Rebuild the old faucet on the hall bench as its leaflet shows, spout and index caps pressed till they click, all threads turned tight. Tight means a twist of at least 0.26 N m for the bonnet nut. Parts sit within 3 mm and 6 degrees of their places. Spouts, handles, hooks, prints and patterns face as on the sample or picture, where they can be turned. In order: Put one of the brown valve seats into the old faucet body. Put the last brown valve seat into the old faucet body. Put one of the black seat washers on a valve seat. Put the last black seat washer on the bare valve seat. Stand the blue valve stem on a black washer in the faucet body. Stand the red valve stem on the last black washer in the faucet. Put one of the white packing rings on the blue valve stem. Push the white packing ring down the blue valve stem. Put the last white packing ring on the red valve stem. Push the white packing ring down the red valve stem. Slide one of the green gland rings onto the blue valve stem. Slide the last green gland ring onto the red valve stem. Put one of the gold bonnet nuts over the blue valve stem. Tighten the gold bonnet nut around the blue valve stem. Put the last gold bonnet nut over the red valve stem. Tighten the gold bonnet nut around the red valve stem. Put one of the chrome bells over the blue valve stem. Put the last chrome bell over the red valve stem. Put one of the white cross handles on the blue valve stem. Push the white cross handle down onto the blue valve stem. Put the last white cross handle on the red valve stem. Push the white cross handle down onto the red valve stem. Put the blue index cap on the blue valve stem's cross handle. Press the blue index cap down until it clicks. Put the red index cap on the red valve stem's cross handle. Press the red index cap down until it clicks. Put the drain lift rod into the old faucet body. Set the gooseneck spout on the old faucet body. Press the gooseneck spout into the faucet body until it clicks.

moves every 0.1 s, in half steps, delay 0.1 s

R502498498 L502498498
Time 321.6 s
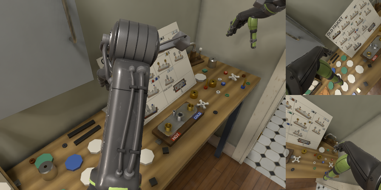C542 R590589424500600500456500590096t515488623i521606624m504606625r487607622l472604602e670575395 L487585340500600499543499410096t515512623i521394624m504394625r487393622l472396602e490582259

B504503504
B514510514
B527519527
L491504505 B537527538
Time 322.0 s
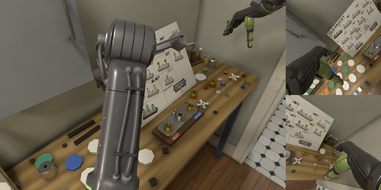C542 R581588425499600500453499588096t515488623i521606624m504606625r487607622l472604602e660575400 L481584337499600500546500411096t515512623i521394624m504394625r487393622l472396602e485582257

B544531544
B544532544
B539529540
R511494495 B529522531
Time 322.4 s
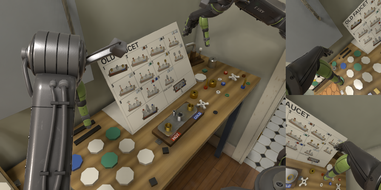C542 R544590430501600500443501582096t515488623i521606624m504606625r487607622l472604602e633575411 L455586332501600499556499417096t515512623i521394624m504394625r487393622l472396602e473582252

B517512518
hold
hold
hold
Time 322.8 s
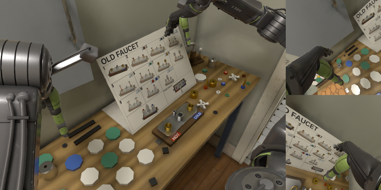C542 R533589429500600500439500580096t515488623i521606624m504606625r487607622l472604602e617575416 L448584327500600500560500420096t515512623i521394624m504394625r487393622l472396602e466582247

hold
hold
hold
hold
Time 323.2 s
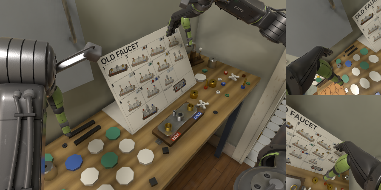C542 R532589429501600500439500580096t515488623i521606624m504606625r487607622l472604602e616575416 L447585327501600499560499420096t515512623i521394624m504394625r487393622l472396602e466582248

hold
hold
hold
hold
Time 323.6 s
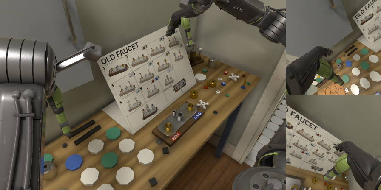C542 R532589429500600500440500580096t515488623i521606624m504606625r487607622l472604602e616575416 L448585327500600499560499420096t515512623i521394624m504394625r487393622l472396602e466582248

Li498500500m500512501r500507501l500501500
Li496500500m500543488r500533498l502518507
Li495500500m501559464r502562474l505549500
Li496500500m502546454r502556453l507563475
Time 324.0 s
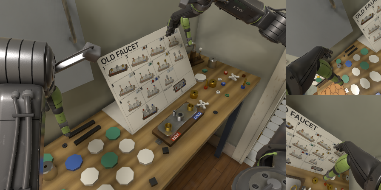C542 R532589429500600500439500580096t515488623i521606624m504606625r487607622l472604602e616575416 L447585327500600499560499420082t515512623i518394624m504435614r486427619l473415609e466582248

Lm502522464r503533451l505546453
Lr502508470l504519460
Lm501502493r500501490l500501479
Lm500500495l501500496
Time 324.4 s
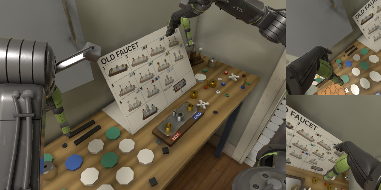C542 R532589429500600500439500580096t515488623i521606624m504606625r487607622l472604602e616575416 L447585327500600499560499420072t515512623i515395624m506457578r490460570l479462564e466582248

L502498500500502502500r500500498l501500498
L502498504498506504500l501500498
L497512508495510505500t500490501i500515501r500500496l500499497
L490540513493518511500t500488501i500517499
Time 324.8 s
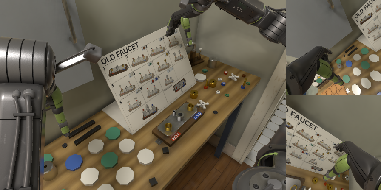C542 R532589429500600500439500580096t515488623i521606624m504606625r487607622l472604602e616575416 L447586328498600498556499417069t515511623i515398625m506456574r490460568l479462561e466582248

L482566514490524517500t500487501i500515496
L473582511489526521500t500490497i500513484
L465588508491526523500t500489491i501512484
L459590507491528523500t501486483i501510488
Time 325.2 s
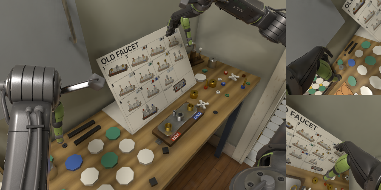C542 R532589429500600500439500580096t515488623i521606624m504606625r487607622l472604602e616575416 L440603330483598492540499408040t515494622i516421612m506456574r490460566l479461559e468585244

L453586506493528523500i501510496
L449582508493528525500t501489490i501506500
L445578507495528526500t501490496i501505500
L442574509497528524500t500496499i501504499m500500499
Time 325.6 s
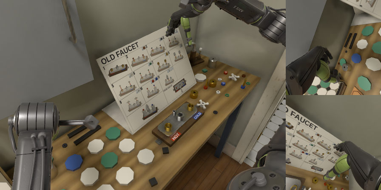C542 R532589429500600500439500580096t515488623i521606624m504606625r487607622l472604602e616575416 L430619332467594491523499403024t517482607i517429608m506456574r490460566l479461559e469587241

L441568509497528522500t500501500i500501500m500501500
L440564511500528520500t500499500
L440560513502528520500m500500501
L438558515502530520500t500496500i500501500
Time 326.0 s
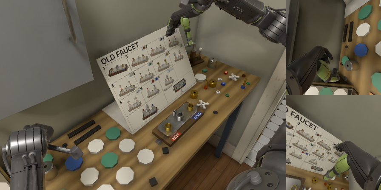C542 R532589429500600500439500580096t515488623i521606624m504606625r487607622l472604602e616575416 L414635334451587500500500400019t517478607i517431608m506457574r490460566l479461559e469593243

L438554517502530518500t500493498i501508497m500500498r500499498l500500499
L437550519502530518500t500499500i500500499m500500499r500499500l500500501
L441546519502528516500i500498500l500500501
L447544520502526514500m500500501r500500501l500500501
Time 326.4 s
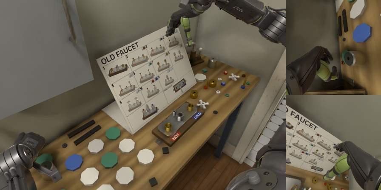C542 R532589429500600500439500580096t515488623i521606624m504606625r487607622l472604602e616575416 L401646338443581511481500402013t517474606i518434606m506457573r490459565l479461559e468599250

L458540517503524512500t500501500
L474534513501518508500
L487522507502510504500
hold
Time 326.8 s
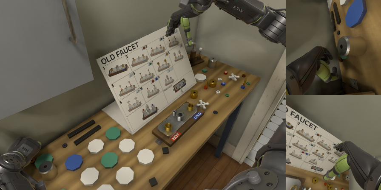C542 R532589429500600500439500580096t515488623i521606624m504606625r487607622l472604602e616575416 L392655342440577522466500406016t517475606i517431607m506457574r490459566l478461560e468608263

L500498500500500502500
hold
hold
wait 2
L504492498
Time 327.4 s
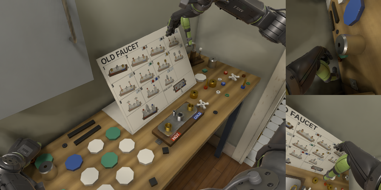C542 R532589429500600500439500580096t515488623i521606624m504606625r487607622l472604602e616575416 L392655342440577522466500406016t517475606i517431607m506457574r490459566l478461560e468608263

hold
hold
hold
L507506507
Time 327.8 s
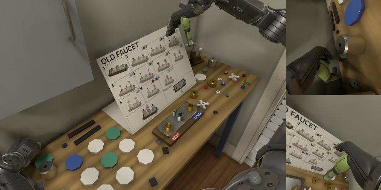C542 R532589429500600500439500580096t515488623i521606624m504606625r487607622l472604602e616575416 L392654342439577522466500406016t517475606i517431607m506457574r490459566l478461560e468607263

L510514513
L511520511
L507522507
L505522505
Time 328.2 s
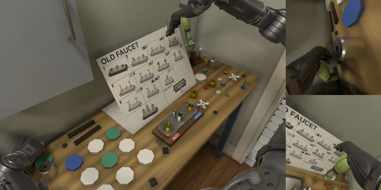C542 R532589429500600500439500580096t515488623i521606624m504606625r487607622l472604602e616575416 L393658344440577522466500406017t517475606i517431607m506457574r490459566l478461560e469610265

L504516502
L502508498
hold
hold
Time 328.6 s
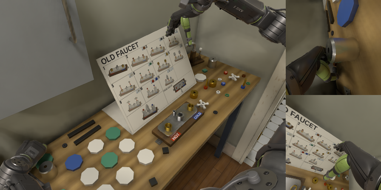C542 R532589429500600500439500580096t515488623i521606624m504606625r487607622l472604602e616575416 L393662344439577522466500406017t517475606i517431607m506457574r490459566l478461560e470611266

Lt501495500i500505500
hold
hold
Lt500498500i501505500
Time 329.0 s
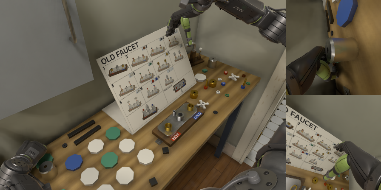C542 R532589429500600500439500580096t515488623i521606624m504606625r487607622l472604602e616575416 L394662345439577522466500406010t518471606i518435607m506457574r490459566l478461560e470611266

hold
Lt500499500i501505500
Lt500497500i500505500
Lt500500499i499500500
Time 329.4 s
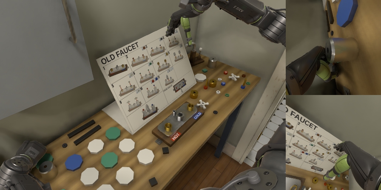C542 R532589429500600500439500580096t515488623i521606624m504606625r487607622l472604602e616575416 L394661345439577522466500406007t517470607i518439608m506457574r490459566l478461560e470611266

Lt500500499i500501499m500500499r500500499l501500498
Lm500500497r500500497l501500497
Lt500498499i500503499
Lm500500497r500500497
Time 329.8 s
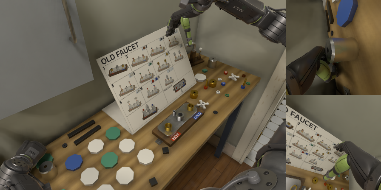C542 R532589429500600500439500580096t515488623i521606624m504606625r487607622l472604602e616575416 L394662345439577522466500406007t517470606i518440607m506457572r490460564l479461558e470611266

Ll500499498
Lm500500498
Lt500499500
L502494500
L502480500e497488496
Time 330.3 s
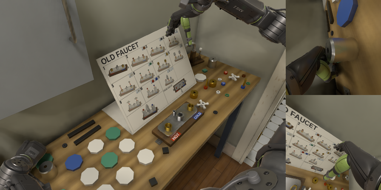C542 R532589429500600500439500580096t515488623i521606624m504606625r487607622l472604602e616575416 L394661345439577522466500406006t517469606i518440608m506457569r490460562l479460556e469611266

L504466500e495480487
L516452500500502502500
L534446504502508500500
L561450509500518500500
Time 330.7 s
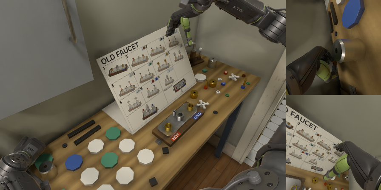C542 R532589429500600500439500580096t515488623i521606624m504606625r487607622l472604602e616575416 L396654345439576523465499406005t517469607i518440608m506457569r490460562l479460556e468607261

L587460514500526500500
L601468518500528500500
L603472518500530500500
L607476519500530500500
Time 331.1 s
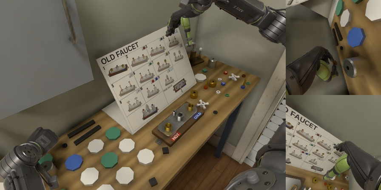C542 R532589429500600500439500580096t515488623i521606624m504606625r487607622l472604602e616575416 L414647349444576533448499414005t517469607i518440608m506457569r490460562l479460556e469604252

L607480519500530498500
L606482521500532498500e502490486
L604482521500532500500
L606484521500532500500
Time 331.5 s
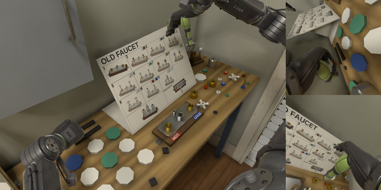C542 R532589429500600500439500580096t515488623i521606624m504606625r487607622l472604602e616575416 L436643354454576545430500428005t517469607i518440608m506457569r490460562l479460556e470601248

L607488519500530500500
L606488521500530498500
L606488521500532498500
L608490521500532500500
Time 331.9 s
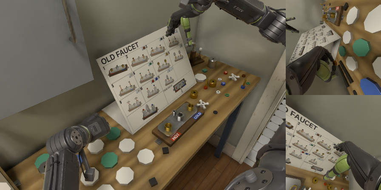C542 R532589429500600500439500580096t515488623i521606624m504606625r487607622l472604602e616575416 L459641358465577554416500446005t517469607i518440608m506457569r490460562l479460556e470603249

L606492521500530500500
L606494521500530498500e496514532
L604496521500532500500e497518538
L606496521500532500500
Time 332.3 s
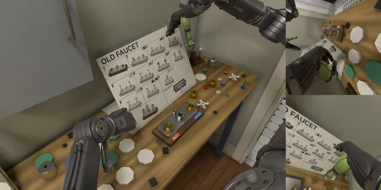C542 R532589429500600500439500580096t515488623i521606624m504606625r487607622l472604602e616575416 L482640363478577560406500466005t517469607i518440608m506457569r490460562l479460556e469606256

L608498521500532500500
L606502521500530500500
L604506521500530498500
L596514520500528498500
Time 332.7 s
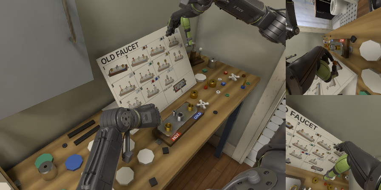C542 R532589429500600500439500580096t515488623i521606624m504606625r487607622l472604602e616575416 L505640368493577564401500489005t517469607i518440608m506457569r490460562l479460556e470613267

L586520518500526500500
L559524511500516500500
L530524504500508500500
L510516499
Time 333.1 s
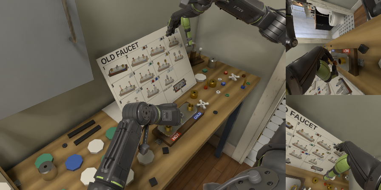C542 R532589429500600500439500580096t515488623i521606624m504606625r487607622l472604602e616575416 L521645372503577564400500504005t517469607i518440608m506457569r490460562l479460556e473618275

hold
hold
hold
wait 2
L500500498
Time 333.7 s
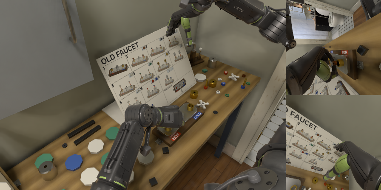C542 R532589429500600500439500580096t515488623i521606624m504606625r487607622l472604602e616575416 L521646372503577564400500505005t517469607i518440608m506457569r490460562l479460556e473619275

hold
hold
hold
L502498500500500504500
L502498500499500508500
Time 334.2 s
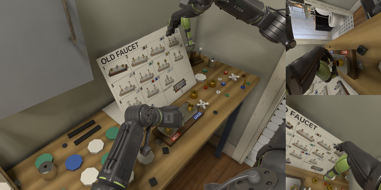C542 R532589429500600500439500580096t515488623i521606624m504606625r487607622l472604602e616575416 L521647372502577564400499505005t517469607i518440608m506457569r490460562l479460556e473619276

L502498498499500510500
L500498498499500512500
L502498498499500512500
L502498500499500512500
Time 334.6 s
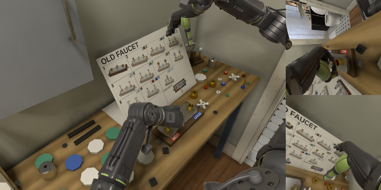C542 R532589429500600500439500580096t515488623i521606624m504606625r487607622l472604602e616575416 L521647372496577563401491505005t517469607i518440608m506457569r490460562l479460556e473617277

L502498500499500512500
L502498498499500512500
L502498498499500510500
L502498500499500508500
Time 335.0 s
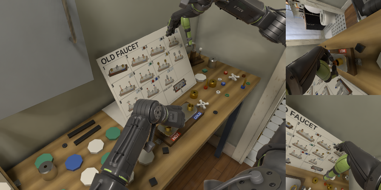C542 R532589429500600500439500580096t515488623i521606624m504606625r487607622l472604602e616575416 L521647372490578562402483505005t517469607i518440608m506457569r490460562l479460556e473616280

L502498498499500506500
hold
L500498498
hold
hold
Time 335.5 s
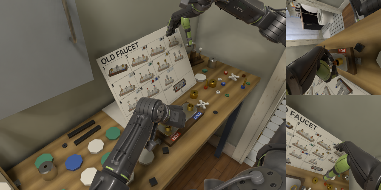C542 R532589429500600500439500580096t515488623i521606624m504606625r487607622l472604602e616575416 L521647372488578562402480505005t517469607i518440608m506457569r490460562l479460556e472616280

L500502498
L500506498498500502500
L500508496
L502506498
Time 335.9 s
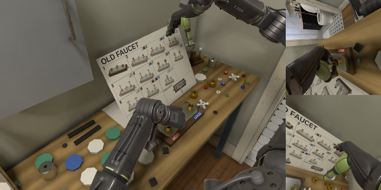C542 R532589429500600500439500580096t515488623i521606624m504606625r487607622l472604602e616575416 L520648372487578561402480505005t517469607i518440608m506457569r490460562l479460556e473616280

L502504498
hold
hold
L502494498
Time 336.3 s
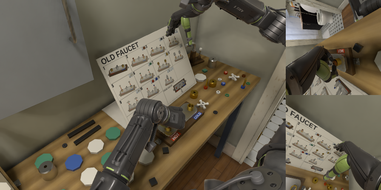C542 R532589429500600500439500580096t515488623i521606624m504606625r487607622l472604602e616575416 L521649372487578561402480505005t517469606i518440607m506457569r490460562l479460556e473617280

L502488498
hold
hold
L500496498
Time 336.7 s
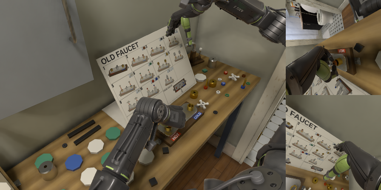C542 R532589429500600500439500580096t515488623i521606624m504606625r487607622l472604602e616575416 L521647372487578561402480505005t517469607i518440607m506457569r490460562l479460556e472616281

hold
hold
L502498498502500500500
L502498498504500498500
L500500498506500499500
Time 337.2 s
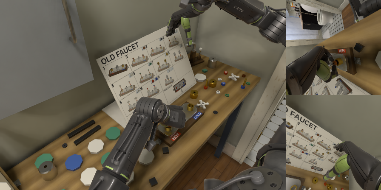C542 R532589429500600500439500580096t515488623i521606624m504606625r487607622l472604602e616575416 L521647372487578562402480505005t517469607i518440607m506457569r490460562l479460556e472616280

L500502498506500499500
L502506498
L502506500t500498499i500502500r500499499
L502504500
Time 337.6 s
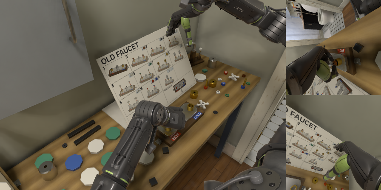C542 R532589429500600500439500580096t515488623i521606624m504606625r487607622l472604602e616575416 L521648372488576564402481505005t517469607i518440607m506457569r490460562l479460556e473617278

hold
hold
L500492498
L500486498
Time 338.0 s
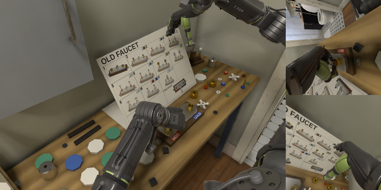C542 R532589429500600500439500580096t515488623i521606624m504606625r487607622l472604602e616575416 L521648372488576564402481505005t517468607i518440608m506457569r490459561l479460556e473617278

hold
hold
hold
L502498500502500498500
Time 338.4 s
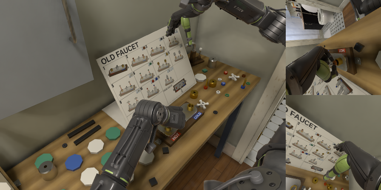C542 R532589429500600500439500580096t515488623i521606624m504606625r487607622l472604602e616575416 L521647372488576564402481505005t517468607i518440608m506457569r490459561l479460556e472617279

L502500500504500498500
L500504498
L502508498
L502506498
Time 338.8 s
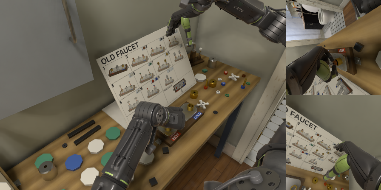C542 R532589429500600500439500580096t515488623i521606624m504606625r487607622l472604602e616575416 L521648372489575566402481504005t517468607i518440608m506457569r490459561l479460556e473617278

hold
hold
L500502498t500496498i501505498
L500506498t501493496i502508496m500499499r500500499l500500499
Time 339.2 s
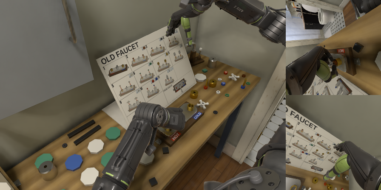C542 R532589429500600500439500580096t515488623i521606624m504606625r487607622l472604602e616575416 L521648372489575566402481504005t517468607i518440608m506457569r490459561l479460556e473618277

L500510498t501488494i502512494m500500497r500499497l500499498
L498512498t501490495i502510495m500500498r500500498l500500498
Lt500497498i501503499m500501500r500500501l501500500
Lt500501500i500498501m500500502l500500501
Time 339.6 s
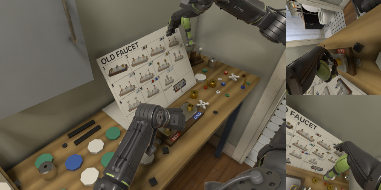C542 R532589429500600500440500580096t515488623i521606624m504606625r487607622l472604602e616575416 L521649372489574566402482504004t518468607i518441607m506457567r490459559l479460554e473618277

Lt499504500i499496501l500500502
Lt499506500i499494501
Lt500504500i499491502m500500502r500500502l500500502
Li498491502m500500502r500501503
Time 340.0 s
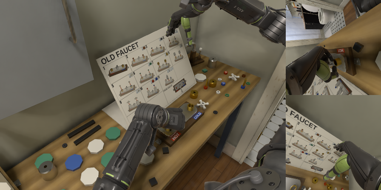C542 R532589429500600500439500580096t515488623i521606624m504606625r487607622l472604602e616575416 L521649372489574566402482504011t517473607i518439605m506457569r490459562l478460556e473618277

L501510494i498490503m500500502l500500502
Li498491504m500500504r500501503
Lt500499499i498492504
Li499492504l500500501
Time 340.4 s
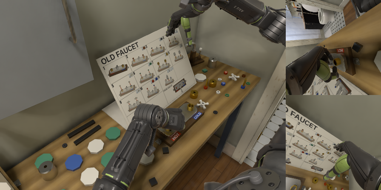C542 R532589429500600500439500580096t515488623i521606624m504606625r487607622l472604602e616575416 L520649372489574566402482504012t517473607i518435605m506457573r490460565l478460558e473618277

Li498492505l501501502
Li498492505
L502508498
L502496498i498491505
L502470500502500500500i500501500e491484507
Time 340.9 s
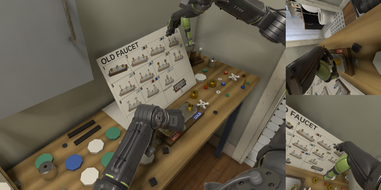C542 R532589429500600500440500580096t515488623i521606624m504606625r487607622l472604602e616575416 L520649372489575565402482504015t517472606i516427610m506457574r490460566l479461560e473618277

L502438498i501506498
L499420494
L488418482i501504498
L472430466
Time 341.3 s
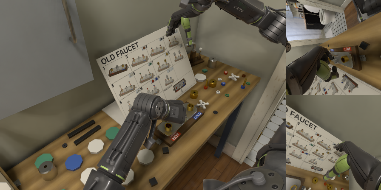C542 R532589429500600500439500580096t515488623i521606624m504606625r487607622l472604602e616575416 L519635370489574566402481504013t517472606i517433608m506457574r490460566l479461560e469611278

L452450446
L438468428
L437480424
L442484433
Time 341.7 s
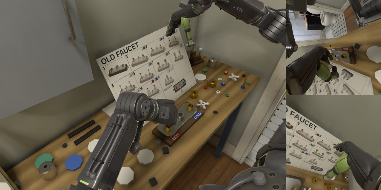C542 R532589429500600500439500580096t515488623i521606624m504606625r487607622l472604602e616575416 L508627357489574566402482504012t517472606i518433607m506457574r490460566l479461560e467603261

L458488451
L474492469
L488496486
hold
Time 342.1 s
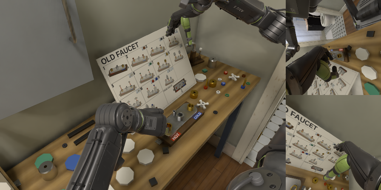C542 R532589429500600500440500580096t515488623i521606624m504606625r487607622l472604602e616575416 L501625349489574566402482504012t517472606i518433607m506457574r490460566l479461560e468598251

hold
hold
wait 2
L504498498
hold
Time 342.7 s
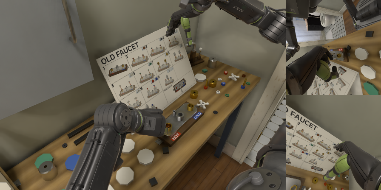C542 R532589429500600500439500580096t515488623i521606624m504606625r487607622l472604602e616575416 L501625349489574566402482504012t517472606i518433607m506457574r490460566l479461560e467598251

hold
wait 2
R500500496498500504500
R499504494491502507500
R499510490485502510500e516506502
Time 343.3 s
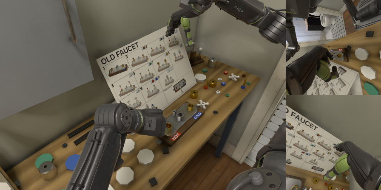C542 R531590428498600497440501580096t515488623i521606624m504606625r487607622l472604602e617576416 L501626349489574566402482504012t517472606i518433607m506457574r490460566l479461560e467598251

R498512484478504515500e524504503
R497512477471506521500e526510503 Le500494502
R495514473465508526500e530516504
R494512469456512529500e540520503
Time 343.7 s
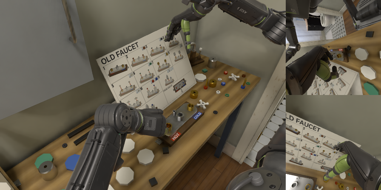C542 R530593423484596477442509581096t515488623i521606624m504606625r487607622l472604602e622578417 L501625349489574566402482504012t517472606i518433607m506457574r490460566l479461560e467597251

R496508463448516532500e544518501
R497498459440520533500e550520500
R501488460431522534500e553520498
R505480462421526535500e553520496
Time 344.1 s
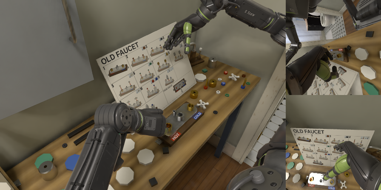C542 R528592414458571444449533580096t515488623i521606624m504606625r487607622l472604602e632582417 L501626349489575566402482504012t517472606i518433607m506457574r490460566l479461560e467597251

R510464469413532536500e559520493
R515454480405536533500e564520490
R521446494400538530500e568514486
R529438514392540529500e571512482
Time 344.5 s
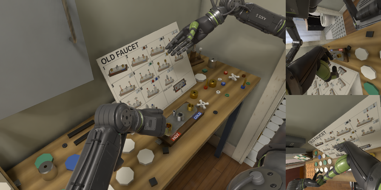C542 R529581409430511430455570556096t515488623i521606624m504606625r487607622l472604602e646585415 L501625349489574566402482504012t517472606i518433607m506457574r490460566l479461560e467597251

R536438533384542528500e571512478
R544440554380544526500e572512474
R554450571376544525500e568508472
R564464586372546525500e568502468
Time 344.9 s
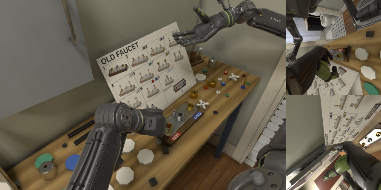C542 R537567422417451475450586498096t515488623i521606624m504606625r487607622l472604602e661587410 L501625349489574566402482504012t517472606i518433607m506457574r490460566l479461560e467597251

R573482599372546525500e567498466
R580500602374544527500e561492465
R589522601376546529500
R597540596378548530500
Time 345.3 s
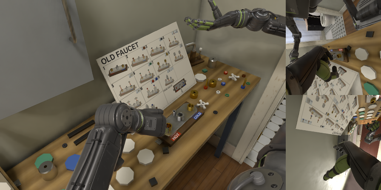C542 R555567447432451555427547451096t515488623i521606624m504606625r487607622l472604602e675586402 L501625349489574566402482504012t517472606i518433607m506457574r490460566l479461560e467597251

R603556585384548530500
R606570571390550531500
R606578553398550530500
R605582535406552529500
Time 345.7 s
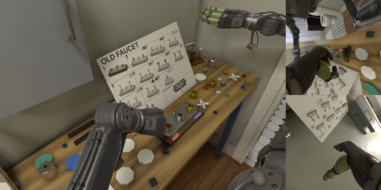C542 R578584465466506594406491467096t515488623i521606624m504606625r487607622l472604602e685582394 L501625349489574566402482504012t517472606i518433607m506457574r490460566l479461560e467597251

R602580520414552528500
R596580505422552527500
R590574493431550524500
R581566483439546521500
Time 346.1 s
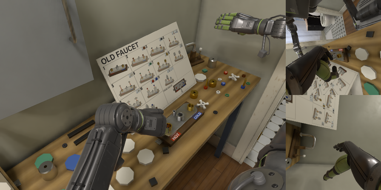C542 R600603467494557582407467516096t515488623i521606624m504606625r487607622l472604602e692576387 L501625349489574566402482504012t517472606i518433607m506457574r490460566l479461560e467597251

R571556478446542516500
R559546477456538513500
R547536477465532510500
R537528478473526509500
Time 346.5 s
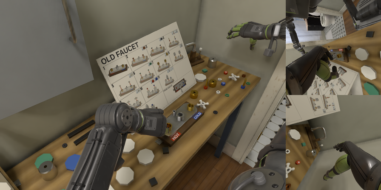C542 R614615462508581558420470553096t515488623i521606624m504606625r487607622l472604602e695571382 L501625349489574566402482504012t517472606i518433607m506457574r490460566l479461560e467597251

R528518483481520506500
R518512488488512503500
hold
hold
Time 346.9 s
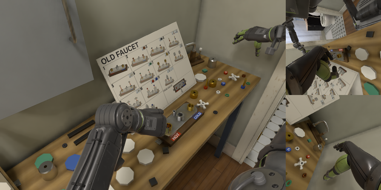C542 R619619459510587548427474563096t515488623i521606624m504606625r487607622l472604602e696570380 L501625349489574566402482504012t517472606i518433607m506457574r490460566l479461560e467597251

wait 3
R498496498
R498494498
hold
hold
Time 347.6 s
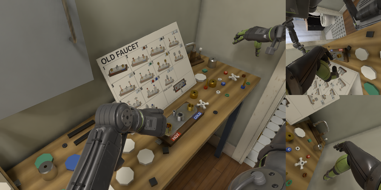C542 R619618459510587548427474563096t515488623i521606624m504606625r487607622l472604602e696570380 L501625349489574566402482504012t517472606i518433607m506457574r490460566l479461560e467597251

hold
Rm500497500
Ri498500500m500480498r500487501l500497502
Ri496500500m500452483r500460494l502476507
Ri495500500m502443459r502438468l506444494
Ri496500500m502459453r503447451l507438466
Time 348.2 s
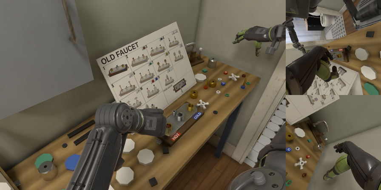C542 R619618459510587548427474563085t515488623i518605624m503572618r487580620l473591608e696570380 L501625349489574566402482504012t517472606i518433607m506457574r490460566l479461560e467597251

Rm502483465r502473452l505460454
Rr501495473l502488463
Rr500500490l500500486
Rt500502501i500496501r500501497l500501494
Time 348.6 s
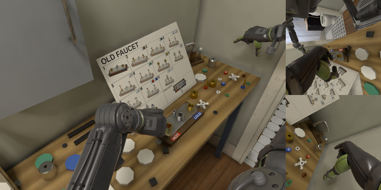C542 R619618459510587548427474563071t515488623i515605624m506543575r490540568l479538563e696570380 L501625349489574566402482504012t517472606i518433607m506457574r490460566l479461560e467597251

Rt500512501i500483499
Ri500484498r500500499
Rt500513501i500486494
Ri501487484
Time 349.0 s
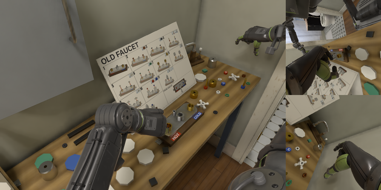C542 R619618459511587548427474563052t515498626i516589623m506543574r490540566l478539560e696570380 L501625349489574566402482504012t517472606i518433607m506457574r490460566l479461560e467597251

Rt500504498i501489486
Rt500506493i501490489
Rt500510486i501491497
Rt500511483i500494499
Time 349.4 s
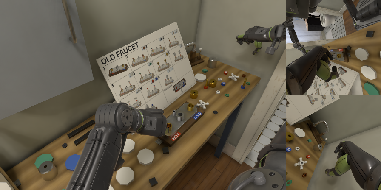C542 R619618459510587548427474563037t516507622i517575608m506543574r490540566l478539560e696570380 L501625349489574566402482504012t517472606i518433607m506457574r490460566l479461560e467597251

Rt500510487i500496500
Rt501510494
Rt501506499i500498500
Rt500504499i501492498m500500498r500500498l501500499
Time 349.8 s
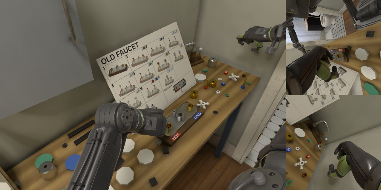C542 R619618459510587548427474563021t516520607i517570608m506543574r490540566l478539560e696570380 L501625349489574566402482504012t517472606i518433607m506457574r490460566l479461560e467597251

Rt500502499i500499500m500501500r500501500l501500500
Rt501503499i500501500r500501500
Rt501502500m500500501r500500501
hold
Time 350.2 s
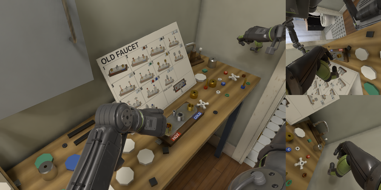C542 R619618459510587548427474563017t517524606i517568607m506544574r490541566l479539560e696570380 L501625349489574566402482504012t517472606i518433607m506457574r490460566l479461560e467597251

R502506500498502502500
R508514501494502501500
R514530502485504504500
R522546503479506506500
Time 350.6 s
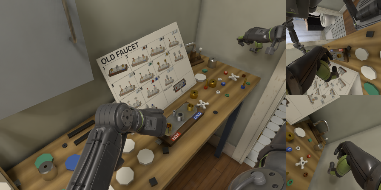C542 R620621459510589545428476565016t517525606i517569607m506543574r490540566l479539560e696570381 L501625349489574566402482504012t517472606i518433607m506457574r490460566l479461560e467597251

R528562503473508507500
R532570506469508508500
R534572506469508510500
R534576506469508510500
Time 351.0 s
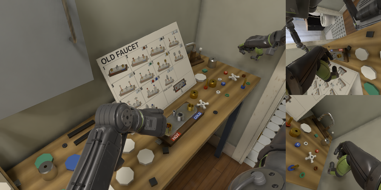C542 R626635460507597525433486573016t517525606i517569607m506543574r490540566l479539560e694571382 L501625349489574566402482504012t517472606i518433607m506457574r490460566l479461560e467597251

R532576506471508511500
R530572506473508509500
R522558503479506506500
R512540499487504505500
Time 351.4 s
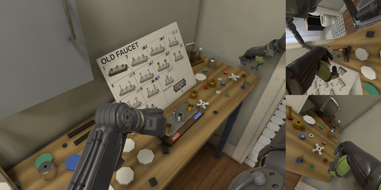C542 R632651460501600503438498578016t517525606i517569607m506543574r490540566l479539560e692576386 L501625349489574566402482504012t517472606i518433607m506457574r490460566l479461560e467597251

R504520498
hold
hold
hold
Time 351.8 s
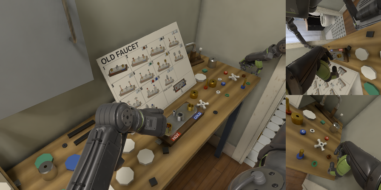C542 R633656460500600500438500579016t517525606i517569607m506543574r490540566l479539560e692577387 L501625349489574566402482504012t517472606i518433607m506457574r490460566l479461560e467597251

R494506503
R487516508
R485524510498500500500
R487524508
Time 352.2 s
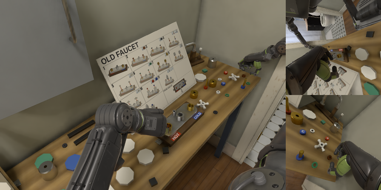C542 R631658461500600500438500579016t517525606i517569607m506543574r490540566l479539560e690580389 L501625349489574566402482504012t517472606i518433607m506457574r490460566l479461560e467597251

R492522503
R496518500
R500510498
hold
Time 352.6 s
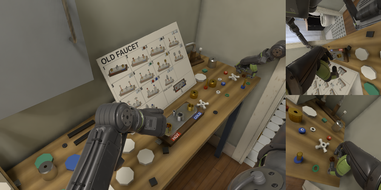C542 R630663462500600499438501579016t517525606i517569607m506543574r490540566l479539560e688582390 L501625349489574566402482504012t517472606i518433607m506457574r490460566l479461560e467597251

hold
Rt500505500i500495500
hold
hold
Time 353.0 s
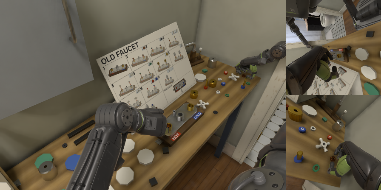C542 R630663462500600499438501579011t517528606i517566608m506543574r490540566l479539560e688582390 L501625349489574566402482504012t517472606i518433607m506457574r490460566l479461560e467597251

Ri500495500
Rt500501500i500495500
Rt500502500
Rt500503500i500497500
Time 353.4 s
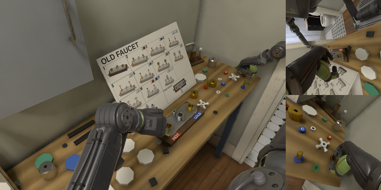C542 R630663462500600499438501579007t517530607i518561608m506543574r490540566l479539560e688582390 L501625349489574566402482504012t517472606i518433607m506457574r490460566l479461560e467597251

Rt500500499i500498499m500500499r500500499l500500499
Rm500500498r500500497l500500498
Rt501501499i501497499m500500497
Rr500500497l500500498
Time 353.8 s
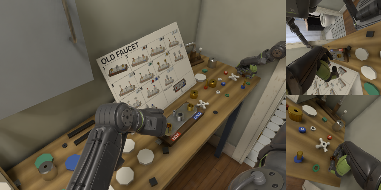C542 R630663462500600499438501579007t517530606i518560608m506543572r490540564l479539558e689582390 L501625349489574566402482504012t517472606i518433607m506457574r490460566l479461560e467597251

Rm500500498r500501498l500501498
Ri500498499
R498496498m500500498
R498482500r500500499
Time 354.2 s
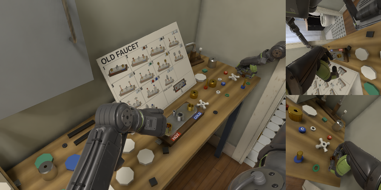C542 R630663462500600499438501579005t518531606i518560608m506543570r490541562l478540556e689582390 L501625349489574566402482504012t517472606i518433607m506457574r490460566l479461560e467597251

R498466498
R489454489500494500500
R472448479500488500500
R450450462500480500500
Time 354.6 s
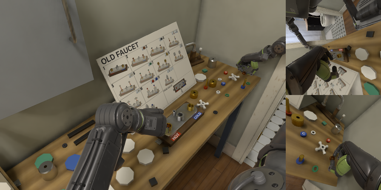C542 R627655460500600499435501576005t518531606i518560608m506543569r490541562l478540556e690579389 L501625349489574566402482504012t517472606i518433607m506457574r490460566l479461560e467597251

R430458445500472500500
R419466438500468500500
R415474433500466500500
R413476433500464500500
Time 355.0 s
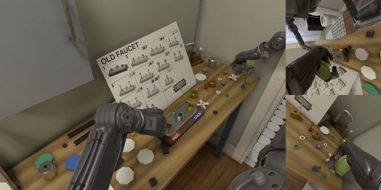C542 R611648448500600500420500560005t518531606i518560608m506543569r490541562l478540556e689579389 L501625349489574566402482504012t517472606i518433607m506457574r490460566l479461560e467597251

R413480433500464500500
R411482433500464500500
R413486433500464500500
R413486433500464500500e462530534
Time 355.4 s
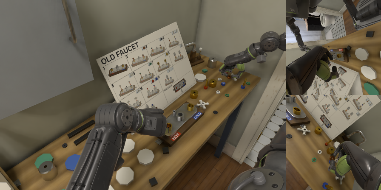C542 R593644433501600500407500536005t518531606i518560608m506543569r490541562l478540556e684586395 L501625349489574566402482504012t517472606i518433607m506457574r490460566l479461560e467597251

R413488433500464500500
R411488433498464502500
R414492431498466502500t499501499i501497499
R415494433500466500500
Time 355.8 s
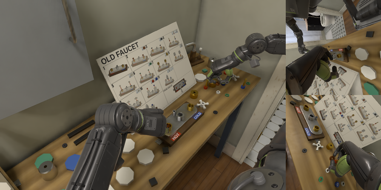C542 R575642419500600500401500511005t518531606i518560608m506543569r490541562l478540556e673593402 L501625349489574566402482504012t517472606i518433607m506457574r490460566l479461560e467597251

R414496431500464500500
R412500431500464502500
R415504433500466502500
R421510438500468500500e413524524
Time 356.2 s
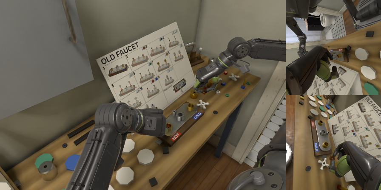C542 R556642404500600500401500484005t518531606i519560608m506543569r490541562l478540556e655602409 L501626349489574566402482504012t517472606i518433607m506457574r490460566l479461560e467597251

R430516445500470500500
R454522462500480502500
R478524479500490502500
R495514493
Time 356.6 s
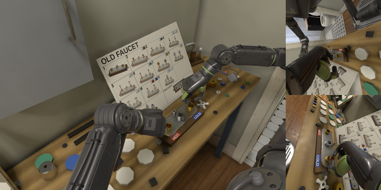C542 R545647396500600500405500469005t518531606i519560608m506543569r490541562l478540556e643606411 L501626349489574566402482504012t517472606i518433607m506457574r490460566l479461560e467597251

R500504498
hold
R502498500
hold
hold
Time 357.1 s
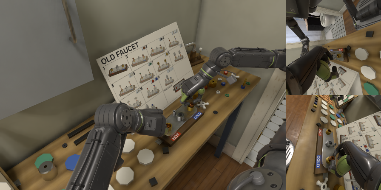C542 R545648396500600500405500469005t518531606i519560608m506543569r490541561l478540556e643606411 L501626349489574566402482504012t517472606i518433607m506457574r490460566l479461560e467597251

R504498500
R506498501
hold
R502498498
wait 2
R500498500502500496500
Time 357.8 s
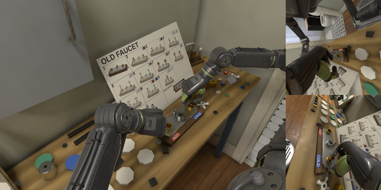C542 R546648396500600500405500469005t518531606i519560608m506543569r490541561l478540556e643606411 L501626349489574566402482504012t517472606i518433607m506457574r490460566l479461560e467597251

R500498500503500492500
R498498500503500488500
R498498500506500487500
R498498500506500487500
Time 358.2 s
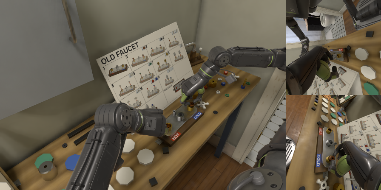C542 R545648396506600502405507469005t518531606i519560608m506543569r490541561l478540556e639605412 L501626349489574566402482504012t517472606i518433607m506457574r490460566l479461560e467597251

R498498500505500489500
R500498500505500489500
R500498500505500491500
hold
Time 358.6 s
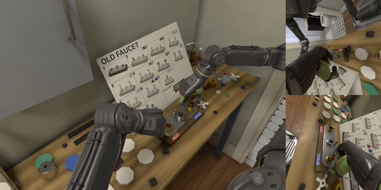C542 R545648396515599507406516470005t518531606i519560608m506543569r490541561l478540556e634604413 L501626349489574566402482504012t517472606i518433607m506457574r490460566l479461560e467597251

hold
R502498498500500500500
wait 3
R502500500
R502504500500500498500
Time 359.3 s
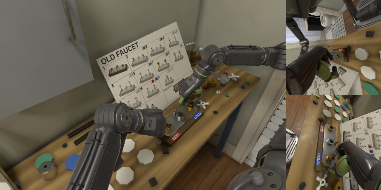C542 R545648396516598507406518470005t518531606i519560608m506543569r490541561l478540556e634604413 L501626349489574566402482504012t517472606i518433607m506457574r490460566l479461560e467597251

R502506500
R502506498
R502504498
hold
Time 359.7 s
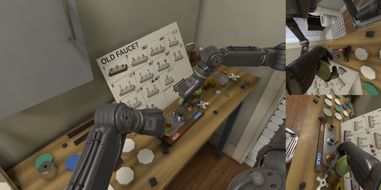C542 R545649397517598507407519470005t518531606i519560608m506543569r490541561l478540556e633604413 L501626349489574566402482504012t517472606i518433607m506457574r490460566l479461560e467597251

hold
R502502498t500503499i500495497
R504506498t501505498i501494497
Rt500502499i500498499
R504504500t500499499i500502501
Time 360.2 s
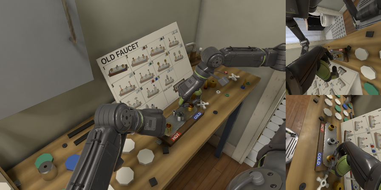C542 R545650396517598508406518470005t518531607i519559607m506543569r490541561l478540556e634605412 L501625349489574566402482504012t517472606i518433607m506457574r490460566l479461560e467597251

Rt500496499i500504501
Rt499495499i500506501
Rt500497500
hold
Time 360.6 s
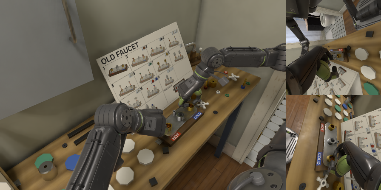C542 R545650397517598507406518470010t518527606i519562606m506543569r490541561l478540556e634605412 L501626349489574566402482504012t517472606i518433607m506457574r490460566l479461560e467597251

Rt500501500i499504502
hold
Ri499505503
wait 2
R502486498i499505503 L511502505496498500500
R504470502i499505504 L524504515494494499500t500503500i500498500
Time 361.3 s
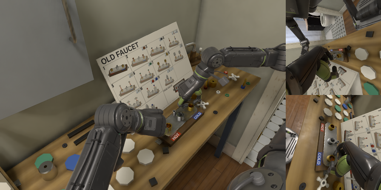C542 R545649396517598507407519470012t518528606i518567608m506543569r490541562l478540556e634604413 L502626350489575565402482504012t517472606i518433607m506457574r490460566l479461560e467598252

R510456521500508502500i499502500m500500501r500500501l500500501 L545508528488490499500
R519448545499518506500i500499498m500500503r500500502l500500502 L562512538484484498500
R528444568497526508500i500498498m500500504 L575516547480480496500
R534446583497532510500m500500504r500500502 L580518552478480495500
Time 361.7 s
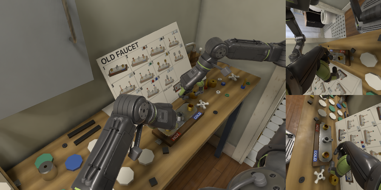C542 R548639405515599505403515480012t518528606i518567608m506543571r490541563l478540558e639600414 L513629357484582555401484495016t517475606i517431608m506457574r490460566l479461560e467604268

R536450589499536510500r500500502l500500501 L582520554479478493500
R535454591499536510500r500500502 L584522554479478491500
R534456589499534510500 L584524552479478489500
R534458587501534510500l501499501 L584524554479478489500
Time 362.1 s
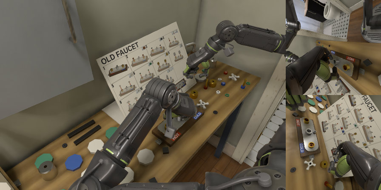C542 R554631422509600500400509503012t517528606i518567608m506543574r490541565l478540559e646596413 L528634367482590540402487484016t517475606i517431608m506457574r490460566l479461560e470609287

R532462582503534510500 L584524556479476487500
R529466574503532510500e523482497 L586528557479476487500
R522474555501524506500e516484498 L584530554480476485500
R512482534502514504500 L584530554480478483500
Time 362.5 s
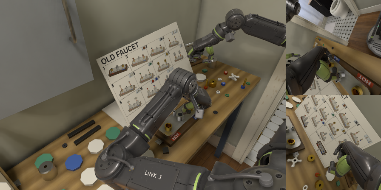C542 R561623441501600499404501528012t517528606i518567608m506543574r490541566l479539559e653592412 L548641381485597519406492467016t517475606i517431608m506457574r490460566l479461560e484614313

R504490515502506502500 L584534554482478484500
L580536554484478484500
L573540547486478484500
L563540542488482484500
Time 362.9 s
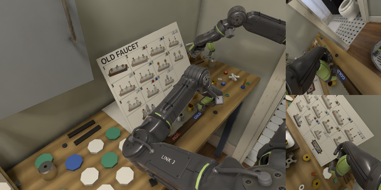C542 R561622443500600500405500531012t517528606i518567608m506543574r490541566l479539559e654592412 L566650392494600504412497453016t517475606i517431608m506457574r490460566l479461560e499619325

L545536528491488489500
L524528515497492494500
L507516505
hold
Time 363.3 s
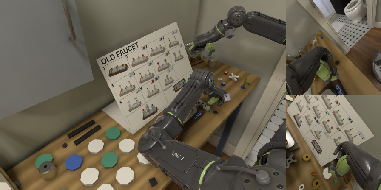C542 R561622443500600500405500531012t517528606i518567608m506543574r490541566l479539559e654592412 L573656397500600499415499447016t517475606i517431608m506457574r490460566l479461560e506622328

R500498498
hold
hold
hold
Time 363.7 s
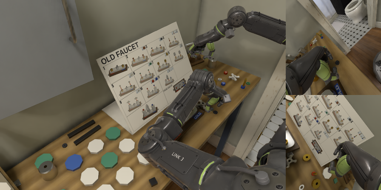C542 R561622443500600500405500531012t517528606i518567608m506543574r490541566l479539559e654592412 L573656397500600500415500447016t517475606i517431608m506457574r490460566l479461560e506622328

R498498496 L498496496
L497496496
hold
R498496496
hold
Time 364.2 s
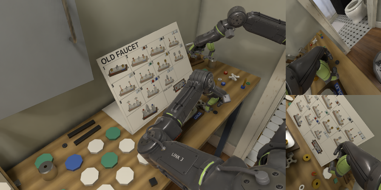C542 R561622443500600500405500531012t517528606i518567608m506543574r490541566l479539559e654592412 L572656396500600500415500447016t517475606i517431608m506457574r490460566l479461560e506622328

hold
L506508499
L514518502
L516524502
L512524501e503498504
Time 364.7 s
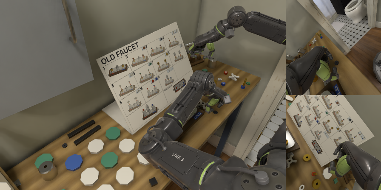C542 R561622443500600500405500531012t517528606i518567608m506543574r490541566l479539559e654592412 L574659397500600500415500447016t517475606i517431608m506457574r490460566l479461560e508623328

L508522499e496492503
L502516498e494492501
L500508498e498496500
Le500498500
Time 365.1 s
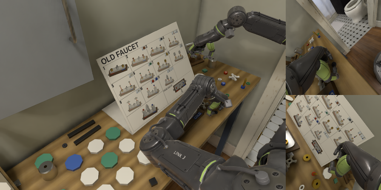C542 R561622443500600500405500531012t517528606i518567608m506543574r490541566l479539559e654592412 L575663397500600500415500447016t517475606i517431608m506457574r490460566l479461560e507622329

hold
Lt500495500i500505500
hold
Li500505500
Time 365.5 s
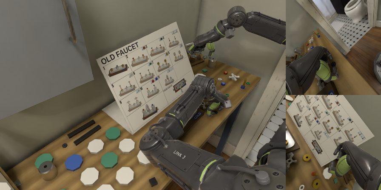C542 R561622443500600500405500531012t517528606i518567608m506543574r490541566l479539559e654592412 L575663397500600500415500447011t517472606i517435608m506457574r490460566l479461560e507622328

L498498498i500505500
Lt500499500i500505500
Lt500498500i500505500
Lt500497500i500505500
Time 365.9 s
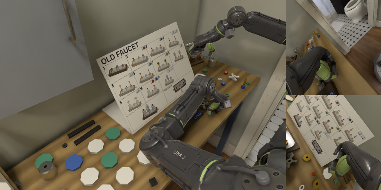C542 R561622443500600500405500531012t517528606i518567608m506543574r490541566l479539559e654592412 L575663397500600500415500447007t517470606i518440608m506457574r490460566l479461560e507622328

Lt500500499i500501499
Lt500499499i500501499m500500498r500500498l500500498
Lm500500497
Lt501498499i501503499r500500497l500500497
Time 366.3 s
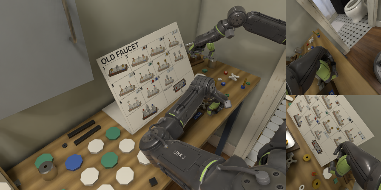C542 R561622443500600500405500531012t517528606i518567608m506543574r490541566l479539559e654592412 L575663397500600500415500447006t517469606i518440608m506457572r490460564l479461558e507622328

Lt501498500m500500497
hold
L500496498i500503499r499499499
L500486498
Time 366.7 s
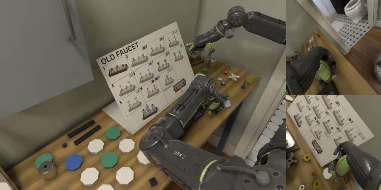C542 R561622443500600500405500531012t517528606i518567608m506543574r490541566l479539559e654592412 L575663397500600500415500447005t518469607i519440608m506457569r490460563l479461556e507622329

L498474498
L492458497500498498500
L482448496500494500500
L458446497500488500500
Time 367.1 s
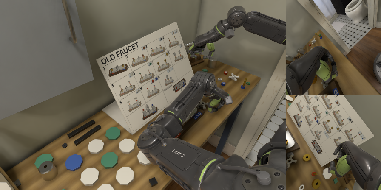C542 R561622443500600500405500531012t517528606i518567608m506543574r490541566l479539559e654592412 L574656397500600500416500446005t518469607i518440608m506457569r490459562l479461556e505619329

L432452496500482500500
L414460496500478500500
L410468495500478500500
L416480496500478500500
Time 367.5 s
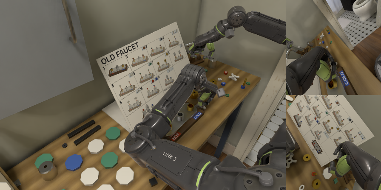C542 R561622443500600500405500531012t517528606i518567608m506543574r490541566l479539559e654592412 L557647397500600500425500434005t518469607i518440608m506457569r490459562l479461556e494616323

L430490498500482500500
L456504497500488500500
L478514497
L492514497
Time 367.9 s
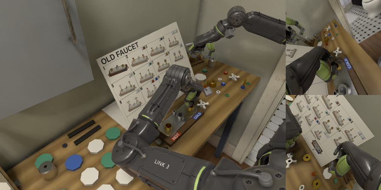C542 R561622443500600500405500531012t517528606i518567608m506543574r490541566l479539559e654592412 L547648396501600500432500427005t518469607i518440608m506457569r490459562l479461556e490616318

L498504498500500502500
hold
hold
hold
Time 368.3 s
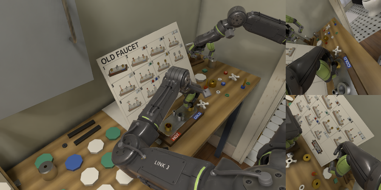C542 R561622443500600500405500531012t517528606i518567608m506543574r490541566l479539559e654592412 L546649397500600500432499427005t518469607i518440608m506457569r490459562l479461556e490616318

L500498498496500502500
L500500498491500505500
L502502498489500507500
L500502498489500505500
L500506498494500503500
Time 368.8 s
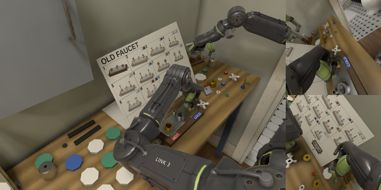C542 R561622443500600500405500531012t517528606i518567608m506543574r490541566l479539559e654592412 L547649396496600493432493427005t518469607i518440608m506457569r490459562l479461556e491614322

L500510498
hold
L498502496
hold
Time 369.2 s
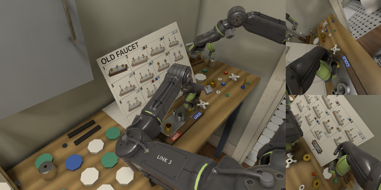C542 R561622443500600500405500531012t517528606i518567608m506543574r490541566l479539559e654592412 L547650397495600492432491427005t518469607i518440607m506457569r490459562l479461556e492614322

hold
Lt499493496i501507498
L499502494t500491495i502508497r500500499l500500499
Lt500497498i500503499r500500499l500500499
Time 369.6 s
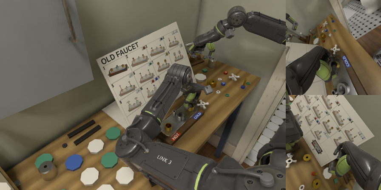C542 R561622443500600500405500531012t517528606i518567608m506543574r490541566l479539559e654592412 L547650396496600492432491427005t518469607i518440608m506457569r490459562l478460556e492614322

Lt501501500i500499500r500500501l500500501
Lt500504500i499497500r500500501l500500501
Lt500506500i499495500
Lt500504500
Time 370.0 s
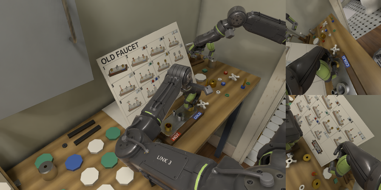C542 R561622443500600500405500531012t517528606i518567608m506543574r490541566l479539559e654592412 L547651396496600492432491427009t518472607i518439606m506457569r490459562l478460557e492614322

Li499495501
hold
hold
Li500497501
hold
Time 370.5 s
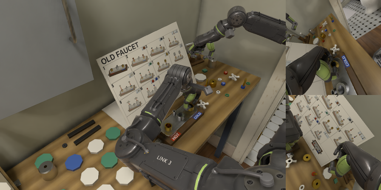C542 R561622443500600500405500531012t517528606i518567608m506543574r490541566l479539559e654592412 L547651396495600491432491427013t518474607i518435607m506457569r490459562l478460557e492615322

hold
Li500501500
L498496498
L491488493500498500500
L478476483500494500500t499502500i499498500m500500502r500500501l501500501
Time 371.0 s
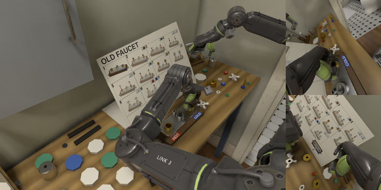C542 R561622443500600500405500531012t517528606i518567608m506543574r490541566l479539559e654592412 L546650396495600491432490427013t518474607i518434608m506457569r490459562l478460557e491614321

L453470468502486500500i500498500m500500503r500500502
L429472453502478498500m500500504l501500502e444488443
L412478445502472498500r500500502e439492424
L404484442502470498500i500499500m500500502r500500502
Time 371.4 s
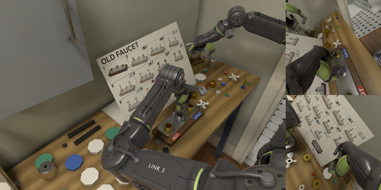C542 R561622443500600500405500531012t517528606i518567608m506543574r490541566l479539559e654592412 L532645387497600492444492418016t517475607i518432608m506457573r490460564l479461558e481612310

L402490442502468500500l500500501
R500498498 L400492446502466500500
L400496448502466500500
L397498449502466500500
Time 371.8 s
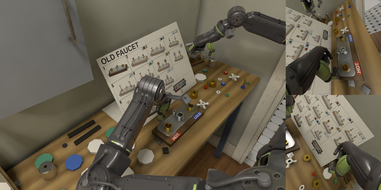C542 R561622443500600500405500531012t517528606i518567608m506543574r490541566l479539559e654592412 L511643375499600494466494406016t517475607i517431608m506457574r490460566l478461559e472611290

L397500453500466500500
L397500455502464500500
L394502459502464500500
L394504461502466500500
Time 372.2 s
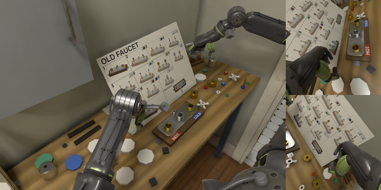C542 R561622443500600500405500531012t517528606i518567608m506543574r490541566l479539559e654592412 L489644366501600495491495401016t517475607i517431608m506457574r490460566l478461559e468608272

L391506465502466500500
L391506469502466502500e496478453
L392508473502466502500
L390510477502468502500
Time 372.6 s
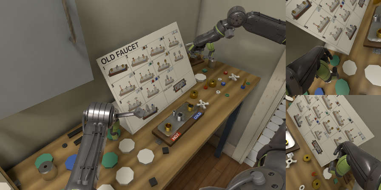C542 R561622443500600500405500531012t517528606i518567608m506543574r490541566l479539559e654592412 L466645359501600497517497401016t517475607i517431608m506457574r490460566l478461559e467604262

L391512481502468502500
L391512485504470502500
L391516489502472502500
L392518491502472502500
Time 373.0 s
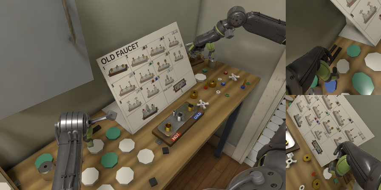C542 R561622443500600500405500531012t517528606i518567608m506543574r490541566l479539559e654592412 L442649356501600498538498408016t517475607i517431608m506457574r490460566l478461559e467604261

L400520498502476502500
L409524501502480502500
L437526503502486502500
L466522502502492502500
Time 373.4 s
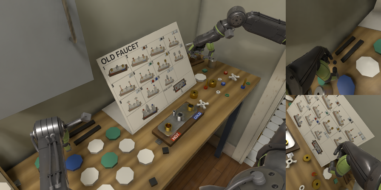C542 R561622443500600500405500531012t517528606i518567608m506543574r490541566l479539559e654592412 L423655356501600499552499414016t517475607i517431608m506457574r490460566l478461559e467606267

L488512501
L498502500500500502500
hold
hold
hold
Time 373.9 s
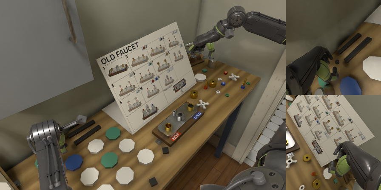C542 R561622443500600500405500531012t517528606i518567608m506543574r490541566l479539559e654592412 L421656356500600500553500415016t517475607i517431608m506457574r490460566l478461559e468607268

hold
L504498500
hold
L504498500
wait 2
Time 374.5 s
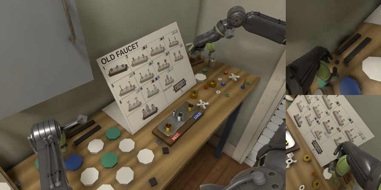C542 R561622443500600500405500531012t517528606i518567608m506543574r490541566l479539559e654592412 L421656356500600500553500415016t517475607i517431608m506457574r490460566l478461559e468607268

hold
L499506506
L497514512
L496520514
L497522510
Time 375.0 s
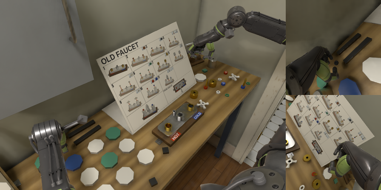C542 R561622443500600500405500531012t517528606i518567608m506543574r490541566l479539559e654592412 L420659358500600500553500415016t517475607i517431608m506457574r490460566l478461559e468608271

L499520506
L502516502
L500508498
L500502498
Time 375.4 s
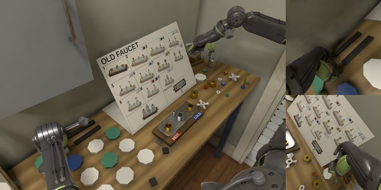C542 R561622443500600500405500531012t517528606i518567608m506543574r490541566l479539559e654592412 L420663359500600500553500415016t517475607i517431608m506457574r490460566l478461559e469610272

hold
Lt500495500i500505500
hold
Li500505500
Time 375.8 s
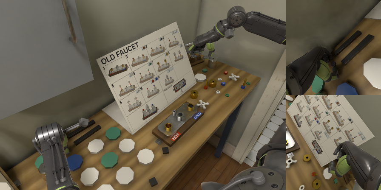C542 R561622443500600500405500531012t517528606i518567608m506543574r490541566l479539559e654592412 L420663359500600500553500415012t517472607i517434608m506457574r490460566l478461559e469610273

Lt500498500i501505500
Li501505500
Lt500498499i501505500
Lt500497499i500505500
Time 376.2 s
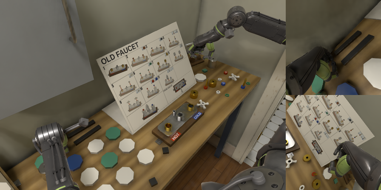C542 R561622443500600500405500531012t517528606i518567608m506543574r490541566l479539559e654592412 L420663359500600500553500415007t517470607i518440608m506457574r490460566l478461559e469610273

Lt500496500i500503500
Lt500499499i500502499m500500499r500500499
Lm500500498r500500498l501500498
Lm500500497r500500497
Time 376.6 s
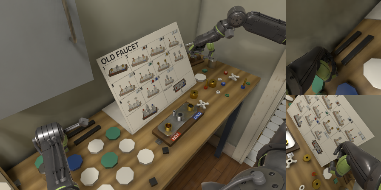C542 R561622443500600500405500531012t517528606i518567608m506543574r490541566l479539559e654592412 L420663359500600500553500415005t517469606i518441608m507457573r490460565l479461559e469610273

Lm500500497r500500497l500500497
hold
hold
L502484498
L504466498
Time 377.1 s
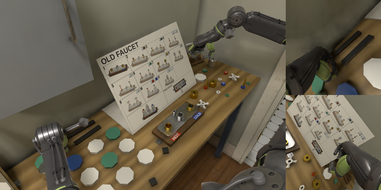C542 R561622443500600500405500531012t517528606i518567608m506543574r490541566l479539559e654592412 L420662359500600500553500415005t517469606i518440608m507457570r490460562l478461556e469609272

L512440499500502500500e489474491
L528426501500508500500
L554426504500518500500
L580436508500526500500
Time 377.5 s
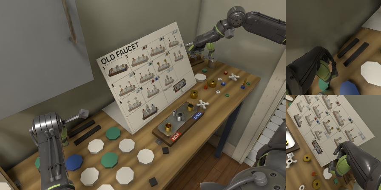C542 R561622443500600500405500531012t517528606i518567608m506543574r490541566l479539559e654592412 L426649360500600500547500412005t517469606i518440608m507457570r490460562l478461556e467604269

L596446509500530500500
L602456510500532500500
L603466510500534498500
L607472511500536498500
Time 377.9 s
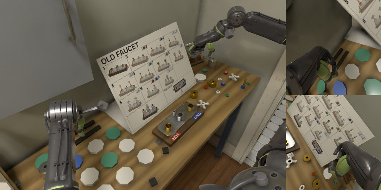C542 R561622443500600500405500531012t517528606i518567608m506543574r490541566l479539559e654592412 L447640362499600500525500403005t517469606i518440608m507457570r490460562l478461556e466602265

L608476509500534498500
L608480509500534500500
L607484511500536500500
L607488511500536498500e499502524
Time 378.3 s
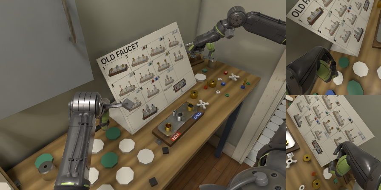C542 R561622443500600500405500531012t517528606i518567608m506543574r490541566l479539559e654592412 L470636365499600500500500400005t517469606i518440608m507457570r490460562l478461556e466603267

L609492511500534498500
L607496511500534500500
L610500509500536498500
L610504509500536498500
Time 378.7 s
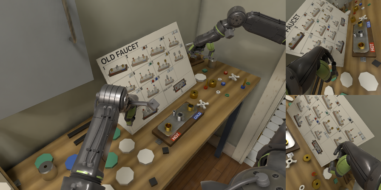C542 R561622443500600500405500531012t517528606i518567608m506543574r490541566l479539559e654592412 L493635368500600500474500403005t517469606i518440608m507457570r490460562l478461556e467605274

L608512509500534500500
L605522511500534500500
L592536509500530498500
L574548507500524498500
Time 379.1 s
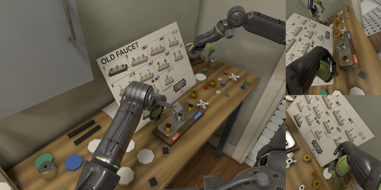C542 R561622443500600500405500531012t517528606i518567608m506543574r490541566l479539559e654592412 L515640370500600500451500413005t517469606i518440608m507457570r490460562l478461556e470611284

L544546501500514500500
L518536498500506500500
L504518498
hold
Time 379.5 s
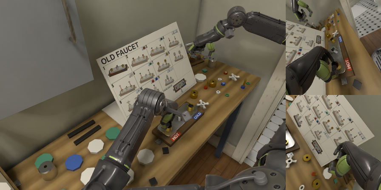C542 R561622443500600500405500531012t517528606i518567608m506543574r490541566l479539559e654592412 L521648371500600499445500416005t517469606i518440608m507457570r490460562l478461556e473615286

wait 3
L498500496
L497500496
hold
hold
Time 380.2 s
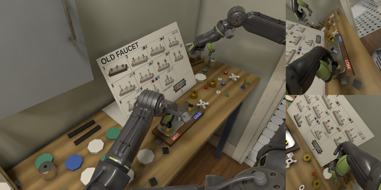C542 R561622443500600500405500531012t517528606i518567608m506543574r490541566l479539559e654592412 L520648370500600500445500416005t517469606i518440608m507457570r490460562l478461556e473615286

hold
L500500498498500498500
L500504498496500498500
L500510498496500498500
L498512498
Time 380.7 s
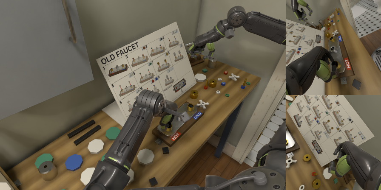C542 R561622443500600500405500531012t517528606i518567608m506543574r490541566l479539559e654592412 L520649370501600498445499416005t517469606i518440608m507457570r490460562l478461556e473615286

hold
hold
L500500498
hold
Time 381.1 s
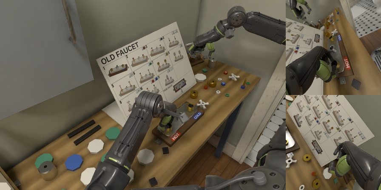C542 R561622443500600500405500531012t517528606i518567608m506543574r490541566l479539559e654592412 L520650370502600497445499416006t517469606i518440608m507457570r490460562l478461556e473616286

Lt500498500i501504498
Lt501490496i502510494m500499499r500499499l501499499
hold
Lt500497498i500504498m500500499r500500499l500500499
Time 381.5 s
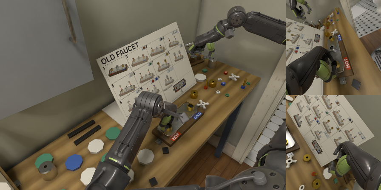C542 R561622443500600500405500531012t517528606i518567608m506543574r490541566l479539559e654592412 L520650370502600497445499416005t518469607i518441607m507456570r490459562l479460556e473616286

Lt500502500i500499500m500501501r500501501l500501501
Lt500504499i500497500
Lt499506501i499495500
Lt499505500
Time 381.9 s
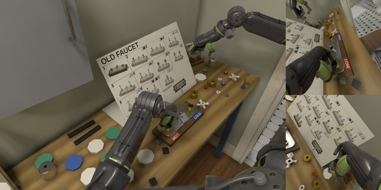C542 R561622443500600500405500531012t517528606i518567608m506543574r490541566l479539559e654592412 L520651370502600497445499416008t518471606i518439607m507457570r490460562l478461556e473616286

Lt499501500
Li500498500
Lt500499500i500499500
Li500501500
Lt501500500i500501500
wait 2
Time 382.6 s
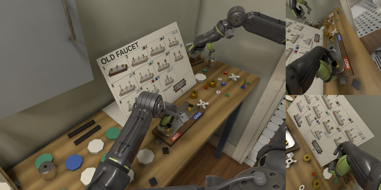C542 R561622443500600500405500531012t517528606i518567608m506543574r490541566l479539559e654592412 L520651370502600497445499416011t517473606i518436607m507457570r490460563l478461556e473616286

R512500497 L500484498
R529504495i500499499 L496468498500498500500
R551510492i500499500 L478454497500490500500i500498500m500500501r500500501l500500501
R572516490 L454444497502482500500m500500503r500500502l500500502
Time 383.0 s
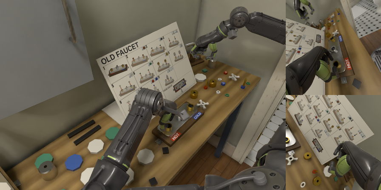C542 R567624442500600500405500531012t517528606i518566607m506543574r490541566l479539559e660592410 L518645370502600497448499415012t518473606i518436607m507457570r490460563l478461557e472614286

R586520490 L434438496502474502500
R594524489 L422438497502470502500m500499503r500500502l501500502
R596526489 L416442498502468500500r500500502
R596526491 L412444497500466500500
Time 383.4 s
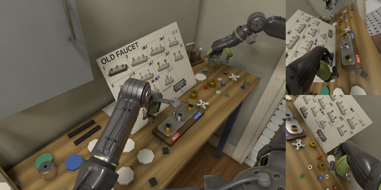C542 R586629441500600500405500531011t517528606i518566608m506543574r490541566l479539559e677588401 L503633370501600499467500406013t518473606i518434608m507456574r490460565l479461559e468607281

R596528491500498500500 L416448496500466502500
R594528491 L426454497502470502500
R596530489 L444468497502478502500
R592532489 L464480498500486502500e495482493
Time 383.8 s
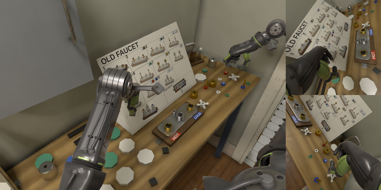C542 R607636440500600500405500530011t517528606i518566608m506543574r490541566l479539559e690578389 L487623370501600500488500401013t518473606i518434608m507456574r490460566l479461559e466601277

R584536492 L482490498
R573536495
R549532494
R527524495 L500498498
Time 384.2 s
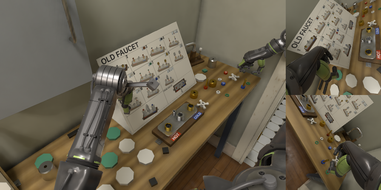C542 R622644439499600500405499530011t517528606i518566608m506543574r490541566l479539559e695571382 L485622370500600499491499400013t518473606i518434608m507456574r490460566l479461559e465600277

R510514497500498498500
hold
hold
hold
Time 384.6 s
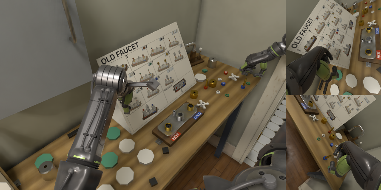C542 R624646439500600500404500529011t517528606i518566608m506543574r490541566l479539559e695571382 L485622370500600499491499400013t518473606i518434608m507456574r490460566l479461559e465600277

hold
R490500497
R480506498500500502500
R480512498
R486516498
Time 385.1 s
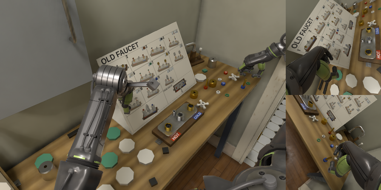C542 R621647438499600500404500529011t517528606i518566608m506543574r490541566l479539559e694572384 L485622370500600499491499400013t518473606i518434608m507456574r490460566l479461559e465600277

R492518499
R498518498
R500516498
R500514498
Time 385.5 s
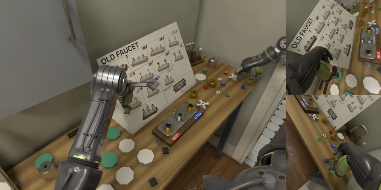C542 R620652439499600499404500529011t517528606i518566608m506543574r490541566l479539559e693574385 L485622370500600499491499400013t518473606i518434608m507456574r490460566l479461559e465600277

R500508498
hold
hold
Rt500505500i500495500
hold
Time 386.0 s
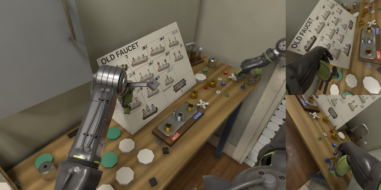C542 R620653439499600500404499529010t517528606i518565608m506543574r490541566l479539559e693574385 L485622370500600499491499400013t518473606i518434608m507456574r490460566l479461559e465600277

Ri500495500
Ri501495500
Rt500501500i501495500
Rt500501500i501495500
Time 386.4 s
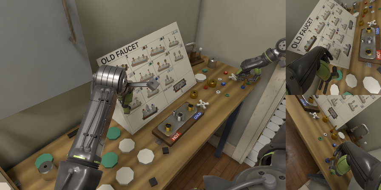C542 R620653439499600500404499529003t517533606i518559608m506543574r490541566l479539559e693574385 L485622370500600499491499400013t518473606i518434608m507456574r490460566l479461559e465600277

Rt500503500i500495499
Rt500503500i500495499
Rt500504500i500497500
Rt500500499i500498499
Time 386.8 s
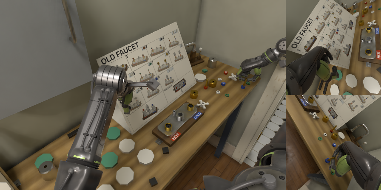C542 R620653439499600500404499529000t517535607i519555608m506543574r490541566l479539559e693574385 L485622370500600499491499400013t518473606i518434608m507456574r490460566l479461559e465600277

Rt500501498m500500498r500500498l500500498
Rm500500497r500500497
Rt501503499i501497499m500500497l500500497
Rm500500497r500500497
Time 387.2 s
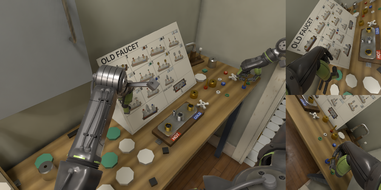C542 R620653439499600500404499529000t517535606i519555608m506543571r490541563l479539557e693574385 L485622370500600499491499400013t518473606i518434608m507456574r490460566l479461559e465600277

hold
R498494498m500501498r500501498l500501498
R498482498
R497466496
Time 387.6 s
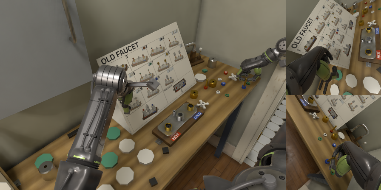C542 R620652439499600499404500529000t518535606i519555608m506544569r490541561l478540555e693574385 L485622370500600499491499400013t518473606i518434608m507456574r490460566l479461559e465600277

R485454490500498500500
R470450480500494500500
R444454467500486500500
R421460454500480500500
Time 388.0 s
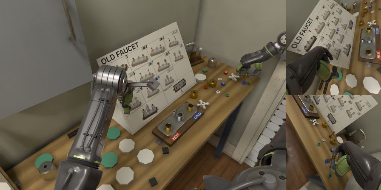C542 R613643435499600500403499524000t518535606i519555608m506544568r490541561l478540555e693574385 L485622370500600499491499400013t518473606i518434608m507456574r490460566l479461559e465600277

R407468449500478500500
R406472446500478500500
R404476444500478500500
R404478444500478500500
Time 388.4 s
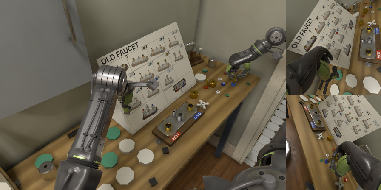C542 R593637424500600500400500508000t518535606i519555608m506544568r490541561l478540555e686582393 L485622370500600499491499400013t518473606i518434608m507456574r490460566l479461559e465600277

R406482446500478500500e437542553
R406484446500478500500e429542552
R404486444500478500500e419542551
R402490442500478502500e410540548
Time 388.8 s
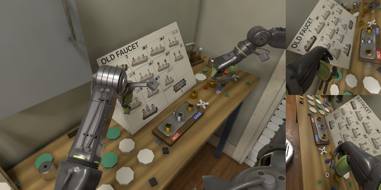C542 R573634412500600500400500492000t518535606i519555608m506544568r490541561l478540555e671592404 L485622370500600499491499400013t518473606i518434608m507456574r490460566l479461559e465600277

R404492444500478502500
R406496446500478500500
R411504449500478500500
R421512454502480500500
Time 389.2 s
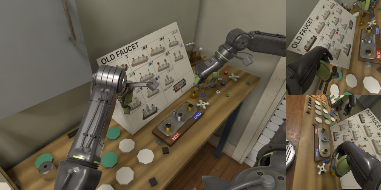C542 R553633401500600500403500475000t518535606i519555608m506544568r490541561l478540555e650599412 L484622370500600499491499400013t518473606i518434608m507456574r490460566l479461559e465600277

R447518468502488502500
R474522483500494502500
R493514493
R500504498
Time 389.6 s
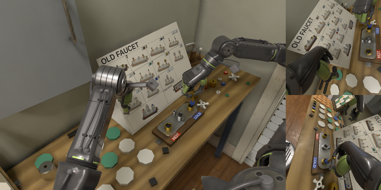C542 R545637396500600500405500469000t518535606i519555608m506544568r490541561l478540555e641603412 L484622370500600499491499400013t518473606i518434608m507456574r490460566l479461559e465600277

hold
hold
hold
hold
R504498500 L502498498
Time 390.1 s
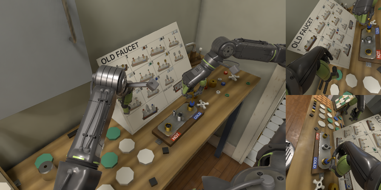C542 R545637396500600500405500469000t518535606i519555608m506544568r490541561l478540555e642603412 L484622370500600499491499400013t518473606i518434608m507456574r490460566l479461559e465600277

hold
hold
hold
R500500500500500504500
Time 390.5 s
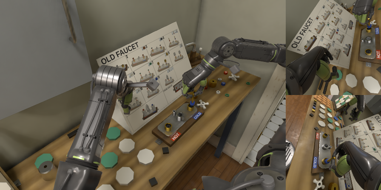C542 R545637396500600500405500469000t518535606i519555608m506544568r490541561l478540555e642603412 L485622370500600499491499400013t518473606i518434608m507456574r490460566l479461559e465600277

R500502500499500508500
R500506500497500510500
R502508500497500508500
R502510500
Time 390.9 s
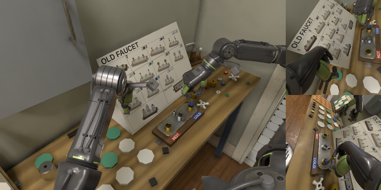C542 R545639396495600498405494469000t518535606i519555608m506544568r490541561l478540555e644604411 L485622370500600499491499400013t518473606i518434608m507456574r490460566l479461559e465600277

R500510498500500502500
R500508498
hold
hold
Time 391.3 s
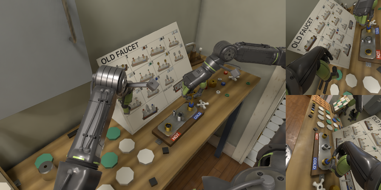C542 R545640396493600498405493469000t518535606i519554608m506544568r490541561l478540555e645605411 L484622370500600499491499400013t518473606i518434608m507456574r490460566l479461559e465600277

hold
Rt500501500i500498499
Rt499500500i500499500
Rt500498500i500502500
Rt500495501i500504500
Rt500492500i499510499m500500502r500500501l500500501
Rt500493502i499509500m500500504r500500502l500499502
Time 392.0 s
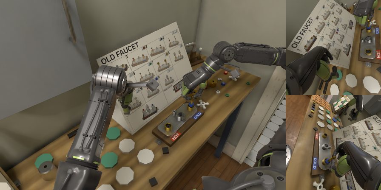C542 R545641396493600498405493469004t518532606i519557608m506544568r490541561l478540555e645605411 L484622370500600499491499400013t518473606i518434608m507456574r490460566l479461559e465600277

Rt500499500i499506500m500500504l501499503
Rm500500503r500500502
Ri499500500m500500502r500500502l500500502
Rl500500502
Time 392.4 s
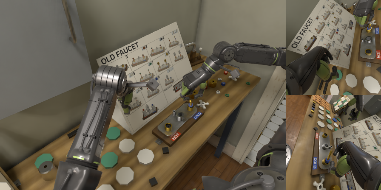C542 R545641396493600498405493469010t518529606i518565608m506544573r490541563l479539558e645605411 L485622370500600499491499400013t518473606i518434608m507456574r490460566l479461559e465600277

Rm500500501r500500502
hold
Rr500499501
Rr500499501
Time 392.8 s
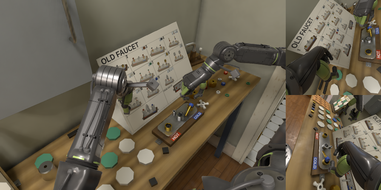C542 R545641396493600498405493469010t518529606i517565608m506544574r490541565l479539559e645605411 L484622370500600499491499400013t518473606i518434608m507456574r490460566l479461559e465600277

hold
R502496498502502500500
R500492496504504502500
R501490494510510503500t500502499i500498499
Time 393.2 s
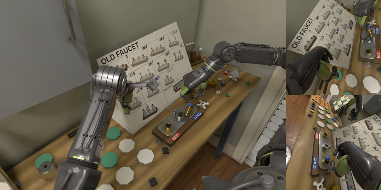C542 R545640396493600499405493471009t518529606i517565608m506544574r490540566l479539559e645605411 L484622370500600499491499400013t518473606i518434608m507456574r490460566l479461559e465600277

R501490492516516502500t500504498i501496498m500500498r500500498l500500498
R501494490520522502500t500501500i500498500m500500501r499500500l501500500
R501496490524524501500i500500501m500500501l500500501
R501498490524526501500r500500501
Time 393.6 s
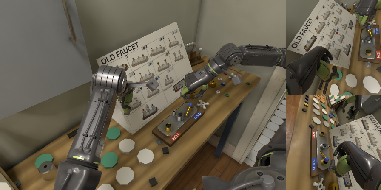C542 R545639395492599514401495484006t518531606i518563607m506544574r490540565l479539559e645605411 L485622370500600499491499400013t518473606i518434608m507456574r490460566l479461559e465600277

R499498492524526501500t500499501
R497502490524524499500
R497502490525524497500
R497502492525526497500
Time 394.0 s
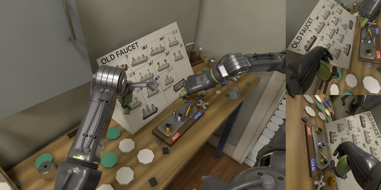C542 R544639394497595532400496502008t518531606i518563608m506544574r490540566l479539560e638609411 L484622370500600499491499400013t518473606i518434608m507456574r490460566l479461559e465600277

R499504492525526497500e444514497
R499504492523526495500
R497504492523524493500
R497506492523524493500
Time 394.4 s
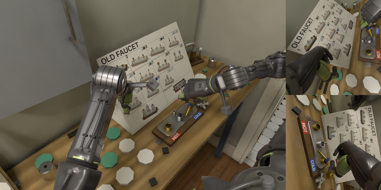C542 R544640393507588548402497520008t518531606i518563608m506544574r490540566l479539560e626612410 L484622370500600499491499400013t518473606i518434608m507456574r490460566l479461559e465600277

R497506492523524491500
R497506494521524490500
R497508494519524490500
R493510487517520490500e430468498
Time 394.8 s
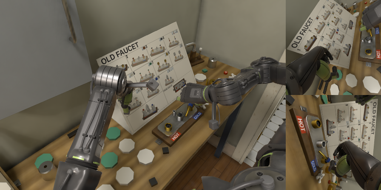C542 R543642392522578558407499537008t518531606i518563608m506544574r490540566l479539560e612615406 L484622370500600499491499400013t518473606i518434608m507456574r490460566l479461559e465600277

R495508489515516492500e421400521
R500506498513516493500e423374521
R504508502509516493500e439408505
R502510498505512495500e457450493
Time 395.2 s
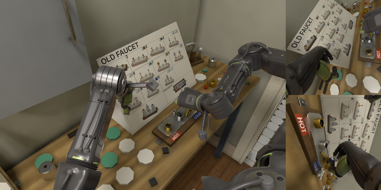C542 R543644392533570563412499548008t518531606i518563608m506544574r490540566l479539560e597595408 L484622370500600499491499400013t518473606i518434608m507456574r490460566l479461559e465600277

R502506498502506496500e477480493
hold
hold
hold
R502508498e498498500
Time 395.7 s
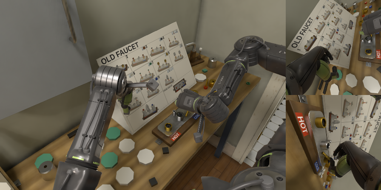C542 R543644392536569563413500550008t518531606i518563608m506544574r490540566l479539560e594592408 L484622370500600499491499400013t518473606i518434608m507456574r490460566l479461559e465600277

R502518498e494498497
R502522498e492496497
R502522500500498502500e494496497
R502522500e496500498
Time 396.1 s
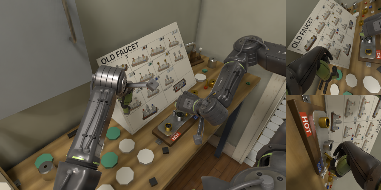C542 R543648391536569563413500550008t518531606i518563608m506544574r490540566l479539560e593592407 L484622370500600499491499400013t518473606i518434608m507456574r490460566l479461559e465600277

R502518500
R502510498
hold
hold
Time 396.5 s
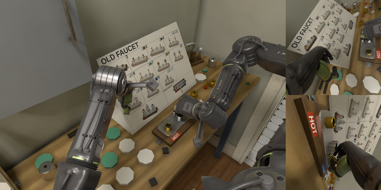C542 R543652391535569563413500549008t518531606i518563608m506544574r490540566l479539560e592593407 L484622370500600499491499400013t518473606i518434608m507456574r490460566l479461559e465600277

Rt500505500i501495500
hold
Ri501495500
Rt500502500i500495500
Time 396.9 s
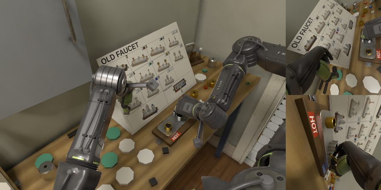C542 R543652391535569563413500549001t518535607i519559608m506544574r490540566l479539560e592593407 L484622370500600499491499400013t518473606i518434608m507456574r490460566l479461559e465600277

Ri500495500
Rt500501500i500495500
Rt500499499i500499499m500500499l500500499
Rt500500498i500499498m500500497r500500498l500500498
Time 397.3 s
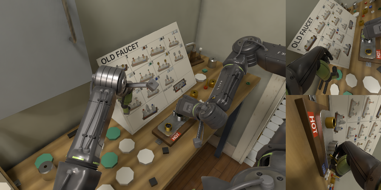C542 R543652391535569563413500549000t517535607i519555609m506544574r490540566l479539560e592593407 L484622370500600499491499400013t518473606i518434608m507456574r490460566l479461559e465600277

Rt501503498i501497498r500500497l501500497
Rm500500497
Rm500500497r500500497l501501498
Rt500503499m500500497r500501498l500501498
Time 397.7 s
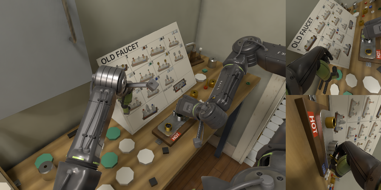C542 R543652391535569563413500549000t518535606i519555608m506544570r490540562l479539557e592593407 L484622370500600499491499400013t518473606i518434608m507456574r490460566l479461559e465600277

hold
hold
R502488500
R502480500500500502500
R502478500493502505500
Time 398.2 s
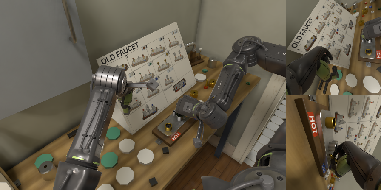C542 R543650392535569563413500549000t518535606i519555608m507544568r490541561l479540555e593592407 L484622370500600499491499400013t518473606i518434608m507456574r490460566l479461559e465600277

R504482500487506508500
R505484505478508514500
R505484505472508519500
R505482507469508522500
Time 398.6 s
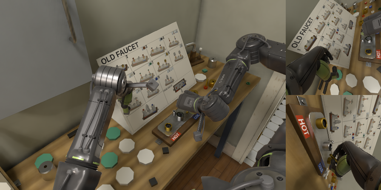C542 R543647392532579552415499553000t518535606i519555608m507544568r490541561l479540555e600591411 L484622370500600499491499400013t518473606i518434608m507456574r490460566l479461559e465600277

R505482505469508522500
R507484505469510522500
R505484505469510522500e563498516
R505486505471508525500
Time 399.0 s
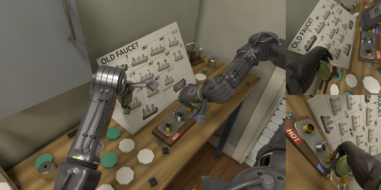C542 R544645392521593530419499559000t518535606i519555608m507544568r490541561l479540555e613591414 L484622370500600499491499400013t518473606i518434608m507456574r490460566l479461559e465600277

R505486507471508525500
R507490505471510525500
R505488505471510525500
R505490505471508525500
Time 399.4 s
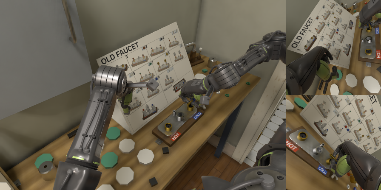C542 R544643392505600508423499564000t518535606i519555608m507544568r490541561l479540555e627593416 L484622370500600499491499400013t518473606i518434608m507456574r490460566l479461559e465600277

R505490507471508527500
R507492505473508527500
R507494505473510527500e563504492
R505494505473510527500e560506489
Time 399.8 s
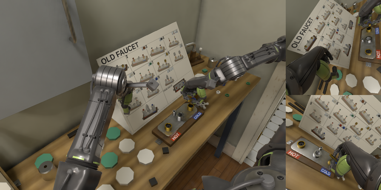C542 R544641393486598487428499569000t518535606i519555608m507544568r490541561l479540555e641595414 L484622370500600499491499400013t518473606i518434608m507456574r490460566l479461559e465600277

R505494505473508527500
R506496503474508529500
R505496505474510529500
R506498503474508529500
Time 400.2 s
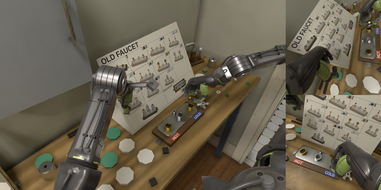C542 R544640393466589469433500574000t518535606i519555608m507544568r490541561l479540555e653598411 L485622370500600499491499400013t518473606i518434608m507456574r490460566l479461559e465600277

R504498502476508529500
R504500502476508529500
R503500504476508529500
R505500505476508529500
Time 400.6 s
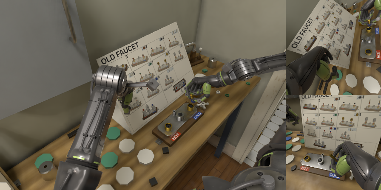C542 R544640393446572457437500578000t518535606i519555608m507544568r490541561l479540555e662601406 L485622370500600499491499400013t518473606i518434608m507456574r490460566l479461559e465600277

R506500503478508530500
R504500502478508530500
R502500500478508530500
R502502500481508528500
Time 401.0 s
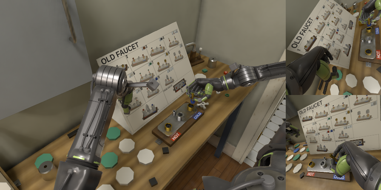C542 R544639394432554450441501581000t518535606i519555608m507544568r490541561l479540555e667605402 L485622370500600499491499400013t518473606i518434608m507456574r490460566l479461559e465600277

R502502500483508526500
R502502500487506521500
R502500500490504513500
hold
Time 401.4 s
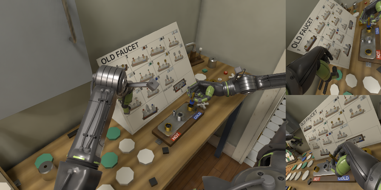C542 R544639394421532448446501584000t518535606i519555608m507544568r490541561l479540555e671615394 L485622370500600499491499400013t518473606i518434608m507456574r490460566l479461559e465600277

hold
Rt501502500r499500499
hold
hold
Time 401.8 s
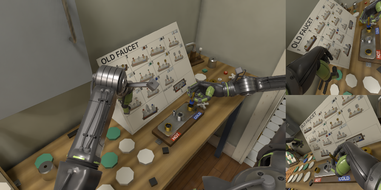C542 R544639395420530448446502584000t518535606i519555608m507544568r490541561l479540555e671615394 L485622370500600499491499400013t518473606i518434608m507456574r490460566l479461559e465600277

hold
R500500498
R500504498
R498506496498500498500
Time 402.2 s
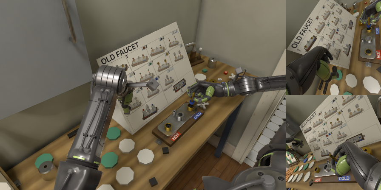C542 R544639395420530448446502584000t518535607i519555608m507544568r490541561l479540555e671616394 L485622370500600499491499400013t518473606i518434608m507456574r490460566l479461559e465600277

R498504496
R498504498
R500506498498500498500
R500504498
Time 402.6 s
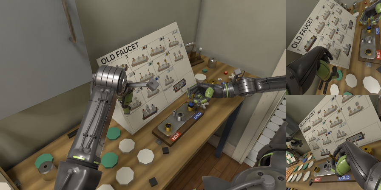C542 R543641394420531448446503584000t518535607i519555608m507544568r490541561l479540555e670616394 L485622370500600499491499400013t518473606i518434608m507456574r490460566l479461559e465600277

R500502500
R500502498
hold
hold
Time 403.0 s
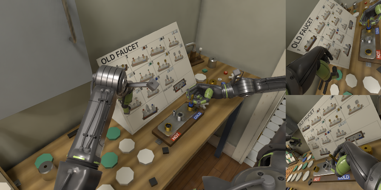C542 R543642394421531448446504584000t518535607i519555608m507544568r490541561l479540555e670616394 L485622370500600499491499400013t518473606i518434608m507456574r490460566l479461559e465600277

hold
R500502500500500498500
R500504500
R502506500
R502506498
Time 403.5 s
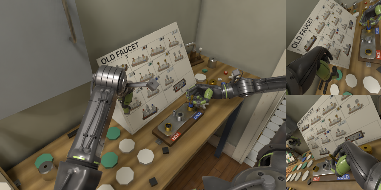C542 R543643394421532448446505584000t518535607i519555608m507544568r490541561l479540555e670616395 L485622370500600499491499400013t518473606i518434608m507456574r490460566l479461559e465600277

hold
R500498498502500500500
hold
R500498498
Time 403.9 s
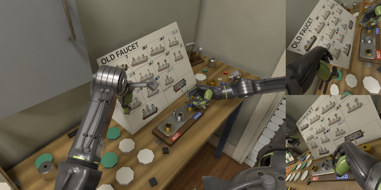C542 R543644394421532448446504584000t518535607i519555608m507544568r490541561l479540555e670617394 L485622370500600499491499400013t518473606i518434608m507456574r490460566l479461559e465600277

hold
hold
Rt501509495i501493496
R500500498i501492496
Rt500503499i500497499
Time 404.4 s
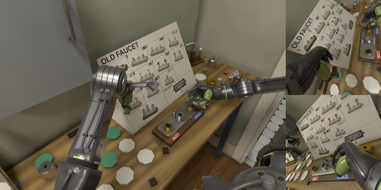C542 R543644394421532448446504584000t518536606i519554608m507544568r490541561l479540555e669617394 L485622370500600499491499400013t518473606i518434608m507456574r490460566l479461559e465600277

Rt500497501i500502500
Rt500495501i500504500
Rt500494501i500506500
Rt500491501i499511500m500500502r500500502l500500502
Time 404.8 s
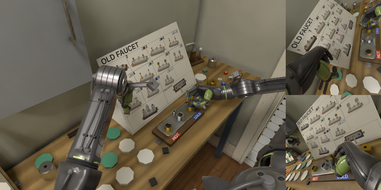C542 R543644394421532448446504584004t518532607i519558608m507544568r490541561l479540555e669617394 L485622370500600499491499400013t518473606i518434608m507456574r490460566l479461559e465600277

Rt500496500i499508500m500500504
Rm500500505
Rr500500502l500500502
Rr500500502
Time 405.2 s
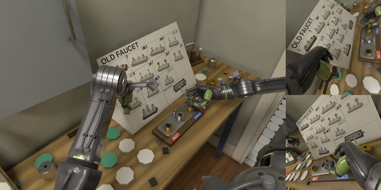C542 R543644394421532448446504584012t518528607i518566608m506544573r490541563l478540558e669617394 L485622370500600499491499400013t518473606i518434608m507456574r490460566l479461559e465600277

Rm500500501r500500502
Rr500500502
R502496500l501499501
R506490501r500499501
R510484503
R515478508
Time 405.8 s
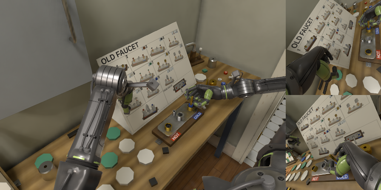C542 R544643395421532448446504584012t518528607i518566608m506544574r490540566l479539559e670615395 L485622370500600499491499400013t518473606i518434608m507456574r490460566l479461559e465600277

R517474510
R515476508
R511480505
R508488503
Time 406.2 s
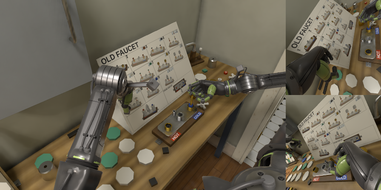C542 R547638397421532448446504584012t518528607i518566608m506544574r490540566l479539559e673610396 L485622370500600499491499400013t518473606i518434608m507456574r490460566l479461559e465600277

hold
hold
hold
R500484498
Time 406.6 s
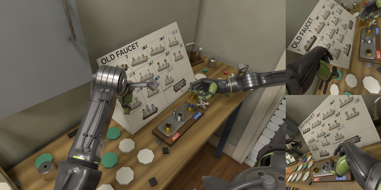C542 R547637397421532448446504584012t518528607i518566608m506544574r490540566l479539559e673609396 L485622370500600499491499400013t518473606i518434608m507456574r490460566l479461559e465600277

R502470498
R505468505503496494500
R510476513507492489500
R514484520510492485500
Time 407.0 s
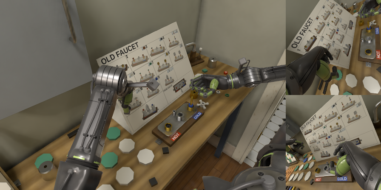C542 R548632399424537447444504583012t518528607i518566608m506544574r490540566l479539559e673600400 L485622370500600499491499400013t518473606i518434608m507456574r490460566l479461559e465600277

R515490522510492483500
R515492522510492483500
R517492522512492485500
R516496520512490483500e490442513
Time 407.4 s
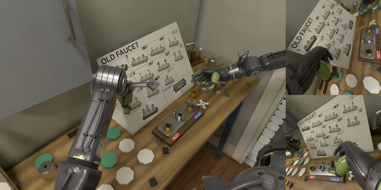C542 R552632404432549446440505580012t518528607i518566608m506544574r490540566l479539559e672586404 L485622370500600499491499400013t518473606i518434608m507456574r490460566l479461559e465600277

R517498524514490482500e491448511
R519498528517488480500e495464505
R522498531521486478500
R523500529521484478500
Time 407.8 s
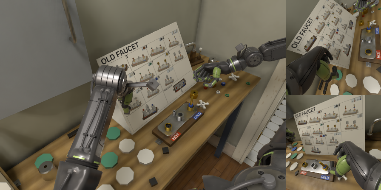C542 R557632410445565447434504575012t518528607i518566608m506544574r490540566l479539559e671578405 L485622370500600499491499400013t518473606i518434608m507456574r490460566l479461559e465599277

R524502531521486476500
R524502531523486477500
R524502533525486479500
R524504533525484479500
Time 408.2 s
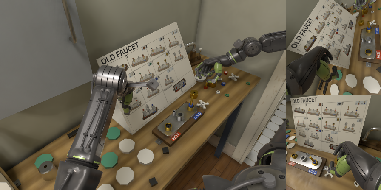C542 R562634418462581455427504568012t518528607i518566608m506544574r490540566l479539559e671576405 L485622370500600499491499400013t518473606i518434608m507456574r490460566l479461559e465599277

R524506533525484479500
R522508533526486481500
R524510531526486481500
R526512531526486481500
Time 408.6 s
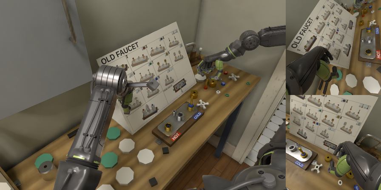C542 R568636426479592468420503560012t518528607i518566608m506544574r490540566l479539559e670575406 L485622370500600499491499400013t518473606i518434608m507456574r490460566l479461559e465599277

R526512531528484481500
R526514531530484481500e496490502
R524516531530486483500
R523520529528486487500
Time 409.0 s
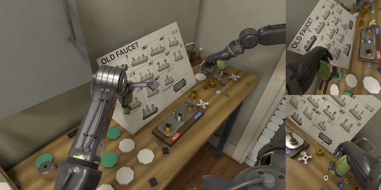C542 R574640434494599487414501551012t518528607i518566608m506544574r490540566l479539559e669574406 L485622370500600499491499400013t518473606i518434608m507456574r490460566l479461559e465600277

R519522524524488489500
R516522516517492492500
R509516507509496495500
R504508500504498498500
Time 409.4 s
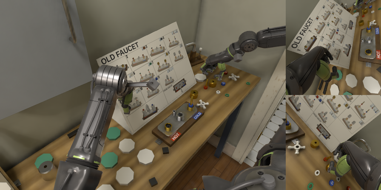C542 R577645439500600499411501546012t518528607i518566608m506544574r490540566l479539559e669575406 L485622370500600499491499400013t518473606i518434608m507456574r490460566l479461559e465600277

hold
R500496498
hold
R496500500
R486506502
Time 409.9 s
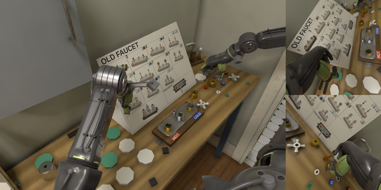C542 R577645439500600500411500545012t518528607i518566608m506544574r490540566l479539559e669575406 L485622370500600499491499400013t518473606i518434608m507456574r490460566l479461559e465600277

R479514504
R486520502
R494524499
R500522498
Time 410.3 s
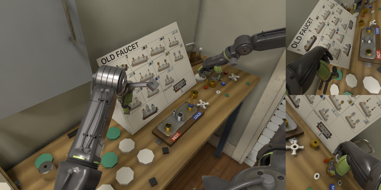C542 R574650440500600500411500545012t518528607i518566608m506544574r490540566l479539559e665576409 L485622370500600499491499400013t518473606i518434608m507456574r490460566l479461559e465600277

R502516498500500500500
hold
R500500498
Rt499505500i500495500
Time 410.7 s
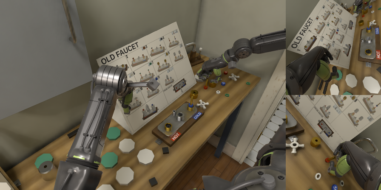C542 R574652440500600500411500545012t518528607i518566608m506544574r490540566l479539559e665576409 L485622370500600499491499400013t518473606i518434608m507456574r490460566l479461559e465600277

hold
R500498498i500495500
Ri500495500
Rt501501500i501495500
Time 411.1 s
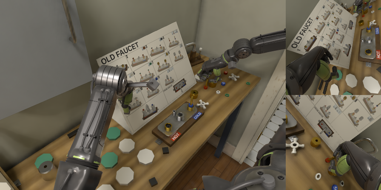C542 R574652440500600500411500545004t517533607i518560608m507544574r490540566l479539559e665577409 L485622370500600499491499400013t518473606i518434608m507456574r490460566l479461559e465600277

Rt501502500i501495500
Rt501503500i501495500
Rt500504500i501495500
Rt500500499i500499499
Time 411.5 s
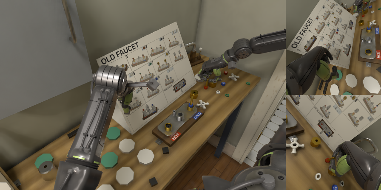C542 R574652440500600500411500545000t518534607i519555609m507544574r490540566l479539559e665577409 L485622370500600499491499400013t518473606i518434608m507456574r490460566l479461559e465600277

Rt500501498i500498498m500500499r500500499l500500499
Rm500500497r500500497l500500498
Rt500503499i500497499l501500497
Rm500500497r500500497
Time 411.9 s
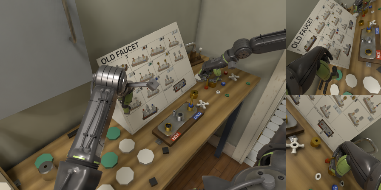C542 R574652440500600500411500545000t518534606i519555608m507544572r490540564l479539558e665577409 L485622370500600499491499400013t518473606i518434608m507456574r490460566l479461559e465600277

Rm500500497r500501498l501501498
Rt500502499r500501498
R500496498l500501499
R500484498
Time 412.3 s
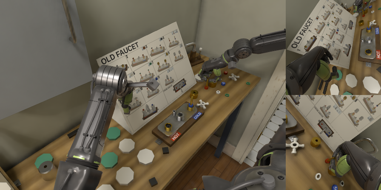C542 R574652440500600500411500545000t518534607i519555608m507544569r490541561l479540556e665577409 L485622370500600499491499400013t518473606i518434608m507456574r490460566l479461559e465600277

R498466498
R493444489500498500500e504478497
R485426478500494500500
R467422458500486500500
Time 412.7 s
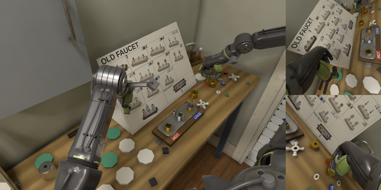C542 R573642438500600500410500543000t518534606i519555608m507544569r490541561l479540555e666573408 L485622370500600499491499400013t518473606i518434608m507456574r490460566l479461559e465600277

R451430438500480500500
R440444426500476500500
R437452422500474500500e456472517
R435460418500474500500
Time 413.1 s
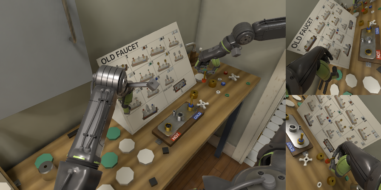C542 R561629423500600500404500528000t518534606i519555608m507544569r490541561l479540555e660568410 L485622370500600499491499400013t518473606i518434608m507456574r490460566l479461559e465600277

R435468418500474500500
R434474415500472500500
R432478413500472500500e430476516
R432484413500472500500e422476513
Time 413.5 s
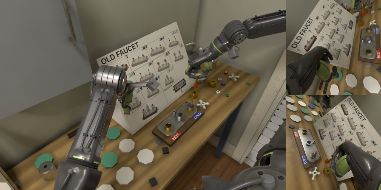C542 R547624405501600501400501508000t518534606i519555608m507544569r490541561l479540555e646563414 L485622370500600499491499400013t518473606i518434608m507456574r490460566l479461559e465600277

R432488413498472500500e416482510
R432496415498472502500
R434502415500474502500
R436512416500474502500
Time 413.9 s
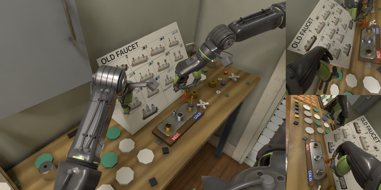C542 R532623387501600501401501487000t518534606i519555608m507544569r490541561l479540555e627561415 L484622370500600499491499400013t518473606i518434608m507456574r490460566l479461559e465600277

R437522418500474500500e404506493
R444540429500476500500e414516492
R458554445500482502500e430530492
R478552469500490502500
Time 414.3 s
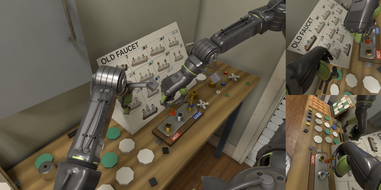C542 R520632372501600501404501471000t518534606i519555608m507544569r490541561l479540555e609564414 L484622370500600499491499400013t518473606i518434608m507456574r490460566l479461559e465600277

R493540487
R502520498
hold
R502498500
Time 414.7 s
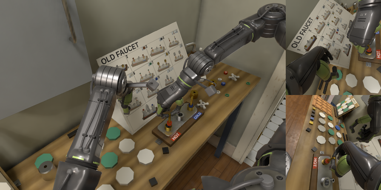C542 R519637370500600501405501469000t518534606i519555608m507544569r490541561l479540555e607568413 L484622370500600499491499400013t518473606i518434608m507456574r490460566l479461559e465600277

hold
hold
R502502500498500502500
R502504500496500503500
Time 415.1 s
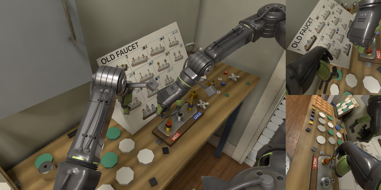C542 R519638370500600500405500469000t518534606i519555608m507544569r490541561l479540555e607568414 L484622370500600499491499400013t518473606i518434608m507456574r490460566l479461559e465600277

R502506502495500505500
R502504502495500505500
R504502500
R504500500
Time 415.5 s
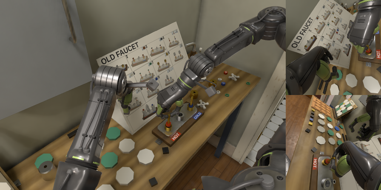C542 R519639370497600497405496469000t518534606i519555608m507544569r490541561l479540555e609570414 L484622370500600499491499400013t518473606i518434608m507456574r490460566l479461559e465600277

hold
hold
R502502498
R502504498
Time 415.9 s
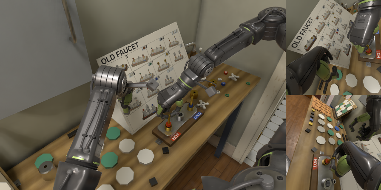C542 R519639370497600497405496469000t518534606i519555608m507544569r490541561l479540555e609571414 L484622370500600499491499400013t518473606i518434608m507456574r490460566l479461559e465600277

R502506498
R502506500
hold
R502500498
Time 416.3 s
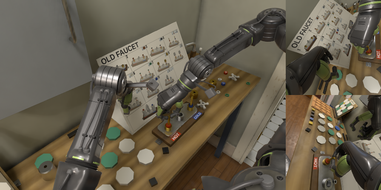C542 R519641370497600497405496469000t518534606i519555608m507544569r490541561l479540555e608572414 L484622370500600499491499400013t518473606i518434608m507456574r490460566l479461559e465600277

hold
R502498498
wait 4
Rt500501500
Ri500499500
Rt500498500i500502500
Rt500496501i499504500
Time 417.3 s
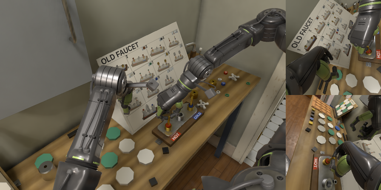C542 R519641370497600497405496469001t517534607i519555608m507544569r490541561l479540555e608572414 L484622370500600499491499400013t518473606i518434608m507456574r490460566l479461559e465600277

Rt500493500i499509500m500500501r500500501
Ri499509500m500500502r500500502l500500502
Rt500499499m500499503
Ri500502499m500500504r500500502
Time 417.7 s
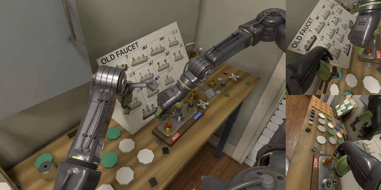C542 R519641370497600497405496469011t517527607i518564608m507543571r490541563l478540557e608572414 L484622370500600499491499400013t518473606i518434608m507456574r490460566l479461559e465600277

Rr500500502l500500502
Rr500500502
Rr500500502
Rl500499501
Rm499500501
R502494498l501499501
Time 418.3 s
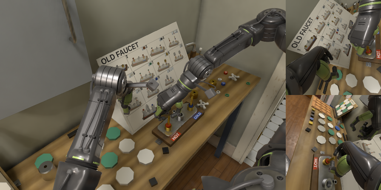C542 R519641370497600497405496469009t518529606i518564607m507544574r490540566l478539559e608572414 L484622370500600499491499400013t518473606i518434608m507456574r490460566l479461559e465600277

R502480498
R504464500500500502500
R511454509500502502500
R524456521500504500500t499495500i499505500e534470504
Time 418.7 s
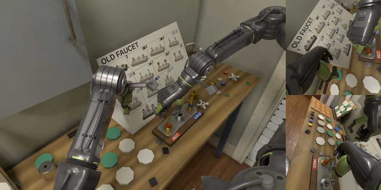C542 R519635371496600497405495470009t518529606i518564607m506543574r490541566l479539560e610569415 L484622370500600499491499400013t518473606i518434608m507456574r490460566l479461559e465600277

R545468542500510498500
R565484562500516498500
R576496574500518500500
R579502578500518500500e597504502
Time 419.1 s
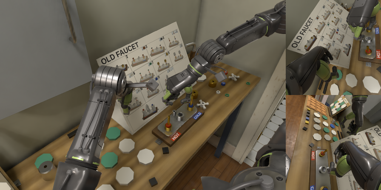C542 R531631383497600497402496479016t517525606i517569608m506544574r490541566l479539560e626566416 L484622370500600499491499400013t518473606i518434608m507456574r490460566l479461559e465600277

R578506576500518498500e591502495
R576510576500518498500
R578514576502518498500
R578514576502520498500
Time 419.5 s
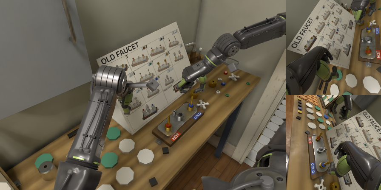C542 R547633400497600498400497493017t517525606i517569608m506544574r490541566l479539560e647569415 L484622370500600499491499400013t518473606i518434608m507456574r490460566l479461559e465600277

R578516576500520498500e575512479
R578518576500518498500
R576518576500518498500
R576520576500518498500
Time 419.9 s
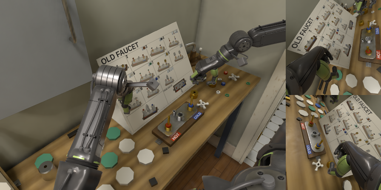C542 R563637417498600498400498507017t517525606i517569608m506544574r490541566l479539560e663572410 L485622370500600499491499400013t518473606i518434608m507456574r490460566l479461559e465600277

R576520576502518498500
R576522576502520498500
R574524573500520498500e535510478
R574526573500518498500e528508481
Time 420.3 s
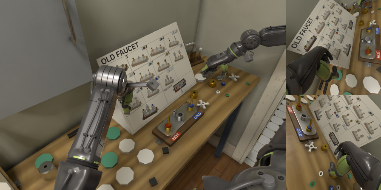C542 R579642434498600499402499521017t517525606i517569608m506544574r490541566l479539560e673576404 L485622370500600499491499400013t518473606i518434608m507456574r490460566l479461559e465600277

R574530573502518498500e522508485
R572534571500518498500e515510490
R565536564500516498500e507508495
R556536555502514498500
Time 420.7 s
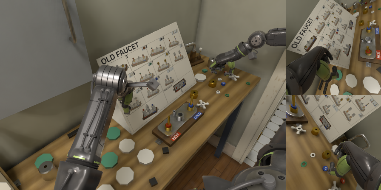C542 R594650449499600499406500533017t517525606i517569608m506544574r490541566l479539560e676577402 L485622370500600499491499400013t518473606i518434608m507456574r490460566l479461559e465600277

R536532537502510498500
R518524516
R505512505
R502500500
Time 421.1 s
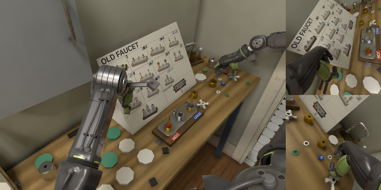C542 R599656455500600500407500537017t517525606i517569608m506544574r490541566l479539560e676579402 L485622370500600499491499400013t518473606i518434608m507456574r490460566l479461559e465600277

hold
hold
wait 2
R498498496
hold
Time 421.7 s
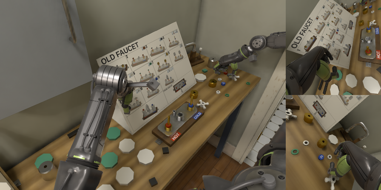C542 R599656455500600500407500537017t517525606i517569608m506544574r490541566l479539560e676579402 L485622370500600499491499400013t518473606i518434608m507456574r490460566l479461559e465600277

hold
R492504499
R484514500
R482520500
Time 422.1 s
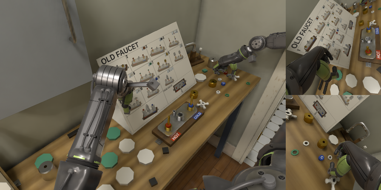C542 R598657455500600500407500537017t517525606i517569608m506544574r490541566l479539560e674579403 L485622370500600499491499400013t518473606i518434608m507456574r490460566l479461559e465600277

R486522500
R492520499
R498516498
R500508498
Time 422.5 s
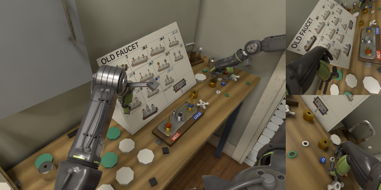C542 R596662455500600500407500537017t517525606i517569608m506544574r490541566l479539560e672581405 L485622370500600499491499400013t518473606i518434608m507456574r490460566l479461559e465600277

hold
hold
Rt501505500i501495500
hold
hold
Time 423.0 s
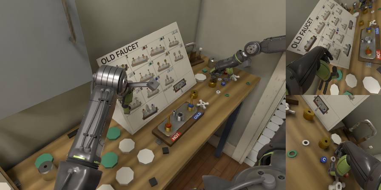C542 R596663455500600500407500537014t517526606i517567608m506544574r490541566l479539560e671581405 L485622370500600499491499400013t518473606i518434608m507456574r490460566l479461559e465600277

Ri500495500
Rt500501500i500495500
Rt500501500i500495500
Rt500503500i501495500
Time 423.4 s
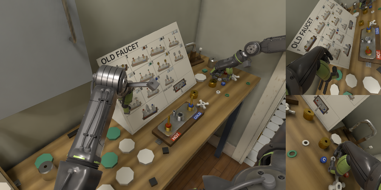C542 R596663455500600500407500537007t518530606i518562608m506543574r490541566l479539560e671581405 L485622370500600499491499400013t518473606i518434608m507456574r490460566l479461559e465600277

Rt500503500i501495500
Rt500501500i500499500
Rt500501499i500498499m500500499r500500499l500500499
Ri500499498m501500497r500500497l500500498
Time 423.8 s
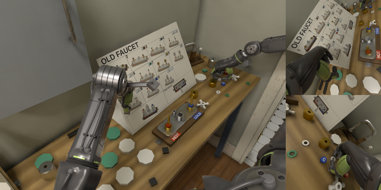C542 R596662455500600500407500537006t517531607i518560609m506543574r490541566l479539560e672581405 L485622370500600499491499400013t518473606i518434608m507456574r490460566l479461559e465600277

Rt500503499i500497499l500500497
Rm500500497r500500497
hold
hold
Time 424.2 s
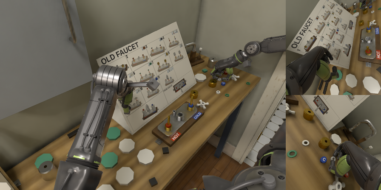C542 R596662455500600500407500537005t517531607i518560608m506544571r490540563l479539557e672581405 L485622370500600499491499400013t518473606i518434608m507456574r490460566l479461559e465600277

R500484498m500500499r500501499l500501499
R498468498
R491452489500496500500
R483446476500492500500
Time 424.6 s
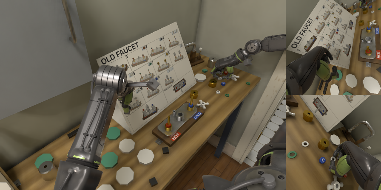C542 R596658455500600500407500537005t517532607i518560609m506544570r490541562l478540556e673579404 L485622370500600499491499400013t518473606i518434608m507456574r490460566l479461559e465600277

R463444455500482500500
R447446439500474500500e493482505 Le500502500
R436450428500470500500
R435456424500468500500
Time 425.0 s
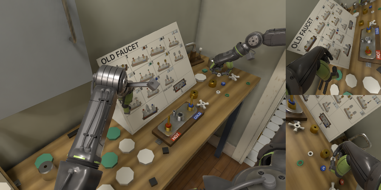C542 R587647445500600500403500523005t517532607i518560609m506543570r490541562l478540556e673576404 L485622370500600499491499400013t518473606i518434608m507456574r490460566l479461559e465600277

R435460422500468500500
R433462421500468500500
R433466421500468500500e457484523
R433468423500468500500e451478524
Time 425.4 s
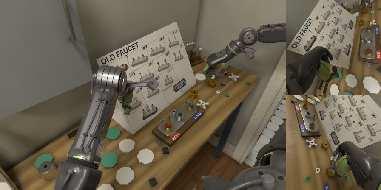C542 R573639429500600500400500500005t517532607i518560609m506543570r490541562l478540556e666574408 L485622370500600499491499400013t518473606i518434608m507456574r490460566l479461559e465600277

R433468421500466500500
R433472419498466500500
R431474419498466502500
R433480419500468502500e427484521
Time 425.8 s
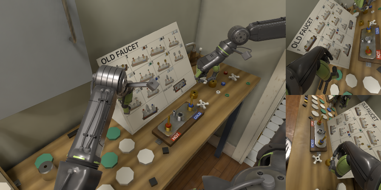C542 R559633412501600500403501475005t517532607i518560609m506543570r490541562l478540556e654570413 L485622370500600499491499400013t518473606i518434608m507456574r490460566l479461559e465600277

R438488426500470500500
R445496435500474500500
R465508458500482500500
R483516478500490502500
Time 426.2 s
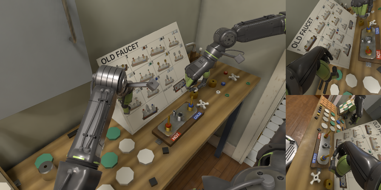C542 R546632397501600500411501455005t517532607i518560609m506543570r490541562l478540556e640569416 L484622370500600499491499400013t518473606i518434608m507456574r490460566l479461559e465600277

R495512491
hold
hold
hold
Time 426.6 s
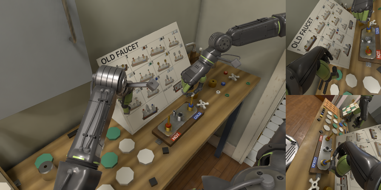C542 R545634395500600500412500453005t517532607i518560609m506543570r490541562l478540556e639570416 L485622370500600499491499400013t518473606i518434608m507456574r490460566l479461559e465600277

hold
hold
hold
R504500500
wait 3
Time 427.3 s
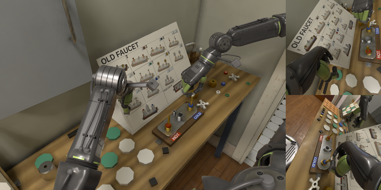C542 R545634396500600500412500453005t517532607i518560609m506543570r490541562l478540556e639570416 L484622370500600499491499400013t518473606i518434608m507456574r490460566l479461559e465600277

R502498498496500498500
R502498498492500497500
R502498500491500495500
R502500500489500495500
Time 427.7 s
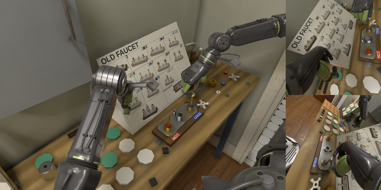C542 R546634396502600496412500453005t517532607i518560609m506543570r490541562l478540556e639571416 L484622370500600499491499400013t518473606i518434608m507456574r490460566l479461559e465600277

R502500500489500495500
R502498498489500495500
R502498498491500495500
R502500498492500497500
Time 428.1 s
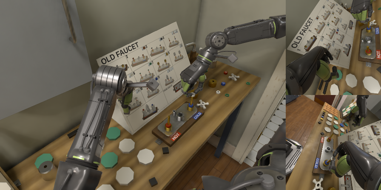C542 R546634395506599488412500453005t517532607i518560609m506543570r490541562l478540556e637573417 L484622370500600499491499400013t518473606i518434608m507456574r490460566l479461559e465600277

R502498500494500497500
hold
R500498498
hold
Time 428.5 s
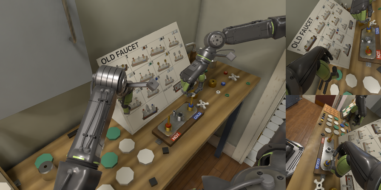C542 R546634395508599485412500453005t517532607i518560609m506543570r490541562l478540556e637574417 L485622370500600499491499400013t518473606i518434608m507456574r490460566l479461559e465600277

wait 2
R502504500
R502510500
R502512500
R500510498
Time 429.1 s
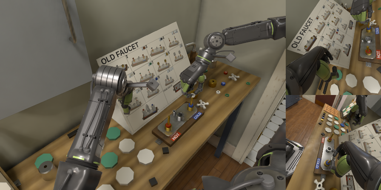C542 R546636395508599485412500453005t517532607i518560609m506543570r490541562l478540556e636575417 L484622370500600499491499400013t518473606i518434608m507456574r490460566l479461559e465600277

hold
R502506498
hold
hold
hold
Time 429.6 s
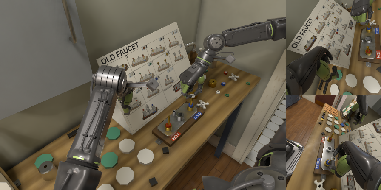C542 R546637395507599485412499453005t518532607i518560608m506543570r490541562l478540556e636575417 L485622370500600499491499400013t518473606i518434608m507456574r490460566l479461559e465600277

hold
hold
hold
hold
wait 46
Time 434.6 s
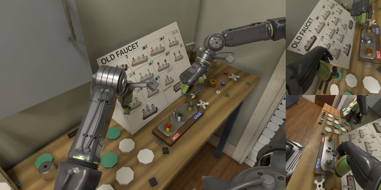C542 R546637395507599485412499453005t518532607i518560608m506543570r490541562l478540556e636575417 L485622370500600499491499400013t518473606i518434608m507456574r490460566l479461559e465600277

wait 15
R502500498t500501500
R502498498502500500500i500499500
R502496500504500502500t500499500i500501500e500492500
R502494500508500503500t500496501i500504500e506484499
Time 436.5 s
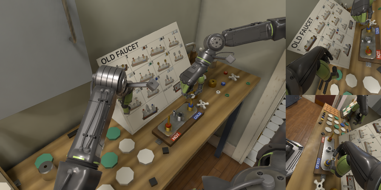C542 R546637396507599486412500453005t518532607i518560609m506543570r490541562l478540556e637574417 L484622370500600499491499400013t518473606i518434608m507456574r490460566l479461559e465599277

R502492498513500506500t500496500
R504492497515500506500t500498500i499504500m500500502r500500502l500500501
R502486498513500508500i499502499m500500503l500500502
R502492498509500505500t500501499m500500504r500499503
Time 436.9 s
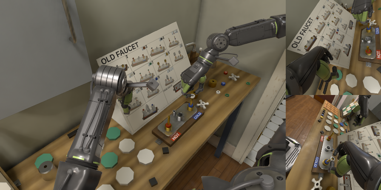C542 R546635396503600496412500453010t518528607i517565608m506543571r490541563l478540557e639571416 L485622370500600499491499400013t518473606i518434608m507456574r490460566l479461559e465600277

R500496500506500503500r500500502l500500502
Rr500500502
Rr500500502
Rt500505500i501495500m500500501l501499501
hold
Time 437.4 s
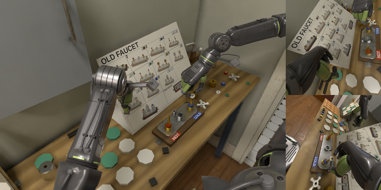C542 R546635396501600498412500453010t518529606i517565608m506543574r490541566l478540559e639570416 L484622370500600499491499400013t518473606i518434608m507456574r490460566l479461559e465600277

Ri501495500
Rt500502500
Rt500498499i500498499
Rt501503497i501494497m500500498r500500498l500500498
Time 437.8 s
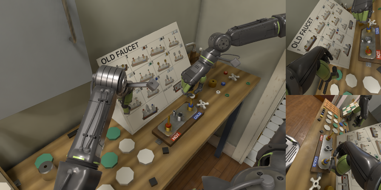C542 R546635396501600498412500453002t518534606i519560608m506543574r490540566l479539559e639570416 L485622370500600499491499400013t518473606i518434608m507456574r490460566l479461559e465600277

Rt500499499i500498499m500501500r500500499l500500501
Rt500504498i500495498m500500498r500500498l500500499
Rt499500502i499503502m500500501r500500501l500500501
hold
hold
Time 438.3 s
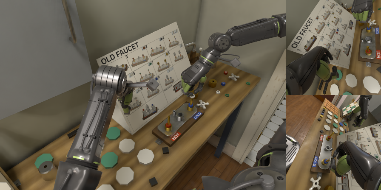C542 R546635396501600498412500453000t518536604i519556606m506543573r490540565l479539559e639570416 L484622370500600499491499400013t518473606i518434608m507456574r490460566l479461559e465600277

R502504498
R502510498i500501500
R502514500
R500512500
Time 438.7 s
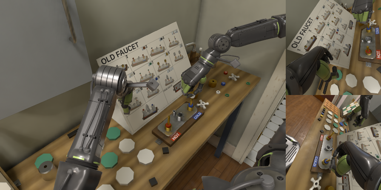C542 R546636396501600498412500453001t517535606i518559607m506543574r490540566l479539559e639571416 L485622370500600499491499400013t518473606i518434608m507456574r490460566l479461559e465600277

R502512500t500499501
Rt500498502
R502510500500500498500i499502502
Ri499502503
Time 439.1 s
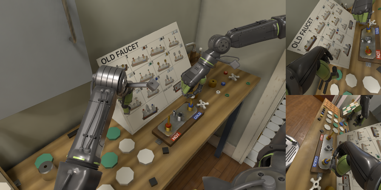C542 R545637396501600498412500453000t517536605i519558606m506543574r490540566l479539559e638572416 L485622370500600499491499400013t518473606i518434608m507456574r490460566l479461559e465600277

hold
R504510500t501497503i499503503
R504516500i499503503
R506520501t501497504
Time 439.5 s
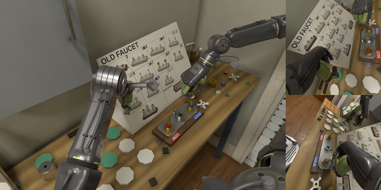C542 R545637396501600498412500453000t517536605i519558606m506543574r490540566l479539559e638572416 L485622370500600499491499400013t518473606i518434608m507456574r490460566l479461559e465600277

R506524501t500496504i499504504
R506524501
R506520501i499504504
R506516501t500495504
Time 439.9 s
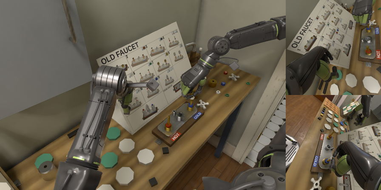C542 R546638396501600498412500453000t518536605i518559607m506543574r490540566l479539559e638573417 L484622370500600499491499400013t518473606i518434608m507456574r490460566l479461559e465600277

Ri499505504
Rt500494504
hold
hold
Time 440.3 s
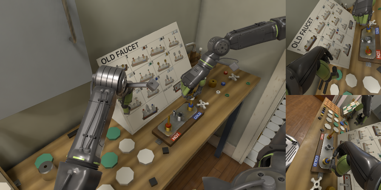C542 R546639396501600498412500453001t518535606i518560608m506543574r490540566l479539559e638573417 L484622370500600499491499400013t518473606i518434608m507456574r490460566l479461559e465600277

R504518498i498504503
R504522498i498504502
R506526499t499495503
R506526499
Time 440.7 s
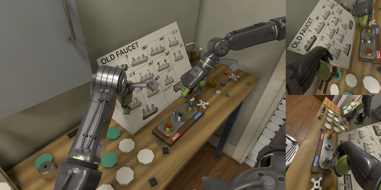C542 R546640396501600498412500453003t518534606i518561609m506543574r490540566l479539559e638574417 L484622370500600499491499400013t518473606i518434608m507456574r490460566l479461559e465600277

Ri500498499
Rt499494506i501497498
Rt500495504i501496497
Rt500500502i501494497m500500499r500500499l500500499
R504516498t501503500i502492496m500500497r500500497l500500497
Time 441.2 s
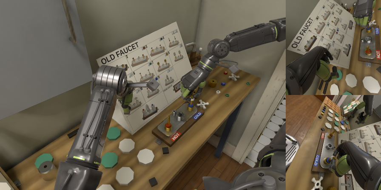C542 R546641396501600499412500453003t517535604i518562609m506543574r490540566l479539559e638574417 L485622370500600499491499400013t518473606i518434608m507456574r490460566l479461559e465600277

R504520498t501507499i502489495l501500497
R504522498m500500497r500500497
R504526498t501505501i501490495m500500497r500500497l501501497
R504530498t501504501m500500497
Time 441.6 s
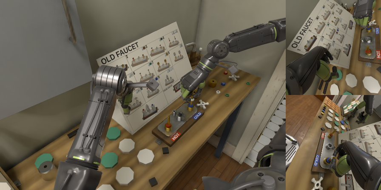C542 R545642396501600499412500453001t518536602i518561608m506543571r491540563l479539556e638574417 L485622370500600499491499400013t518473606i518434608m507456574r490460566l479461559e465600277

Ri502491496m500500497r500500497
Rt501503503m500500497r499500497l500500498
Rm500500497l500500498
Ri501492496m500500497r500501497l500500498
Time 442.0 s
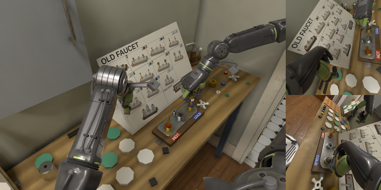C542 R546642396501600499412500453000t518537601i519561608m506543567r490540559l479540553e638575417 L485622370500600499491499400013t518473606i518434608m507456574r490460566l479461559e465600277

Rt501502503m500500497r500501498l500501498
Rm500501498
Rr500501499
Rt501503503m500501499l500501499
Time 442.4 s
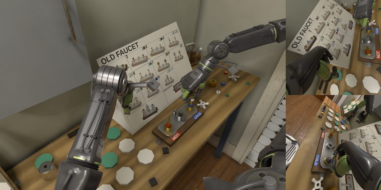C542 R546642396501600499412500453000t518537600i518561608m506544563r490541557l478541551e638575417 L485622369500600499491499400013t518473606i518434608m507456574r490460566l479461559e465600277

Ri502491496m500501499r500501499
Rr499501499
Rr499501499
hold
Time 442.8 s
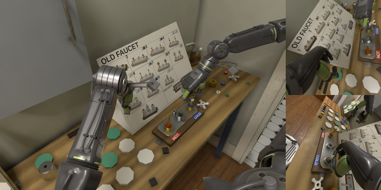C542 R546642396501600499412500453001t517537600i519561608m506545563r490542556l478542551e638575417 L485622369500600499491499400013t518473606i518434608m507456574r490460566l479461559e465600277

hold
R503530494
R503534494
hold
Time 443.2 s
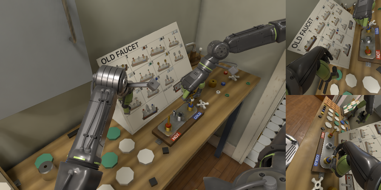C542 R546642396500600499412500453001t517537600i520561607m506545563r490543556l478542550e638575417 L485622369500600499491499400013t518473606i518434608m507456574r490460566l479461559e465600277

R505534495t501504503i500490496
Ri500489495
hold
hold
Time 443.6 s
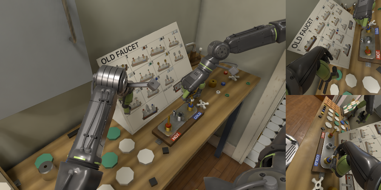C542 R546643396500600499412499453001t517537600i518561607m506545563r490543556l478542550e638575417 L485622369500600499491499400013t518473606i518434608m507456574r490460566l479461559e465600277

hold
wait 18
R502524496e490500501
R502516498t501503502i501491497
R500506498t501501500i501497499
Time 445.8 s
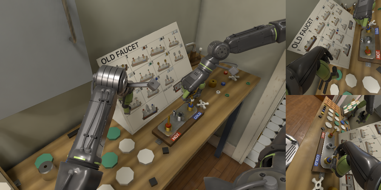C542 R546643396501600498412500453001t517537600i518561607m506545563r490543556l478542550e638574417 L485622370500600499491499400013t518473606i518434608m507456574r490460566l479461559e465600277

R502498498t500500499i500500499
R502492498i500499499
R500484498t500499500i500500499
Rt500497500i500502500
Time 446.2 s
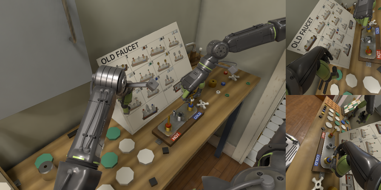C542 R546642396502600498412501453001t517537600i518562608m506545563r490543556l478542550e638573417 L484622370500600499491499400013t518473606i518434608m507456574r490460566l479461559e465600277

R502492498t499495502i499504499
hold
Rt500497501i500502500m500499502r500499502l500499501
Rm500499503
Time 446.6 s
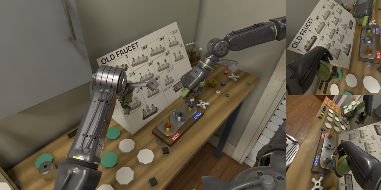C542 R546640396502600498412501453008t516532602i517566607m506545563r490543556l478542550e638573417 L484622370500600499491499400013t518473606i518434608m507456574r490460566l479461559e465600277

Rt501499500l500499502
Rr500500502
Rt500500501r500500501
hold
hold
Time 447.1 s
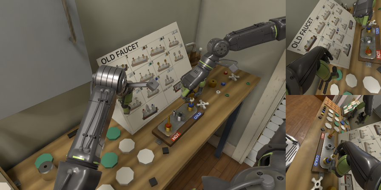C542 R546640396502600498412501453009t517531602i518566607m506544565r490542558l478541553e638573417 L484622370500600499491499400013t518473606i518434608m507456574r490460566l479461559e465600277

R498498496t500501504i500496500m500499509r500499508l501498507
R499498494
R499498494t500502503i500496500l501499506
Rt500503501i500496500r500500502
Ri500496500
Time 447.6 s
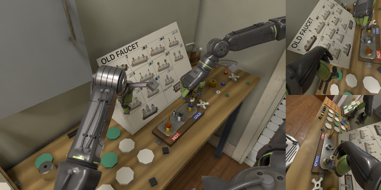C542 R545640395502600498412501453005t517532606i518562607m506543574r490540566l479539559e637573417 L484622370500600499491499400013t518473606i518434608m507456574r490460566l479461559e465600277

Rt500498500i500499500
Rt500499499i500499499m500500498r500500498l500500499
Rm500500497r500500497l500500498
Rt501502499i501498499l501500497
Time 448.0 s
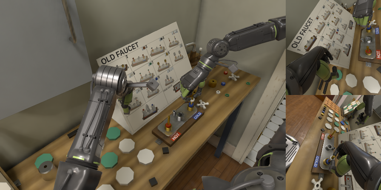C542 R545640395502600498412501453005t517532606i518561608m506543574r490540566l479539560e637573417 L484622370500600499491499400013t518473606i518434608m507456574r490460566l479461559e465600277

Ri500498500m500500497r500500497
Rl500501498
R502500500498500500500l500501499
R502500500496500502500t500501500r500501499
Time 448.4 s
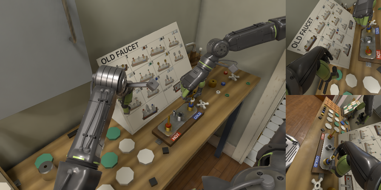C542 R545640395502600498412501453004t518532606i518561608m507543570r490540562l479539556e637573417 L484622370500600499491499400013t518473606i518434608m507456574r490460566l479461559e465600277

R502500502496500502500
R502500502496500502500
R502500500496500502500
R504500500496500502500
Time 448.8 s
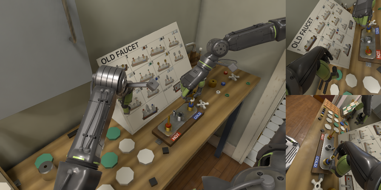C542 R545640396501600495412498453004t518533606i518561608m507543570r490541562l479540556e638574417 L484622370500600499491499400013t518473606i518434608m507456574r490460566l479461559e465600277

R504500500496500502500
R502500500496500502500
R502500500494500501500
R502500502
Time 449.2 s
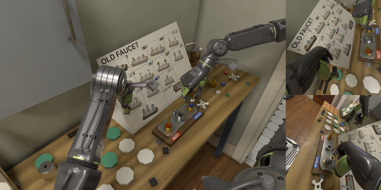C542 R545640396500600492412496453004t518533606i518561608m507543570r490541562l479540556e639576417 L484622370500600499491499400013t518473606i518434608m507456574r490460566l479461559e465600277

R502500502496500502500
R502500500496500502500
R502500500496500502500
R502500500496500500500
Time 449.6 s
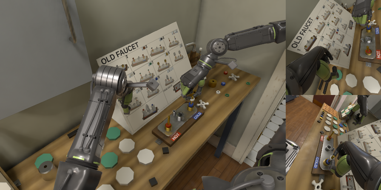C542 R545640396499599488412494453004t518533606i518561608m507543570r490541562l479540556e639577417 L484622370500600499491499400013t518473606i518434608m507456574r490460566l479461559e465600277

R502500500496500500500
R502500500494500501500
hold
R502500500496500502500
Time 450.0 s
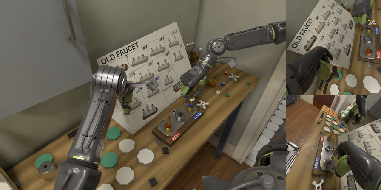C542 R545640396499599484412492453004t518533606i518561608m507543570r490541562l479540556e640578417 L484622370500600499491499400013t518473606i518434608m507456574r490460566l479461559e465600277

R502500500496500502500
R502500500496500502500
R502500500496500502500
R502500500496500502500
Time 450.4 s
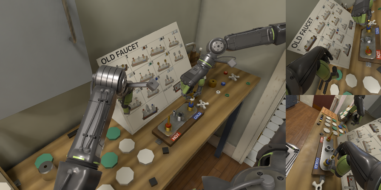C542 R545640396498598481412489454004t518533606i518561608m507543570r490541562l479540556e640580416 L485622370500600499491499400013t518473606i518434608m507456574r490460566l479461559e465600277

hold
hold
hold
R502498496
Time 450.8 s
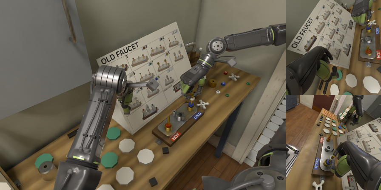C542 R545640397497598480412488454004t518533606i518561608m507543570r490541562l479540556e640580416 L484622370500600499491499400013t518473606i518434608m507456574r490460566l479461559e465600277

hold
hold
R500496498
hold
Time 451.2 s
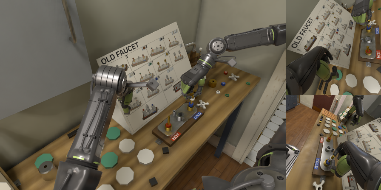C542 R546640396498598480412488454004t518533606i518561608m507543570r490541562l479540556e640580416 L485622370500600499491499400013t518473606i518434608m507456574r490460566l479461559e465600277

R500498498t499502500i500497499
hold
hold
R502496498
hold
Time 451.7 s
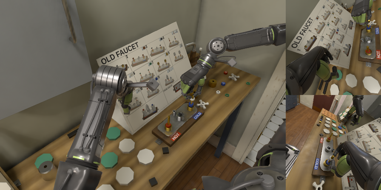C542 R545640396498598480412488454004t517533607i518560608m507543570r490541562l479540556e640580416 L485622370500600499491499400013t518473606i518434608m507456574r490460566l479461559e465600277

R500496498t500502499
hold
hold
hold
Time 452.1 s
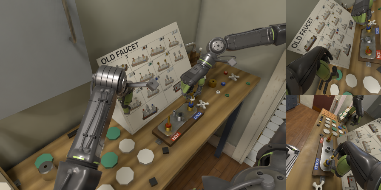C542 R545639396497598480412488454004t517533607i518560608m507543570r490541562l479540556e640580416 L484622370500600499491499400013t518473606i518434608m507456574r490460566l479461559e465600277

hold
hold
R500498496
R501498492
hold
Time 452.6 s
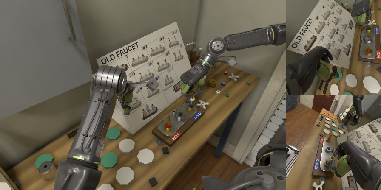C542 R545639396497598480412488454004t517533607i518560608m507543570r490541562l479540556e640580416 L485622370500600499491499400013t518473606i518434608m507456574r490460566l479461559e465600277

hold
hold
hold
hold
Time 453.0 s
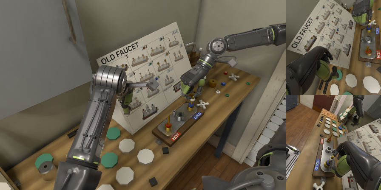C542 R545639395497598480412488454004t517533607i518560608m507543570r490541562l479540556e640580416 L484622370500600499491499400013t518473606i518434608m507456574r490460566l479461559e465600277

hold
R502500498
R502504500
R500504500498500500500
R500502502496500500500
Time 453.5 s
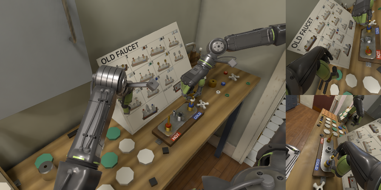C542 R545640396498598480412488454004t517533607i518560608m507543570r490541562l479540556e640580416 L485622370500600499491499400013t518473606i518434608m507456574r490460566l479461559e465600277

R502500502496500500500
R502500500496500500500
R500498502496500500500
R500498502496500500500
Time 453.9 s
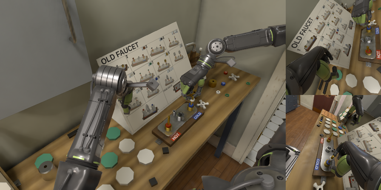C542 R545641396498597477412487454004t517533607i518560608m507543570r490541562l479540556e640581416 L485622370500600499491499400013t518473606i518434608m507456574r490460566l479461559e465600277

R502498502496500500500
R502500502
R502500502498500500500
hold
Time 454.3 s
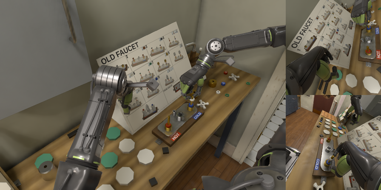C542 R545641397498597474412487455004t517533607i518560608m507543570r490541562l479540556e639582416 L485622370500600499491499400013t518473606i518434608m507456574r490460566l479461559e465600277

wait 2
Rt500501499i500499499
Rt500499500i500499500
R500498498t500498500i500502500
Rt500495500i500505500
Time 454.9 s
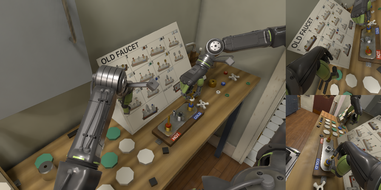C542 R545641397499597474412486455004t517532607i518560608m507543570r490541562l479540556e639582416 L485622370500600499491499400013t518473606i518434608m507456574r490460566l479461559e465600277

Rt500495501i499507500m500500501r500500501l500500501
Rt500497500m500500503r500500502l500500502
R502498498m500500504
Rt501500499r500500502l500500502
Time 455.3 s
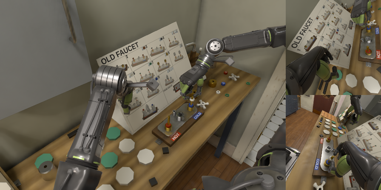C542 R545641397499597474412486455012t517527607i517566608m507543571r490541563l478540557e639582416 L484622370500600499491499400013t518473606i518434608m507456574r490460566l479461559e465600277

Rr500500502
hold
Rr500499501
Rr500499501l501499501
R502498498502500500500
R502498498504500500500
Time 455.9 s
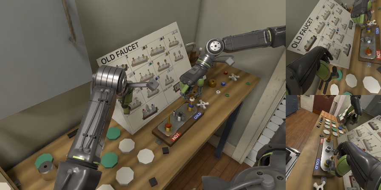C542 R545641397499597474412487455012t517527606i517567608m507543574r490540566l479539559e640582416 L484622370500600499491499400013t518473606i518434608m507456574r490460566l479461559e465600277

R500496498506500501500
R500496496508498499500e496482502
R500496496508498499500
R500494496508500499500
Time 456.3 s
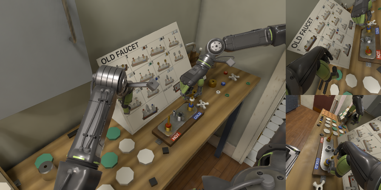C542 R545641397499598479412489453012t517527606i517567608m507543574r490540566l479539560e639579417 L485622370500600499491499400013t518473606i518434608m507456574r490460566l479461559e465600277

R502496496508500499500
R502496496506500499500
R502496496506500499500
R500496498508500499500
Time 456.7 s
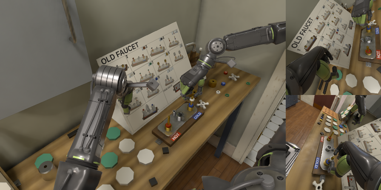C542 R545640396500599484412492453012t517527606i517567608m507543574r490540566l479539560e639577417 L485622370500600499491499400013t518473606i518434608m507456574r490460566l479461559e465600277

R500496498508498499500
R502496496508498499500
R502496496508500499500
R502496496506500499500
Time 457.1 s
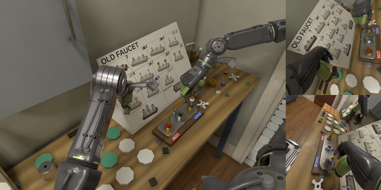C542 R545640396501600491412496452012t517527606i517567608m507543574r490540566l479539560e639575417 L484622370500600499491499400013t518473606i518434608m507456574r490460566l479461559e465600277

R502496496506498499500
R500496496508500499500
R500496496508500499500
R502496496506500499500
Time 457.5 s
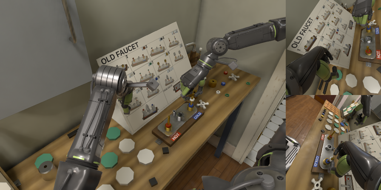C542 R546639396502600496412499452012t517527606i517567608m507543574r490540566l479539560e638573417 L484622370500600499491499400013t518473606i518434608m507456574r490460566l479461559e465600277

R502498498504500500500
R500498498
R500498498502500500500
hold
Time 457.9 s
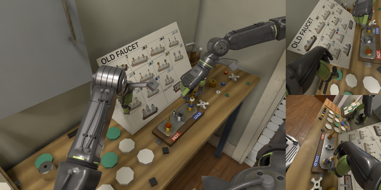C542 R546639396502600498412500452012t517527606i517567608m507543574r490540566l479539560e638573417 L485622370500600499491499400013t518473606i518434608m507456574r490460566l479461559e465600277

Rt500505500i501495500
hold
Ri501495500
Ri500495500
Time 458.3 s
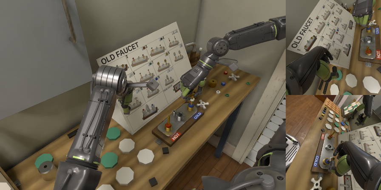C542 R546639396502600498413501452006t517532606i518562608m507543574r490540566l479539560e638573417 L484622370500600499491499400013t518473606i518434608m507456574r490460566l479461559e465600277

Rt500501500i500496500
Rt500498500i500499500
Rt500504498i501494497m500500499r500500499l500500499
Rt500503500i500499500m500501501r500500501l500501500
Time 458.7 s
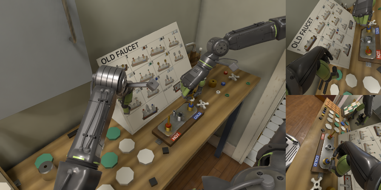C542 R546639396502600498413501452003t517532606i518559608m507543573r490540566l479539559e638573417 L484622370500600499491499400013t518473606i518434608m507456574r490460566l479461559e465600277

Rt501504498i501495498m500501500r500500499l500500499
Rt501508496i501492496m500500497r500500497l500500498
Rt501507496i502492496l501500497
Rt500505498i501495498r500500497
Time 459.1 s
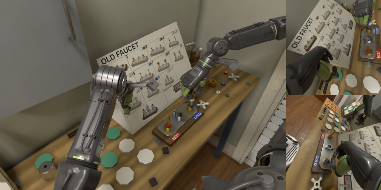C542 R546639396502600498413501452000t518536605i519555607m507543571r490540563l479539557e638573417 L484622370500600499491499400013t518473606i518434608m507456574r490460566l479461559e465600277

Rt500502499i501497499m500500497r500500497l501501497
Rt500500501i500499500m500500497
Rm500500497r500501497
Rm500501498l500501499
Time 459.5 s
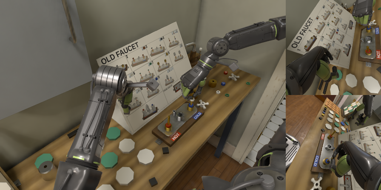C542 R546639396502600498413500452000t518535606i519555607m507543567r490540560l479540554e638573417 L484622370500600499491499400013t518473606i518434608m507456574r490460566l479461559e465600277

Rt500501500i500498500m500501500r500501499
Ri500499500r500501501l500500501
Rm500500502
R502504500m500499503r500500502l500499502
R502510500t499500500r500499502l500499502
R502518500m500500503r500499502l500499502
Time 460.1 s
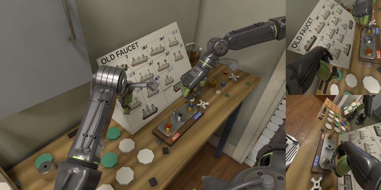C542 R546640396502600498413500452000t518535606i519555608m507543570r491541562l479540556e638573417 L484622370500600499491499400013t518473606i518434608m507456574r490460566l479461559e465600277

R502520500r500500502
R504520500t500501500i499500501l500500501
R504518500t500500501l500500501
R504518500
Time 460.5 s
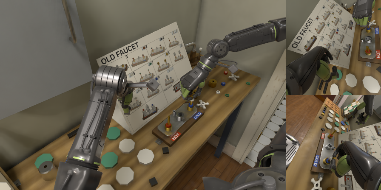C542 R545641396501600498412500452000t517535605i519555606m507544572r491541563l478539557e638574417 L485622369500600499491499400013t518473606i518434608m507456574r490460566l479461559e465600277

Rt501501501i500499501
Ri500498501m500500499r499500499l501500499
R504520498m500500498r499500498l501501498
R506524499m500500497
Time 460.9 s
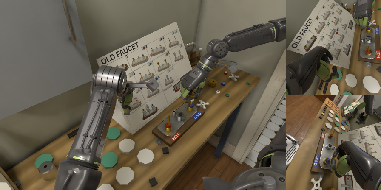C542 R545641396501600498412500452000t518535605i519555606m507544571r490541563l479540557e638574417 L485622370500600499491499400013t518473606i518434608m507456574r490460566l479461559e465600277

R506526499r500500498
Rl500500499
hold
hold
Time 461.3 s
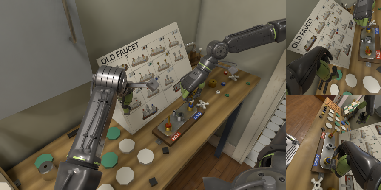C542 R545642396501600498412500452000t518535605i519555606m507544569r490541561l479540555e637575417 L485622370500600499491499400013t518473606i518434608m507456574r490460566l479461559e465600277

R506524501
R506528501
R506530501
R506530499
R506528499
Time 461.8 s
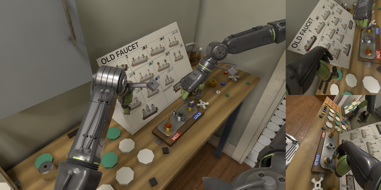C542 R545644396501600498412500452000t518535605i519555606m507544569r490541561l479540555e637576417 L485622369500600499491499400013t518473606i518434608m507456574r490460566l479461559e465600277

hold
hold
hold
R506526499
R506532499
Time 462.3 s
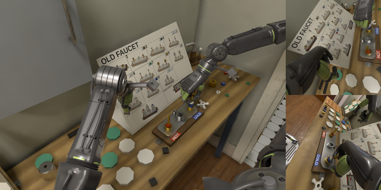C542 R545645396500600498412500452000t518535605i519555606m507544569r490541561l479540555e637576417 L485622369500600499491499400013t518473606i518434608m507456574r490460566l479461559e465600277

R506536499
R506534501
R506528501e494506501
R506524499
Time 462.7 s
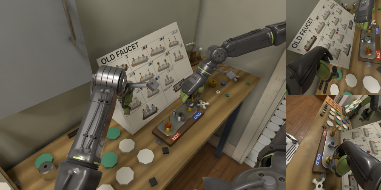C542 R545648396500600498413500452000t518535604i519555606m507544569r490541561l479540555e637577417 L485622369500600499491499400013t518473606i518434608m507456574r490460566l479461559e465600277

Rt499502501i500497501m500500499r500501499l500500499
hold
Rm500500498r500501498
R506516501l501501499
R504510500
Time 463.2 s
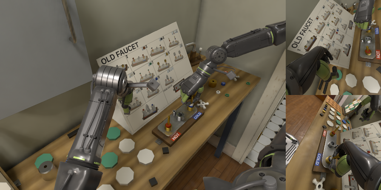C542 R545648396500600498412500452000t518535604i519555606m507544567r490542560l478540554e637577417 L485622369500600499491499400013t518473606i518434608m507456574r490460566l479461559e465600277

R502504500
R502498498t500502500i500498500
R502496498t500501500i500499500
R502496500t500499499i500501499
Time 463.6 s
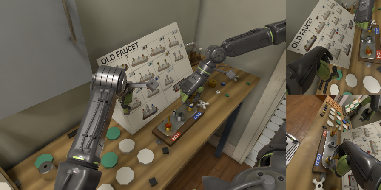C542 R545647396502600498413500451000t518535606i519555607m507544567r490542559l479541554e636576417 L484622370500600499491499400013t518473606i518434608m507456574r490460566l479461559e465600277

Rt500497499i500503499
R502494498t500495499i499505499
Rt500493502i499510500m500500502r500499503l500499502
R500494498t500496501i499508501m500500505r500498503l500500503
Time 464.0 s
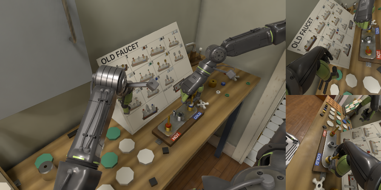C542 R545647396502600498413500452005t518531605i518559606m507544567r490542559l479541554e637576417 L484622370500600499491499400013t518473606i518434608m507456574r490460566l479461559e465600277

Rt500498501m499500506r500498504
Rm499500505r500499503l500500503
Ri500500501
Rm500500502r500500502
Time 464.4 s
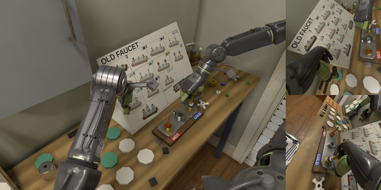C542 R545646396502600498413500452011t518528606i518566607m506544573r490540564l478540558e637576417 L484622370500600499491499400013t518473606i518434608m507456574r490460566l479461559e465600277

R502496498r500500502l500499501
R502484498
R502468498
R502448498l501499501
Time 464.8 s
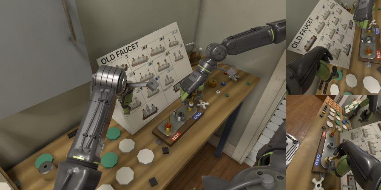C542 R545643396502600498413500452011t518528606i518566608m506543574r490540566l478540559e637575417 L484622370500600499491499400013t518473606i518434608m507456574r490460566l479461559e465600277

R504438500t499497501i499503500e506468497
R515448510500496500500
R530470522500494500500t499497500
R550494540500492500500
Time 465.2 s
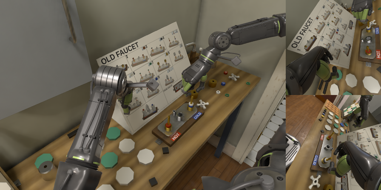C542 R548633399501600498414501450016t517525607i517568608m506544574r490540566l479539560e641571416 L484622370500600499491499400013t518473606i518434608m507456574r490460566l479461559e465600277

R568512554500490500500
R577524562500488502500
R579530562502488500500e550518486
R577532560502488500500
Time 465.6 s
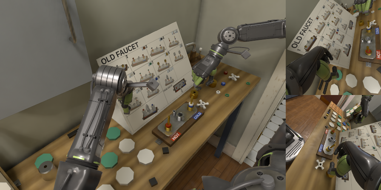C542 R563638411501600499418500443016t517525606i517569608m506544574r490540566l479539560e653576413 L485622370500600499491499400013t518473606i518434608m507456574r490460566l479461559e465600277

R575534559502488500500
R575540559500488500500
R574542557500488500500
R568546553502488500500e511514495
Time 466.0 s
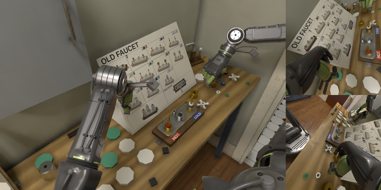C542 R579646425500600499423499436016t517525606i517569608m506544574r490540566l479539560e660580411 L485622370500600499491499400013t518473606i518434608m507456574r490460566l479461559e465600277

R557544545502490500500
R539538531502494500500
R522530515502496500500
R509514505
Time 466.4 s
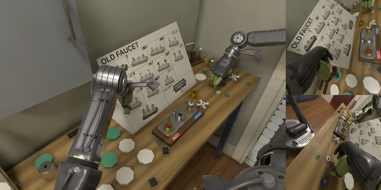C542 R588655432499600499427499432016t517525606i517569608m506544574r490540566l479539560e661583410 L485622370500600499491499400013t518473606i518434608m507456574r490460566l479461559e465600277

R502502500
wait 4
R498496498
hold
hold
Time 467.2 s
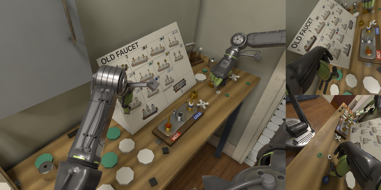C542 R588655432500600500427500432016t517525606i517569608m506544574r490540566l479539560e661583410 L485622370500600499491499400013t518473606i518434608m507456574r490460566l479461559e465600277

hold
R495506491500500498500
R492516485
R492522483
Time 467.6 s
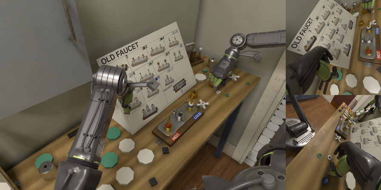C542 R587657431500600500427500432016t517525606i517569608m506544574r490540566l479539560e660584411 L485622370500600499491499400013t518473606i518434608m507456574r490460566l479461559e465600277

R495524487500498500500
R497522492
R498518496
hold
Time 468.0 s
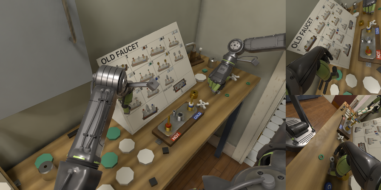C542 R586662429501600500428500431016t517525606i517569608m506544574r490540566l479539560e659586411 L485622370500600499491499400013t518473606i518434608m507456574r490460566l479461559e465600277

hold
R500498498
R500498498t501505500i501495500
hold
Ri501495500
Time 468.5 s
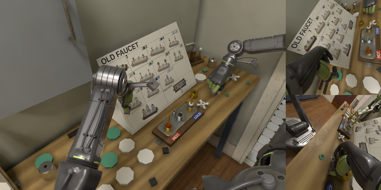C542 R586663429500600500428500431013t517526606i517567608m506544574r490540566l479539560e659586411 L485622370500600499491499400013t518473606i518434608m507456574r490460566l479461559e465600277

Ri500495500
Rt500501500i500495500
Rt499497500i500495500
Ri501494499
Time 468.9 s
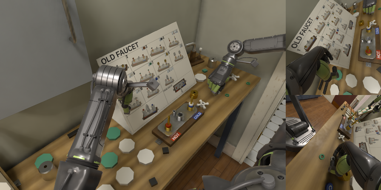C542 R586663429500600500428500431007t518530606i518561608m506544574r490540566l479539560e659586411 L485622370500600499491499400013t518473606i518434608m507456574r490460566l479461559e465600277

Ri501494499
Ri501495500
Ri500499500
Rt501503499i500499499m500500499r500501499l500500499
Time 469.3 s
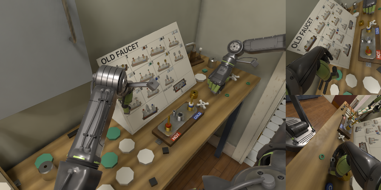C542 R586663429500600500428500431008t517526606i519556608m506544574r490540566l479539560e659586411 L485622370500600499491499400013t518473606i518434608m507456574r490460566l479461559e465600277

Rm500500497r500501498l500500498
Ri500498499r500500497
Rm500500497r500500497l500501498
Rm500500498l500501498
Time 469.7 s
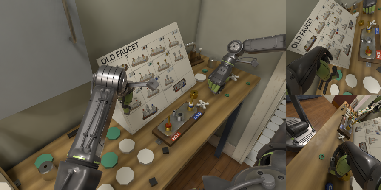C542 R586663429500600500428500431007t517528606i518557608m506544572r490540564l479539558e659586411 L485622370500600499491499400013t518473606i518434608m507456574r490460566l479461559e465600277

Rm500500498r500501498
hold
R500490498
R500476498
R495458493
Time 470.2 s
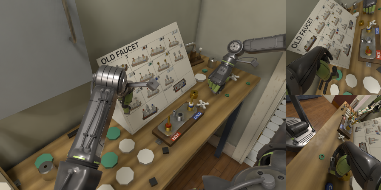C542 R586661429500600500428500431007t518528606i518557608m506544569r490541561l479540556e660585411 L485622370500600499491499400013t518473606i518434608m507456574r490460566l479461559e465600277

R484440484e504474500
R467432470500502500500e500470502
R447436453e491476505
R433444440500502500500e481478510
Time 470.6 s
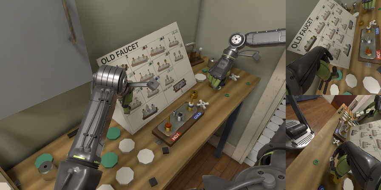C542 R581649425500600500427500432007t518528606i518557608m506544569r490541561l479540556e660580411 L485622370500600499491499400013t518473606i518434608m507456574r490460566l479461559e465600277

R427450435500502500500
R425454433500504500500
R424460432
R424464432500502502500e446480516
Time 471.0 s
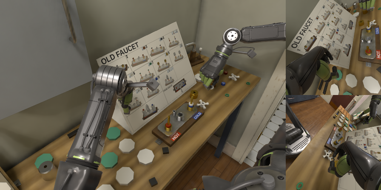C542 R566639411501600500426501433007t518528606i518557608m506544569r490541561l479540556e652576414 L485622370500600499491499400013t518473606i518434608m507456574r490460566l479461559e465600277

R424466430500504502500e438476515
R424470428t499501500i501497498e436476512
R424472430498504500500e428478510
R422474430
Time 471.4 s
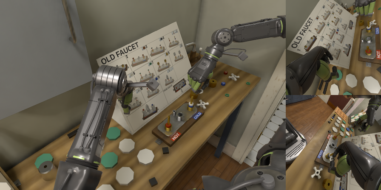C542 R549633396501600500424501435007t517528607i519556608m506544569r490541561l479540556e638571416 L485622370500600499491499400013t518473606i518434608m507456574r490460566l479461559e465600277

R422478430500502502500
R420482428500504502500
R420486428e404474491
R425496433
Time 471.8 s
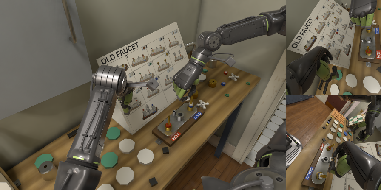C542 R532629381501600500423501437007t517528607i519556608m506544569r490541561l479540556e619566416 L484622370500600499491499400013t518473606i518434608m507456574r490460566l479461559e465600277

R433508440500504502500
R451522454
R475526475
R493522491
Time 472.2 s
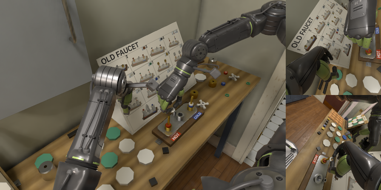C542 R520631370501600500421501438007t517528607i519556608m506544569r490541561l479540556e607566413 L484622370500600499491499400013t518473606i518434608m507456574r490460566l479461559e465600277

R502510498
hold
hold
R502498500502500500500
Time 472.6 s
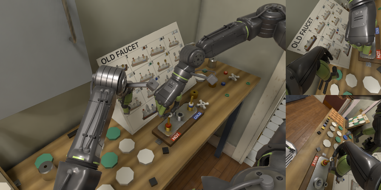C542 R519634369500600500421500438007t517528607i519556608m506544569r490541561l479540556e605567413 L484622370500600499491499400013t518473606i518434608m507456574r490460566l479461559e465600277

hold
hold
R502498500496500498500
R502498500493500493500
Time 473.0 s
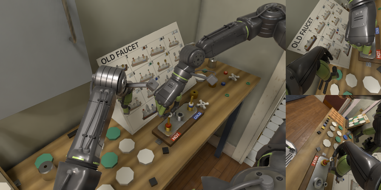C542 R519634369500600500421501438007t517528607i519556608m506544569r490541561l479540556e605567413 L484622370500600499491499400013t518473606i518434608m507456574r490460566l479461559e465600277

R502500502491500489500
R500500502489500489500
R500498502489500489500
R500500500489500489500e486510496
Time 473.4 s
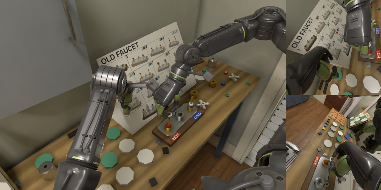C542 R519635369508599493421502438007t517528607i519556608m506544569r490541561l479540556e603571412 L484622370500600499491499400013t518473606i518434608m507456574r490460566l479461559e465600277

R500498502489500489500
R502500502489500489500
R502500500489500489500
R502500500489500489500
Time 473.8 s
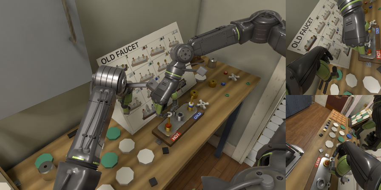C542 R519635370517597485422504438007t517528607i519556608m506544569r490541561l479540556e600573412 L484622370500600499491499400013t518473606i518434608m507456574r490460566l479461559e465600277

R500498502489500491500
R500498500491500493500
R502498500497500496500
hold
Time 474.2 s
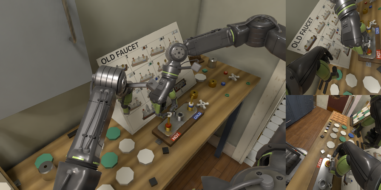C542 R519635369524595479422505438007t517528607i519556608m506544569r490541561l479540556e598576411 L484622370500600499491499400013t518473606i518434608m507456574r490460566l479461559e465600277

R502498500500500500500
hold
hold
R502502500500500498500
R502508500
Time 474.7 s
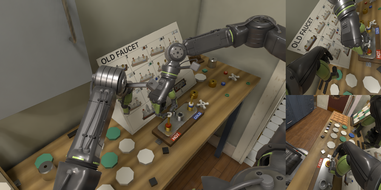C542 R519635370524595479422506437007t517528607i519556608m506544569r490541561l479540556e597576411 L484622370500600499491499400013t518473606i518434608m507456574r490460566l479461559e465600277

R504512498498500498500
R504512498
hold
Rt500502499i500498500
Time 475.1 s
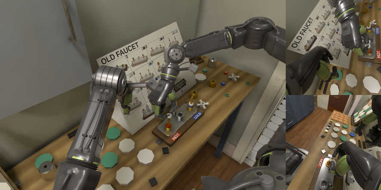C542 R519637369525594478422506438007t517528607i519556608m506544569r490541561l479540556e597577410 L484622370500600499491499400013t518473606i518434608m507456574r490460566l479461559e465600277

hold
hold
Rt500500499i500499499
R504498500502500500500t500499500
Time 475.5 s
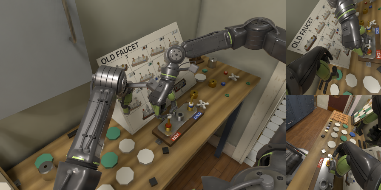C542 R519637369526594478422506438006t517529607i519557608m506544569r490541561l479540556e597577410 L484622370500600499491499400013t518473606i518434608m507456574r490460566l479461559e465600277

R504498500505500505500t500497500i500502499
R504494498507500509500t500496501i500503500
R506492499512500514500e517478506
R506490499520502520500t500501500i499506500m500500502r500500502l500500501e521464507
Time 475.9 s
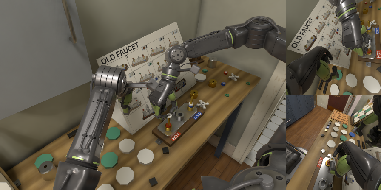C542 R519637370522596482422506438011t517525607i519559607m506544569r490541561l479540556e599575411 L484622370500600499491499400013t518473606i518434608m507456574r490460566l479461559e465600277

R506490497521502523500t500504499i499505500m500500503l500500502
R508490497519502522500m500500504r500499503
R506492499516500518500r500500502l500500502
R504494500511500511500t500501500m500500502r500500502
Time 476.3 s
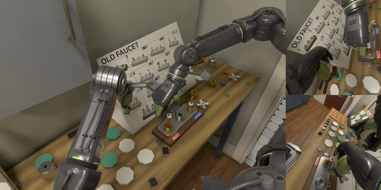C542 R519635370506600496421502439010t517528606i518564608m506543573r490540564l478540558e604568413 L484622370500600499491499400013t518473606i518434608m507456574r490460566l479461559e465600277

R502498500505500505500
R502498498
Rl501499501
Rt500505500i500495500
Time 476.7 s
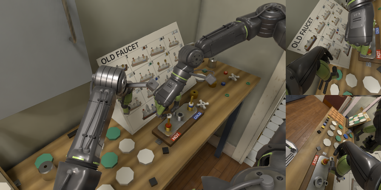C542 R519635370502600500421502439010t517529606i518564608m506543574r490541565l478540559e604567413 L484622370500600499491499400013t518473606i518434608m507456574r490460566l479461559e465600277

hold
hold
Ri500497500
Rt500502500
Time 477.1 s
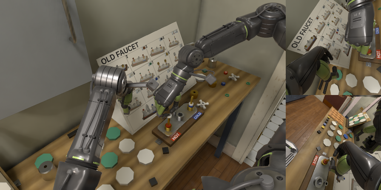C542 R519635370502600499421502439003t517534606i518560608m506543574r490541566l479539560e604567413 L484622370500600499491499400013t518473606i518434608m507456574r490460566l479461559e465600277

Ri500499500
Rt501501499i501496499l500500499
Rt500501500i500499500l500501500
Rt500501499i500497499l500500499
Rt500500501i500502500l500500501
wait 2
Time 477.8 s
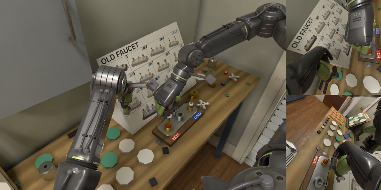C542 R519635370502600499421502439000t518536606i519557607m506543574r490541566l479539560e604567413 L484622370500600499491499400013t518473606i518434608m507456574r490460566l479461559e465600277

hold
R504498500
R506498501
hold
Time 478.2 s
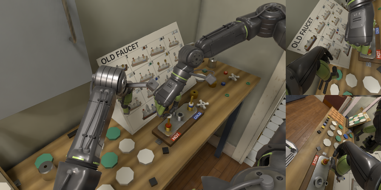C542 R519635370502600499421502439001t518535607i519559608m506544574r490541566l479539560e605567413 L484622370500600499491499400013t518473606i518434608m507456574r490460566l479461559e465600277

hold
hold
R504506500
R504514500
R504518498
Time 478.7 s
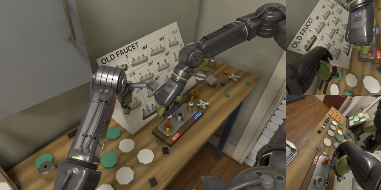C542 R519636370502600499421501439000t518536607i519558606m506544574r490541566l479539560e605568413 L484622370500600499491499400013t518473606i518434608m507456574r490460566l479461559e465600277

R504522500
R506520501
R506518501t500502500i499499501m500500499l500500499
Rt500504499i500497500m500500497r500500497l500500497
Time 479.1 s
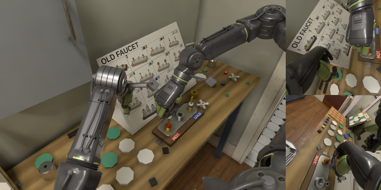C542 R519637370501600499421501439000t518537605i519558606m506544574r490541566l479539560e605569413 L484622369500600499491499400013t518473606i518434608m507456574r490460566l479461559e465600277

Rt501506498i501496499l501500497
Ri500497500m500500497
Rt500501501i500499501m500500497r500500497l501501497
Rt500498502i499500502m500500497
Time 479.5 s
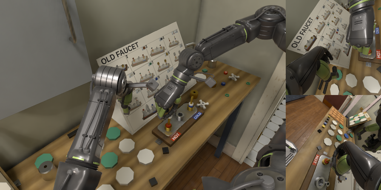C542 R519638370502600499421501439000t518542602i519555604m506544570r491541562l479539557e604569413 L484622370500600499491499400013t518473606i518434608m507456574r490460566l479461559e465600277

Ri500501502m500500497r499500497
R506504501t500496503m500500497r499500497l500500498
R506496501i499502503r500501499
R504490500t500496503i499503503m500501500r500501500
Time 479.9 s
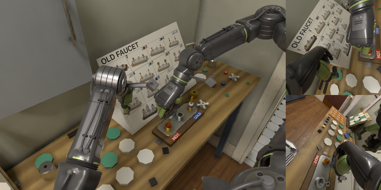C542 R520637370502600499421501439000t518540603i519555605m506544566r490541559l479540554e605569413 L484622370500600499491499400013t518473606i518434608m507456574r490460566l479461559e465600277

R502486500t500495502i499504502m500500504r500500503l500500502
R502486500t499495501i499504501m500498504r500500504
Rt499496501m500500506r500500504l500499505
Rt500498501m500500505r500501503
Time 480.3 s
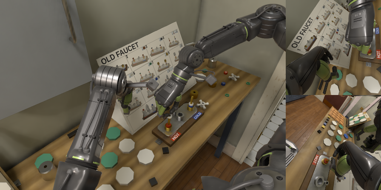C542 R520636370502600499421502439001t517535606i518559608m507543571r490541563l479540556e605568413 L484622370500600499491499400013t518473606i518434608m507456574r490460566l479461559e465600277

R502498498r500500502
Rr500500502l500500502
Rr500499501
Rr500499501
R504502500
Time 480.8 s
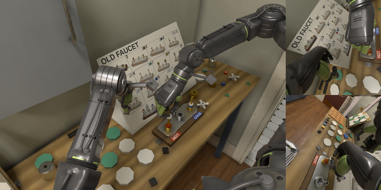C542 R519636370502600499421502439002t518534606i518560608m507543574r490541565l478539560e605568413 L484622370500600499491499400013t518473606i518434608m507456574r490460566l479461559e465600277

R504508500e500500500
R504512500e498502500
R502512500e496506500
R504518500
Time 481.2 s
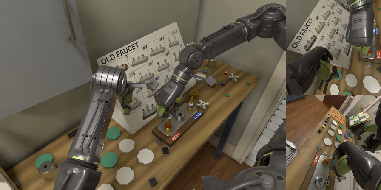C542 R519637370502600499421501439001t518535605i518560607m507543574r490540566l478539560e605568413 L484622370500600499491499400013t518473606i518434608m507456574r490460566l479461559e465600277

R506522501t500499502
R508522501
Rt500497503i500502503
Ri499503503
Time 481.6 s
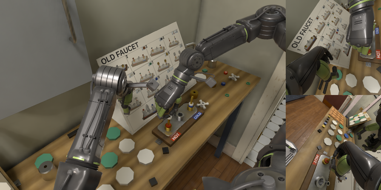C542 R520638370501600499421501439000t518536604i519558605m507543574r490540566l478539560e605569413 L484622370500600499491499400013t518473606i518434608m507456574r490460566l479461559e465600277

Rt500496504i499503504
hold
R506518501t500495505i499504505
R506522501
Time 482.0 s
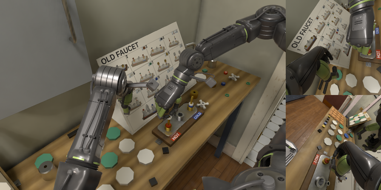C542 R519638370501600499421501439000t518536605i519558606m507543574r490540566l478539560e605569413 L484622370500600499491499400013t518473606i518434608m507456574r490460566l479461559e465600277

R506524501t500494505i499505505
hold
Rt499493504i498506504
Ri498506504
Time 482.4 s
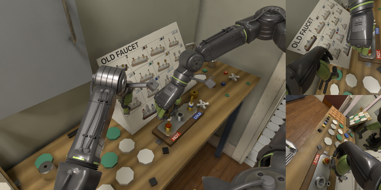C542 R519639370502600499421501439001t518535606i519559608m507543574r490540566l478539560e604569413 L484622370500600499491499400013t518473606i518434608m507456574r490460566l479461559e465600277

hold
Rt500494504i498506504
Ri499504503
R508516499t501500500i500498500l501500499
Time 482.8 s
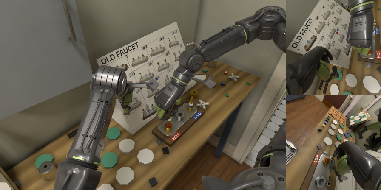C542 R519639370502600499421501439003t517533607i518560608m507543574r490540566l478539560e604569413 L484622370500600499491499400013t518473606i518434608m507456574r490460566l479461559e465600277

R508520497t501506497i501493497m500500497r500500498l501500498
R508524499t501510495i502489494r500500497l501500497
R506524499t501510496m500500497
R506522499t501505499i501494499m500500497r500500497l501500497
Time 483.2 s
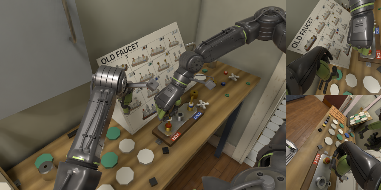C542 R519641370501600499420501439000t517537603i519556605m507543571r490540563l479539557e604570413 L484622370500600499491499400013t518473606i518434608m507456574r490460566l479461559e465600277

R508522499i501494499m500500497r500500497
Rt501506499m500500497l501500498
Rm500500497r500500497l500500498
Rt501504500i501495499m500500497l500500498
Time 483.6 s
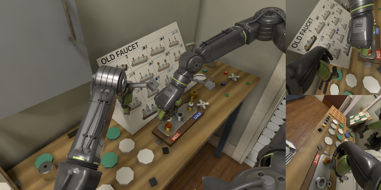C542 R519641370501600499420500439000t517537603i519556605m507543568r491540560l480539555e604570413 L484622370500600499491499400013t518473606i518434608m507456574r490460566l479461559e465600277

R508524497m500500497r500501497l500500498
R509528495m500500497l500501498
R509532495i500496500
R508532497m500501498r499501499
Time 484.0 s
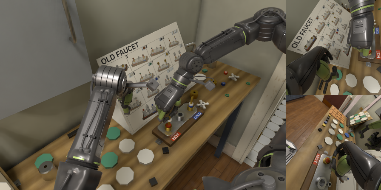C542 R519642370501600499420500439000t517537603i519556605m507543564r491541558l479540552e604571413 L484622370500600499491499400013t518473606i518434608m507456574r490460566l479461559e465600277

R508530497r499501499l500501499
hold
hold
R509524495m500501499r500501499l500501499
R509528495
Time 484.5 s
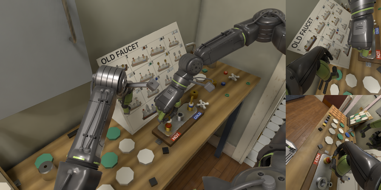C542 R519643370501600499420500440000t517537603i519557605m507545563r490542557l478541551e604571413 L485622370500600499491499400013t518473606i518434608m507456574r490460566l479461559e465600277

R509534493
R509538493
R509536495
R509532495
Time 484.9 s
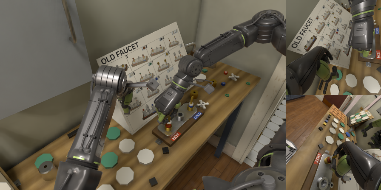C542 R519645370501600499420500440000t517537603i519557605m507545562r490542556l478542551e604573413 L485622370500600499491499400013t518473606i518434608m507456574r490460566l479461559e465600277

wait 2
R509522493
hold
R509528493
R509534491
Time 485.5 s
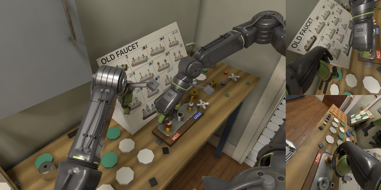C542 R519646370501600499420500440000t517537603i519557605m507545562r490542556l478542551e604573413 L485622370500600499491499400013t518473606i518434608m507456574r490460566l479461559e465600277

R509538491e488512497
R509538491
hold
R509528491
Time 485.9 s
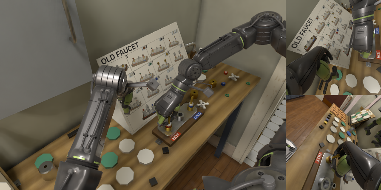C542 R519648370501600499420500440000t517537603i519557605m507545562r490542556l478542551e603574413 L485622370500600499491499400013t518473606i518434608m507456574r490460566l479461559e465600277

Ri501495499r500501500
hold
R509526493t502505500
R507518495i501494500
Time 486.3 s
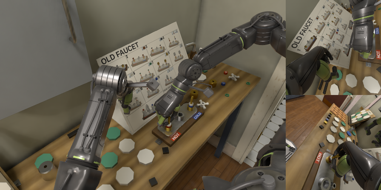C542 R519648370501600499420500440000t517537603i519557604m507545562r490543556l478542551e603574413 L485622370500600499491499400013t518473606i518434608m507456574r490460566l479461559e465600277

R505510495i501494499
R504502497t502506499
R504498498t501504499i500496499
R504496498t500502499i500499499
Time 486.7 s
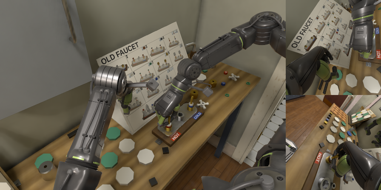C542 R519648370502600499421501439000t517537604i519556606m507545562r490543556l478542551e603574413 L484622370500600499491499400013t518473606i518434608m507456574r490460566l479461559e465600277

R504496498t500499499i500501499
R502496500t500496500i500503499
R502494500t500494500i500505500
Rt500493502i499507501m500499505r500498503l500499504
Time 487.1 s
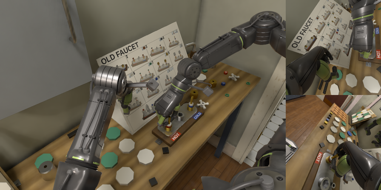C542 R519647370502600499421502439004t517533604i519559605m507545562r490543556l478542551e603573413 L484622370500600499491499400013t518473606i518434608m507456574r490460566l479461559e465600277

R502494500i498506502m500498507r500497504l500499503
Rm500499508r500499505l501498506
Rm500499507r500499503l500499503
Ri500501501l500500503
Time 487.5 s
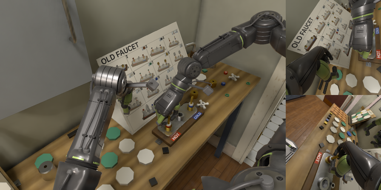C542 R519647370502600499421502439010t517528606i518565607m507544570r490541560l478540555e603573413 L484622370500600499491499400013t518473606i518434608m507456574r490460566l479461559e465600277

Rm499500503r500500502l500500502
R502496498t500500501r500500502
R502482498
R502464498m500500501r500500502l501500501
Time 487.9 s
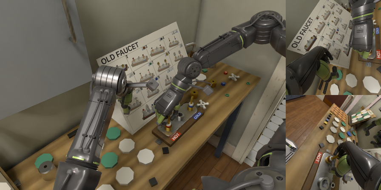C542 R519645370502600499421502439011t517528606i518565608m506543573r490541563l478540558e603572413 L484622370500600499491499400013t518473606i518434608m507456574r490460566l479461559e465600277

R504444498r500500502e506466499
R508432501500502500500r500500502l500500501
R525440513500508500500r500500502
R547460528500514500500t500496500i499504500l500499501
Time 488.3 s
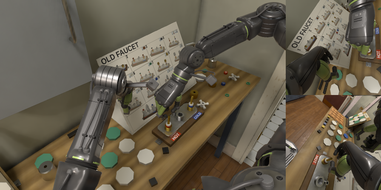C542 R521633371502600500419502441011t517528607i518565608m506543574r490540565l478540559e607565413 L484622369500600499491499400013t518473606i518434608m507456574r490460566l479461559e465600277

R571478543500522502500
R588488553500528502500t500497500e603480510
R596498558498530500500i500501500e608482503
R596502558498530500500
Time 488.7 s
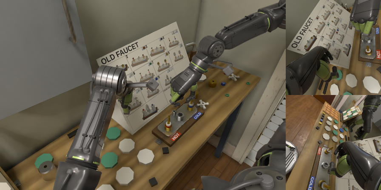C542 R538630382501600499409501458016t517525607i517569608m506543574r490540566l479539560e628560415 L485622370500600499491499400013t518473606i518434608m507456574r490460566l479461559e465600277

R596506558500530500500
R596508560502530498500
R594510558500530498500e610514475
R594512558500530498500e609518467
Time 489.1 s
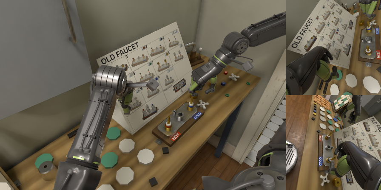C542 R558632395501600499402500479016t517525607i517569608m506543574r490540566l479539560e653563412 L485622370500600499491499400013t518473606i518434608m507456574r490460566l479461559e465600277

R594514558500530500500e602530460
R592514557500530500500e600544454
R594516558500530498500e595550447
R594518558502530498500e584542442
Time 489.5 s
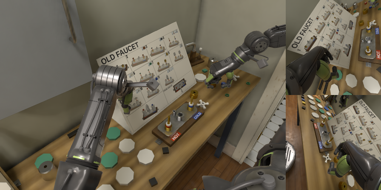C542 R578636408500600498400500502016t517525607i517569608m506543574r490540566l479539560e675572402 L485622370500600499491499400013t518473606i518434608m507456574r490460566l479461559e465600277

R594518558502530498500
R594518558500530498500
R592522557500530498500
R592522557502530500500
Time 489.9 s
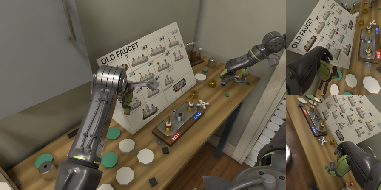C542 R597640421500600499403501524016t517525607i517569608m506543574r490540566l479539560e690579389 L485622370500600499491499400013t518473606i518434608m507456574r490460566l479461559e465600277

R592524555502528500500
R590524555500528500500e530524453
R590528555500530498500e523522460
R588530555500530498500e518516468
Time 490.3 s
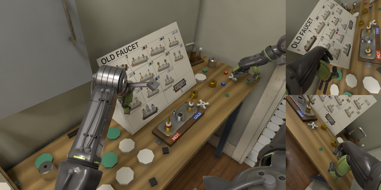C542 R617646434500600499410500544016t517525607i517569608m506543574r490540566l479539560e697584379 L485622370500600499491499400013t518473606i518434608m507456574r490460566l479461559e465600277

R583534550502526500500e511512477
R571538543502524500500
R551534530502518498500
R528528517500510498500e497488508
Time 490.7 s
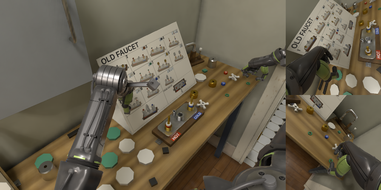C542 R632654444500600499419500559016t517525607i517569608m506543574r490540566l479539560e699585375 L485622370500600499491499400013t518473606i518434608m507456574r490460566l479461559e465600277

R509514507
R502504500
hold
hold
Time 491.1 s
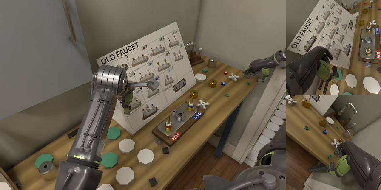C542 R633656445500600499420500560016t517525607i517569608m506543574r490540566l479539560e698584376 L485622370500600499491499400013t518473606i518434608m507456574r490460566l479461559e465600277

hold
R498496498
R494500499
R488508503
R483516506502498498500
R483520506
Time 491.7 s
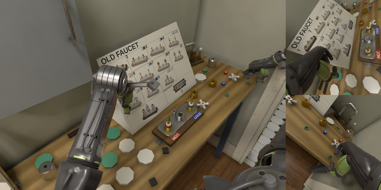C542 R632658445500600499420500560016t517525607i517569608m506543574r490540566l479539560e697583379 L485622370500600499491499400013t518473606i518434608m507456574r490460566l479461559e465600277

R487520505
R494518501
R498512498
hold
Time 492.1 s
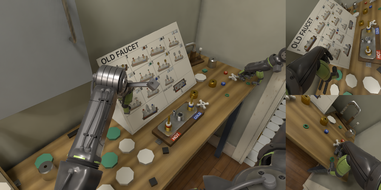C542 R630663446501600500420501560016t517525607i517569608m506543574r490540566l479539560e695582382 L485622370500600499491499400013t518473606i518434608m507456574r490460566l479461559e465600277

R500498498
Rt500505500i500495500
hold
Ri501495500
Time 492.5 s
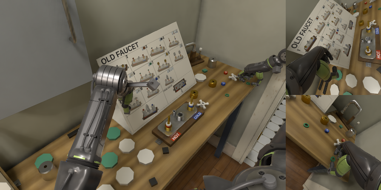C542 R630663447500600500420500559012t517528607i517566608m506543574r490540566l479539560e695582382 L485622370500600499491499400013t518473606i518434608m507456574r490460566l479461559e465600277

Ri501495500
Ri501495500
Rt500501500i500495500
Rt500503500i500495500
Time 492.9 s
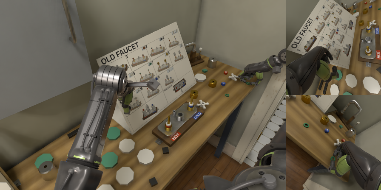C542 R630663447500600500420500560007t517530607i518561608m506543574r490540566l479539560e695582382 L485622370500600499491499400013t518473606i518434608m507456574r490460566l479461559e465600277

Rt500504500i500495500
Rt500500499i500498499
Rt501501499m500500498r500500498l500501498
Rm500500497r500500497
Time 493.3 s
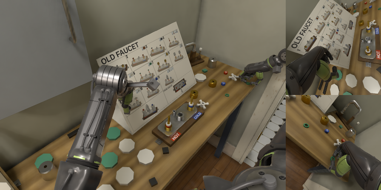C542 R630663446500600500420500560005t517530606i518559608m506543574r490540566l478539559e695582382 L485622370500600499491499400013t518473606i518434608m507456574r490460566l479461559e465600277

Rt501503499i501497499l501500497
Rt500502499m500500497r500500497l501500498
hold
hold
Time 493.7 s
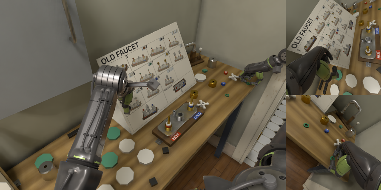C542 R630663446500600500420500560005t518531607i519559608m506543570r490540562l479539556e695582382 L485622370500600499491499400013t518473606i518434608m507456574r490460566l479461559e465600277

R498482498
R497466496
R483450490502496500500
R466444478500490500500
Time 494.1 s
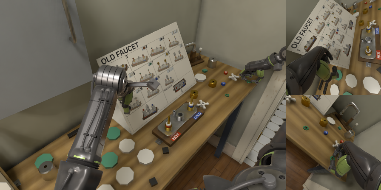C542 R628657446500600500419500559005t518531607i519559609m506543570r490540562l479540556e696582380 L485622370500600499491499400013t518473606i518434608m507456574r490460566l479461559e465600277

R442444465500480500500
R421450452500474500500
R410456447500472500500
R406460444500470500500
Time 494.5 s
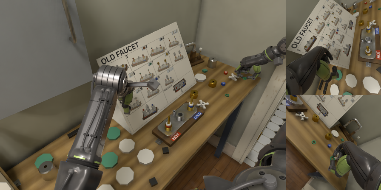C542 R613647437500600501410500544005t518531607i519559609m506543570r490540562l479540556e694581383 L485622370500600499491499400013t518473606i518434608m507456574r490460566l479461559e465600277

R404462444500470500500
R406464444498470500500
R406468442498468500500
R404470442500468502500
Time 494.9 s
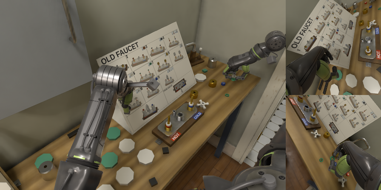C542 R593639425501600500403501523005t518531607i519559609m506543570r490540562l479540556e686577393 L485622370500600499491499400013t518473606i518434608m507456574r490460566l479461559e465600277

R404470442500470502500
R406472442500470500500
R404474442500470500500e423474555
R404478442500470502500e411472552
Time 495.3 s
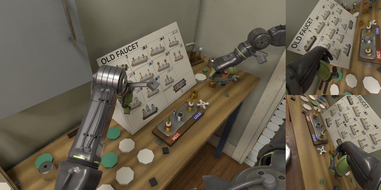C542 R573634412501600500400501500005t518531607i519559609m506543570r490540562l479540556e671573405 L485622370500600499491499400013t518473606i518434608m507456574r490460566l479461559e465600277

R404480444500468502500e404474547
R406484442500468500500e402478541
R410492445500472500500e399488534
R421500452500476502500e406496525
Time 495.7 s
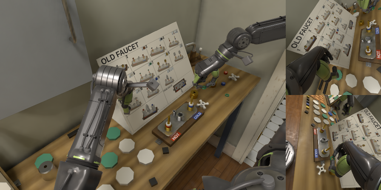C542 R553631401501600500403501478005t518531607i519559609m506543570r490540562l479540556e650568414 L485622370500600499491499400013t518473606i518434608m507456574r490460566l479461559e465600277

R446512467500482502500e438500515
R474520483500490502500e463510508
R493514493
hold
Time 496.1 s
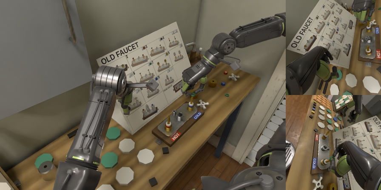C542 R545634396501600500405500469005t518531607i519559609m506543570r490540562l479540556e640569416 L484622370500600500491500400013t518473606i518434608m507456574r490460566l479461559e465599277

hold
hold
R504500502498500502500
R505504505496500502500
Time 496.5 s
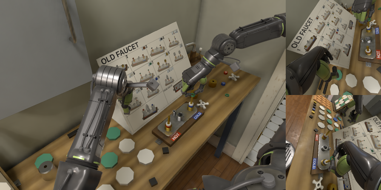C542 R545635396500600499405500469005t518531607i519559609m506543570r490540562l479540556e641569416 L484622370500600499491499400013t518473606i518434608m507456574r490460566l479461559e465599277

R505508505
R504510500498500500500
R502512500
R500510498
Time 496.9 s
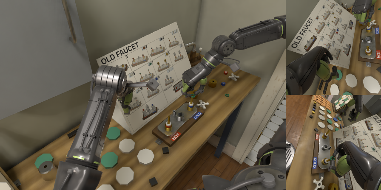C542 R546637397500600497405499469005t518531607i519559609m506543570r490540562l479540556e641571416 L485622370500600499491499400013t518473606i518434608m507456574r490460566l479461559e465599277

hold
R502500498
hold
hold
R502508498
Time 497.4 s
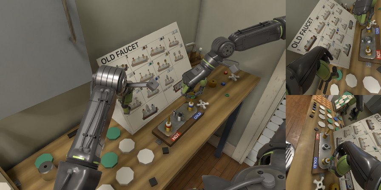C542 R546638397500600497405499469005t518531607i519559609m506543570r490540562l479540556e641571416 L485622370500600499491499400013t518473606i518434608m507456574r490460566l479461559e465599277

R502520498
R500530498
R500530498
R500524498
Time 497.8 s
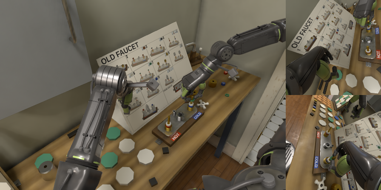C542 R546644396500600497405499469005t518531607i519559609m506543570r490540562l479540556e640574416 L484622370500600499491499400013t518473606i518434608m507456574r490460566l479461559e465599277

R502516498
R502508498
hold
hold
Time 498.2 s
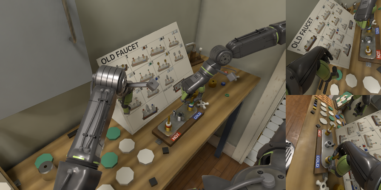C542 R546646396500600497405499469005t518531607i519559609m506543570r490540562l479540556e640575417 L485622370500600499491499400013t518473606i518434608m507456574r490460566l479461559e465599277

hold
Rt500501500i500498499
Rt501500500i500499500
Rt500498500i500502500
Rt500495501i500505500
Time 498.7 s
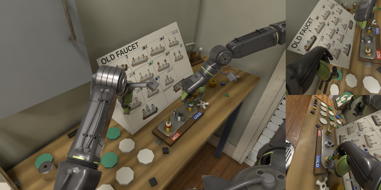C542 R546646396500600497405499469005t518531607i519559609m506543570r490540562l479540556e640575417 L484622370500600499491499400013t518473606i518434608m507456574r490460566l479461559e465599277

Rt499494500i499509500m500500501r500500501l500500501
Rt499497499i499506499m500500503r500500502l500500502
Rt499500499m500500504
Rr500500502l500500502
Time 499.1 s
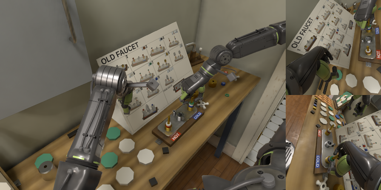C542 R546646396500600497405499469013t517526606i518567608m506543572r490540564l479539558e640575417 L484622370500600499491499400013t518473606i518434608m507456574r490460566l479461559e465599277

Rr500500502
hold
Rm500500501l500500501
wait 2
R500482498
R500464498e504480498
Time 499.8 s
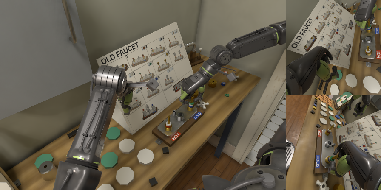C542 R546646396500600497405499469013t517527606i518567608m506543574r490540566l479539560e640575416 L484622370500600499491499400013t518473606i518434608m507456574r490460566l479461559e465599277

R500444498e508470497
R506436501t500497500i499502500e515470496
R521448509
R542474521t500498500
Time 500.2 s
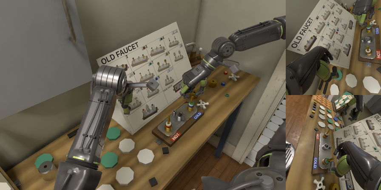C542 R546635397500600498405499469014t517526606i517568608m506543574r490540566l479539560e643569416 L484622370500600500491500400013t518473606i518434608m507456574r490460566l479461559e465600277

R566498534
R583512544
R593524547502500500500
R595530550
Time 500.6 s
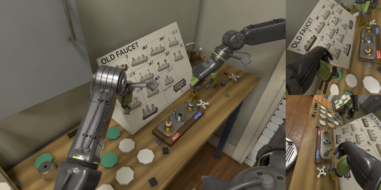C542 R561635405499600498405499469016t517525606i517569608m506543574r490540566l479539560e660574411 L485622370500600499491499400013t518473606i518434608m507456574r490460566l479461559e465600277

R593534547e567516466
R591536547
R587538547502500498500
R587542547
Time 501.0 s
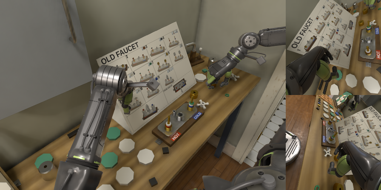C542 R580643416499600498405499469016t517525606i517569608m506543574r490540566l479539560e674578404 L485622370500600499491499400013t518473606i518434608m507456574r490460566l479461559e465600277

R581546544
R570546537502500500500
R549540524
R527528513
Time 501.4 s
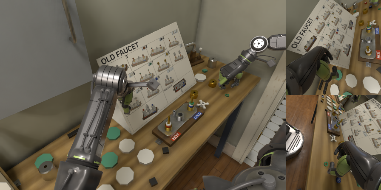C542 R596653425499600499405499469016t517525606i517569608m506543574r490540566l479539560e680580399 L485622370500600499491499400013t518473606i518434608m507456574r490460566l479461559e465600277

R509514505
R502504500
hold
hold
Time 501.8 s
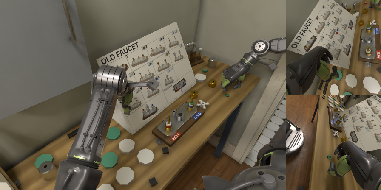C542 R599656426499600499405499469016t517525606i517569608m506543574r490540566l479539560e680581399 L485622370500600499491499400013t518473606i518434608m507456574r490460566l479461559e465600277

hold
hold
R498496496
R497496496
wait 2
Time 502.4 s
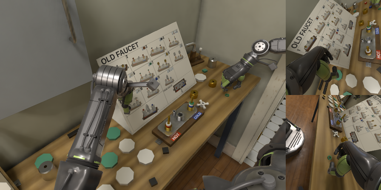C542 R598656426499600499405499469016t517525606i517569608m506543574r490540566l479539560e680581399 L485622370500600499491499400013t518473606i518434608m507456574r490460566l479461559e465600277

hold
R495506495
R489516493502498498500
R489522491
R491524491
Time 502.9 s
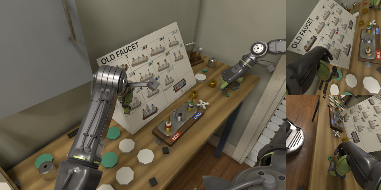C542 R596659425500600500405500468016t517525606i517569608m506543574r490540566l479539560e678581400 L485622370500600499491499400013t518473606i518434608m507456574r490460566l479461559e465600277

R495522493
R496516498
R500508498
R500502498
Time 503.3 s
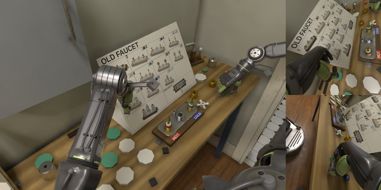C542 R596663425500600500405500468016t517525606i517569608m506543574r490540566l479539560e676582401 L485622370500600499491499400013t518473606i518434608m507456574r490460566l479461559e465600277

hold
Rt501505500i501495500
hold
Rt500504500i500495500
Rt500502500i501495500
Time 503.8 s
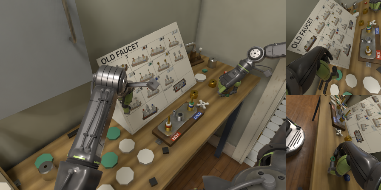C542 R596663425500600500405500468010t518529606i518565608m506543574r490540566l479539560e676582401 L485622370500600499491499400013t518473606i518434608m507456574r490460566l479461559e465600277

Ri501495500
Rt500502500i501495500
Rt500503500i500495500
Rt500501500i500499500
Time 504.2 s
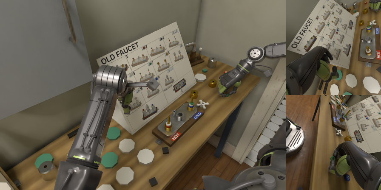C542 R596663425500600500405500468006t518530607i519560608m506543574r490540566l479539560e676582401 L485622370500600499491499400013t518473606i518434608m507456574r490460566l479461559e465600277

Rt500501499i500498499m500500498r500500499l500500499
Rm500500497r500500498l500500498
Rt500503499i500497499r500500497
Rt500502499m500500497l501500498
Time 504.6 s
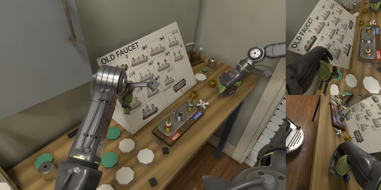C542 R596663425500600500405500468006t518531607i518560608m506543572r490540564l478539558e676582401 L485622370500600499491499400013t518473606i518434608m507456574r490460566l479461559e465600277

hold
hold
R500484498r499501499l500500499
R498466496
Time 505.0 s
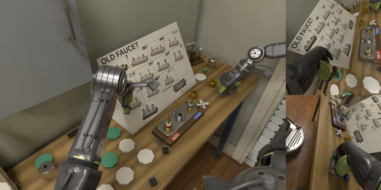C542 R596663425500600500405500468005t517531607i518560608m506543570r491540563l479539557e677582401 L485622370500600499491499400013t518473606i518434608m507456574r490460566l479461559e465600277

R487446488e506480499
R472436479e500480502
R450436464
R430442449
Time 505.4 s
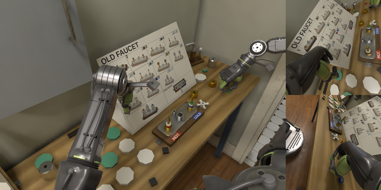C542 R592652422500600500405500468005t518532607i518560609m506543570r490541562l479540556e677579401 L485622370500600499491499400013t518473606i518434608m507456574r490460566l479461559e465600277

R418448442
R415456439
R415460437
R415462437e429474536
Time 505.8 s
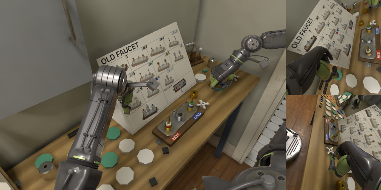C542 R574642410501600501405501468005t518532607i518560609m506543570r490541562l479540556e667576408 L485622370500600499491499400013t518473606i518434608m507456574r490460566l479461559e465600277

R413464437
R413468437
R411470435
R413472435e403474523
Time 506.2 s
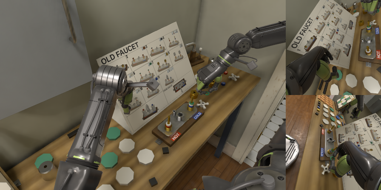C542 R556635396501600501405501468005t518532607i518560609m506543570r490541562l479540556e649570414 L485622370500600499491499400013t518473606i518434608m507456574r490460566l479461559e465600277

R413476435e397470516
R411480437e392470507
R411484437
R413490437
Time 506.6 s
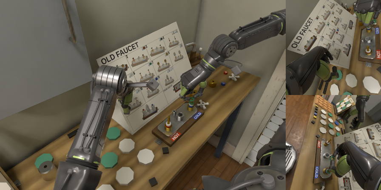C542 R537630383501600501405501468005t518532607i518560609m506543570r490541562l479540556e626564416 L484623370500600499491499400013t518473606i518434608m507456574r490460566l479461559e465600277

R419498440
R430510449
R454522466
R482526484e470510494
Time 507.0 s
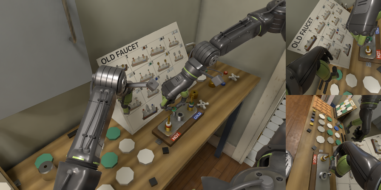C542 R520631371501600501405501468005t518532607i518560609m506543570r490541562l479540556e607565413 L484622370500600499491499400013t518473606i518434608m507456574r490460566l479461559e465600277

R498516496
R502504500
hold
hold
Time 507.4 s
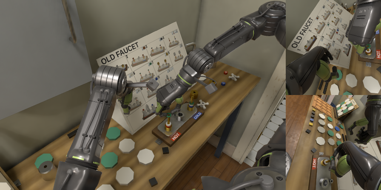C542 R519635370501600501405501469005t518532607i518560609m506543570r490541562l479540556e606566413 L484622370500600499491499400013t518473606i518434608m507456574r490460566l479461559e465600277

hold
hold
R504498500i501496498m500500499
R506498501
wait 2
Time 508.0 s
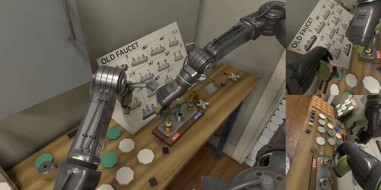C542 R519635370500600501405501469005t518532607i518559609m506543569r490541562l479540556e607566413 L484622370500600499491499400013t518473606i518434608m507456574r490460566l479461559e465600277

hold
R502500500494500499500
R502500502488500499500
R503502504484500496500
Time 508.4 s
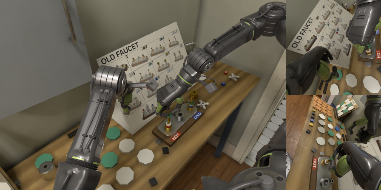C542 R519635370501600497405500469005t518532607i518559609m506543569r490541562l479540556e607567413 L484622370500600499491499400013t518473606i518434608m507456574r490460566l479461559e465600277

R503502504484500496500
R503506504486500496500
R504508502490500497500
R504510500
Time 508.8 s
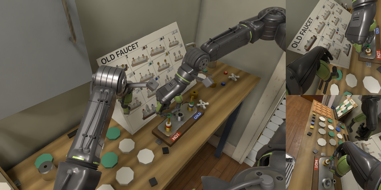C542 R519636370504599487405500469005t518532607i518559609m506543569r490541562l479540556e608572414 L484622370500600499491499400013t518473606i518434608m507456574r490460566l479461559e465600277

R502510498
R502508498
hold
hold
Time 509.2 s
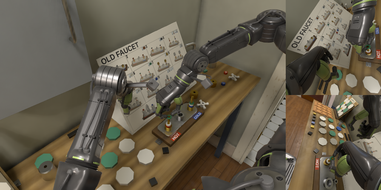C542 R519638370505599487405500469005t518532607i518559609m506543569r490541562l479540556e608573414 L484622370500600499491499400013t518473606i518434608m507456574r490460566l479461559e465600277

hold
R502508500
R502520500
R502528500
R502530500e496510500
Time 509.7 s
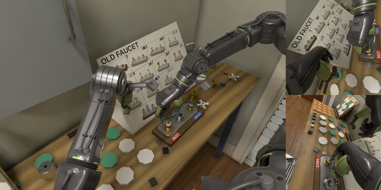C542 R519642370505599487405500469005t518532607i518559609m506543569r490541562l479540556e608575414 L484622370500600499491499400013t518473606i518434608m507456574r490460566l479461559e465600277

R504526498
R504516498
hold
R502500500
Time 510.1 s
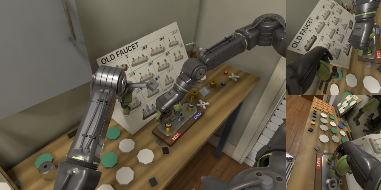C542 R519646370505599487405500468005t518531607i518559608m506543569r490541562l479540556e607576414 L484622370500600499491499400013t518473606i518434608m507456574r490460566l479461559e465600277

hold
hold
Ri500497498
Rt500501500i500499500
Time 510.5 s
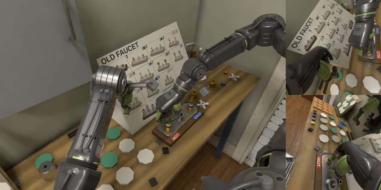C542 R519646370505599487405500469005t518531607i518559608m506543569r490541562l479540556e607576414 L484622370500600499491499400013t518473606i518434608m507456574r490460566l479461559e465600277

Rt500499500i500501500
Rt500496500i500503500
Rt500494500i500506500
Rt500496500i499507500m500500502r500500502l500500502
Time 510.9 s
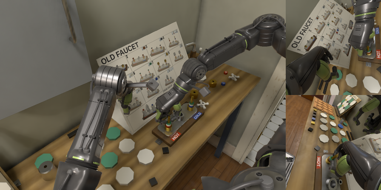C542 R519646370505599487405500469009t518528607i518562608m506543569r490541562l479540556e607576414 L484622370500600499491499400013t518473606i518434608m507456574r490460566l479461559e465600277

Rt500499500m500500504
Rm500500504r500499503
Ri500500499m500500503r500500502l500500502
Rr500500502
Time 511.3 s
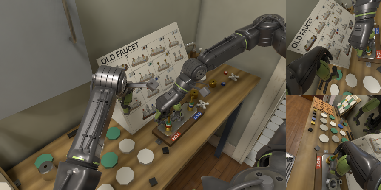C542 R519646370505599487405500469012t518527607i518567608m506543573r490541565l478539559e607576414 L484622370500600499491499400013t518473606i518434608m507456574r490460566l479461559e465600277

Rr500500501l501500501
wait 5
Rt500500501i500501503m500500502
Rt500494508i499509511m499501512
Rt500480516i501524517m499511532
Rt499469516i503533514m499540547
Rt500469509i506528506m500560539
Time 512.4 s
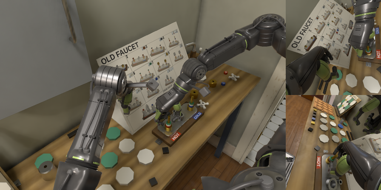C542 R519646370505599487405500469034t518516619i517583623m505546595r490541566l479539559e607576414 L484622370500600499491499400013t518473606i518434608m507456574r490460566l479461559e465600277

Rt498478501i503515499m501546520
Ri504505498m501527502
Rt498496499m501511499
hold
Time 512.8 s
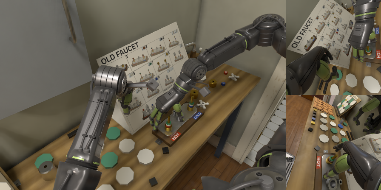C542 R519646370505599487405500469096t516489623i522602626m506600625r490541566l479539559e607576414 L484622370500600499491499400013t518473606i518434608m507456574r490460566l479461559e465600277

hold
R502482498
R504464500m500501500
R507442505500502500500
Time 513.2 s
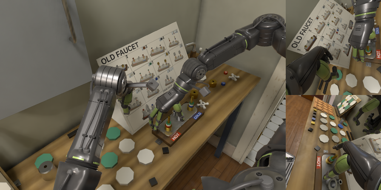C542 R519644370505599487405500469096t515488623i523601626m506606625r490541566l479539559e608575414 L484622370500600499491499400013t518473606i518434608m507456574r490460566l479461559e465600277

R515428512500504500500t500505501i500497500m500494500
R533430530502506502500t500511501i500491500m500488500
R552442551504510502500t500515501m500488500e570468508
R569462567504514500500t500513500m500488500e588478509
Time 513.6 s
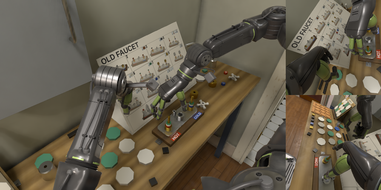C542 R524631375503599487404500472086t515495624i523594627m506598625r490541566l479539559e618568416 L484622370500600499491499400013t518473606i518434608m507456574r490460566l479461559e465600277

R574478575504516500500t500512500i500494499m500488500e594492505
R575494578504516500500t500512500i500491499m500488500e593502499
R576502576504516498500t500507500i500490500m500490500e587508494
R576508574504516498500t500505500i500496500m500495500e586512490
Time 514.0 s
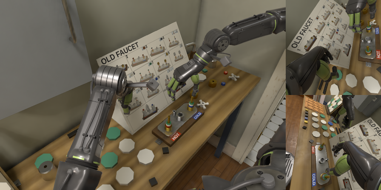C542 R539627392501600490401500484059t515511624i523585625m506584625r490541566l479539559e638567416 L485623370500600499491499400013t518473606i518434608m507456574r490460566l479461559e465600277

R574510575504516500500t500499500m500500501e582512486
R574516575504516500500t500508500i500496500m500497500r500500499l500500499e579514481
R574516575504516498500t500502500i500496500m500499500r500500501l500499500
R574520575504516498500t500508500i500496500m500495499r500500499
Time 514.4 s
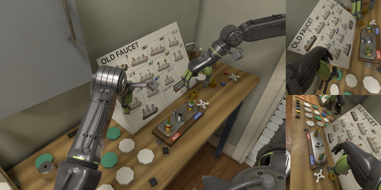C542 R554630408500600493400499496050t515515624i523581626m506580626r490541565l479539559e655570412 L485622370500600499491499400013t518473606i518434608m507456574r490460566l479461559e465600277

R574524575504516498500t500498500i500499500m500500499r500500501l500500501
R572528573506514499500m500501500
R570530573506514499500e543512479
R570532573504516498500e537510480
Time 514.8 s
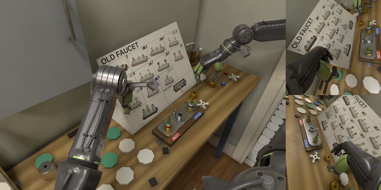C542 R568635423500600495400500506047t515516624i523579626m506579625r490540566l478539560e665574409 L485622370500600499491499400013t518473606i518434608m507456574r490460566l479461559e465600277

R568536571504516500500e535512480
R563542562504514498500
R554542555504512498500
R536536537
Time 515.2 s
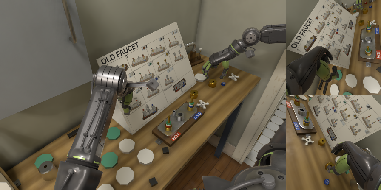C542 R583644440500600499402500518049t515515624i523579626m506580625r490541566l478539560e673577404 L485622370500600499491499400013t518473606i518434608m507456574r490460566l479461559e465600277

R518528518502504500500
R505514505
hold
hold
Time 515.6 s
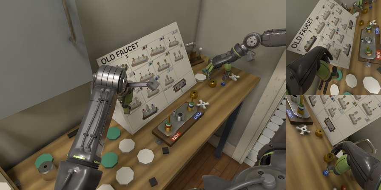C542 R587650444500600499402500521049t515515624i523579626m506580625r490541566l478539560e673579404 L485622370500600499491499400013t518473606i518434608m507456574r490460566l479461559e465600277

hold
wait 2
R497496496
hold
hold
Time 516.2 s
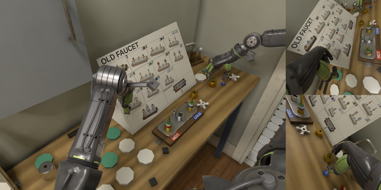C542 R587650444500600499402500520049t515515624i523579626m506580625r490541566l478539560e673579404 L485622370500600499491499400013t518473606i518434608m507456574r490460566l479461559e465600277

R500498498
hold
R496500498
R486502498502500498500
R482506498
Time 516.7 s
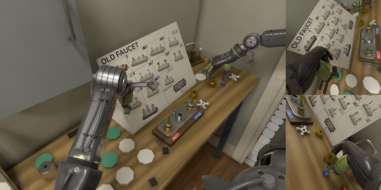C542 R585650444500600500402500520049t515515624i523579626m506580625r490541566l478539560e672579405 L485622370500600499491499400013t518473606i518434608m507456574r490460566l479461559e465600277

R488512499
R494518497
R498518498
R500518498
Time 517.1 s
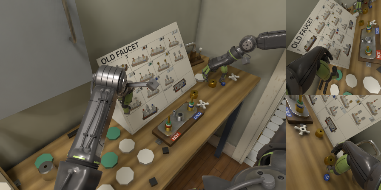C542 R583654444501600500402500520049t515515624i523579626m506580625r490541566l478539560e670580406 L485622370500600499491499400013t518473606i518434608m507456574r490460566l479461559e465600277

R502518498
R500512500
R500506498
hold
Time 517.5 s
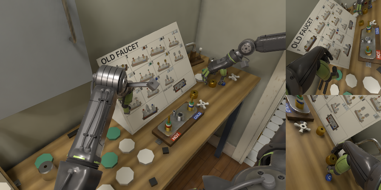C542 R583657444501600500402500520049t515515624i523579626m506580625r490541566l478539560e669581407 L485622370500600499491499400013t518473606i518434608m507456574r490460566l479461559e465600277

hold
R500496498t500505500i500495500m500495500
hold
Ri500495500m500495500
Rt500504500i500494500m500495500
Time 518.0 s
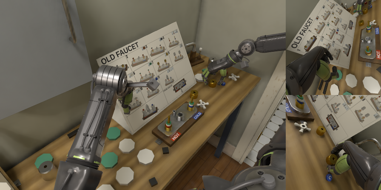C542 R584657444501600500402500520042t515518624i523575626m506575625r490541566l478539560e669581406 L485622370500600499491499400013t518473606i518434608m507456574r490460566l479461559e465600277

Rt500504500i500494500m500495500
Rt500504500i500494500m500495500
Rt500504500i500494500m500495500
Rt500499500i500499500m500495500
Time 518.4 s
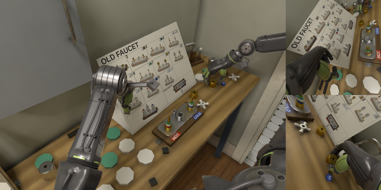C542 R583657444500600500402500520033t515521625i523569626m506570625r490541566l478539560e669581406 L485622370500600499491499400013t518473606i518434608m507456574r490460566l479461559e465600277

Rm500495500
Rt500505499i500496499m500499499
Rt500512498i500494499m500499499r500500498l501500498
Rt500510498i500495499m500500499r500500497l501500497
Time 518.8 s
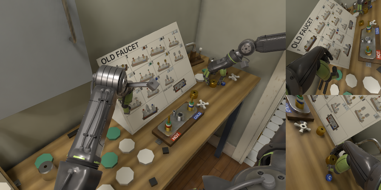C542 R583657444500600500402500520032t515520625i524567626m506567625r490541566l478539560e669581406 L485622370500600499491499400013t518473606i518434608m507456574r490460566l479461559e465600277

Rt501510498m500498499
Ri499494499m500497499r500500497l501500497
Rm500496499r500500497
Rl501500498
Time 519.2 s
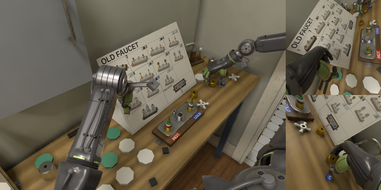C542 R584657444500600500402500520030t515522624i524568626m506568625r490540563l479539556e669581406 L485622370500600499491499400013t518473606i518434608m507456574r490460566l479461559e465600277

Ri499493498r500500497l500500498
R500488498l500500498
R500474498
R493456491500496500500t502510499r500501497l500501498
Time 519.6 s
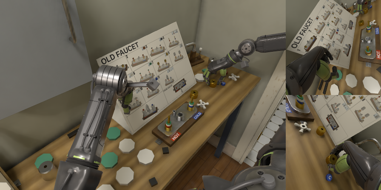C542 R584656444501600500402500520030t515522624i524567626m506568625r490540560l479539554e670580406 L485622370500600499491499400013t518473606i518434608m507456574r490460566l479461559e465600277

R485444478500492500500e502480500
R469436458500484500500t502512498l500501498
R451438438500476500500t501513497i499493498m500496498r500501499l500501499
R439444424500468500500l500501499
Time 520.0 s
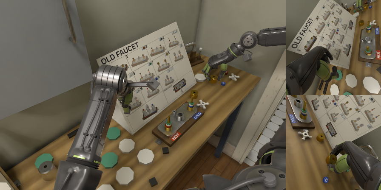C542 R579644438500600500401500512030t515522625i524567626m506568625r490541557l478540552e669576407 L485622370500600499491499400013t518473606i518434608m507456574r490460566l479461559e465599277

R435448420500466500500r500501499l500501499e466482518
R434452415500466500500i499492498r499501499e457480521
R434456415500466500500e451482522
R434458413498464500500e443482523
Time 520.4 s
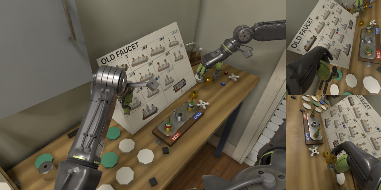C542 R565634421500600501401501487030t515523624i524568626m506568625r490542556l478542551e660573411 L485622370500600499491499400013t518473606i518434608m507456574r490460566l479461559e465600277

R434462413498464500500e437480523
R433470417500466500500e429484522
R437478420500468502500e429488518
R451496436498474502500
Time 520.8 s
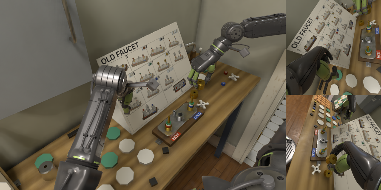C542 R551627403501600501407501462030t515523624i524567626m506568625r490542556l478542551e646569415 L485622370500600499491499400013t518473606i518434608m507456574r490460566l479461559e465600277

R473520460498484500500
R488536482
R499540494
R500530498500500502500
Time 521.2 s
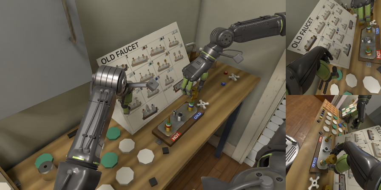C542 R546632395501600500412501453030t515523624i524567626m506568625r490542556l478542551e640572416 L484622370500600499491499400013t518473606i518434608m507456574r490460566l479461559e465600277

hold
hold
hold
Rt502512498m500496499r500501500
R502498500
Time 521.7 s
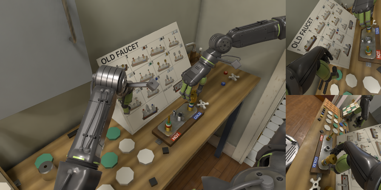C542 R545635395500600500412500453030t515523624i524567626m506568625r490542556l478542551e640573416 L484622370500600499491499400013t518473606i518434608m507456574r490460566l479461559e465600277

R504498500
hold
hold
hold
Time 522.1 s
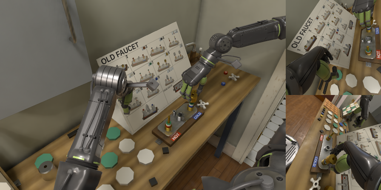C542 R546635396500600500412500453030t516522625i524567626m507568625r490543556l478542551e640573416 L484622370500600499491499400013t518473606i518434608m507456574r490460566l479461559e465600277

R502504500500500498500
R502508500
R502510500500500498500
R500508500
R500508498
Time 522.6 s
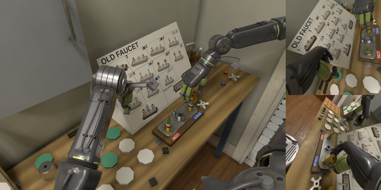C542 R546637396502600500412501453030t516522625i524567626m507568625r490543556l478542551e639574417 L484622370500600499491499400013t518473606i518434608m507456574r490460566l479461559e465600277

R502508498
hold
R502500500
hold
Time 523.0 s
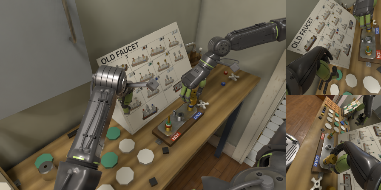C542 R546639396502600500412501453030t516522625i524567626m507568625r490543556l478542551e639574417 L485622370500600499491499400013t518473606i518434608m507456574r490460566l479461559e465600277

hold
R500506498
R500514498
R500522498
R500522498
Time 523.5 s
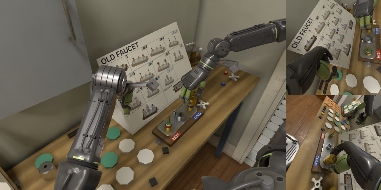C542 R546641396502600500412501453030t516522625i524567626m507568625r490543556l478542551e638576417 L484622370500600499491499400013t518473606i518434608m507456574r490460566l479461559e465600277

R500518498e490502501
R500510498
R500504500
hold
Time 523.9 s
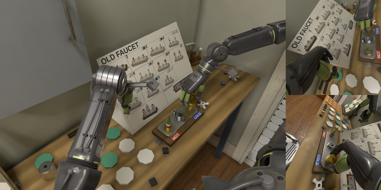C542 R546645396501600500412501453030t516522625i524567625m507567625r490543556l478542551e638576417 L485622370500600499491499400013t518473606i518434608m507456574r490460566l479461559e465600277

hold
hold
R502502500500522500500t502515497i498491498
R502502498500544498500t502516496
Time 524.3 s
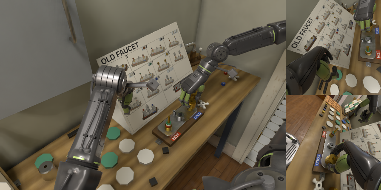C542 R546645396502600500409501458030t516522625i524567625m507567625r490543556l478542551e638575417 L485622370500600499491499400013t518473606i518434608m507456574r490460566l479461559e465600277

R502502498500556498500t501516496e510484499
R502502498500562500500e514514498
R504502497500566500500e514544498 Le502508504
R504502497500576500500e506568497
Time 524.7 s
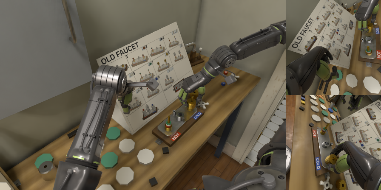C542 R546645396502600499400502500030t515523624i523567626m507568625r490543556l478542551e641578416 L485623370500600499491499400013t518473606i518434608m507456574r490460566l479461559e465601277

R504502500500588500500 Le498490498
R504502500500594500500
R502502500500596498500
R502502500500594498500
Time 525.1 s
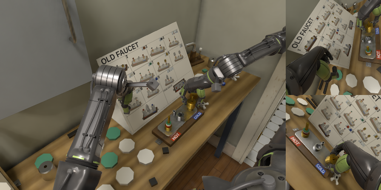C542 R546645396501600498421502561030t515523624i523568626m507568625r490543556l478542551e634586417 L485622370500600499491499400013t518473606i518434608m507456574r490460566l479461559e465599277

R504502500500594498500e410516497
R504502500500594498500t504515497i499490497m499494499e406512493
R504502498500592498500e407502489
R504502498500578498500e421488488
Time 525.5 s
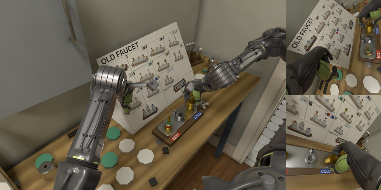C542 R546645396499600498477502597029t515523624i524567625m506567625r490543556l478542551e616589415 L484622370500600499491499400013t518473606i518434608m507456574r490460566l479461559e465599277

R504502498500558498500e441476491
R504502498500532498500
R504502498500512498500
hold
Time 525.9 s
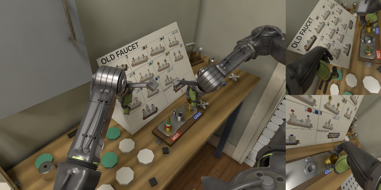C542 R546645396499600499505501600029t516522624i524567625m506567625r490543556l478542551e608586414 L484622370500600499491499400013t518473606i518434608m507456574r490460566l479461559e465600277

hold
Rt501508499i499495499m500498499e496488500
Rt499500500i500499500m500501500
Rt500498500i500502500m500502500
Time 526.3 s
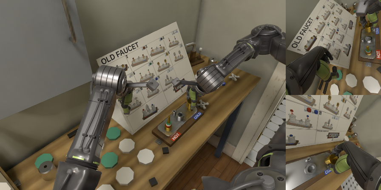C542 R546645396499600499505501600031t516522624i524568625m506567625r490543556l478542551e608584414 L484622370500600499491499400013t518473606i518434608m507456574r490460566l479461559e465599277

Rt500496500i500504500m500504500
Rt500494500i500509500m500509500r500499502l500499501
R502500498498494500500i500508500m500507500r500500504l501497503e504488502
R502498500500474500500t500499500i500505500r500499505l501498505e515472506
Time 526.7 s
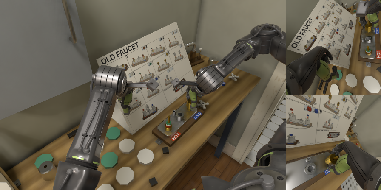C542 R546645396499600498503502600044t515516624i524575626m506575625r490542558l478540552e608584414 L484622370500600499491499400013t518473606i518434608m507456574r490460566l479461559e465599277

R502496500500450500500t500501500r500499503
R502496500500424500500r500497504
R504498500500404500500r500498503l500501503
R502498500500394502500r500498503
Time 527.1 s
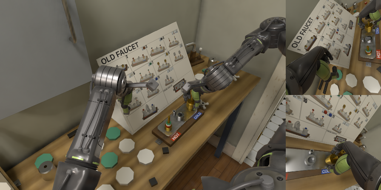C542 R546645396501600498453502588044t515517624i524577626m506576625r490540563l478539556e620579417 L484622370500600499491499400013t518473606i518434608m507456574r490460566l479461559e465599277

R502498498500392502500r500500502l500500503
R502496498500398502500r500500502e579478495
R500496498500402502500
R500496498500416502500
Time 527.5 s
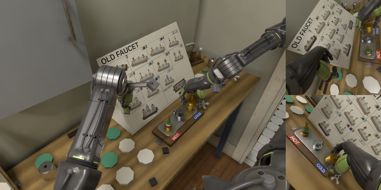C542 R546645396502600499405503532044t515517624i524577626m506576625r490540565l478540559e637574417 L485622370500600499491499400013t518473606i518434608m507456574r490460566l479461559e465599277

R500498500500430502500
R500496500500438502500
R500496500500440502500
R500498500500440500500
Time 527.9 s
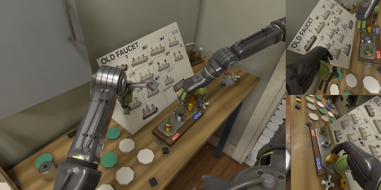C542 R546645396502600500401502484044t515517624i524577626m506576625r490540566l478539559e639570416 L484622370500600499491499400013t518473606i518434608m507456574r490460566l479461559e465599277

R500498498500440500500e494536503
R500498496500440500500e496564503 Le500502502
R504500498500430500500e484576502
R504498498502414500500
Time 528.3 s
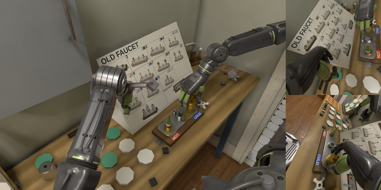C542 R546645396502600501419502442044t515517624i524577626m506576625r490540566l478539559e637580417 L485622370500600499491499400013t518473606i518434608m507456574r490460566l479461559e465599277

R502498496500400502500
R500498496500392502500
R502500498500392500500
R502498498502392500500
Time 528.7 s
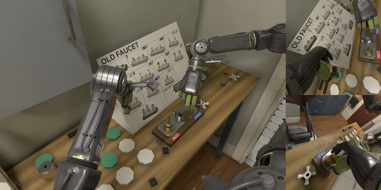C542 R546645396501600501481501402044t515517624i524577626m506576625r490540566l478539559e621587416 L484622370500600499491499400013t518473606i518434608m507456574r490460566l479461559e465599277

R502498498502400500500t500505500i500495500m501495500e411496485
R502500498502418500500
R504498500502444498500t499505500i500495500
R504498500502474498500t499501500i500495500m500495500
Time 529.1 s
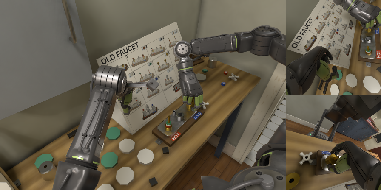C542 R546645395500600501540501408036t516521625i524572626m507572625r490540566l478539559e606586414 L484622370500600499491499400013t518473606i518434608m507456574r490460566l479461559e465599277

R504498500502504500500t499499500i500495500m500495500
R502500500500534500500i500494500
R502500500500562500500i500494500m499500500e547500512
R502498500500586500500t500503500i500499500m499499500
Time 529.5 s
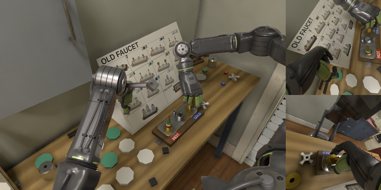C542 R546645395501600502520501402033t515520625i524567626m507569626r490540566l478539559e611587415 L484622370500600499491499400013t518473606i518434608m507456574r490460566l479461559e465599277

R502498502500602500500t501509499i499497499m499496499r500501499l501500499
R500498502500608502500t501514497i499495498m500493498r500500497l501500497e594494509
R500498500500608502500t501514497i499493498m500492497
R500498500500604502500i499492498m500492497r500500497
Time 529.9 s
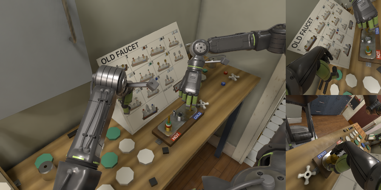C542 R546645395502600501456502410029t515523624i524567626m506569626r490540564l479540557e625586417 L485622370500600499491499400013t518473606i518434608m507456574r490460566l479461559e465599277

R500498500500598502500r500500497l501500498e567468498
R500496502500584500500l501501498
R500498502500574500500r500500497l500501498
R500498502500570500500e514470500
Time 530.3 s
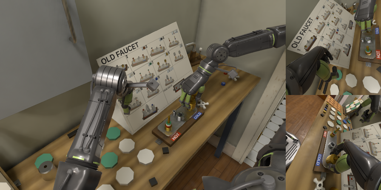C542 R546646395502600500409502458029t515523624i525567626m506569625r490540561l479540555e638581417 L484622370500600499491499400013t518473606i518434608m507456574r490460566l479461559e465599277

R502498500500568500500t500512497i498493498r500501497l500500498
R502498500500566500500e500490500
R502498500500566500500t499508498i498495498m500494498r500501498l500501498
R504498500500576500500l500501498
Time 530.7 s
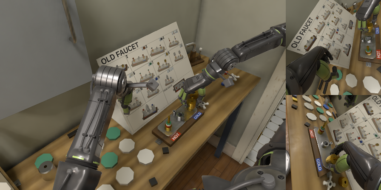C542 R546646395502600499401502511029t515523624i524567625m506569625r490541558l479541552e640577416 L484623370500600499491499400013t518473606i518434608m507456574r490460566l479461559e465599277

R502498502500588500500t500509498i499494498r500501499
R502498502500596500500t500510498i499493499m500492498e443524505
R504498502500604498500t500512497i499492498r500501499
R504498502500608498500r499501499
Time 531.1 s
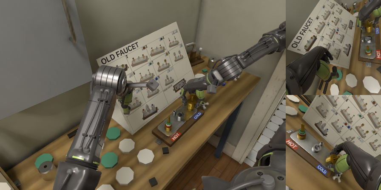C542 R546645396501600498430502572029t515523624i524567625m506569625r490541557l478541551e629583417 L484622370500600499491499400013t518473606i518434608m507456574r490460566l479461559e465599277

R504498500500608498500e398524492
R506498501502596498500t500508498i499495499m500495498r499502499e407514487
R506496499502576498500e425492487
R506496499500548500500i499496499e455474493
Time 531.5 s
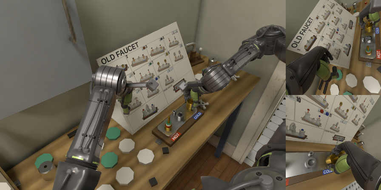C542 R546645396499600499492501600029t515523624i524567625m506569625r489543556l478542551e611586415 L484622370500600499491499400013t518473606i518434608m507456574r490460566l479461559e465599277

R506496501500520500500t500510498i499494498m500494498
Rt500511498m500493498
Rt500513497i498493498
Rt499512498
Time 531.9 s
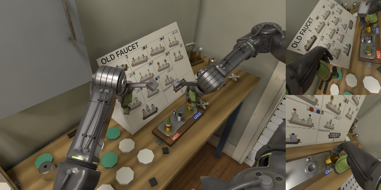C542 R546645396499600499501501600029t516523624i525567625m506568625r489543556l478542551e608583414 L484622370500600499491499400013t518473606i518434608m507456574r490460566l479461559e465600277

R504496498t500506499i499497499m500497499
Rt500499500i501500500m500501500e498488500
Rt500497500i501502500m500503500
Rt500495500i500504500m500504500
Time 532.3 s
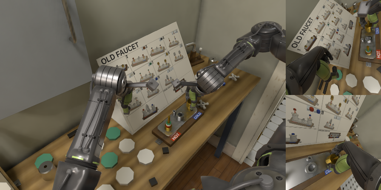C542 R546645396500600499501501600032t516522624i525568625m506570626r489543556l478542551e608582414 L484622370500600499491499400013t518473606i518434608m507456574r490460566l479461559e465599277

Rt500494500i499508500m500507500r500498502l500499502
Rt500497500i499509500r500499504l500499503
R502498500500484500500i499506500m500503500r500498507l501497504e510484503
R502498500500460500500t499500500i499501500l501499505
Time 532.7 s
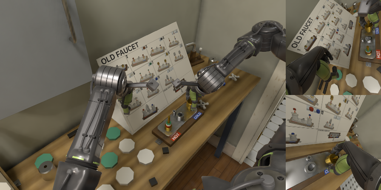C542 R546645396500600499497501600044t516517624i524577625m506576626r490542559l478540554e608581414 L484622370500600499491499400013t518473606i518434608m507456574r490460566l479461559e465599277

R502498500500434500500r500500504
R502498500500410502500r500500502l500500503
R502496500500398502500r500500502
R502498498500394500500l500500502
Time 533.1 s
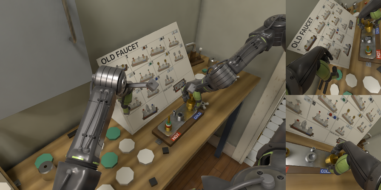C542 R546645396501600498441502581044t515517624i523576625m506576626r490541564l478539558e624577417 L484622370500600499491499400013t518473606i518434608m507456574r490460566l479461559e465599277

R502498498500396500500r500500502e583476498
R502498498500402502500r500499501
R500496498498410502500l501500501
R500496498498426502500r500499501
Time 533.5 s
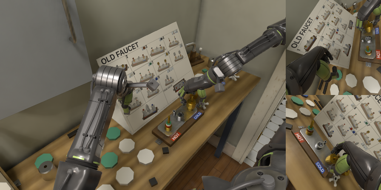C542 R546646396502600500404503528044t515517624i523576625m506576626r490541565l478539559e636573417 L485622370500600499491499400013t518473606i518434608m507456574r490460566l479461559e465599277

R500496500500438502500e498468496
R500498498500442502500
R500496500500442502500e492506501
R500498500502442500500e503542504
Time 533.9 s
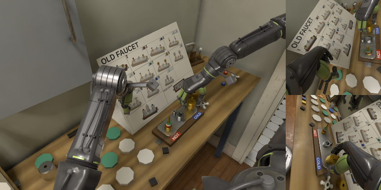C542 R546645396502600500403502477044t515517624i523576625m506576626r490540566l479539560e637568416 L484622370500600499491499400013t518473606i518434608m507456574r490460566l479461559e465599277

R502500498502440500500e499564506
R504500497500436500500e492570503 Le500502500
R502496498500420500500
R504502497500402500500
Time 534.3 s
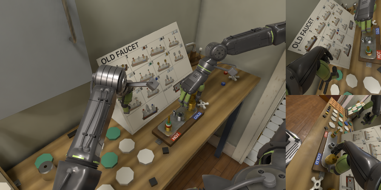C542 R546646396503600501425502434044t515517624i523576625m506576626r490540566l479539560e635581417 L485623370500600499491499400013t518473606i518434608m507456574r490460566l479461559e465600277

R500494498500394502500
R502498498500392500500
R502498498502392500500
R502500498502396500500t500505500i500495500m500494500e405496487
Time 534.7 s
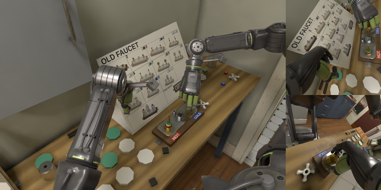C542 R546645396500600501494501400044t515517624i523576625m506576626r490540566l479539560e618586416 L484622370500600499491499400013t518473606i518434608m507456574r490460566l479461559e465599277

R502500498502412500500
R504498500502434500500
R504498500500464500500t500504500i500495500m500494500
R502498500500492498500t500499500m500494500
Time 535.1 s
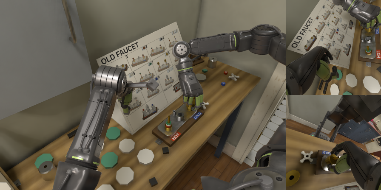C542 R546645396499600501542501409034t515521624i523571625m506570626r490540566l479539560e606585414 L484622370500600499491499400013t518473606i518434608m507456574r490460566l479461559e465600277

R502498500502522498500t500498500i500495500m500494500
R502498500502550500500t500501500i500499500m500498499
R502500500500578502500t501507499i500498499m500496498r500500499l500500499e567502514
R502500502500598500500t501513498i499496499m499494497r500500497l500500497
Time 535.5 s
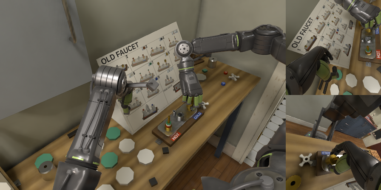C542 R546645395500600502519502402033t515520624i524568625m507568626r490540566l479539560e609585414 L484622369500600499491499400013t518473606i518434608m507456574r490460566l479461559e465600277

R502498502500606500500t501515497i499494498m499492497l501500497e593494511
R502498500500608500500m499491497r500500497
R502498500500610502500i499493499m500490497r500500497l501501497e586478502
R502498502500608502500
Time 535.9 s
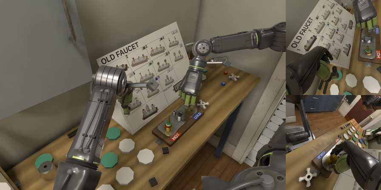C542 R546645395502600501446502416029t515523624i523567625m506568626r490540563l479539557e627584417 L484622370500600499491499400013t518473606i518434608m507456574r490460566l479461559e465600277

R502496500500594502500r500500497e553460498
R502498500500578502500r500501497l500500498
R502498500500570502500
R502498500500568500500r500501497l500500498e508468499
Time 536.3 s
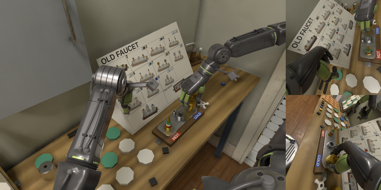C542 R546645395502600500404502471029t515523624i523567625m506568626r490541559l479540554e640576417 L484622370500600499491499400013t518473606i518434608m507456574r490460566l479461559e465599277

R502498500500564500500 Le500502500
R502498500500562500500e496504500
R504498500500570500500t501511498i500495498m500492497r500501499l500501499
R504498500500582500500t501513497i500494498m500491497r500501499
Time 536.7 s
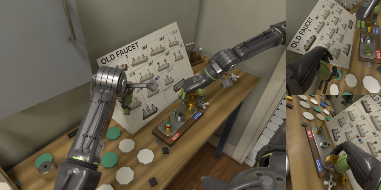C542 R546645396502600499402502518029t515523624i523567625m507568626r490541557l479540552e639576417 L484622370500600499491499400013t518473606i518434608m507456574r490460566l479461559e465600277

R504498500500592500500l500501499
R504498500500600500500r500501499l500501499e431522504
R504498500500606500500
R504498498500608498500e396522494
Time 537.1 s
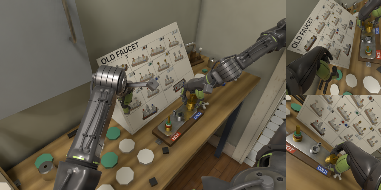C542 R546645396500600498438502579029t515523624i524567625m507568626r490542556l478542551e626581417 L484622370500600499491499400013t518473606i518434608m507456574r490460566l479461559e465600277

R504498498500604498500
R504498498500584498500t500511498m499491497r499501500e421514486
R504498498500562498500t501513497e441490489
R504498498500534498500
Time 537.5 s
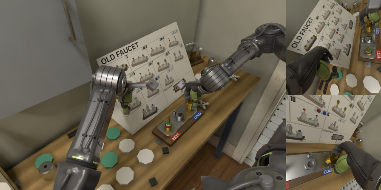C542 R546645396499600498496502600029t515523624i524567625m507568626r490543556l478542551e610583415 L484622370500600499491499400013t518473606i518434608m507456574r490460566l479461559e465599277

R504498498500512500500
R504498498500502500500t501512498
Rt500513497
Rt500509498i499496499m499493498
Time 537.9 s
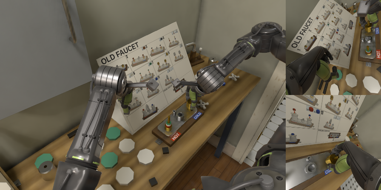C542 R546645396499600499502501600029t516523624i524567625m507568626r489543556l478542551e608583414 L484622370500600499491499400013t518473606i518434608m507456574r490460566l479461559e465600277

Rt500503500i500499500m500498500e498490500
R504498498500498500500t500499500i500501500m500501500
Rt500497500i500503500m500503500e498486500
Rt500495500i500506500m500506500
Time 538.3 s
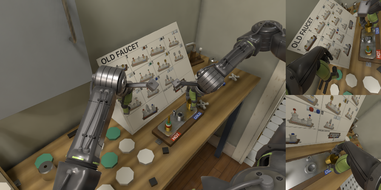C542 R546645396500600499501501600032t516522624i525569625m507569626r489543556l478542551e608582414 L484622370500600499491499400013t518473606i518434608m507456574r490460566l479461559e465600277

Rt499493500i499508500m500509499r500500503l500500503
R500498500500494500500t499497500m500506499r500498506l501498505
R500498502500472500500i500503500m500502499r500499504l501497505e519480506
R502498502500448502500t500501500r500498505l501498505
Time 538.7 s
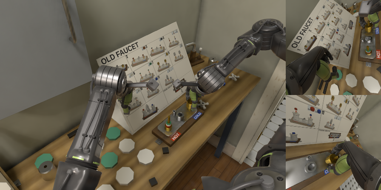C542 R546645396500600499492501600045t515516624i524577625m507577625r490542561l478540555e609579415 L484622370500600499491499400013t518473606i518434608m507456574r490460566l479461559e465600277

R504498500500422502500r500499504l500500503
R502498498500402500500r500498503l500500502
R502496498500394500500r500500502l500500502
R502496498500394502500r500500502
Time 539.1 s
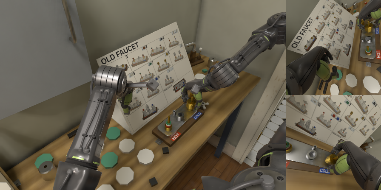C542 R546646396502600499433502574044t515517624i524577625m507577625r490540565l478539558e626575417 L485622370500600499491499400013t518473606i518434608m507456574r490460566l479461559e465599277

R500496498500400502500l501500501e577478497
R500498498500404502500
R500496498500420502500
R500496498500436502500e507464495
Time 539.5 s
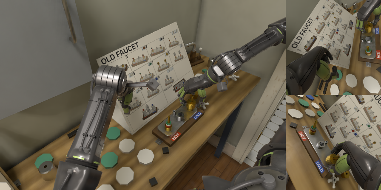C542 R546645396502600500401502514044t515517624i524577625m507576625r490540566l479539560e638570416 L485622370500600499491499400013t518473606i518434608m507456574r490460566l479461559e465599277

R500498500500444502500
R500498500500446500500
R500496500500444500500e496520503
R500498500500442500500e505556507
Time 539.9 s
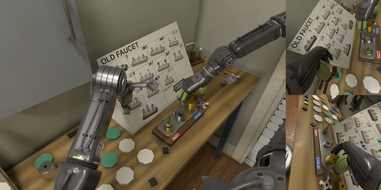C542 R546645396502600500402502479044t515517624i524577625m507576625r490540566l479539560e637565416 L484622370500600499491499400013t518473606i518434608m507456574r490460566l479461559e465600277

R504500498500442502500e505570505
R504500497500436500500e492570503 Le502508504
R504498498500418500500
R502498498500400500500
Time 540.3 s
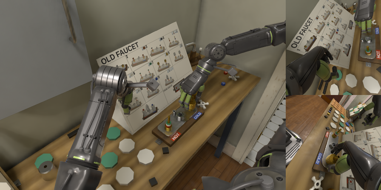C542 R546645396502600501428502431044t515517624i524577625m507576625r490540566l479539560e634581417 L485622370500600500491500400013t518473606i518434608m507456574r490460566l479461559e465600277

R500500496500394500500
R500498496502392502500
R502498498502392502500e402502490
R504498498500398500500t500505500i499495500m500495500
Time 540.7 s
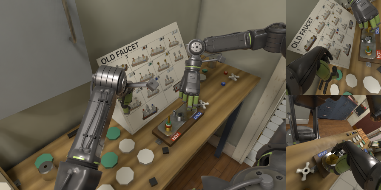C542 R546645395500600501498501400044t515517624i524577625m507576625r490540566l479539560e617585416 L484622370500600499491499400013t518473606i518434608m507456574r490460566l479461559e465600277

R502496500502416498500
R504500500502438498500t500505500i500495500m500495500
R504500500502468500500t500504500i500495500m500495500
R504500500500498500500t500501500i500495500m500495500
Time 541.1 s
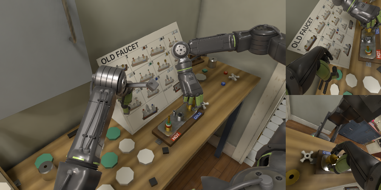C542 R546645396500600501542501409034t515522624i524571625m507571625r490540566l479539560e606585413 L484622370500600499491499400013t518473606i518434608m507456574r490460566l479461559e465600277

R502498498500528500500t500499500i500495500m500495500e515494506
R502498498502556500500i500495500m499500500 Le498496498
R504498500502582500500t500505499i500499499m500499499
R502498502500600500500t501512498i499498499m500497499r500500498l500500498
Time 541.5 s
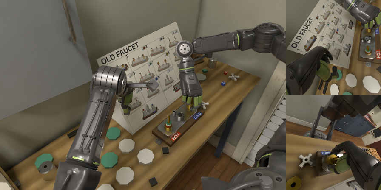C542 R546645395501600502507502400032t515521624i524567626m506569625r490540566l479539560e614584416 L484622370500600500491500400013t518473606i518434608m507456574r490460566l479461559e465599277

R500498502498608500500t501515497i499495498m500493498r500500497
R500498500500608502500i499492498m499492497l501500497e592490505
R500498500500608502500r500500497
R500496500500602502500r500500497l501501498e567462498
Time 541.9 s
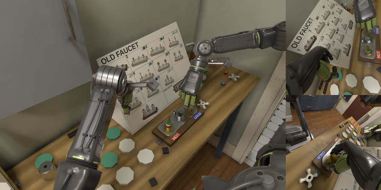C542 R546646395502600501434502425029t515524624i524568625m506569625r490540563l479539557e633582417 L485622370500600499491499400013t518473606i518434608m507456574r490460566l479461559e465599277

R500496500500586500500l500500498
R500498500500572500500i498492498r500500497l500500498
R500498500500566500500e514466498
R502496500500564500500m500493498r500501497l500501498e504466498
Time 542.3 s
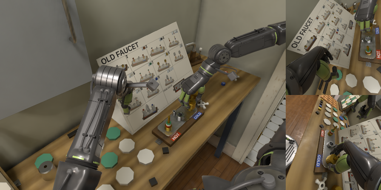C542 R546646395502600500406502467029t515524624i524567625m506568625r490540560l479540555e639576417 L484622370500600499491499400013t518473606i518434608m507456574r490460566l479461559e465599277

R502496500500562500500
R502498500500562500500
R502498500500568500500r500501498l500501498
R502498500500580500500e473526503
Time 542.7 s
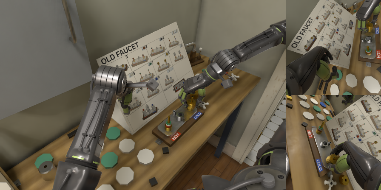C542 R546646395502600499402502519029t515524624i524568625m506569625r490541558l478541553e639575417 L484622370500600499491499400013t518473606i518434608m507456574r490460566l479461559e465599277

R502498502500592500500
R502498502500600500500
R504498502500604500500r500501499e411520499
R504498500500608500500
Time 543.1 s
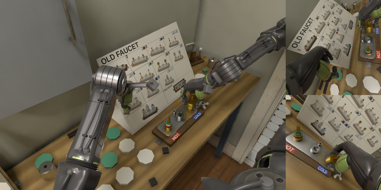C542 R546645396500600498438502578029t515524624i524568625m506568625r490542556l478541551e626580417 L484622370500600499491499400013t518473606i518434608m507456574r490460566l479461559e465600277

R504498500500604498500e401522488
R504498500500586498500e419514486
R506498501500564498500e439494487
R506498501500534498500
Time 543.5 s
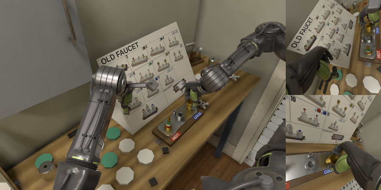C542 R546645396499600498496502600029t515523624i524567625m506568625r490542556l478541551e609583415 L484622370500600499491499400013t518473606i518434608m507456574r490460566l479461559e465599277

hold
R504498498500502500500
hold
Rt499513497
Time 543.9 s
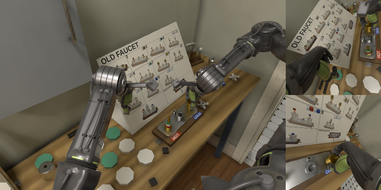C542 R546645396500600498502502600030t515523624i524567625m506568625r490542556l478541551e608582414 L484622370500600499491499400013t518473606i518434608m507456574r490460566l479461559e465599277

R504498500500498500500t499509499i499495499m500495499
Rt500503500i500498500m500499500
Rt500499500i500501500m500501500
R504498498500498500500t500497500i500504500m500504500
Rt500495500i500507500m500506500r500500501
Rt500494500i499508500m500507500r500498503l500499504
R502498500500494500500t500497500r500498506l500499503
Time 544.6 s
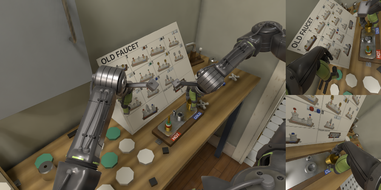C542 R546645396500600498501502600038t516519625i524573625m506573625r490542556l478541551e608582414 L484622370500600499491499400013t518473606i518434608m507456574r490460566l479461559e465599277

R502498500500472500500i500502500r500499504l501498506e521484507
R502498500500448502500r500500503
R502498500500422502500t499500500r500500502l500500503
R502498500500402500500r500500502l500500502e591476513
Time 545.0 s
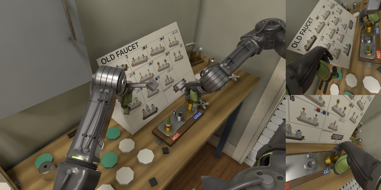C542 R546646396500600498481502598044t516517624i524577625m506577625r490541561l479539557e612580415 L484622370500600499491499400013t518473606i518434608m507456574r490460566l479461559e465599277

R502498498500394500500r500500502l500500502
R502496498500394502500m501500500r500500502e595476501
R502496498500398502500r500500502
R500496498500404502500r500500502e547460494
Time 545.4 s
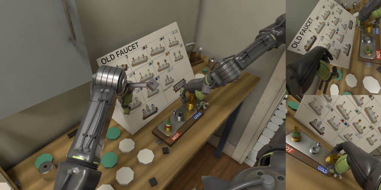C542 R546645396502600499415502552044t515517624i524576625m506577625r490541564l478539559e635574417 L485622370500600499491499400013t518473606i518434608m507456574r490460566l479461559e465599277

R498498498500420502500
R498496498500436502500
R500496498498444502500e493464495
R500498500500448502500
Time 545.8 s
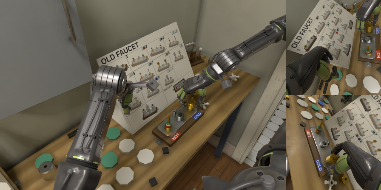C542 R546646396503600500400503504044t515517624i524576625m507577625r490541566l478539559e637568416 L484622370500600499491499400013t518473606i518434608m507456574r490460566l479461559e465599277

R500496502502448502500e498512502
R502498500502444500500e505554507
R504500498500442500500e505568507
R504500498500438500500e495570505
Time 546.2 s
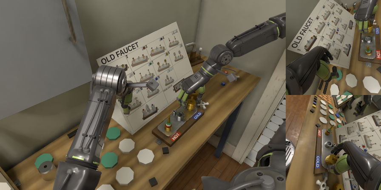C542 R546645396502600501408502461044t515517624i524576625m507577625r490541566l478539559e637573417 L484622370500600499491499400013t518473606i518434608m507456574r490460566l479461559e465599277

R502498498500422500500
R502498496500404500500
R500498496500394500500
R502500496500392500500
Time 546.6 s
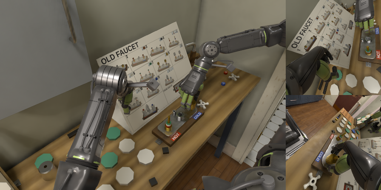C542 R546646396502600501447502415044t515517624i524576625m507577625r490541566l478539559e627583417 L485622370500600499491499400013t518473606i518434608m507456574r490460566l479461559e465600277

R502498498500392500500e409508489
R502498498502396500500t500505500i500495500m500495500
R502498498502412500500
R504502498502434500500t500505500i500495500m500495500
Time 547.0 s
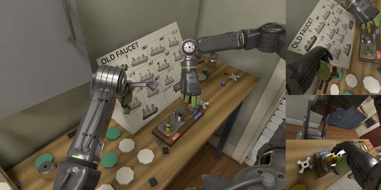C542 R546645395500600501521501402040t515519625i524574626m507575625r490541566l478539559e609585414 L484622370500600499491499400013t518473606i518434608m507456574r490460566l479461559e465599277

R504498502502464500500t500500499i500494500m500495500e471494492
R504498500500490500500t500499500i500495500m500495500
R504498500500522500500t500499500i500494500m500495500
R502498500500550500500i499500500m500495500
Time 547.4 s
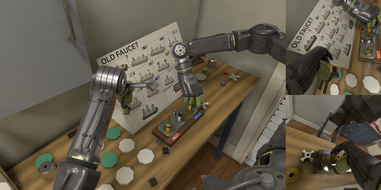C542 R546645396500600501542501409034t515520624i524569626m507569625r490541566l478539559e606584413 L484622370500600499491499400013t518473606i518434608m507456574r490460566l479461559e465599277

R502498500500578500500t500502500i499498500m500499500e559498515
R502498500502596500500t501507499i499496499m499496498r500500499l501500499
R502498502500606500500t501512498i500493498m499494497r500500497l501500497
R500498502500610500500t501514497i499492498m499492497e590488507
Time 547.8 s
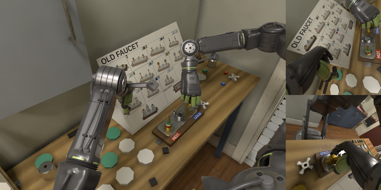C542 R546646395501600502482502402031t515521624i523567626m507569626r490541565l479539559e623584417 L484622370500600499491499400013t518473606i518434608m507456574r490460566l479461559e465600277

R500498502500610500500i499493498r500500497
R500496502500606502500t501513497i499492498m500490497r500500497l500500498e570458500
R500496502500586502500l500500498e541440497
R502496502500568502500r500500497l500501498e517432496
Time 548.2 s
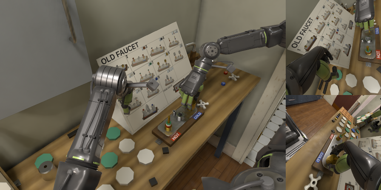C542 R546646395502600500419502441029t515523624i524566625m506568626r490540561l479539556e636576417 L485622370500600499491499400013t518473606i518434608m507456574r490460566l479461559e465599277

R502496500502560502500r500500497l501501498
R502496500502558500500
R502496500500556500500r500501497l500501498
R504498500500554500500
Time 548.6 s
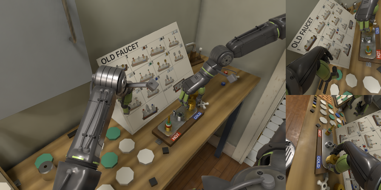C542 R546646395502600500402502481029t515523624i524566625m507568626r491540559l479540553e637566416 L484622370500600499491499400013t518473606i518434608m507456574r490460566l479461559e465599277

R504498500500554500500
R504498500500562500500r499501499l500501498e498520504
R504498500500578500500
R504498500500590500500
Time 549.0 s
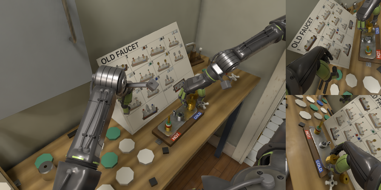C542 R546646396502600499403502525029t515523624i524566625m507568626r490542557l478542551e636571417 L484622370500600499491499400013t518473606i518434608m507456574r490460566l479461559e465599277

R504498500500598500500e437524505
R504498500500606498500
R504498500500608498500e398518494
R504498498500604498500
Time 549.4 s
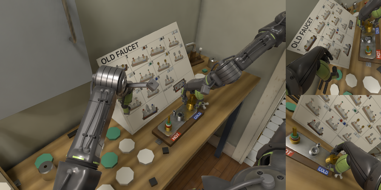C542 R546646396500600498445502583029t516523624i524566625m507568626r490542556l478542551e619576417 L484622370500600499491499400013t518473606i518434608m507456574r490460566l479461559e465599277

R506498499500588498500
R506498499500566500500
R506498499500536500500
hold
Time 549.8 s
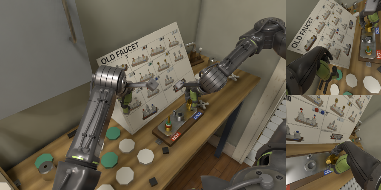C542 R546646396499600499499501600029t516522624i524566625m507568626r490542556l478542551e608581414 L484622370500600499491499400013t518473606i518434608m507456574r490460566l479461559e465599277

hold
Rt500510498i499494498m499493498r500501500
Rt500503499i499498499m500498499
Rt500499500i500501500m500501500r500499500
Rt500497500i500503500m500503500r500499500
Rt500495500i500505500m500505500
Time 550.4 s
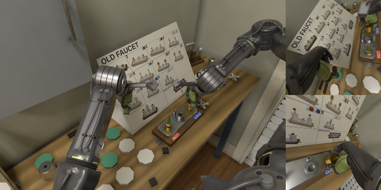C542 R546646396499600499501501600032t516521624i524567625m507569626r490542556l478542551e607581414 L484622370500600499491499400013t518473606i518434608m507456574r490460566l479461559e465599277

R502498498498494500500t499493500i500510500m500509499r500499504l500498504e500488500
R502498500500474500500t499497501i499509500m500506500l500499503
R502498500500450500500t499500500i499505500r500499508l501498506
R502498500500424500500l500499503
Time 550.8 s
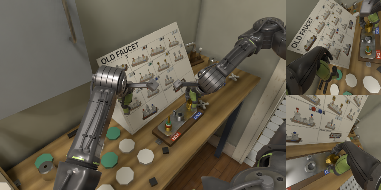C542 R546646396500600499488501599046t515516624i524577625m507577625r490541560l478541554e611578415 L484622370500600499491499400013t518473606i518434608m507456574r490460566l479461559e465600277

R502498500500402502500i500499500e591476513
R502498498500392502500r500500502l500500502
R502496498500392502500
R502498498500398500500r500500501e579478497
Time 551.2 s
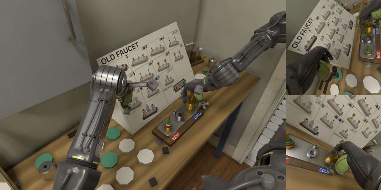C542 R546646396501600498427502568044t515518624i524577625m507577626r490540565l478540557e630574417 L485622370500600499491499400013t518473606i518434608m507456574r490460566l479461559e465599277

R500496498500406502500l500500502e549458494
R498496498500420502500
R498496498500436502500
R500498498500446502500e493462495
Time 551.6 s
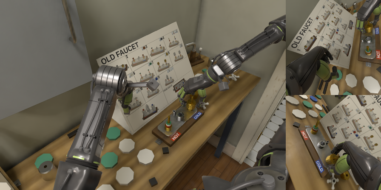C542 R546646396502600500401502510044t515517624i524577625m507577626r490540566l478540559e636566416 L485622370500600499491499400013t518473606i518434608m507456574r490460566l479461559e465599277

R500498500500450502500
R500496502500450500500e498506502
R502498500502448500500e509554507
R504500498500444500500e513570508
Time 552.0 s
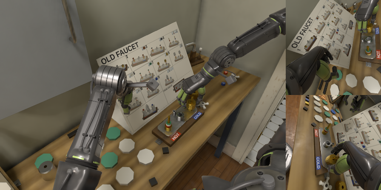C542 R546646396502600500404502473044t515517624i524577625m507577626r490540566l478540559e636567416 L484622370500600499491499400013t518473606i518434608m507456574r490460566l479461559e465599277

R504498498500442500500e499574506
R502498496500430500500e485578504 Le500500500
R502498498500412500500
R502502496500396500500
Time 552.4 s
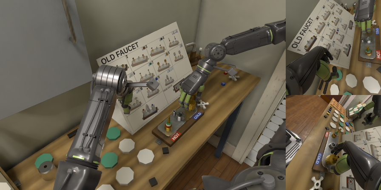C542 R546646396502600501427502432044t515517624i524577625m507577626r490540566l478540559e632582417 L485622370500600499491499400013t518473606i518434608m507456574r490460566l479461559e465599277

R500496498500390502500
R502498498500390502500
R504500498502392500500e407502487
R504498498502402500500t500511500i500488500m500487499
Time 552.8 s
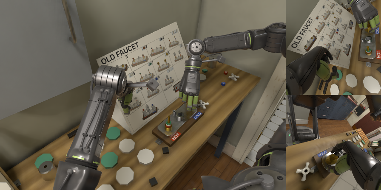C542 R546646395500600500497500400044t515517624i524577625m507577626r490540566l478540559e614585416 L484622370500600499491499400013t518473606i518434608m507456574r490460566l479461559e465599277

R502498500502420500500
R502498500502448498500t500505501i500495500m500495500
Rt500510498i499499499m499499499r500500499l501500499
R504500500502494500500t501526491i498492496m499492495r500500497l501500498
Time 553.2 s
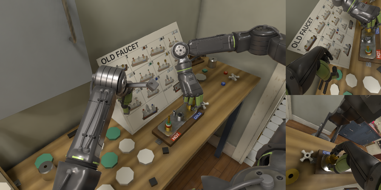C542 R546645395500600501545501411032t516522625i524569626m507569626r490540566l478540559e605585413 L484622370500600499491499400013t518473606i518434608m507456574r490460566l479461559e465599277

Rt503540483i498483494m499484492
Ri498482494r500500497l501500497
Rt504540482i498479493m500480492r500500497
R504498497502514500500l501500498e510494503
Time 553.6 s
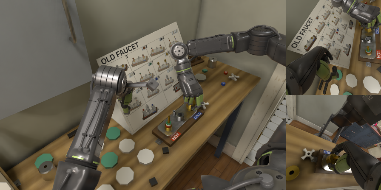C542 R546646396500600501546501411027t515525624i524568625m506568624r490540563l479540557e605585413 L484622370500600499491499400013t518473606i518434608m507456574r490460566l479461559e465599277

R504498497502536500500r500500497l500500498
R504498498500564500500i497481494l500500498
R504498498500590500500e571500517
R502498498500604500500t506540482r500501497l500501498
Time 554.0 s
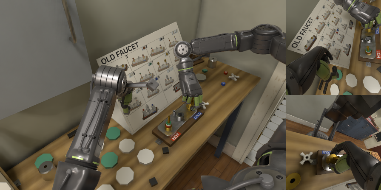C542 R546646396500600502515502401027t514525624i525567625m507568624r490540560l479540554e614585416 L484622370500600499491499400013t518473606i518434608m507456574r490460566l479461559e465599277

R502498498500608500500
R502498498500608500500e588486505
R502498498500608500500t507540482r500501499l500501498
R500498498500598502500e565464498 Le500500500
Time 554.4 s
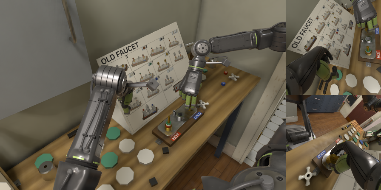C542 R546646396502600502441502419027t513525624i525567625m507569625r490541557l479541552e633582417 L485622370500600499491499400013t518473606i518434608m507456574r490460566l479461559e465599277

R500498498500584502500
R500498498500572500500t507540482r499501499e527460497
R500498498498566500500
R502498496498564500500t507537484i496482494m498482492r499501499e516504498
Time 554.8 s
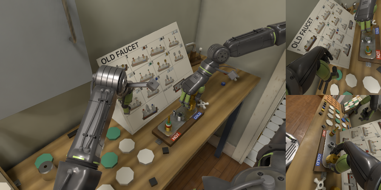C542 R546646396502600501408502461027t514525624i525567625m507568625r490542557l478541551e638576417 L485622370500600499491499400013t518473606i518434608m507456574r490460566l479461559e465600277

R502498496500566500500t506533487i496484495m498484494r500501499e516538498 Le502496500
R502498496500568500500t507537484i496482494m498482492e510560497
R502500498500582500500t507540482i497480493m499480492e495580495
R502500500500596500500t506540482
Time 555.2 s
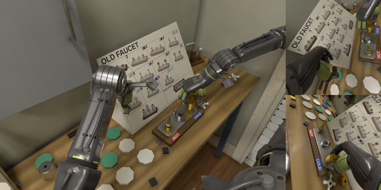C542 R546646396502600499401502515027t516526624i524568625m505568624r490543556l478542551e641586416 L484622370500600499491499400013t518473606i518434608m507456574r490460566l479461559e465600277

R502498500500592500500
R502498500500570500500t504540482
R502498500500542500500
hold
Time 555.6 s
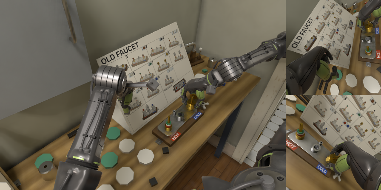C542 R546646396500600498425501566027t517525624i525568625m505567625r490543556l478542551e633592416 L484622370500600499491499400013t518473606i518434608m507456574r490460566l479461559e465600277

Rt503534486i497483495m501485494
Rt502531489i497485496m501486495
R502498500500506500500t502532488i497484495
R502498500500542498500t501529490i497485496m500487495
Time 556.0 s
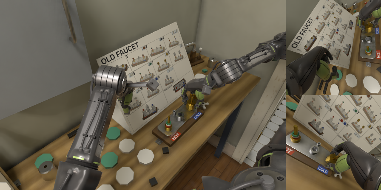C542 R546646396500600498429501570028t517525624i524568625m506568625r490543556l478542551e632593416 L484622370500600499491499400013t518473606i518434608m507456574r490460566l479461559e465600277

R502500500500584498500t501531488i497484495m500486494
R502500500500606500500e399524488
R502500500500606500500e399492488
R504498500500570498500t503535486i498483495m499484494e430478492
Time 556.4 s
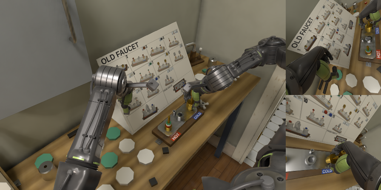C542 R546646396499600498489502599028t514525624i524568625m507568625r490543556l478542551e614596414 L484622370500600499491499400013t518473606i518434608m507456574r490460566l479461559e465600277

R504498500500528498500t505539483i498481493m499482492
Rt506535486i498483495m499483494
Rt507539483i497481493m499481492
Rt505533487i497484495m499484494
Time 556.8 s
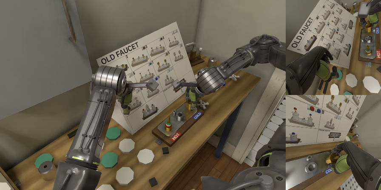C542 R546646396500600499501501600027t514525624i525567625m506568625r490543556l478542551e610594413 L484622370500600499491499400013t518473606i518434608m507456574r490460566l479461559e465600277

Rt501514497i499494499m500494498e502494502
Rt499499500i500501500m501501500e502486504
Rt500497500i500503500m501503500
Rt500496500i500505500m500505500
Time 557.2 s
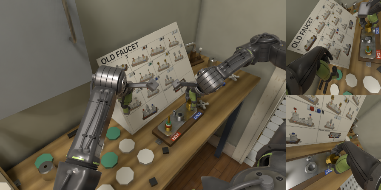C542 R546646396500600499501501600032t513522624i525569625m506570625r490543556l478542551e610592414 L484622370500600499491499400013t518473606i518434608m507456574r490460566l479461559e465600277

Rt501492500i499509500m500509500r500499502l500499501
R502498500500496502500m500506500r500498506l500498505
R502498500500478502500t501497500i499504500m500503500r500499505l500498504e515480506
R502498500500456500500r500499507l501499506
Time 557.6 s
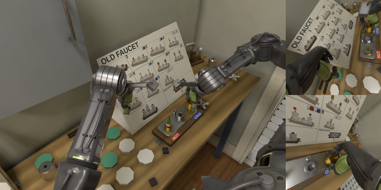C542 R546646396499600499495501600046t514515624i524577625m506577625r490541560l478540554e611591414 L484622370500600499491499400013t518473606i518434608m507456574r490460566l479461559e465600277

R502498498500430500500e559466515
R502498498500412500500i500499500r500499505l501500504e585482514
R502496498500402502500t500501500r500500502l500500502
R502498498500400502500
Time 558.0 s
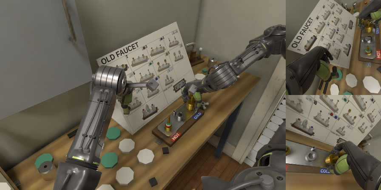C542 R546646396501600498439502580045t515517624i524576625m506577625r490540566l479539559e627586417 L484622370500600499491499400013t518473606i518434608m507456574r490460566l479461559e465600277

R500498498500400502500l500500501e579476497
R500498498500400500500r500500501
R500496498500410502500
R500496498500422502500
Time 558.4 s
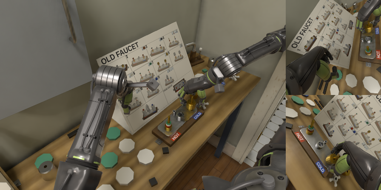C542 R546646396503600500404503528044t515517624i524576625m506577625r490540566l478539560e638582417 L485622370500600499491499400013t518473606i518434608m507456574r490460566l479461559e465600277

R500496500500430502500t500507500i500493500m500494500
R500496500500436502500t500512500i500488500m500489500
R500498498500446502500m500489500e492490503
R500498498500468500500t501510498i499496499m500496499r500500499l500500499
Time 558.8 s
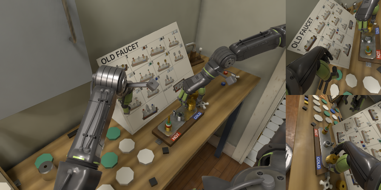C542 R546646396502600500403502475030t515523625i524568626m506569626r490540566l479539560e641578416 L484622370500600499491499400013t518473606i518434608m507456574r490460566l479461559e465600277

Rt502526492i498490497m500491496r500500497l500500497
Rt503540482i497483493m499484492l501500497
Ri498482494r500500497
Rt503541482i497479493m499480492r500500497l501501498
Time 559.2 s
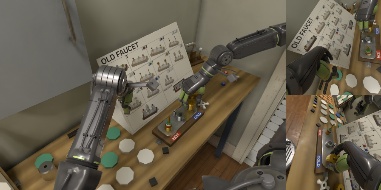C542 R546646396502600500405502470028t517526624i524568625m506569625r490540564l479539557e640578417 L485622370500600499491499400013t518473606i518434608m507456574r490460566l479461559e465600277

R498496496500504502500i497478493l501501498
R498496496500522502500t502540482r500500497l500500498
R500498498500542500500t503541481i498479493r500500497l500500498
R500498498500558498500e506524499 Le500500502
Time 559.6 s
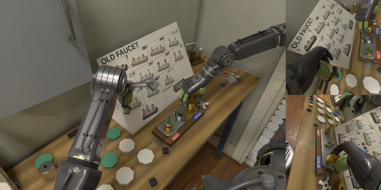C542 R546646395502600499401502485027t513526624i524567625m505568625r490540560l479540554e641577416 L485622370500600499491499400013t518473606i518434608m507456574r490460566l479461559e465600277

R500498500500570498500r500501497l500501498e502548498
R502498502500580500500
R502498504502586500500
R502498504502578500500t511540481m500479491r499501498l500501498
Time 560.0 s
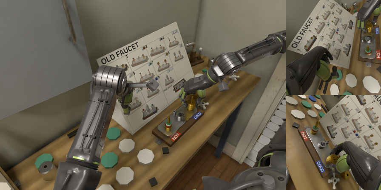C542 R546646395502600498408502540026t509526624i525566625m506569625r490541558l479541552e639586416 L484622369500600499491499400013t518473606i518434608m507456574r490460566l479461559e465600277

R502498504502564500500
R503498504500540500500
R503498504500518500500t514541482r500502499
Rt516541481
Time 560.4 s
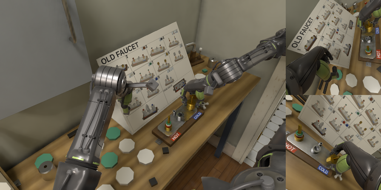C542 R545646395500600498424501565026t507526623i525565625m507569625r490542556l478542551e633589416 L484622370500600499491499400013t518473606i518434608m507456574r490460566l479461559e465600277

hold
Rt517541481
R505498505500522498500
R505498505500550498500t517542480
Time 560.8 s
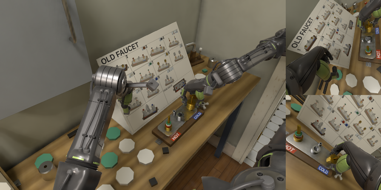C542 R546646395500600498428501569026t509526624i526566625m507569625r490543556l478542551e632590416 L484622370500600499491499400013t518473606i518434608m507456574r490460566l479461559e465600277

R505498505500566498500
R505498505500570498500t517542480i495481493e432514494
R505498505500552498500
R507498505500526498500
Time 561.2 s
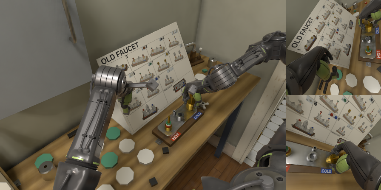C542 R545646395499600498462501593026t507526623i525565625m507569625r490543556l478542551e620593415 L484622370500600499491499400013t518473606i518434608m507456574r490460566l479461559e465600277

Rt521542480
hold
Rt519540483i496483494m498480492
R507498505500498498500t511519496i498492498m499490497
R507498505500490498500t500499500i500501500m500501500
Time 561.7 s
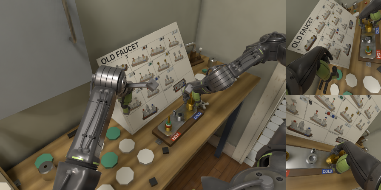C542 R545646395499600498464501593026t507526623i525565625m507569625r490543556l478542551e620593415 L484622370500600499491499400013t518473606i518434608m507456574r490460566l479461559e465600277

R507498505500490498500t500498500i500503500m500503500
Rt500496499i500505500m500505500
Rt502491499i500510500m500510500r500499502l500499501
Rt506491500i498510500m499505500r500498506l501498506
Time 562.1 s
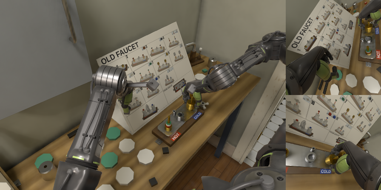C542 R546646396500600499459501591034t507522623i526569625m507573625r490543556l478542551e622592416 L485622370500600499490499400013t518473606i518434608m507456574r490460566l479461559e465600277

Rt506495501i498506500m499502500r500498504l500499504
Rt505500501i498501500r500497504l500499503
Rr500498504l500500502
Rt502502500
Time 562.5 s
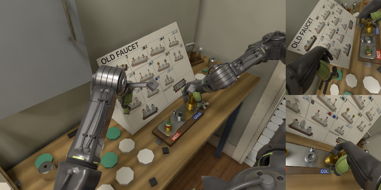C542 R546646396500600499459501591047t513515624i524577625m506577625r490541560l478540555e622592416 L484622370500600499491499400013t518473606i518434608m507456574r490460566l479461559e465600277

R502494498r500500502 L498498498
R502482498t501501500r500500502l500500502 L491498491500496500500
R502466498500498500500 L476498481500494500500
R504454500 L460496467500490500500
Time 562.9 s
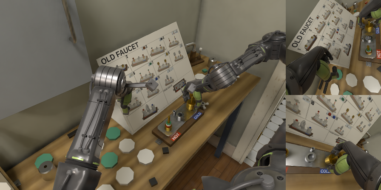C542 R546644396500600499459501591044t515517624i524577625m506577625r490540564l478540557e622592416 L483622369500600499492499400013t518473606i518434608m507456574r490460566l479461559e465600276

R505452505500494500500t500497500i500503500m500503500r500501501l501500501 L443496457500486500500
R508468513500482500500 L432498447502484500500
R513484524500472500500e554480504 L426498443500482500500
R517498530500466500500l500499501e564484502 L424496443500482502500
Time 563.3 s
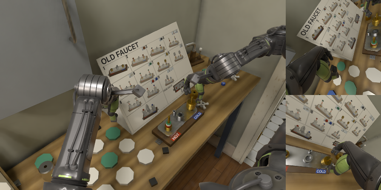C542 R547636398501600499450501587049t515515624i524579625m506579625r490540566l479540559e628586417 L470622359500600500503500400013t518473606i518434608m507456574r490460566l479461559e465597261

R518502532500464502500 L426498445500484502500
R518506532500464502500 L430498449500484500500
R518508532500464500500 L441498457500486500500
R518510532502464500500 L459498469500490500500
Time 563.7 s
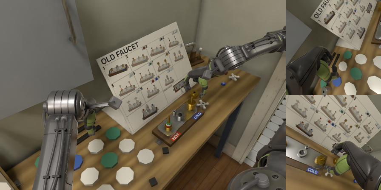C542 R550637405501600499429501571050t515514624i524579625m506580625r490540566l478539560e642585416 L454622347500600500515500401013t518473606i518434608m507456574r490460566l479461559e466593251

R518510532502462500500 L476498479
R518512532500462500500 L491496491
R518512532500464502500 L500496498500498500500
R520514533500464502500
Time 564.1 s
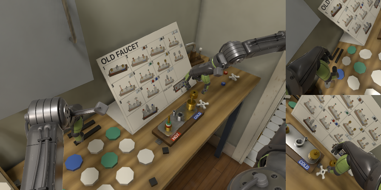C542 R553639411501600499414502552050t515514624i524579625m506580625r490540566l478539560e650585414 L449622344500600500518500402013t518473606i518434608m507456574r490460566l479461559e467592248

R518514532502462500500e529492491
R518516532502462500500e517492494
R516518532500464502500e513496495
R517522530500466502500
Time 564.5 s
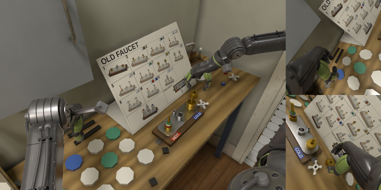C542 R557643419501600500403501523050t515514624i524579625m506580625r490540566l478539560e656584412 L449622344500600500519500402013t518473606i518434608m507456574r490460566l479461559e467592248

R515522526502470500500
R512524518502478500500
R507518509502488500500
R504510502500494500500
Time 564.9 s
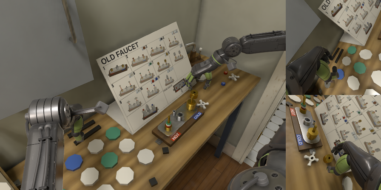C542 R559649424500600500400500505050t515514624i524579625m506580625r490540566l478539560e657585412 L449622344500600500519500402013t518473606i518434608m507456574r490460566l479461559e467592248

hold
hold
hold
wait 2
L504498500
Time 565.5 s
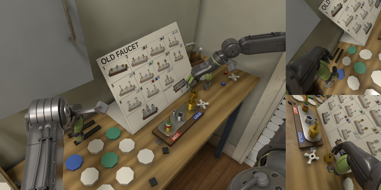C542 R559649424500600500400500503050t515514624i524579625m506580625r490540566l478539560e656586412 L449622344500600500519500402013t518473606i518434608m507456574r490460566l479461559e467592248

hold
hold
R492500497
R482504496
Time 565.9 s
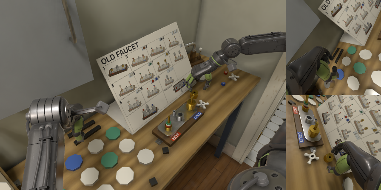C542 R559649424500600500400500503050t515514624i524579625m506580625r490540566l478539560e656586412 L450622344500600500519500402013t518473606i518434608m507456574r490460566l479461559e467592248

R484512496
R490518497502500500500
R498520498
R500520498
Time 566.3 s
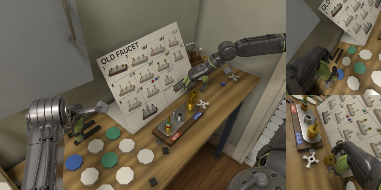C542 R556653424500600500400500503050t515514624i524579625m506580625r490540566l478539560e653587413 L450622344501600500519500402013t518473606i518434608m507456574r490460566l479461559e467592248

R502518500
R502516500
R502510498
hold
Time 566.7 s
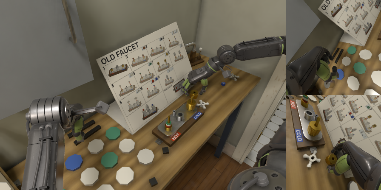C542 R556657424500600500400500503050t515514624i524579625m506580625r490540566l478539560e653589413 L450622344500600500519500402013t518473606i518434608m507456574r490460566l479461559e467592248

hold
Rt500505500i500495500m500495500
hold
Rt500505500m500495500
Rt500504500i500495500m500495500
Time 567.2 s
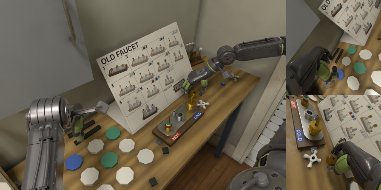C542 R556657424500600500400500503042t515518624i524575625m506575625r490540566l478539560e653589413 L450622344500600500519500402013t518473606i518434608m507456574r490460566l479461559e467592248

Rt500504500m500495500
Ri500496500m500495500
Rt500503500i500496500m500495500
Rt500504500i500496500m500495500
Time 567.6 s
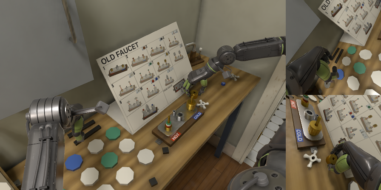C542 R556657424500600500400500503032t515522624i524569625m506569626r490540566l478539560e653589413 L450622344500600500519500402013t518473606i518434608m507456574r490460566l479461559e467592248

Rt500499500i500496500m500501500
Ri500495500m500501500
Rt500504499i500499500m500497499
Rt501510498i500498499m500494498r500500498l501501498
Ri500500499m500495499r500500497
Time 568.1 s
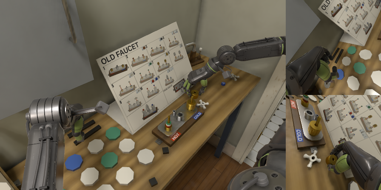C542 R556657424500600500400500503031t515522624i524568625m506568625r490540566l479539559e653589413 L450622344500600500519500402013t518473606i518434608m507456574r490460566l479461559e467592248

Rt501507499m500497499l501500497
Rt501507499i499498499m500496499r500500497l500500497
Rt501508499i499496500r500500497
Rt500508499l500500498
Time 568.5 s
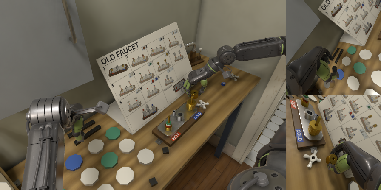C542 R556657424500600500400500503030t515523624i524568625m507568625r490540562l479539556e653589413 L450622344500600500519500402013t518473606i518434608m507456574r490460566l479461559e467592248

R500496500r500500497l501501498
R500484500t500509499m500495499l501501498
R500466498r500501497l500501498
R497440490500498500500l500500498
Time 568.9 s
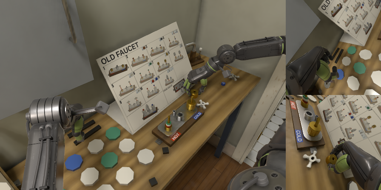C542 R556654424500600501400500503030t515523625i524568626m507568626r490540559l479540553e653588413 L450622344500600500519500402013t518473606i518434608m507456574r490460566l479461559e467592248

R488420478500494500500i499496499m499494498r500501498l500501498e500468504
R475414461500486502500t501511498e483468508
R461422441500478500500t501511497i499495498r499501499l500501499e466470512
R452434428500474500500
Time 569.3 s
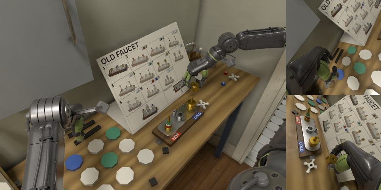C542 R551637416500600501400500493030t515523625i523568625m506568626r490541557l479541551e650582414 L450622344500600500519500402013t518473606i518434608m507456574r490460566l479461559e467592248

R449442423500472500500r499501499
R447450419498470500500t500511498r500501499
R444456417498468500500
R444464415500468500500
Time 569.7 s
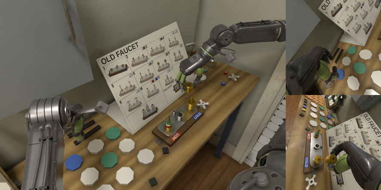C542 R541628401500600500403500475030t515523624i523568625m506568626r490542556l478542551e641579416 L450622344500600500519500402013t518473606i518434608m507456574r490460566l479461559e467592248

R442468414500468500500e417484504 Le500500498
R442476412500468500500e415488500
R442486412500468500500e410494493
R446502417500470502500e415504490 Le500502500
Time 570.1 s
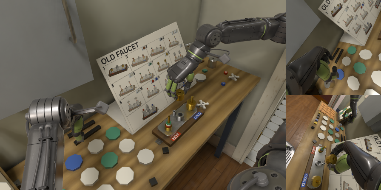C542 R527622380501600501414501450030t515523624i523568625m506568626r490542556l478542551e618576417 L449622344500600500519500402013t518473606i518434608m507456574r490460566l479461559e467592248

R454520428498474502500e427516487
R471536454498482502500 L502494500500500502500
R490554479500492500500
R501550494
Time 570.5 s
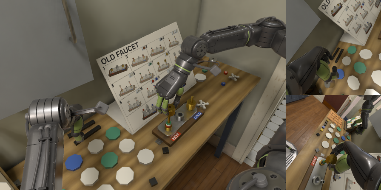C542 R520630369501600500421501438030t515523624i523568625m506568626r490542556l478542551e608580414 L449622344500600500519500402013t518473606i518434608m507456574r490460566l479461559e467592249

R502538498
R502518500
hold
R502498500
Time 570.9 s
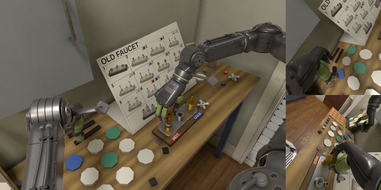C542 R519635369500600500421501438030t515523624i523568625m506568626r490542556l478542551e607583414 L449622344500600500519500402013t518473606i518434608m507456574r490460566l479461559e467592249

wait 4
R504496500
hold
hold
hold
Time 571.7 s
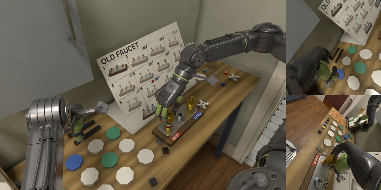C542 R520635369500600500421501438030t515523624i523568625m506568626r490542556l478542551e608583414 L449622344500600500519500402013t518473606i518434608m507456574r490460566l479461559e467592249

R502500498504500502500
R502504498505500505500
R504506498506500503500
R504508498504500502500
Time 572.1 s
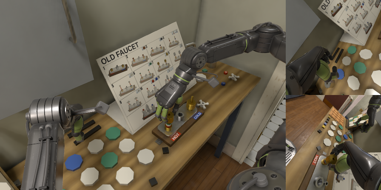C542 R520636369499600503421501438030t515523624i523568625m506568626r490542556l478542551e608583414 L449622344500600500519500402013t518473606i518434608m507456574r490460566l479461559e467592249

R502510498
R502512500502500500500
R502508500
hold
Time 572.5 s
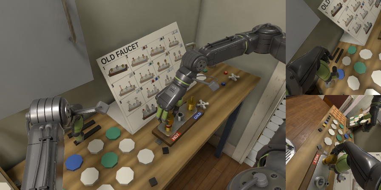C542 R520639369498600505421502438030t515523624i523568625m506568626r490542556l478542551e608584414 L449622344500600500519500402013t518473606i518434608m507456574r490460566l479461559e467592249

hold
Rt499511497m501493497r500501500
hold
R504506498
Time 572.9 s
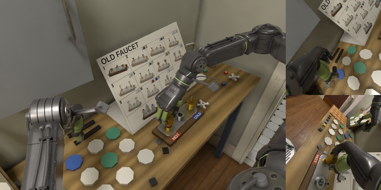C542 R520639369498600505421502438030t514523624i523568625m507568625r490543556l478542551e608585414 L449622344500600500519500402013t518473606i518434608m507456574r490460566l479461559e467592249

R504514498
R504520498
R502522500t502511498m499494498e496510498
R502518500e500504500
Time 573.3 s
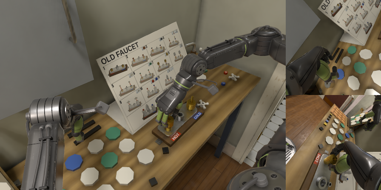C542 R520643369498600505421502438030t513523624i523567625m507568625r490543556l478542551e608587414 L449622344500600500519500402013t518473606i518434608m507456574r490460566l479461559e467592249

R502512500
hold
hold
hold
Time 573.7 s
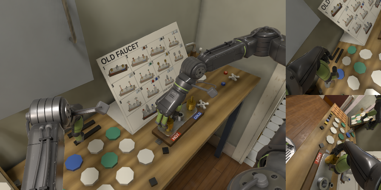C542 R520645369498600505421501438030t514523624i523567625m506568625r490543556l478542551e608587414 L449622344500600500519500402013t518473606i518434608m507456574r490460566l479461559e467592249

R502500500500520500500t501513498m500493498
R504502500500544500500t501514497
R504502500500564500500e506508501
R504502500500576500500i499495499
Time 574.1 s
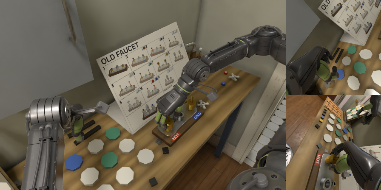C542 R520645369499600505408501462029t514523624i523568625m506568625r490543556l478542551e609587414 L449622344500600500519500402013t518473606i518434608m507456574r490460566l479461559e467592249

R502502502500584500500 L504498500
R502502502500592500500m500492497
R502502502500596500500
R502502502500596500500
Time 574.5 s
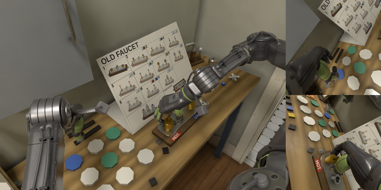C542 R520645369502600504403501525029t514523624i523568625m506568625r490543556l478542551e602592411 L450622344500600500519500402013t518473606i518434608m507456574r490460566l479461559e467592249

R504502502500598500500e428524463
R504502502500596498500
R504504502500596498500e425514455
R504504502500596498500e423482456
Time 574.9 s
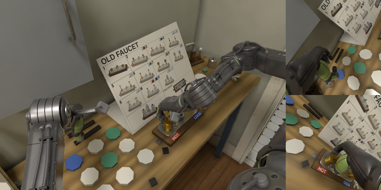C542 R519645370504600501442502581029t514523624i523567625m506568625r490543556l478542551e588597403 L449622344500600500519500402013t518473606i518434608m507456574r490460566l479461559e467592249

R506502501502584498500e432466462
R506502501502566498500e449464470
R504502500500540498500
Re487492490
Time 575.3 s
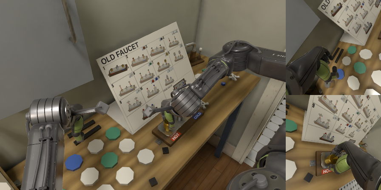C542 R520645370505600500485501599029t514523624i523567625m506568625r490543556l478542551e578590397 L449622344500600500519500402013t518473606i518434608m507456574r490460566l479461559e467592249

R506502501500504500500
hold
Rt502513497m500494498
R504502500t501506499i500498500m500497499e498494500
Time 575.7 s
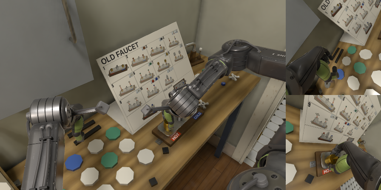C542 R520645370505600500487501599029t514523624i523567625m506568625r490543556l478542551e577590397 L449622344500600500519500402013t518473606i518434608m507456574r490460566l479461559e467592249

Rt500499500i500501500m500501500e496486500
Rt500497500i500503500m500503500
Rt500496500i500505500m500505500
Rt500495500i500507500m500507500r500499502l500499502
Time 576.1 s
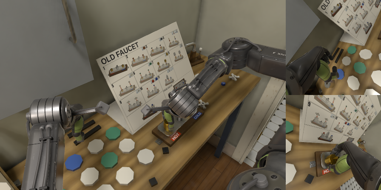C542 R520645370505600500487501599035t514520624i523570625m506570625r490543556l478542551e577588397 L449622344500600500519500402013t518473606i518434608m507456574r490460566l479461559e467592249

R502498500500498500500r500500504l501497503
R502498500500482500500t500498500r500499504l500498505e507480509
R502498500500458500500r500497505
R502496498500430500500r500497504
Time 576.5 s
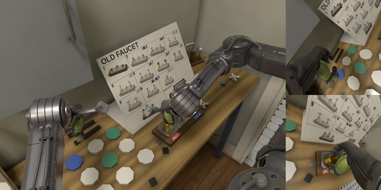C542 R520645370506600500473501596044t514517624i524576625m506576625r490542561l478539556e579585399 L449622344500600500519500402013t518473606i518434608m507456574r490460566l479461559e467592249

R504498498500408502500m500501501r500499504l501500502
R504496498500396502500r500501503l501500502
R504496498500394500500r500500502
R502496498500392502500r500500502l500500502e580476540
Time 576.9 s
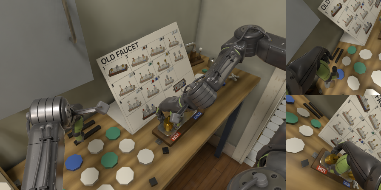C542 R520645370505600504416502554044t514517624i524576625m506577626r490541565l479539558e593581409 L450622344500600500519500402013t518473606i518434608m507456574r490460566l479461559e467592249

R502498498500392502500
R502496498500402502500
R502496498498418502500
R502498498498428500500e510466501
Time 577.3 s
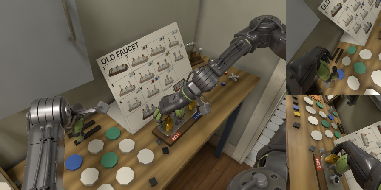C542 R520645369501600506401502485044t514517624i524576625m506577626r490540566l479539559e605575413 L450622344500600500519500402013t518473606i518434608m507456574r490460566l479461559e467592249

R500498500500432500500
R500496502500436502500
R502496502500438502500e502530502
R502498500500436502500e502570502
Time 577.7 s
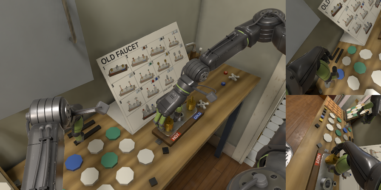C542 R520645370499600505416502446044t514517624i524576625m506577626r490540566l479539559e605572413 L449622344500600500519500402013t518473606i518434608m507456574r490460566l479461559e467592249

R504500498500424500500e491596495
R506500499500414500500
R506500499500404500500
R502496498500398502500t501502501i500499501m500497500
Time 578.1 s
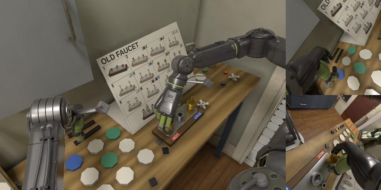C542 R520645370496600503467501406044t514517624i524576625m506577626r490540566l479539559e599589411 L450622344500600500519500402013t518473606i518434608m507456574r490460566l479461559e467592249

R502498498500406502500t501505501i500496501m500494500
R504498498500424500500i500496500
R506498501502454500500t500505500i500494500m500494500
R504498500502482500500t500506500i500494500m500494500
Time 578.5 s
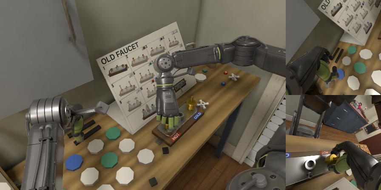C542 R520645369495600499521500402035t515521625i524572625m506571626r490540566l479539559e588591404 L449622344500600500519500402013t518473606i518434608m507456574r490460566l479461559e467592249

R502498500502512500500t500501500m500494500e507490505
R502498500502538500500i500494500m500499500
R502500500500566500500t500505499i500498499m500498499
R502500500500588500500t501511498i500496499m500495498r500500499l500500499
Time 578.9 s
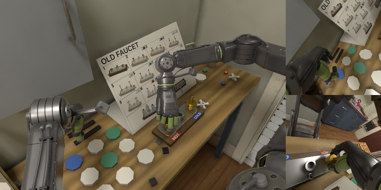C542 R520645369495600502496501400031t515521625i524567626m506569626r490540566l479539559e593590408 L450622344500600500519500402013t518473606i518434608m507456574r490460566l479461559e467592249

R502498500500596500500t501516496i499495498m500492497r500500497l501500497e571482533
R500498500500598502500t502517496i499492498m499491497
R500498500500588502500r500500497e540450519
R500496498498574502500r500500497l501501498
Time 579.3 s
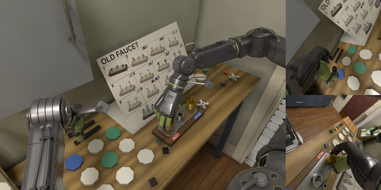C542 R520645369497600505434502425029t515524624i524567625m506568626r490540563l479539557e605584413 L450622344500600500519500402013t518473606i518434608m507456574r490460566l479461559e467592249

R500496498498566502500l501500498
R502498500500564500500m500492497r500500497l500500498e498454500
R502498500500564500500r500500497l500500498
R502498500500564500500
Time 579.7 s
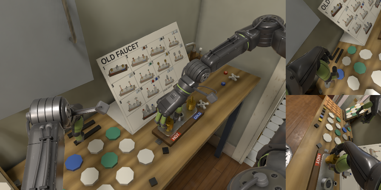C542 R520645369499600506407502463029t515523625i524567625m506568625r490540560l479539554e606575414 L449622344500600500519500402013t518473606i518434608m507456574r490460566l479461559e467591248

R502498500498572500500t502516496r500501497l500501498
R502498500498586500500
R502498500500596500500e450524482
R502498502500600500500i498492498r499501499l500501499
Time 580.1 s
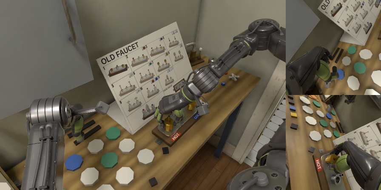C542 R520645370502600504402501522029t515524624i524567625m506568625r491541557l479540552e601581412 L449622344500600500519500402013t518473606i518434608m507456574r490460566l479461559e467592249

R502498502500602498500
R502498502500602498500
R504500502502594500500r500501499l500501499e427522455
R504498500502578500500
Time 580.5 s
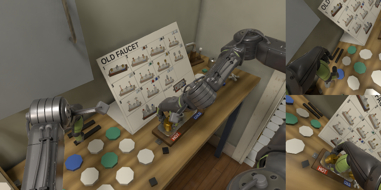C542 R520645370504600502442501581029t515523624i524567625m506568625r490542557l478541551e586586404 L449622344500600500519500402013t518473606i518434608m507456574r490460566l479461559e467592249

R504498500500554498500
R504498500500528498500
hold
hold
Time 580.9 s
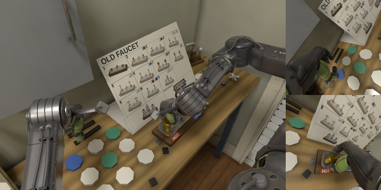C542 R520645370505600501464501593029t516524624i524567625m506568625r490542556l478542551e581588400 L449622344500600500519500402013t518473606i518434608m507456574r490460566l479461559e467592249

R504498500500498500500t501513497i499493498m500493498r500501500
Rt500506499i499497499m500497499
Rt500499500i500501500m500501500r500499500
Rt500497500i500503500m500503500r500499500
Rt500495500i500505500m500505500
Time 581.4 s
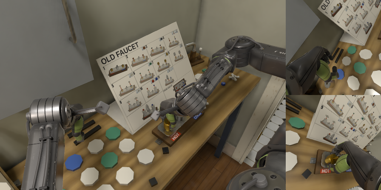C542 R520645370505600501463501593031t516522625i524569625m506569626r490542556l478542551e581588400 L449622344500600500519500402013t518473606i518434608m507456574r490460566l479461559e467592249

R502500500500496500500t499493500i500508500m500508500r500499504l500498503
R502498500500476500500t499496500m500506500
R502498500500454500500i500504500r500497505l501498506
R502498498500428502500t500501500i500501500r500499505l500500504e550474536
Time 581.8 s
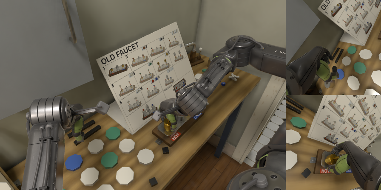C542 R520645370505600502453501588045t515516625i524576625m506576626r490541560l478540553e584587403 L449622344500600500519500402013t518473606i518434608m507456574r490460566l479461559e467592249

R502498498500410502500r500500504l501500503
R504496498500402500500r500501503l500500502
R502496498500400500500r500500502e570472535
R502496496498398502500r500500502l500500502
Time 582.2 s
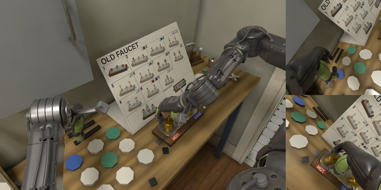C542 R520646370504600505409502541044t515517625i524577625m506577625r490540564l478540557e598581411 L450622344500600500519500402013t518473606i518434608m507456574r490460566l479461559e467592249

R502496496498402502500e550464518 Le500500502
R502496498500414502500l500500501e525456507
R502496500500428502500 Le500498498
R502496500498438502500l501499501
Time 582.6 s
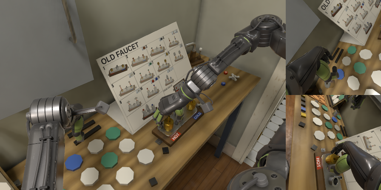C542 R520646369501600506402502482044t515517625i524577625m506577625r490540566l478540559e605575413 L450622344500600500519500402013t518473606i518434608m507456574r490460566l479461559e467592249

R500494502498440502500
R502500500500440502500e502538502
R502498498500438502500e504574502
R506500501500430500500e495590495
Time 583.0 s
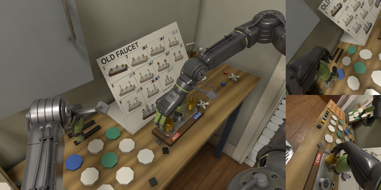C542 R520645369498600505423501436044t515517625i524577625m506577625r490540566l479539560e605579414 L449622344500600500519500402013t518473606i518434608m507456574r490460566l479461559e467592249

R506500501502418500500
R504498498502406500500
R502498498500400500500
R502498498500408500500t500505500i500495500m500495500
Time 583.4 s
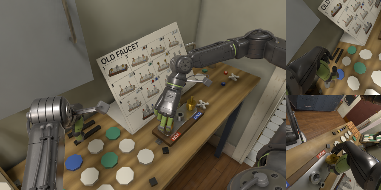C542 R520645369496600503474501403044t515517625i524577625m506577625r490540566l479539560e596590409 L450622344500600500519500402013t518473606i518434608m507456574r490460566l479461559e467591248

R504498500500426502500
R504498500500448502500t500505500i500495500m500495500
R504498500502474500500t499500500i500495500m500495500
R504498500502504500500i500495500m501495500e498490502
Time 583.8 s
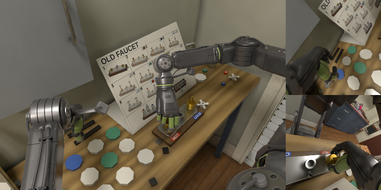C542 R520645369495600499522500402035t516521625i524572625m506571625r490540566l479539560e587591404 L449622344500600500519500402013t518473606i518434608m507456574r490460566l479461559e467591249

R504498500502532500500i500495500m501495500
R502498500500558500500i500495500m500495500
R502498500500580500500t501506499i499498499m500497499l500500499
R502496502500596500500t501512498i499496499m499495498r500500497l500500498e569488532
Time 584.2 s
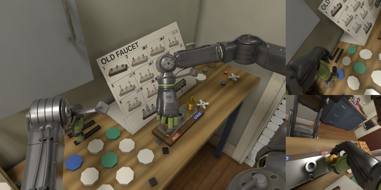C542 R520645369495600502494501400032t515520625i524567626m507568626r490540566l479539560e596590409 L450622344500600500519500402013t518473606i518434608m507456574r490460566l479461559e467592249

R500496502500600500500t501516497i499494498m499493497l500500497
R500496500500592502500r500500497e546450522
R500496500500578502500i499491498m500490496r500500497l501500497
R500496500500568502500r500500497
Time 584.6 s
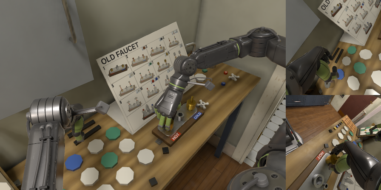C542 R520645369498600505432502427029t515523624i524567625m506569626r490540563l479539557e606582414 L450622344500600500519500402013t518473606i518434608m507456574r490460566l479461559e467592249

R500496500500564502500l501501498e500450500
R502496500500564500500t501509498i499494499m500493498r500500497l500500498
R502496500498564500500t501510498l500500498
R502496500500568500500t501511497m499492497r500501497l500500498
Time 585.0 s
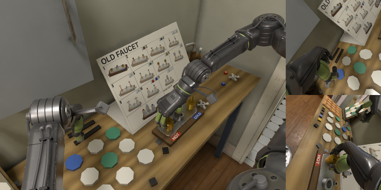C542 R520645369500600506406502466029t515523624i524567626m507568626r491540560l479539554e606575414 L449622344500600500519500402013t518473606i518434608m507456574r490460566l479461559e467592249

R502498502500580500500t501513497i499493498m499491497l500501498
R502498502500594500500t501511498m499492497
R502496502500600500500t501512498m500491497r499501499
R504498502500602500500t500514497i498492498l500501499e431522470
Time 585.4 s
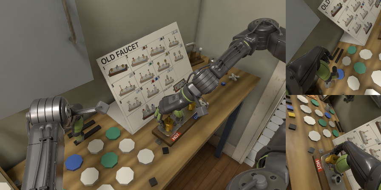C542 R520645369503600504403502526029t515523624i524567626m506568626r491541557l479540552e598582411 L449622344500600500519500402013t518473606i518434608m507456574r490460566l479461559e467592249

R504498502500602500500r499501499
R504498502502600498500t500512497r500501499
R506498503502582498500t500511497i499494498m499492497l500501499e437520458
R506498501500560498500t500510498m499493498r500502499
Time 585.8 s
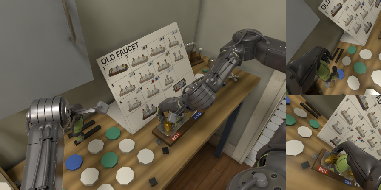C542 R519645370505600502445501583029t515523624i524567626m507568626r490542556l478541551e584587403 L449622344500600500519500402013t518473606i518434608m507456574r490460566l479461559e467591249

R506498501500534500500
Rt500512498m500492498
Rt500514497i499493498m500492497
R506498501500500498500t500515497m500491497
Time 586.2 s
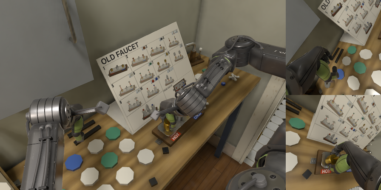C542 R519645370504600501464501593029t515523624i524567625m507568626r490543556l478542551e581588400 L449622344500600500519500402013t518473606i518434608m507456574r490460566l479461559e467591249

Ri499492498
Rt500511498i499494499m499493498
R506498501500498500500t500504499i500498499m500498499
Rt500499500i500501500m500501500
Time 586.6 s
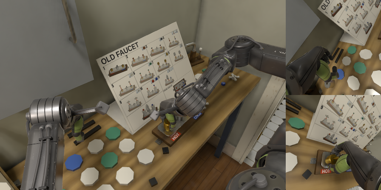C542 R519645370505600501464501593029t515523624i524567625m506568626r490543556l478542551e581588400 L449622344500600500519500402013t518473606i518434608m507456574r490460566l479461559e467591249

Rt500497500i500503500m500503500
Rt500495500i500505500m500505500
Rt499493500i499509500m500509499r500498504l500498504
R502498500500494500500t500496500i499507500m500506499l500499503
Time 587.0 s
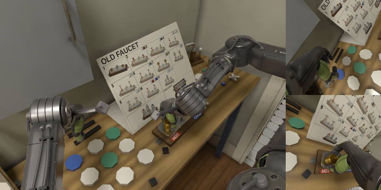C542 R520645370505600501464501593037t515519624i524571625m507572626r490543556l478542551e581588400 L450622344500600500519500402013t518473606i518434608m507456574r490460566l479461559e467591249

R502498498500476500500t500499500r500498507l501498506
R502498498500454500500
R502498500500428500500r500500502l500500503e550476536
R502496498500410500500t500501500r500500502l500500502
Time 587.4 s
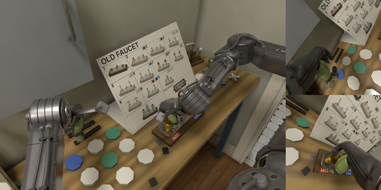C542 R520645370505600502443501582045t515516624i523577625m507577625r490541563l479540557e587585405 L449622344500600500519500402013t518473606i518434608m507456574r490460566l479461559e467592249

R504496498500402502500r500500502l500500502e572476539
R502496498498398502500l501499502
R504498498498398502500r500500502e567470528
R502498498500402502500
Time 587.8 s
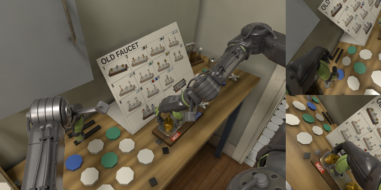C542 R520645370503600505403502524044t515517624i523577625m507577625r490541565l479539559e602579412 L450622344500600500519500402013t518473606i518434608m507456574r490460566l479461559e467592249

R502496498500414502500r500499501e525456507
R502496498498430502500
R502496500498438502500
R502496500500440502500
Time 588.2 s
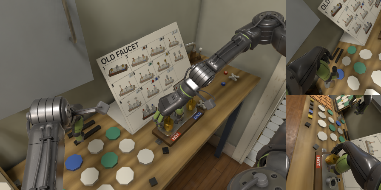C542 R520645369500600505406502465044t515517624i523577625m507577625r490540566l479539559e605572413 L449622344500600500519500402013t518473606i518434608m507456574r490460566l479461559e467592249

R502498500502438502500e502534502
R502498498500438500500e502570502
R504500500500430500500e493588495
R504500500500416500500
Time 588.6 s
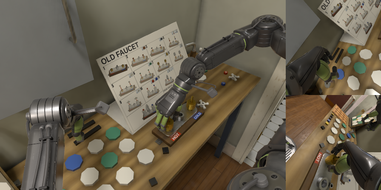C542 R520645369497600504431501428044t515517624i523577625m507577625r490540566l479539559e605584413 L449622344500600500519500402013t518473606i518434608m507456574r490460566l479461559e467592249

R504498500500406500500
R504500498500402500500
R504498498500408502500t500505500i500495500m500495500
R504498500502426502500
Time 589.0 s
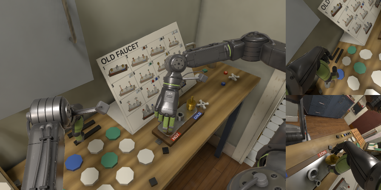C542 R520645369495600501492500400044t515517624i523577625m507577625r490540566l479539559e592591407 L449622344500600500519500402013t518473606i518434608m507456574r490460566l479461559e467592248

R504498500502448500500e455494474
Rt500504500i500495500m500495500
R502498500500504500500t500499500i500495500
R502498500500530500500i500495500m500495500
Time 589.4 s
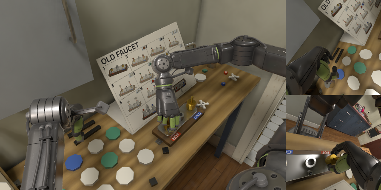C542 R520645369495600500522501402034t515521625i523570625m507570625r490540566l479539559e588590404 L449622344500600500519500402013t518473606i518434608m507456574r490460566l479461559e467591248

R502498498502556500500i500495500m500498500
R502498500502582500500t500505499i500499499e562490534
R502498500500596502500t501511498i500497499m499497499r500501498l500500498
R500498500500598502500t501516497i499495498m499495498r500500497
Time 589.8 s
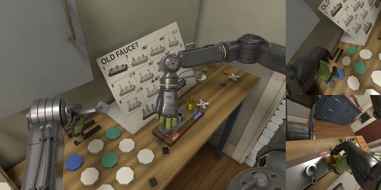C542 R520645369496600503476502403032t515521624i524568625m507569625r490540566l479539559e599589411 L450622344500600500519500402013t518473606i518434608m507456574r490460566l479461559e467592249

R500496500498592502500i499493498m499493497l501500497e548452522
R500496500498578502500i499492498m500492497r500500497
R500496500498568500500r500500497l501501497
R500496500500564500500e498452500
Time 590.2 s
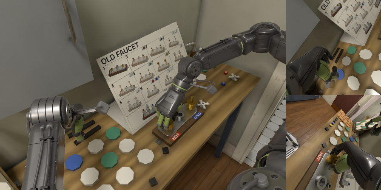C542 R520646369498600505423501436029t515524624i524567625m506569625r490540562l479539556e606579414 L450622344500600500519500402013t518473606i518434608m507456574r490460566l479461559e467592249

R502496500500564500500r500500497l500500498
R502496500500564500500l500500498
R502498500500568500500
R502498500500580500500t501513497r500501498l500501498
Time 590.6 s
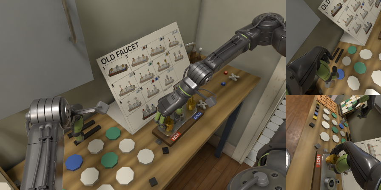C542 R520646369501600506403502477029t515524624i524567625m506569625r490540559l479540553e605577414 L449622344500600500519500402013t518473606i518434608m507456574r490460566l479461559e467591248

R502498502500594500500e458530485
R502498502500600500500
R502498502500602500500r499501498l500501499e427522467
R504498502500602500500
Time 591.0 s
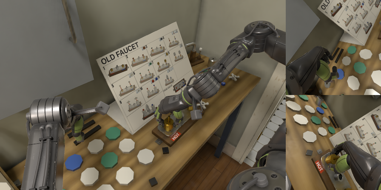C542 R520646369504600504410502543029t515524624i524567625m506569625r490541558l479541552e594583409 L449622344500600500519500402013t518473606i518434608m507456574r490460566l479461559e467591248

R504498502502598500500
R506498503502584498500r500502499e437520458
R506498503500562498500
R506498503500534500500
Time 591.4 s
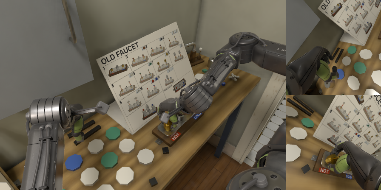C542 R519646370505600501455501589029t516523624i524567625m507569625r490542556l478541551e582587401 L449622344500600500519500402013t518473606i518434608m507456574r490460566l479461559e467592249

R506498501
hold
hold
Rt500510498i499495499m500495499
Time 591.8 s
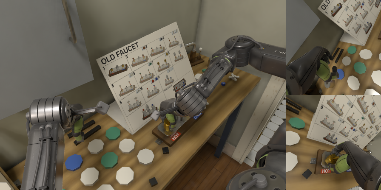C542 R520645370505600501464501593030t516523624i524568625m507569625r490543556l478541551e581588400 L449622344500600500519500402013t518473606i518434608m507456574r490460566l479461559e467592249

Rt500503500i500498500m500498500
Rt500499500i500501500m500501500
Rt500497500i500503500m500503500
Rt500495500i500505500m500505500
R504498500500494500500t499494500i499508500m500506500r500498504l500500503
R502498500500476500500t499496500i499506500l500499503
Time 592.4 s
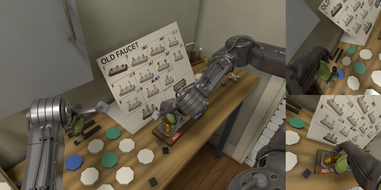C542 R520645370505600501462501593040t516519624i524573625m507574625r490543556l478541551e581588401 L450622344500600500519500402013t518473606i518434608m507456574r490460566l479461559e467592249

R502498500500454500500t499499500r500498507l501498506
R502498500500428500500r500500504l500499503e548478534
R502498498500408500500r500500504l500500503
R502498498500400502500r500500502l500500502e574472541
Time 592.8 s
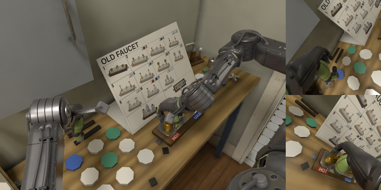C542 R520646370505600503424502564044t515517624i523577625m507576625r490541563l478540557e591584407 L449622344500600500519500402013t518473606i518434608m507456574r490460566l479461559e467591249

R502496498500400502500r500500502
R504496497500400502500r500500502
R502496496498400502500l501500501e548464518 Le500500502
R502496498498414502500r500499501e525450507
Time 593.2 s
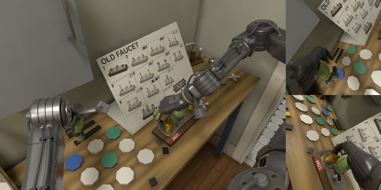C542 R520646369502600505400502497044t515517624i523577625m507576625r490541565l478540558e604578413 L450622344500600500519500402013t518473606i518434608m507456574r490460566l479461559e467592249

R502496500500430502500r500499501
R502498500500438502500l500499501
R500496500500438502500
R502496502500438502500e500536502
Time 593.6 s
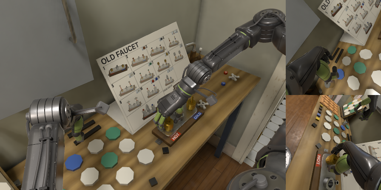C542 R520646369499600505414502450044t515517624i523577625m507576625r490540566l479539559e605572413 L449622344500600500519500402013t518473606i518434608m507456574r490460566l479461559e467592249

R502496500500438500500e502574502
R506500501500432500500e493590495
R506502499500418500500
R504498498500406500500
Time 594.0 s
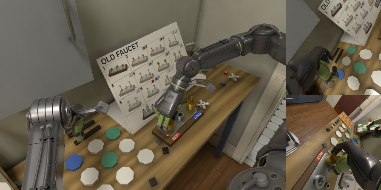C542 R520646370497600504449501414044t515517624i523577625m507576625r490540566l479539560e603587412 L450622344500600500519500402013t518473606i518434608m507456574r490460566l479461559e467592249

R502498498500400500500
R502498498500408502500t500505500i500495500m500495500
R504498500500426502500e437500468
R506498501502448500500t500505500i500495500m500495500
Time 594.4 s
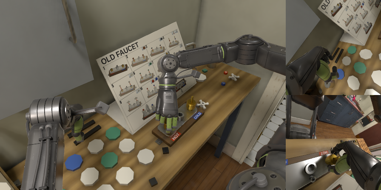C542 R520646369495600500512500401037t515520624i523573625m507573625r490540566l479539560e590591406 L449622344500600500519500402013t518473606i518434608m507456574r490460566l479461559e467592248

R504498500502474500500t500499500i500495500m500495500
R502498500500504500500i500495500m500495500
R502498500500532500500i500495500m500495500
R504500500502558500500i500495500m500499500
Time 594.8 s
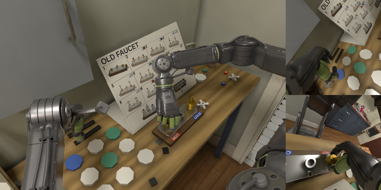C542 R520645369495600500513501401033t515519624i524568625m507568626r490540566l479539560e589591405 L449622344500600500519500402013t518473606i518434608m507456574r490460566l479461559e467592249

R502498500502582500500t500504499i500499499m499498499e564490534
R500498500500594500500t501510498i499497499m499496498r500500498l500501498
R500498502500598502500t501515497i499495498m499493497r500500497l501500497
R500496500500592502500m500492497l501501497e548450522
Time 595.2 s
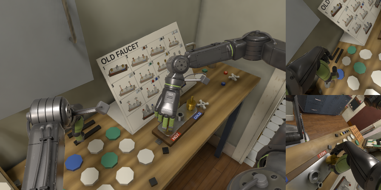C542 R520646369497600503459502409030t515522624i524567625m506568625r490540565l478539559e599589411 L450622344500600500519500402013t518473606i518434608m507456574r490460566l479461559e467592249

R500496500500580502500t500513498i499493499r500500497l501501497
R500496500500568502500t500512498r500500497
R500496500500564502500l500500498e500452500
R502498500498564500500t500508499i500496499m500494499r500500497l500500498
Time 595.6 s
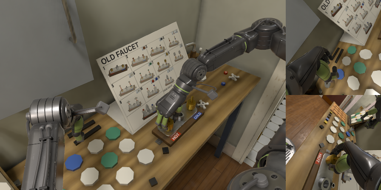C542 R520646369498600505416502445029t515523624i524567625m507568625r490540562l479540555e606579414 L449622344500600500519500402013t518473606i518434608m507456574r490460566l479461559e467592249

R502498502498564500500l500500498
R502498502500566500500r500501497l500501498
R502498502500580500500m499493498l500501498
R502500502500594500500
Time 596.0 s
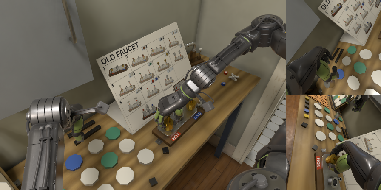C542 R520646369501600505400502498030t515523624i524567625m507569626r490541558l479541553e604578413 L449622344500600500519500402013t518473606i518434608m507456574r490460566l479461559e467592249

R502500502500602500500i499495498m499492497r500501498l500501498e437526474
R504498502500602500500t500510498i499494498
R504500502500602498500t500512497i499493498m500491497
R506500503500598498500r499501499e427524457
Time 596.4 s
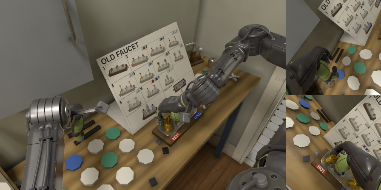C542 R519646369504600502425502566029t515523624i524567625m506568626r490541556l478542551e590584407 L449622344500600500519500402013t518473606i518434608m507456574r490460566l479461559e467592249

R506498503502582498500r499502499
R506498501502562498500
R508498501500536500500
R508498501500512500500
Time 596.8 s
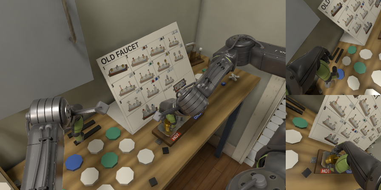C542 R519646370505600501463501593029t516523624i525567625m507568626r490543556l478542551e581588400 L449622344500600500519500402013t518473606i518434608m507456574r490460566l479461559e467592249

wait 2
Rt499509498i499495499m499493498
R506500501t500503500i499498500m500498500
Rt500499500i500501500m500501500
Rt500497500i500503500m500503500
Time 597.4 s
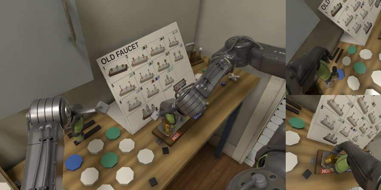C542 R520646370505600501464501593031t516522624i524568625m507569626r490543556l478542551e581588400 L449622344500600500519500402013t518473606i518434608m507456574r490460566l479461559e467592249

Rt500495500i500505500m500505500
R504500500500494500500t499493500i500508500m500508499r500498504l500498504
R502498500500476500500t499496500i499507500m500506499l500499503
R502496500500452500500t499499500i499504500m500503499r500498507l501498506
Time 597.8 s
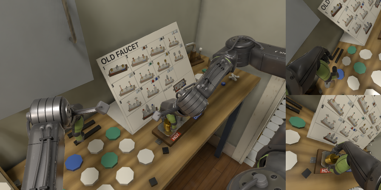C542 R520646370505600501457501590044t516516624i524576625m507577625r490541559l478540553e582588401 L450622344500600500519500402013t518473606i518434608m507456574r490460566l479461559e467592249

R502496500500428500500r500500504l501499503e546470534
R502498498500410500500r500500503l500500502
R502498498500402502500r500500502l500500502
R502498498498400502500r500500502e572476535
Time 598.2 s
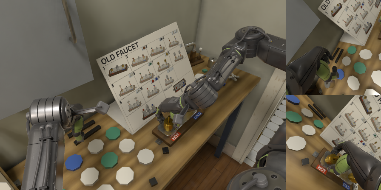C542 R520646370504600504413501550044t515517624i524577625m507577625r490541563l478540556e595583409 L450622344500600500519500402013t518473606i518434608m507456574r490460566l479461559e467592249

R504496498498398502500r500500502
R502496496500402502500r500500502l501500502e548462518 Le500500500
R502494498500416502500e525452507
R500496500500430502500r500499501 Le500494498
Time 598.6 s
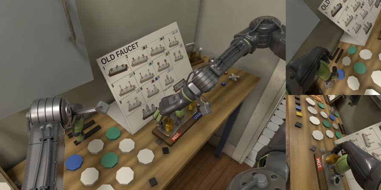C542 R520646369501600506401502489044t515517624i524577625m507577625r490541565l479539559e604577413 L450622344500600500519500402013t518473606i518434608m507456574r490460566l479461559e467592249

R502496500498438502500
R502496500500440502500
R502498502500440502500e502536502
R502498500500438500500e502578502
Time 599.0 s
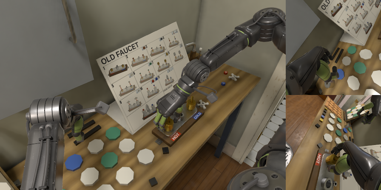C542 R520646369498600505419501442044t515517624i524577625m507577625r490540566l479539559e605574413 L449622344500600500519500402013t518473606i518434608m507456574r490460566l479461559e467591248

R504498498500432500500e496592498
R506498501500418500500
R506502499500408500500 L502498498
R502498498500402502500
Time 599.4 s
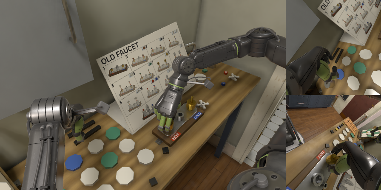C542 R520646369496600503464501407044t515517624i524577625m507577625r490540566l479539559e600589411 L450622344500600500519500402013t518473606i518434608m507456574r490460566l479461559e467592248

R502498498500406502500t500505500i500495500m499495500
R504498500502422500500e436500466
R506498501502446500500i500495500
R504498500500474500500t500499500i500495500m500496500
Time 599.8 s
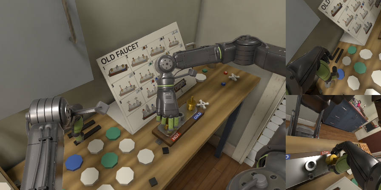C542 R520646369495600500519501402036t516521624i524572625m506572625r490540566l479539559e588590405 L449622344500600500519500402013t518473606i518434608m507456574r490460566l479461559e467591248

R502498500500500500500i500495500m500496500
R502498500502528500500i500495500m500496500
R502498500502554500500i500495500m500496500e544498523
R502500498500580500500i500499500m500496500
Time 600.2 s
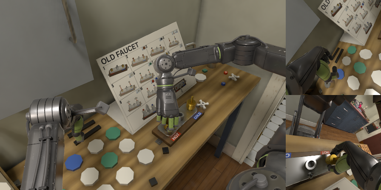C542 R520646369495600501503501400033t515519624i524567626m506568625r490540566l479539559e592590407 L449622344500600500519500402013t518473606i518434608m507456574r490460566l479461559e467591248

R502498500500594500500t500502500i500498500m501500500e570484535
R502498502500598502500t500507499i499496499m500498499r500500499l500500499
R500498502500594502500t500513498i499494498m500495498r500500497l500500497e546454522
R500496500500580502500t501514497i499492497m499492497
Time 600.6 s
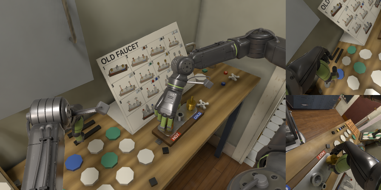C542 R520646369497600504439502421030t515522624i524566626m506569625r490540565l479539558e604585413 L450622344500600500519500402013t518473606i518434608m507456574r490460566l479461559e467591248

R500496500500566502500i499492498r500500497
R500496500500562502500t501513497i499491498m500491497r500500497l501501498e500450500
R502496502500562500500m500492498l501501498
R502496500500562500500r500500497l501501498
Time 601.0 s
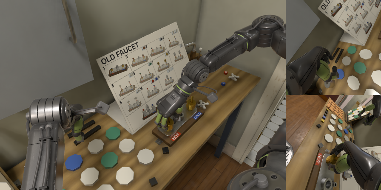C542 R520646369499600505409501458029t516523624i525566626m506569625r490540561l479540555e606575414 L449622344500600500519500402013t518473606i518434608m507456574r490460566l479461559e467592249

R502498500500564500500r500501497l500500498
R502498502498574500500
R504498502498590500500r500501497l500500498
R504498502500600500500e446528479
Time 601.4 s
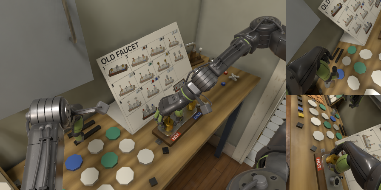C542 R520646369502600504401501511029t515523624i525566626m506569626r490541558l479540553e602580413 L449622344500600500519500402013t518473606i518434608m507456574r490460566l479461559e467592249

R504498502502602498500
R504500502500604498500m500491497r500501499l500501499
R506500503500602498500e423522456
R506498503500588498500
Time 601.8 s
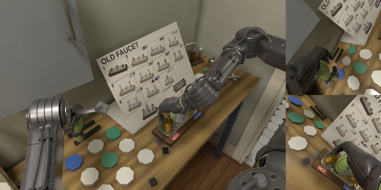C542 R519646370504600502434501575029t516523624i525566626m507569625r490542557l478541552e588585405 L449622344500600500519500402013t518473606i518434608m507456574r490460566l479461559e467591248

R506498501500570498500r499501499l500501499
R508498501500542498500
R508498501500516498500
hold
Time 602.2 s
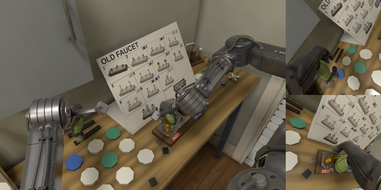C542 R519646370505600501463501593029t517523624i525566626m507568625r490542556l478542551e582588401 L449622344500600500519500402013t518473606i518434608m507456574r490460566l479461559e467591249

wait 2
R506500499t498508498i498494498m500495498
Rt500502500i500499500m500499500
Rt500498500i500502500m500502500
Rt500496500i500504500m500504500
Rt499494500i500509500m500507500r500500501l500499501
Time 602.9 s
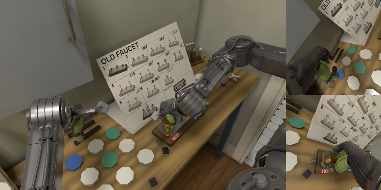C542 R520646370505600501464501593033t517521624i525569626m507570626r490542556l478542551e581588400 L450622344500600500519500402013t518473606i518434608m507456574r490460566l479461559e467591248

R504500500500494500500t499494500i499510499m500507500r500500503l501498503
R502498500500474500500t498498500r500499503l501498506
R502498498500450500500i499502499m499501499r500498507l501499503
R502498498500422500500i499499500r500499504l501498503e552476536
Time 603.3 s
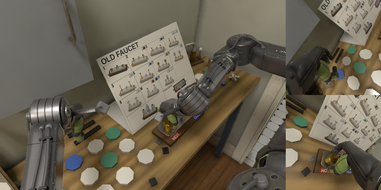C542 R520646370505600502447501585046t516517624i524578625m507577625r490541560l478540555e585587403 L449622344500600500519500402013t518473606i518434608m507456574r490460566l479461559e467591248

R502496498500402502500r500500504l501498503
R502496498500392502500r500500502l500499504e578472542
R504498498500392502500r500499503
R502496498498400500500r500500502e559468525
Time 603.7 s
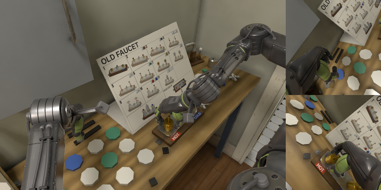C542 R520646370503600505403501526044t515517624i524577625m506576625r490540564l478539559e600581412 L450622344500600500519500402013t518473606i518434608m507456574r490460566l479461559e467591248

R502496496498408500500r500500502e537452512 Le500498500
R500496498498418502500l501500500
R502496500500430502500e508462501
R502496500500440502500
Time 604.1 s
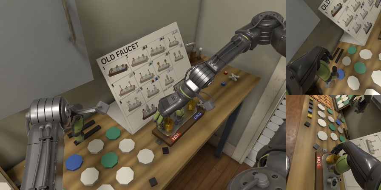C542 R520646369501600506404502471044t515517624i524577625m506576625r490540566l479539560e604574413 L449622344500600500519500402013t518473606i518434608m507456574r490460566l479461559e467591248

R502496500500442502500
R502498500500438502500e500550502
R502498500500434500500e502576502
R504500500498430500500e487588492
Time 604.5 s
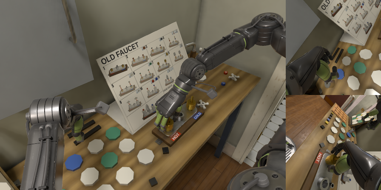C542 R520646369498600505430502428044t515517624i524577625m506576625r490540566l479539560e605580413 L449622344500600500519500402013t518473606i518434608m507456574r490460566l479461559e467591248

R504498498500418500500
R504498500500402502500
R504500498500394502500
R504498498500392502500t500502500i500498500m500499500
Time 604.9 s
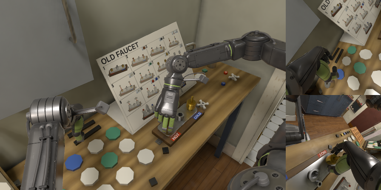C542 R520646369495600501490500400044t515517624i524577625m506576625r490540566l479539560e595590408 L449622344500600500519500402013t518473606i518434608m507456574r490460566l479461559e467591248

R504498500502404500500t500512500i500489500m500489500
R504498502502424500500i500489500e432490460
R504498502502452500500t500502500i500498500m500499500
Rt500510497i499500499m500501499r500500499l500500499
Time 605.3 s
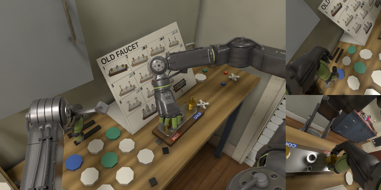C542 R520646370495600498544500410031t516522625i524568625m506569625r490540566l479539560e582590401 L449622344500600500519500402013t518473606i518434608m507456574r490460566l479461559e467591248

Rt501526491i499493497m500493496r500500497l500500497
Rt503540483i498484494m500484493l501500497
Rt503537484r500500497
Rt504539483i498481494m499481493r500500497l501501497
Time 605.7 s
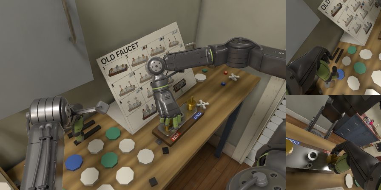C542 R520646370495600498546500411028t516526623i523568624m506569624r490540563l479539557e581590400 L449622344500600500519500402013t518473606i518434608m507456574r490460566l479461559e467591248

R503496494502516500500
R503496494502538500500i498482495r500500497
R502498496500564500500t503540482r500501497l500500498e549502532
R502498496500586500500
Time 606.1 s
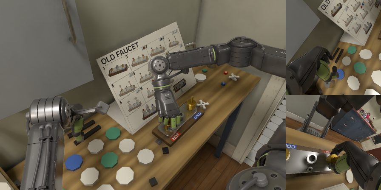C542 R520646370495600500522501402027t517525624i524567624m505568624r490540560l479540554e587590404 L449622344500600500519500402013t518473606i518434608m507456574r490460566l479461559e467591248

R502498496500596500500t503539483r500501497l500500498
R500498496500598502500t503537484i498484495m501484494l500501498e572488535
R500498498500594502500t504540482i498482494m501483493r500501498
R500498498500588502500i497483494e548460522
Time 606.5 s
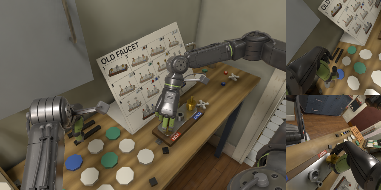C542 R520646369496600504453502412027t516525624i524567624m506568624r490541557l478541552e602588412 L450622344500600500519500402013t518473606i518434608m507456574r490460566l479461559e467591248

R500498498500580500500t503536485i497485495m500484494r500501499l500501499
R500496498498574500500m499484494r499501499
R500498498498570500500i498484495e512480503 Le500500500
R502498498500572500500e512532501
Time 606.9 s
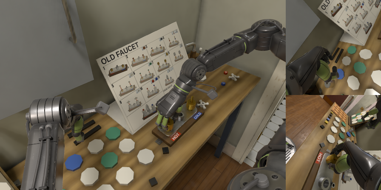C542 R520646369499600505414502449027t516525624i523567624m506568624r490542556l478542551e607580414 L449622344500600500519500402013t518473606i518434608m507456574r490460566l479461559e467591248

R502498500500580500500t504540482i498482494m500482492r500501500e507576495
R500498502500586500500t505540482e493576489
R502498502500576500500
R502498502500556500500
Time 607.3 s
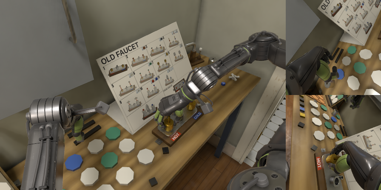C542 R520646369501600505400501503027t515526624i525567624m507569624r490543556l478542551e606593412 L449622344500600500519500402013t518473606i518434608m507456574r490460566l479461559e467591248

R502498502500530500500
hold
hold
R502500502500542498500
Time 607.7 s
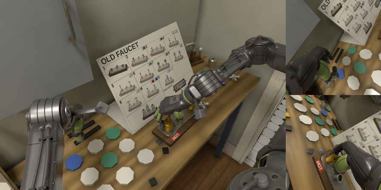C542 R520646369501600504401500516027t515526624i525567624m507569624r490543556l478542551e605594412 L449622344500600500519500402013t518473606i518434608m507456574r490460566l479461559e467591248

R502500502500586498500t506540482e437520472
R502500504500604498500t506537484i496483494m499483493
R503500504500598498500t505533487i497485495m499485494
R504500502500564498500t504530489i497487496m499487495
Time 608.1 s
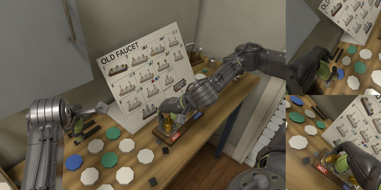C542 R520646369504600502432501574027t517525624i524567625m506569624r490543556l478542551e591600404 L449622344500600500519500402013t518473606i518434608m507456574r490460566l479461559e467591248

hold
hold
Rt503534486i498484495m500485494
Rt502528490i498487496m500488495
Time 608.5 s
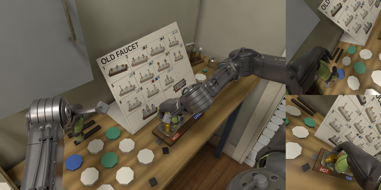C542 R520646369505600502441501580028t518525624i524568625m506569624r490543556l478542551e589601402 L449622344500600500519500402013t518473606i518434608m507456574r490460566l479461559e467591249

Rt500510498i499495499m500496499
Rt500499500i500501500m500501500
R504500502500498500500t500497500i500503500m500503500
Rt500495500i500505500m500505500
R504498500t498492500i500509501m500509501r500498503l500499504
R502498498500496500500t497492500m500505501r500499503l500499503
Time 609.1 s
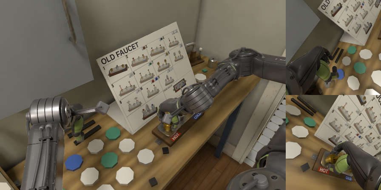C542 R520646370505600502440501580036t518521624i524572625m506573624r490543556l478542551e589601403 L450622344500600500519500402013t518473606i518434608m507456574r490460566l479461559e467591249

R502498498500478500500t497497500i500503500r500498507l501498506
R502498498500458500500r500499504l501499503e530482522
R504496498500434502500t499502500
R504496498500416502500r500500502l500500502
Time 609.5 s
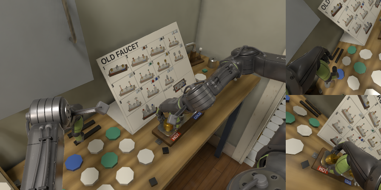C542 R520646370505600503424502565045t515516624i524576625m506577625r490541562l479540556e595598407 L449622344500600500519500402013t518473606i518434608m507456574r490460566l479461559e467591248

R504498498500408502500r500500502e564472534
R502498498500408500500r500500502
R502496498500410500500r500500502l500500502
R502496498498410502500t500504500i500496500m500495500r500499502l501500502
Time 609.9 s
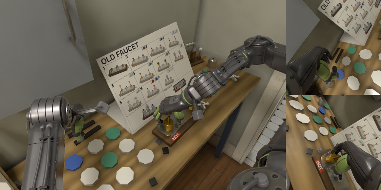C542 R520647369502600506400502505044t515517624i524576625m506577625r490541564l478539558e607592413 L450622344500600500519500402013t518473606i518434608m507456574r490460566l479461559e467591248

R502496498498424502500t500512500i500489500m500488500
R502496500498442502500i500489500
R500496498498468502500t500503500i499499500m500499500
R502498498500488502500t501517495i499495498m500494496r500501498l500500498
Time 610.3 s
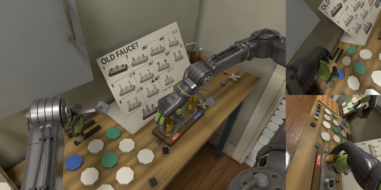C542 R520646369499600505410501456031t516523625i524569626m506569626r490540566l479539560e609588414 L449622344500600500519500402013t518473606i518434608m507456574r490460566l479461559e467591248

Rt502533488i498487496m500487494r500500497
R502498500t504541482i498482494m499482492l501500497
Rt504538483r500500497
R500496498500502500500t504540483i497480494m499479492r500500497l501500497
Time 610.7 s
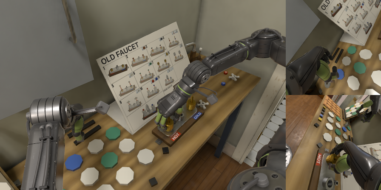C542 R520646369499600505411501454028t516526624i524569625m506569624r490540563l479539557e609589414 L450622344500600500519500402013t518473606i518434608m507456574r490460566l479461559e467591248

R500496498500518500500
R500498500500540500500r500500497l500500498
R502498500500562498500t504540482l500500498
R500498500500580500500
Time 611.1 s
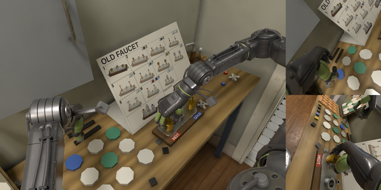C542 R520646369500600505404501472027t516525624i524568625m505568625r490540560l479540555e608590414 L449622344500600500519500402013t518473606i518434608m507456574r490460566l479461559e467591248

R500500502500590500500r500501497l500501498e463522486
R502498502500590500500
R502498504502576500500
R502498504502558500500r499501499l500501499
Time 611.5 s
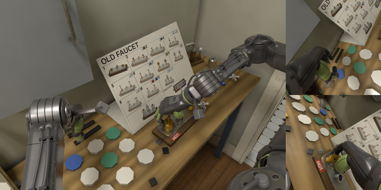C542 R520646369503600504406501533028t514525624i524568625m505569625r490541557l479540552e600595410 L449622344500600500519500402013t518473606i518434608m507456574r490460566l479461559e467591248

R503498506500536500500
R505498507
Rt509541482m500479491r500502499l500501499
hold
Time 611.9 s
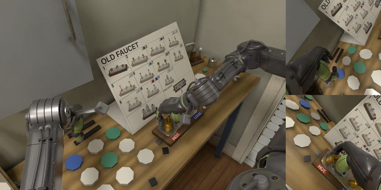C542 R519646369503600503415500552027t511525624i524567625m506569625r490541557l478541552e597597408 L449622344500600500519500402013t518473606i518434608m507456574r490460566l479461559e467591249

R505498507500504498500
R505500507500524498500
R505500507500548498500e460504479
R505500507500562498500t511541482
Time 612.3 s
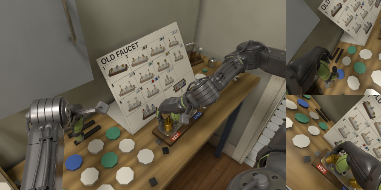C542 R519646369503600503421501561027t511525624i524567625m507569625r490543556l478542551e593597406 L449622344500600500519500402013t518473606i518434608m507456574r490460566l479461559e467591249

R507500507500564498500
R509500507500544498500
R509500507t513541481m497477490
hold
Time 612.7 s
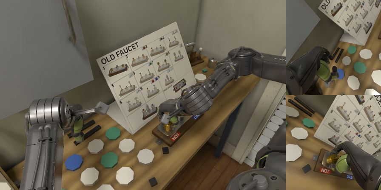C542 R519646369503600502446500584027t509526624i524566625m508570625r490543556l478542551e587600402 L449622344500600500519500402013t518473606i518434608m507456574r490460566l479461559e467591249

Rt515541481
R509500507500502496500t513534487i497486495m499482492
R509500507500494496500t505514497i499495499m500493498
R509500505500486498500t499499500i500501500m501501500
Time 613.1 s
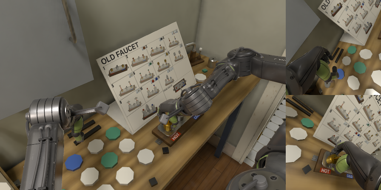C542 R519646369504600502445500584027t511525624i525566625m505569625r490543556l478542551e587600402 L449622344500600500519500402013t518473606i518434608m507456574r490460566l479461559e467591249

R507500505500490498500t498497500i500503500m501503500
Rt498496499i500504500m500505500
Rt501491499i499509500m500509500r500499502l500500502
Rt504493500i499510500m500505500r500498506l501498505
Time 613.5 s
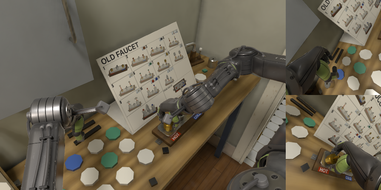C542 R520646370505600503441501581035t510521624i525571625m506573625r490543556l478542551e589599403 L450622344500600500519500402013t518473606i518434608m507456574r490460566l479461559e467591249

R502498498500498500500t504496501i499505500m500502500r500498504l501496505
Rt503501501i499500500m500499500r500497504l501498505
R504496500r500498503l500500503
R502484500r500499503l500501503
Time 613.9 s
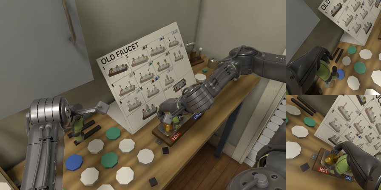C542 R520646370505600503440501580045t514516624i524577625m506577625r490540561l479539557e589599403 L449622344500600500519500402013t518473606i518434608m507456574r490460566l479461559e467591248

R502468500l500500502
R506452503r500500502e497466508
R511442511t501495500i500505500m500505500r500500502e504442517
R528448536t501492500i500508500m500508500e529444528
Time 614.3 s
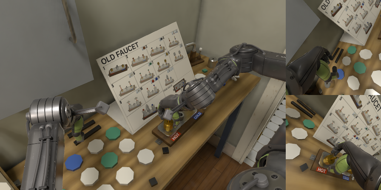C542 R520639371505600503440501580044t514517624i523576625m506577625r490539564l478539559e589592405 L449622344500600500519500402013t518473606i518434608m507456574r490460566l479461559e467591248

R545460560r500501501e564466540
R557472579498500502500r500501501e590480543
R562480588m500501500e604486541
R564488588e603490531
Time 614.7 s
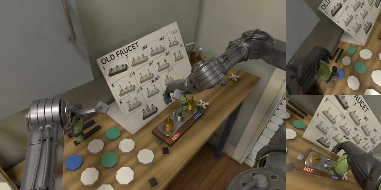C542 R529631384504600502440501580059t515510625i523584625m506584625r490540566l478539559e606586413 L449622344500600500519500402013t518473606i518434608m507456574r490460566l479461559e467591248

R564492588500498500500e608492523
R564494588e609492515
R566494590500500502500e610492507
R566498590
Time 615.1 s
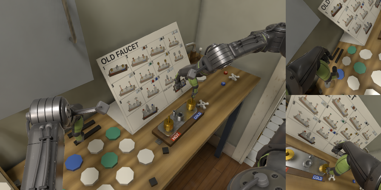C542 R542630404504600501439501579060t515509624i523584625m506584625r490540566l478539559e629585417 L449622344500600500519500402013t518473606i518434608m507456574r490460566l479461559e467591248

R565498592
R564500590500500502500
R564502590
R566504590e573494481
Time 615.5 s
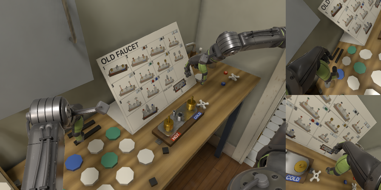C542 R555630424503600501439501580060t515509624i523584625m506584625r490540566l478539559e649584415 L450622344500600500519500402013t518473606i518434608m507456574r490460566l479461559e467592248

R566504590e565492480
R564506588500498502500e553496480
R562508588e547498481
R562508588e536498484
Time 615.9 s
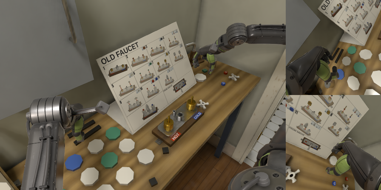C542 R569632443502600500439501579060t515509624i523584625m506584625r490540566l478539559e661583410 L450622344500600500519500402013t518473606i518434608m507456574r490460566l479461559e467591248

R562508588e528498487
R564512588
R564514588500500502500
R562516586
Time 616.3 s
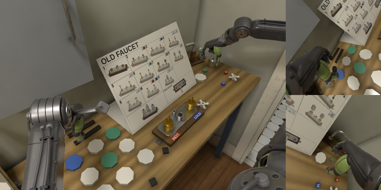C542 R582635463502600500439501579060t515509624i523584625m506584625r490540566l478539559e665583408 L450622344500600500519500402013t518473606i518434608m507456574r490460566l479461559e467591248

R562520586
R557524579
R552530573
R534530550
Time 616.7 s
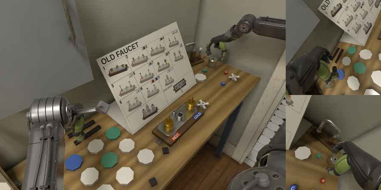C542 R594640481501600499438501579060t515509624i523584625m506584625r490540566l478539559e663586409 L450622344500600500519500402013t518473606i518434608m507456574r490460566l479461559e467591248

R519528526502500500500
R507516507
hold
hold
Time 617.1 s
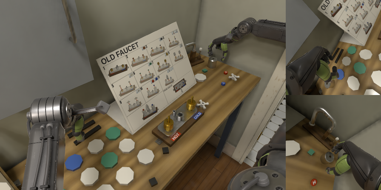C542 R597645486501600500438501579060t515509624i523584625m506584625r490540566l478539559e661588410 L450622344500600500519500402013t518473606i518434608m507456574r490460566l479461559e467591248

hold
hold
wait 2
R498496498
hold
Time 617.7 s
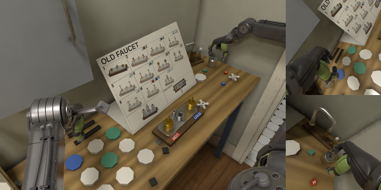C542 R597645486501600500438500579060t515509624i523584625m506584625r490540566l478539559e661588410 L450622344500600500519500402013t518473606i518434608m507456574r490460566l479461559e467591248

hold
hold
R491498505
R485500510
R485506510500500502500e476500511
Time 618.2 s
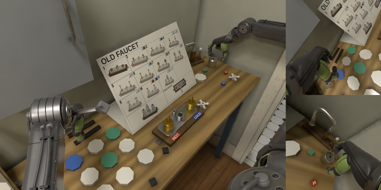C542 R596645487501600500438500579060t515509624i523584625m506584625r490540566l478539559e659588411 L450622344500600500519500402013t518473606i518434608m507456574r490460566l479461559e467591248

R491514505
R496518502
R500522498
R502518498
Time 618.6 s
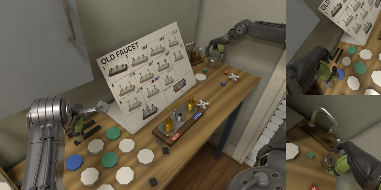C542 R594649488500600500438500579060t515509624i523584625m506584625r490540566l478539559e657589411 L450622344500600500519500402013t518473606i518434608m507456574r490460566l479461559e467591248

R502516498
R500510498
hold
hold
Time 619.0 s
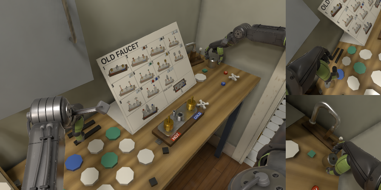C542 R594652488500600500438500579060t515509624i523584625m506584625r490540566l478539559e657590411 L450622344500600500519500402013t518473606i518434608m507456574r490460566l479461559e467591248

Rt500505500i500495500m500495500
hold
Rt500505500i500495500m500495500
Rt500504500i500495500m500495500
Rt500504500i500495500m500495500
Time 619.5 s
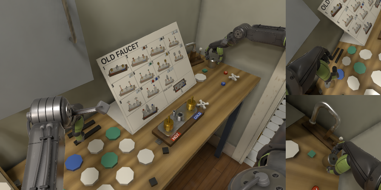C542 R594652488500600500438500579050t515514625i523579625m506579625r490540566l478539559e657590411 L450622344500600500519500402013t518473606i518434608m507456574r490460566l479461559e467591248

Rt500504500i500495500m500495500
Rt500504500i500495500m500495500
Rt500499500i500496500m500499500
Rt500503499i500499500m500499499
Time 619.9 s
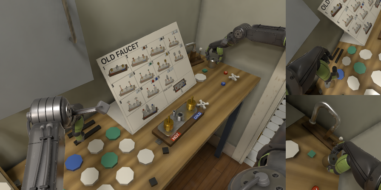C542 R594652488500600500438500579043t515516625i524574625m506574626r490540566l478539559e657590411 L450622344500600500519500402013t518473606i518434608m507456574r490460566l479461559e467591248

Rt500509499i500499500m500497499r500500497l501500498
Rt500511499i500498500m500496499
Ri500496499m500495499r500500497l501501497
Ri499495499m500494499r500500497
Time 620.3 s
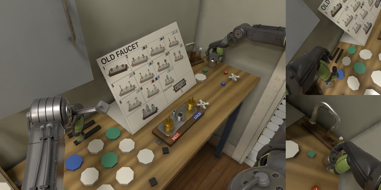C542 R594652488500600500438500579041t515518624i524574626m506575625r490540563l479540557e657590411 L450622344500600500519500402013t518473606i518434608m507456574r490460566l479461559e467591248

Rr500500497l500500498
Rr500500497l500500498
R500496498r500500497l500500498
R500482498
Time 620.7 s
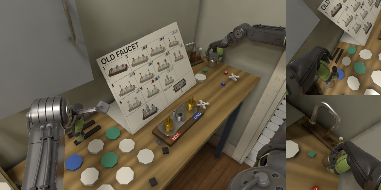C542 R594652488500600500438500579041t515517625i523573625m506574625r490540560l479540554e657590411 L450622344500600500519500402013t518473606i518434608m507456574r490460566l479461559e467591248

R498466496500498500500r500501497l500501498
R492452483500494500500
R484446466500488500500
R471444442500478500500t501510499r500501499l500501498
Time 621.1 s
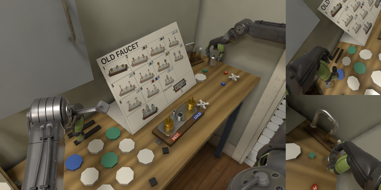C542 R592643485500600500435500576041t515517625i523573625m506574625r490541557l478541552e659587411 L450622344500600500519500402013t518473606i518434608m507456574r490460566l479461559e467591248

R459450421500470500500
R452456410500466500500
R451462407500466500500r499501499e517482494
R451464407500464500500
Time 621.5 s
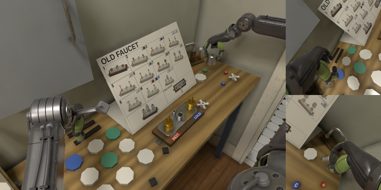C542 R583634467500600501419500559041t516518625i523573625m506574625r490542557l478542551e665584409 L450622344500600500519500402013t518473606i518434608m507456574r490460566l479461559e467591248

R451466405498464500500
R451468405498464500500
R449472403498464500500
R449472405500464500500
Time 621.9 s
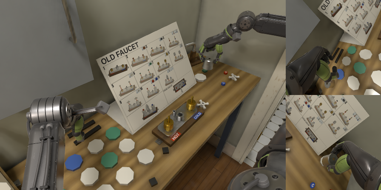C542 R573628447501600500406501535041t516518625i523573625m506574625r490542556l478542551e665582409 L450622344500600500519500402013t518473606i518434608m507456574r490460566l479461559e467592249

R449474405500464502500
R451476403498464500500
R449478403498464500500e468494514
R449478405500464500500e464494516
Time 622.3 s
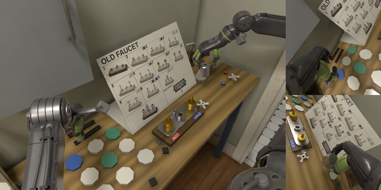C542 R562623427501600500400501509041t516518625i523573625m506574625r490542556l478542551e660582411 L450622344500600500519500402013t518473606i518434608m507456574r490460566l479461559e467591248

R449482405500464502500e456496517
R449488401498464500500e449500518
R453490404498464500500e444498517
R456498414500468500500
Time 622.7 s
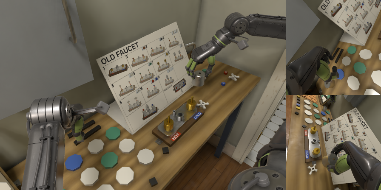C542 R551620406501600500402501482041t516518625i523573625m506574625r490542556l478542551e650581414 L450622344500600500519500402013t518473606i518434608m507456574r490460566l479461559e467591248

R462508427500472502500
R477528453500482502500
R492546479
R500548496
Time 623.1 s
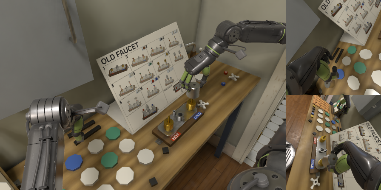C542 R546626395500600501405500469041t516518625i523574625m506574625r490542556l478542551e643584416 L449622344500600500519500402013t518473606i518434608m507456574r490460566l479461559e467591248

R502538500
R502520500500500500500
hold
hold
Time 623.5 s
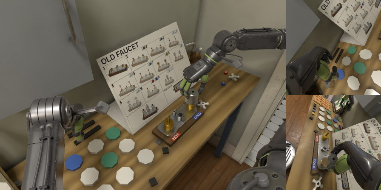C542 R545631395500600500405500469041t516518625i523573625m506574625r490542556l478542551e643587416 L450622344500600500519500402013t518473606i518434608m507456574r490460566l479461559e467591248

hold
R504498500
hold
R504502500
R504508500
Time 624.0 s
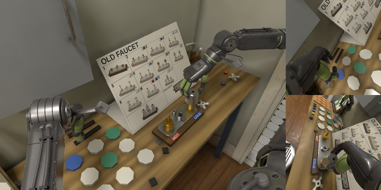C542 R546632395500600500405500469041t516518625i523574625m506574625r490542556l478542551e643587416 L450622344500600500519500402013t518473606i518434608m507456574r490460566l479461559e467591248

R504512500
R504512500
R504510498502500500500
hold
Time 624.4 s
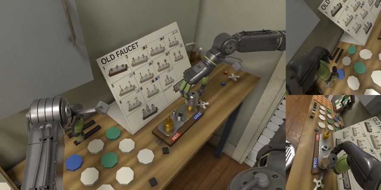C542 R546634396500600500405500469041t516518625i523573625m506574625r490542556l478542551e643588415 L449622344500600500519500402013t518473606i518434608m507456574r490460566l479461559e467591248

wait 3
R502498500
hold
R504498500
hold
hold
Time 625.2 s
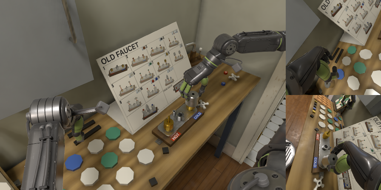C542 R546635396500600501405500469041t516518625i523574625m506574625r490542556l478542551e644588415 L449622344500600500519500402013t518473606i518434608m507456574r490460566l479461559e467591248

hold
R502510500
R502522500
R502530498
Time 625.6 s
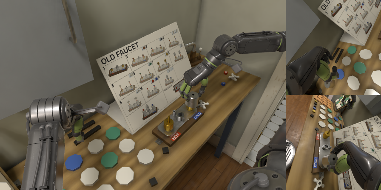C542 R546637396500600501405500469041t516518625i523573625m506574625r490542556l478542551e644589415 L450622344500600500519500402013t518473606i518434608m507456574r490460566l479461559e467591248

R500532498
R502534498
R502528500e498504500
Rt499509498i500497500r500501499
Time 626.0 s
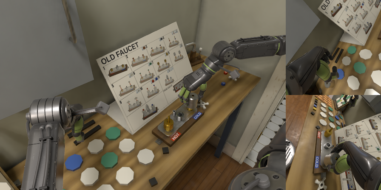C542 R546642395500600501405500469041t516518625i523573625m506574625r490542556l478542551e643591415 L450622344500600500519500402013t518473606i518434608m507456574r490460566l479461559e467591248

hold
hold
R506502501
R506498501
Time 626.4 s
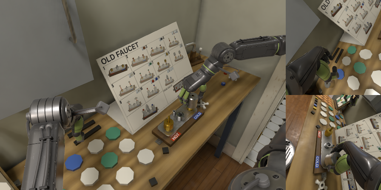C542 R546643395500600501405500469041t516518624i524573625m506574625r490543556l478542551e644591415 L450622344500600500519500402013t518473606i518434608m507456574r490460566l479461559e467591248

R504496500498500498500
R502498500498500496500
R502498500500500496500
R502498498500500496500
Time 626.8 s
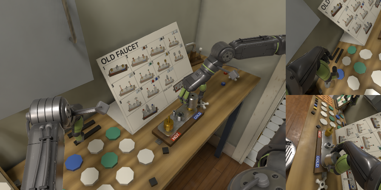C542 R546642395502600501405502469041t516518624i524573626m506574626r490543556l478542551e643590415 L449622344500600500519500402013t518473606i518434608m507456574r490460566l479461559e467591248

hold
R500498500498500498500
hold
hold
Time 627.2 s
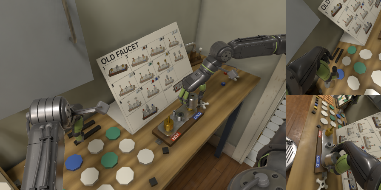C542 R546643395504600500405504469041t515518624i524573626m506574626r490543556l478542551e641590415 L450622344500600500519500402013t518473606i518434608m507456574r490460566l479461559e467591248

hold
R502502496
R502506496
R502506498
hold
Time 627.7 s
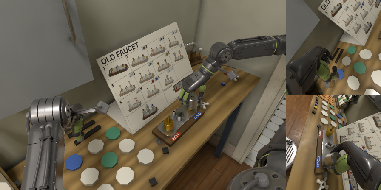C542 R546644395504600500405504469041t515518624i524573626m506574626r490543556l478542551e642591415 L450622344500600500519500402013t518473606i518434608m507456574r490460566l479461559e467591248

hold
R502498498
R502500498
R502510498
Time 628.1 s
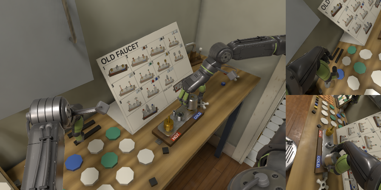C542 R546644395504600500405504469041t515518624i524573626m506574626r490543556l478542551e641591415 L450622344500600500519500402013t518473606i518434608m507456574r490460566l479461559e467591248

R502520498
R502522500
R502518500
R502510500
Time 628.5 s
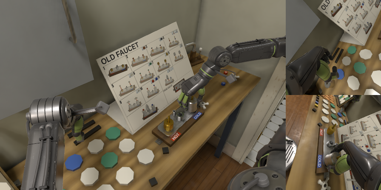C542 R546648395504600500405504469041t515518624i524573626m506574626r490543556l478542551e641593415 L449622344500600500519500402013t518473606i518434608m507456574r490460566l479461559e467591248

hold
hold
Rt500507499m500496499
Rt500502500i500499500m500499500
Rt500499500i500501500m500501500
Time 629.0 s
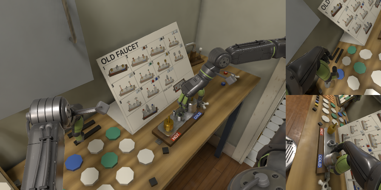C542 R546649395504600500405504469041t515517624i524573626m506575626r490543556l478542551e641593415 L449622344500600500519500402013t518473606i518434608m507456574r490460566l479461559e467591248

R502498498t500497500i500504500m500503500
Rt500495500i500506500m500505500
Rt500495500i500507500m500506500r500498504l500498504
Rt500498500m500504500r500499504l500499503
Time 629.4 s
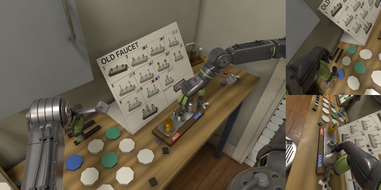C542 R546649395504600500405504469051t515513624i524579626m506579626r490543556l478542551e641593415 L449622344500600500519500402013t518473606i518434608m507456574r490460566l479461559e467591248

Ri500502500r500498507l501498506
hold
Rr500500504l500500503
Rr500500502l500500502
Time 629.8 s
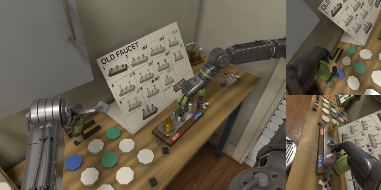C542 R546649395504600500405504469053t515513624i524581626m506581626r490541563l478540557e641593415 L450622344500600500519500402013t518473606i518434608m507456574r490460566l479461559e467591248

Rr500500502l500500502
Rl501499502
Rr500500502
Lt500502504i499496506m499500504
Lt500512514i500484516m498495523
Lt499526518i500469517m498472544
Rr500499500 Lt500533513i505467510m501446545
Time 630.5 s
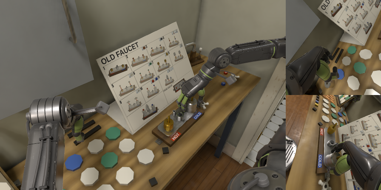C542 R546649395504600500405504469053t515513624i524581626m506581626r490541566l479539559e641593415 L449622344500600500519500402025t518479615i517422620m504456587r490460566l479461559e467591248

Lt500528504i503481502m504448530
Lt498516499m500462509
Li503498499m500482500
hold
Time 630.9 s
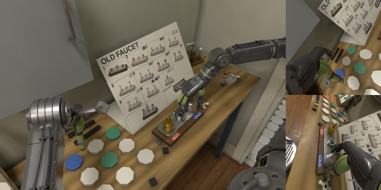C542 R546649395504600500405504469053t515513624i524581626m506581626r490540566l479539559e641593415 L449622344500600500519500402096t517511623i521397625m507400626r490460566l479461559e467591248

hold
hold
hold
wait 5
R502484500 L493502495t500492502i500501500m500505500
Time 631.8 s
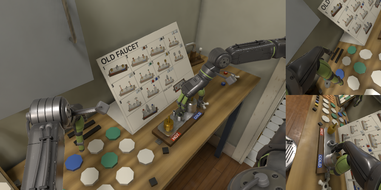C542 R546649395504600500405504469053t515513624i524581626m506581626r490540566l479539559e641593415 L449622344500600500519500402096t515512623i523399626m506394625r490460566l479461559e467591248

R502466500 L479508489500498500500t500483502i500509500m500512500
R502442498 L460518479500496500500t500484501m500512500
R502428500498500500500 L443526471500494500500t500489500m500512500
R506430515498506502500 L432534466500494500500t500493499i501506499m500512500
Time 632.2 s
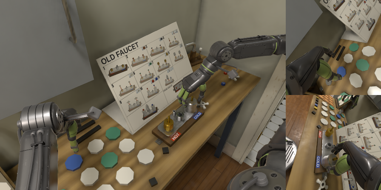C542 R546638395504600499405504469053t515513624i524581626m506581626r490540566l479539559e642589415 L441626340500600499522499402073t515495625i523408626m506407625r490460566l479461559e468591246

R514442536500514502500 L424540463500494500500i501508500m500505500
R525456563500524502500 L424544463500492502500i500503500m500505500
R530464584500532502500e541478493 L426544465500492502500i500504500
R535470595502536502500e535478492 L435544468500494502500t500495500i499500500m500503500
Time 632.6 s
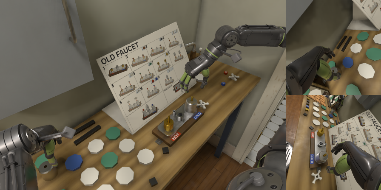C542 R550628407502600499401502485053t515513624i524581626m506581626r490540566l479539559e648584415 L425636332500600500527500404062t515491624i524413626m506414625r490460566l479461559e468593245

R535476597502536500500e533484492 L445542473500496500500t500499500i500502499m500501500
R535480597502536500500 L466536482500496500500i500501500
R535482597502536502500 L483526492
R533484591502534502500 L496514498
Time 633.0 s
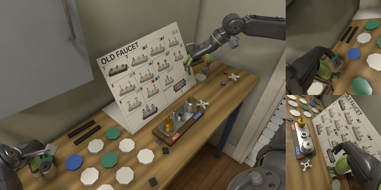C542 R556624428501600499401501512053t515513624i524581626m506581626r490540566l479539559e654582413 L416644328500600500529499404059t515490624i524415626m506416625r490460566l479461559e468595247

R531486580502532502500 L502502498
R523490561502524500500
R515492540502516500500
R508496517
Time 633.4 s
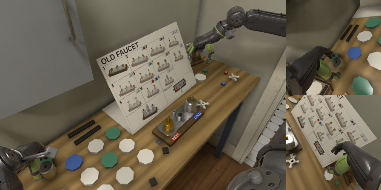C542 R561622442500600500404501530053t515513624i524581626m506581626r490540566l479539559e656581413 L416645328500600499529499404059t515490624i524416626m506416625r490460566l479461559e468595247

R503498504
hold
R502498498
L502498502
L501498510
L502500518
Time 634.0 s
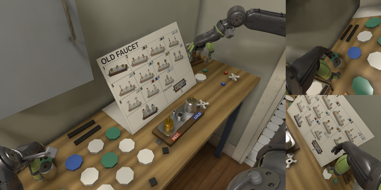C542 R561622443500600500405500530053t515513624i524581626m506581626r490540566l479539559e656581412 L416645328500600499529499404059t515490624i524416626m506416625r490460566l479461559e468596247

L502508516
L501516508500500502500
L502520502
L502520500
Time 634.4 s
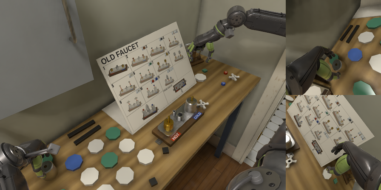C542 R561622443500600500405500530053t515513624i524581626m506581626r490540566l479539559e656581413 L416647331500600499529500404059t515490624i524416626m506416625r490460566l479461559e468598250

L502518500
L502516500
hold
hold
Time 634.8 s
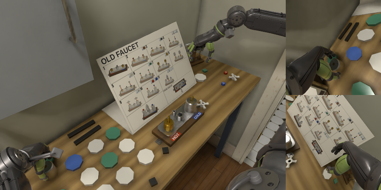C542 R561622443500600500405500530053t515513624i524581626m506581626r490540566l479539559e656581412 L416652331499600499529500404059t515490624i524416626m506416625r490460566l479461559e468599250

L502498498
Lt500495500i500504500m500505500
hold
Lt500495500m500505500
Lt500496500i500505500m500505500
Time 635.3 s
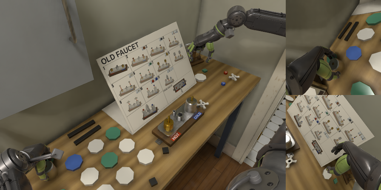C542 R561622443500600500405500530053t515513624i524581626m506581626r490540566l479539559e656581412 L416652331499600499529500404052t516486624i524419626m506420625r490460566l479461559e468599250

Lt499496500i500505500m500505500
Li500505500m500505500
Lt500496500i500506500m500505500
Lt500501500i500506500m501500500
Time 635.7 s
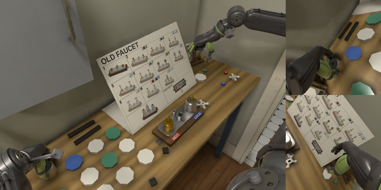C542 R561622443500600500405500530053t515513624i524581626m506581626r490540566l479539559e656581413 L416652331499600499529500404044t515483624i524424626m506424626r490460566l479461559e468599250

Li500503500
Lt500495499i500502499m500502499r500500499
Lt501489499i500503499m499505499r500500497l500500498
hold
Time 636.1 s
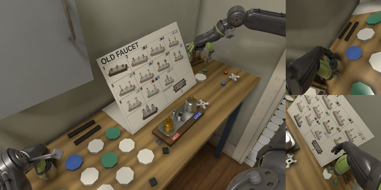C542 R561622443500600500405500530053t515513624i524581626m506581626r490540566l479539559e656581413 L416652331499600499529500404043t515484624i524426626m507425625r490460566l479461559e468599250

Li499504499r500500497l501500497
Li499505499m500505499r500500497
Lr500500497l501499498
Lr500500497l500500498
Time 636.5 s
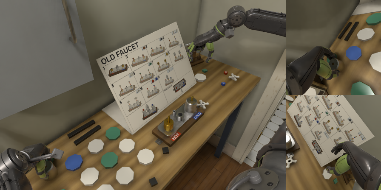C542 R561622443500600500405500530053t515513624i524581626m506581626r490540566l479539559e656581413 L416652331499600499529500404041t515483624i524426625m506426625r490460561l479460555e468599250

hold
L502488500t500491499r500500497l500500498
L502474500
L508460501502502500500
L520448504500506500500r500499498l500499498
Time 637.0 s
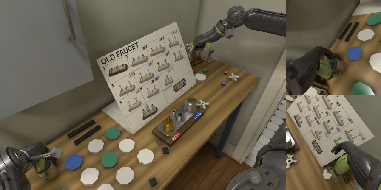C542 R561622443500600500405500530053t515513624i524581626m506581626r490540566l479539559e656581413 L416649332499600500529500404041t515483624i524427625m506426625r490460558l479460553e468598249

L541444513500512500500
L568448524500518500500
L587454531500524500500r499498499l500499499
L595458534500526500500
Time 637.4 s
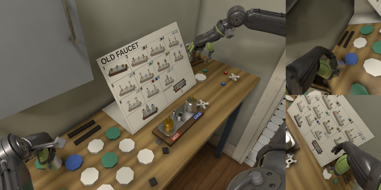C542 R561622443501600500405500530053t515513624i524581626m506581626r490540566l479539559e656581412 L426638335499600500519500402041t515483624i524427625m506426625r491459557l478459552e468595247

R502498500 L599462534500528498500e498492502
L599466534500528498500e495492511
L597470534500528500500
L599472534500528500500
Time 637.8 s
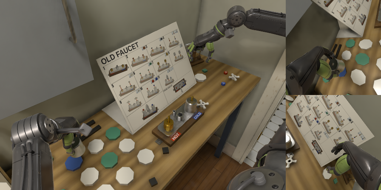C542 R561622443500600500405500530053t515513624i524581626m506581626r490540566l479539559e656581413 L446631343499600500499500400041t515483624i524427625m506426625r490458556l478458551e467594249

L601472534500528498500
L601474534500528498500
L599476534500528500500
L599478534500528500500i500502500r500499500
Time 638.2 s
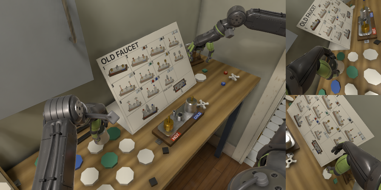C542 R561622443500600500405500530053t515513624i524581626m506581626r490540566l479539559e656581413 L468626351499600500478500403040t515482624i523428625m506426625r490458556l478458551e466596257

L601478534500528498500
L601480534500528498500
L601482534500528498500
L601484534500530500500
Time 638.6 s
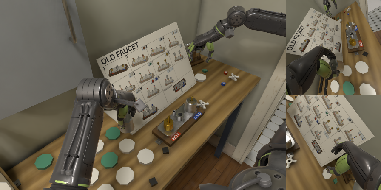C542 R561622443500600500405500530053t515513624i524581626m506581626r490540566l479539559e656581413 L489622358500600500458500409040t515482624i524428625m506426626r490457556l478458551e465599270

L601486534500530500500
L603490534500528500500
L595498532500526498500e515506576
L583506528500524498500
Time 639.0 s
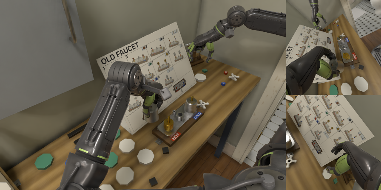C542 R561622443500600500405500530053t515513624i524581626m506581626r490540566l479539559e656581413 L510620366499600499440499420040t515482624i524428625m506426626r490457556l478458551e467601288

L558520519502516498500
L529540508502508500500
L508548501
L500542498t499491499
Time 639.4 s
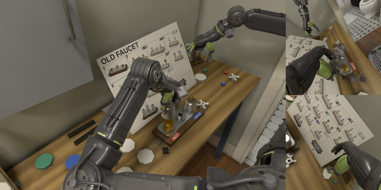C542 R561622443500600500405500530053t515513624i524581626m506581626r490540566l479539559e656581412 L521626370500600500432500427040t515482624i524428625m506426626r490457556l478458551e470605292

L498530496
hold
L500500498
hold
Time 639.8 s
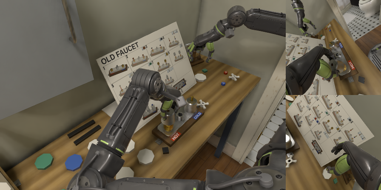C542 R561622443500600500405500530053t515513624i524581626m506581626r490540566l479539559e656581412 L520632370500600500432500427040t514482624i524428625m506425626r490457556l478458551e470607291

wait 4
L498498498m501506498
hold
hold
hold
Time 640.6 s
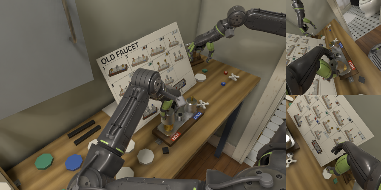C542 R561622443500600500405500530053t515513624i524581626m506581626r490540566l479539559e656581413 L520631370500600500432500427040t514482624i524428625m507425625r490457556l478458551e470607291

L503498494502500502500
L505498493504500502500
L505500491505500505500
L505502491505500505500
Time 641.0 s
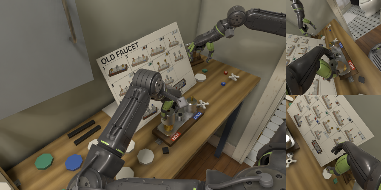C542 R561622443500600500405500530053t515513624i524581626m506581626r490540566l479539559e656581413 L521632370499600502432500427040t514482624i524428625m507425625r490457556l478458551e470607290

L505504493t501491499
L502508496
L500510498
L498510498
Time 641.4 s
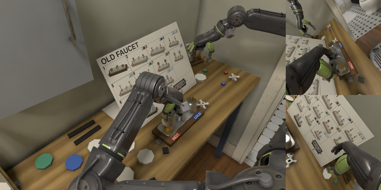C542 R561622443500600500405500530053t515513624i524581626m506581626r490540566l479539559e656581413 L522633369497600503432500427040t515482624i524428625m507425625r490457556l478458551e470608289

hold
L500500498
hold
hold
L500510498
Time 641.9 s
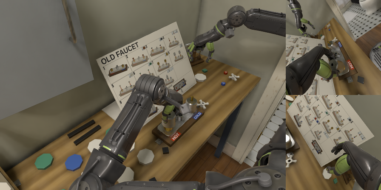C542 R561622443500600500405500530053t515513624i524581626m506581626r490540566l479539559e656581413 L521634369497600503432500427040t515482625i524428625m507425625r490457556l478458551e470609289

L500522498
L500530498
L500532498502500500500
L500526498
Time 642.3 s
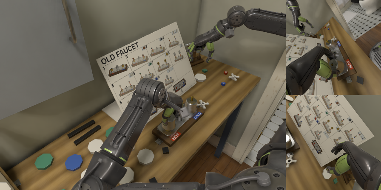C542 R561622443500600500405500530053t515513624i524581626m506581626r490540566l479539559e656581413 L522639369497600503432500427040t515482625i524428625m507425625r490457556l478459551e471612287

L500518498
L500508498t502491499
hold
hold
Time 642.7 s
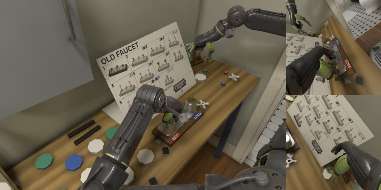C542 R561622443500600500405500530053t515513624i524581626m506581626r490540566l479539559e656581413 L522643369497600504432501427040t515482625i524428625m507425625r490457556l478458551e472613286

hold
hold
Lt500496499i500501500m500503499
Lt499500500i500501500m500501500
Lt500502500i500498500m500498500
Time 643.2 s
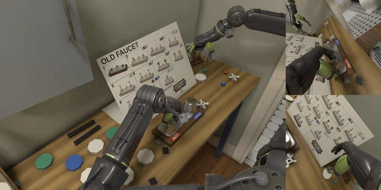C542 R561622443500600500405500530053t515513624i524581626m506581626r490540566l479539559e656581413 L522643369497600504432501427041t516483624i524428625m507425625r490457556l478458551e472613286

Lt500504500i500495500m500496500
Lt500506500i500491500m500493500r500501502l500501501
Lt500504500m499495500r500502504l501503503
Lt500502500r500501503l501502505
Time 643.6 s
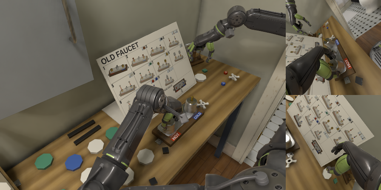C542 R561622443500600500405500530053t515513624i524581626m506581626r490540566l479539559e656581413 L522643369497600504432501427053t516488625i524420625m507419625r490458558l478460552e472613286

Lt500499500i500499500m499500500r500501506
Ll500500502
Lr500501505l500500502
hold
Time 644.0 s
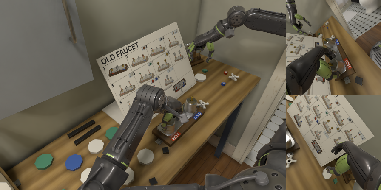C542 R561622443500600500405500530053t515513624i524581626m506581626r490540566l479539559e656581413 L522643369497600504432501427053t516487625i524419625m506419625r490459564l478461556e472613286

Lr500500502l500500502
hold
R502498498500504500500 L500492498r500500501l501500502
R508500499500508500500 L500478498
R516504500500516500500t500503500i500499499m500498499 L498462498
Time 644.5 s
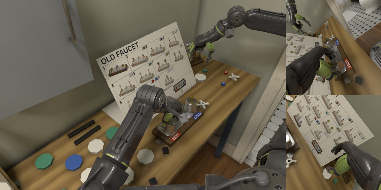C542 R561622443500600500405500532053t515513624i524581626m506581626r490540566l479539559e657581412 L522642369497600504432501427053t516487625i524419625m506419625r490460566l479461559e471612287

R524508501500524500500t500511500i500495500m500495499r500501498l500500499 L494450497500498500500l500500501
R530510504500532500500t500504500i500498500m500498500r500501500l501500500 L482448498500490500500
R534510504500536500500t500511499i499494500m500494499r500501498l500500498 L462452499498480500500
R534512504500538500500t500496500i500501500m500501500r500500501l500500501 L446460500498472498500
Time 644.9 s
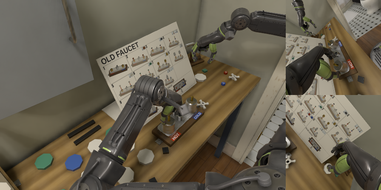C542 R567624444500600500413500550043t515519624i524578625m506578625r490541565l479539559e662582410 L519633369497600504435501424053t516487625i524419625m506419625r490460566l479461560e469607287

R534512504500538500500i500501500m500501500e521492490 L436466500498468498500
R534512506500538500500e519494490 L432472500498466498500
R534510506502538500500 L430474500498464498500
R536514504500538500500 L432476500498464498500
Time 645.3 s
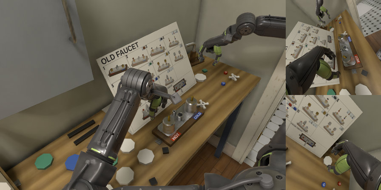C542 R574627446500600500430500572047t515516624i524578625m506578625r490540566l478539560e666581408 L505626369498600501455500411053t516487625i524419625m506419625r490460566l479461560e467603282

R536514504500538500500 L434480500498464498500
R536514506500538498500 L436484500500466498500
R536512506500536498500 L439486501500470498500
R534512504500536500500 L450492500500476500500
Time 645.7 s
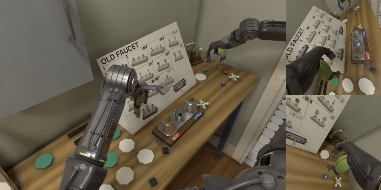C542 R582631448500600500453500588047t515516624i524578625m506578625r490541566l478539560e669582406 L491622370500600500480500402053t516487625i524419625m506419625r490460566l479461560e466601278

R534514504500538500500 L466498498500482500500
R536514506500538500500 L482500498500490500500
R536512506500538500500 L494500499
R536514504500538500500
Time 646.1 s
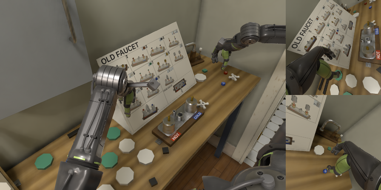C542 R589634450500600500479500598047t515516624i524578625m506578625r490541566l478539560e670583406 L485622370500600500491500400053t516487625i524419625m506419625r490460566l479461560e465600277

R536516504500538498500 L502498498500500500500
R536514506500538498500
R534514506500536500500 L500498498
R534516504500536500500
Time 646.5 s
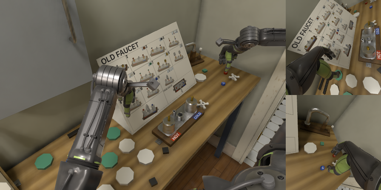C542 R597637451500600500508500600047t515516624i524578625m506578625r490541566l478539560e670584406 L485622370500600500491500400053t516487625i524419625m506419625r490460566l479461560e465600277

R536516504500538498500
R536516506500538498500e496500503
R536516506500536500500e494500503
R536518506500538500500e494504503
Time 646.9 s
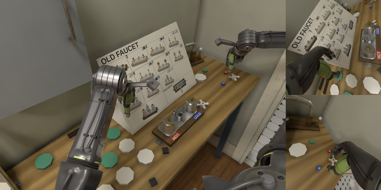C542 R604642453500600500535500594047t515516624i524578625m506578625r490541566l478539560e669585406 L485622370500600500491500400053t516487625i524419625m506419625r490460566l479461560e465600277

R534520504500538500500e494508503
R534522504500536500500e489508505
R532522504500534500500
R526522503500528498500
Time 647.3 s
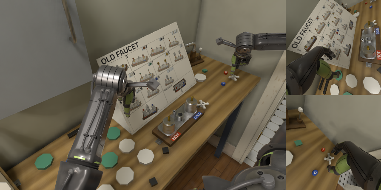C542 R612646455500600500559500581047t515516624i524578625m506578625r490541566l478539560e668586407 L485622370500600500491500400053t516487625i524419625m506419625r490460566l479461560e465600277

R518520502500518498500
R510514501500510500500
hold
R500498498
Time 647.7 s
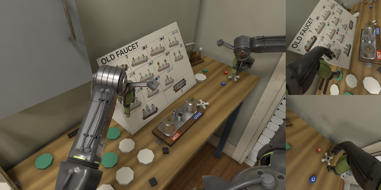C542 R615651455500600500568500573047t515516624i524578625m506578625r490541566l478539560e667588407 L485622370500600500491500400053t516487625i524419625m506419625r490460566l479461560e465600277

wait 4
R498498498
hold
hold
R500496496
hold
R500498500
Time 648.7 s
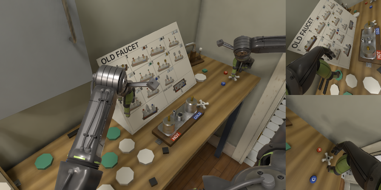C542 R615650455500600500568500573047t515516624i524578625m506578625r490541566l478539560e667588407 L485622370500600500491500400053t516487625i524419625m506419625r490460566l479461560e465600277

R505506509500502500500
R508514515
R508520513
R505522507
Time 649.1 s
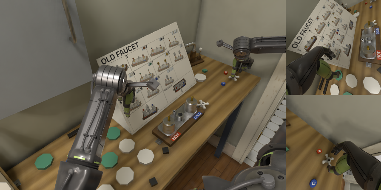C542 R616654458500600499569500572047t515516624i524578625m506578625r490541566l478539560e667588407 L485622370500600500491500400053t516487625i524419625m506419625r490460566l479461560e465600277

R502522500
R500518498
R500510498
R500502498
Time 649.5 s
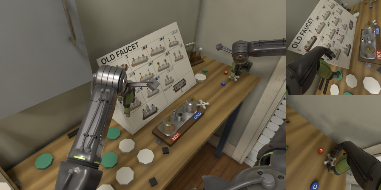C542 R616658458500600499569500572047t515516624i524578625m506578625r490541566l478539560e666590407 L485622370500600500491500400053t516487625i524419625m506419625r490460566l479461560e465600277

hold
Rt500505500i500495500m500495500
hold
Rt500505500i500495500
Rt500504500i500495500m500495500
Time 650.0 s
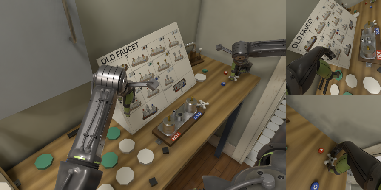C542 R616658458500600500569500572039t515520624i524574625m506574625r490541566l478539560e666590407 L485622370500600500491500400053t516487625i524419625m506419625r490460566l479461560e465600277

Rt500504500i500495500
Ri500495500m500496500
Rt500504500i500495500m500496500
Rt500504500i500495500m500496500
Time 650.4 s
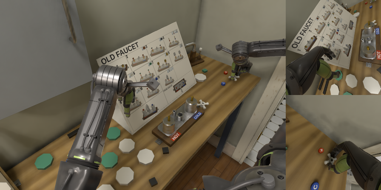C542 R616658458500600500569500572030t515523624i524568625m506570625r490541566l478539560e666590407 L485622370500600500491500400053t516487625i524419625m506419625r490460566l479461560e465600277

Rt500499500i500495500m500495500
Rt500502500i500499500m500499500
Rt500508498i500498499m500499499r500500498l501500498
Rt501512498i500498499m500499499r500500497
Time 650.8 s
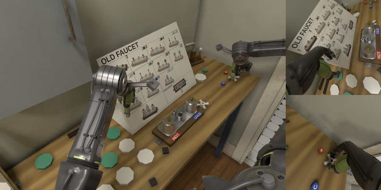C542 R616658458500600500569500572029t515522625i524566626m506567625r490541566l478539560e666590407 L485622370500600500491500400053t516487625i524419625m506419625r490460566l479461560e465600277

Rt501510498l501500497
Ri499494499m500495499r500500497l501500497
Rr500500497
Rl501500498
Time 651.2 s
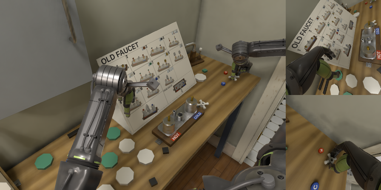C542 R616658458500600500569500572026t515526624i524566626m506568625r490540562l479539556e666590407 L485622370500600500491500400053t516487625i524419625m506419625r490460566l479461560e465600277

Rr500500497l500500498
R500496498
R500482498t500509498i500496499r500501497l500500498
R498466498
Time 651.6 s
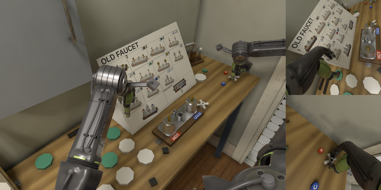C542 R616657458500600500569500572026t516525624i523565626m507568626r490540559l479539554e666590407 L485622370500600500491500400053t516487625i524419625m506419625r490460566l479461560e465600277

R493456493500494500500
R486454484500486500500m499495498r499501498l500501499
R475458475500476500500
R466464468500468500500
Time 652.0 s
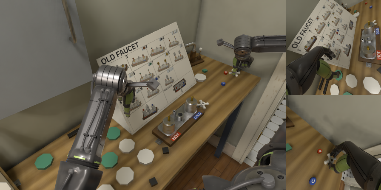C542 R613648455500600500561500579026t515525624i523565626m506568625r490542557l479540552e668587406 L485622370500600500491500400053t516487625i524419625m506419625r490460566l479461560e465600277

R460470465500464500500
R458474465500462500500r500501499l500501499
R458476463500462500500e506486499
R460476463500462500500
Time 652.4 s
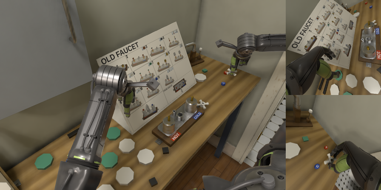C542 R606643449501600500541500591026t515525624i523565626m506568625r490542556l478541551e669586406 L485622370500600500491500400053t516487625i524419625m506419625r490460566l479461560e465600277

R460476463500462500500
R460478463500462500500
R458480465500462502500
R458482465500462502500
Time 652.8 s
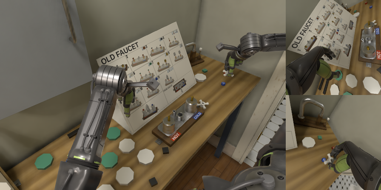C542 R597639441501600500514500599026t515525624i523565626m506568625r490542556l478541551e670584406 L485622370500600500491500400053t516487625i524419625m506419625r490460566l479461560e465600277

R460482463500462500500
R460482463500462500500
R458482463500462500500
R458482463500462500500
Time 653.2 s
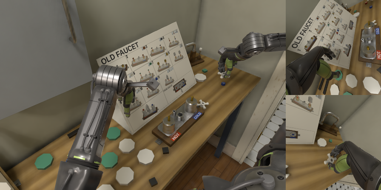C542 R587635433501600500482500598026t515525624i523565626m506568625r490542556l478541551e669584406 L485622370500600500491500400053t516487625i524419625m506419625r490460566l479461560e465600277

R458484463500462502500
R460484465500462502500
R460484463500462500500
R460484463500462500500e485492508
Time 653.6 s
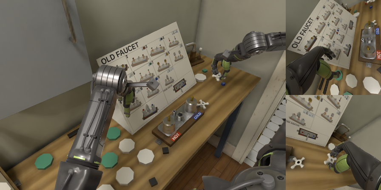C542 R578632425500600500455500589026t515525624i523565626m506568625r490542556l478541551e667583407 L485622370500600500491500400053t516487625i524419625m506419625r490460566l479461560e465600277

R460486465500462500500e487492508
R460486465500462500500e481492510
R458486463498462500500e481496510 Le498494498
R460486463498462502500
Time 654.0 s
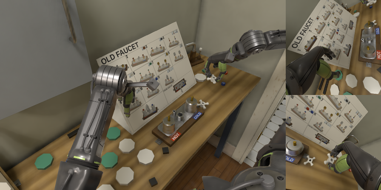C542 R570629418501600500432500573026t515525624i523565626m506568625r490542556l478541551e663582409 L485622370500600499491499400053t516487625i524419625m506419625r490460566l479461560e465600277

R460488463500462502500
R460490463500462500500
R458488465500462500500
R460490465500462500500
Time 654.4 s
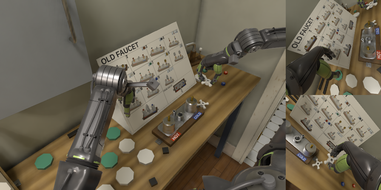C542 R561627410501600500414500551026t515525624i523565626m506568625r490542556l478541551e658582412 L485622370500600500491500400053t516487625i524419625m506419625r490460566l479461560e465599277

R460492463500462500500
R460492463500462502500
R460492465500462502500
R462496465500464500500
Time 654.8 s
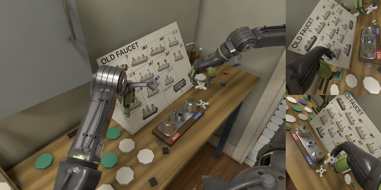C542 R552626402500600500403500524026t515525624i523565626m506568625r490542556l478541551e651582414 L484622370500600500491500400053t516487625i524419625m506419625r490460566l479461560e465599277

R462500465500464500500e460494511
R466504468500468502500e463500508
R476512479500478502500e477506505
R487518488500488502500e486510500
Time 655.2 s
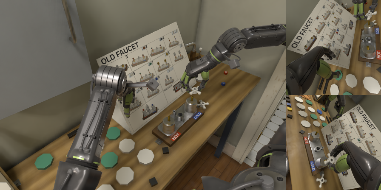C542 R545627396500600500400500502026t515525624i523565626m506568625r490542556l478541551e643582416 L484622370500600500491500400053t516487625i524419625m506419625r490460566l479461560e465600277

R499516494500494500500
hold
hold
hold
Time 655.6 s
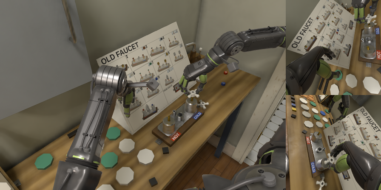C542 R544630396500600500400500499026t515525624i523565626m506568625r490542556l478541551e643583416 L484622370500600500491500400053t516487625i524419625m506419625r490460566l479461560e465599277

hold
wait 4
R504504500
R506508503500502502500
R506510503500502504500
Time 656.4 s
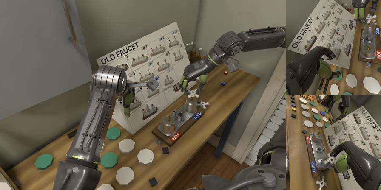C542 R545631396499600500400499500026t515525624i523565626m506568625r490542556l478541551e644584416 L484622370500600500491500400053t516487625i524419625m506419625r490460566l479461560e465599277

R504510500
R502510498
R502508498
R502506498
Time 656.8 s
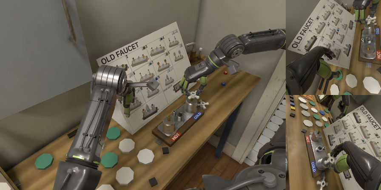C542 R545632396498600500400498500026t515525624i523565625m506568625r490542556l478541551e645585415 L485622370500600500491500400053t516487625i524419625m506419625r490460566l479461560e465599277

hold
hold
R502512498t501518495i499492497m500490496r500500501l501500501
R502518498t503532488i498485495m499483493r500500502
R502520498t505541482i498481493m499479491r500500501
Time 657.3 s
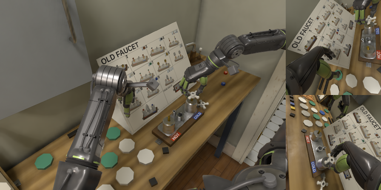C542 R545633396498600500400498500024t515526624i523564625m507567625r490542556l478541551e645586415 L485622370500600500491500400053t516487625i524419625m506419625r490460566l479461560e465599277

R502522498m499479491
R502522498m499479490r500501499l500501499
Rt505539482i498483493m498480492
Rr500501499
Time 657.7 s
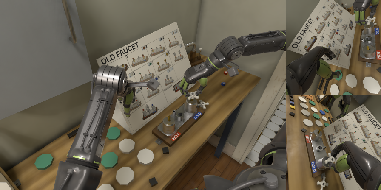C542 R545634396497600501400497500021t515528624i523561624m508567624r490543557l478542552e645586415 L485622370500600500491500400053t516487625i524419625m506419625r490460566l479461560e465599277

hold
R502516498t503531488i499487495m499484494
R502508498t501511497i500496498m500494498
R502500498498500498500t500499500i500501500m500501500
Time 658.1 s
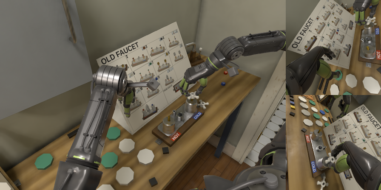C542 R545634396497600500400497500021t516528624i523561624m507568625r490543556l478542551e645586415 L485622370500600500491500400053t516487625i524419625m506419625r490460566l479461560e465599277

R504490497t500497500i500503500m500503500
R509480495500500496500t499495500i500504500m500504500
R511472493500500496500t499494500i501508501m499505500r500498503l501498503
R509470491t499496501i501509501m499505500r500499503l500499503
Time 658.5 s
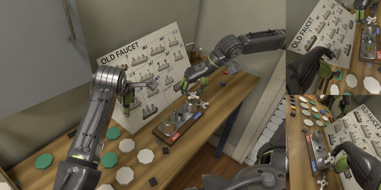C542 R546632396500600500400500500028t516525624i523565624m508571625r490543556l478542551e645585415 L484622370500600500491500400053t516487625i524419625m506419625r490460566l479461560e465599277

R507482495500500498500m499501500r500498507l501498505
Ri500502500m500498500r500500504l500499503
R500498500t500501500m500497500r500500504
Rt500508500i500494500m500495500r500499504l500499504
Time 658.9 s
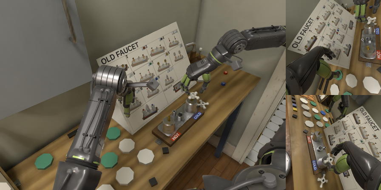C542 R547628396501600500400501500037t515520625i524573625m507573625r490541562l479540556e645583415 L484622370500600500491500400053t516487625i524419625m506419625r490460566l479461560e465599277

Rt500513500i500489500m500488500
Rt500512500i500489500m500488500
Rt500504499i500498500m500498500
Rt502517495i499492498m499493497r500500498l501501498
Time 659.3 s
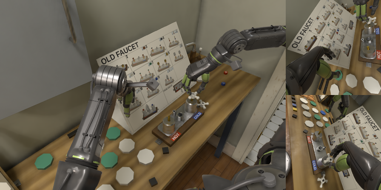C542 R547628395501600500400501500015t515532625i524562625m507562625r490540566l478539560e645583415 L484622370500600500491500400053t516487625i524419625m506419625r490460566l479461560e465599277

Rt500505498i500497499m500497499r500500499l501500500
Rt502517494i499490497m499489496r500500498l500500498
Rt503523488i498487495m499486494r500500497l500500497
Rt500496502i500502501m500501501r500500501l500500501
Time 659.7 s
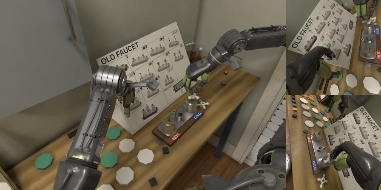C542 R547628396501600500400501500000t516544620i523556623m506556623r490540565l479539558e645583415 L484622370500600500491500400053t516487625i524419625m506419625r490460566l479461560e465599277

Rt499496502i500501501m500503502r500501498l500501498
Rt499488505i501505502m501506504r500500503l500500503
R500506498t500499501i500499500m500499500r499500500l501500500
R500512498t499493502i501501501m501502501r500500502l500500502
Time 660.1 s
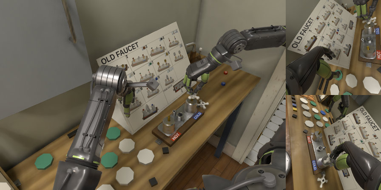C542 R547628396501600500400501500003t515540623i523559625m506557625r490540564l479539558e645583415 L484622370500600500491500400053t516487625i524419625m506419625r490460566l479461560e465599277

R502516500r500500501l500500501
R502518500
R504524498t500498501m500503502
R504530498i500502501m500504503
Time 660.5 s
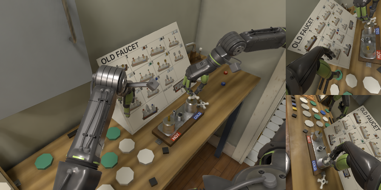C542 R546630395500600500400500500005t515536624i524557625m507556623r490540566l478539559e645584415 L484622370500600500491500400053t516487625i524419625m506419625r490460566l479461560e465599277

R506538501
R506544501t501499501i500503501m500506504
R506548501
R506546501i501504502m500507505
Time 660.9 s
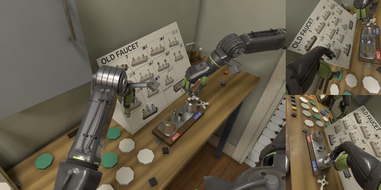C542 R546632395499600501400499500005t515536624i523557625m506555623r490540566l478539559e644586415 L485622369500600500491500400053t516487625i524419625m506419625r490460566l479461560e465599277

R506540501m500508505
Rt500498501m500509506
Rt500497501i501504501
Rm501510506
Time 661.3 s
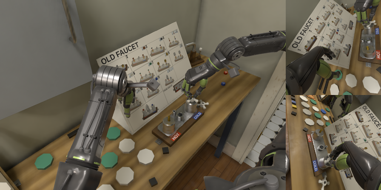C542 R546634395499600501400499500005t515536624i524558626m506556624r490540566l478539559e644586415 L485622369500600500491500400053t516487625i524419625m506419625r490460566l479461560e465599277

R508530501
R508534501t500496501m501512506
R506538501i500503500
Rm501513506
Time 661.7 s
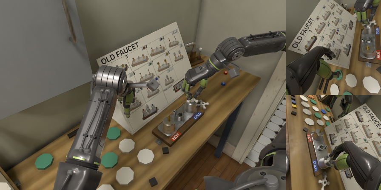C542 R546635395499600501400499500006t515536624i524559626m506555624r490540566l478539559e645587415 L485622369500600500491500400053t516487625i524419625m506419625r490460566l479461560e465599277

Rm501514506
Rm501515506
Rt500495501m501515507
Rm501516507
R506524501i500501500m501517507
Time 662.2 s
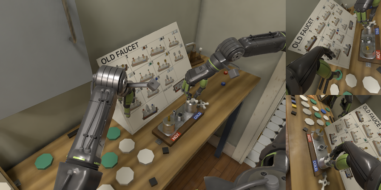C542 R546635395499600501400499500006t515536624i524560625m506556624r490540566l478539559e644587415 L485622369500600500491500400053t516487625i524419625m506419625r490460566l479461560e465599277

R508512501
R506502501t499495501m501518507e502492500
R504494500t499491500i500505500m500524506
R502494498t500494499i500506500m500525504
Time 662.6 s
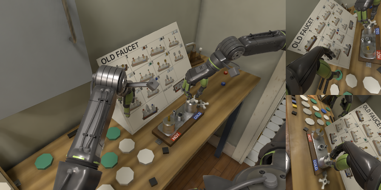C542 R547634396501600500400501500015t515531625i524561625m507563627r490540566l478539559e645586415 L485622370500600500491500400053t516487625i524419625m506419625r490460566l479461560e465599277

Rt500497499i500505500m499504498
Rm500490496
R502496498m500486496
hold
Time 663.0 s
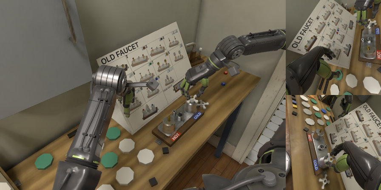C542 R547634395501600500400501500026t515527624i524566625m506570627r490540566l478539559e645585415 L484622370500600500491500400053t516487625i524419625m506419625r490460566l479461560e465598277

hold
hold
R500482498 Le499510506
R502466498t500493500i500507500m500506500
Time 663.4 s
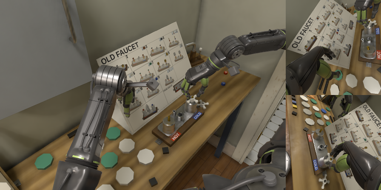C542 R547632396501600500400501500024t515527624i524566625m506567625r490540566l478539559e645585415 L484622370500600500491500400053t516487625i524419625m506419625r490460566l479461560e465599277

R512456503500508500500t500488500i500512500m500512500
R519458510500518500500m500511500
R530480516500528500500
R538502521500534500500
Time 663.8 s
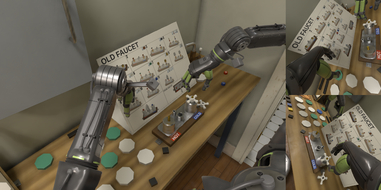C542 R550625398501600500401501512046t515516624i524578625m506578625r490540566l478539559e648582415 L484622370500600500491500400053t516487625i524419625m506419625r490460566l479461560e465600277

R542518523500538500500
R541532525500538500500
R542546523500538500500
R542558523502538500500
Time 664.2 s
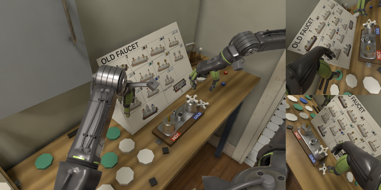C542 R559632403501600499408501539048t515515624i524578625m506578625r490540566l478539559e656585412 L485622370500600500491500400053t516487625i524419625m506419625r490460566l479461560e465600277

R538574521502536500500
R530580518500528500500
R519566510500518500500
R508544503e500512498
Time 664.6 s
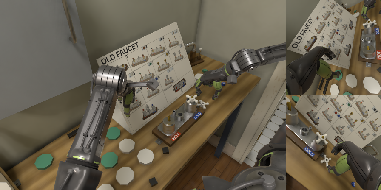C542 R565648407500600499418501558048t515515624i524578625m506578625r490540566l478539559e661591409 L485622370500600500491500400053t516487625i524419625m506419625r490460566l479461560e465600277

R502520498
hold
R500500498
hold
R498500500
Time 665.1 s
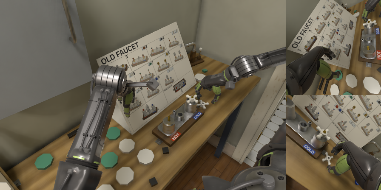C542 R565650407500600500419500558048t515515624i524578625m506578625r490540566l478539559e661592409 L485622370500600500491500400053t516487625i524419625m506419625r490460566l479461560e465600277

R490506503
R481512506502502500500
R485518506
R492522501
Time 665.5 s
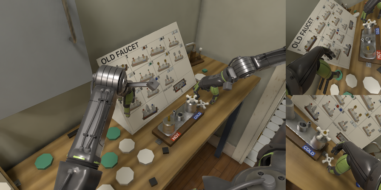C542 R562653408500600500419500558048t515515624i524578625m506578625r490540566l478539559e657594410 L485622370500600500491500400053t516487625i524419625m506419625r490460566l479461560e465600277

R498524500
R500522498
R500512498
hold
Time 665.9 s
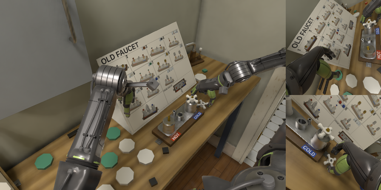C542 R562657409500600500419500559048t515515624i524578625m506578625r490540566l478539559e656596410 L485622370500600500491500400053t516487625i524419625m506419625r490460566l479461560e465600277

hold
Rt500505500i500495500m500495500
R502498500
Rt500505500i500495500m500495500
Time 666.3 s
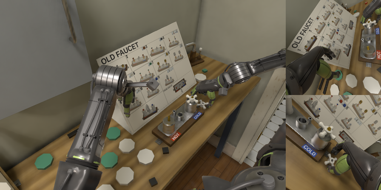C542 R562658409500600500419500559041t515518624i524575625m506575625r490540566l478539559e656596410 L484622370500600500491500400053t516487625i524419625m506419625r490460566l479461560e465600277

Rt500504500i500495500m500495500
Rt500504500i500495500m500495500
Ri500495500m500495500
Rt500504500i500495500m500495500
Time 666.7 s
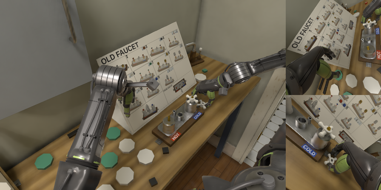C542 R562658409500600500419500559031t515523624i524569625m506569625r490540566l478539559e657596410 L484622370500600500491500400053t516487625i524419625m506419625r490460566l479461560e465600277

Rt500504500i500495500m500495500
Rt500499500i500494500m500494500
Rt500503499i500498499m500499499
Rt501508498i499498499m500498498r500500498l501500498
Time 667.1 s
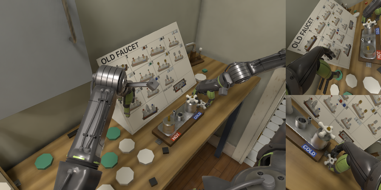C542 R562658409500600501419500559028t515521625i524565626m506565626r490540566l478539559e657596410 L484622370500600500491500400053t516487625i524419625m506419625r490460566l479461560e465600277

Rt501512498r500500497
Ri499497499m500497499l501500497
Rt501508499i500496499m500496499r500500497l501500497
Rt500507499i500495499r500500497
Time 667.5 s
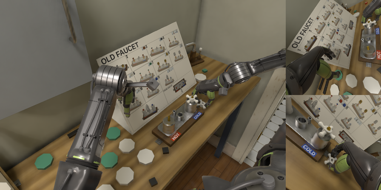C542 R562658409500600500419500559027t515525624i523567625m507567625r490540563l479539556e657596410 L485622370500600500491500400053t516487625i524419625m506419625r490460566l479461560e465600277

Rl500500498
Rr500500497l500500498
R500496498
R500482498t501508498m499496499r500501497l500501498
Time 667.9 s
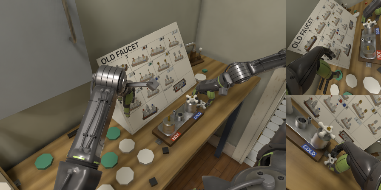C542 R562658409500600500419500559027t515524624i524566625m507566625r490540559l479539554e657596410 L485622370500600500491500400053t516487625i524419625m506419625r490460566l479461560e465600277

R500464498
R500438498
R497414496500498500500r499501498l500501499
R488402486500494500500e491460511
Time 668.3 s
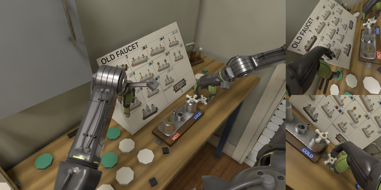C542 R561646409500600501419500558027t515524624i524566625m506566625r490541557l479540552e657591411 L485622370500600500491500400053t516487625i524419625m506419625r490460566l479461560e465600277

R475400475500490500500e474454517
R456410461500482500500r500502499l500501499e453466521
R442424447498476500500e433474522
R431442437498472500500e417480520
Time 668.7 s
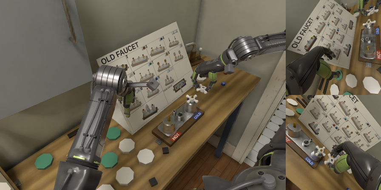C542 R553627401500600500412500548027t515524624i524566625m506566625r490543556l478542551e648584415 L485622370500600500491500400053t516487625i524419625m506419625r490460566l479461560e465599277

R425460433500468500500e411484518
R420474430500466500500
R420488426500466500500
R420494426500466502500
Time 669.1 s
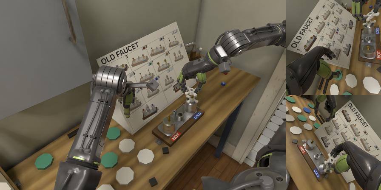C542 R536621386501600500403500525027t515524624i524566625m506566625r490543556l478542551e627581417 L484622370500600500491500400053t516487625i524419625m506419625r490460566l479461560e465600277

R422508428500466502500
R427522435500470500500
R438532444500474500500e431516486
R462534463500484502500
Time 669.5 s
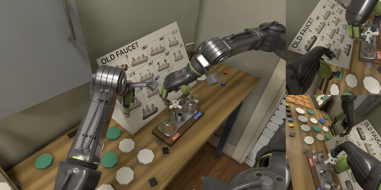C542 R521626372501600501400501503027t515524624i524566625m506566625r490543556l478542551e609584414 L484622370500600500491500400053t516487625i524419625m506419625r490460566l479461560e465600277

R484530484500492502500
R498518496
R502504500
hold
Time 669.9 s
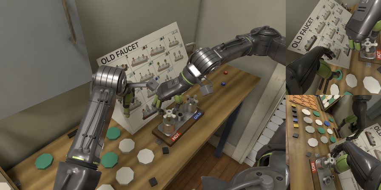C542 R518630370500600500400500499027t515524624i524566625m506566625r490543556l478542551e606587413 L484622370500600500491500400053t516487625i524419625m506419625r490460566l479461560e465600277

hold
R504500498502498502500
R504504498
R504508500502498502500
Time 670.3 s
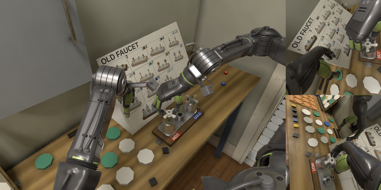C542 R518631369500600501400500498027t515524624i524566625m506566625r490543556l478542551e607587413 L484622370500600500491500400053t516487625i524419625m506419625r490460566l479461560e465600277

R504510500502498502500
R504510500
R502508500
R502506500
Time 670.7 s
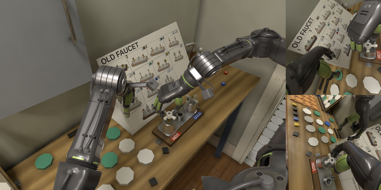C542 R518633370498600502400498497027t515524624i524566625m506566625r490543556l478542551e607588413 L484622370500600500491500400053t516487625i524419625m506419625r490460566l479461560e465600277

hold
hold
R504510500t501518496i499491498m500491497r500499501l501499501
R504516500t503532489i498484495m499485494r500499502
R504520500t504541482i497479492m499480491r500500501
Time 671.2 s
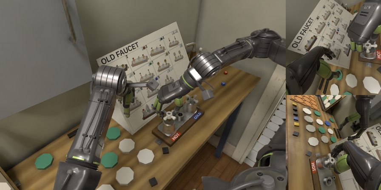C542 R518633370498600502400498497025t515525624i523565625m507566625r490542557l478541552e607589413 L484622370500600500491500400053t516487625i524419625m506419625r490460566l479461560e465600277

R504522500t505540482
Rt506540482m499480491r500501499l500501499
Ri499487495m498479490
R500514498t505538483i500486495m498480491
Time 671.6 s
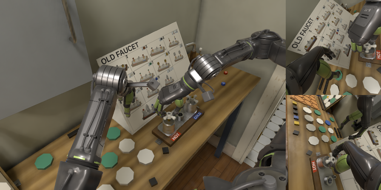C542 R519635370498600502400498497019t515528623i521560624m508564624r490543557l478542551e608590413 L485622370500600500491500400053t516487625i524419625m506419625r490460566l479461560e465600277

hold
Rt503530489i500489496m498485494
R498504500t501510498i499497499m499497499
R500494500t500499500i499502500m499503501
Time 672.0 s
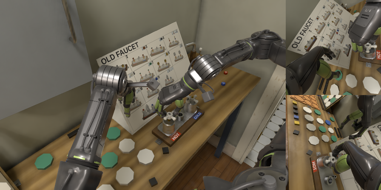C542 R519635370499600502400499497018t514528623i521559624m508563624r490543556l478542551e608590413 L485622370500600500491500400053t516487625i524419625m506419625r490460566l479461560e465600277

R504484500498500500500t500497500i500504501m500505501
R506474499498500500500t500496499i500506500m500506500
R508464497498500500500t500495500i501510501m499508500r500498503l500498504
R509466495498500498500t500496500i502510500m499507500r500499503l500499503
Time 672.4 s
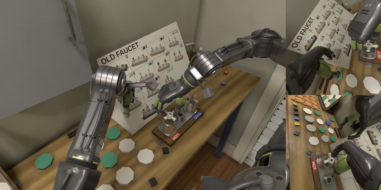C542 R519631370500600501400500497030t515523623i521566624m508569624r490543557l478541552e608588414 L484622370500600500491500400053t516487625i524419625m506419625r490460566l479461560e465600277

R506480497t500498501i503508501m499504501r500498507l501498506
Ri502503501m499501501l500500503
R502498500i501500501r500500504l500500503
Rt501506500i500495500m500495500r500499504l500499503
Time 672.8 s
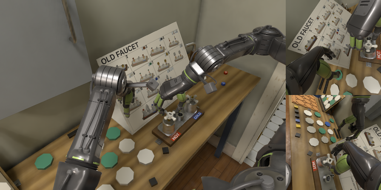C542 R520628370501600500400501497037t514521624i524573626m506573625r490541563l478540557e608586414 L484622370500600500491500400053t516487625i524419625m506419625r490460566l479461560e465600277

Rt501512501i500487500m500488500
Ri500487500m500488500
Rt500510500i500492500m500493500
Rt500510497i499494498m500494498r500501499l501500499
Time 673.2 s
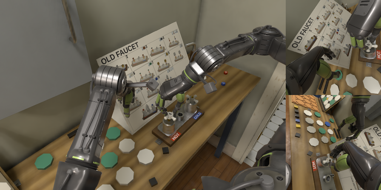C542 R520628369501600500400501497014t515532625i524561626m506562625r490540566l478539559e608586414 L484622370500600500491500400053t516487625i524419625m506419625r490460566l479461560e465600277

Rt500503500i500498500m500497500r500501500l501500500
Rt501509497i499494498m500495498r500501498l500500499
Rt502517493i499490497m499492496r500500497l500500498
Rt500498501i500501501m500500501r499500500l500500501
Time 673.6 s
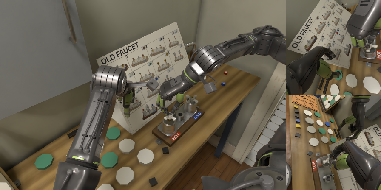C542 R520628370501600500400501497000t516543622i523554624m506556623r490541565l479539558e608586414 L484622370500600500491500400053t516487625i524419625m506419625r490460566l479461560e465600277

R504504498i501504502m500503502
R504512498r500500502
R502516500
R502518500
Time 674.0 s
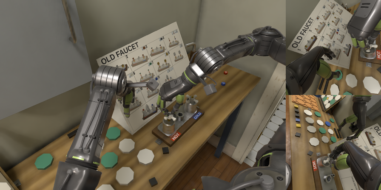C542 R520630369500600500400500497007t515536625i524557625m506558625r490540566l479539560e608587414 L484622370500600500491500400053t516487625i524419625m506419625r490460566l479461560e465600277

R504522500i500502500
R506528501e504508500
R506534501
R506540503t499499500m500501502
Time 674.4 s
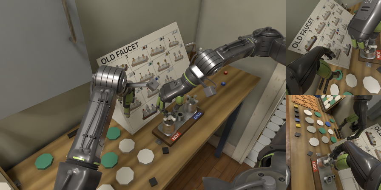C542 R520631369499600500400499497007t516536624i524558625m506558624r490540566l479539560e608588414 L485622370500600500491500400053t516487625i524419625m506419625r490460566l479461560e465600277

R506542501t499498500
R506540501i500502501
R508532501
hold
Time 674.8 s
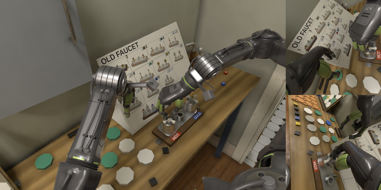C542 R520635369499600500400499497007t515536624i523558625m506558625r490540566l479539560e608590414 L484622370500600500491500400053t516487625i524419625m506419625r490460566l479461560e465600277

Rt499497501m501501501
hold
Rm501501501
R506514501t499496501
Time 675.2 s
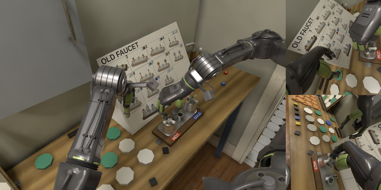C542 R520635369499600500400499497007t515537624i523559625m507559625r490540566l479539560e609590414 L484622370500600500491500400053t516487625i524419625m506419625r490460566l479461560e465600277

R506506501
R506498501t499495502i501501500m500501501
R506490499t499488502i501508500m500508501
R506490499t499486501i500509500m500510500
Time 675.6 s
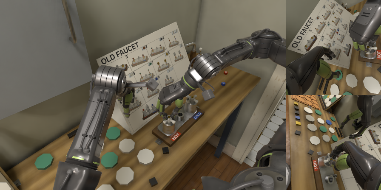C542 R520634369501600500400501497014t515532625i524561626m507561626r490540566l479539560e608589414 L484622370500600500491500400053t516487625i524419625m506419625r490460566l479461560e465600277

Rt500492500i500506500m500508500
Rt501499499m500502499
Rt501503499i500499500m500498499
hold
hold
Rt500501500
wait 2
R502482500
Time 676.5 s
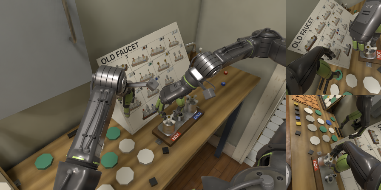C542 R520634369501600500400501497024t515527624i524566626m507566625r490540566l479539560e608589414 L484622370500600500491500400053t516487625i524419625m506419625r490460566l479461560e465600277

R506468503t500498500i500502500m500502500
R522464517500498500500
R540472535500496500500
R562482556500494502500
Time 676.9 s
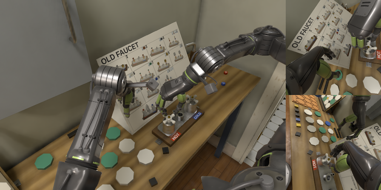C542 R523628372501600500400501496027t515526624i524568626m507568625r490540566l479539560e614585415 L484622370500600500491500400053t516487625i524419625m506419625r490460566l479461560e465600277

R576494570500492502500e603494510
R583502576500492500500e610496503
R584506575500492500500e607498495
R582512574500492500500e604498488
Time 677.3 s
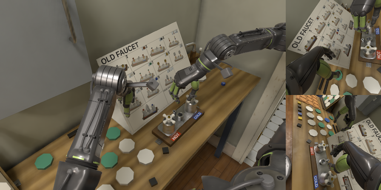C542 R538627387500600500400500491028t515525624i524568626m507568625r490540566l479539560e637585417 L485622370500600500491500400053t516487625i524419625m506419625r490460566l479461560e465599277

R582514574500492500500
R580514574500492500500
R580516574500492498500
R582520574500490498500
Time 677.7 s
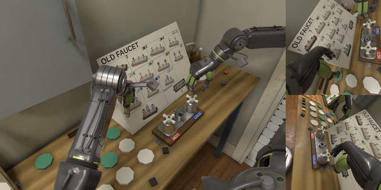C542 R555631403500600500401500485028t515525624i524568626m507568625r490540566l479539560e657585412 L485622370500600500491500400053t516487625i524419625m506419625r490460566l479461560e465600277

R582520572500490500500
R580522572500492500500
R580522572502492500500
R578524572502492500500e530494481
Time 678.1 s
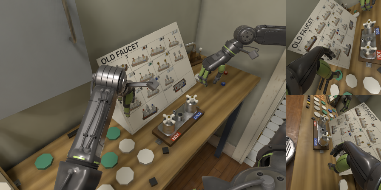C542 R570635418500600499402500480028t515525624i524568626m507568625r490540566l479539560e667586407 L485622370500600500491500400053t516487625i524419625m506419625r490460566l479461560e465600277

R578528572500492498500
R578530572500492498500
R576534570502490500500
R571536565502492500500
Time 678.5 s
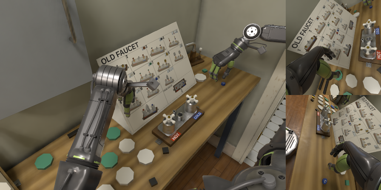C542 R589642436500600499404500473028t515525624i524568626m507568625r490540566l479539560e673586403 L485622370500600500491500400053t516487625i524419625m506419625r490460566l479461560e465600277

R562536556502494500500
R544534539500494498500
R524528521500496498500
R507514507
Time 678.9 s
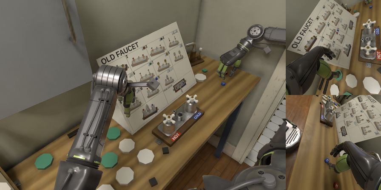C542 R600650447500600499405499469028t515525624i524568626m507568625r490540566l479539560e672588404 L485622370500600500491500400053t516487625i524419625m506419625r490460566l479461560e465600277

R502502500
hold
hold
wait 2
R497498496
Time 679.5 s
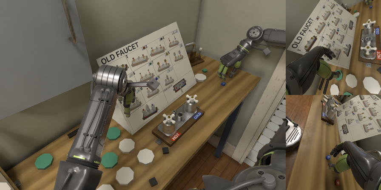C542 R601651447500600499405500469028t515525624i524568626m507568625r490540566l479539560e672589404 L485622370500600500491500400053t516487625i524419625m506419625r490460566l479461560e465600277

hold
hold
hold
R493506493
R485514488502500500500
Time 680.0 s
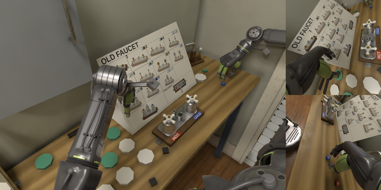C542 R600651447500600499405500469028t515525624i524568626m507568625r490540566l479539560e672589404 L485622370500600500491500400053t516487625i524419625m506419625r490460566l479461560e465600277

R485520488
R491522491
R497522496
R500518498
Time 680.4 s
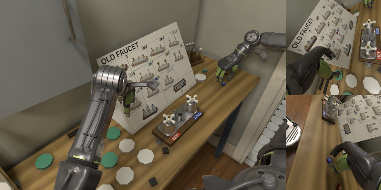C542 R597656445500600500405500469028t515525624i524568626m507568625r490540566l479539560e671591404 L485622370500600500491500400053t516487625i524419625m506419625r490460566l479461560e465600277

R500510498
hold
hold
Rt500505500i500494500m499495500
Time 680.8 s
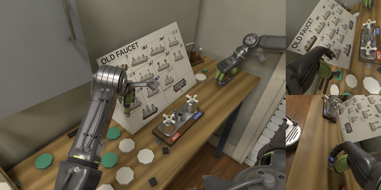C542 R598659445500600500405500469028t515525624i524568626m507568625r490540566l479539560e670591404 L485622370500600500491500400053t516487625i524419625m506419625r490460566l479461560e465600277

hold
Rt500505500i500494500m500495500
Rt500504500i500494500m500495500
Rt500504500i500494500m500495500
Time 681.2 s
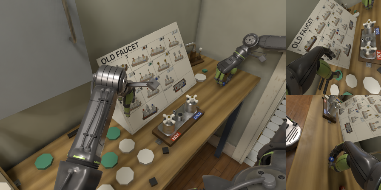C542 R598659445500600500405500469017t515530624i524562626m506562625r490540566l479539560e670591404 L485622370500600500491500400053t516487625i524419625m506419625r490460566l479461560e465600277

Rt500502500i500493500m500495500
Rt500501500i499497499m500499500
Rt501506498i499497498m500499499r500500499l500500499
Rt501510497i499497498m500498498r500500497l501500497
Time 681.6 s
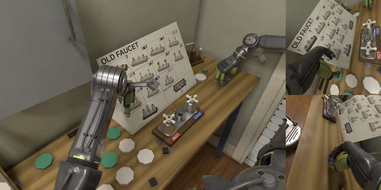C542 R598659445500600500405500469014t515530625i524559626m506560626r490540566l479539560e670591404 L485622370500600500491500400053t516487625i524419625m506419625r490460566l479461560e465600277

hold
Ri499494499m500496499r500500497
Rr500500497l500500497
hold
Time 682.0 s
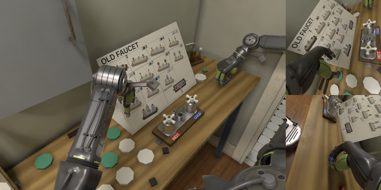C542 R598659445500600500405500469013t515532624i525559626m506560625r490540562l479539556e670591404 L485622370500600500491500400053t516487625i524419625m506419625r490460566l479461560e465600277

R500494498
R500482498r500500497l500501498
R498466496
R488450486500502500500
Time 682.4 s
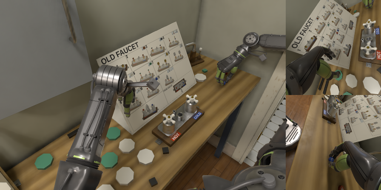C542 R597655445500600500405500469013t515531624i525559626m506560626r490540559l479540554e671590404 L485622370500600500491500400053t516487625i524419625m506419625r490460566l479461560e465600277

R471442470500506500500r499501499l500501499e508478499
R451440452500508500500e506474501
R435444438500512500500e502480502
R426450431500514500500r500501499l500501499e493490505
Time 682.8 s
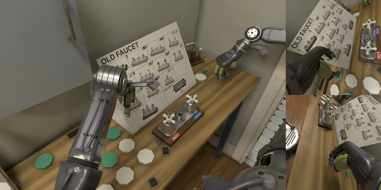C542 R588644436500600500403500474013t515531624i525559626m506560626r490541558l478541553e673585404 L485622370500600500491500400053t516487625i524419625m506419625r490460566l479461560e465600277

R424454428500514500500
R422458426498514502500
R422460426498514502500
R422462426500514500500
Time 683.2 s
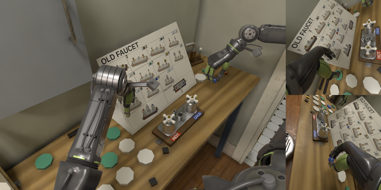C542 R572635421500600500401500484013t515531624i525559626m506560626r490542557l478541552e668585407 L485622370500600500491500400053t516487625i524419625m506419625r490460566l479461560e465600277

R420464424500514500500
R421470422498516502500e440492529
R420474424498516502500
R428482431500514500500
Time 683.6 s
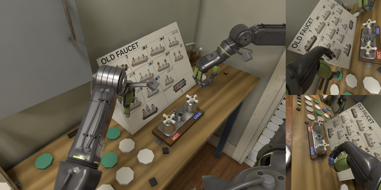C542 R555629405500600500400500495013t515531624i525559626m506560626r490542557l478541552e655583413 L485622370500600500491500400053t516487625i524419625m506419625r490460566l479461560e465600277

R439492440500512500500
R461510459
R480520480500504502500
R497514494
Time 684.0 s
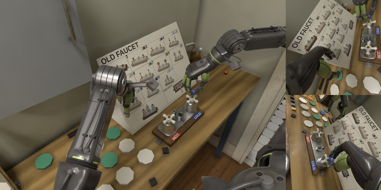C542 R545630396500600500400500501013t515531624i525559626m506560626r490542557l478541552e644585416 L484622370500600500491500400053t516487625i524419625m506419625r490460566l479461560e465600277

R502504498
hold
hold
hold
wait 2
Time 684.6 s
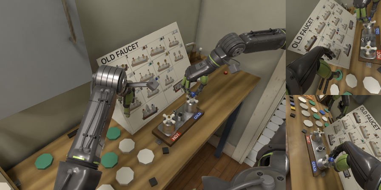C542 R546631396499600500400499501013t515531624i525559626m506560626r490542557l478541552e644586415 L484622370500600500491500400053t516487625i524419625m506419625r490460566l479461560e465600277

R504498500500500498500
hold
R502498498500500500500
hold
Rt502508499m500496498r500501500
R500500498500502500500
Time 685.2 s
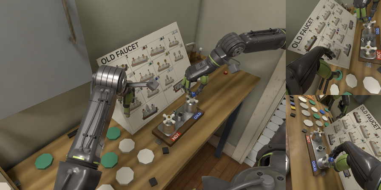C542 R546631396500600500400500501013t515531624i525559626m506560626r490542557l478541552e644585415 L484622370500600500491500400053t516487625i524419625m506419625r490460566l479461560e465600277

R500502498500506500500
R502504498500506502500
R502504498500506502500
R502508498500506500500
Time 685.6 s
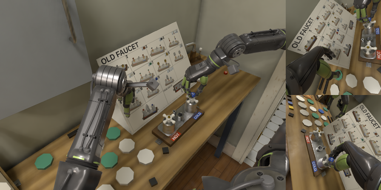C542 R546632396499600500400499505013t516531625i524559626m507559625r490543557l478541552e645586415 L484622370500600500491500400053t516487625i524419625m506419625r490460566l479461560e465600277

R500510496
R500508498
hold
hold
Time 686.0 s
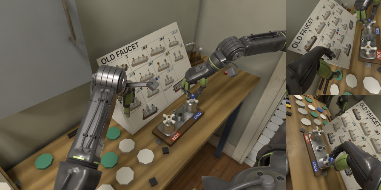C542 R546633396500600500400500507013t516531625i524558626m507559625r490543557l478541552e644587415 L484622370500600500491500400053t516487625i524419625m506419625r490460566l479461560e465600277

Rt500506498i499496498m500498499
Rt500502500i500499500m500499500
Rt500499500i500501500m500501500
R502500498t500497500i500503500m500503500
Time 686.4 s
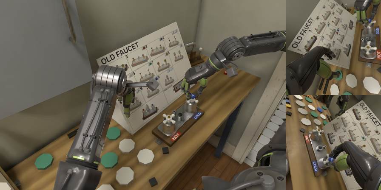C542 R546633396500600500400500507014t515530625i525559626m507560625r490543557l478541552e644587415 L484622370500600500491500400053t516487625i524419625m506419625r490460566l479461560e465600277

Rt500495500i500505500m500505500
Rt500493499i500511499m500509500r500500502l500500502
Rt500497499i499508499m500506500r500497504l500500503
Rt500500499i499504499m500503500r500497504l501498505
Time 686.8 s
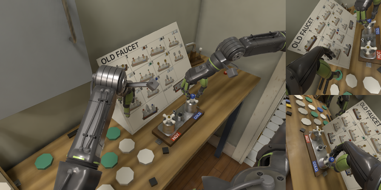C542 R546634396500600500400500507026t515525625i525566626m507566625r490542558l478541553e644587415 L484622370500600500491500400053t516487625i524419625m506419625r490460566l479461560e465600277

R500496498t500497500i499504500m500504500r500499503l500499503
R500484498m500504500r500500502l500500502
R498472500r500500502l500500502
R482476500r500500502
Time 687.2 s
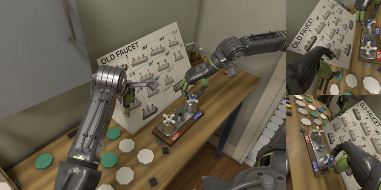C542 R546632395500600500400500507034t515522624i523571625m507571625r490540562l478540557e644586415 L484622370500600500491500400053t516487625i524419625m506419625r490460566l479461560e465600277

R468486502r500500502
R469500502r500500502l500500501
R480508502r500500502
R492514499
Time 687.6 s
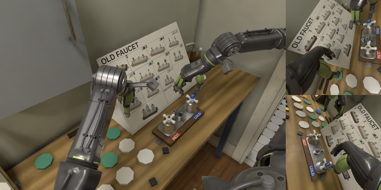C542 R540630396500600500400500507035t515521624i523572625m507572625r490540565l478540558e638586416 L484622370500600500491500400053t516487625i524419625m506419625r490460566l479461560e465600277

R500514498l501499501
R504520498
R502526500t500502500
R502530500t501502500
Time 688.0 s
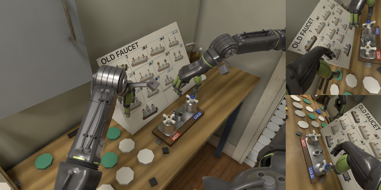C542 R539631396500600500400500507037t514520624i523572625m507572625r490540566l479539559e637587416 L485622370500600500491500400053t516487625i524419625m506419625r490460566l479461560e465600277

R504536500
R504536500500500500500
Rt502504501
hold
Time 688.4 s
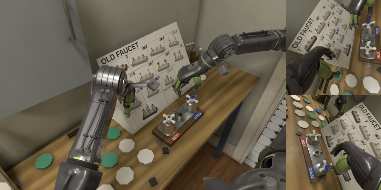C542 R539631396501600500400501507037t514519624i523572625m507572625r490540566l479539559e636587416 L485622369500600500491500400053t516487625i524419625m506419625r490460566l479461560e465600277

R506534501t502505501
R506532501
R506520501t503506501e508506497
R506506501t502507500i500496500m500496500e514496500
R516496498t501502500i500499500m500499500
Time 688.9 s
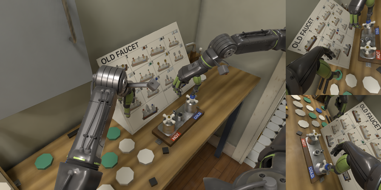C542 R539631396502600500400502507036t514521625i523572625m507572625r490540566l479539559e636585417 L485622370500600500491500400053t516487625i524419625m506419625r490460566l479461560e465600277

R527490495t500503499i500498500m500498500r500500499l500500499
R533494494t500502500i500498500m500498500r500500498
R533506494t500502500i500498500l500500498
R521516496t500499500i501500500m499500500r500500501l500500501
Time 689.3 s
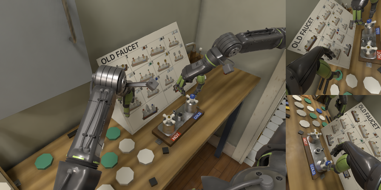C542 R544631396500600500400500507029t515525624i523569625m507569625r490540565l479539559e643585416 L484622370500600500491500400053t516487625i524419625m506419625r490460566l479461560e465600277

R508520499t500501500i501500500m499500500
R502514498
Rt500501500
R500498498i499500500m501500500
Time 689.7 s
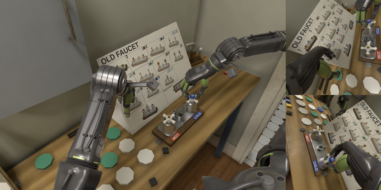C542 R546634395500600500400500507028t515526624i524568625m506569625r490540566l479539560e644587415 L484622370500600500491500400053t516487625i524419625m506419625r490460566l479461560e465600277

Rt500505500i499495500m501495500
hold
Ri500495500m500495500
Rt500504500i500495500m500495500
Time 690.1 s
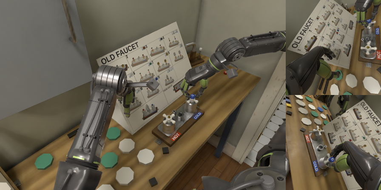C542 R546634395500600500400500507019t515530624i523564625m507564625r490540566l479539560e644587415 L484622370500600500491500400053t516487625i524419625m506419625r490460566l479461560e465600277

Rt500499500i500495500m500495500
Ri500495500m500495500
Ri500495500m499500500
Rt500501500i500498500m500499500
Rt500504499i500499499m500498499r500500499l500500499
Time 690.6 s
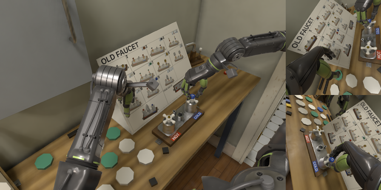C542 R546634395500600500400500507016t515529625i524559626m506561626r490540566l479539560e644587415 L484622370500600500491500400053t516487625i524419625m506419625r490460566l479461560e465600277

R502494498r500500498
R502492500l500500498
Rt500502500
Rr500501499
hold
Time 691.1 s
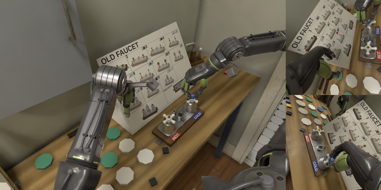C542 R546634395500600500400500507015t515530625i524559625m507561626r490541564l478539558e644587415 L484622370500600500491500400053t516487625i524419625m506419625r490460566l479461560e465600277

hold
Rm500498499
R502496498t500501500i500499500m500499500
Rt500499500i500501500m500501500
Rt500496500i500503500m500504500
Rt500494500i500505500m500505500
Rt500496500i500505500
Rt500499500i500505500m500504500r500499501l500500501
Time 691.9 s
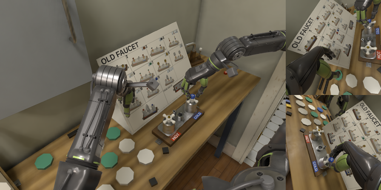C542 R546633395500600500400500507023t515525625i524563625m507565626r490541564l478539558e644586415 L484622370500600500491500400053t516487625i524419625m506419625r490460566l479461560e465600277

Rt500502499m500502499r500500502
Rr500500502l500500502
hold
hold
hold
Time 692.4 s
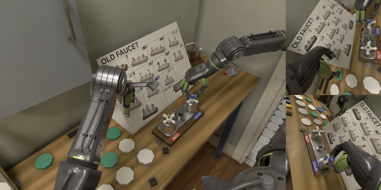C542 R546633395500600500400500507025t515527624i524567625m507567625r490541566l478539560e644586415 L484622370500600500491500400053t516487625i524419625m506419625r490460566l479461560e465600277

R500482498m500499500l501500500 L491498491500498500500
R504466500 L480498481500494500500
R515462512500502500500 L461498469500490500500
R529468528500506500500t500499500i500501500m500502500 L447498457500488500500
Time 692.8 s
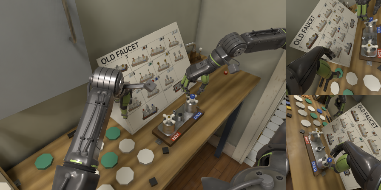C542 R547628397500600500400500507025t515527624i524567625m507567625r490541566l479539560e645584415 L480622366500600499495499400053t516487625i524419625m506419625r490460566l479461560e465599273

R550480552500508500500 L432496447500484500500
R568496571500510500500 L426498443500484500500
R575506578500512500500 L424498445500482502500
R577512580500514500500e572492468 L424498445500482502500
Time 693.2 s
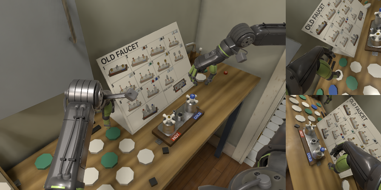C542 R559627410500600500401500515027t515526624i524568625m507569625r490541566l479539560e660583411 L465622355500600500507500400053t516487625i524419625m506419625r490460566l479461560e465596259

R577516582500514500500 L428496447500484500500
R577518582500514500500 L437498452500486500500
R577522578500512500500 L456500464500490500500
R577522580500512500500 L473498477500492500500
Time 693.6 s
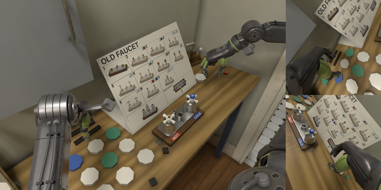C542 R575631428500600499403500524027t515526624i524568625m507569625r490541566l479539560e673582404 L451622345500600500517500402053t516487625i524419625m506419625r490460566l479461560e467592250

R577524580500512498500 L487498488
R575526578502514500500
R575530578502514500500
R573530577500512500500
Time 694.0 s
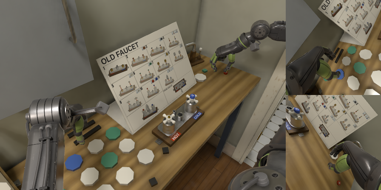C542 R591637445500600500406500534027t515526624i524568625m507569625r490541566l479539560e679582400 L450622344500600500519500402053t516487625i524419625m506419625r490460566l479461560e467592248

R573532577500512500500
R572534575502512500500
R568540569502512498500
R557540559500510498500
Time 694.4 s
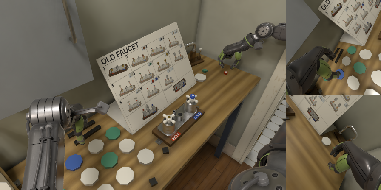C542 R606645462500600500409500542027t515526624i524568625m507569625r490541566l479539560e679584399 L450622344500600500519500402053t516487625i524419625m506419625r490460566l479461560e467592248

R539536541500508500500
R523528523
R511516507e498498502
hold
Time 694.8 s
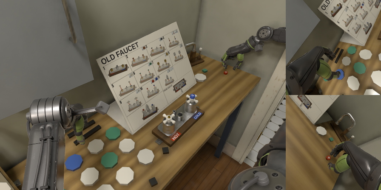C542 R612652468500600499411500545027t515526624i524568625m507569625r490541566l479539560e678586400 L450622344500600500519500402053t516487625i524419625m506419625r490460566l479461560e467592248

hold
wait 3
L500498498
R498496498
hold
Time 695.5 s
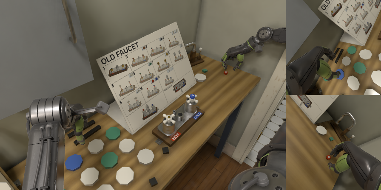C542 R612652468500600499411500545027t515526624i524568625m507569625r490541566l479539560e677585400 L450622344500600500519500402053t516487625i524419625m506419625r490460566l479461560e467592248

hold
hold
R490506501
R481514504
R481520504
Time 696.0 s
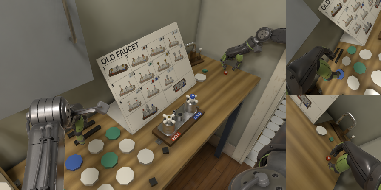C542 R609653469500600499411500545027t515526624i524568625m507569625r490541566l479539560e676586402 L450622344500600500519500402053t516487625i524419625m506419625r490460566l479461560e467592248

R490522501502500498500
R496522500
R500518498
R502510498
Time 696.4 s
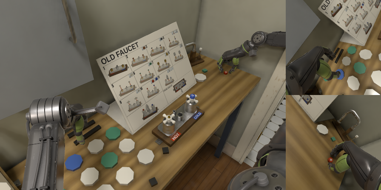C542 R608658469501600500411500545027t515526624i524568625m507569625r490541566l479539560e674588403 L450622344500600500519500402053t516487625i524419625m506419625r490460566l479461560e467592248

R500502498
hold
Rt500504500i500495500m500495500
hold
Ri500495500
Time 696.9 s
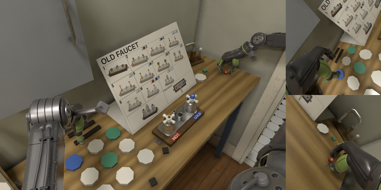C542 R608659469500600500411500545024t515527624i524566625m507567625r490541566l479539560e674588403 L450622344500600500519500402053t516487625i524419625m506419625r490460566l479461560e467592248

Rt500503500i500495500m500495500
Rt499503500i500495500m500495500
Ri500495500m500495500
Rt500498500i499499500m500495500
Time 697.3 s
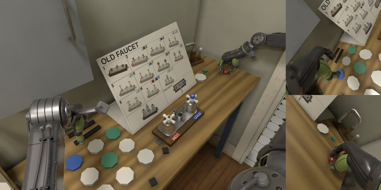C542 R608659469500600500411500545015t515530624i524560626m507561625r490541566l479539560e674588403 L450622344500600500519500402053t516487625i524419625m506419625r490460566l479461560e467592248

Rt501503499i499498499m499499499
Rt501508498i499497498m499498498r500500497l500500498
Rt501508498i500498499m500500499
Ri500497500m500498500l500500497
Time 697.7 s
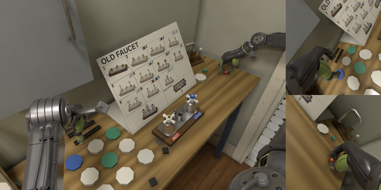C542 R608659469500600500411500545014t515530624i524559625m506560625r490541564l479539559e674588403 L450622344500600500519500402053t516487625i524419625m506419625r490460566l479461560e467592248

Rr500500497
Rt500505499i499496499m500497499l501500498
Rr500500497l501501498
hold
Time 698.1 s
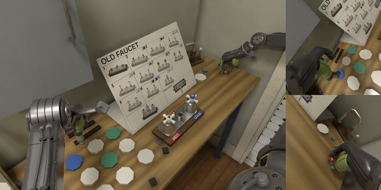C542 R608659469500600500411500545014t515531624i524559626m506560626r490541561l479539556e674588403 L450622344500600500519500402053t516487625i524419625m506419625r490460566l479461560e467592248

R500496498t501506499r499501498l500501498
R500482498
R498466496r500501498l500501498
R490452485500504500500t501507498r500501498
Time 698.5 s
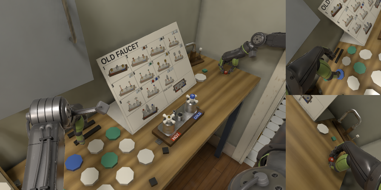C542 R608657469501600500411500545014t515530624i524559625m506560625r490541559l479540554e675587402 L450622344500600500519500402053t516487625i524419625m506419625r490460566l479461560e467592248

R475444471500506500500
R456446450500510500500
R438452432500514500500
R429458421500516502500
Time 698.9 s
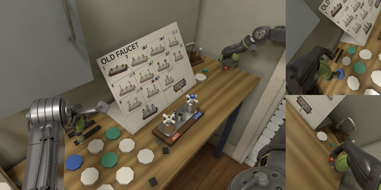C542 R601646461501600500413500550013t515531624i524559626m506560625r490542558l479541553e678584400 L450622344500600500519500402053t516487625i524419625m506419625r490460566l479461560e467592248

R427462419500518502500
R429468421498518500500
R427470419498516500500e476496519
R427470419500516502500e467494524
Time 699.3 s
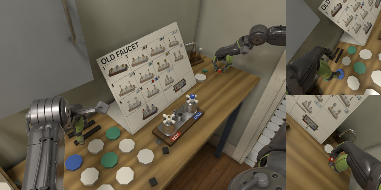C542 R586639444501600500420500560013t515531624i524560626m506560625r490542558l479541553e675583402 L450622344500600500519500402053t516487625i524419625m506419625r490460566l479461560e467592248

R427472419500518502500
R425476417498518500500
R427476419498518500500
R427476419500518500500
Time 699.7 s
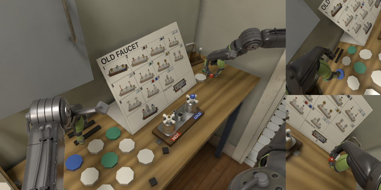C542 R570633426501600500428500570013t515531624i524560626m506560625r490542558l479541553e663584409 L450622344500600500519500402053t516487625i524419625m506419625r490460566l479461560e467592248

R425478417500518500500
R425482417500516500500e387502535
R427482419500516500500e376500525
R427482417500518500500e365500516
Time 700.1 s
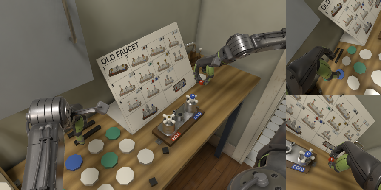C542 R554629409500600501438500578013t515531624i524560626m506560625r490542558l479541553e639584416 L449622344500600500519500402053t516487625i524419625m506419625r490460566l479461560e467592248

R425484417498518500500e362500506
R427488419498518500500e362500491
R427488417500516500500e363484480
R428492415500516500500e365454468
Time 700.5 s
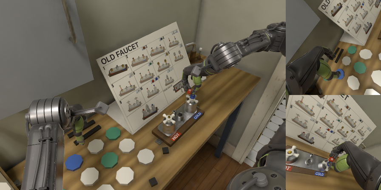C542 R538626391501600500449500586013t515531624i524560626m506560625r490542558l479541553e610583415 L449622344500600500519500402053t516487625i524419625m506419625r490460566l479461560e467592248

R427496417500516500500e373434454
R433504423500516500500e386434446
R443510435500514502500e406454444
R465520458500510502500e442486463
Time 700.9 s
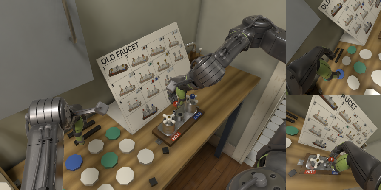C542 R523627374501600501459499591013t515531624i524560626m506560625r490542558l479541553e586571404 L449622344500600500519500402053t516487625i524419625m506419625r490460566l479461560e467592248

R486524480
R498518496t500506499i499496499
R502504500
hold
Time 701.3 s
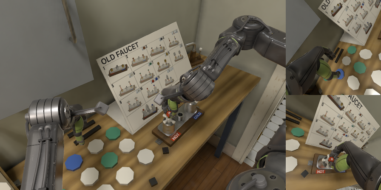C542 R520631370501600501462499593013t515531624i524560626m506560625r490542558l479541553e582572402 L449622344500600500519500402053t516487625i524419625m506419625r490460566l479461560e467592249

hold
hold
hold
R504498500
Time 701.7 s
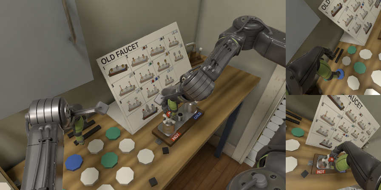C542 R520631370500600501462499592014t515531624i524559626m506560625r490542558l479541553e582572402 L449622344500600500519500402053t516487625i524419625m506419625r490460566l479461560e467592248

R506498501
hold
hold
hold
R502500500500504500500
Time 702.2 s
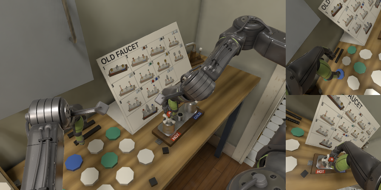C542 R520631370500600501462499592014t515531624i524559626m506560625r490542558l479541553e582572402 L449622344500600500519500402053t516487625i524419625m506419625r490460566l479461560e467592248

R502500500500506500500
R502500498500506500500
R502502498498506502500
R502504498498506502500
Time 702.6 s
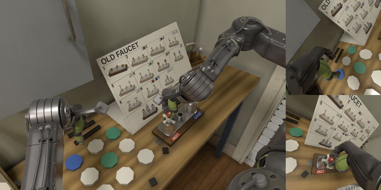C542 R520631370500600500466500594014t515531624i524559626m506560625r490542558l479541553e582573401 L449622344500600500519500402053t516487625i524419625m506419625r490460566l479461560e467592248

R502506500500506500500
R502508498
R502508498
R502504500
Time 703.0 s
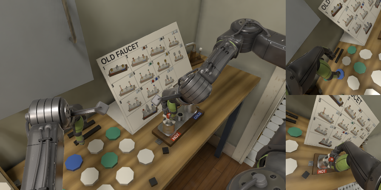C542 R520633370500600500468500595014t515531624i524559626m506560625r490542558l479541553e581574401 L449622344500600500519500402053t516487625i524419625m506419625r490460566l479461560e467592248

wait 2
Rt501505499i500498499
Rt500502500i500499500m500499500
Rt500499500i500501500m500501500
Rt500497500i500503500m500504500
Rt500495500i500505500m500506500
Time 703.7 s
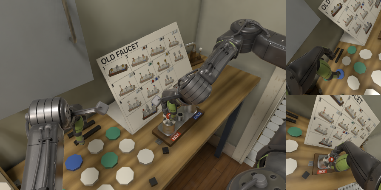C542 R520633370500600500468500595016t514529624i524560626m506561625r490542558l479541553e581574401 L449622344500600500519500402053t516487625i524419625m506419625r490460566l479461560e467592248

Rt500494500i500509500m500507500r500498503l500498502
Rt501498500i500506500r500497504l500499504
Rm500502500r500499506
Rt501497500i500505500m500505500l500500502
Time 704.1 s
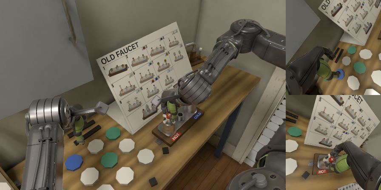C542 R520634370500600500468500595028t515525625i524568626m506568625r490540561l478540555e581575401 L449622344500600500519500402053t516487625i524419625m506419625r490460566l479461560e467592249

R502484498t500496500r500501503l500500502
R502472502r500500502e498468496
R498474518r500500502l500500502e510456503
R494486532e515470508
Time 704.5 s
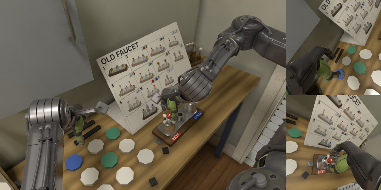C542 R519630371500600500468500595035t515521624i524572626m506572625r490540565l478540558e582569401 L449622344500600500519500402053t516487625i524419625m506419625r490460566l479461560e467592248

R496500530
R497510522
R501514510l501499501
R502514502
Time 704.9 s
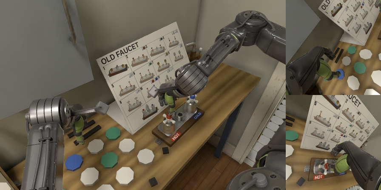C542 R518631376500600500468500595037t515520624i524572626m506572625r490540566l478540559e583569402 L449622344500600500519500402053t516487625i524419625m506419625r490460566l479461560e467592248

R502518498
R504524500
R504528500t501501500
R504532500
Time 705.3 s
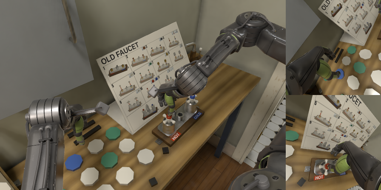C542 R518631376500600499468501595036t514521624i524572626m506572625r490540566l479539559e584570403 L450622343500600500519500402053t516487625i524419625m506419625r490460566l479461560e467592249

R504534500t502501501
hold
Rt503501502
Rt504501502
R506530503
R506518503
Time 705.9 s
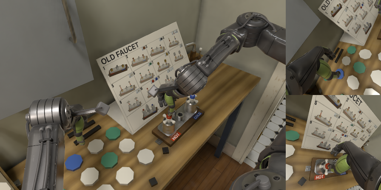C542 R518631376500600498468502595035t513522624i524572626m506572625r490540566l479539559e584570403 L450622343500600500519500402053t516487625i524419625m506419625r490460566l479461560e467592249

R504506498t503504501i500496500m500496500
R505496489t501502500i500497500m500498500l500500499
R509488477t500503499i500497499m500498499r500500499
R512494469t500502499i500499500m500499500r500500501l500500501
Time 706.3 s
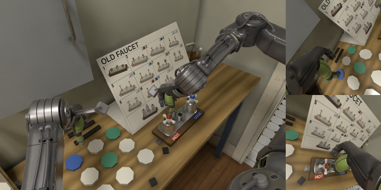C542 R518631375501600499468501595030t515524625i524569626m506570625r490540566l479539559e583569402 L449622344500600500519500402053t516487625i524419625m506419625r490460566l479461560e467592249

R512504469i500499500l500500501e483500488
R510516481r500500501e489504493
R505520493m500499500
hold
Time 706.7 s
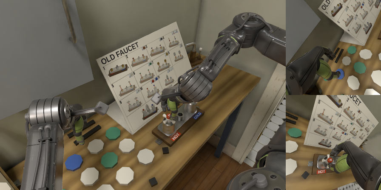C542 R520633370500600500468500595028t515526624i524568625m506569625r490540566l479539560e581570400 L449622344500600500519500402053t516487625i524419625m506419625r490460566l479461560e467592248

R502504500
hold
Rt500504500i500495500m500495500
hold
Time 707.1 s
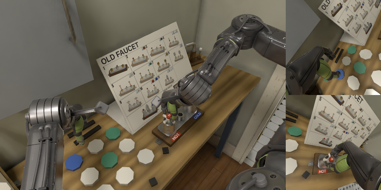C542 R520634370500600500468500595026t515526624i524567626m506568625r490540566l479539560e580571400 L449622344500600500519500402053t516487625i524419625m506419625r490460566l479461560e467592248

Ri500494500m500495500
Rt500503500i500494500m500495500
Rt500503500i500494500m500495500
Rt500503500i500494500m500495500
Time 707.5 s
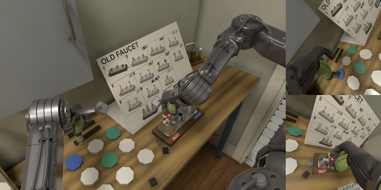C542 R520634370500600500468500595015t515530624i524561626m506561626r490540566l479539560e580571400 L449622344500600500519500402053t516487625i524419625m506419625r490460566l479461560e467592248

Rt499500500i499498499m500499499
Rt500501499r500500498l500500499
R504496498l500500498
R504492498r500500498
Rt500501500r500500498
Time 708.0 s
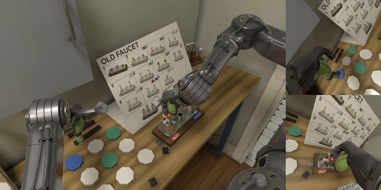C542 R520634370500600500468500595016t515530624i524560626m506561625r490540565l478539559e581571400 L449622344500600500519500402053t516487625i524419625m506419625r490460566l479461560e467592248

R502494500
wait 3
Ri500499500
Rt500499500i500501500m500500501
Rt500498500i500502500m500502500
Rt500496500i500504500m500504500
Rt500498500
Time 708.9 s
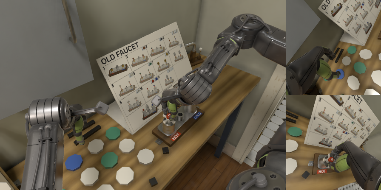C542 R520633370500600500468500595018t515529624i524562626m506562625r490540563l478539558e581570400 L449622344500600500519500402053t516487625i524419625m506419625r490460566l479461560e467592248

Ri500504500m500504500r500500501l500500501
Ri500503500r500500502
hold
Rl501500501
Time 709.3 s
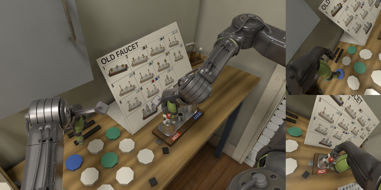C542 R520633370500600500468500595024t515527624i524567626m507566625r490540565l478539559e581570400 L449622344500600500519500402053t516487625i524419625m506419625r490460566l479461560e467592248

Rr500500501
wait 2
R504482500
R506464503
R512450518
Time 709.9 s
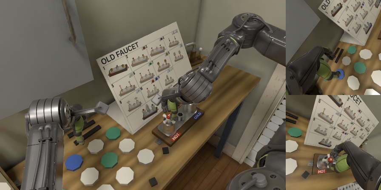C542 R520630370500600500469500595025t515527624i524567626m507567625r490540566l479539559e581569401 L449622344500600500519500402053t516487625i524419625m506419625r490460566l479461560e467592248

R522446539t500498500i500501500m500502500
R534450567500502500500
R544458586500504500500e576474537
R549466597500504500500e586476537
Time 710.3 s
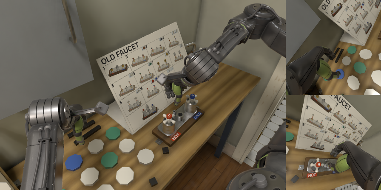C542 R526620383500600500470500595028t515525624i524568626m507568625r490540566l479539559e594563407 L449622344500600500519500402053t516487625i524419625m506419625r490460566l479461560e467592248

R551472597500504500500
R551476599500504500500
R551480599500504500500
R551484599500504500500
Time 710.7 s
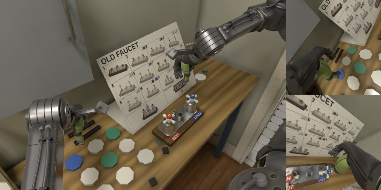C542 R536615405501600500473500596028t515525624i524568626m507568625r490540566l479539559e613562414 L449622344500600500519500402053t516487625i524419625m506419625r490460566l479461560e467592248

R550486601502504500500e579500512
R552488601502504500500e576502507
R552490601502504500500e568508504
R552494601500504500500e560512501
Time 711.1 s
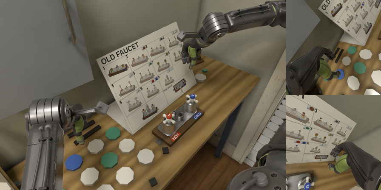C542 R546613426501600500475500597028t515525624i524568626m507568625r490540566l479539559e629563416 L449622344500600500519500402053t516487625i524419625m506419625r490460566l479461560e467592248

R552494601500506500500e553508498
R551496599e547510498
R550498601502504502500e541508497
R551502599502504502500
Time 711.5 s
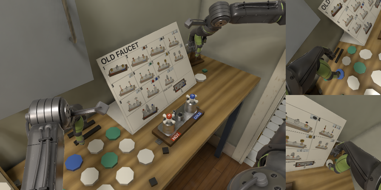C542 R556612448500600500478500598028t515525624i524568626m507568625r490540566l479539559e639565415 L449622344500600500519500402053t516487625i524419625m506419625r490460566l479461560e467592248

R553504599502504500500
R552508601502504500500
R551512599502504500500
R551518599500506500500
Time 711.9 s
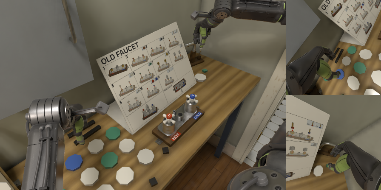C542 R567614470501600500481500598028t515525624i524568626m507568625r490540566l479539559e643568415 L449622344500600500519500402053t516487625i524419625m506419625r490460566l479461560e467592248

R549522597
R545532594502504500500e477512505
R544540590502504500500 Le498494502
R539550577502504500500
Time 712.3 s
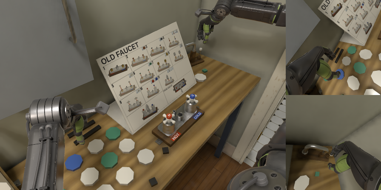C542 R576621491501600499484501599028t515525624i524568626m507568625r490540566l479539559e639571416 L450622344500600500519500402053t516487625i524419625m506419625r490460566l479461560e467592248

R531560560
R518558536
R506542515
R500520500
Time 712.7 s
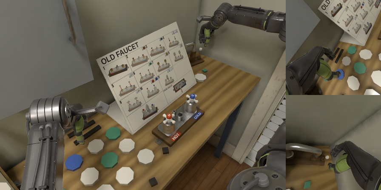C542 R581633500501600500485501599028t515525624i524568626m507568625r490540566l479539559e634578417 L450622344500600500519500402053t516487625i524419625m506419625r490460566l479461560e467591248

hold
R500498498
hold
hold
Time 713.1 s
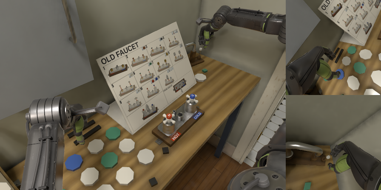C542 R581634500501600500485500599028t515525624i524568626m507568625r490540566l479539559e634578417 L450622344500600500519500402053t516487625i524419625m506419625r490460566l479461560e467591248

hold
hold
R500498496
hold
hold
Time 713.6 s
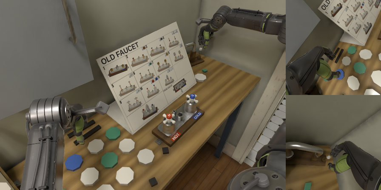C542 R580634500501600500485500599028t515525624i524568626m507568625r490540566l479539559e634578417 L450622344500600500519500402053t516487625i524419625m506419625r490460566l479461560e467591248

hold
R497504508500502500500
R494512517
R494522515
R497524508
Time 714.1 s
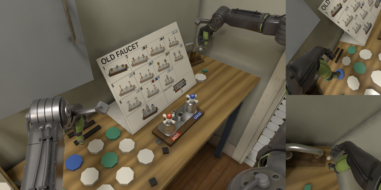C542 R579636503501600500486500599028t515525624i524568626m507568625r490540566l479539559e629580417 L450622344500600500519500402053t516487625i524419625m506419625r490460566l479461560e467591248

R500522502
R502520498
hold
R500502498
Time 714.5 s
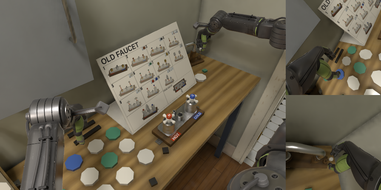C542 R579641503501600500486500599028t515525624i524568626m507568625r490540566l479539559e628583417 L450622344500600500519500402053t516487625i524419625m506419625r490460566l479461560e467591248

hold
hold
hold
Rt500505500i500494500m500495500
hold
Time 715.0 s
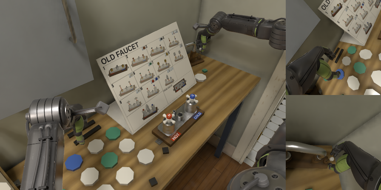C542 R579641503501600500486500599028t515525624i524568626m507568625r490540566l479539559e627583417 L449622344500600500519500402053t516487625i524419625m506419625r490460566l479461560e467591248

Ri500494500m500495500
Rt500504500i500494499m500495500
Rt500503500i500494500m500495500
Rt500503500i500494500m500495500
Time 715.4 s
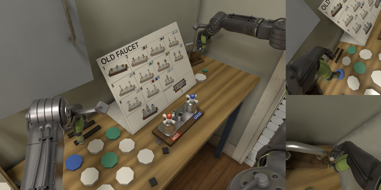C542 R579641503501600500486500599015t515531624i524560625m507562625r490540566l479539559e627583417 L449622344500600500519500402053t516487625i524419625m506419625r490460566l479461560e467591248

Rt500504500i500495500m500495500
Rt500504500i500494500m500495500
Rt500499500i500499500m500495500
Rt500504499i499497499m500498499
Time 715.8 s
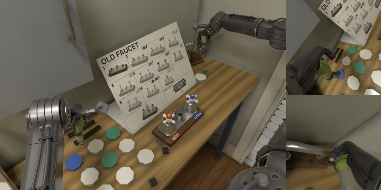C542 R579641503501600500486500599008t515532625i524555626m507557626r490540566l479539559e627583417 L450622344500600500519500402053t516487625i524419625m506419625r490460566l479461560e467591248

R502500498t501507498r500500497l500500498
Rt501506499m500500499
Ri500499499l500500497
Rt500504499r500501498
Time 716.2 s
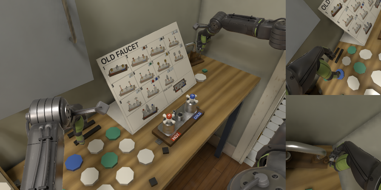C542 R579641503501600500486500599008t515533625i524555626m507557626r490540563l479539557e627583417 L449622344500600500519500402053t516487625i524419625m506419625r490460566l479461560e467591248

Ri499498499m499498499r500501498l500501498
R500496498
R500482498
R500464496
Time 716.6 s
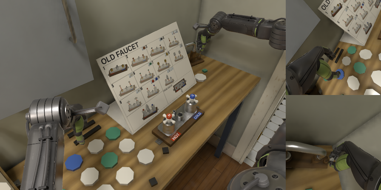C542 R579640503501600500486500599008t515533624i524555626m506557625r491541561l479540555e627582417 L449622344500600500519500402053t516487625i524419625m506419625r490460566l479461560e467591248

R497436488502496502500
R491416477502492502500e528456499
R483410456500486500500r499500499l500500499
R473418436500478500500t500505499
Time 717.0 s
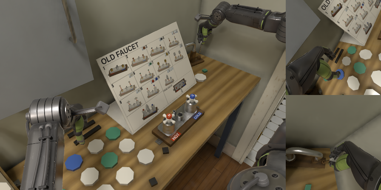C542 R577625498500600501480499598008t515533624i524555626m506557625r490541561l479540555e634574417 L450622344500600500519500402053t516487625i524419625m506419625r490460566l479461560e467590248

R465432419500472500500i500497499
R460446411498468500500t501506498i500496499m500497499r500501499
R457458404498466500500l501501499
R455468402498466500500r500501499e529484491
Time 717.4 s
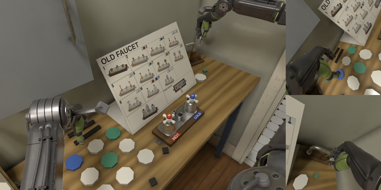C542 R569613480500600501459499591007t515533624i524555626m506557626r490542560l478540554e644570415 L450622344500600500519500402053t516487625i524419625m506419625r490460566l479461560e467591248

R454476398498466500500m500496498
R454482398498464500500
R454490398498464500500
R454492398500464502500
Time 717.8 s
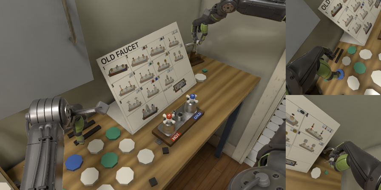C542 R559609459501600501437500578007t515533624i524554626m506557625r490542560l479541554e647568414 L449622344500600500519500402053t516487625i524419625m506419625r490460566l479461560e467591248

R454498398500464502500e498496500
R454500398498464500500e492492501
R454504398498464500500
R454508398500464500500
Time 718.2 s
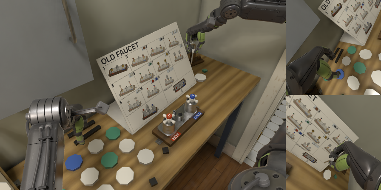C542 R550609439500600501421500561007t515533624i524554626m506557625r490542560l479541554e647567414 L450622344500600500519500402053t516487625i524419625m506419625r490460566l479461560e467591248

R456512398500464500500
R456514398498464500500
R456518400498466500500e463498506
R455522402498466502500
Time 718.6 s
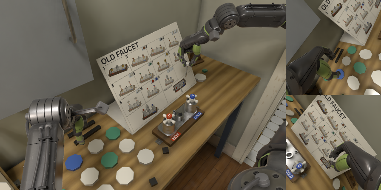C542 R540613415501600501406500535007t515533624i524554626m506557625r490542560l479541554e639568416 L449622344500600500519500402053t516487625i524419625m506419625r490460566l479461560e467591248

R457526402500466502500
R459532404500466500500
R462538413500470500500
R467542425500474500500
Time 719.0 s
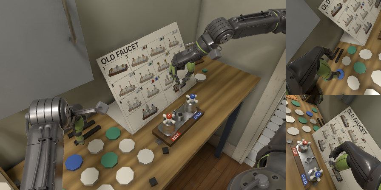C542 R531620395501600501401500512007t515533624i524554626m506557625r490542560l479541554e628570417 L449622344500600500519500402053t516487625i524419625m506419625r490460566l479461560e467591248

R480542449500482500500
R493534475
R501518492498498502500
R502504498
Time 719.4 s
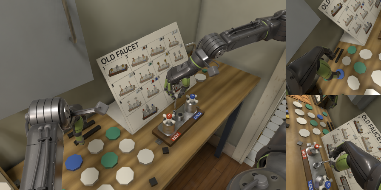C542 R527627388501600500400501503007t515533624i524554626m506557625r490542560l479541554e623574417 L449622344500600500519500402053t516487625i524419625m506419625r490460566l479461560e467591248

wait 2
R502498500
hold
R504498502
hold
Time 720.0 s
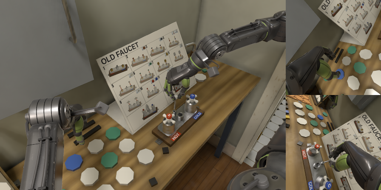C542 R527628388500600500400500503007t515533624i524554626m506557625r490542560l479541554e623574417 L449622344500600500519500402053t516487625i524419625m506419625r490460566l479461560e467591248

hold
R504498500
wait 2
R502506498e496496500
R502512498
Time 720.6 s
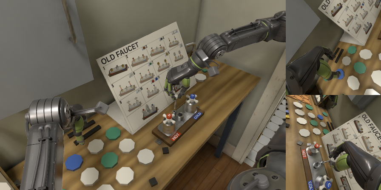C542 R528628388500600500400500503007t515533624i524554626m506557625r490542560l479541554e623574417 L449622344500600500519500402053t516487625i524419625m506419625r490460566l479461560e467591248

R500514498
R502514498
R502510498
R504508498
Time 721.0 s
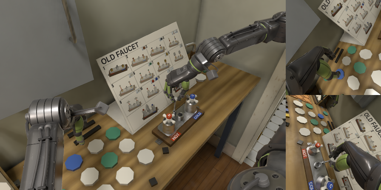C542 R527631388500600500400500503007t515533624i524554626m506557625r490542560l479541554e623575417 L449622344500600500519500402053t516487625i524419625m506419625r490460566l479461560e467590248

R502506500
R502500500
hold
hold
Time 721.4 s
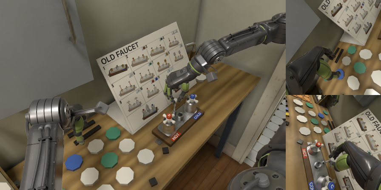C542 R527632388500600500400500503007t515533624i524554626m506557625r490542560l479541554e623576417 L449622344500600500519500402053t516487625i524419625m506419625r490460566l479461560e467590248

R502506500
R502516500t500506499i498496499m500497499r500500499
R502518500
R502510500
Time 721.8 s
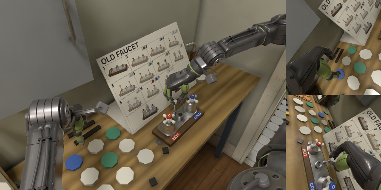C542 R527635388500600500400500503007t515533624i524554626m506557625r490542559l479541554e623578417 L449622344500600500519500402053t516487625i524419625m506419625r490460566l479461560e467590248

R502504498
hold
hold
hold
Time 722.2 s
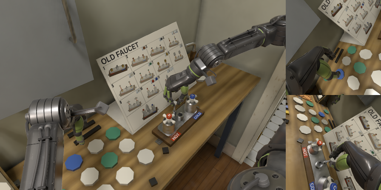C542 R527636388500600500400500503007t514533624i523554626m506557625r490542559l479541554e623578417 L449622344500600500519500402053t516487625i524419625m506419625r490460566l479461560e467590248

Rt500503499i500498499m500499499
Rt501500500i500499500m500499500
Rt500498500i500502500m500502500
Rt500496500i500505500m500504500
Rt500493500i500513500m500509500r500500502l500499501
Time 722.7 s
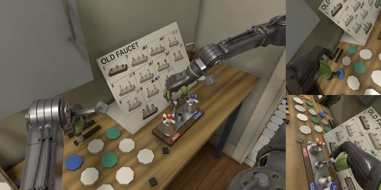C542 R527636388500600500400500503011t514531625i523556626m506559626r490542559l479541554e623578417 L449622344500600500519500402053t516487625i524419625m506419625r490460566l479461560e467590248

Rt500495500i500511500r500500503l500500502
Rt501499500i500507500m500505500r500501503l500500503
Rm500501500r500500503l500500503
Ri500499500
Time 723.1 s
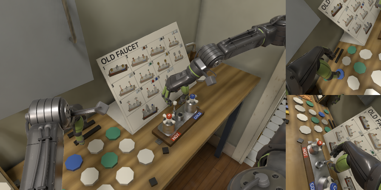C542 R527636388500600500400500503024t515527625i524566626m506566626r490542562l478541556e623578417 L449622344500600500519500402053t516487625i524419625m506419625r490460566l479461560e467590248

Rt500501500r500500502l500500502
Rr500500502l500500501
hold
Rr500499501l500499501
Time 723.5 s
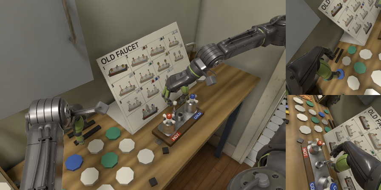C542 R527636388500600500400500503022t515528625i524565626m506566626r490542565l478540558e623578417 L449622344500600500519500402053t516487625i524419625m506419625r490460566l479461560e467590248

hold
Rr500499501
Rr500499501l501500501
R505492505l501500501
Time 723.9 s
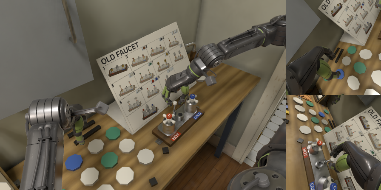C542 R527636388500600500400500503022t515528625i524565626m506566626r490541566l478539559e623578417 L449622344500600500519500402053t516487625i524419625m506419625r490460566l479461560e467590248

R508482515500502502500
R518470534500510502500t500495500i500505500m500505500
R531464560500518500500
R543464582500522500500
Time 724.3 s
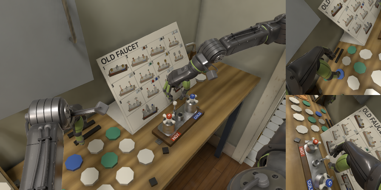C542 R531631395500600500401500510029t515525625i524569626m506569626r490540566l479539560e628576417 L449622344500600500519500402053t516487625i524419625m506419625r490460566l479461560e467590248

R547468592500526500500e557484497
R551470597500530500500e555482495 Le500506504
R553472597500532500500e553486492
R553474595500532498500e547490492
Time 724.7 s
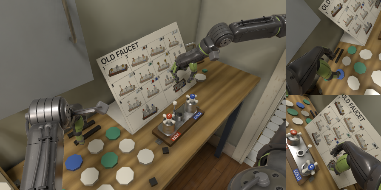C542 R540625416500600500405500531032t515523625i524570626m506571626r490540566l479539560e641573416 L449622344500600500519500402053t516487625i524419625m506419625r490460566l479461560e467591248

R553472599502534500500
R549476598502534500500
R546476600500534500500
R542478602500534498500
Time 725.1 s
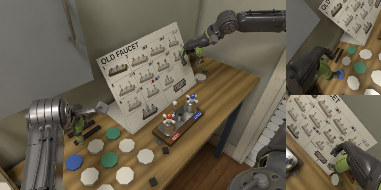C542 R550619437500600500416500554032t515523625i524570626m506571626r490540566l479539560e648572415 L449622344500600500519500402053t516487625i524419625m506419625r490460566l479461560e467591248

R538478603500534498500
R534480605502532500500e488486503
R528484606502530500500
R523488610502530500500
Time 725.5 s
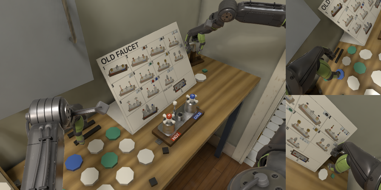C542 R557615460500600500431500572032t515523625i524570626m506571626r490540566l479539560e646570415 L449622344500600500519500402053t516487625i524419625m506419625r490460566l479461560e467591248

R517496609500528500500
R511502606500524500500
R506512599502522500500
R503520579502516500500
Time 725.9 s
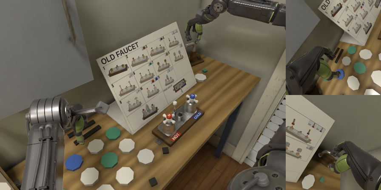C542 R559616483500600499446501584032t515523625i524570626m506571626r490540566l479539560e634571417 L449622344500600500519500402053t516487625i524419625m506419625r490460566l479461560e467591248

R500526548502510498500
R499520522
R501508506
hold
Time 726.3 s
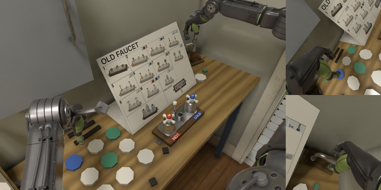C542 R559620491501600500449501586032t515523625i524570626m506571626r490540566l479539560e628573417 L449622344500600500519500402053t516487625i524419625m506419625r490460566l479461560e467591248

hold
R500500498
R496504500
R492510503500500502500
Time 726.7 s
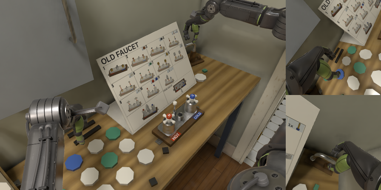C542 R559621491501600500449500586032t515523625i524570626m506571626r490540566l479539560e627574417 L450622344500600500519500402053t516487625i524419625m506419625r490460566l479461560e467591248

R492518503
R496522502
R500522500
R502522498
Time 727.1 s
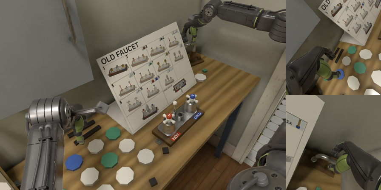C542 R557625491500600500449500586032t515523625i524570626m506571626r490540566l479539560e625576417 L449622344500600500519500402053t516487625i524419625m506419625r490460566l479461560e467591248

R502518498
hold
hold
Rt500507500i500493500m500494500
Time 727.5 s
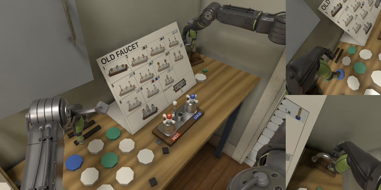C542 R557628491500600500449500586032t515523625i524570626m506571626r490540566l479539560e625577417 L449622344500600500519500402053t516487625i524419625m506419625r490460566l479461560e467591248

hold
Ri500493500m500494500
Rt500505500i500493500m500494500
Rt500504500i500493500m500494500
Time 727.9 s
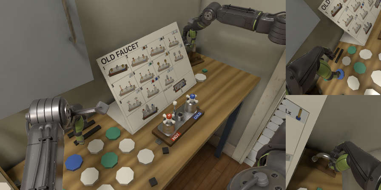C542 R557628491500600500449500586018t515530625i524562626m506564626r490540566l479539560e625577417 L449622344500600500519500402053t516487625i524419625m506419625r490460566l479461560e467591248

Rt500505500m500494500
Rt500500499i500499499
Rt501509497i499494498m500497498r500500499l500500499
Rt501516495i499492497m500495497r500500497l500500497
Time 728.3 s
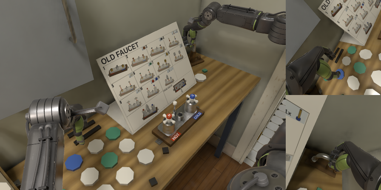C542 R557628491500600500449500586014t515530624i524559626m506560626r490540566l479539559e625577417 L449622344500600500519500402053t516487625i524419625m506419625r490460566l479461560e467591248

Rt502521494i498489497m500493496
Rr500500497
Rt502519494i498489496r500500497l501501498
Rt502518494l501501498
Rr500500497l501501498
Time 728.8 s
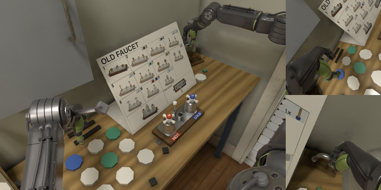C542 R557628491500600500449500586013t515531625i524559626m507560625r490540562l479540556e625577417 L449622344500600500519500402053t516487625i524419625m506419625r490460566l479461560e467591248

Rr500500497l500500498
hold
Rr500501497l500500498
hold
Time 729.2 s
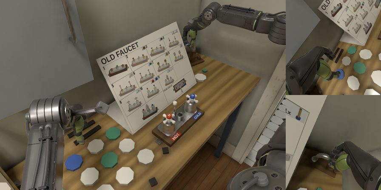C542 R557628491500600500449500586013t515531625i525559626m507560625r490541558l479540553e625577417 L449622344500600500519500402053t516487625i524419625m506419625r490460566l479461560e467591248

R500496496
Rr499501499l500501498
hold
hold
R502486498r500501499
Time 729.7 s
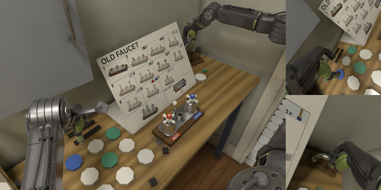C542 R557628491500600500449500586013t515531625i525559626m507560625r490542557l478541551e625577417 L449622344500600500519500402053t516487625i524419625m506419625r490460566l479461560e467591248

R502476498
R502468498e498480498
R502464496
R507458493500502500500
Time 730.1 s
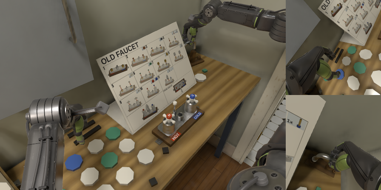C542 R557623491500600500449500586013t515531625i525559626m507560625r490542556l478541551e626574417 L449622344500600500519500402053t516487625i524419625m506419625r490460566l479461560e467591248

R514456484500504500500
R529454461500510500500
R544454437500516500500
R550456419500522500500
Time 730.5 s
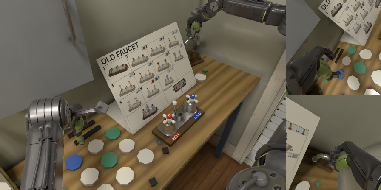C542 R562614484500600500456500590013t515531625i525559626m507560625r490542556l478541551e637569416 L449622344500600500519500402053t516487625i524419625m506419625r490460566l479461560e467591248

R547458409500526500500t504518494m499492496r500501500
R538464404500528500500e560476483
R530466401498528500500
R522468398498530500500
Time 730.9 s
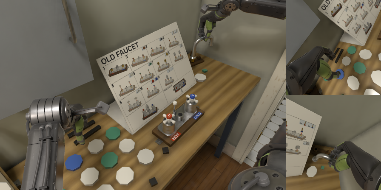C542 R571606464500600501474499597013t516531625i525559626m507560625r490543556l478541551e651565413 L450622344500600500519500402053t516487625i524419625m506419625r490460566l479461560e467591248

R517470395498532500500
R511472393498532500500
R503472392498532500500e482474500
R495474393498534500500e464464502
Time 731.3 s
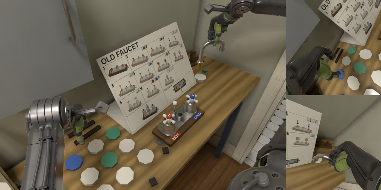C542 R574601442499600501497499600013t516531625i525559626m507560625r490543556l478541551e652561412 L450622344500600500519500402053t516487625i524419625m506419625r490460566l479461560e467591248

R487478392498536498500e445462505
R479480393498534498500e434446500
R472482394498534500500e425424489
R468486393498534500500e414410476
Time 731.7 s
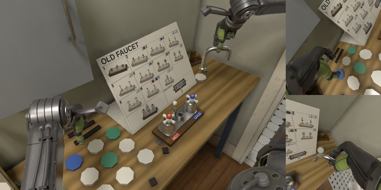C542 R570597419500600502523498597013t516531625i525559626m507560625r490543556l478541551e640549411 L449622344500600500519500402053t516487625i524419625m506419625r490460566l479461560e467591248

R462490397498534498500e404406462
R454496398498534498500t502519494m499494498e393408449
R449502403498534500500e391416435
R445510407498534500500e390424422
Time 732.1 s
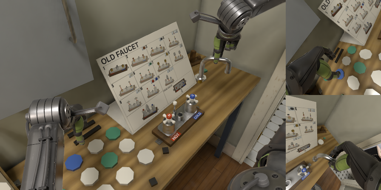C542 R561596398501600502546498589013t515531625i525559626m506560625r490543556l478541551e618530401 L449622344500600500519500402053t516487625i524419625m506419625r490460566l479461560e467591248

R442516412498532500500e391442416
R437528420498530502500e390474430
R436540428498526502500e395508451
R444552445498520500500e407534473
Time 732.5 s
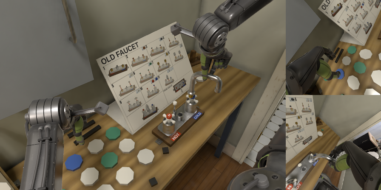C542 R548603381501600501565498576013t515531625i525559626m506560625r490543556l478541551e596524386 L449622344500600500519500402053t516487625i524419625m506419625r490460566l479461560e467591248

R456560461498516500500e424558499
R477552477500510502500e449562518
R491536491500504502500
R500516498
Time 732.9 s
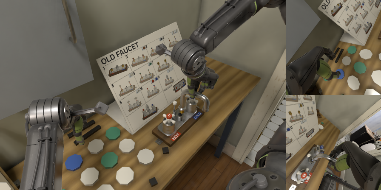C542 R541614375501600501571499571013t515531625i525559626m506560625r490543556l478541551e584535387 L449622344500600500519500402053t516487625i524419625m506419625r490460566l479461560e467591248

hold
hold
hold
hold
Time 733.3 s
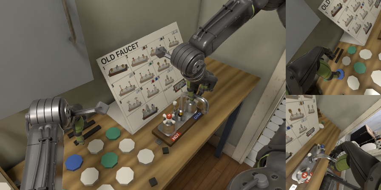C542 R541615375501600501570499571013t515531625i525559626m506560625r490543556l478541551e584535387 L449622344500600500519500402053t516487625i524419625m506419625r490460566l479461560e467591248

hold
R504498500
R504498500
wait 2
R504500500500502502500
R504500500500504504500t504519494m500493497
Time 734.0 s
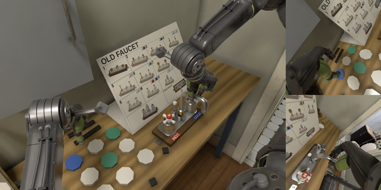C542 R541615375501600501571499571013t515531625i525559626m506560625r490543556l478541551e584535387 L449622344500600500519500402053t516487625i524419625m506419625r490460566l479461560e467591248

R506502503500506504500
R506502501500506504500
R506506501500504504500
R504508500
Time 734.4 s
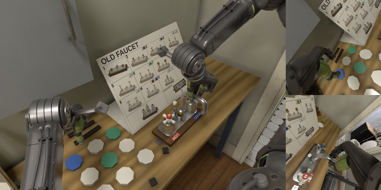C542 R542616375498600500573502568013t515531625i525559626m507560625r490543556l478541551e585536388 L449622344500600500519500402053t516487625i524419625m506419625r490460566l479461560e467591248

R502508500e493498493
R502508500e493494489
R502506500
hold
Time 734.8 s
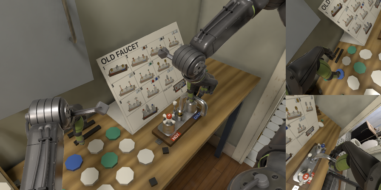C542 R542618375497600500573502568013t515531625i524559626m507560625r490543556l478541551e584535387 L449622343500600500519500402053t516487625i524419625m506419625r490460566l479461560e467591248

hold
hold
R502498502
R502494500
R502490500
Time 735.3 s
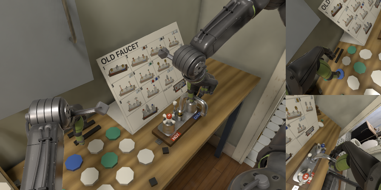C542 R542617376497600500573502568013t515531625i525559626m507560625r490543556l478541551e584535387 L449622344500600500519500402053t516487625i524419625m506419625r490460566l479461560e467591248

R502486500
R504488498
hold
hold
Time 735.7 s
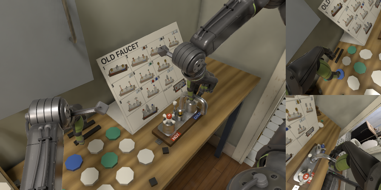C542 R541616376497600500573502568013t516531625i525559626m507560625r490543556l478541551e585534387 L449622344500600500519500402053t516487625i524419625m506419625r490460566l479461560e467591248

hold
R502498500502500502500
R502500500502498504500
R504504498
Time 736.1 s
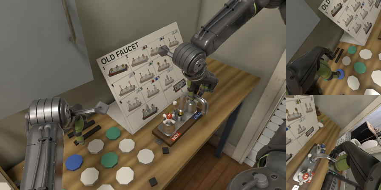C542 R541616376497600501573502568013t516531625i525559626m507560625r490543556l478541551e585534387 L449622344500600500519500402053t516487625i524419625m506419625r490460566l479461560e467591248

R504506498
R502508500
R502508500
hold
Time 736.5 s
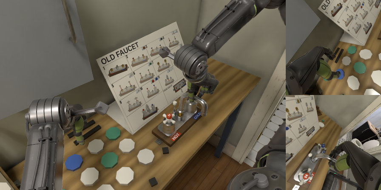C542 R541618376496600501573503569013t516531625i525559626m507560625r490543556l478541551e585535388 L449622344500600500519500402053t516487625i524419625m506419625r490460566l479461560e467591248

hold
hold
hold
R502504498e495496491
R502510500e491496489
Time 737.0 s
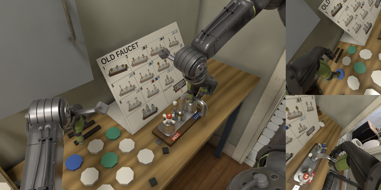C542 R542619376496600501573503568013t516531625i525559626m507560625r490543556l478541551e584534387 L449622344500600500519500402053t516487625i524419625m506419625r490460566l479461560e467591248

R504514500e491498491
R504512500t503515496i498492498m499495498e493500493
R502508498t501505499i499497499m500498499
Rt500499500i500501500m500501500
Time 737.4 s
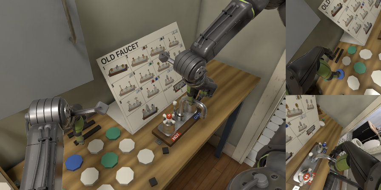C542 R542622376496600501573503569013t516531625i524560626m506560625r490543556l478541551e583534386 L449622344500600500519500402053t516487625i524419625m506419625r490460566l479461560e467591248

Rt500497500i500503500m500503500
R504498500t500495500i500505500m500505500
Rt500495499i500508499m500506500r500498503l500500503
Rt500498500i500505499m500504500r500499503l500499503
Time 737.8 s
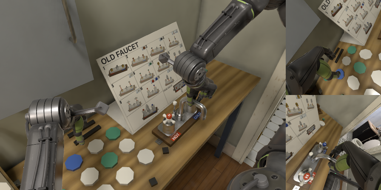C542 R542622375496600501573503569021t515527625i524563626m506564625r490543556l478541551e583534386 L449622344500600500519500402053t516487625i524419625m506419625r490460566l479461560e467591248

Rr500498507l501498506
R502496500t500501500i499500500r500500504l500499504
R502490500r500500504l500500503
R500482500r500500502l500500502e503502506
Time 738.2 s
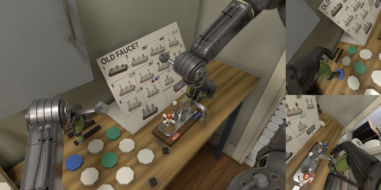C542 R542622376496600501573503569026t515526625i524567625m506567625r490541562l478540557e583534386 L449622344500600500519500402053t516487625i524419625m506419625r490460566l479461560e467591248

R500478500r500500502
R500478500
Rr500500502l500500501
R502494498r500499501
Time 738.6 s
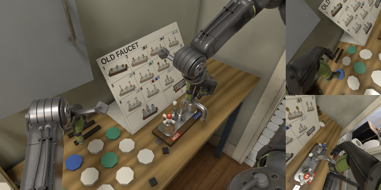C542 R541618376496600501573503569025t515526624i523567625m506567625r490541564l478540558e584534386 L449622344500600500519500402053t516487625i524419625m506419625r490460566l479461560e467591248

hold
Rt500505500i500495500m500495500r500499501l501499501
hold
Ri500495500m500495500
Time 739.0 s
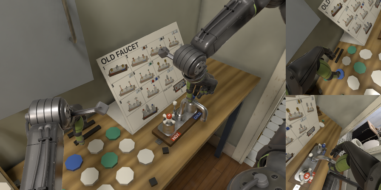C542 R541617376496600501573503568019t515529624i524564625m506563625r490540566l479539559e584533386 L449622344500600500519500402053t516487625i524419625m506419625r490460566l479461560e467591248

Rt500504500i500495500m500495500
Rt499504500i500495500m500495500
Rt499504500i500495500m500495500
Rt500504500i500494500m500494500
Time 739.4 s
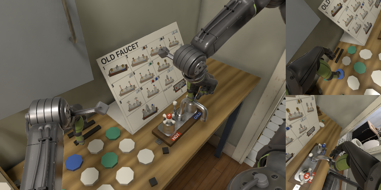C542 R541617376496600501573503569009t515534624i524558626m506558626r490540566l479539560e584533386 L449622344500600500519500402053t516487625i524419625m506419625r490460566l479461560e467591248

Rt500505500i500495500m500495500
Rt500505500i500494500m500494500
Rt500505500
Rt500505500
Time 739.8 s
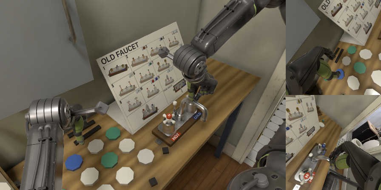C542 R541617376496600501573503569000t515539625i524552626m507551626r490540566l479539560e584533386 L449622344500600500519500402053t516487625i524419625m506419625r490460566l479461560e467591248

Rt500504499i499497499m500498499r500500499
Rt501509497i499495498m499496498r500500498l500501498
Rt501507497r500500497l501500497
Rt500504499i500498499m500498499r500500497
Rm500498499r500500497l500500498
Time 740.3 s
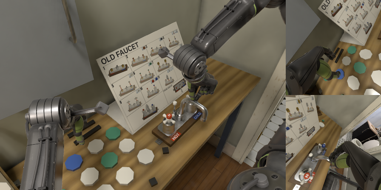C542 R541617376496600501573503569000t515542624i524550625m506550625r490540564l479539557e584533386 L449622344500600500519500402053t516487625i524419625m506419625r490460566l479461560e467591248

R502500502l500501498
R500504504500498500500r500501498e495516507
R495508505l500501499e495520511
R493508509
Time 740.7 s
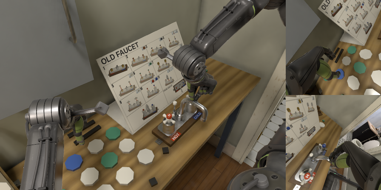C542 R540618376496600501572502569000t515541625i524550625m506549624r491541561l479540555e584535388 L449622344500600500519500402053t516487625i524419625m506419625r490460566l479461560e467591248

R495510509
R497516508t502519492i497491497m500494497
R497520506t502518493m500493498
R497526508t502512495i498494498m500496499e491522509
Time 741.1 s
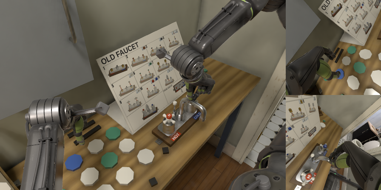C542 R540619377496600501572502569000t515541625i523548625m507548623r491541561l479540555e584536388 L450622343500600500519500402053t516487625i524419625m506419625r490460566l479461560e467591248

R497528508t501507498i500497499m499498501e489526511
Rt501508497r499500501l500499501
hold
R498528504
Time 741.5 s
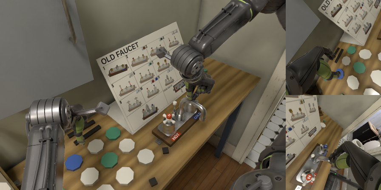C542 R540619378496600500572503569000t513540624i524547625m506546623r490541562l478539556e584538390 L450622343500600500519500402053t516487625i524419625m506419625r490460566l479461560e467591248

hold
R498524502r500500501l501500501
R500514500
R502506498
R502496496r500500499l500500499
R505492495t501507498i499500500m500501501l500500499
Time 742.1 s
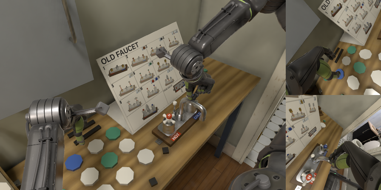C542 R540618378496600500572503569000t515540624i524548625m506546623r490541563l479539557e584538390 L449622344500600500519500402053t516487625i524419625m506419625r490460566l479461560e467591248

R504494497t500498499i501508501m501509501r500500501l500500501
Rt500489500i501514501m501515501r500500502
Rt500486501i502517501m500515501l500500503
Rt500488501i500514500m500513501r500500502
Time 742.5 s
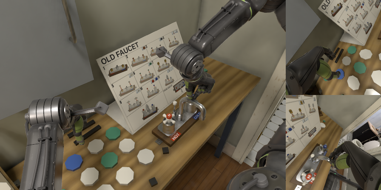C542 R540618377496600501572503569006t515536624i524557626m506557625r490540564l478539557e584537389 L449622344500600500519500402053t516487625i524419625m506419625r490460566l479461560e467591248

Rr500500502
Rm500504500
hold
hold
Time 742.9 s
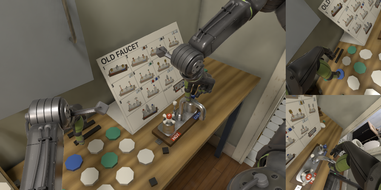C542 R540618377496600501572502569025t515527625i524567626m506567626r490540566l478539559e584537389 L449622344500600500519500402053t516487625i524419625m506419625r490460566l479461560e467591248

hold
R504502498
R504510497
R505518495e491502493
R507520495e490494485
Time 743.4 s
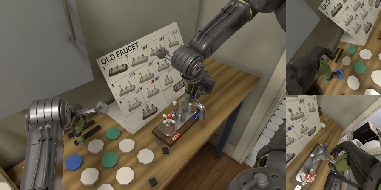C542 R540620376496600500572503569025t515527625i524568626m506567625r490540566l478539559e583537389 L449622344500600500519500402053t516487625i524419625m506419625r490460566l479461560e467591248

R506512497e492492485
R504504498
hold
hold
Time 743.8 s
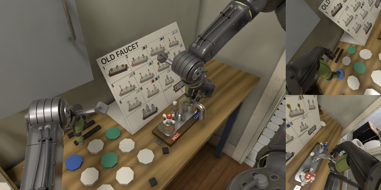C542 R540622376496600501572502569025t515527625i524568626m506567625r490540566l478539559e583536387 L449622344500600500519500402053t516487625i524419625m506419625r490460566l479461560e467591248

Rt500506500i500494500m500495500
hold
Rt500506500i499494500m500495500
Rt500500499i499493500m500494500
Ri500494500m500495500
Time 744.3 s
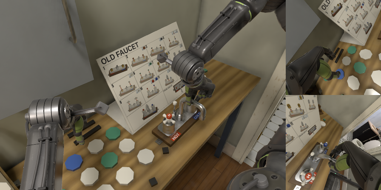C542 R540622376496600501572503569016t515530625i524561626m506562626r490540566l478539559e583536387 L449622344500600500519500402053t516487625i524419625m506419625r490460566l479461560e467591248

Ri500499499m500494499
Rt501507499i500497499m500499499
Rt501509499r500500498l501500498
Ri499497499r500500497
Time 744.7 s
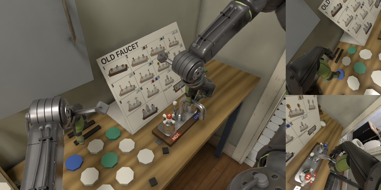C542 R540622376496600501572503569015t515530624i524560626m506560626r490540565l478539559e583536387 L449622344500600500519500402053t516487625i524419625m506419625r490460566l479461560e467591248

R502494500t500506499l501500497
Rm500498499r500500497
Rr500501498l500501498
hold
hold
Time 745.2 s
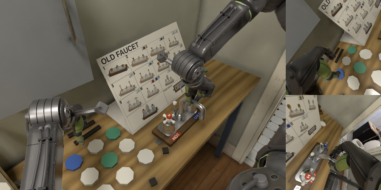C542 R540622376496600501572502569015t515530625i524561626m506561625r490541561l479541555e583536387 L449622344500600500519500402053t516487625i524419625m506419625r490460566l479461560e467591248

Rt500503499i500498499m500499499
Rt499500500i500499500m499500500r500499500l500499501
Rt500498500i500502500m500502500
Rt500496500i500505500m500505500
Rt501492500i500510500m500509500r500500501
Rt501495500i500508500m500507500r500500502l501500502
Rt500498500i500504500
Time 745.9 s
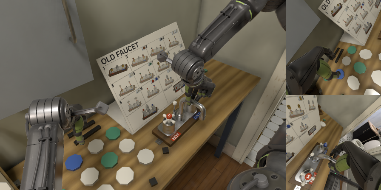C542 R540621376496600501572502569028t515524625i524567626m506567625r490540562l478539556e583536387 L449622344500600500519500402053t516487625i524419625m506419625r490460566l479461560e467591248

Rr500500502
Rr500500502l500500502
Rr500500502
Rr500500502
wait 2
R504484498
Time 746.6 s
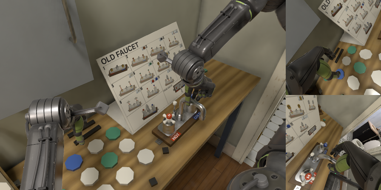C542 R540621376496600501572503569030t515524625i524569626m506569625r490540566l479539559e583536387 L449622344500600500519500402053t516487625i524419625m506419625r490460566l479461560e467591248

R504468498
R506446501
R510430503
R527430513
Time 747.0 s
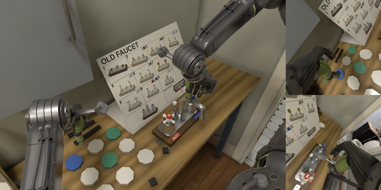C542 R541615376496600501572502569030t515524625i524569626m506569625r490540566l479539559e585533387 L449622344500600500519500402053t516487625i524419625m506419625r490460566l479461560e467591248

R549442524
R570462537
R583476544e584472520
R583484544e584466506
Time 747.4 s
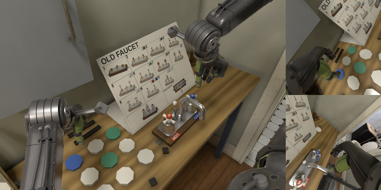C542 R552603382496600500572503569030t515524625i524569626m506569625r490540566l479539559e603525391 L449622344500600500519500402053t516487625i524419625m506419625r490460566l479461560e467591248

R574484537e576476505
R555488527e557492509
R536492518e537498509
R517496510
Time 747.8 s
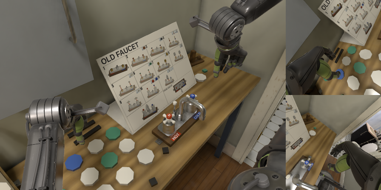C542 R565600390496600500572503569030t515524625i524569626m506569625r490540566l479539559e616522393 L450622344500600500519500402053t516487625i524419625m506419625r490460566l479461560e467591248

hold
hold
R504498498
hold
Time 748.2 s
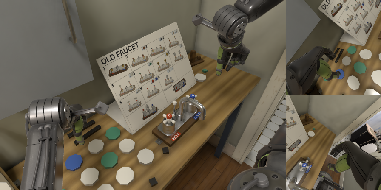C542 R566600391496600501572502569030t515524625i524569626m506569625r490540566l479539559e617522393 L449622344500600500519500402053t516487625i524419625m506419625r490460566l479461560e467591248

hold
hold
hold
hold
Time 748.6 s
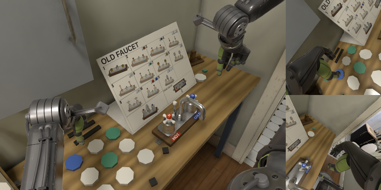C542 R567600391496600501572502569030t515524625i524569626m506569625r490540566l479539559e617522393 L449622344500600500519500402053t516487625i524419625m506419625r490460566l479461560e467591248

hold
hold
hold
hold
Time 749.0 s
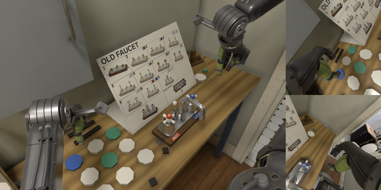C542 R567600391496600501572502569030t515524625i524569626m506569625r490540566l479539559e617522393 L449622344500600500519500402053t516487625i524419625m506419625r490460566l479461560e467591248

hold
hold
hold
hold
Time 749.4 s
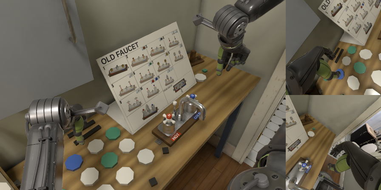C542 R567600391496600501572502569030t515524625i524569626m506569625r490540566l479539559e617522393 L449622344500600500519500402053t516487625i524419625m506419625r490460566l479461560e467591248

done
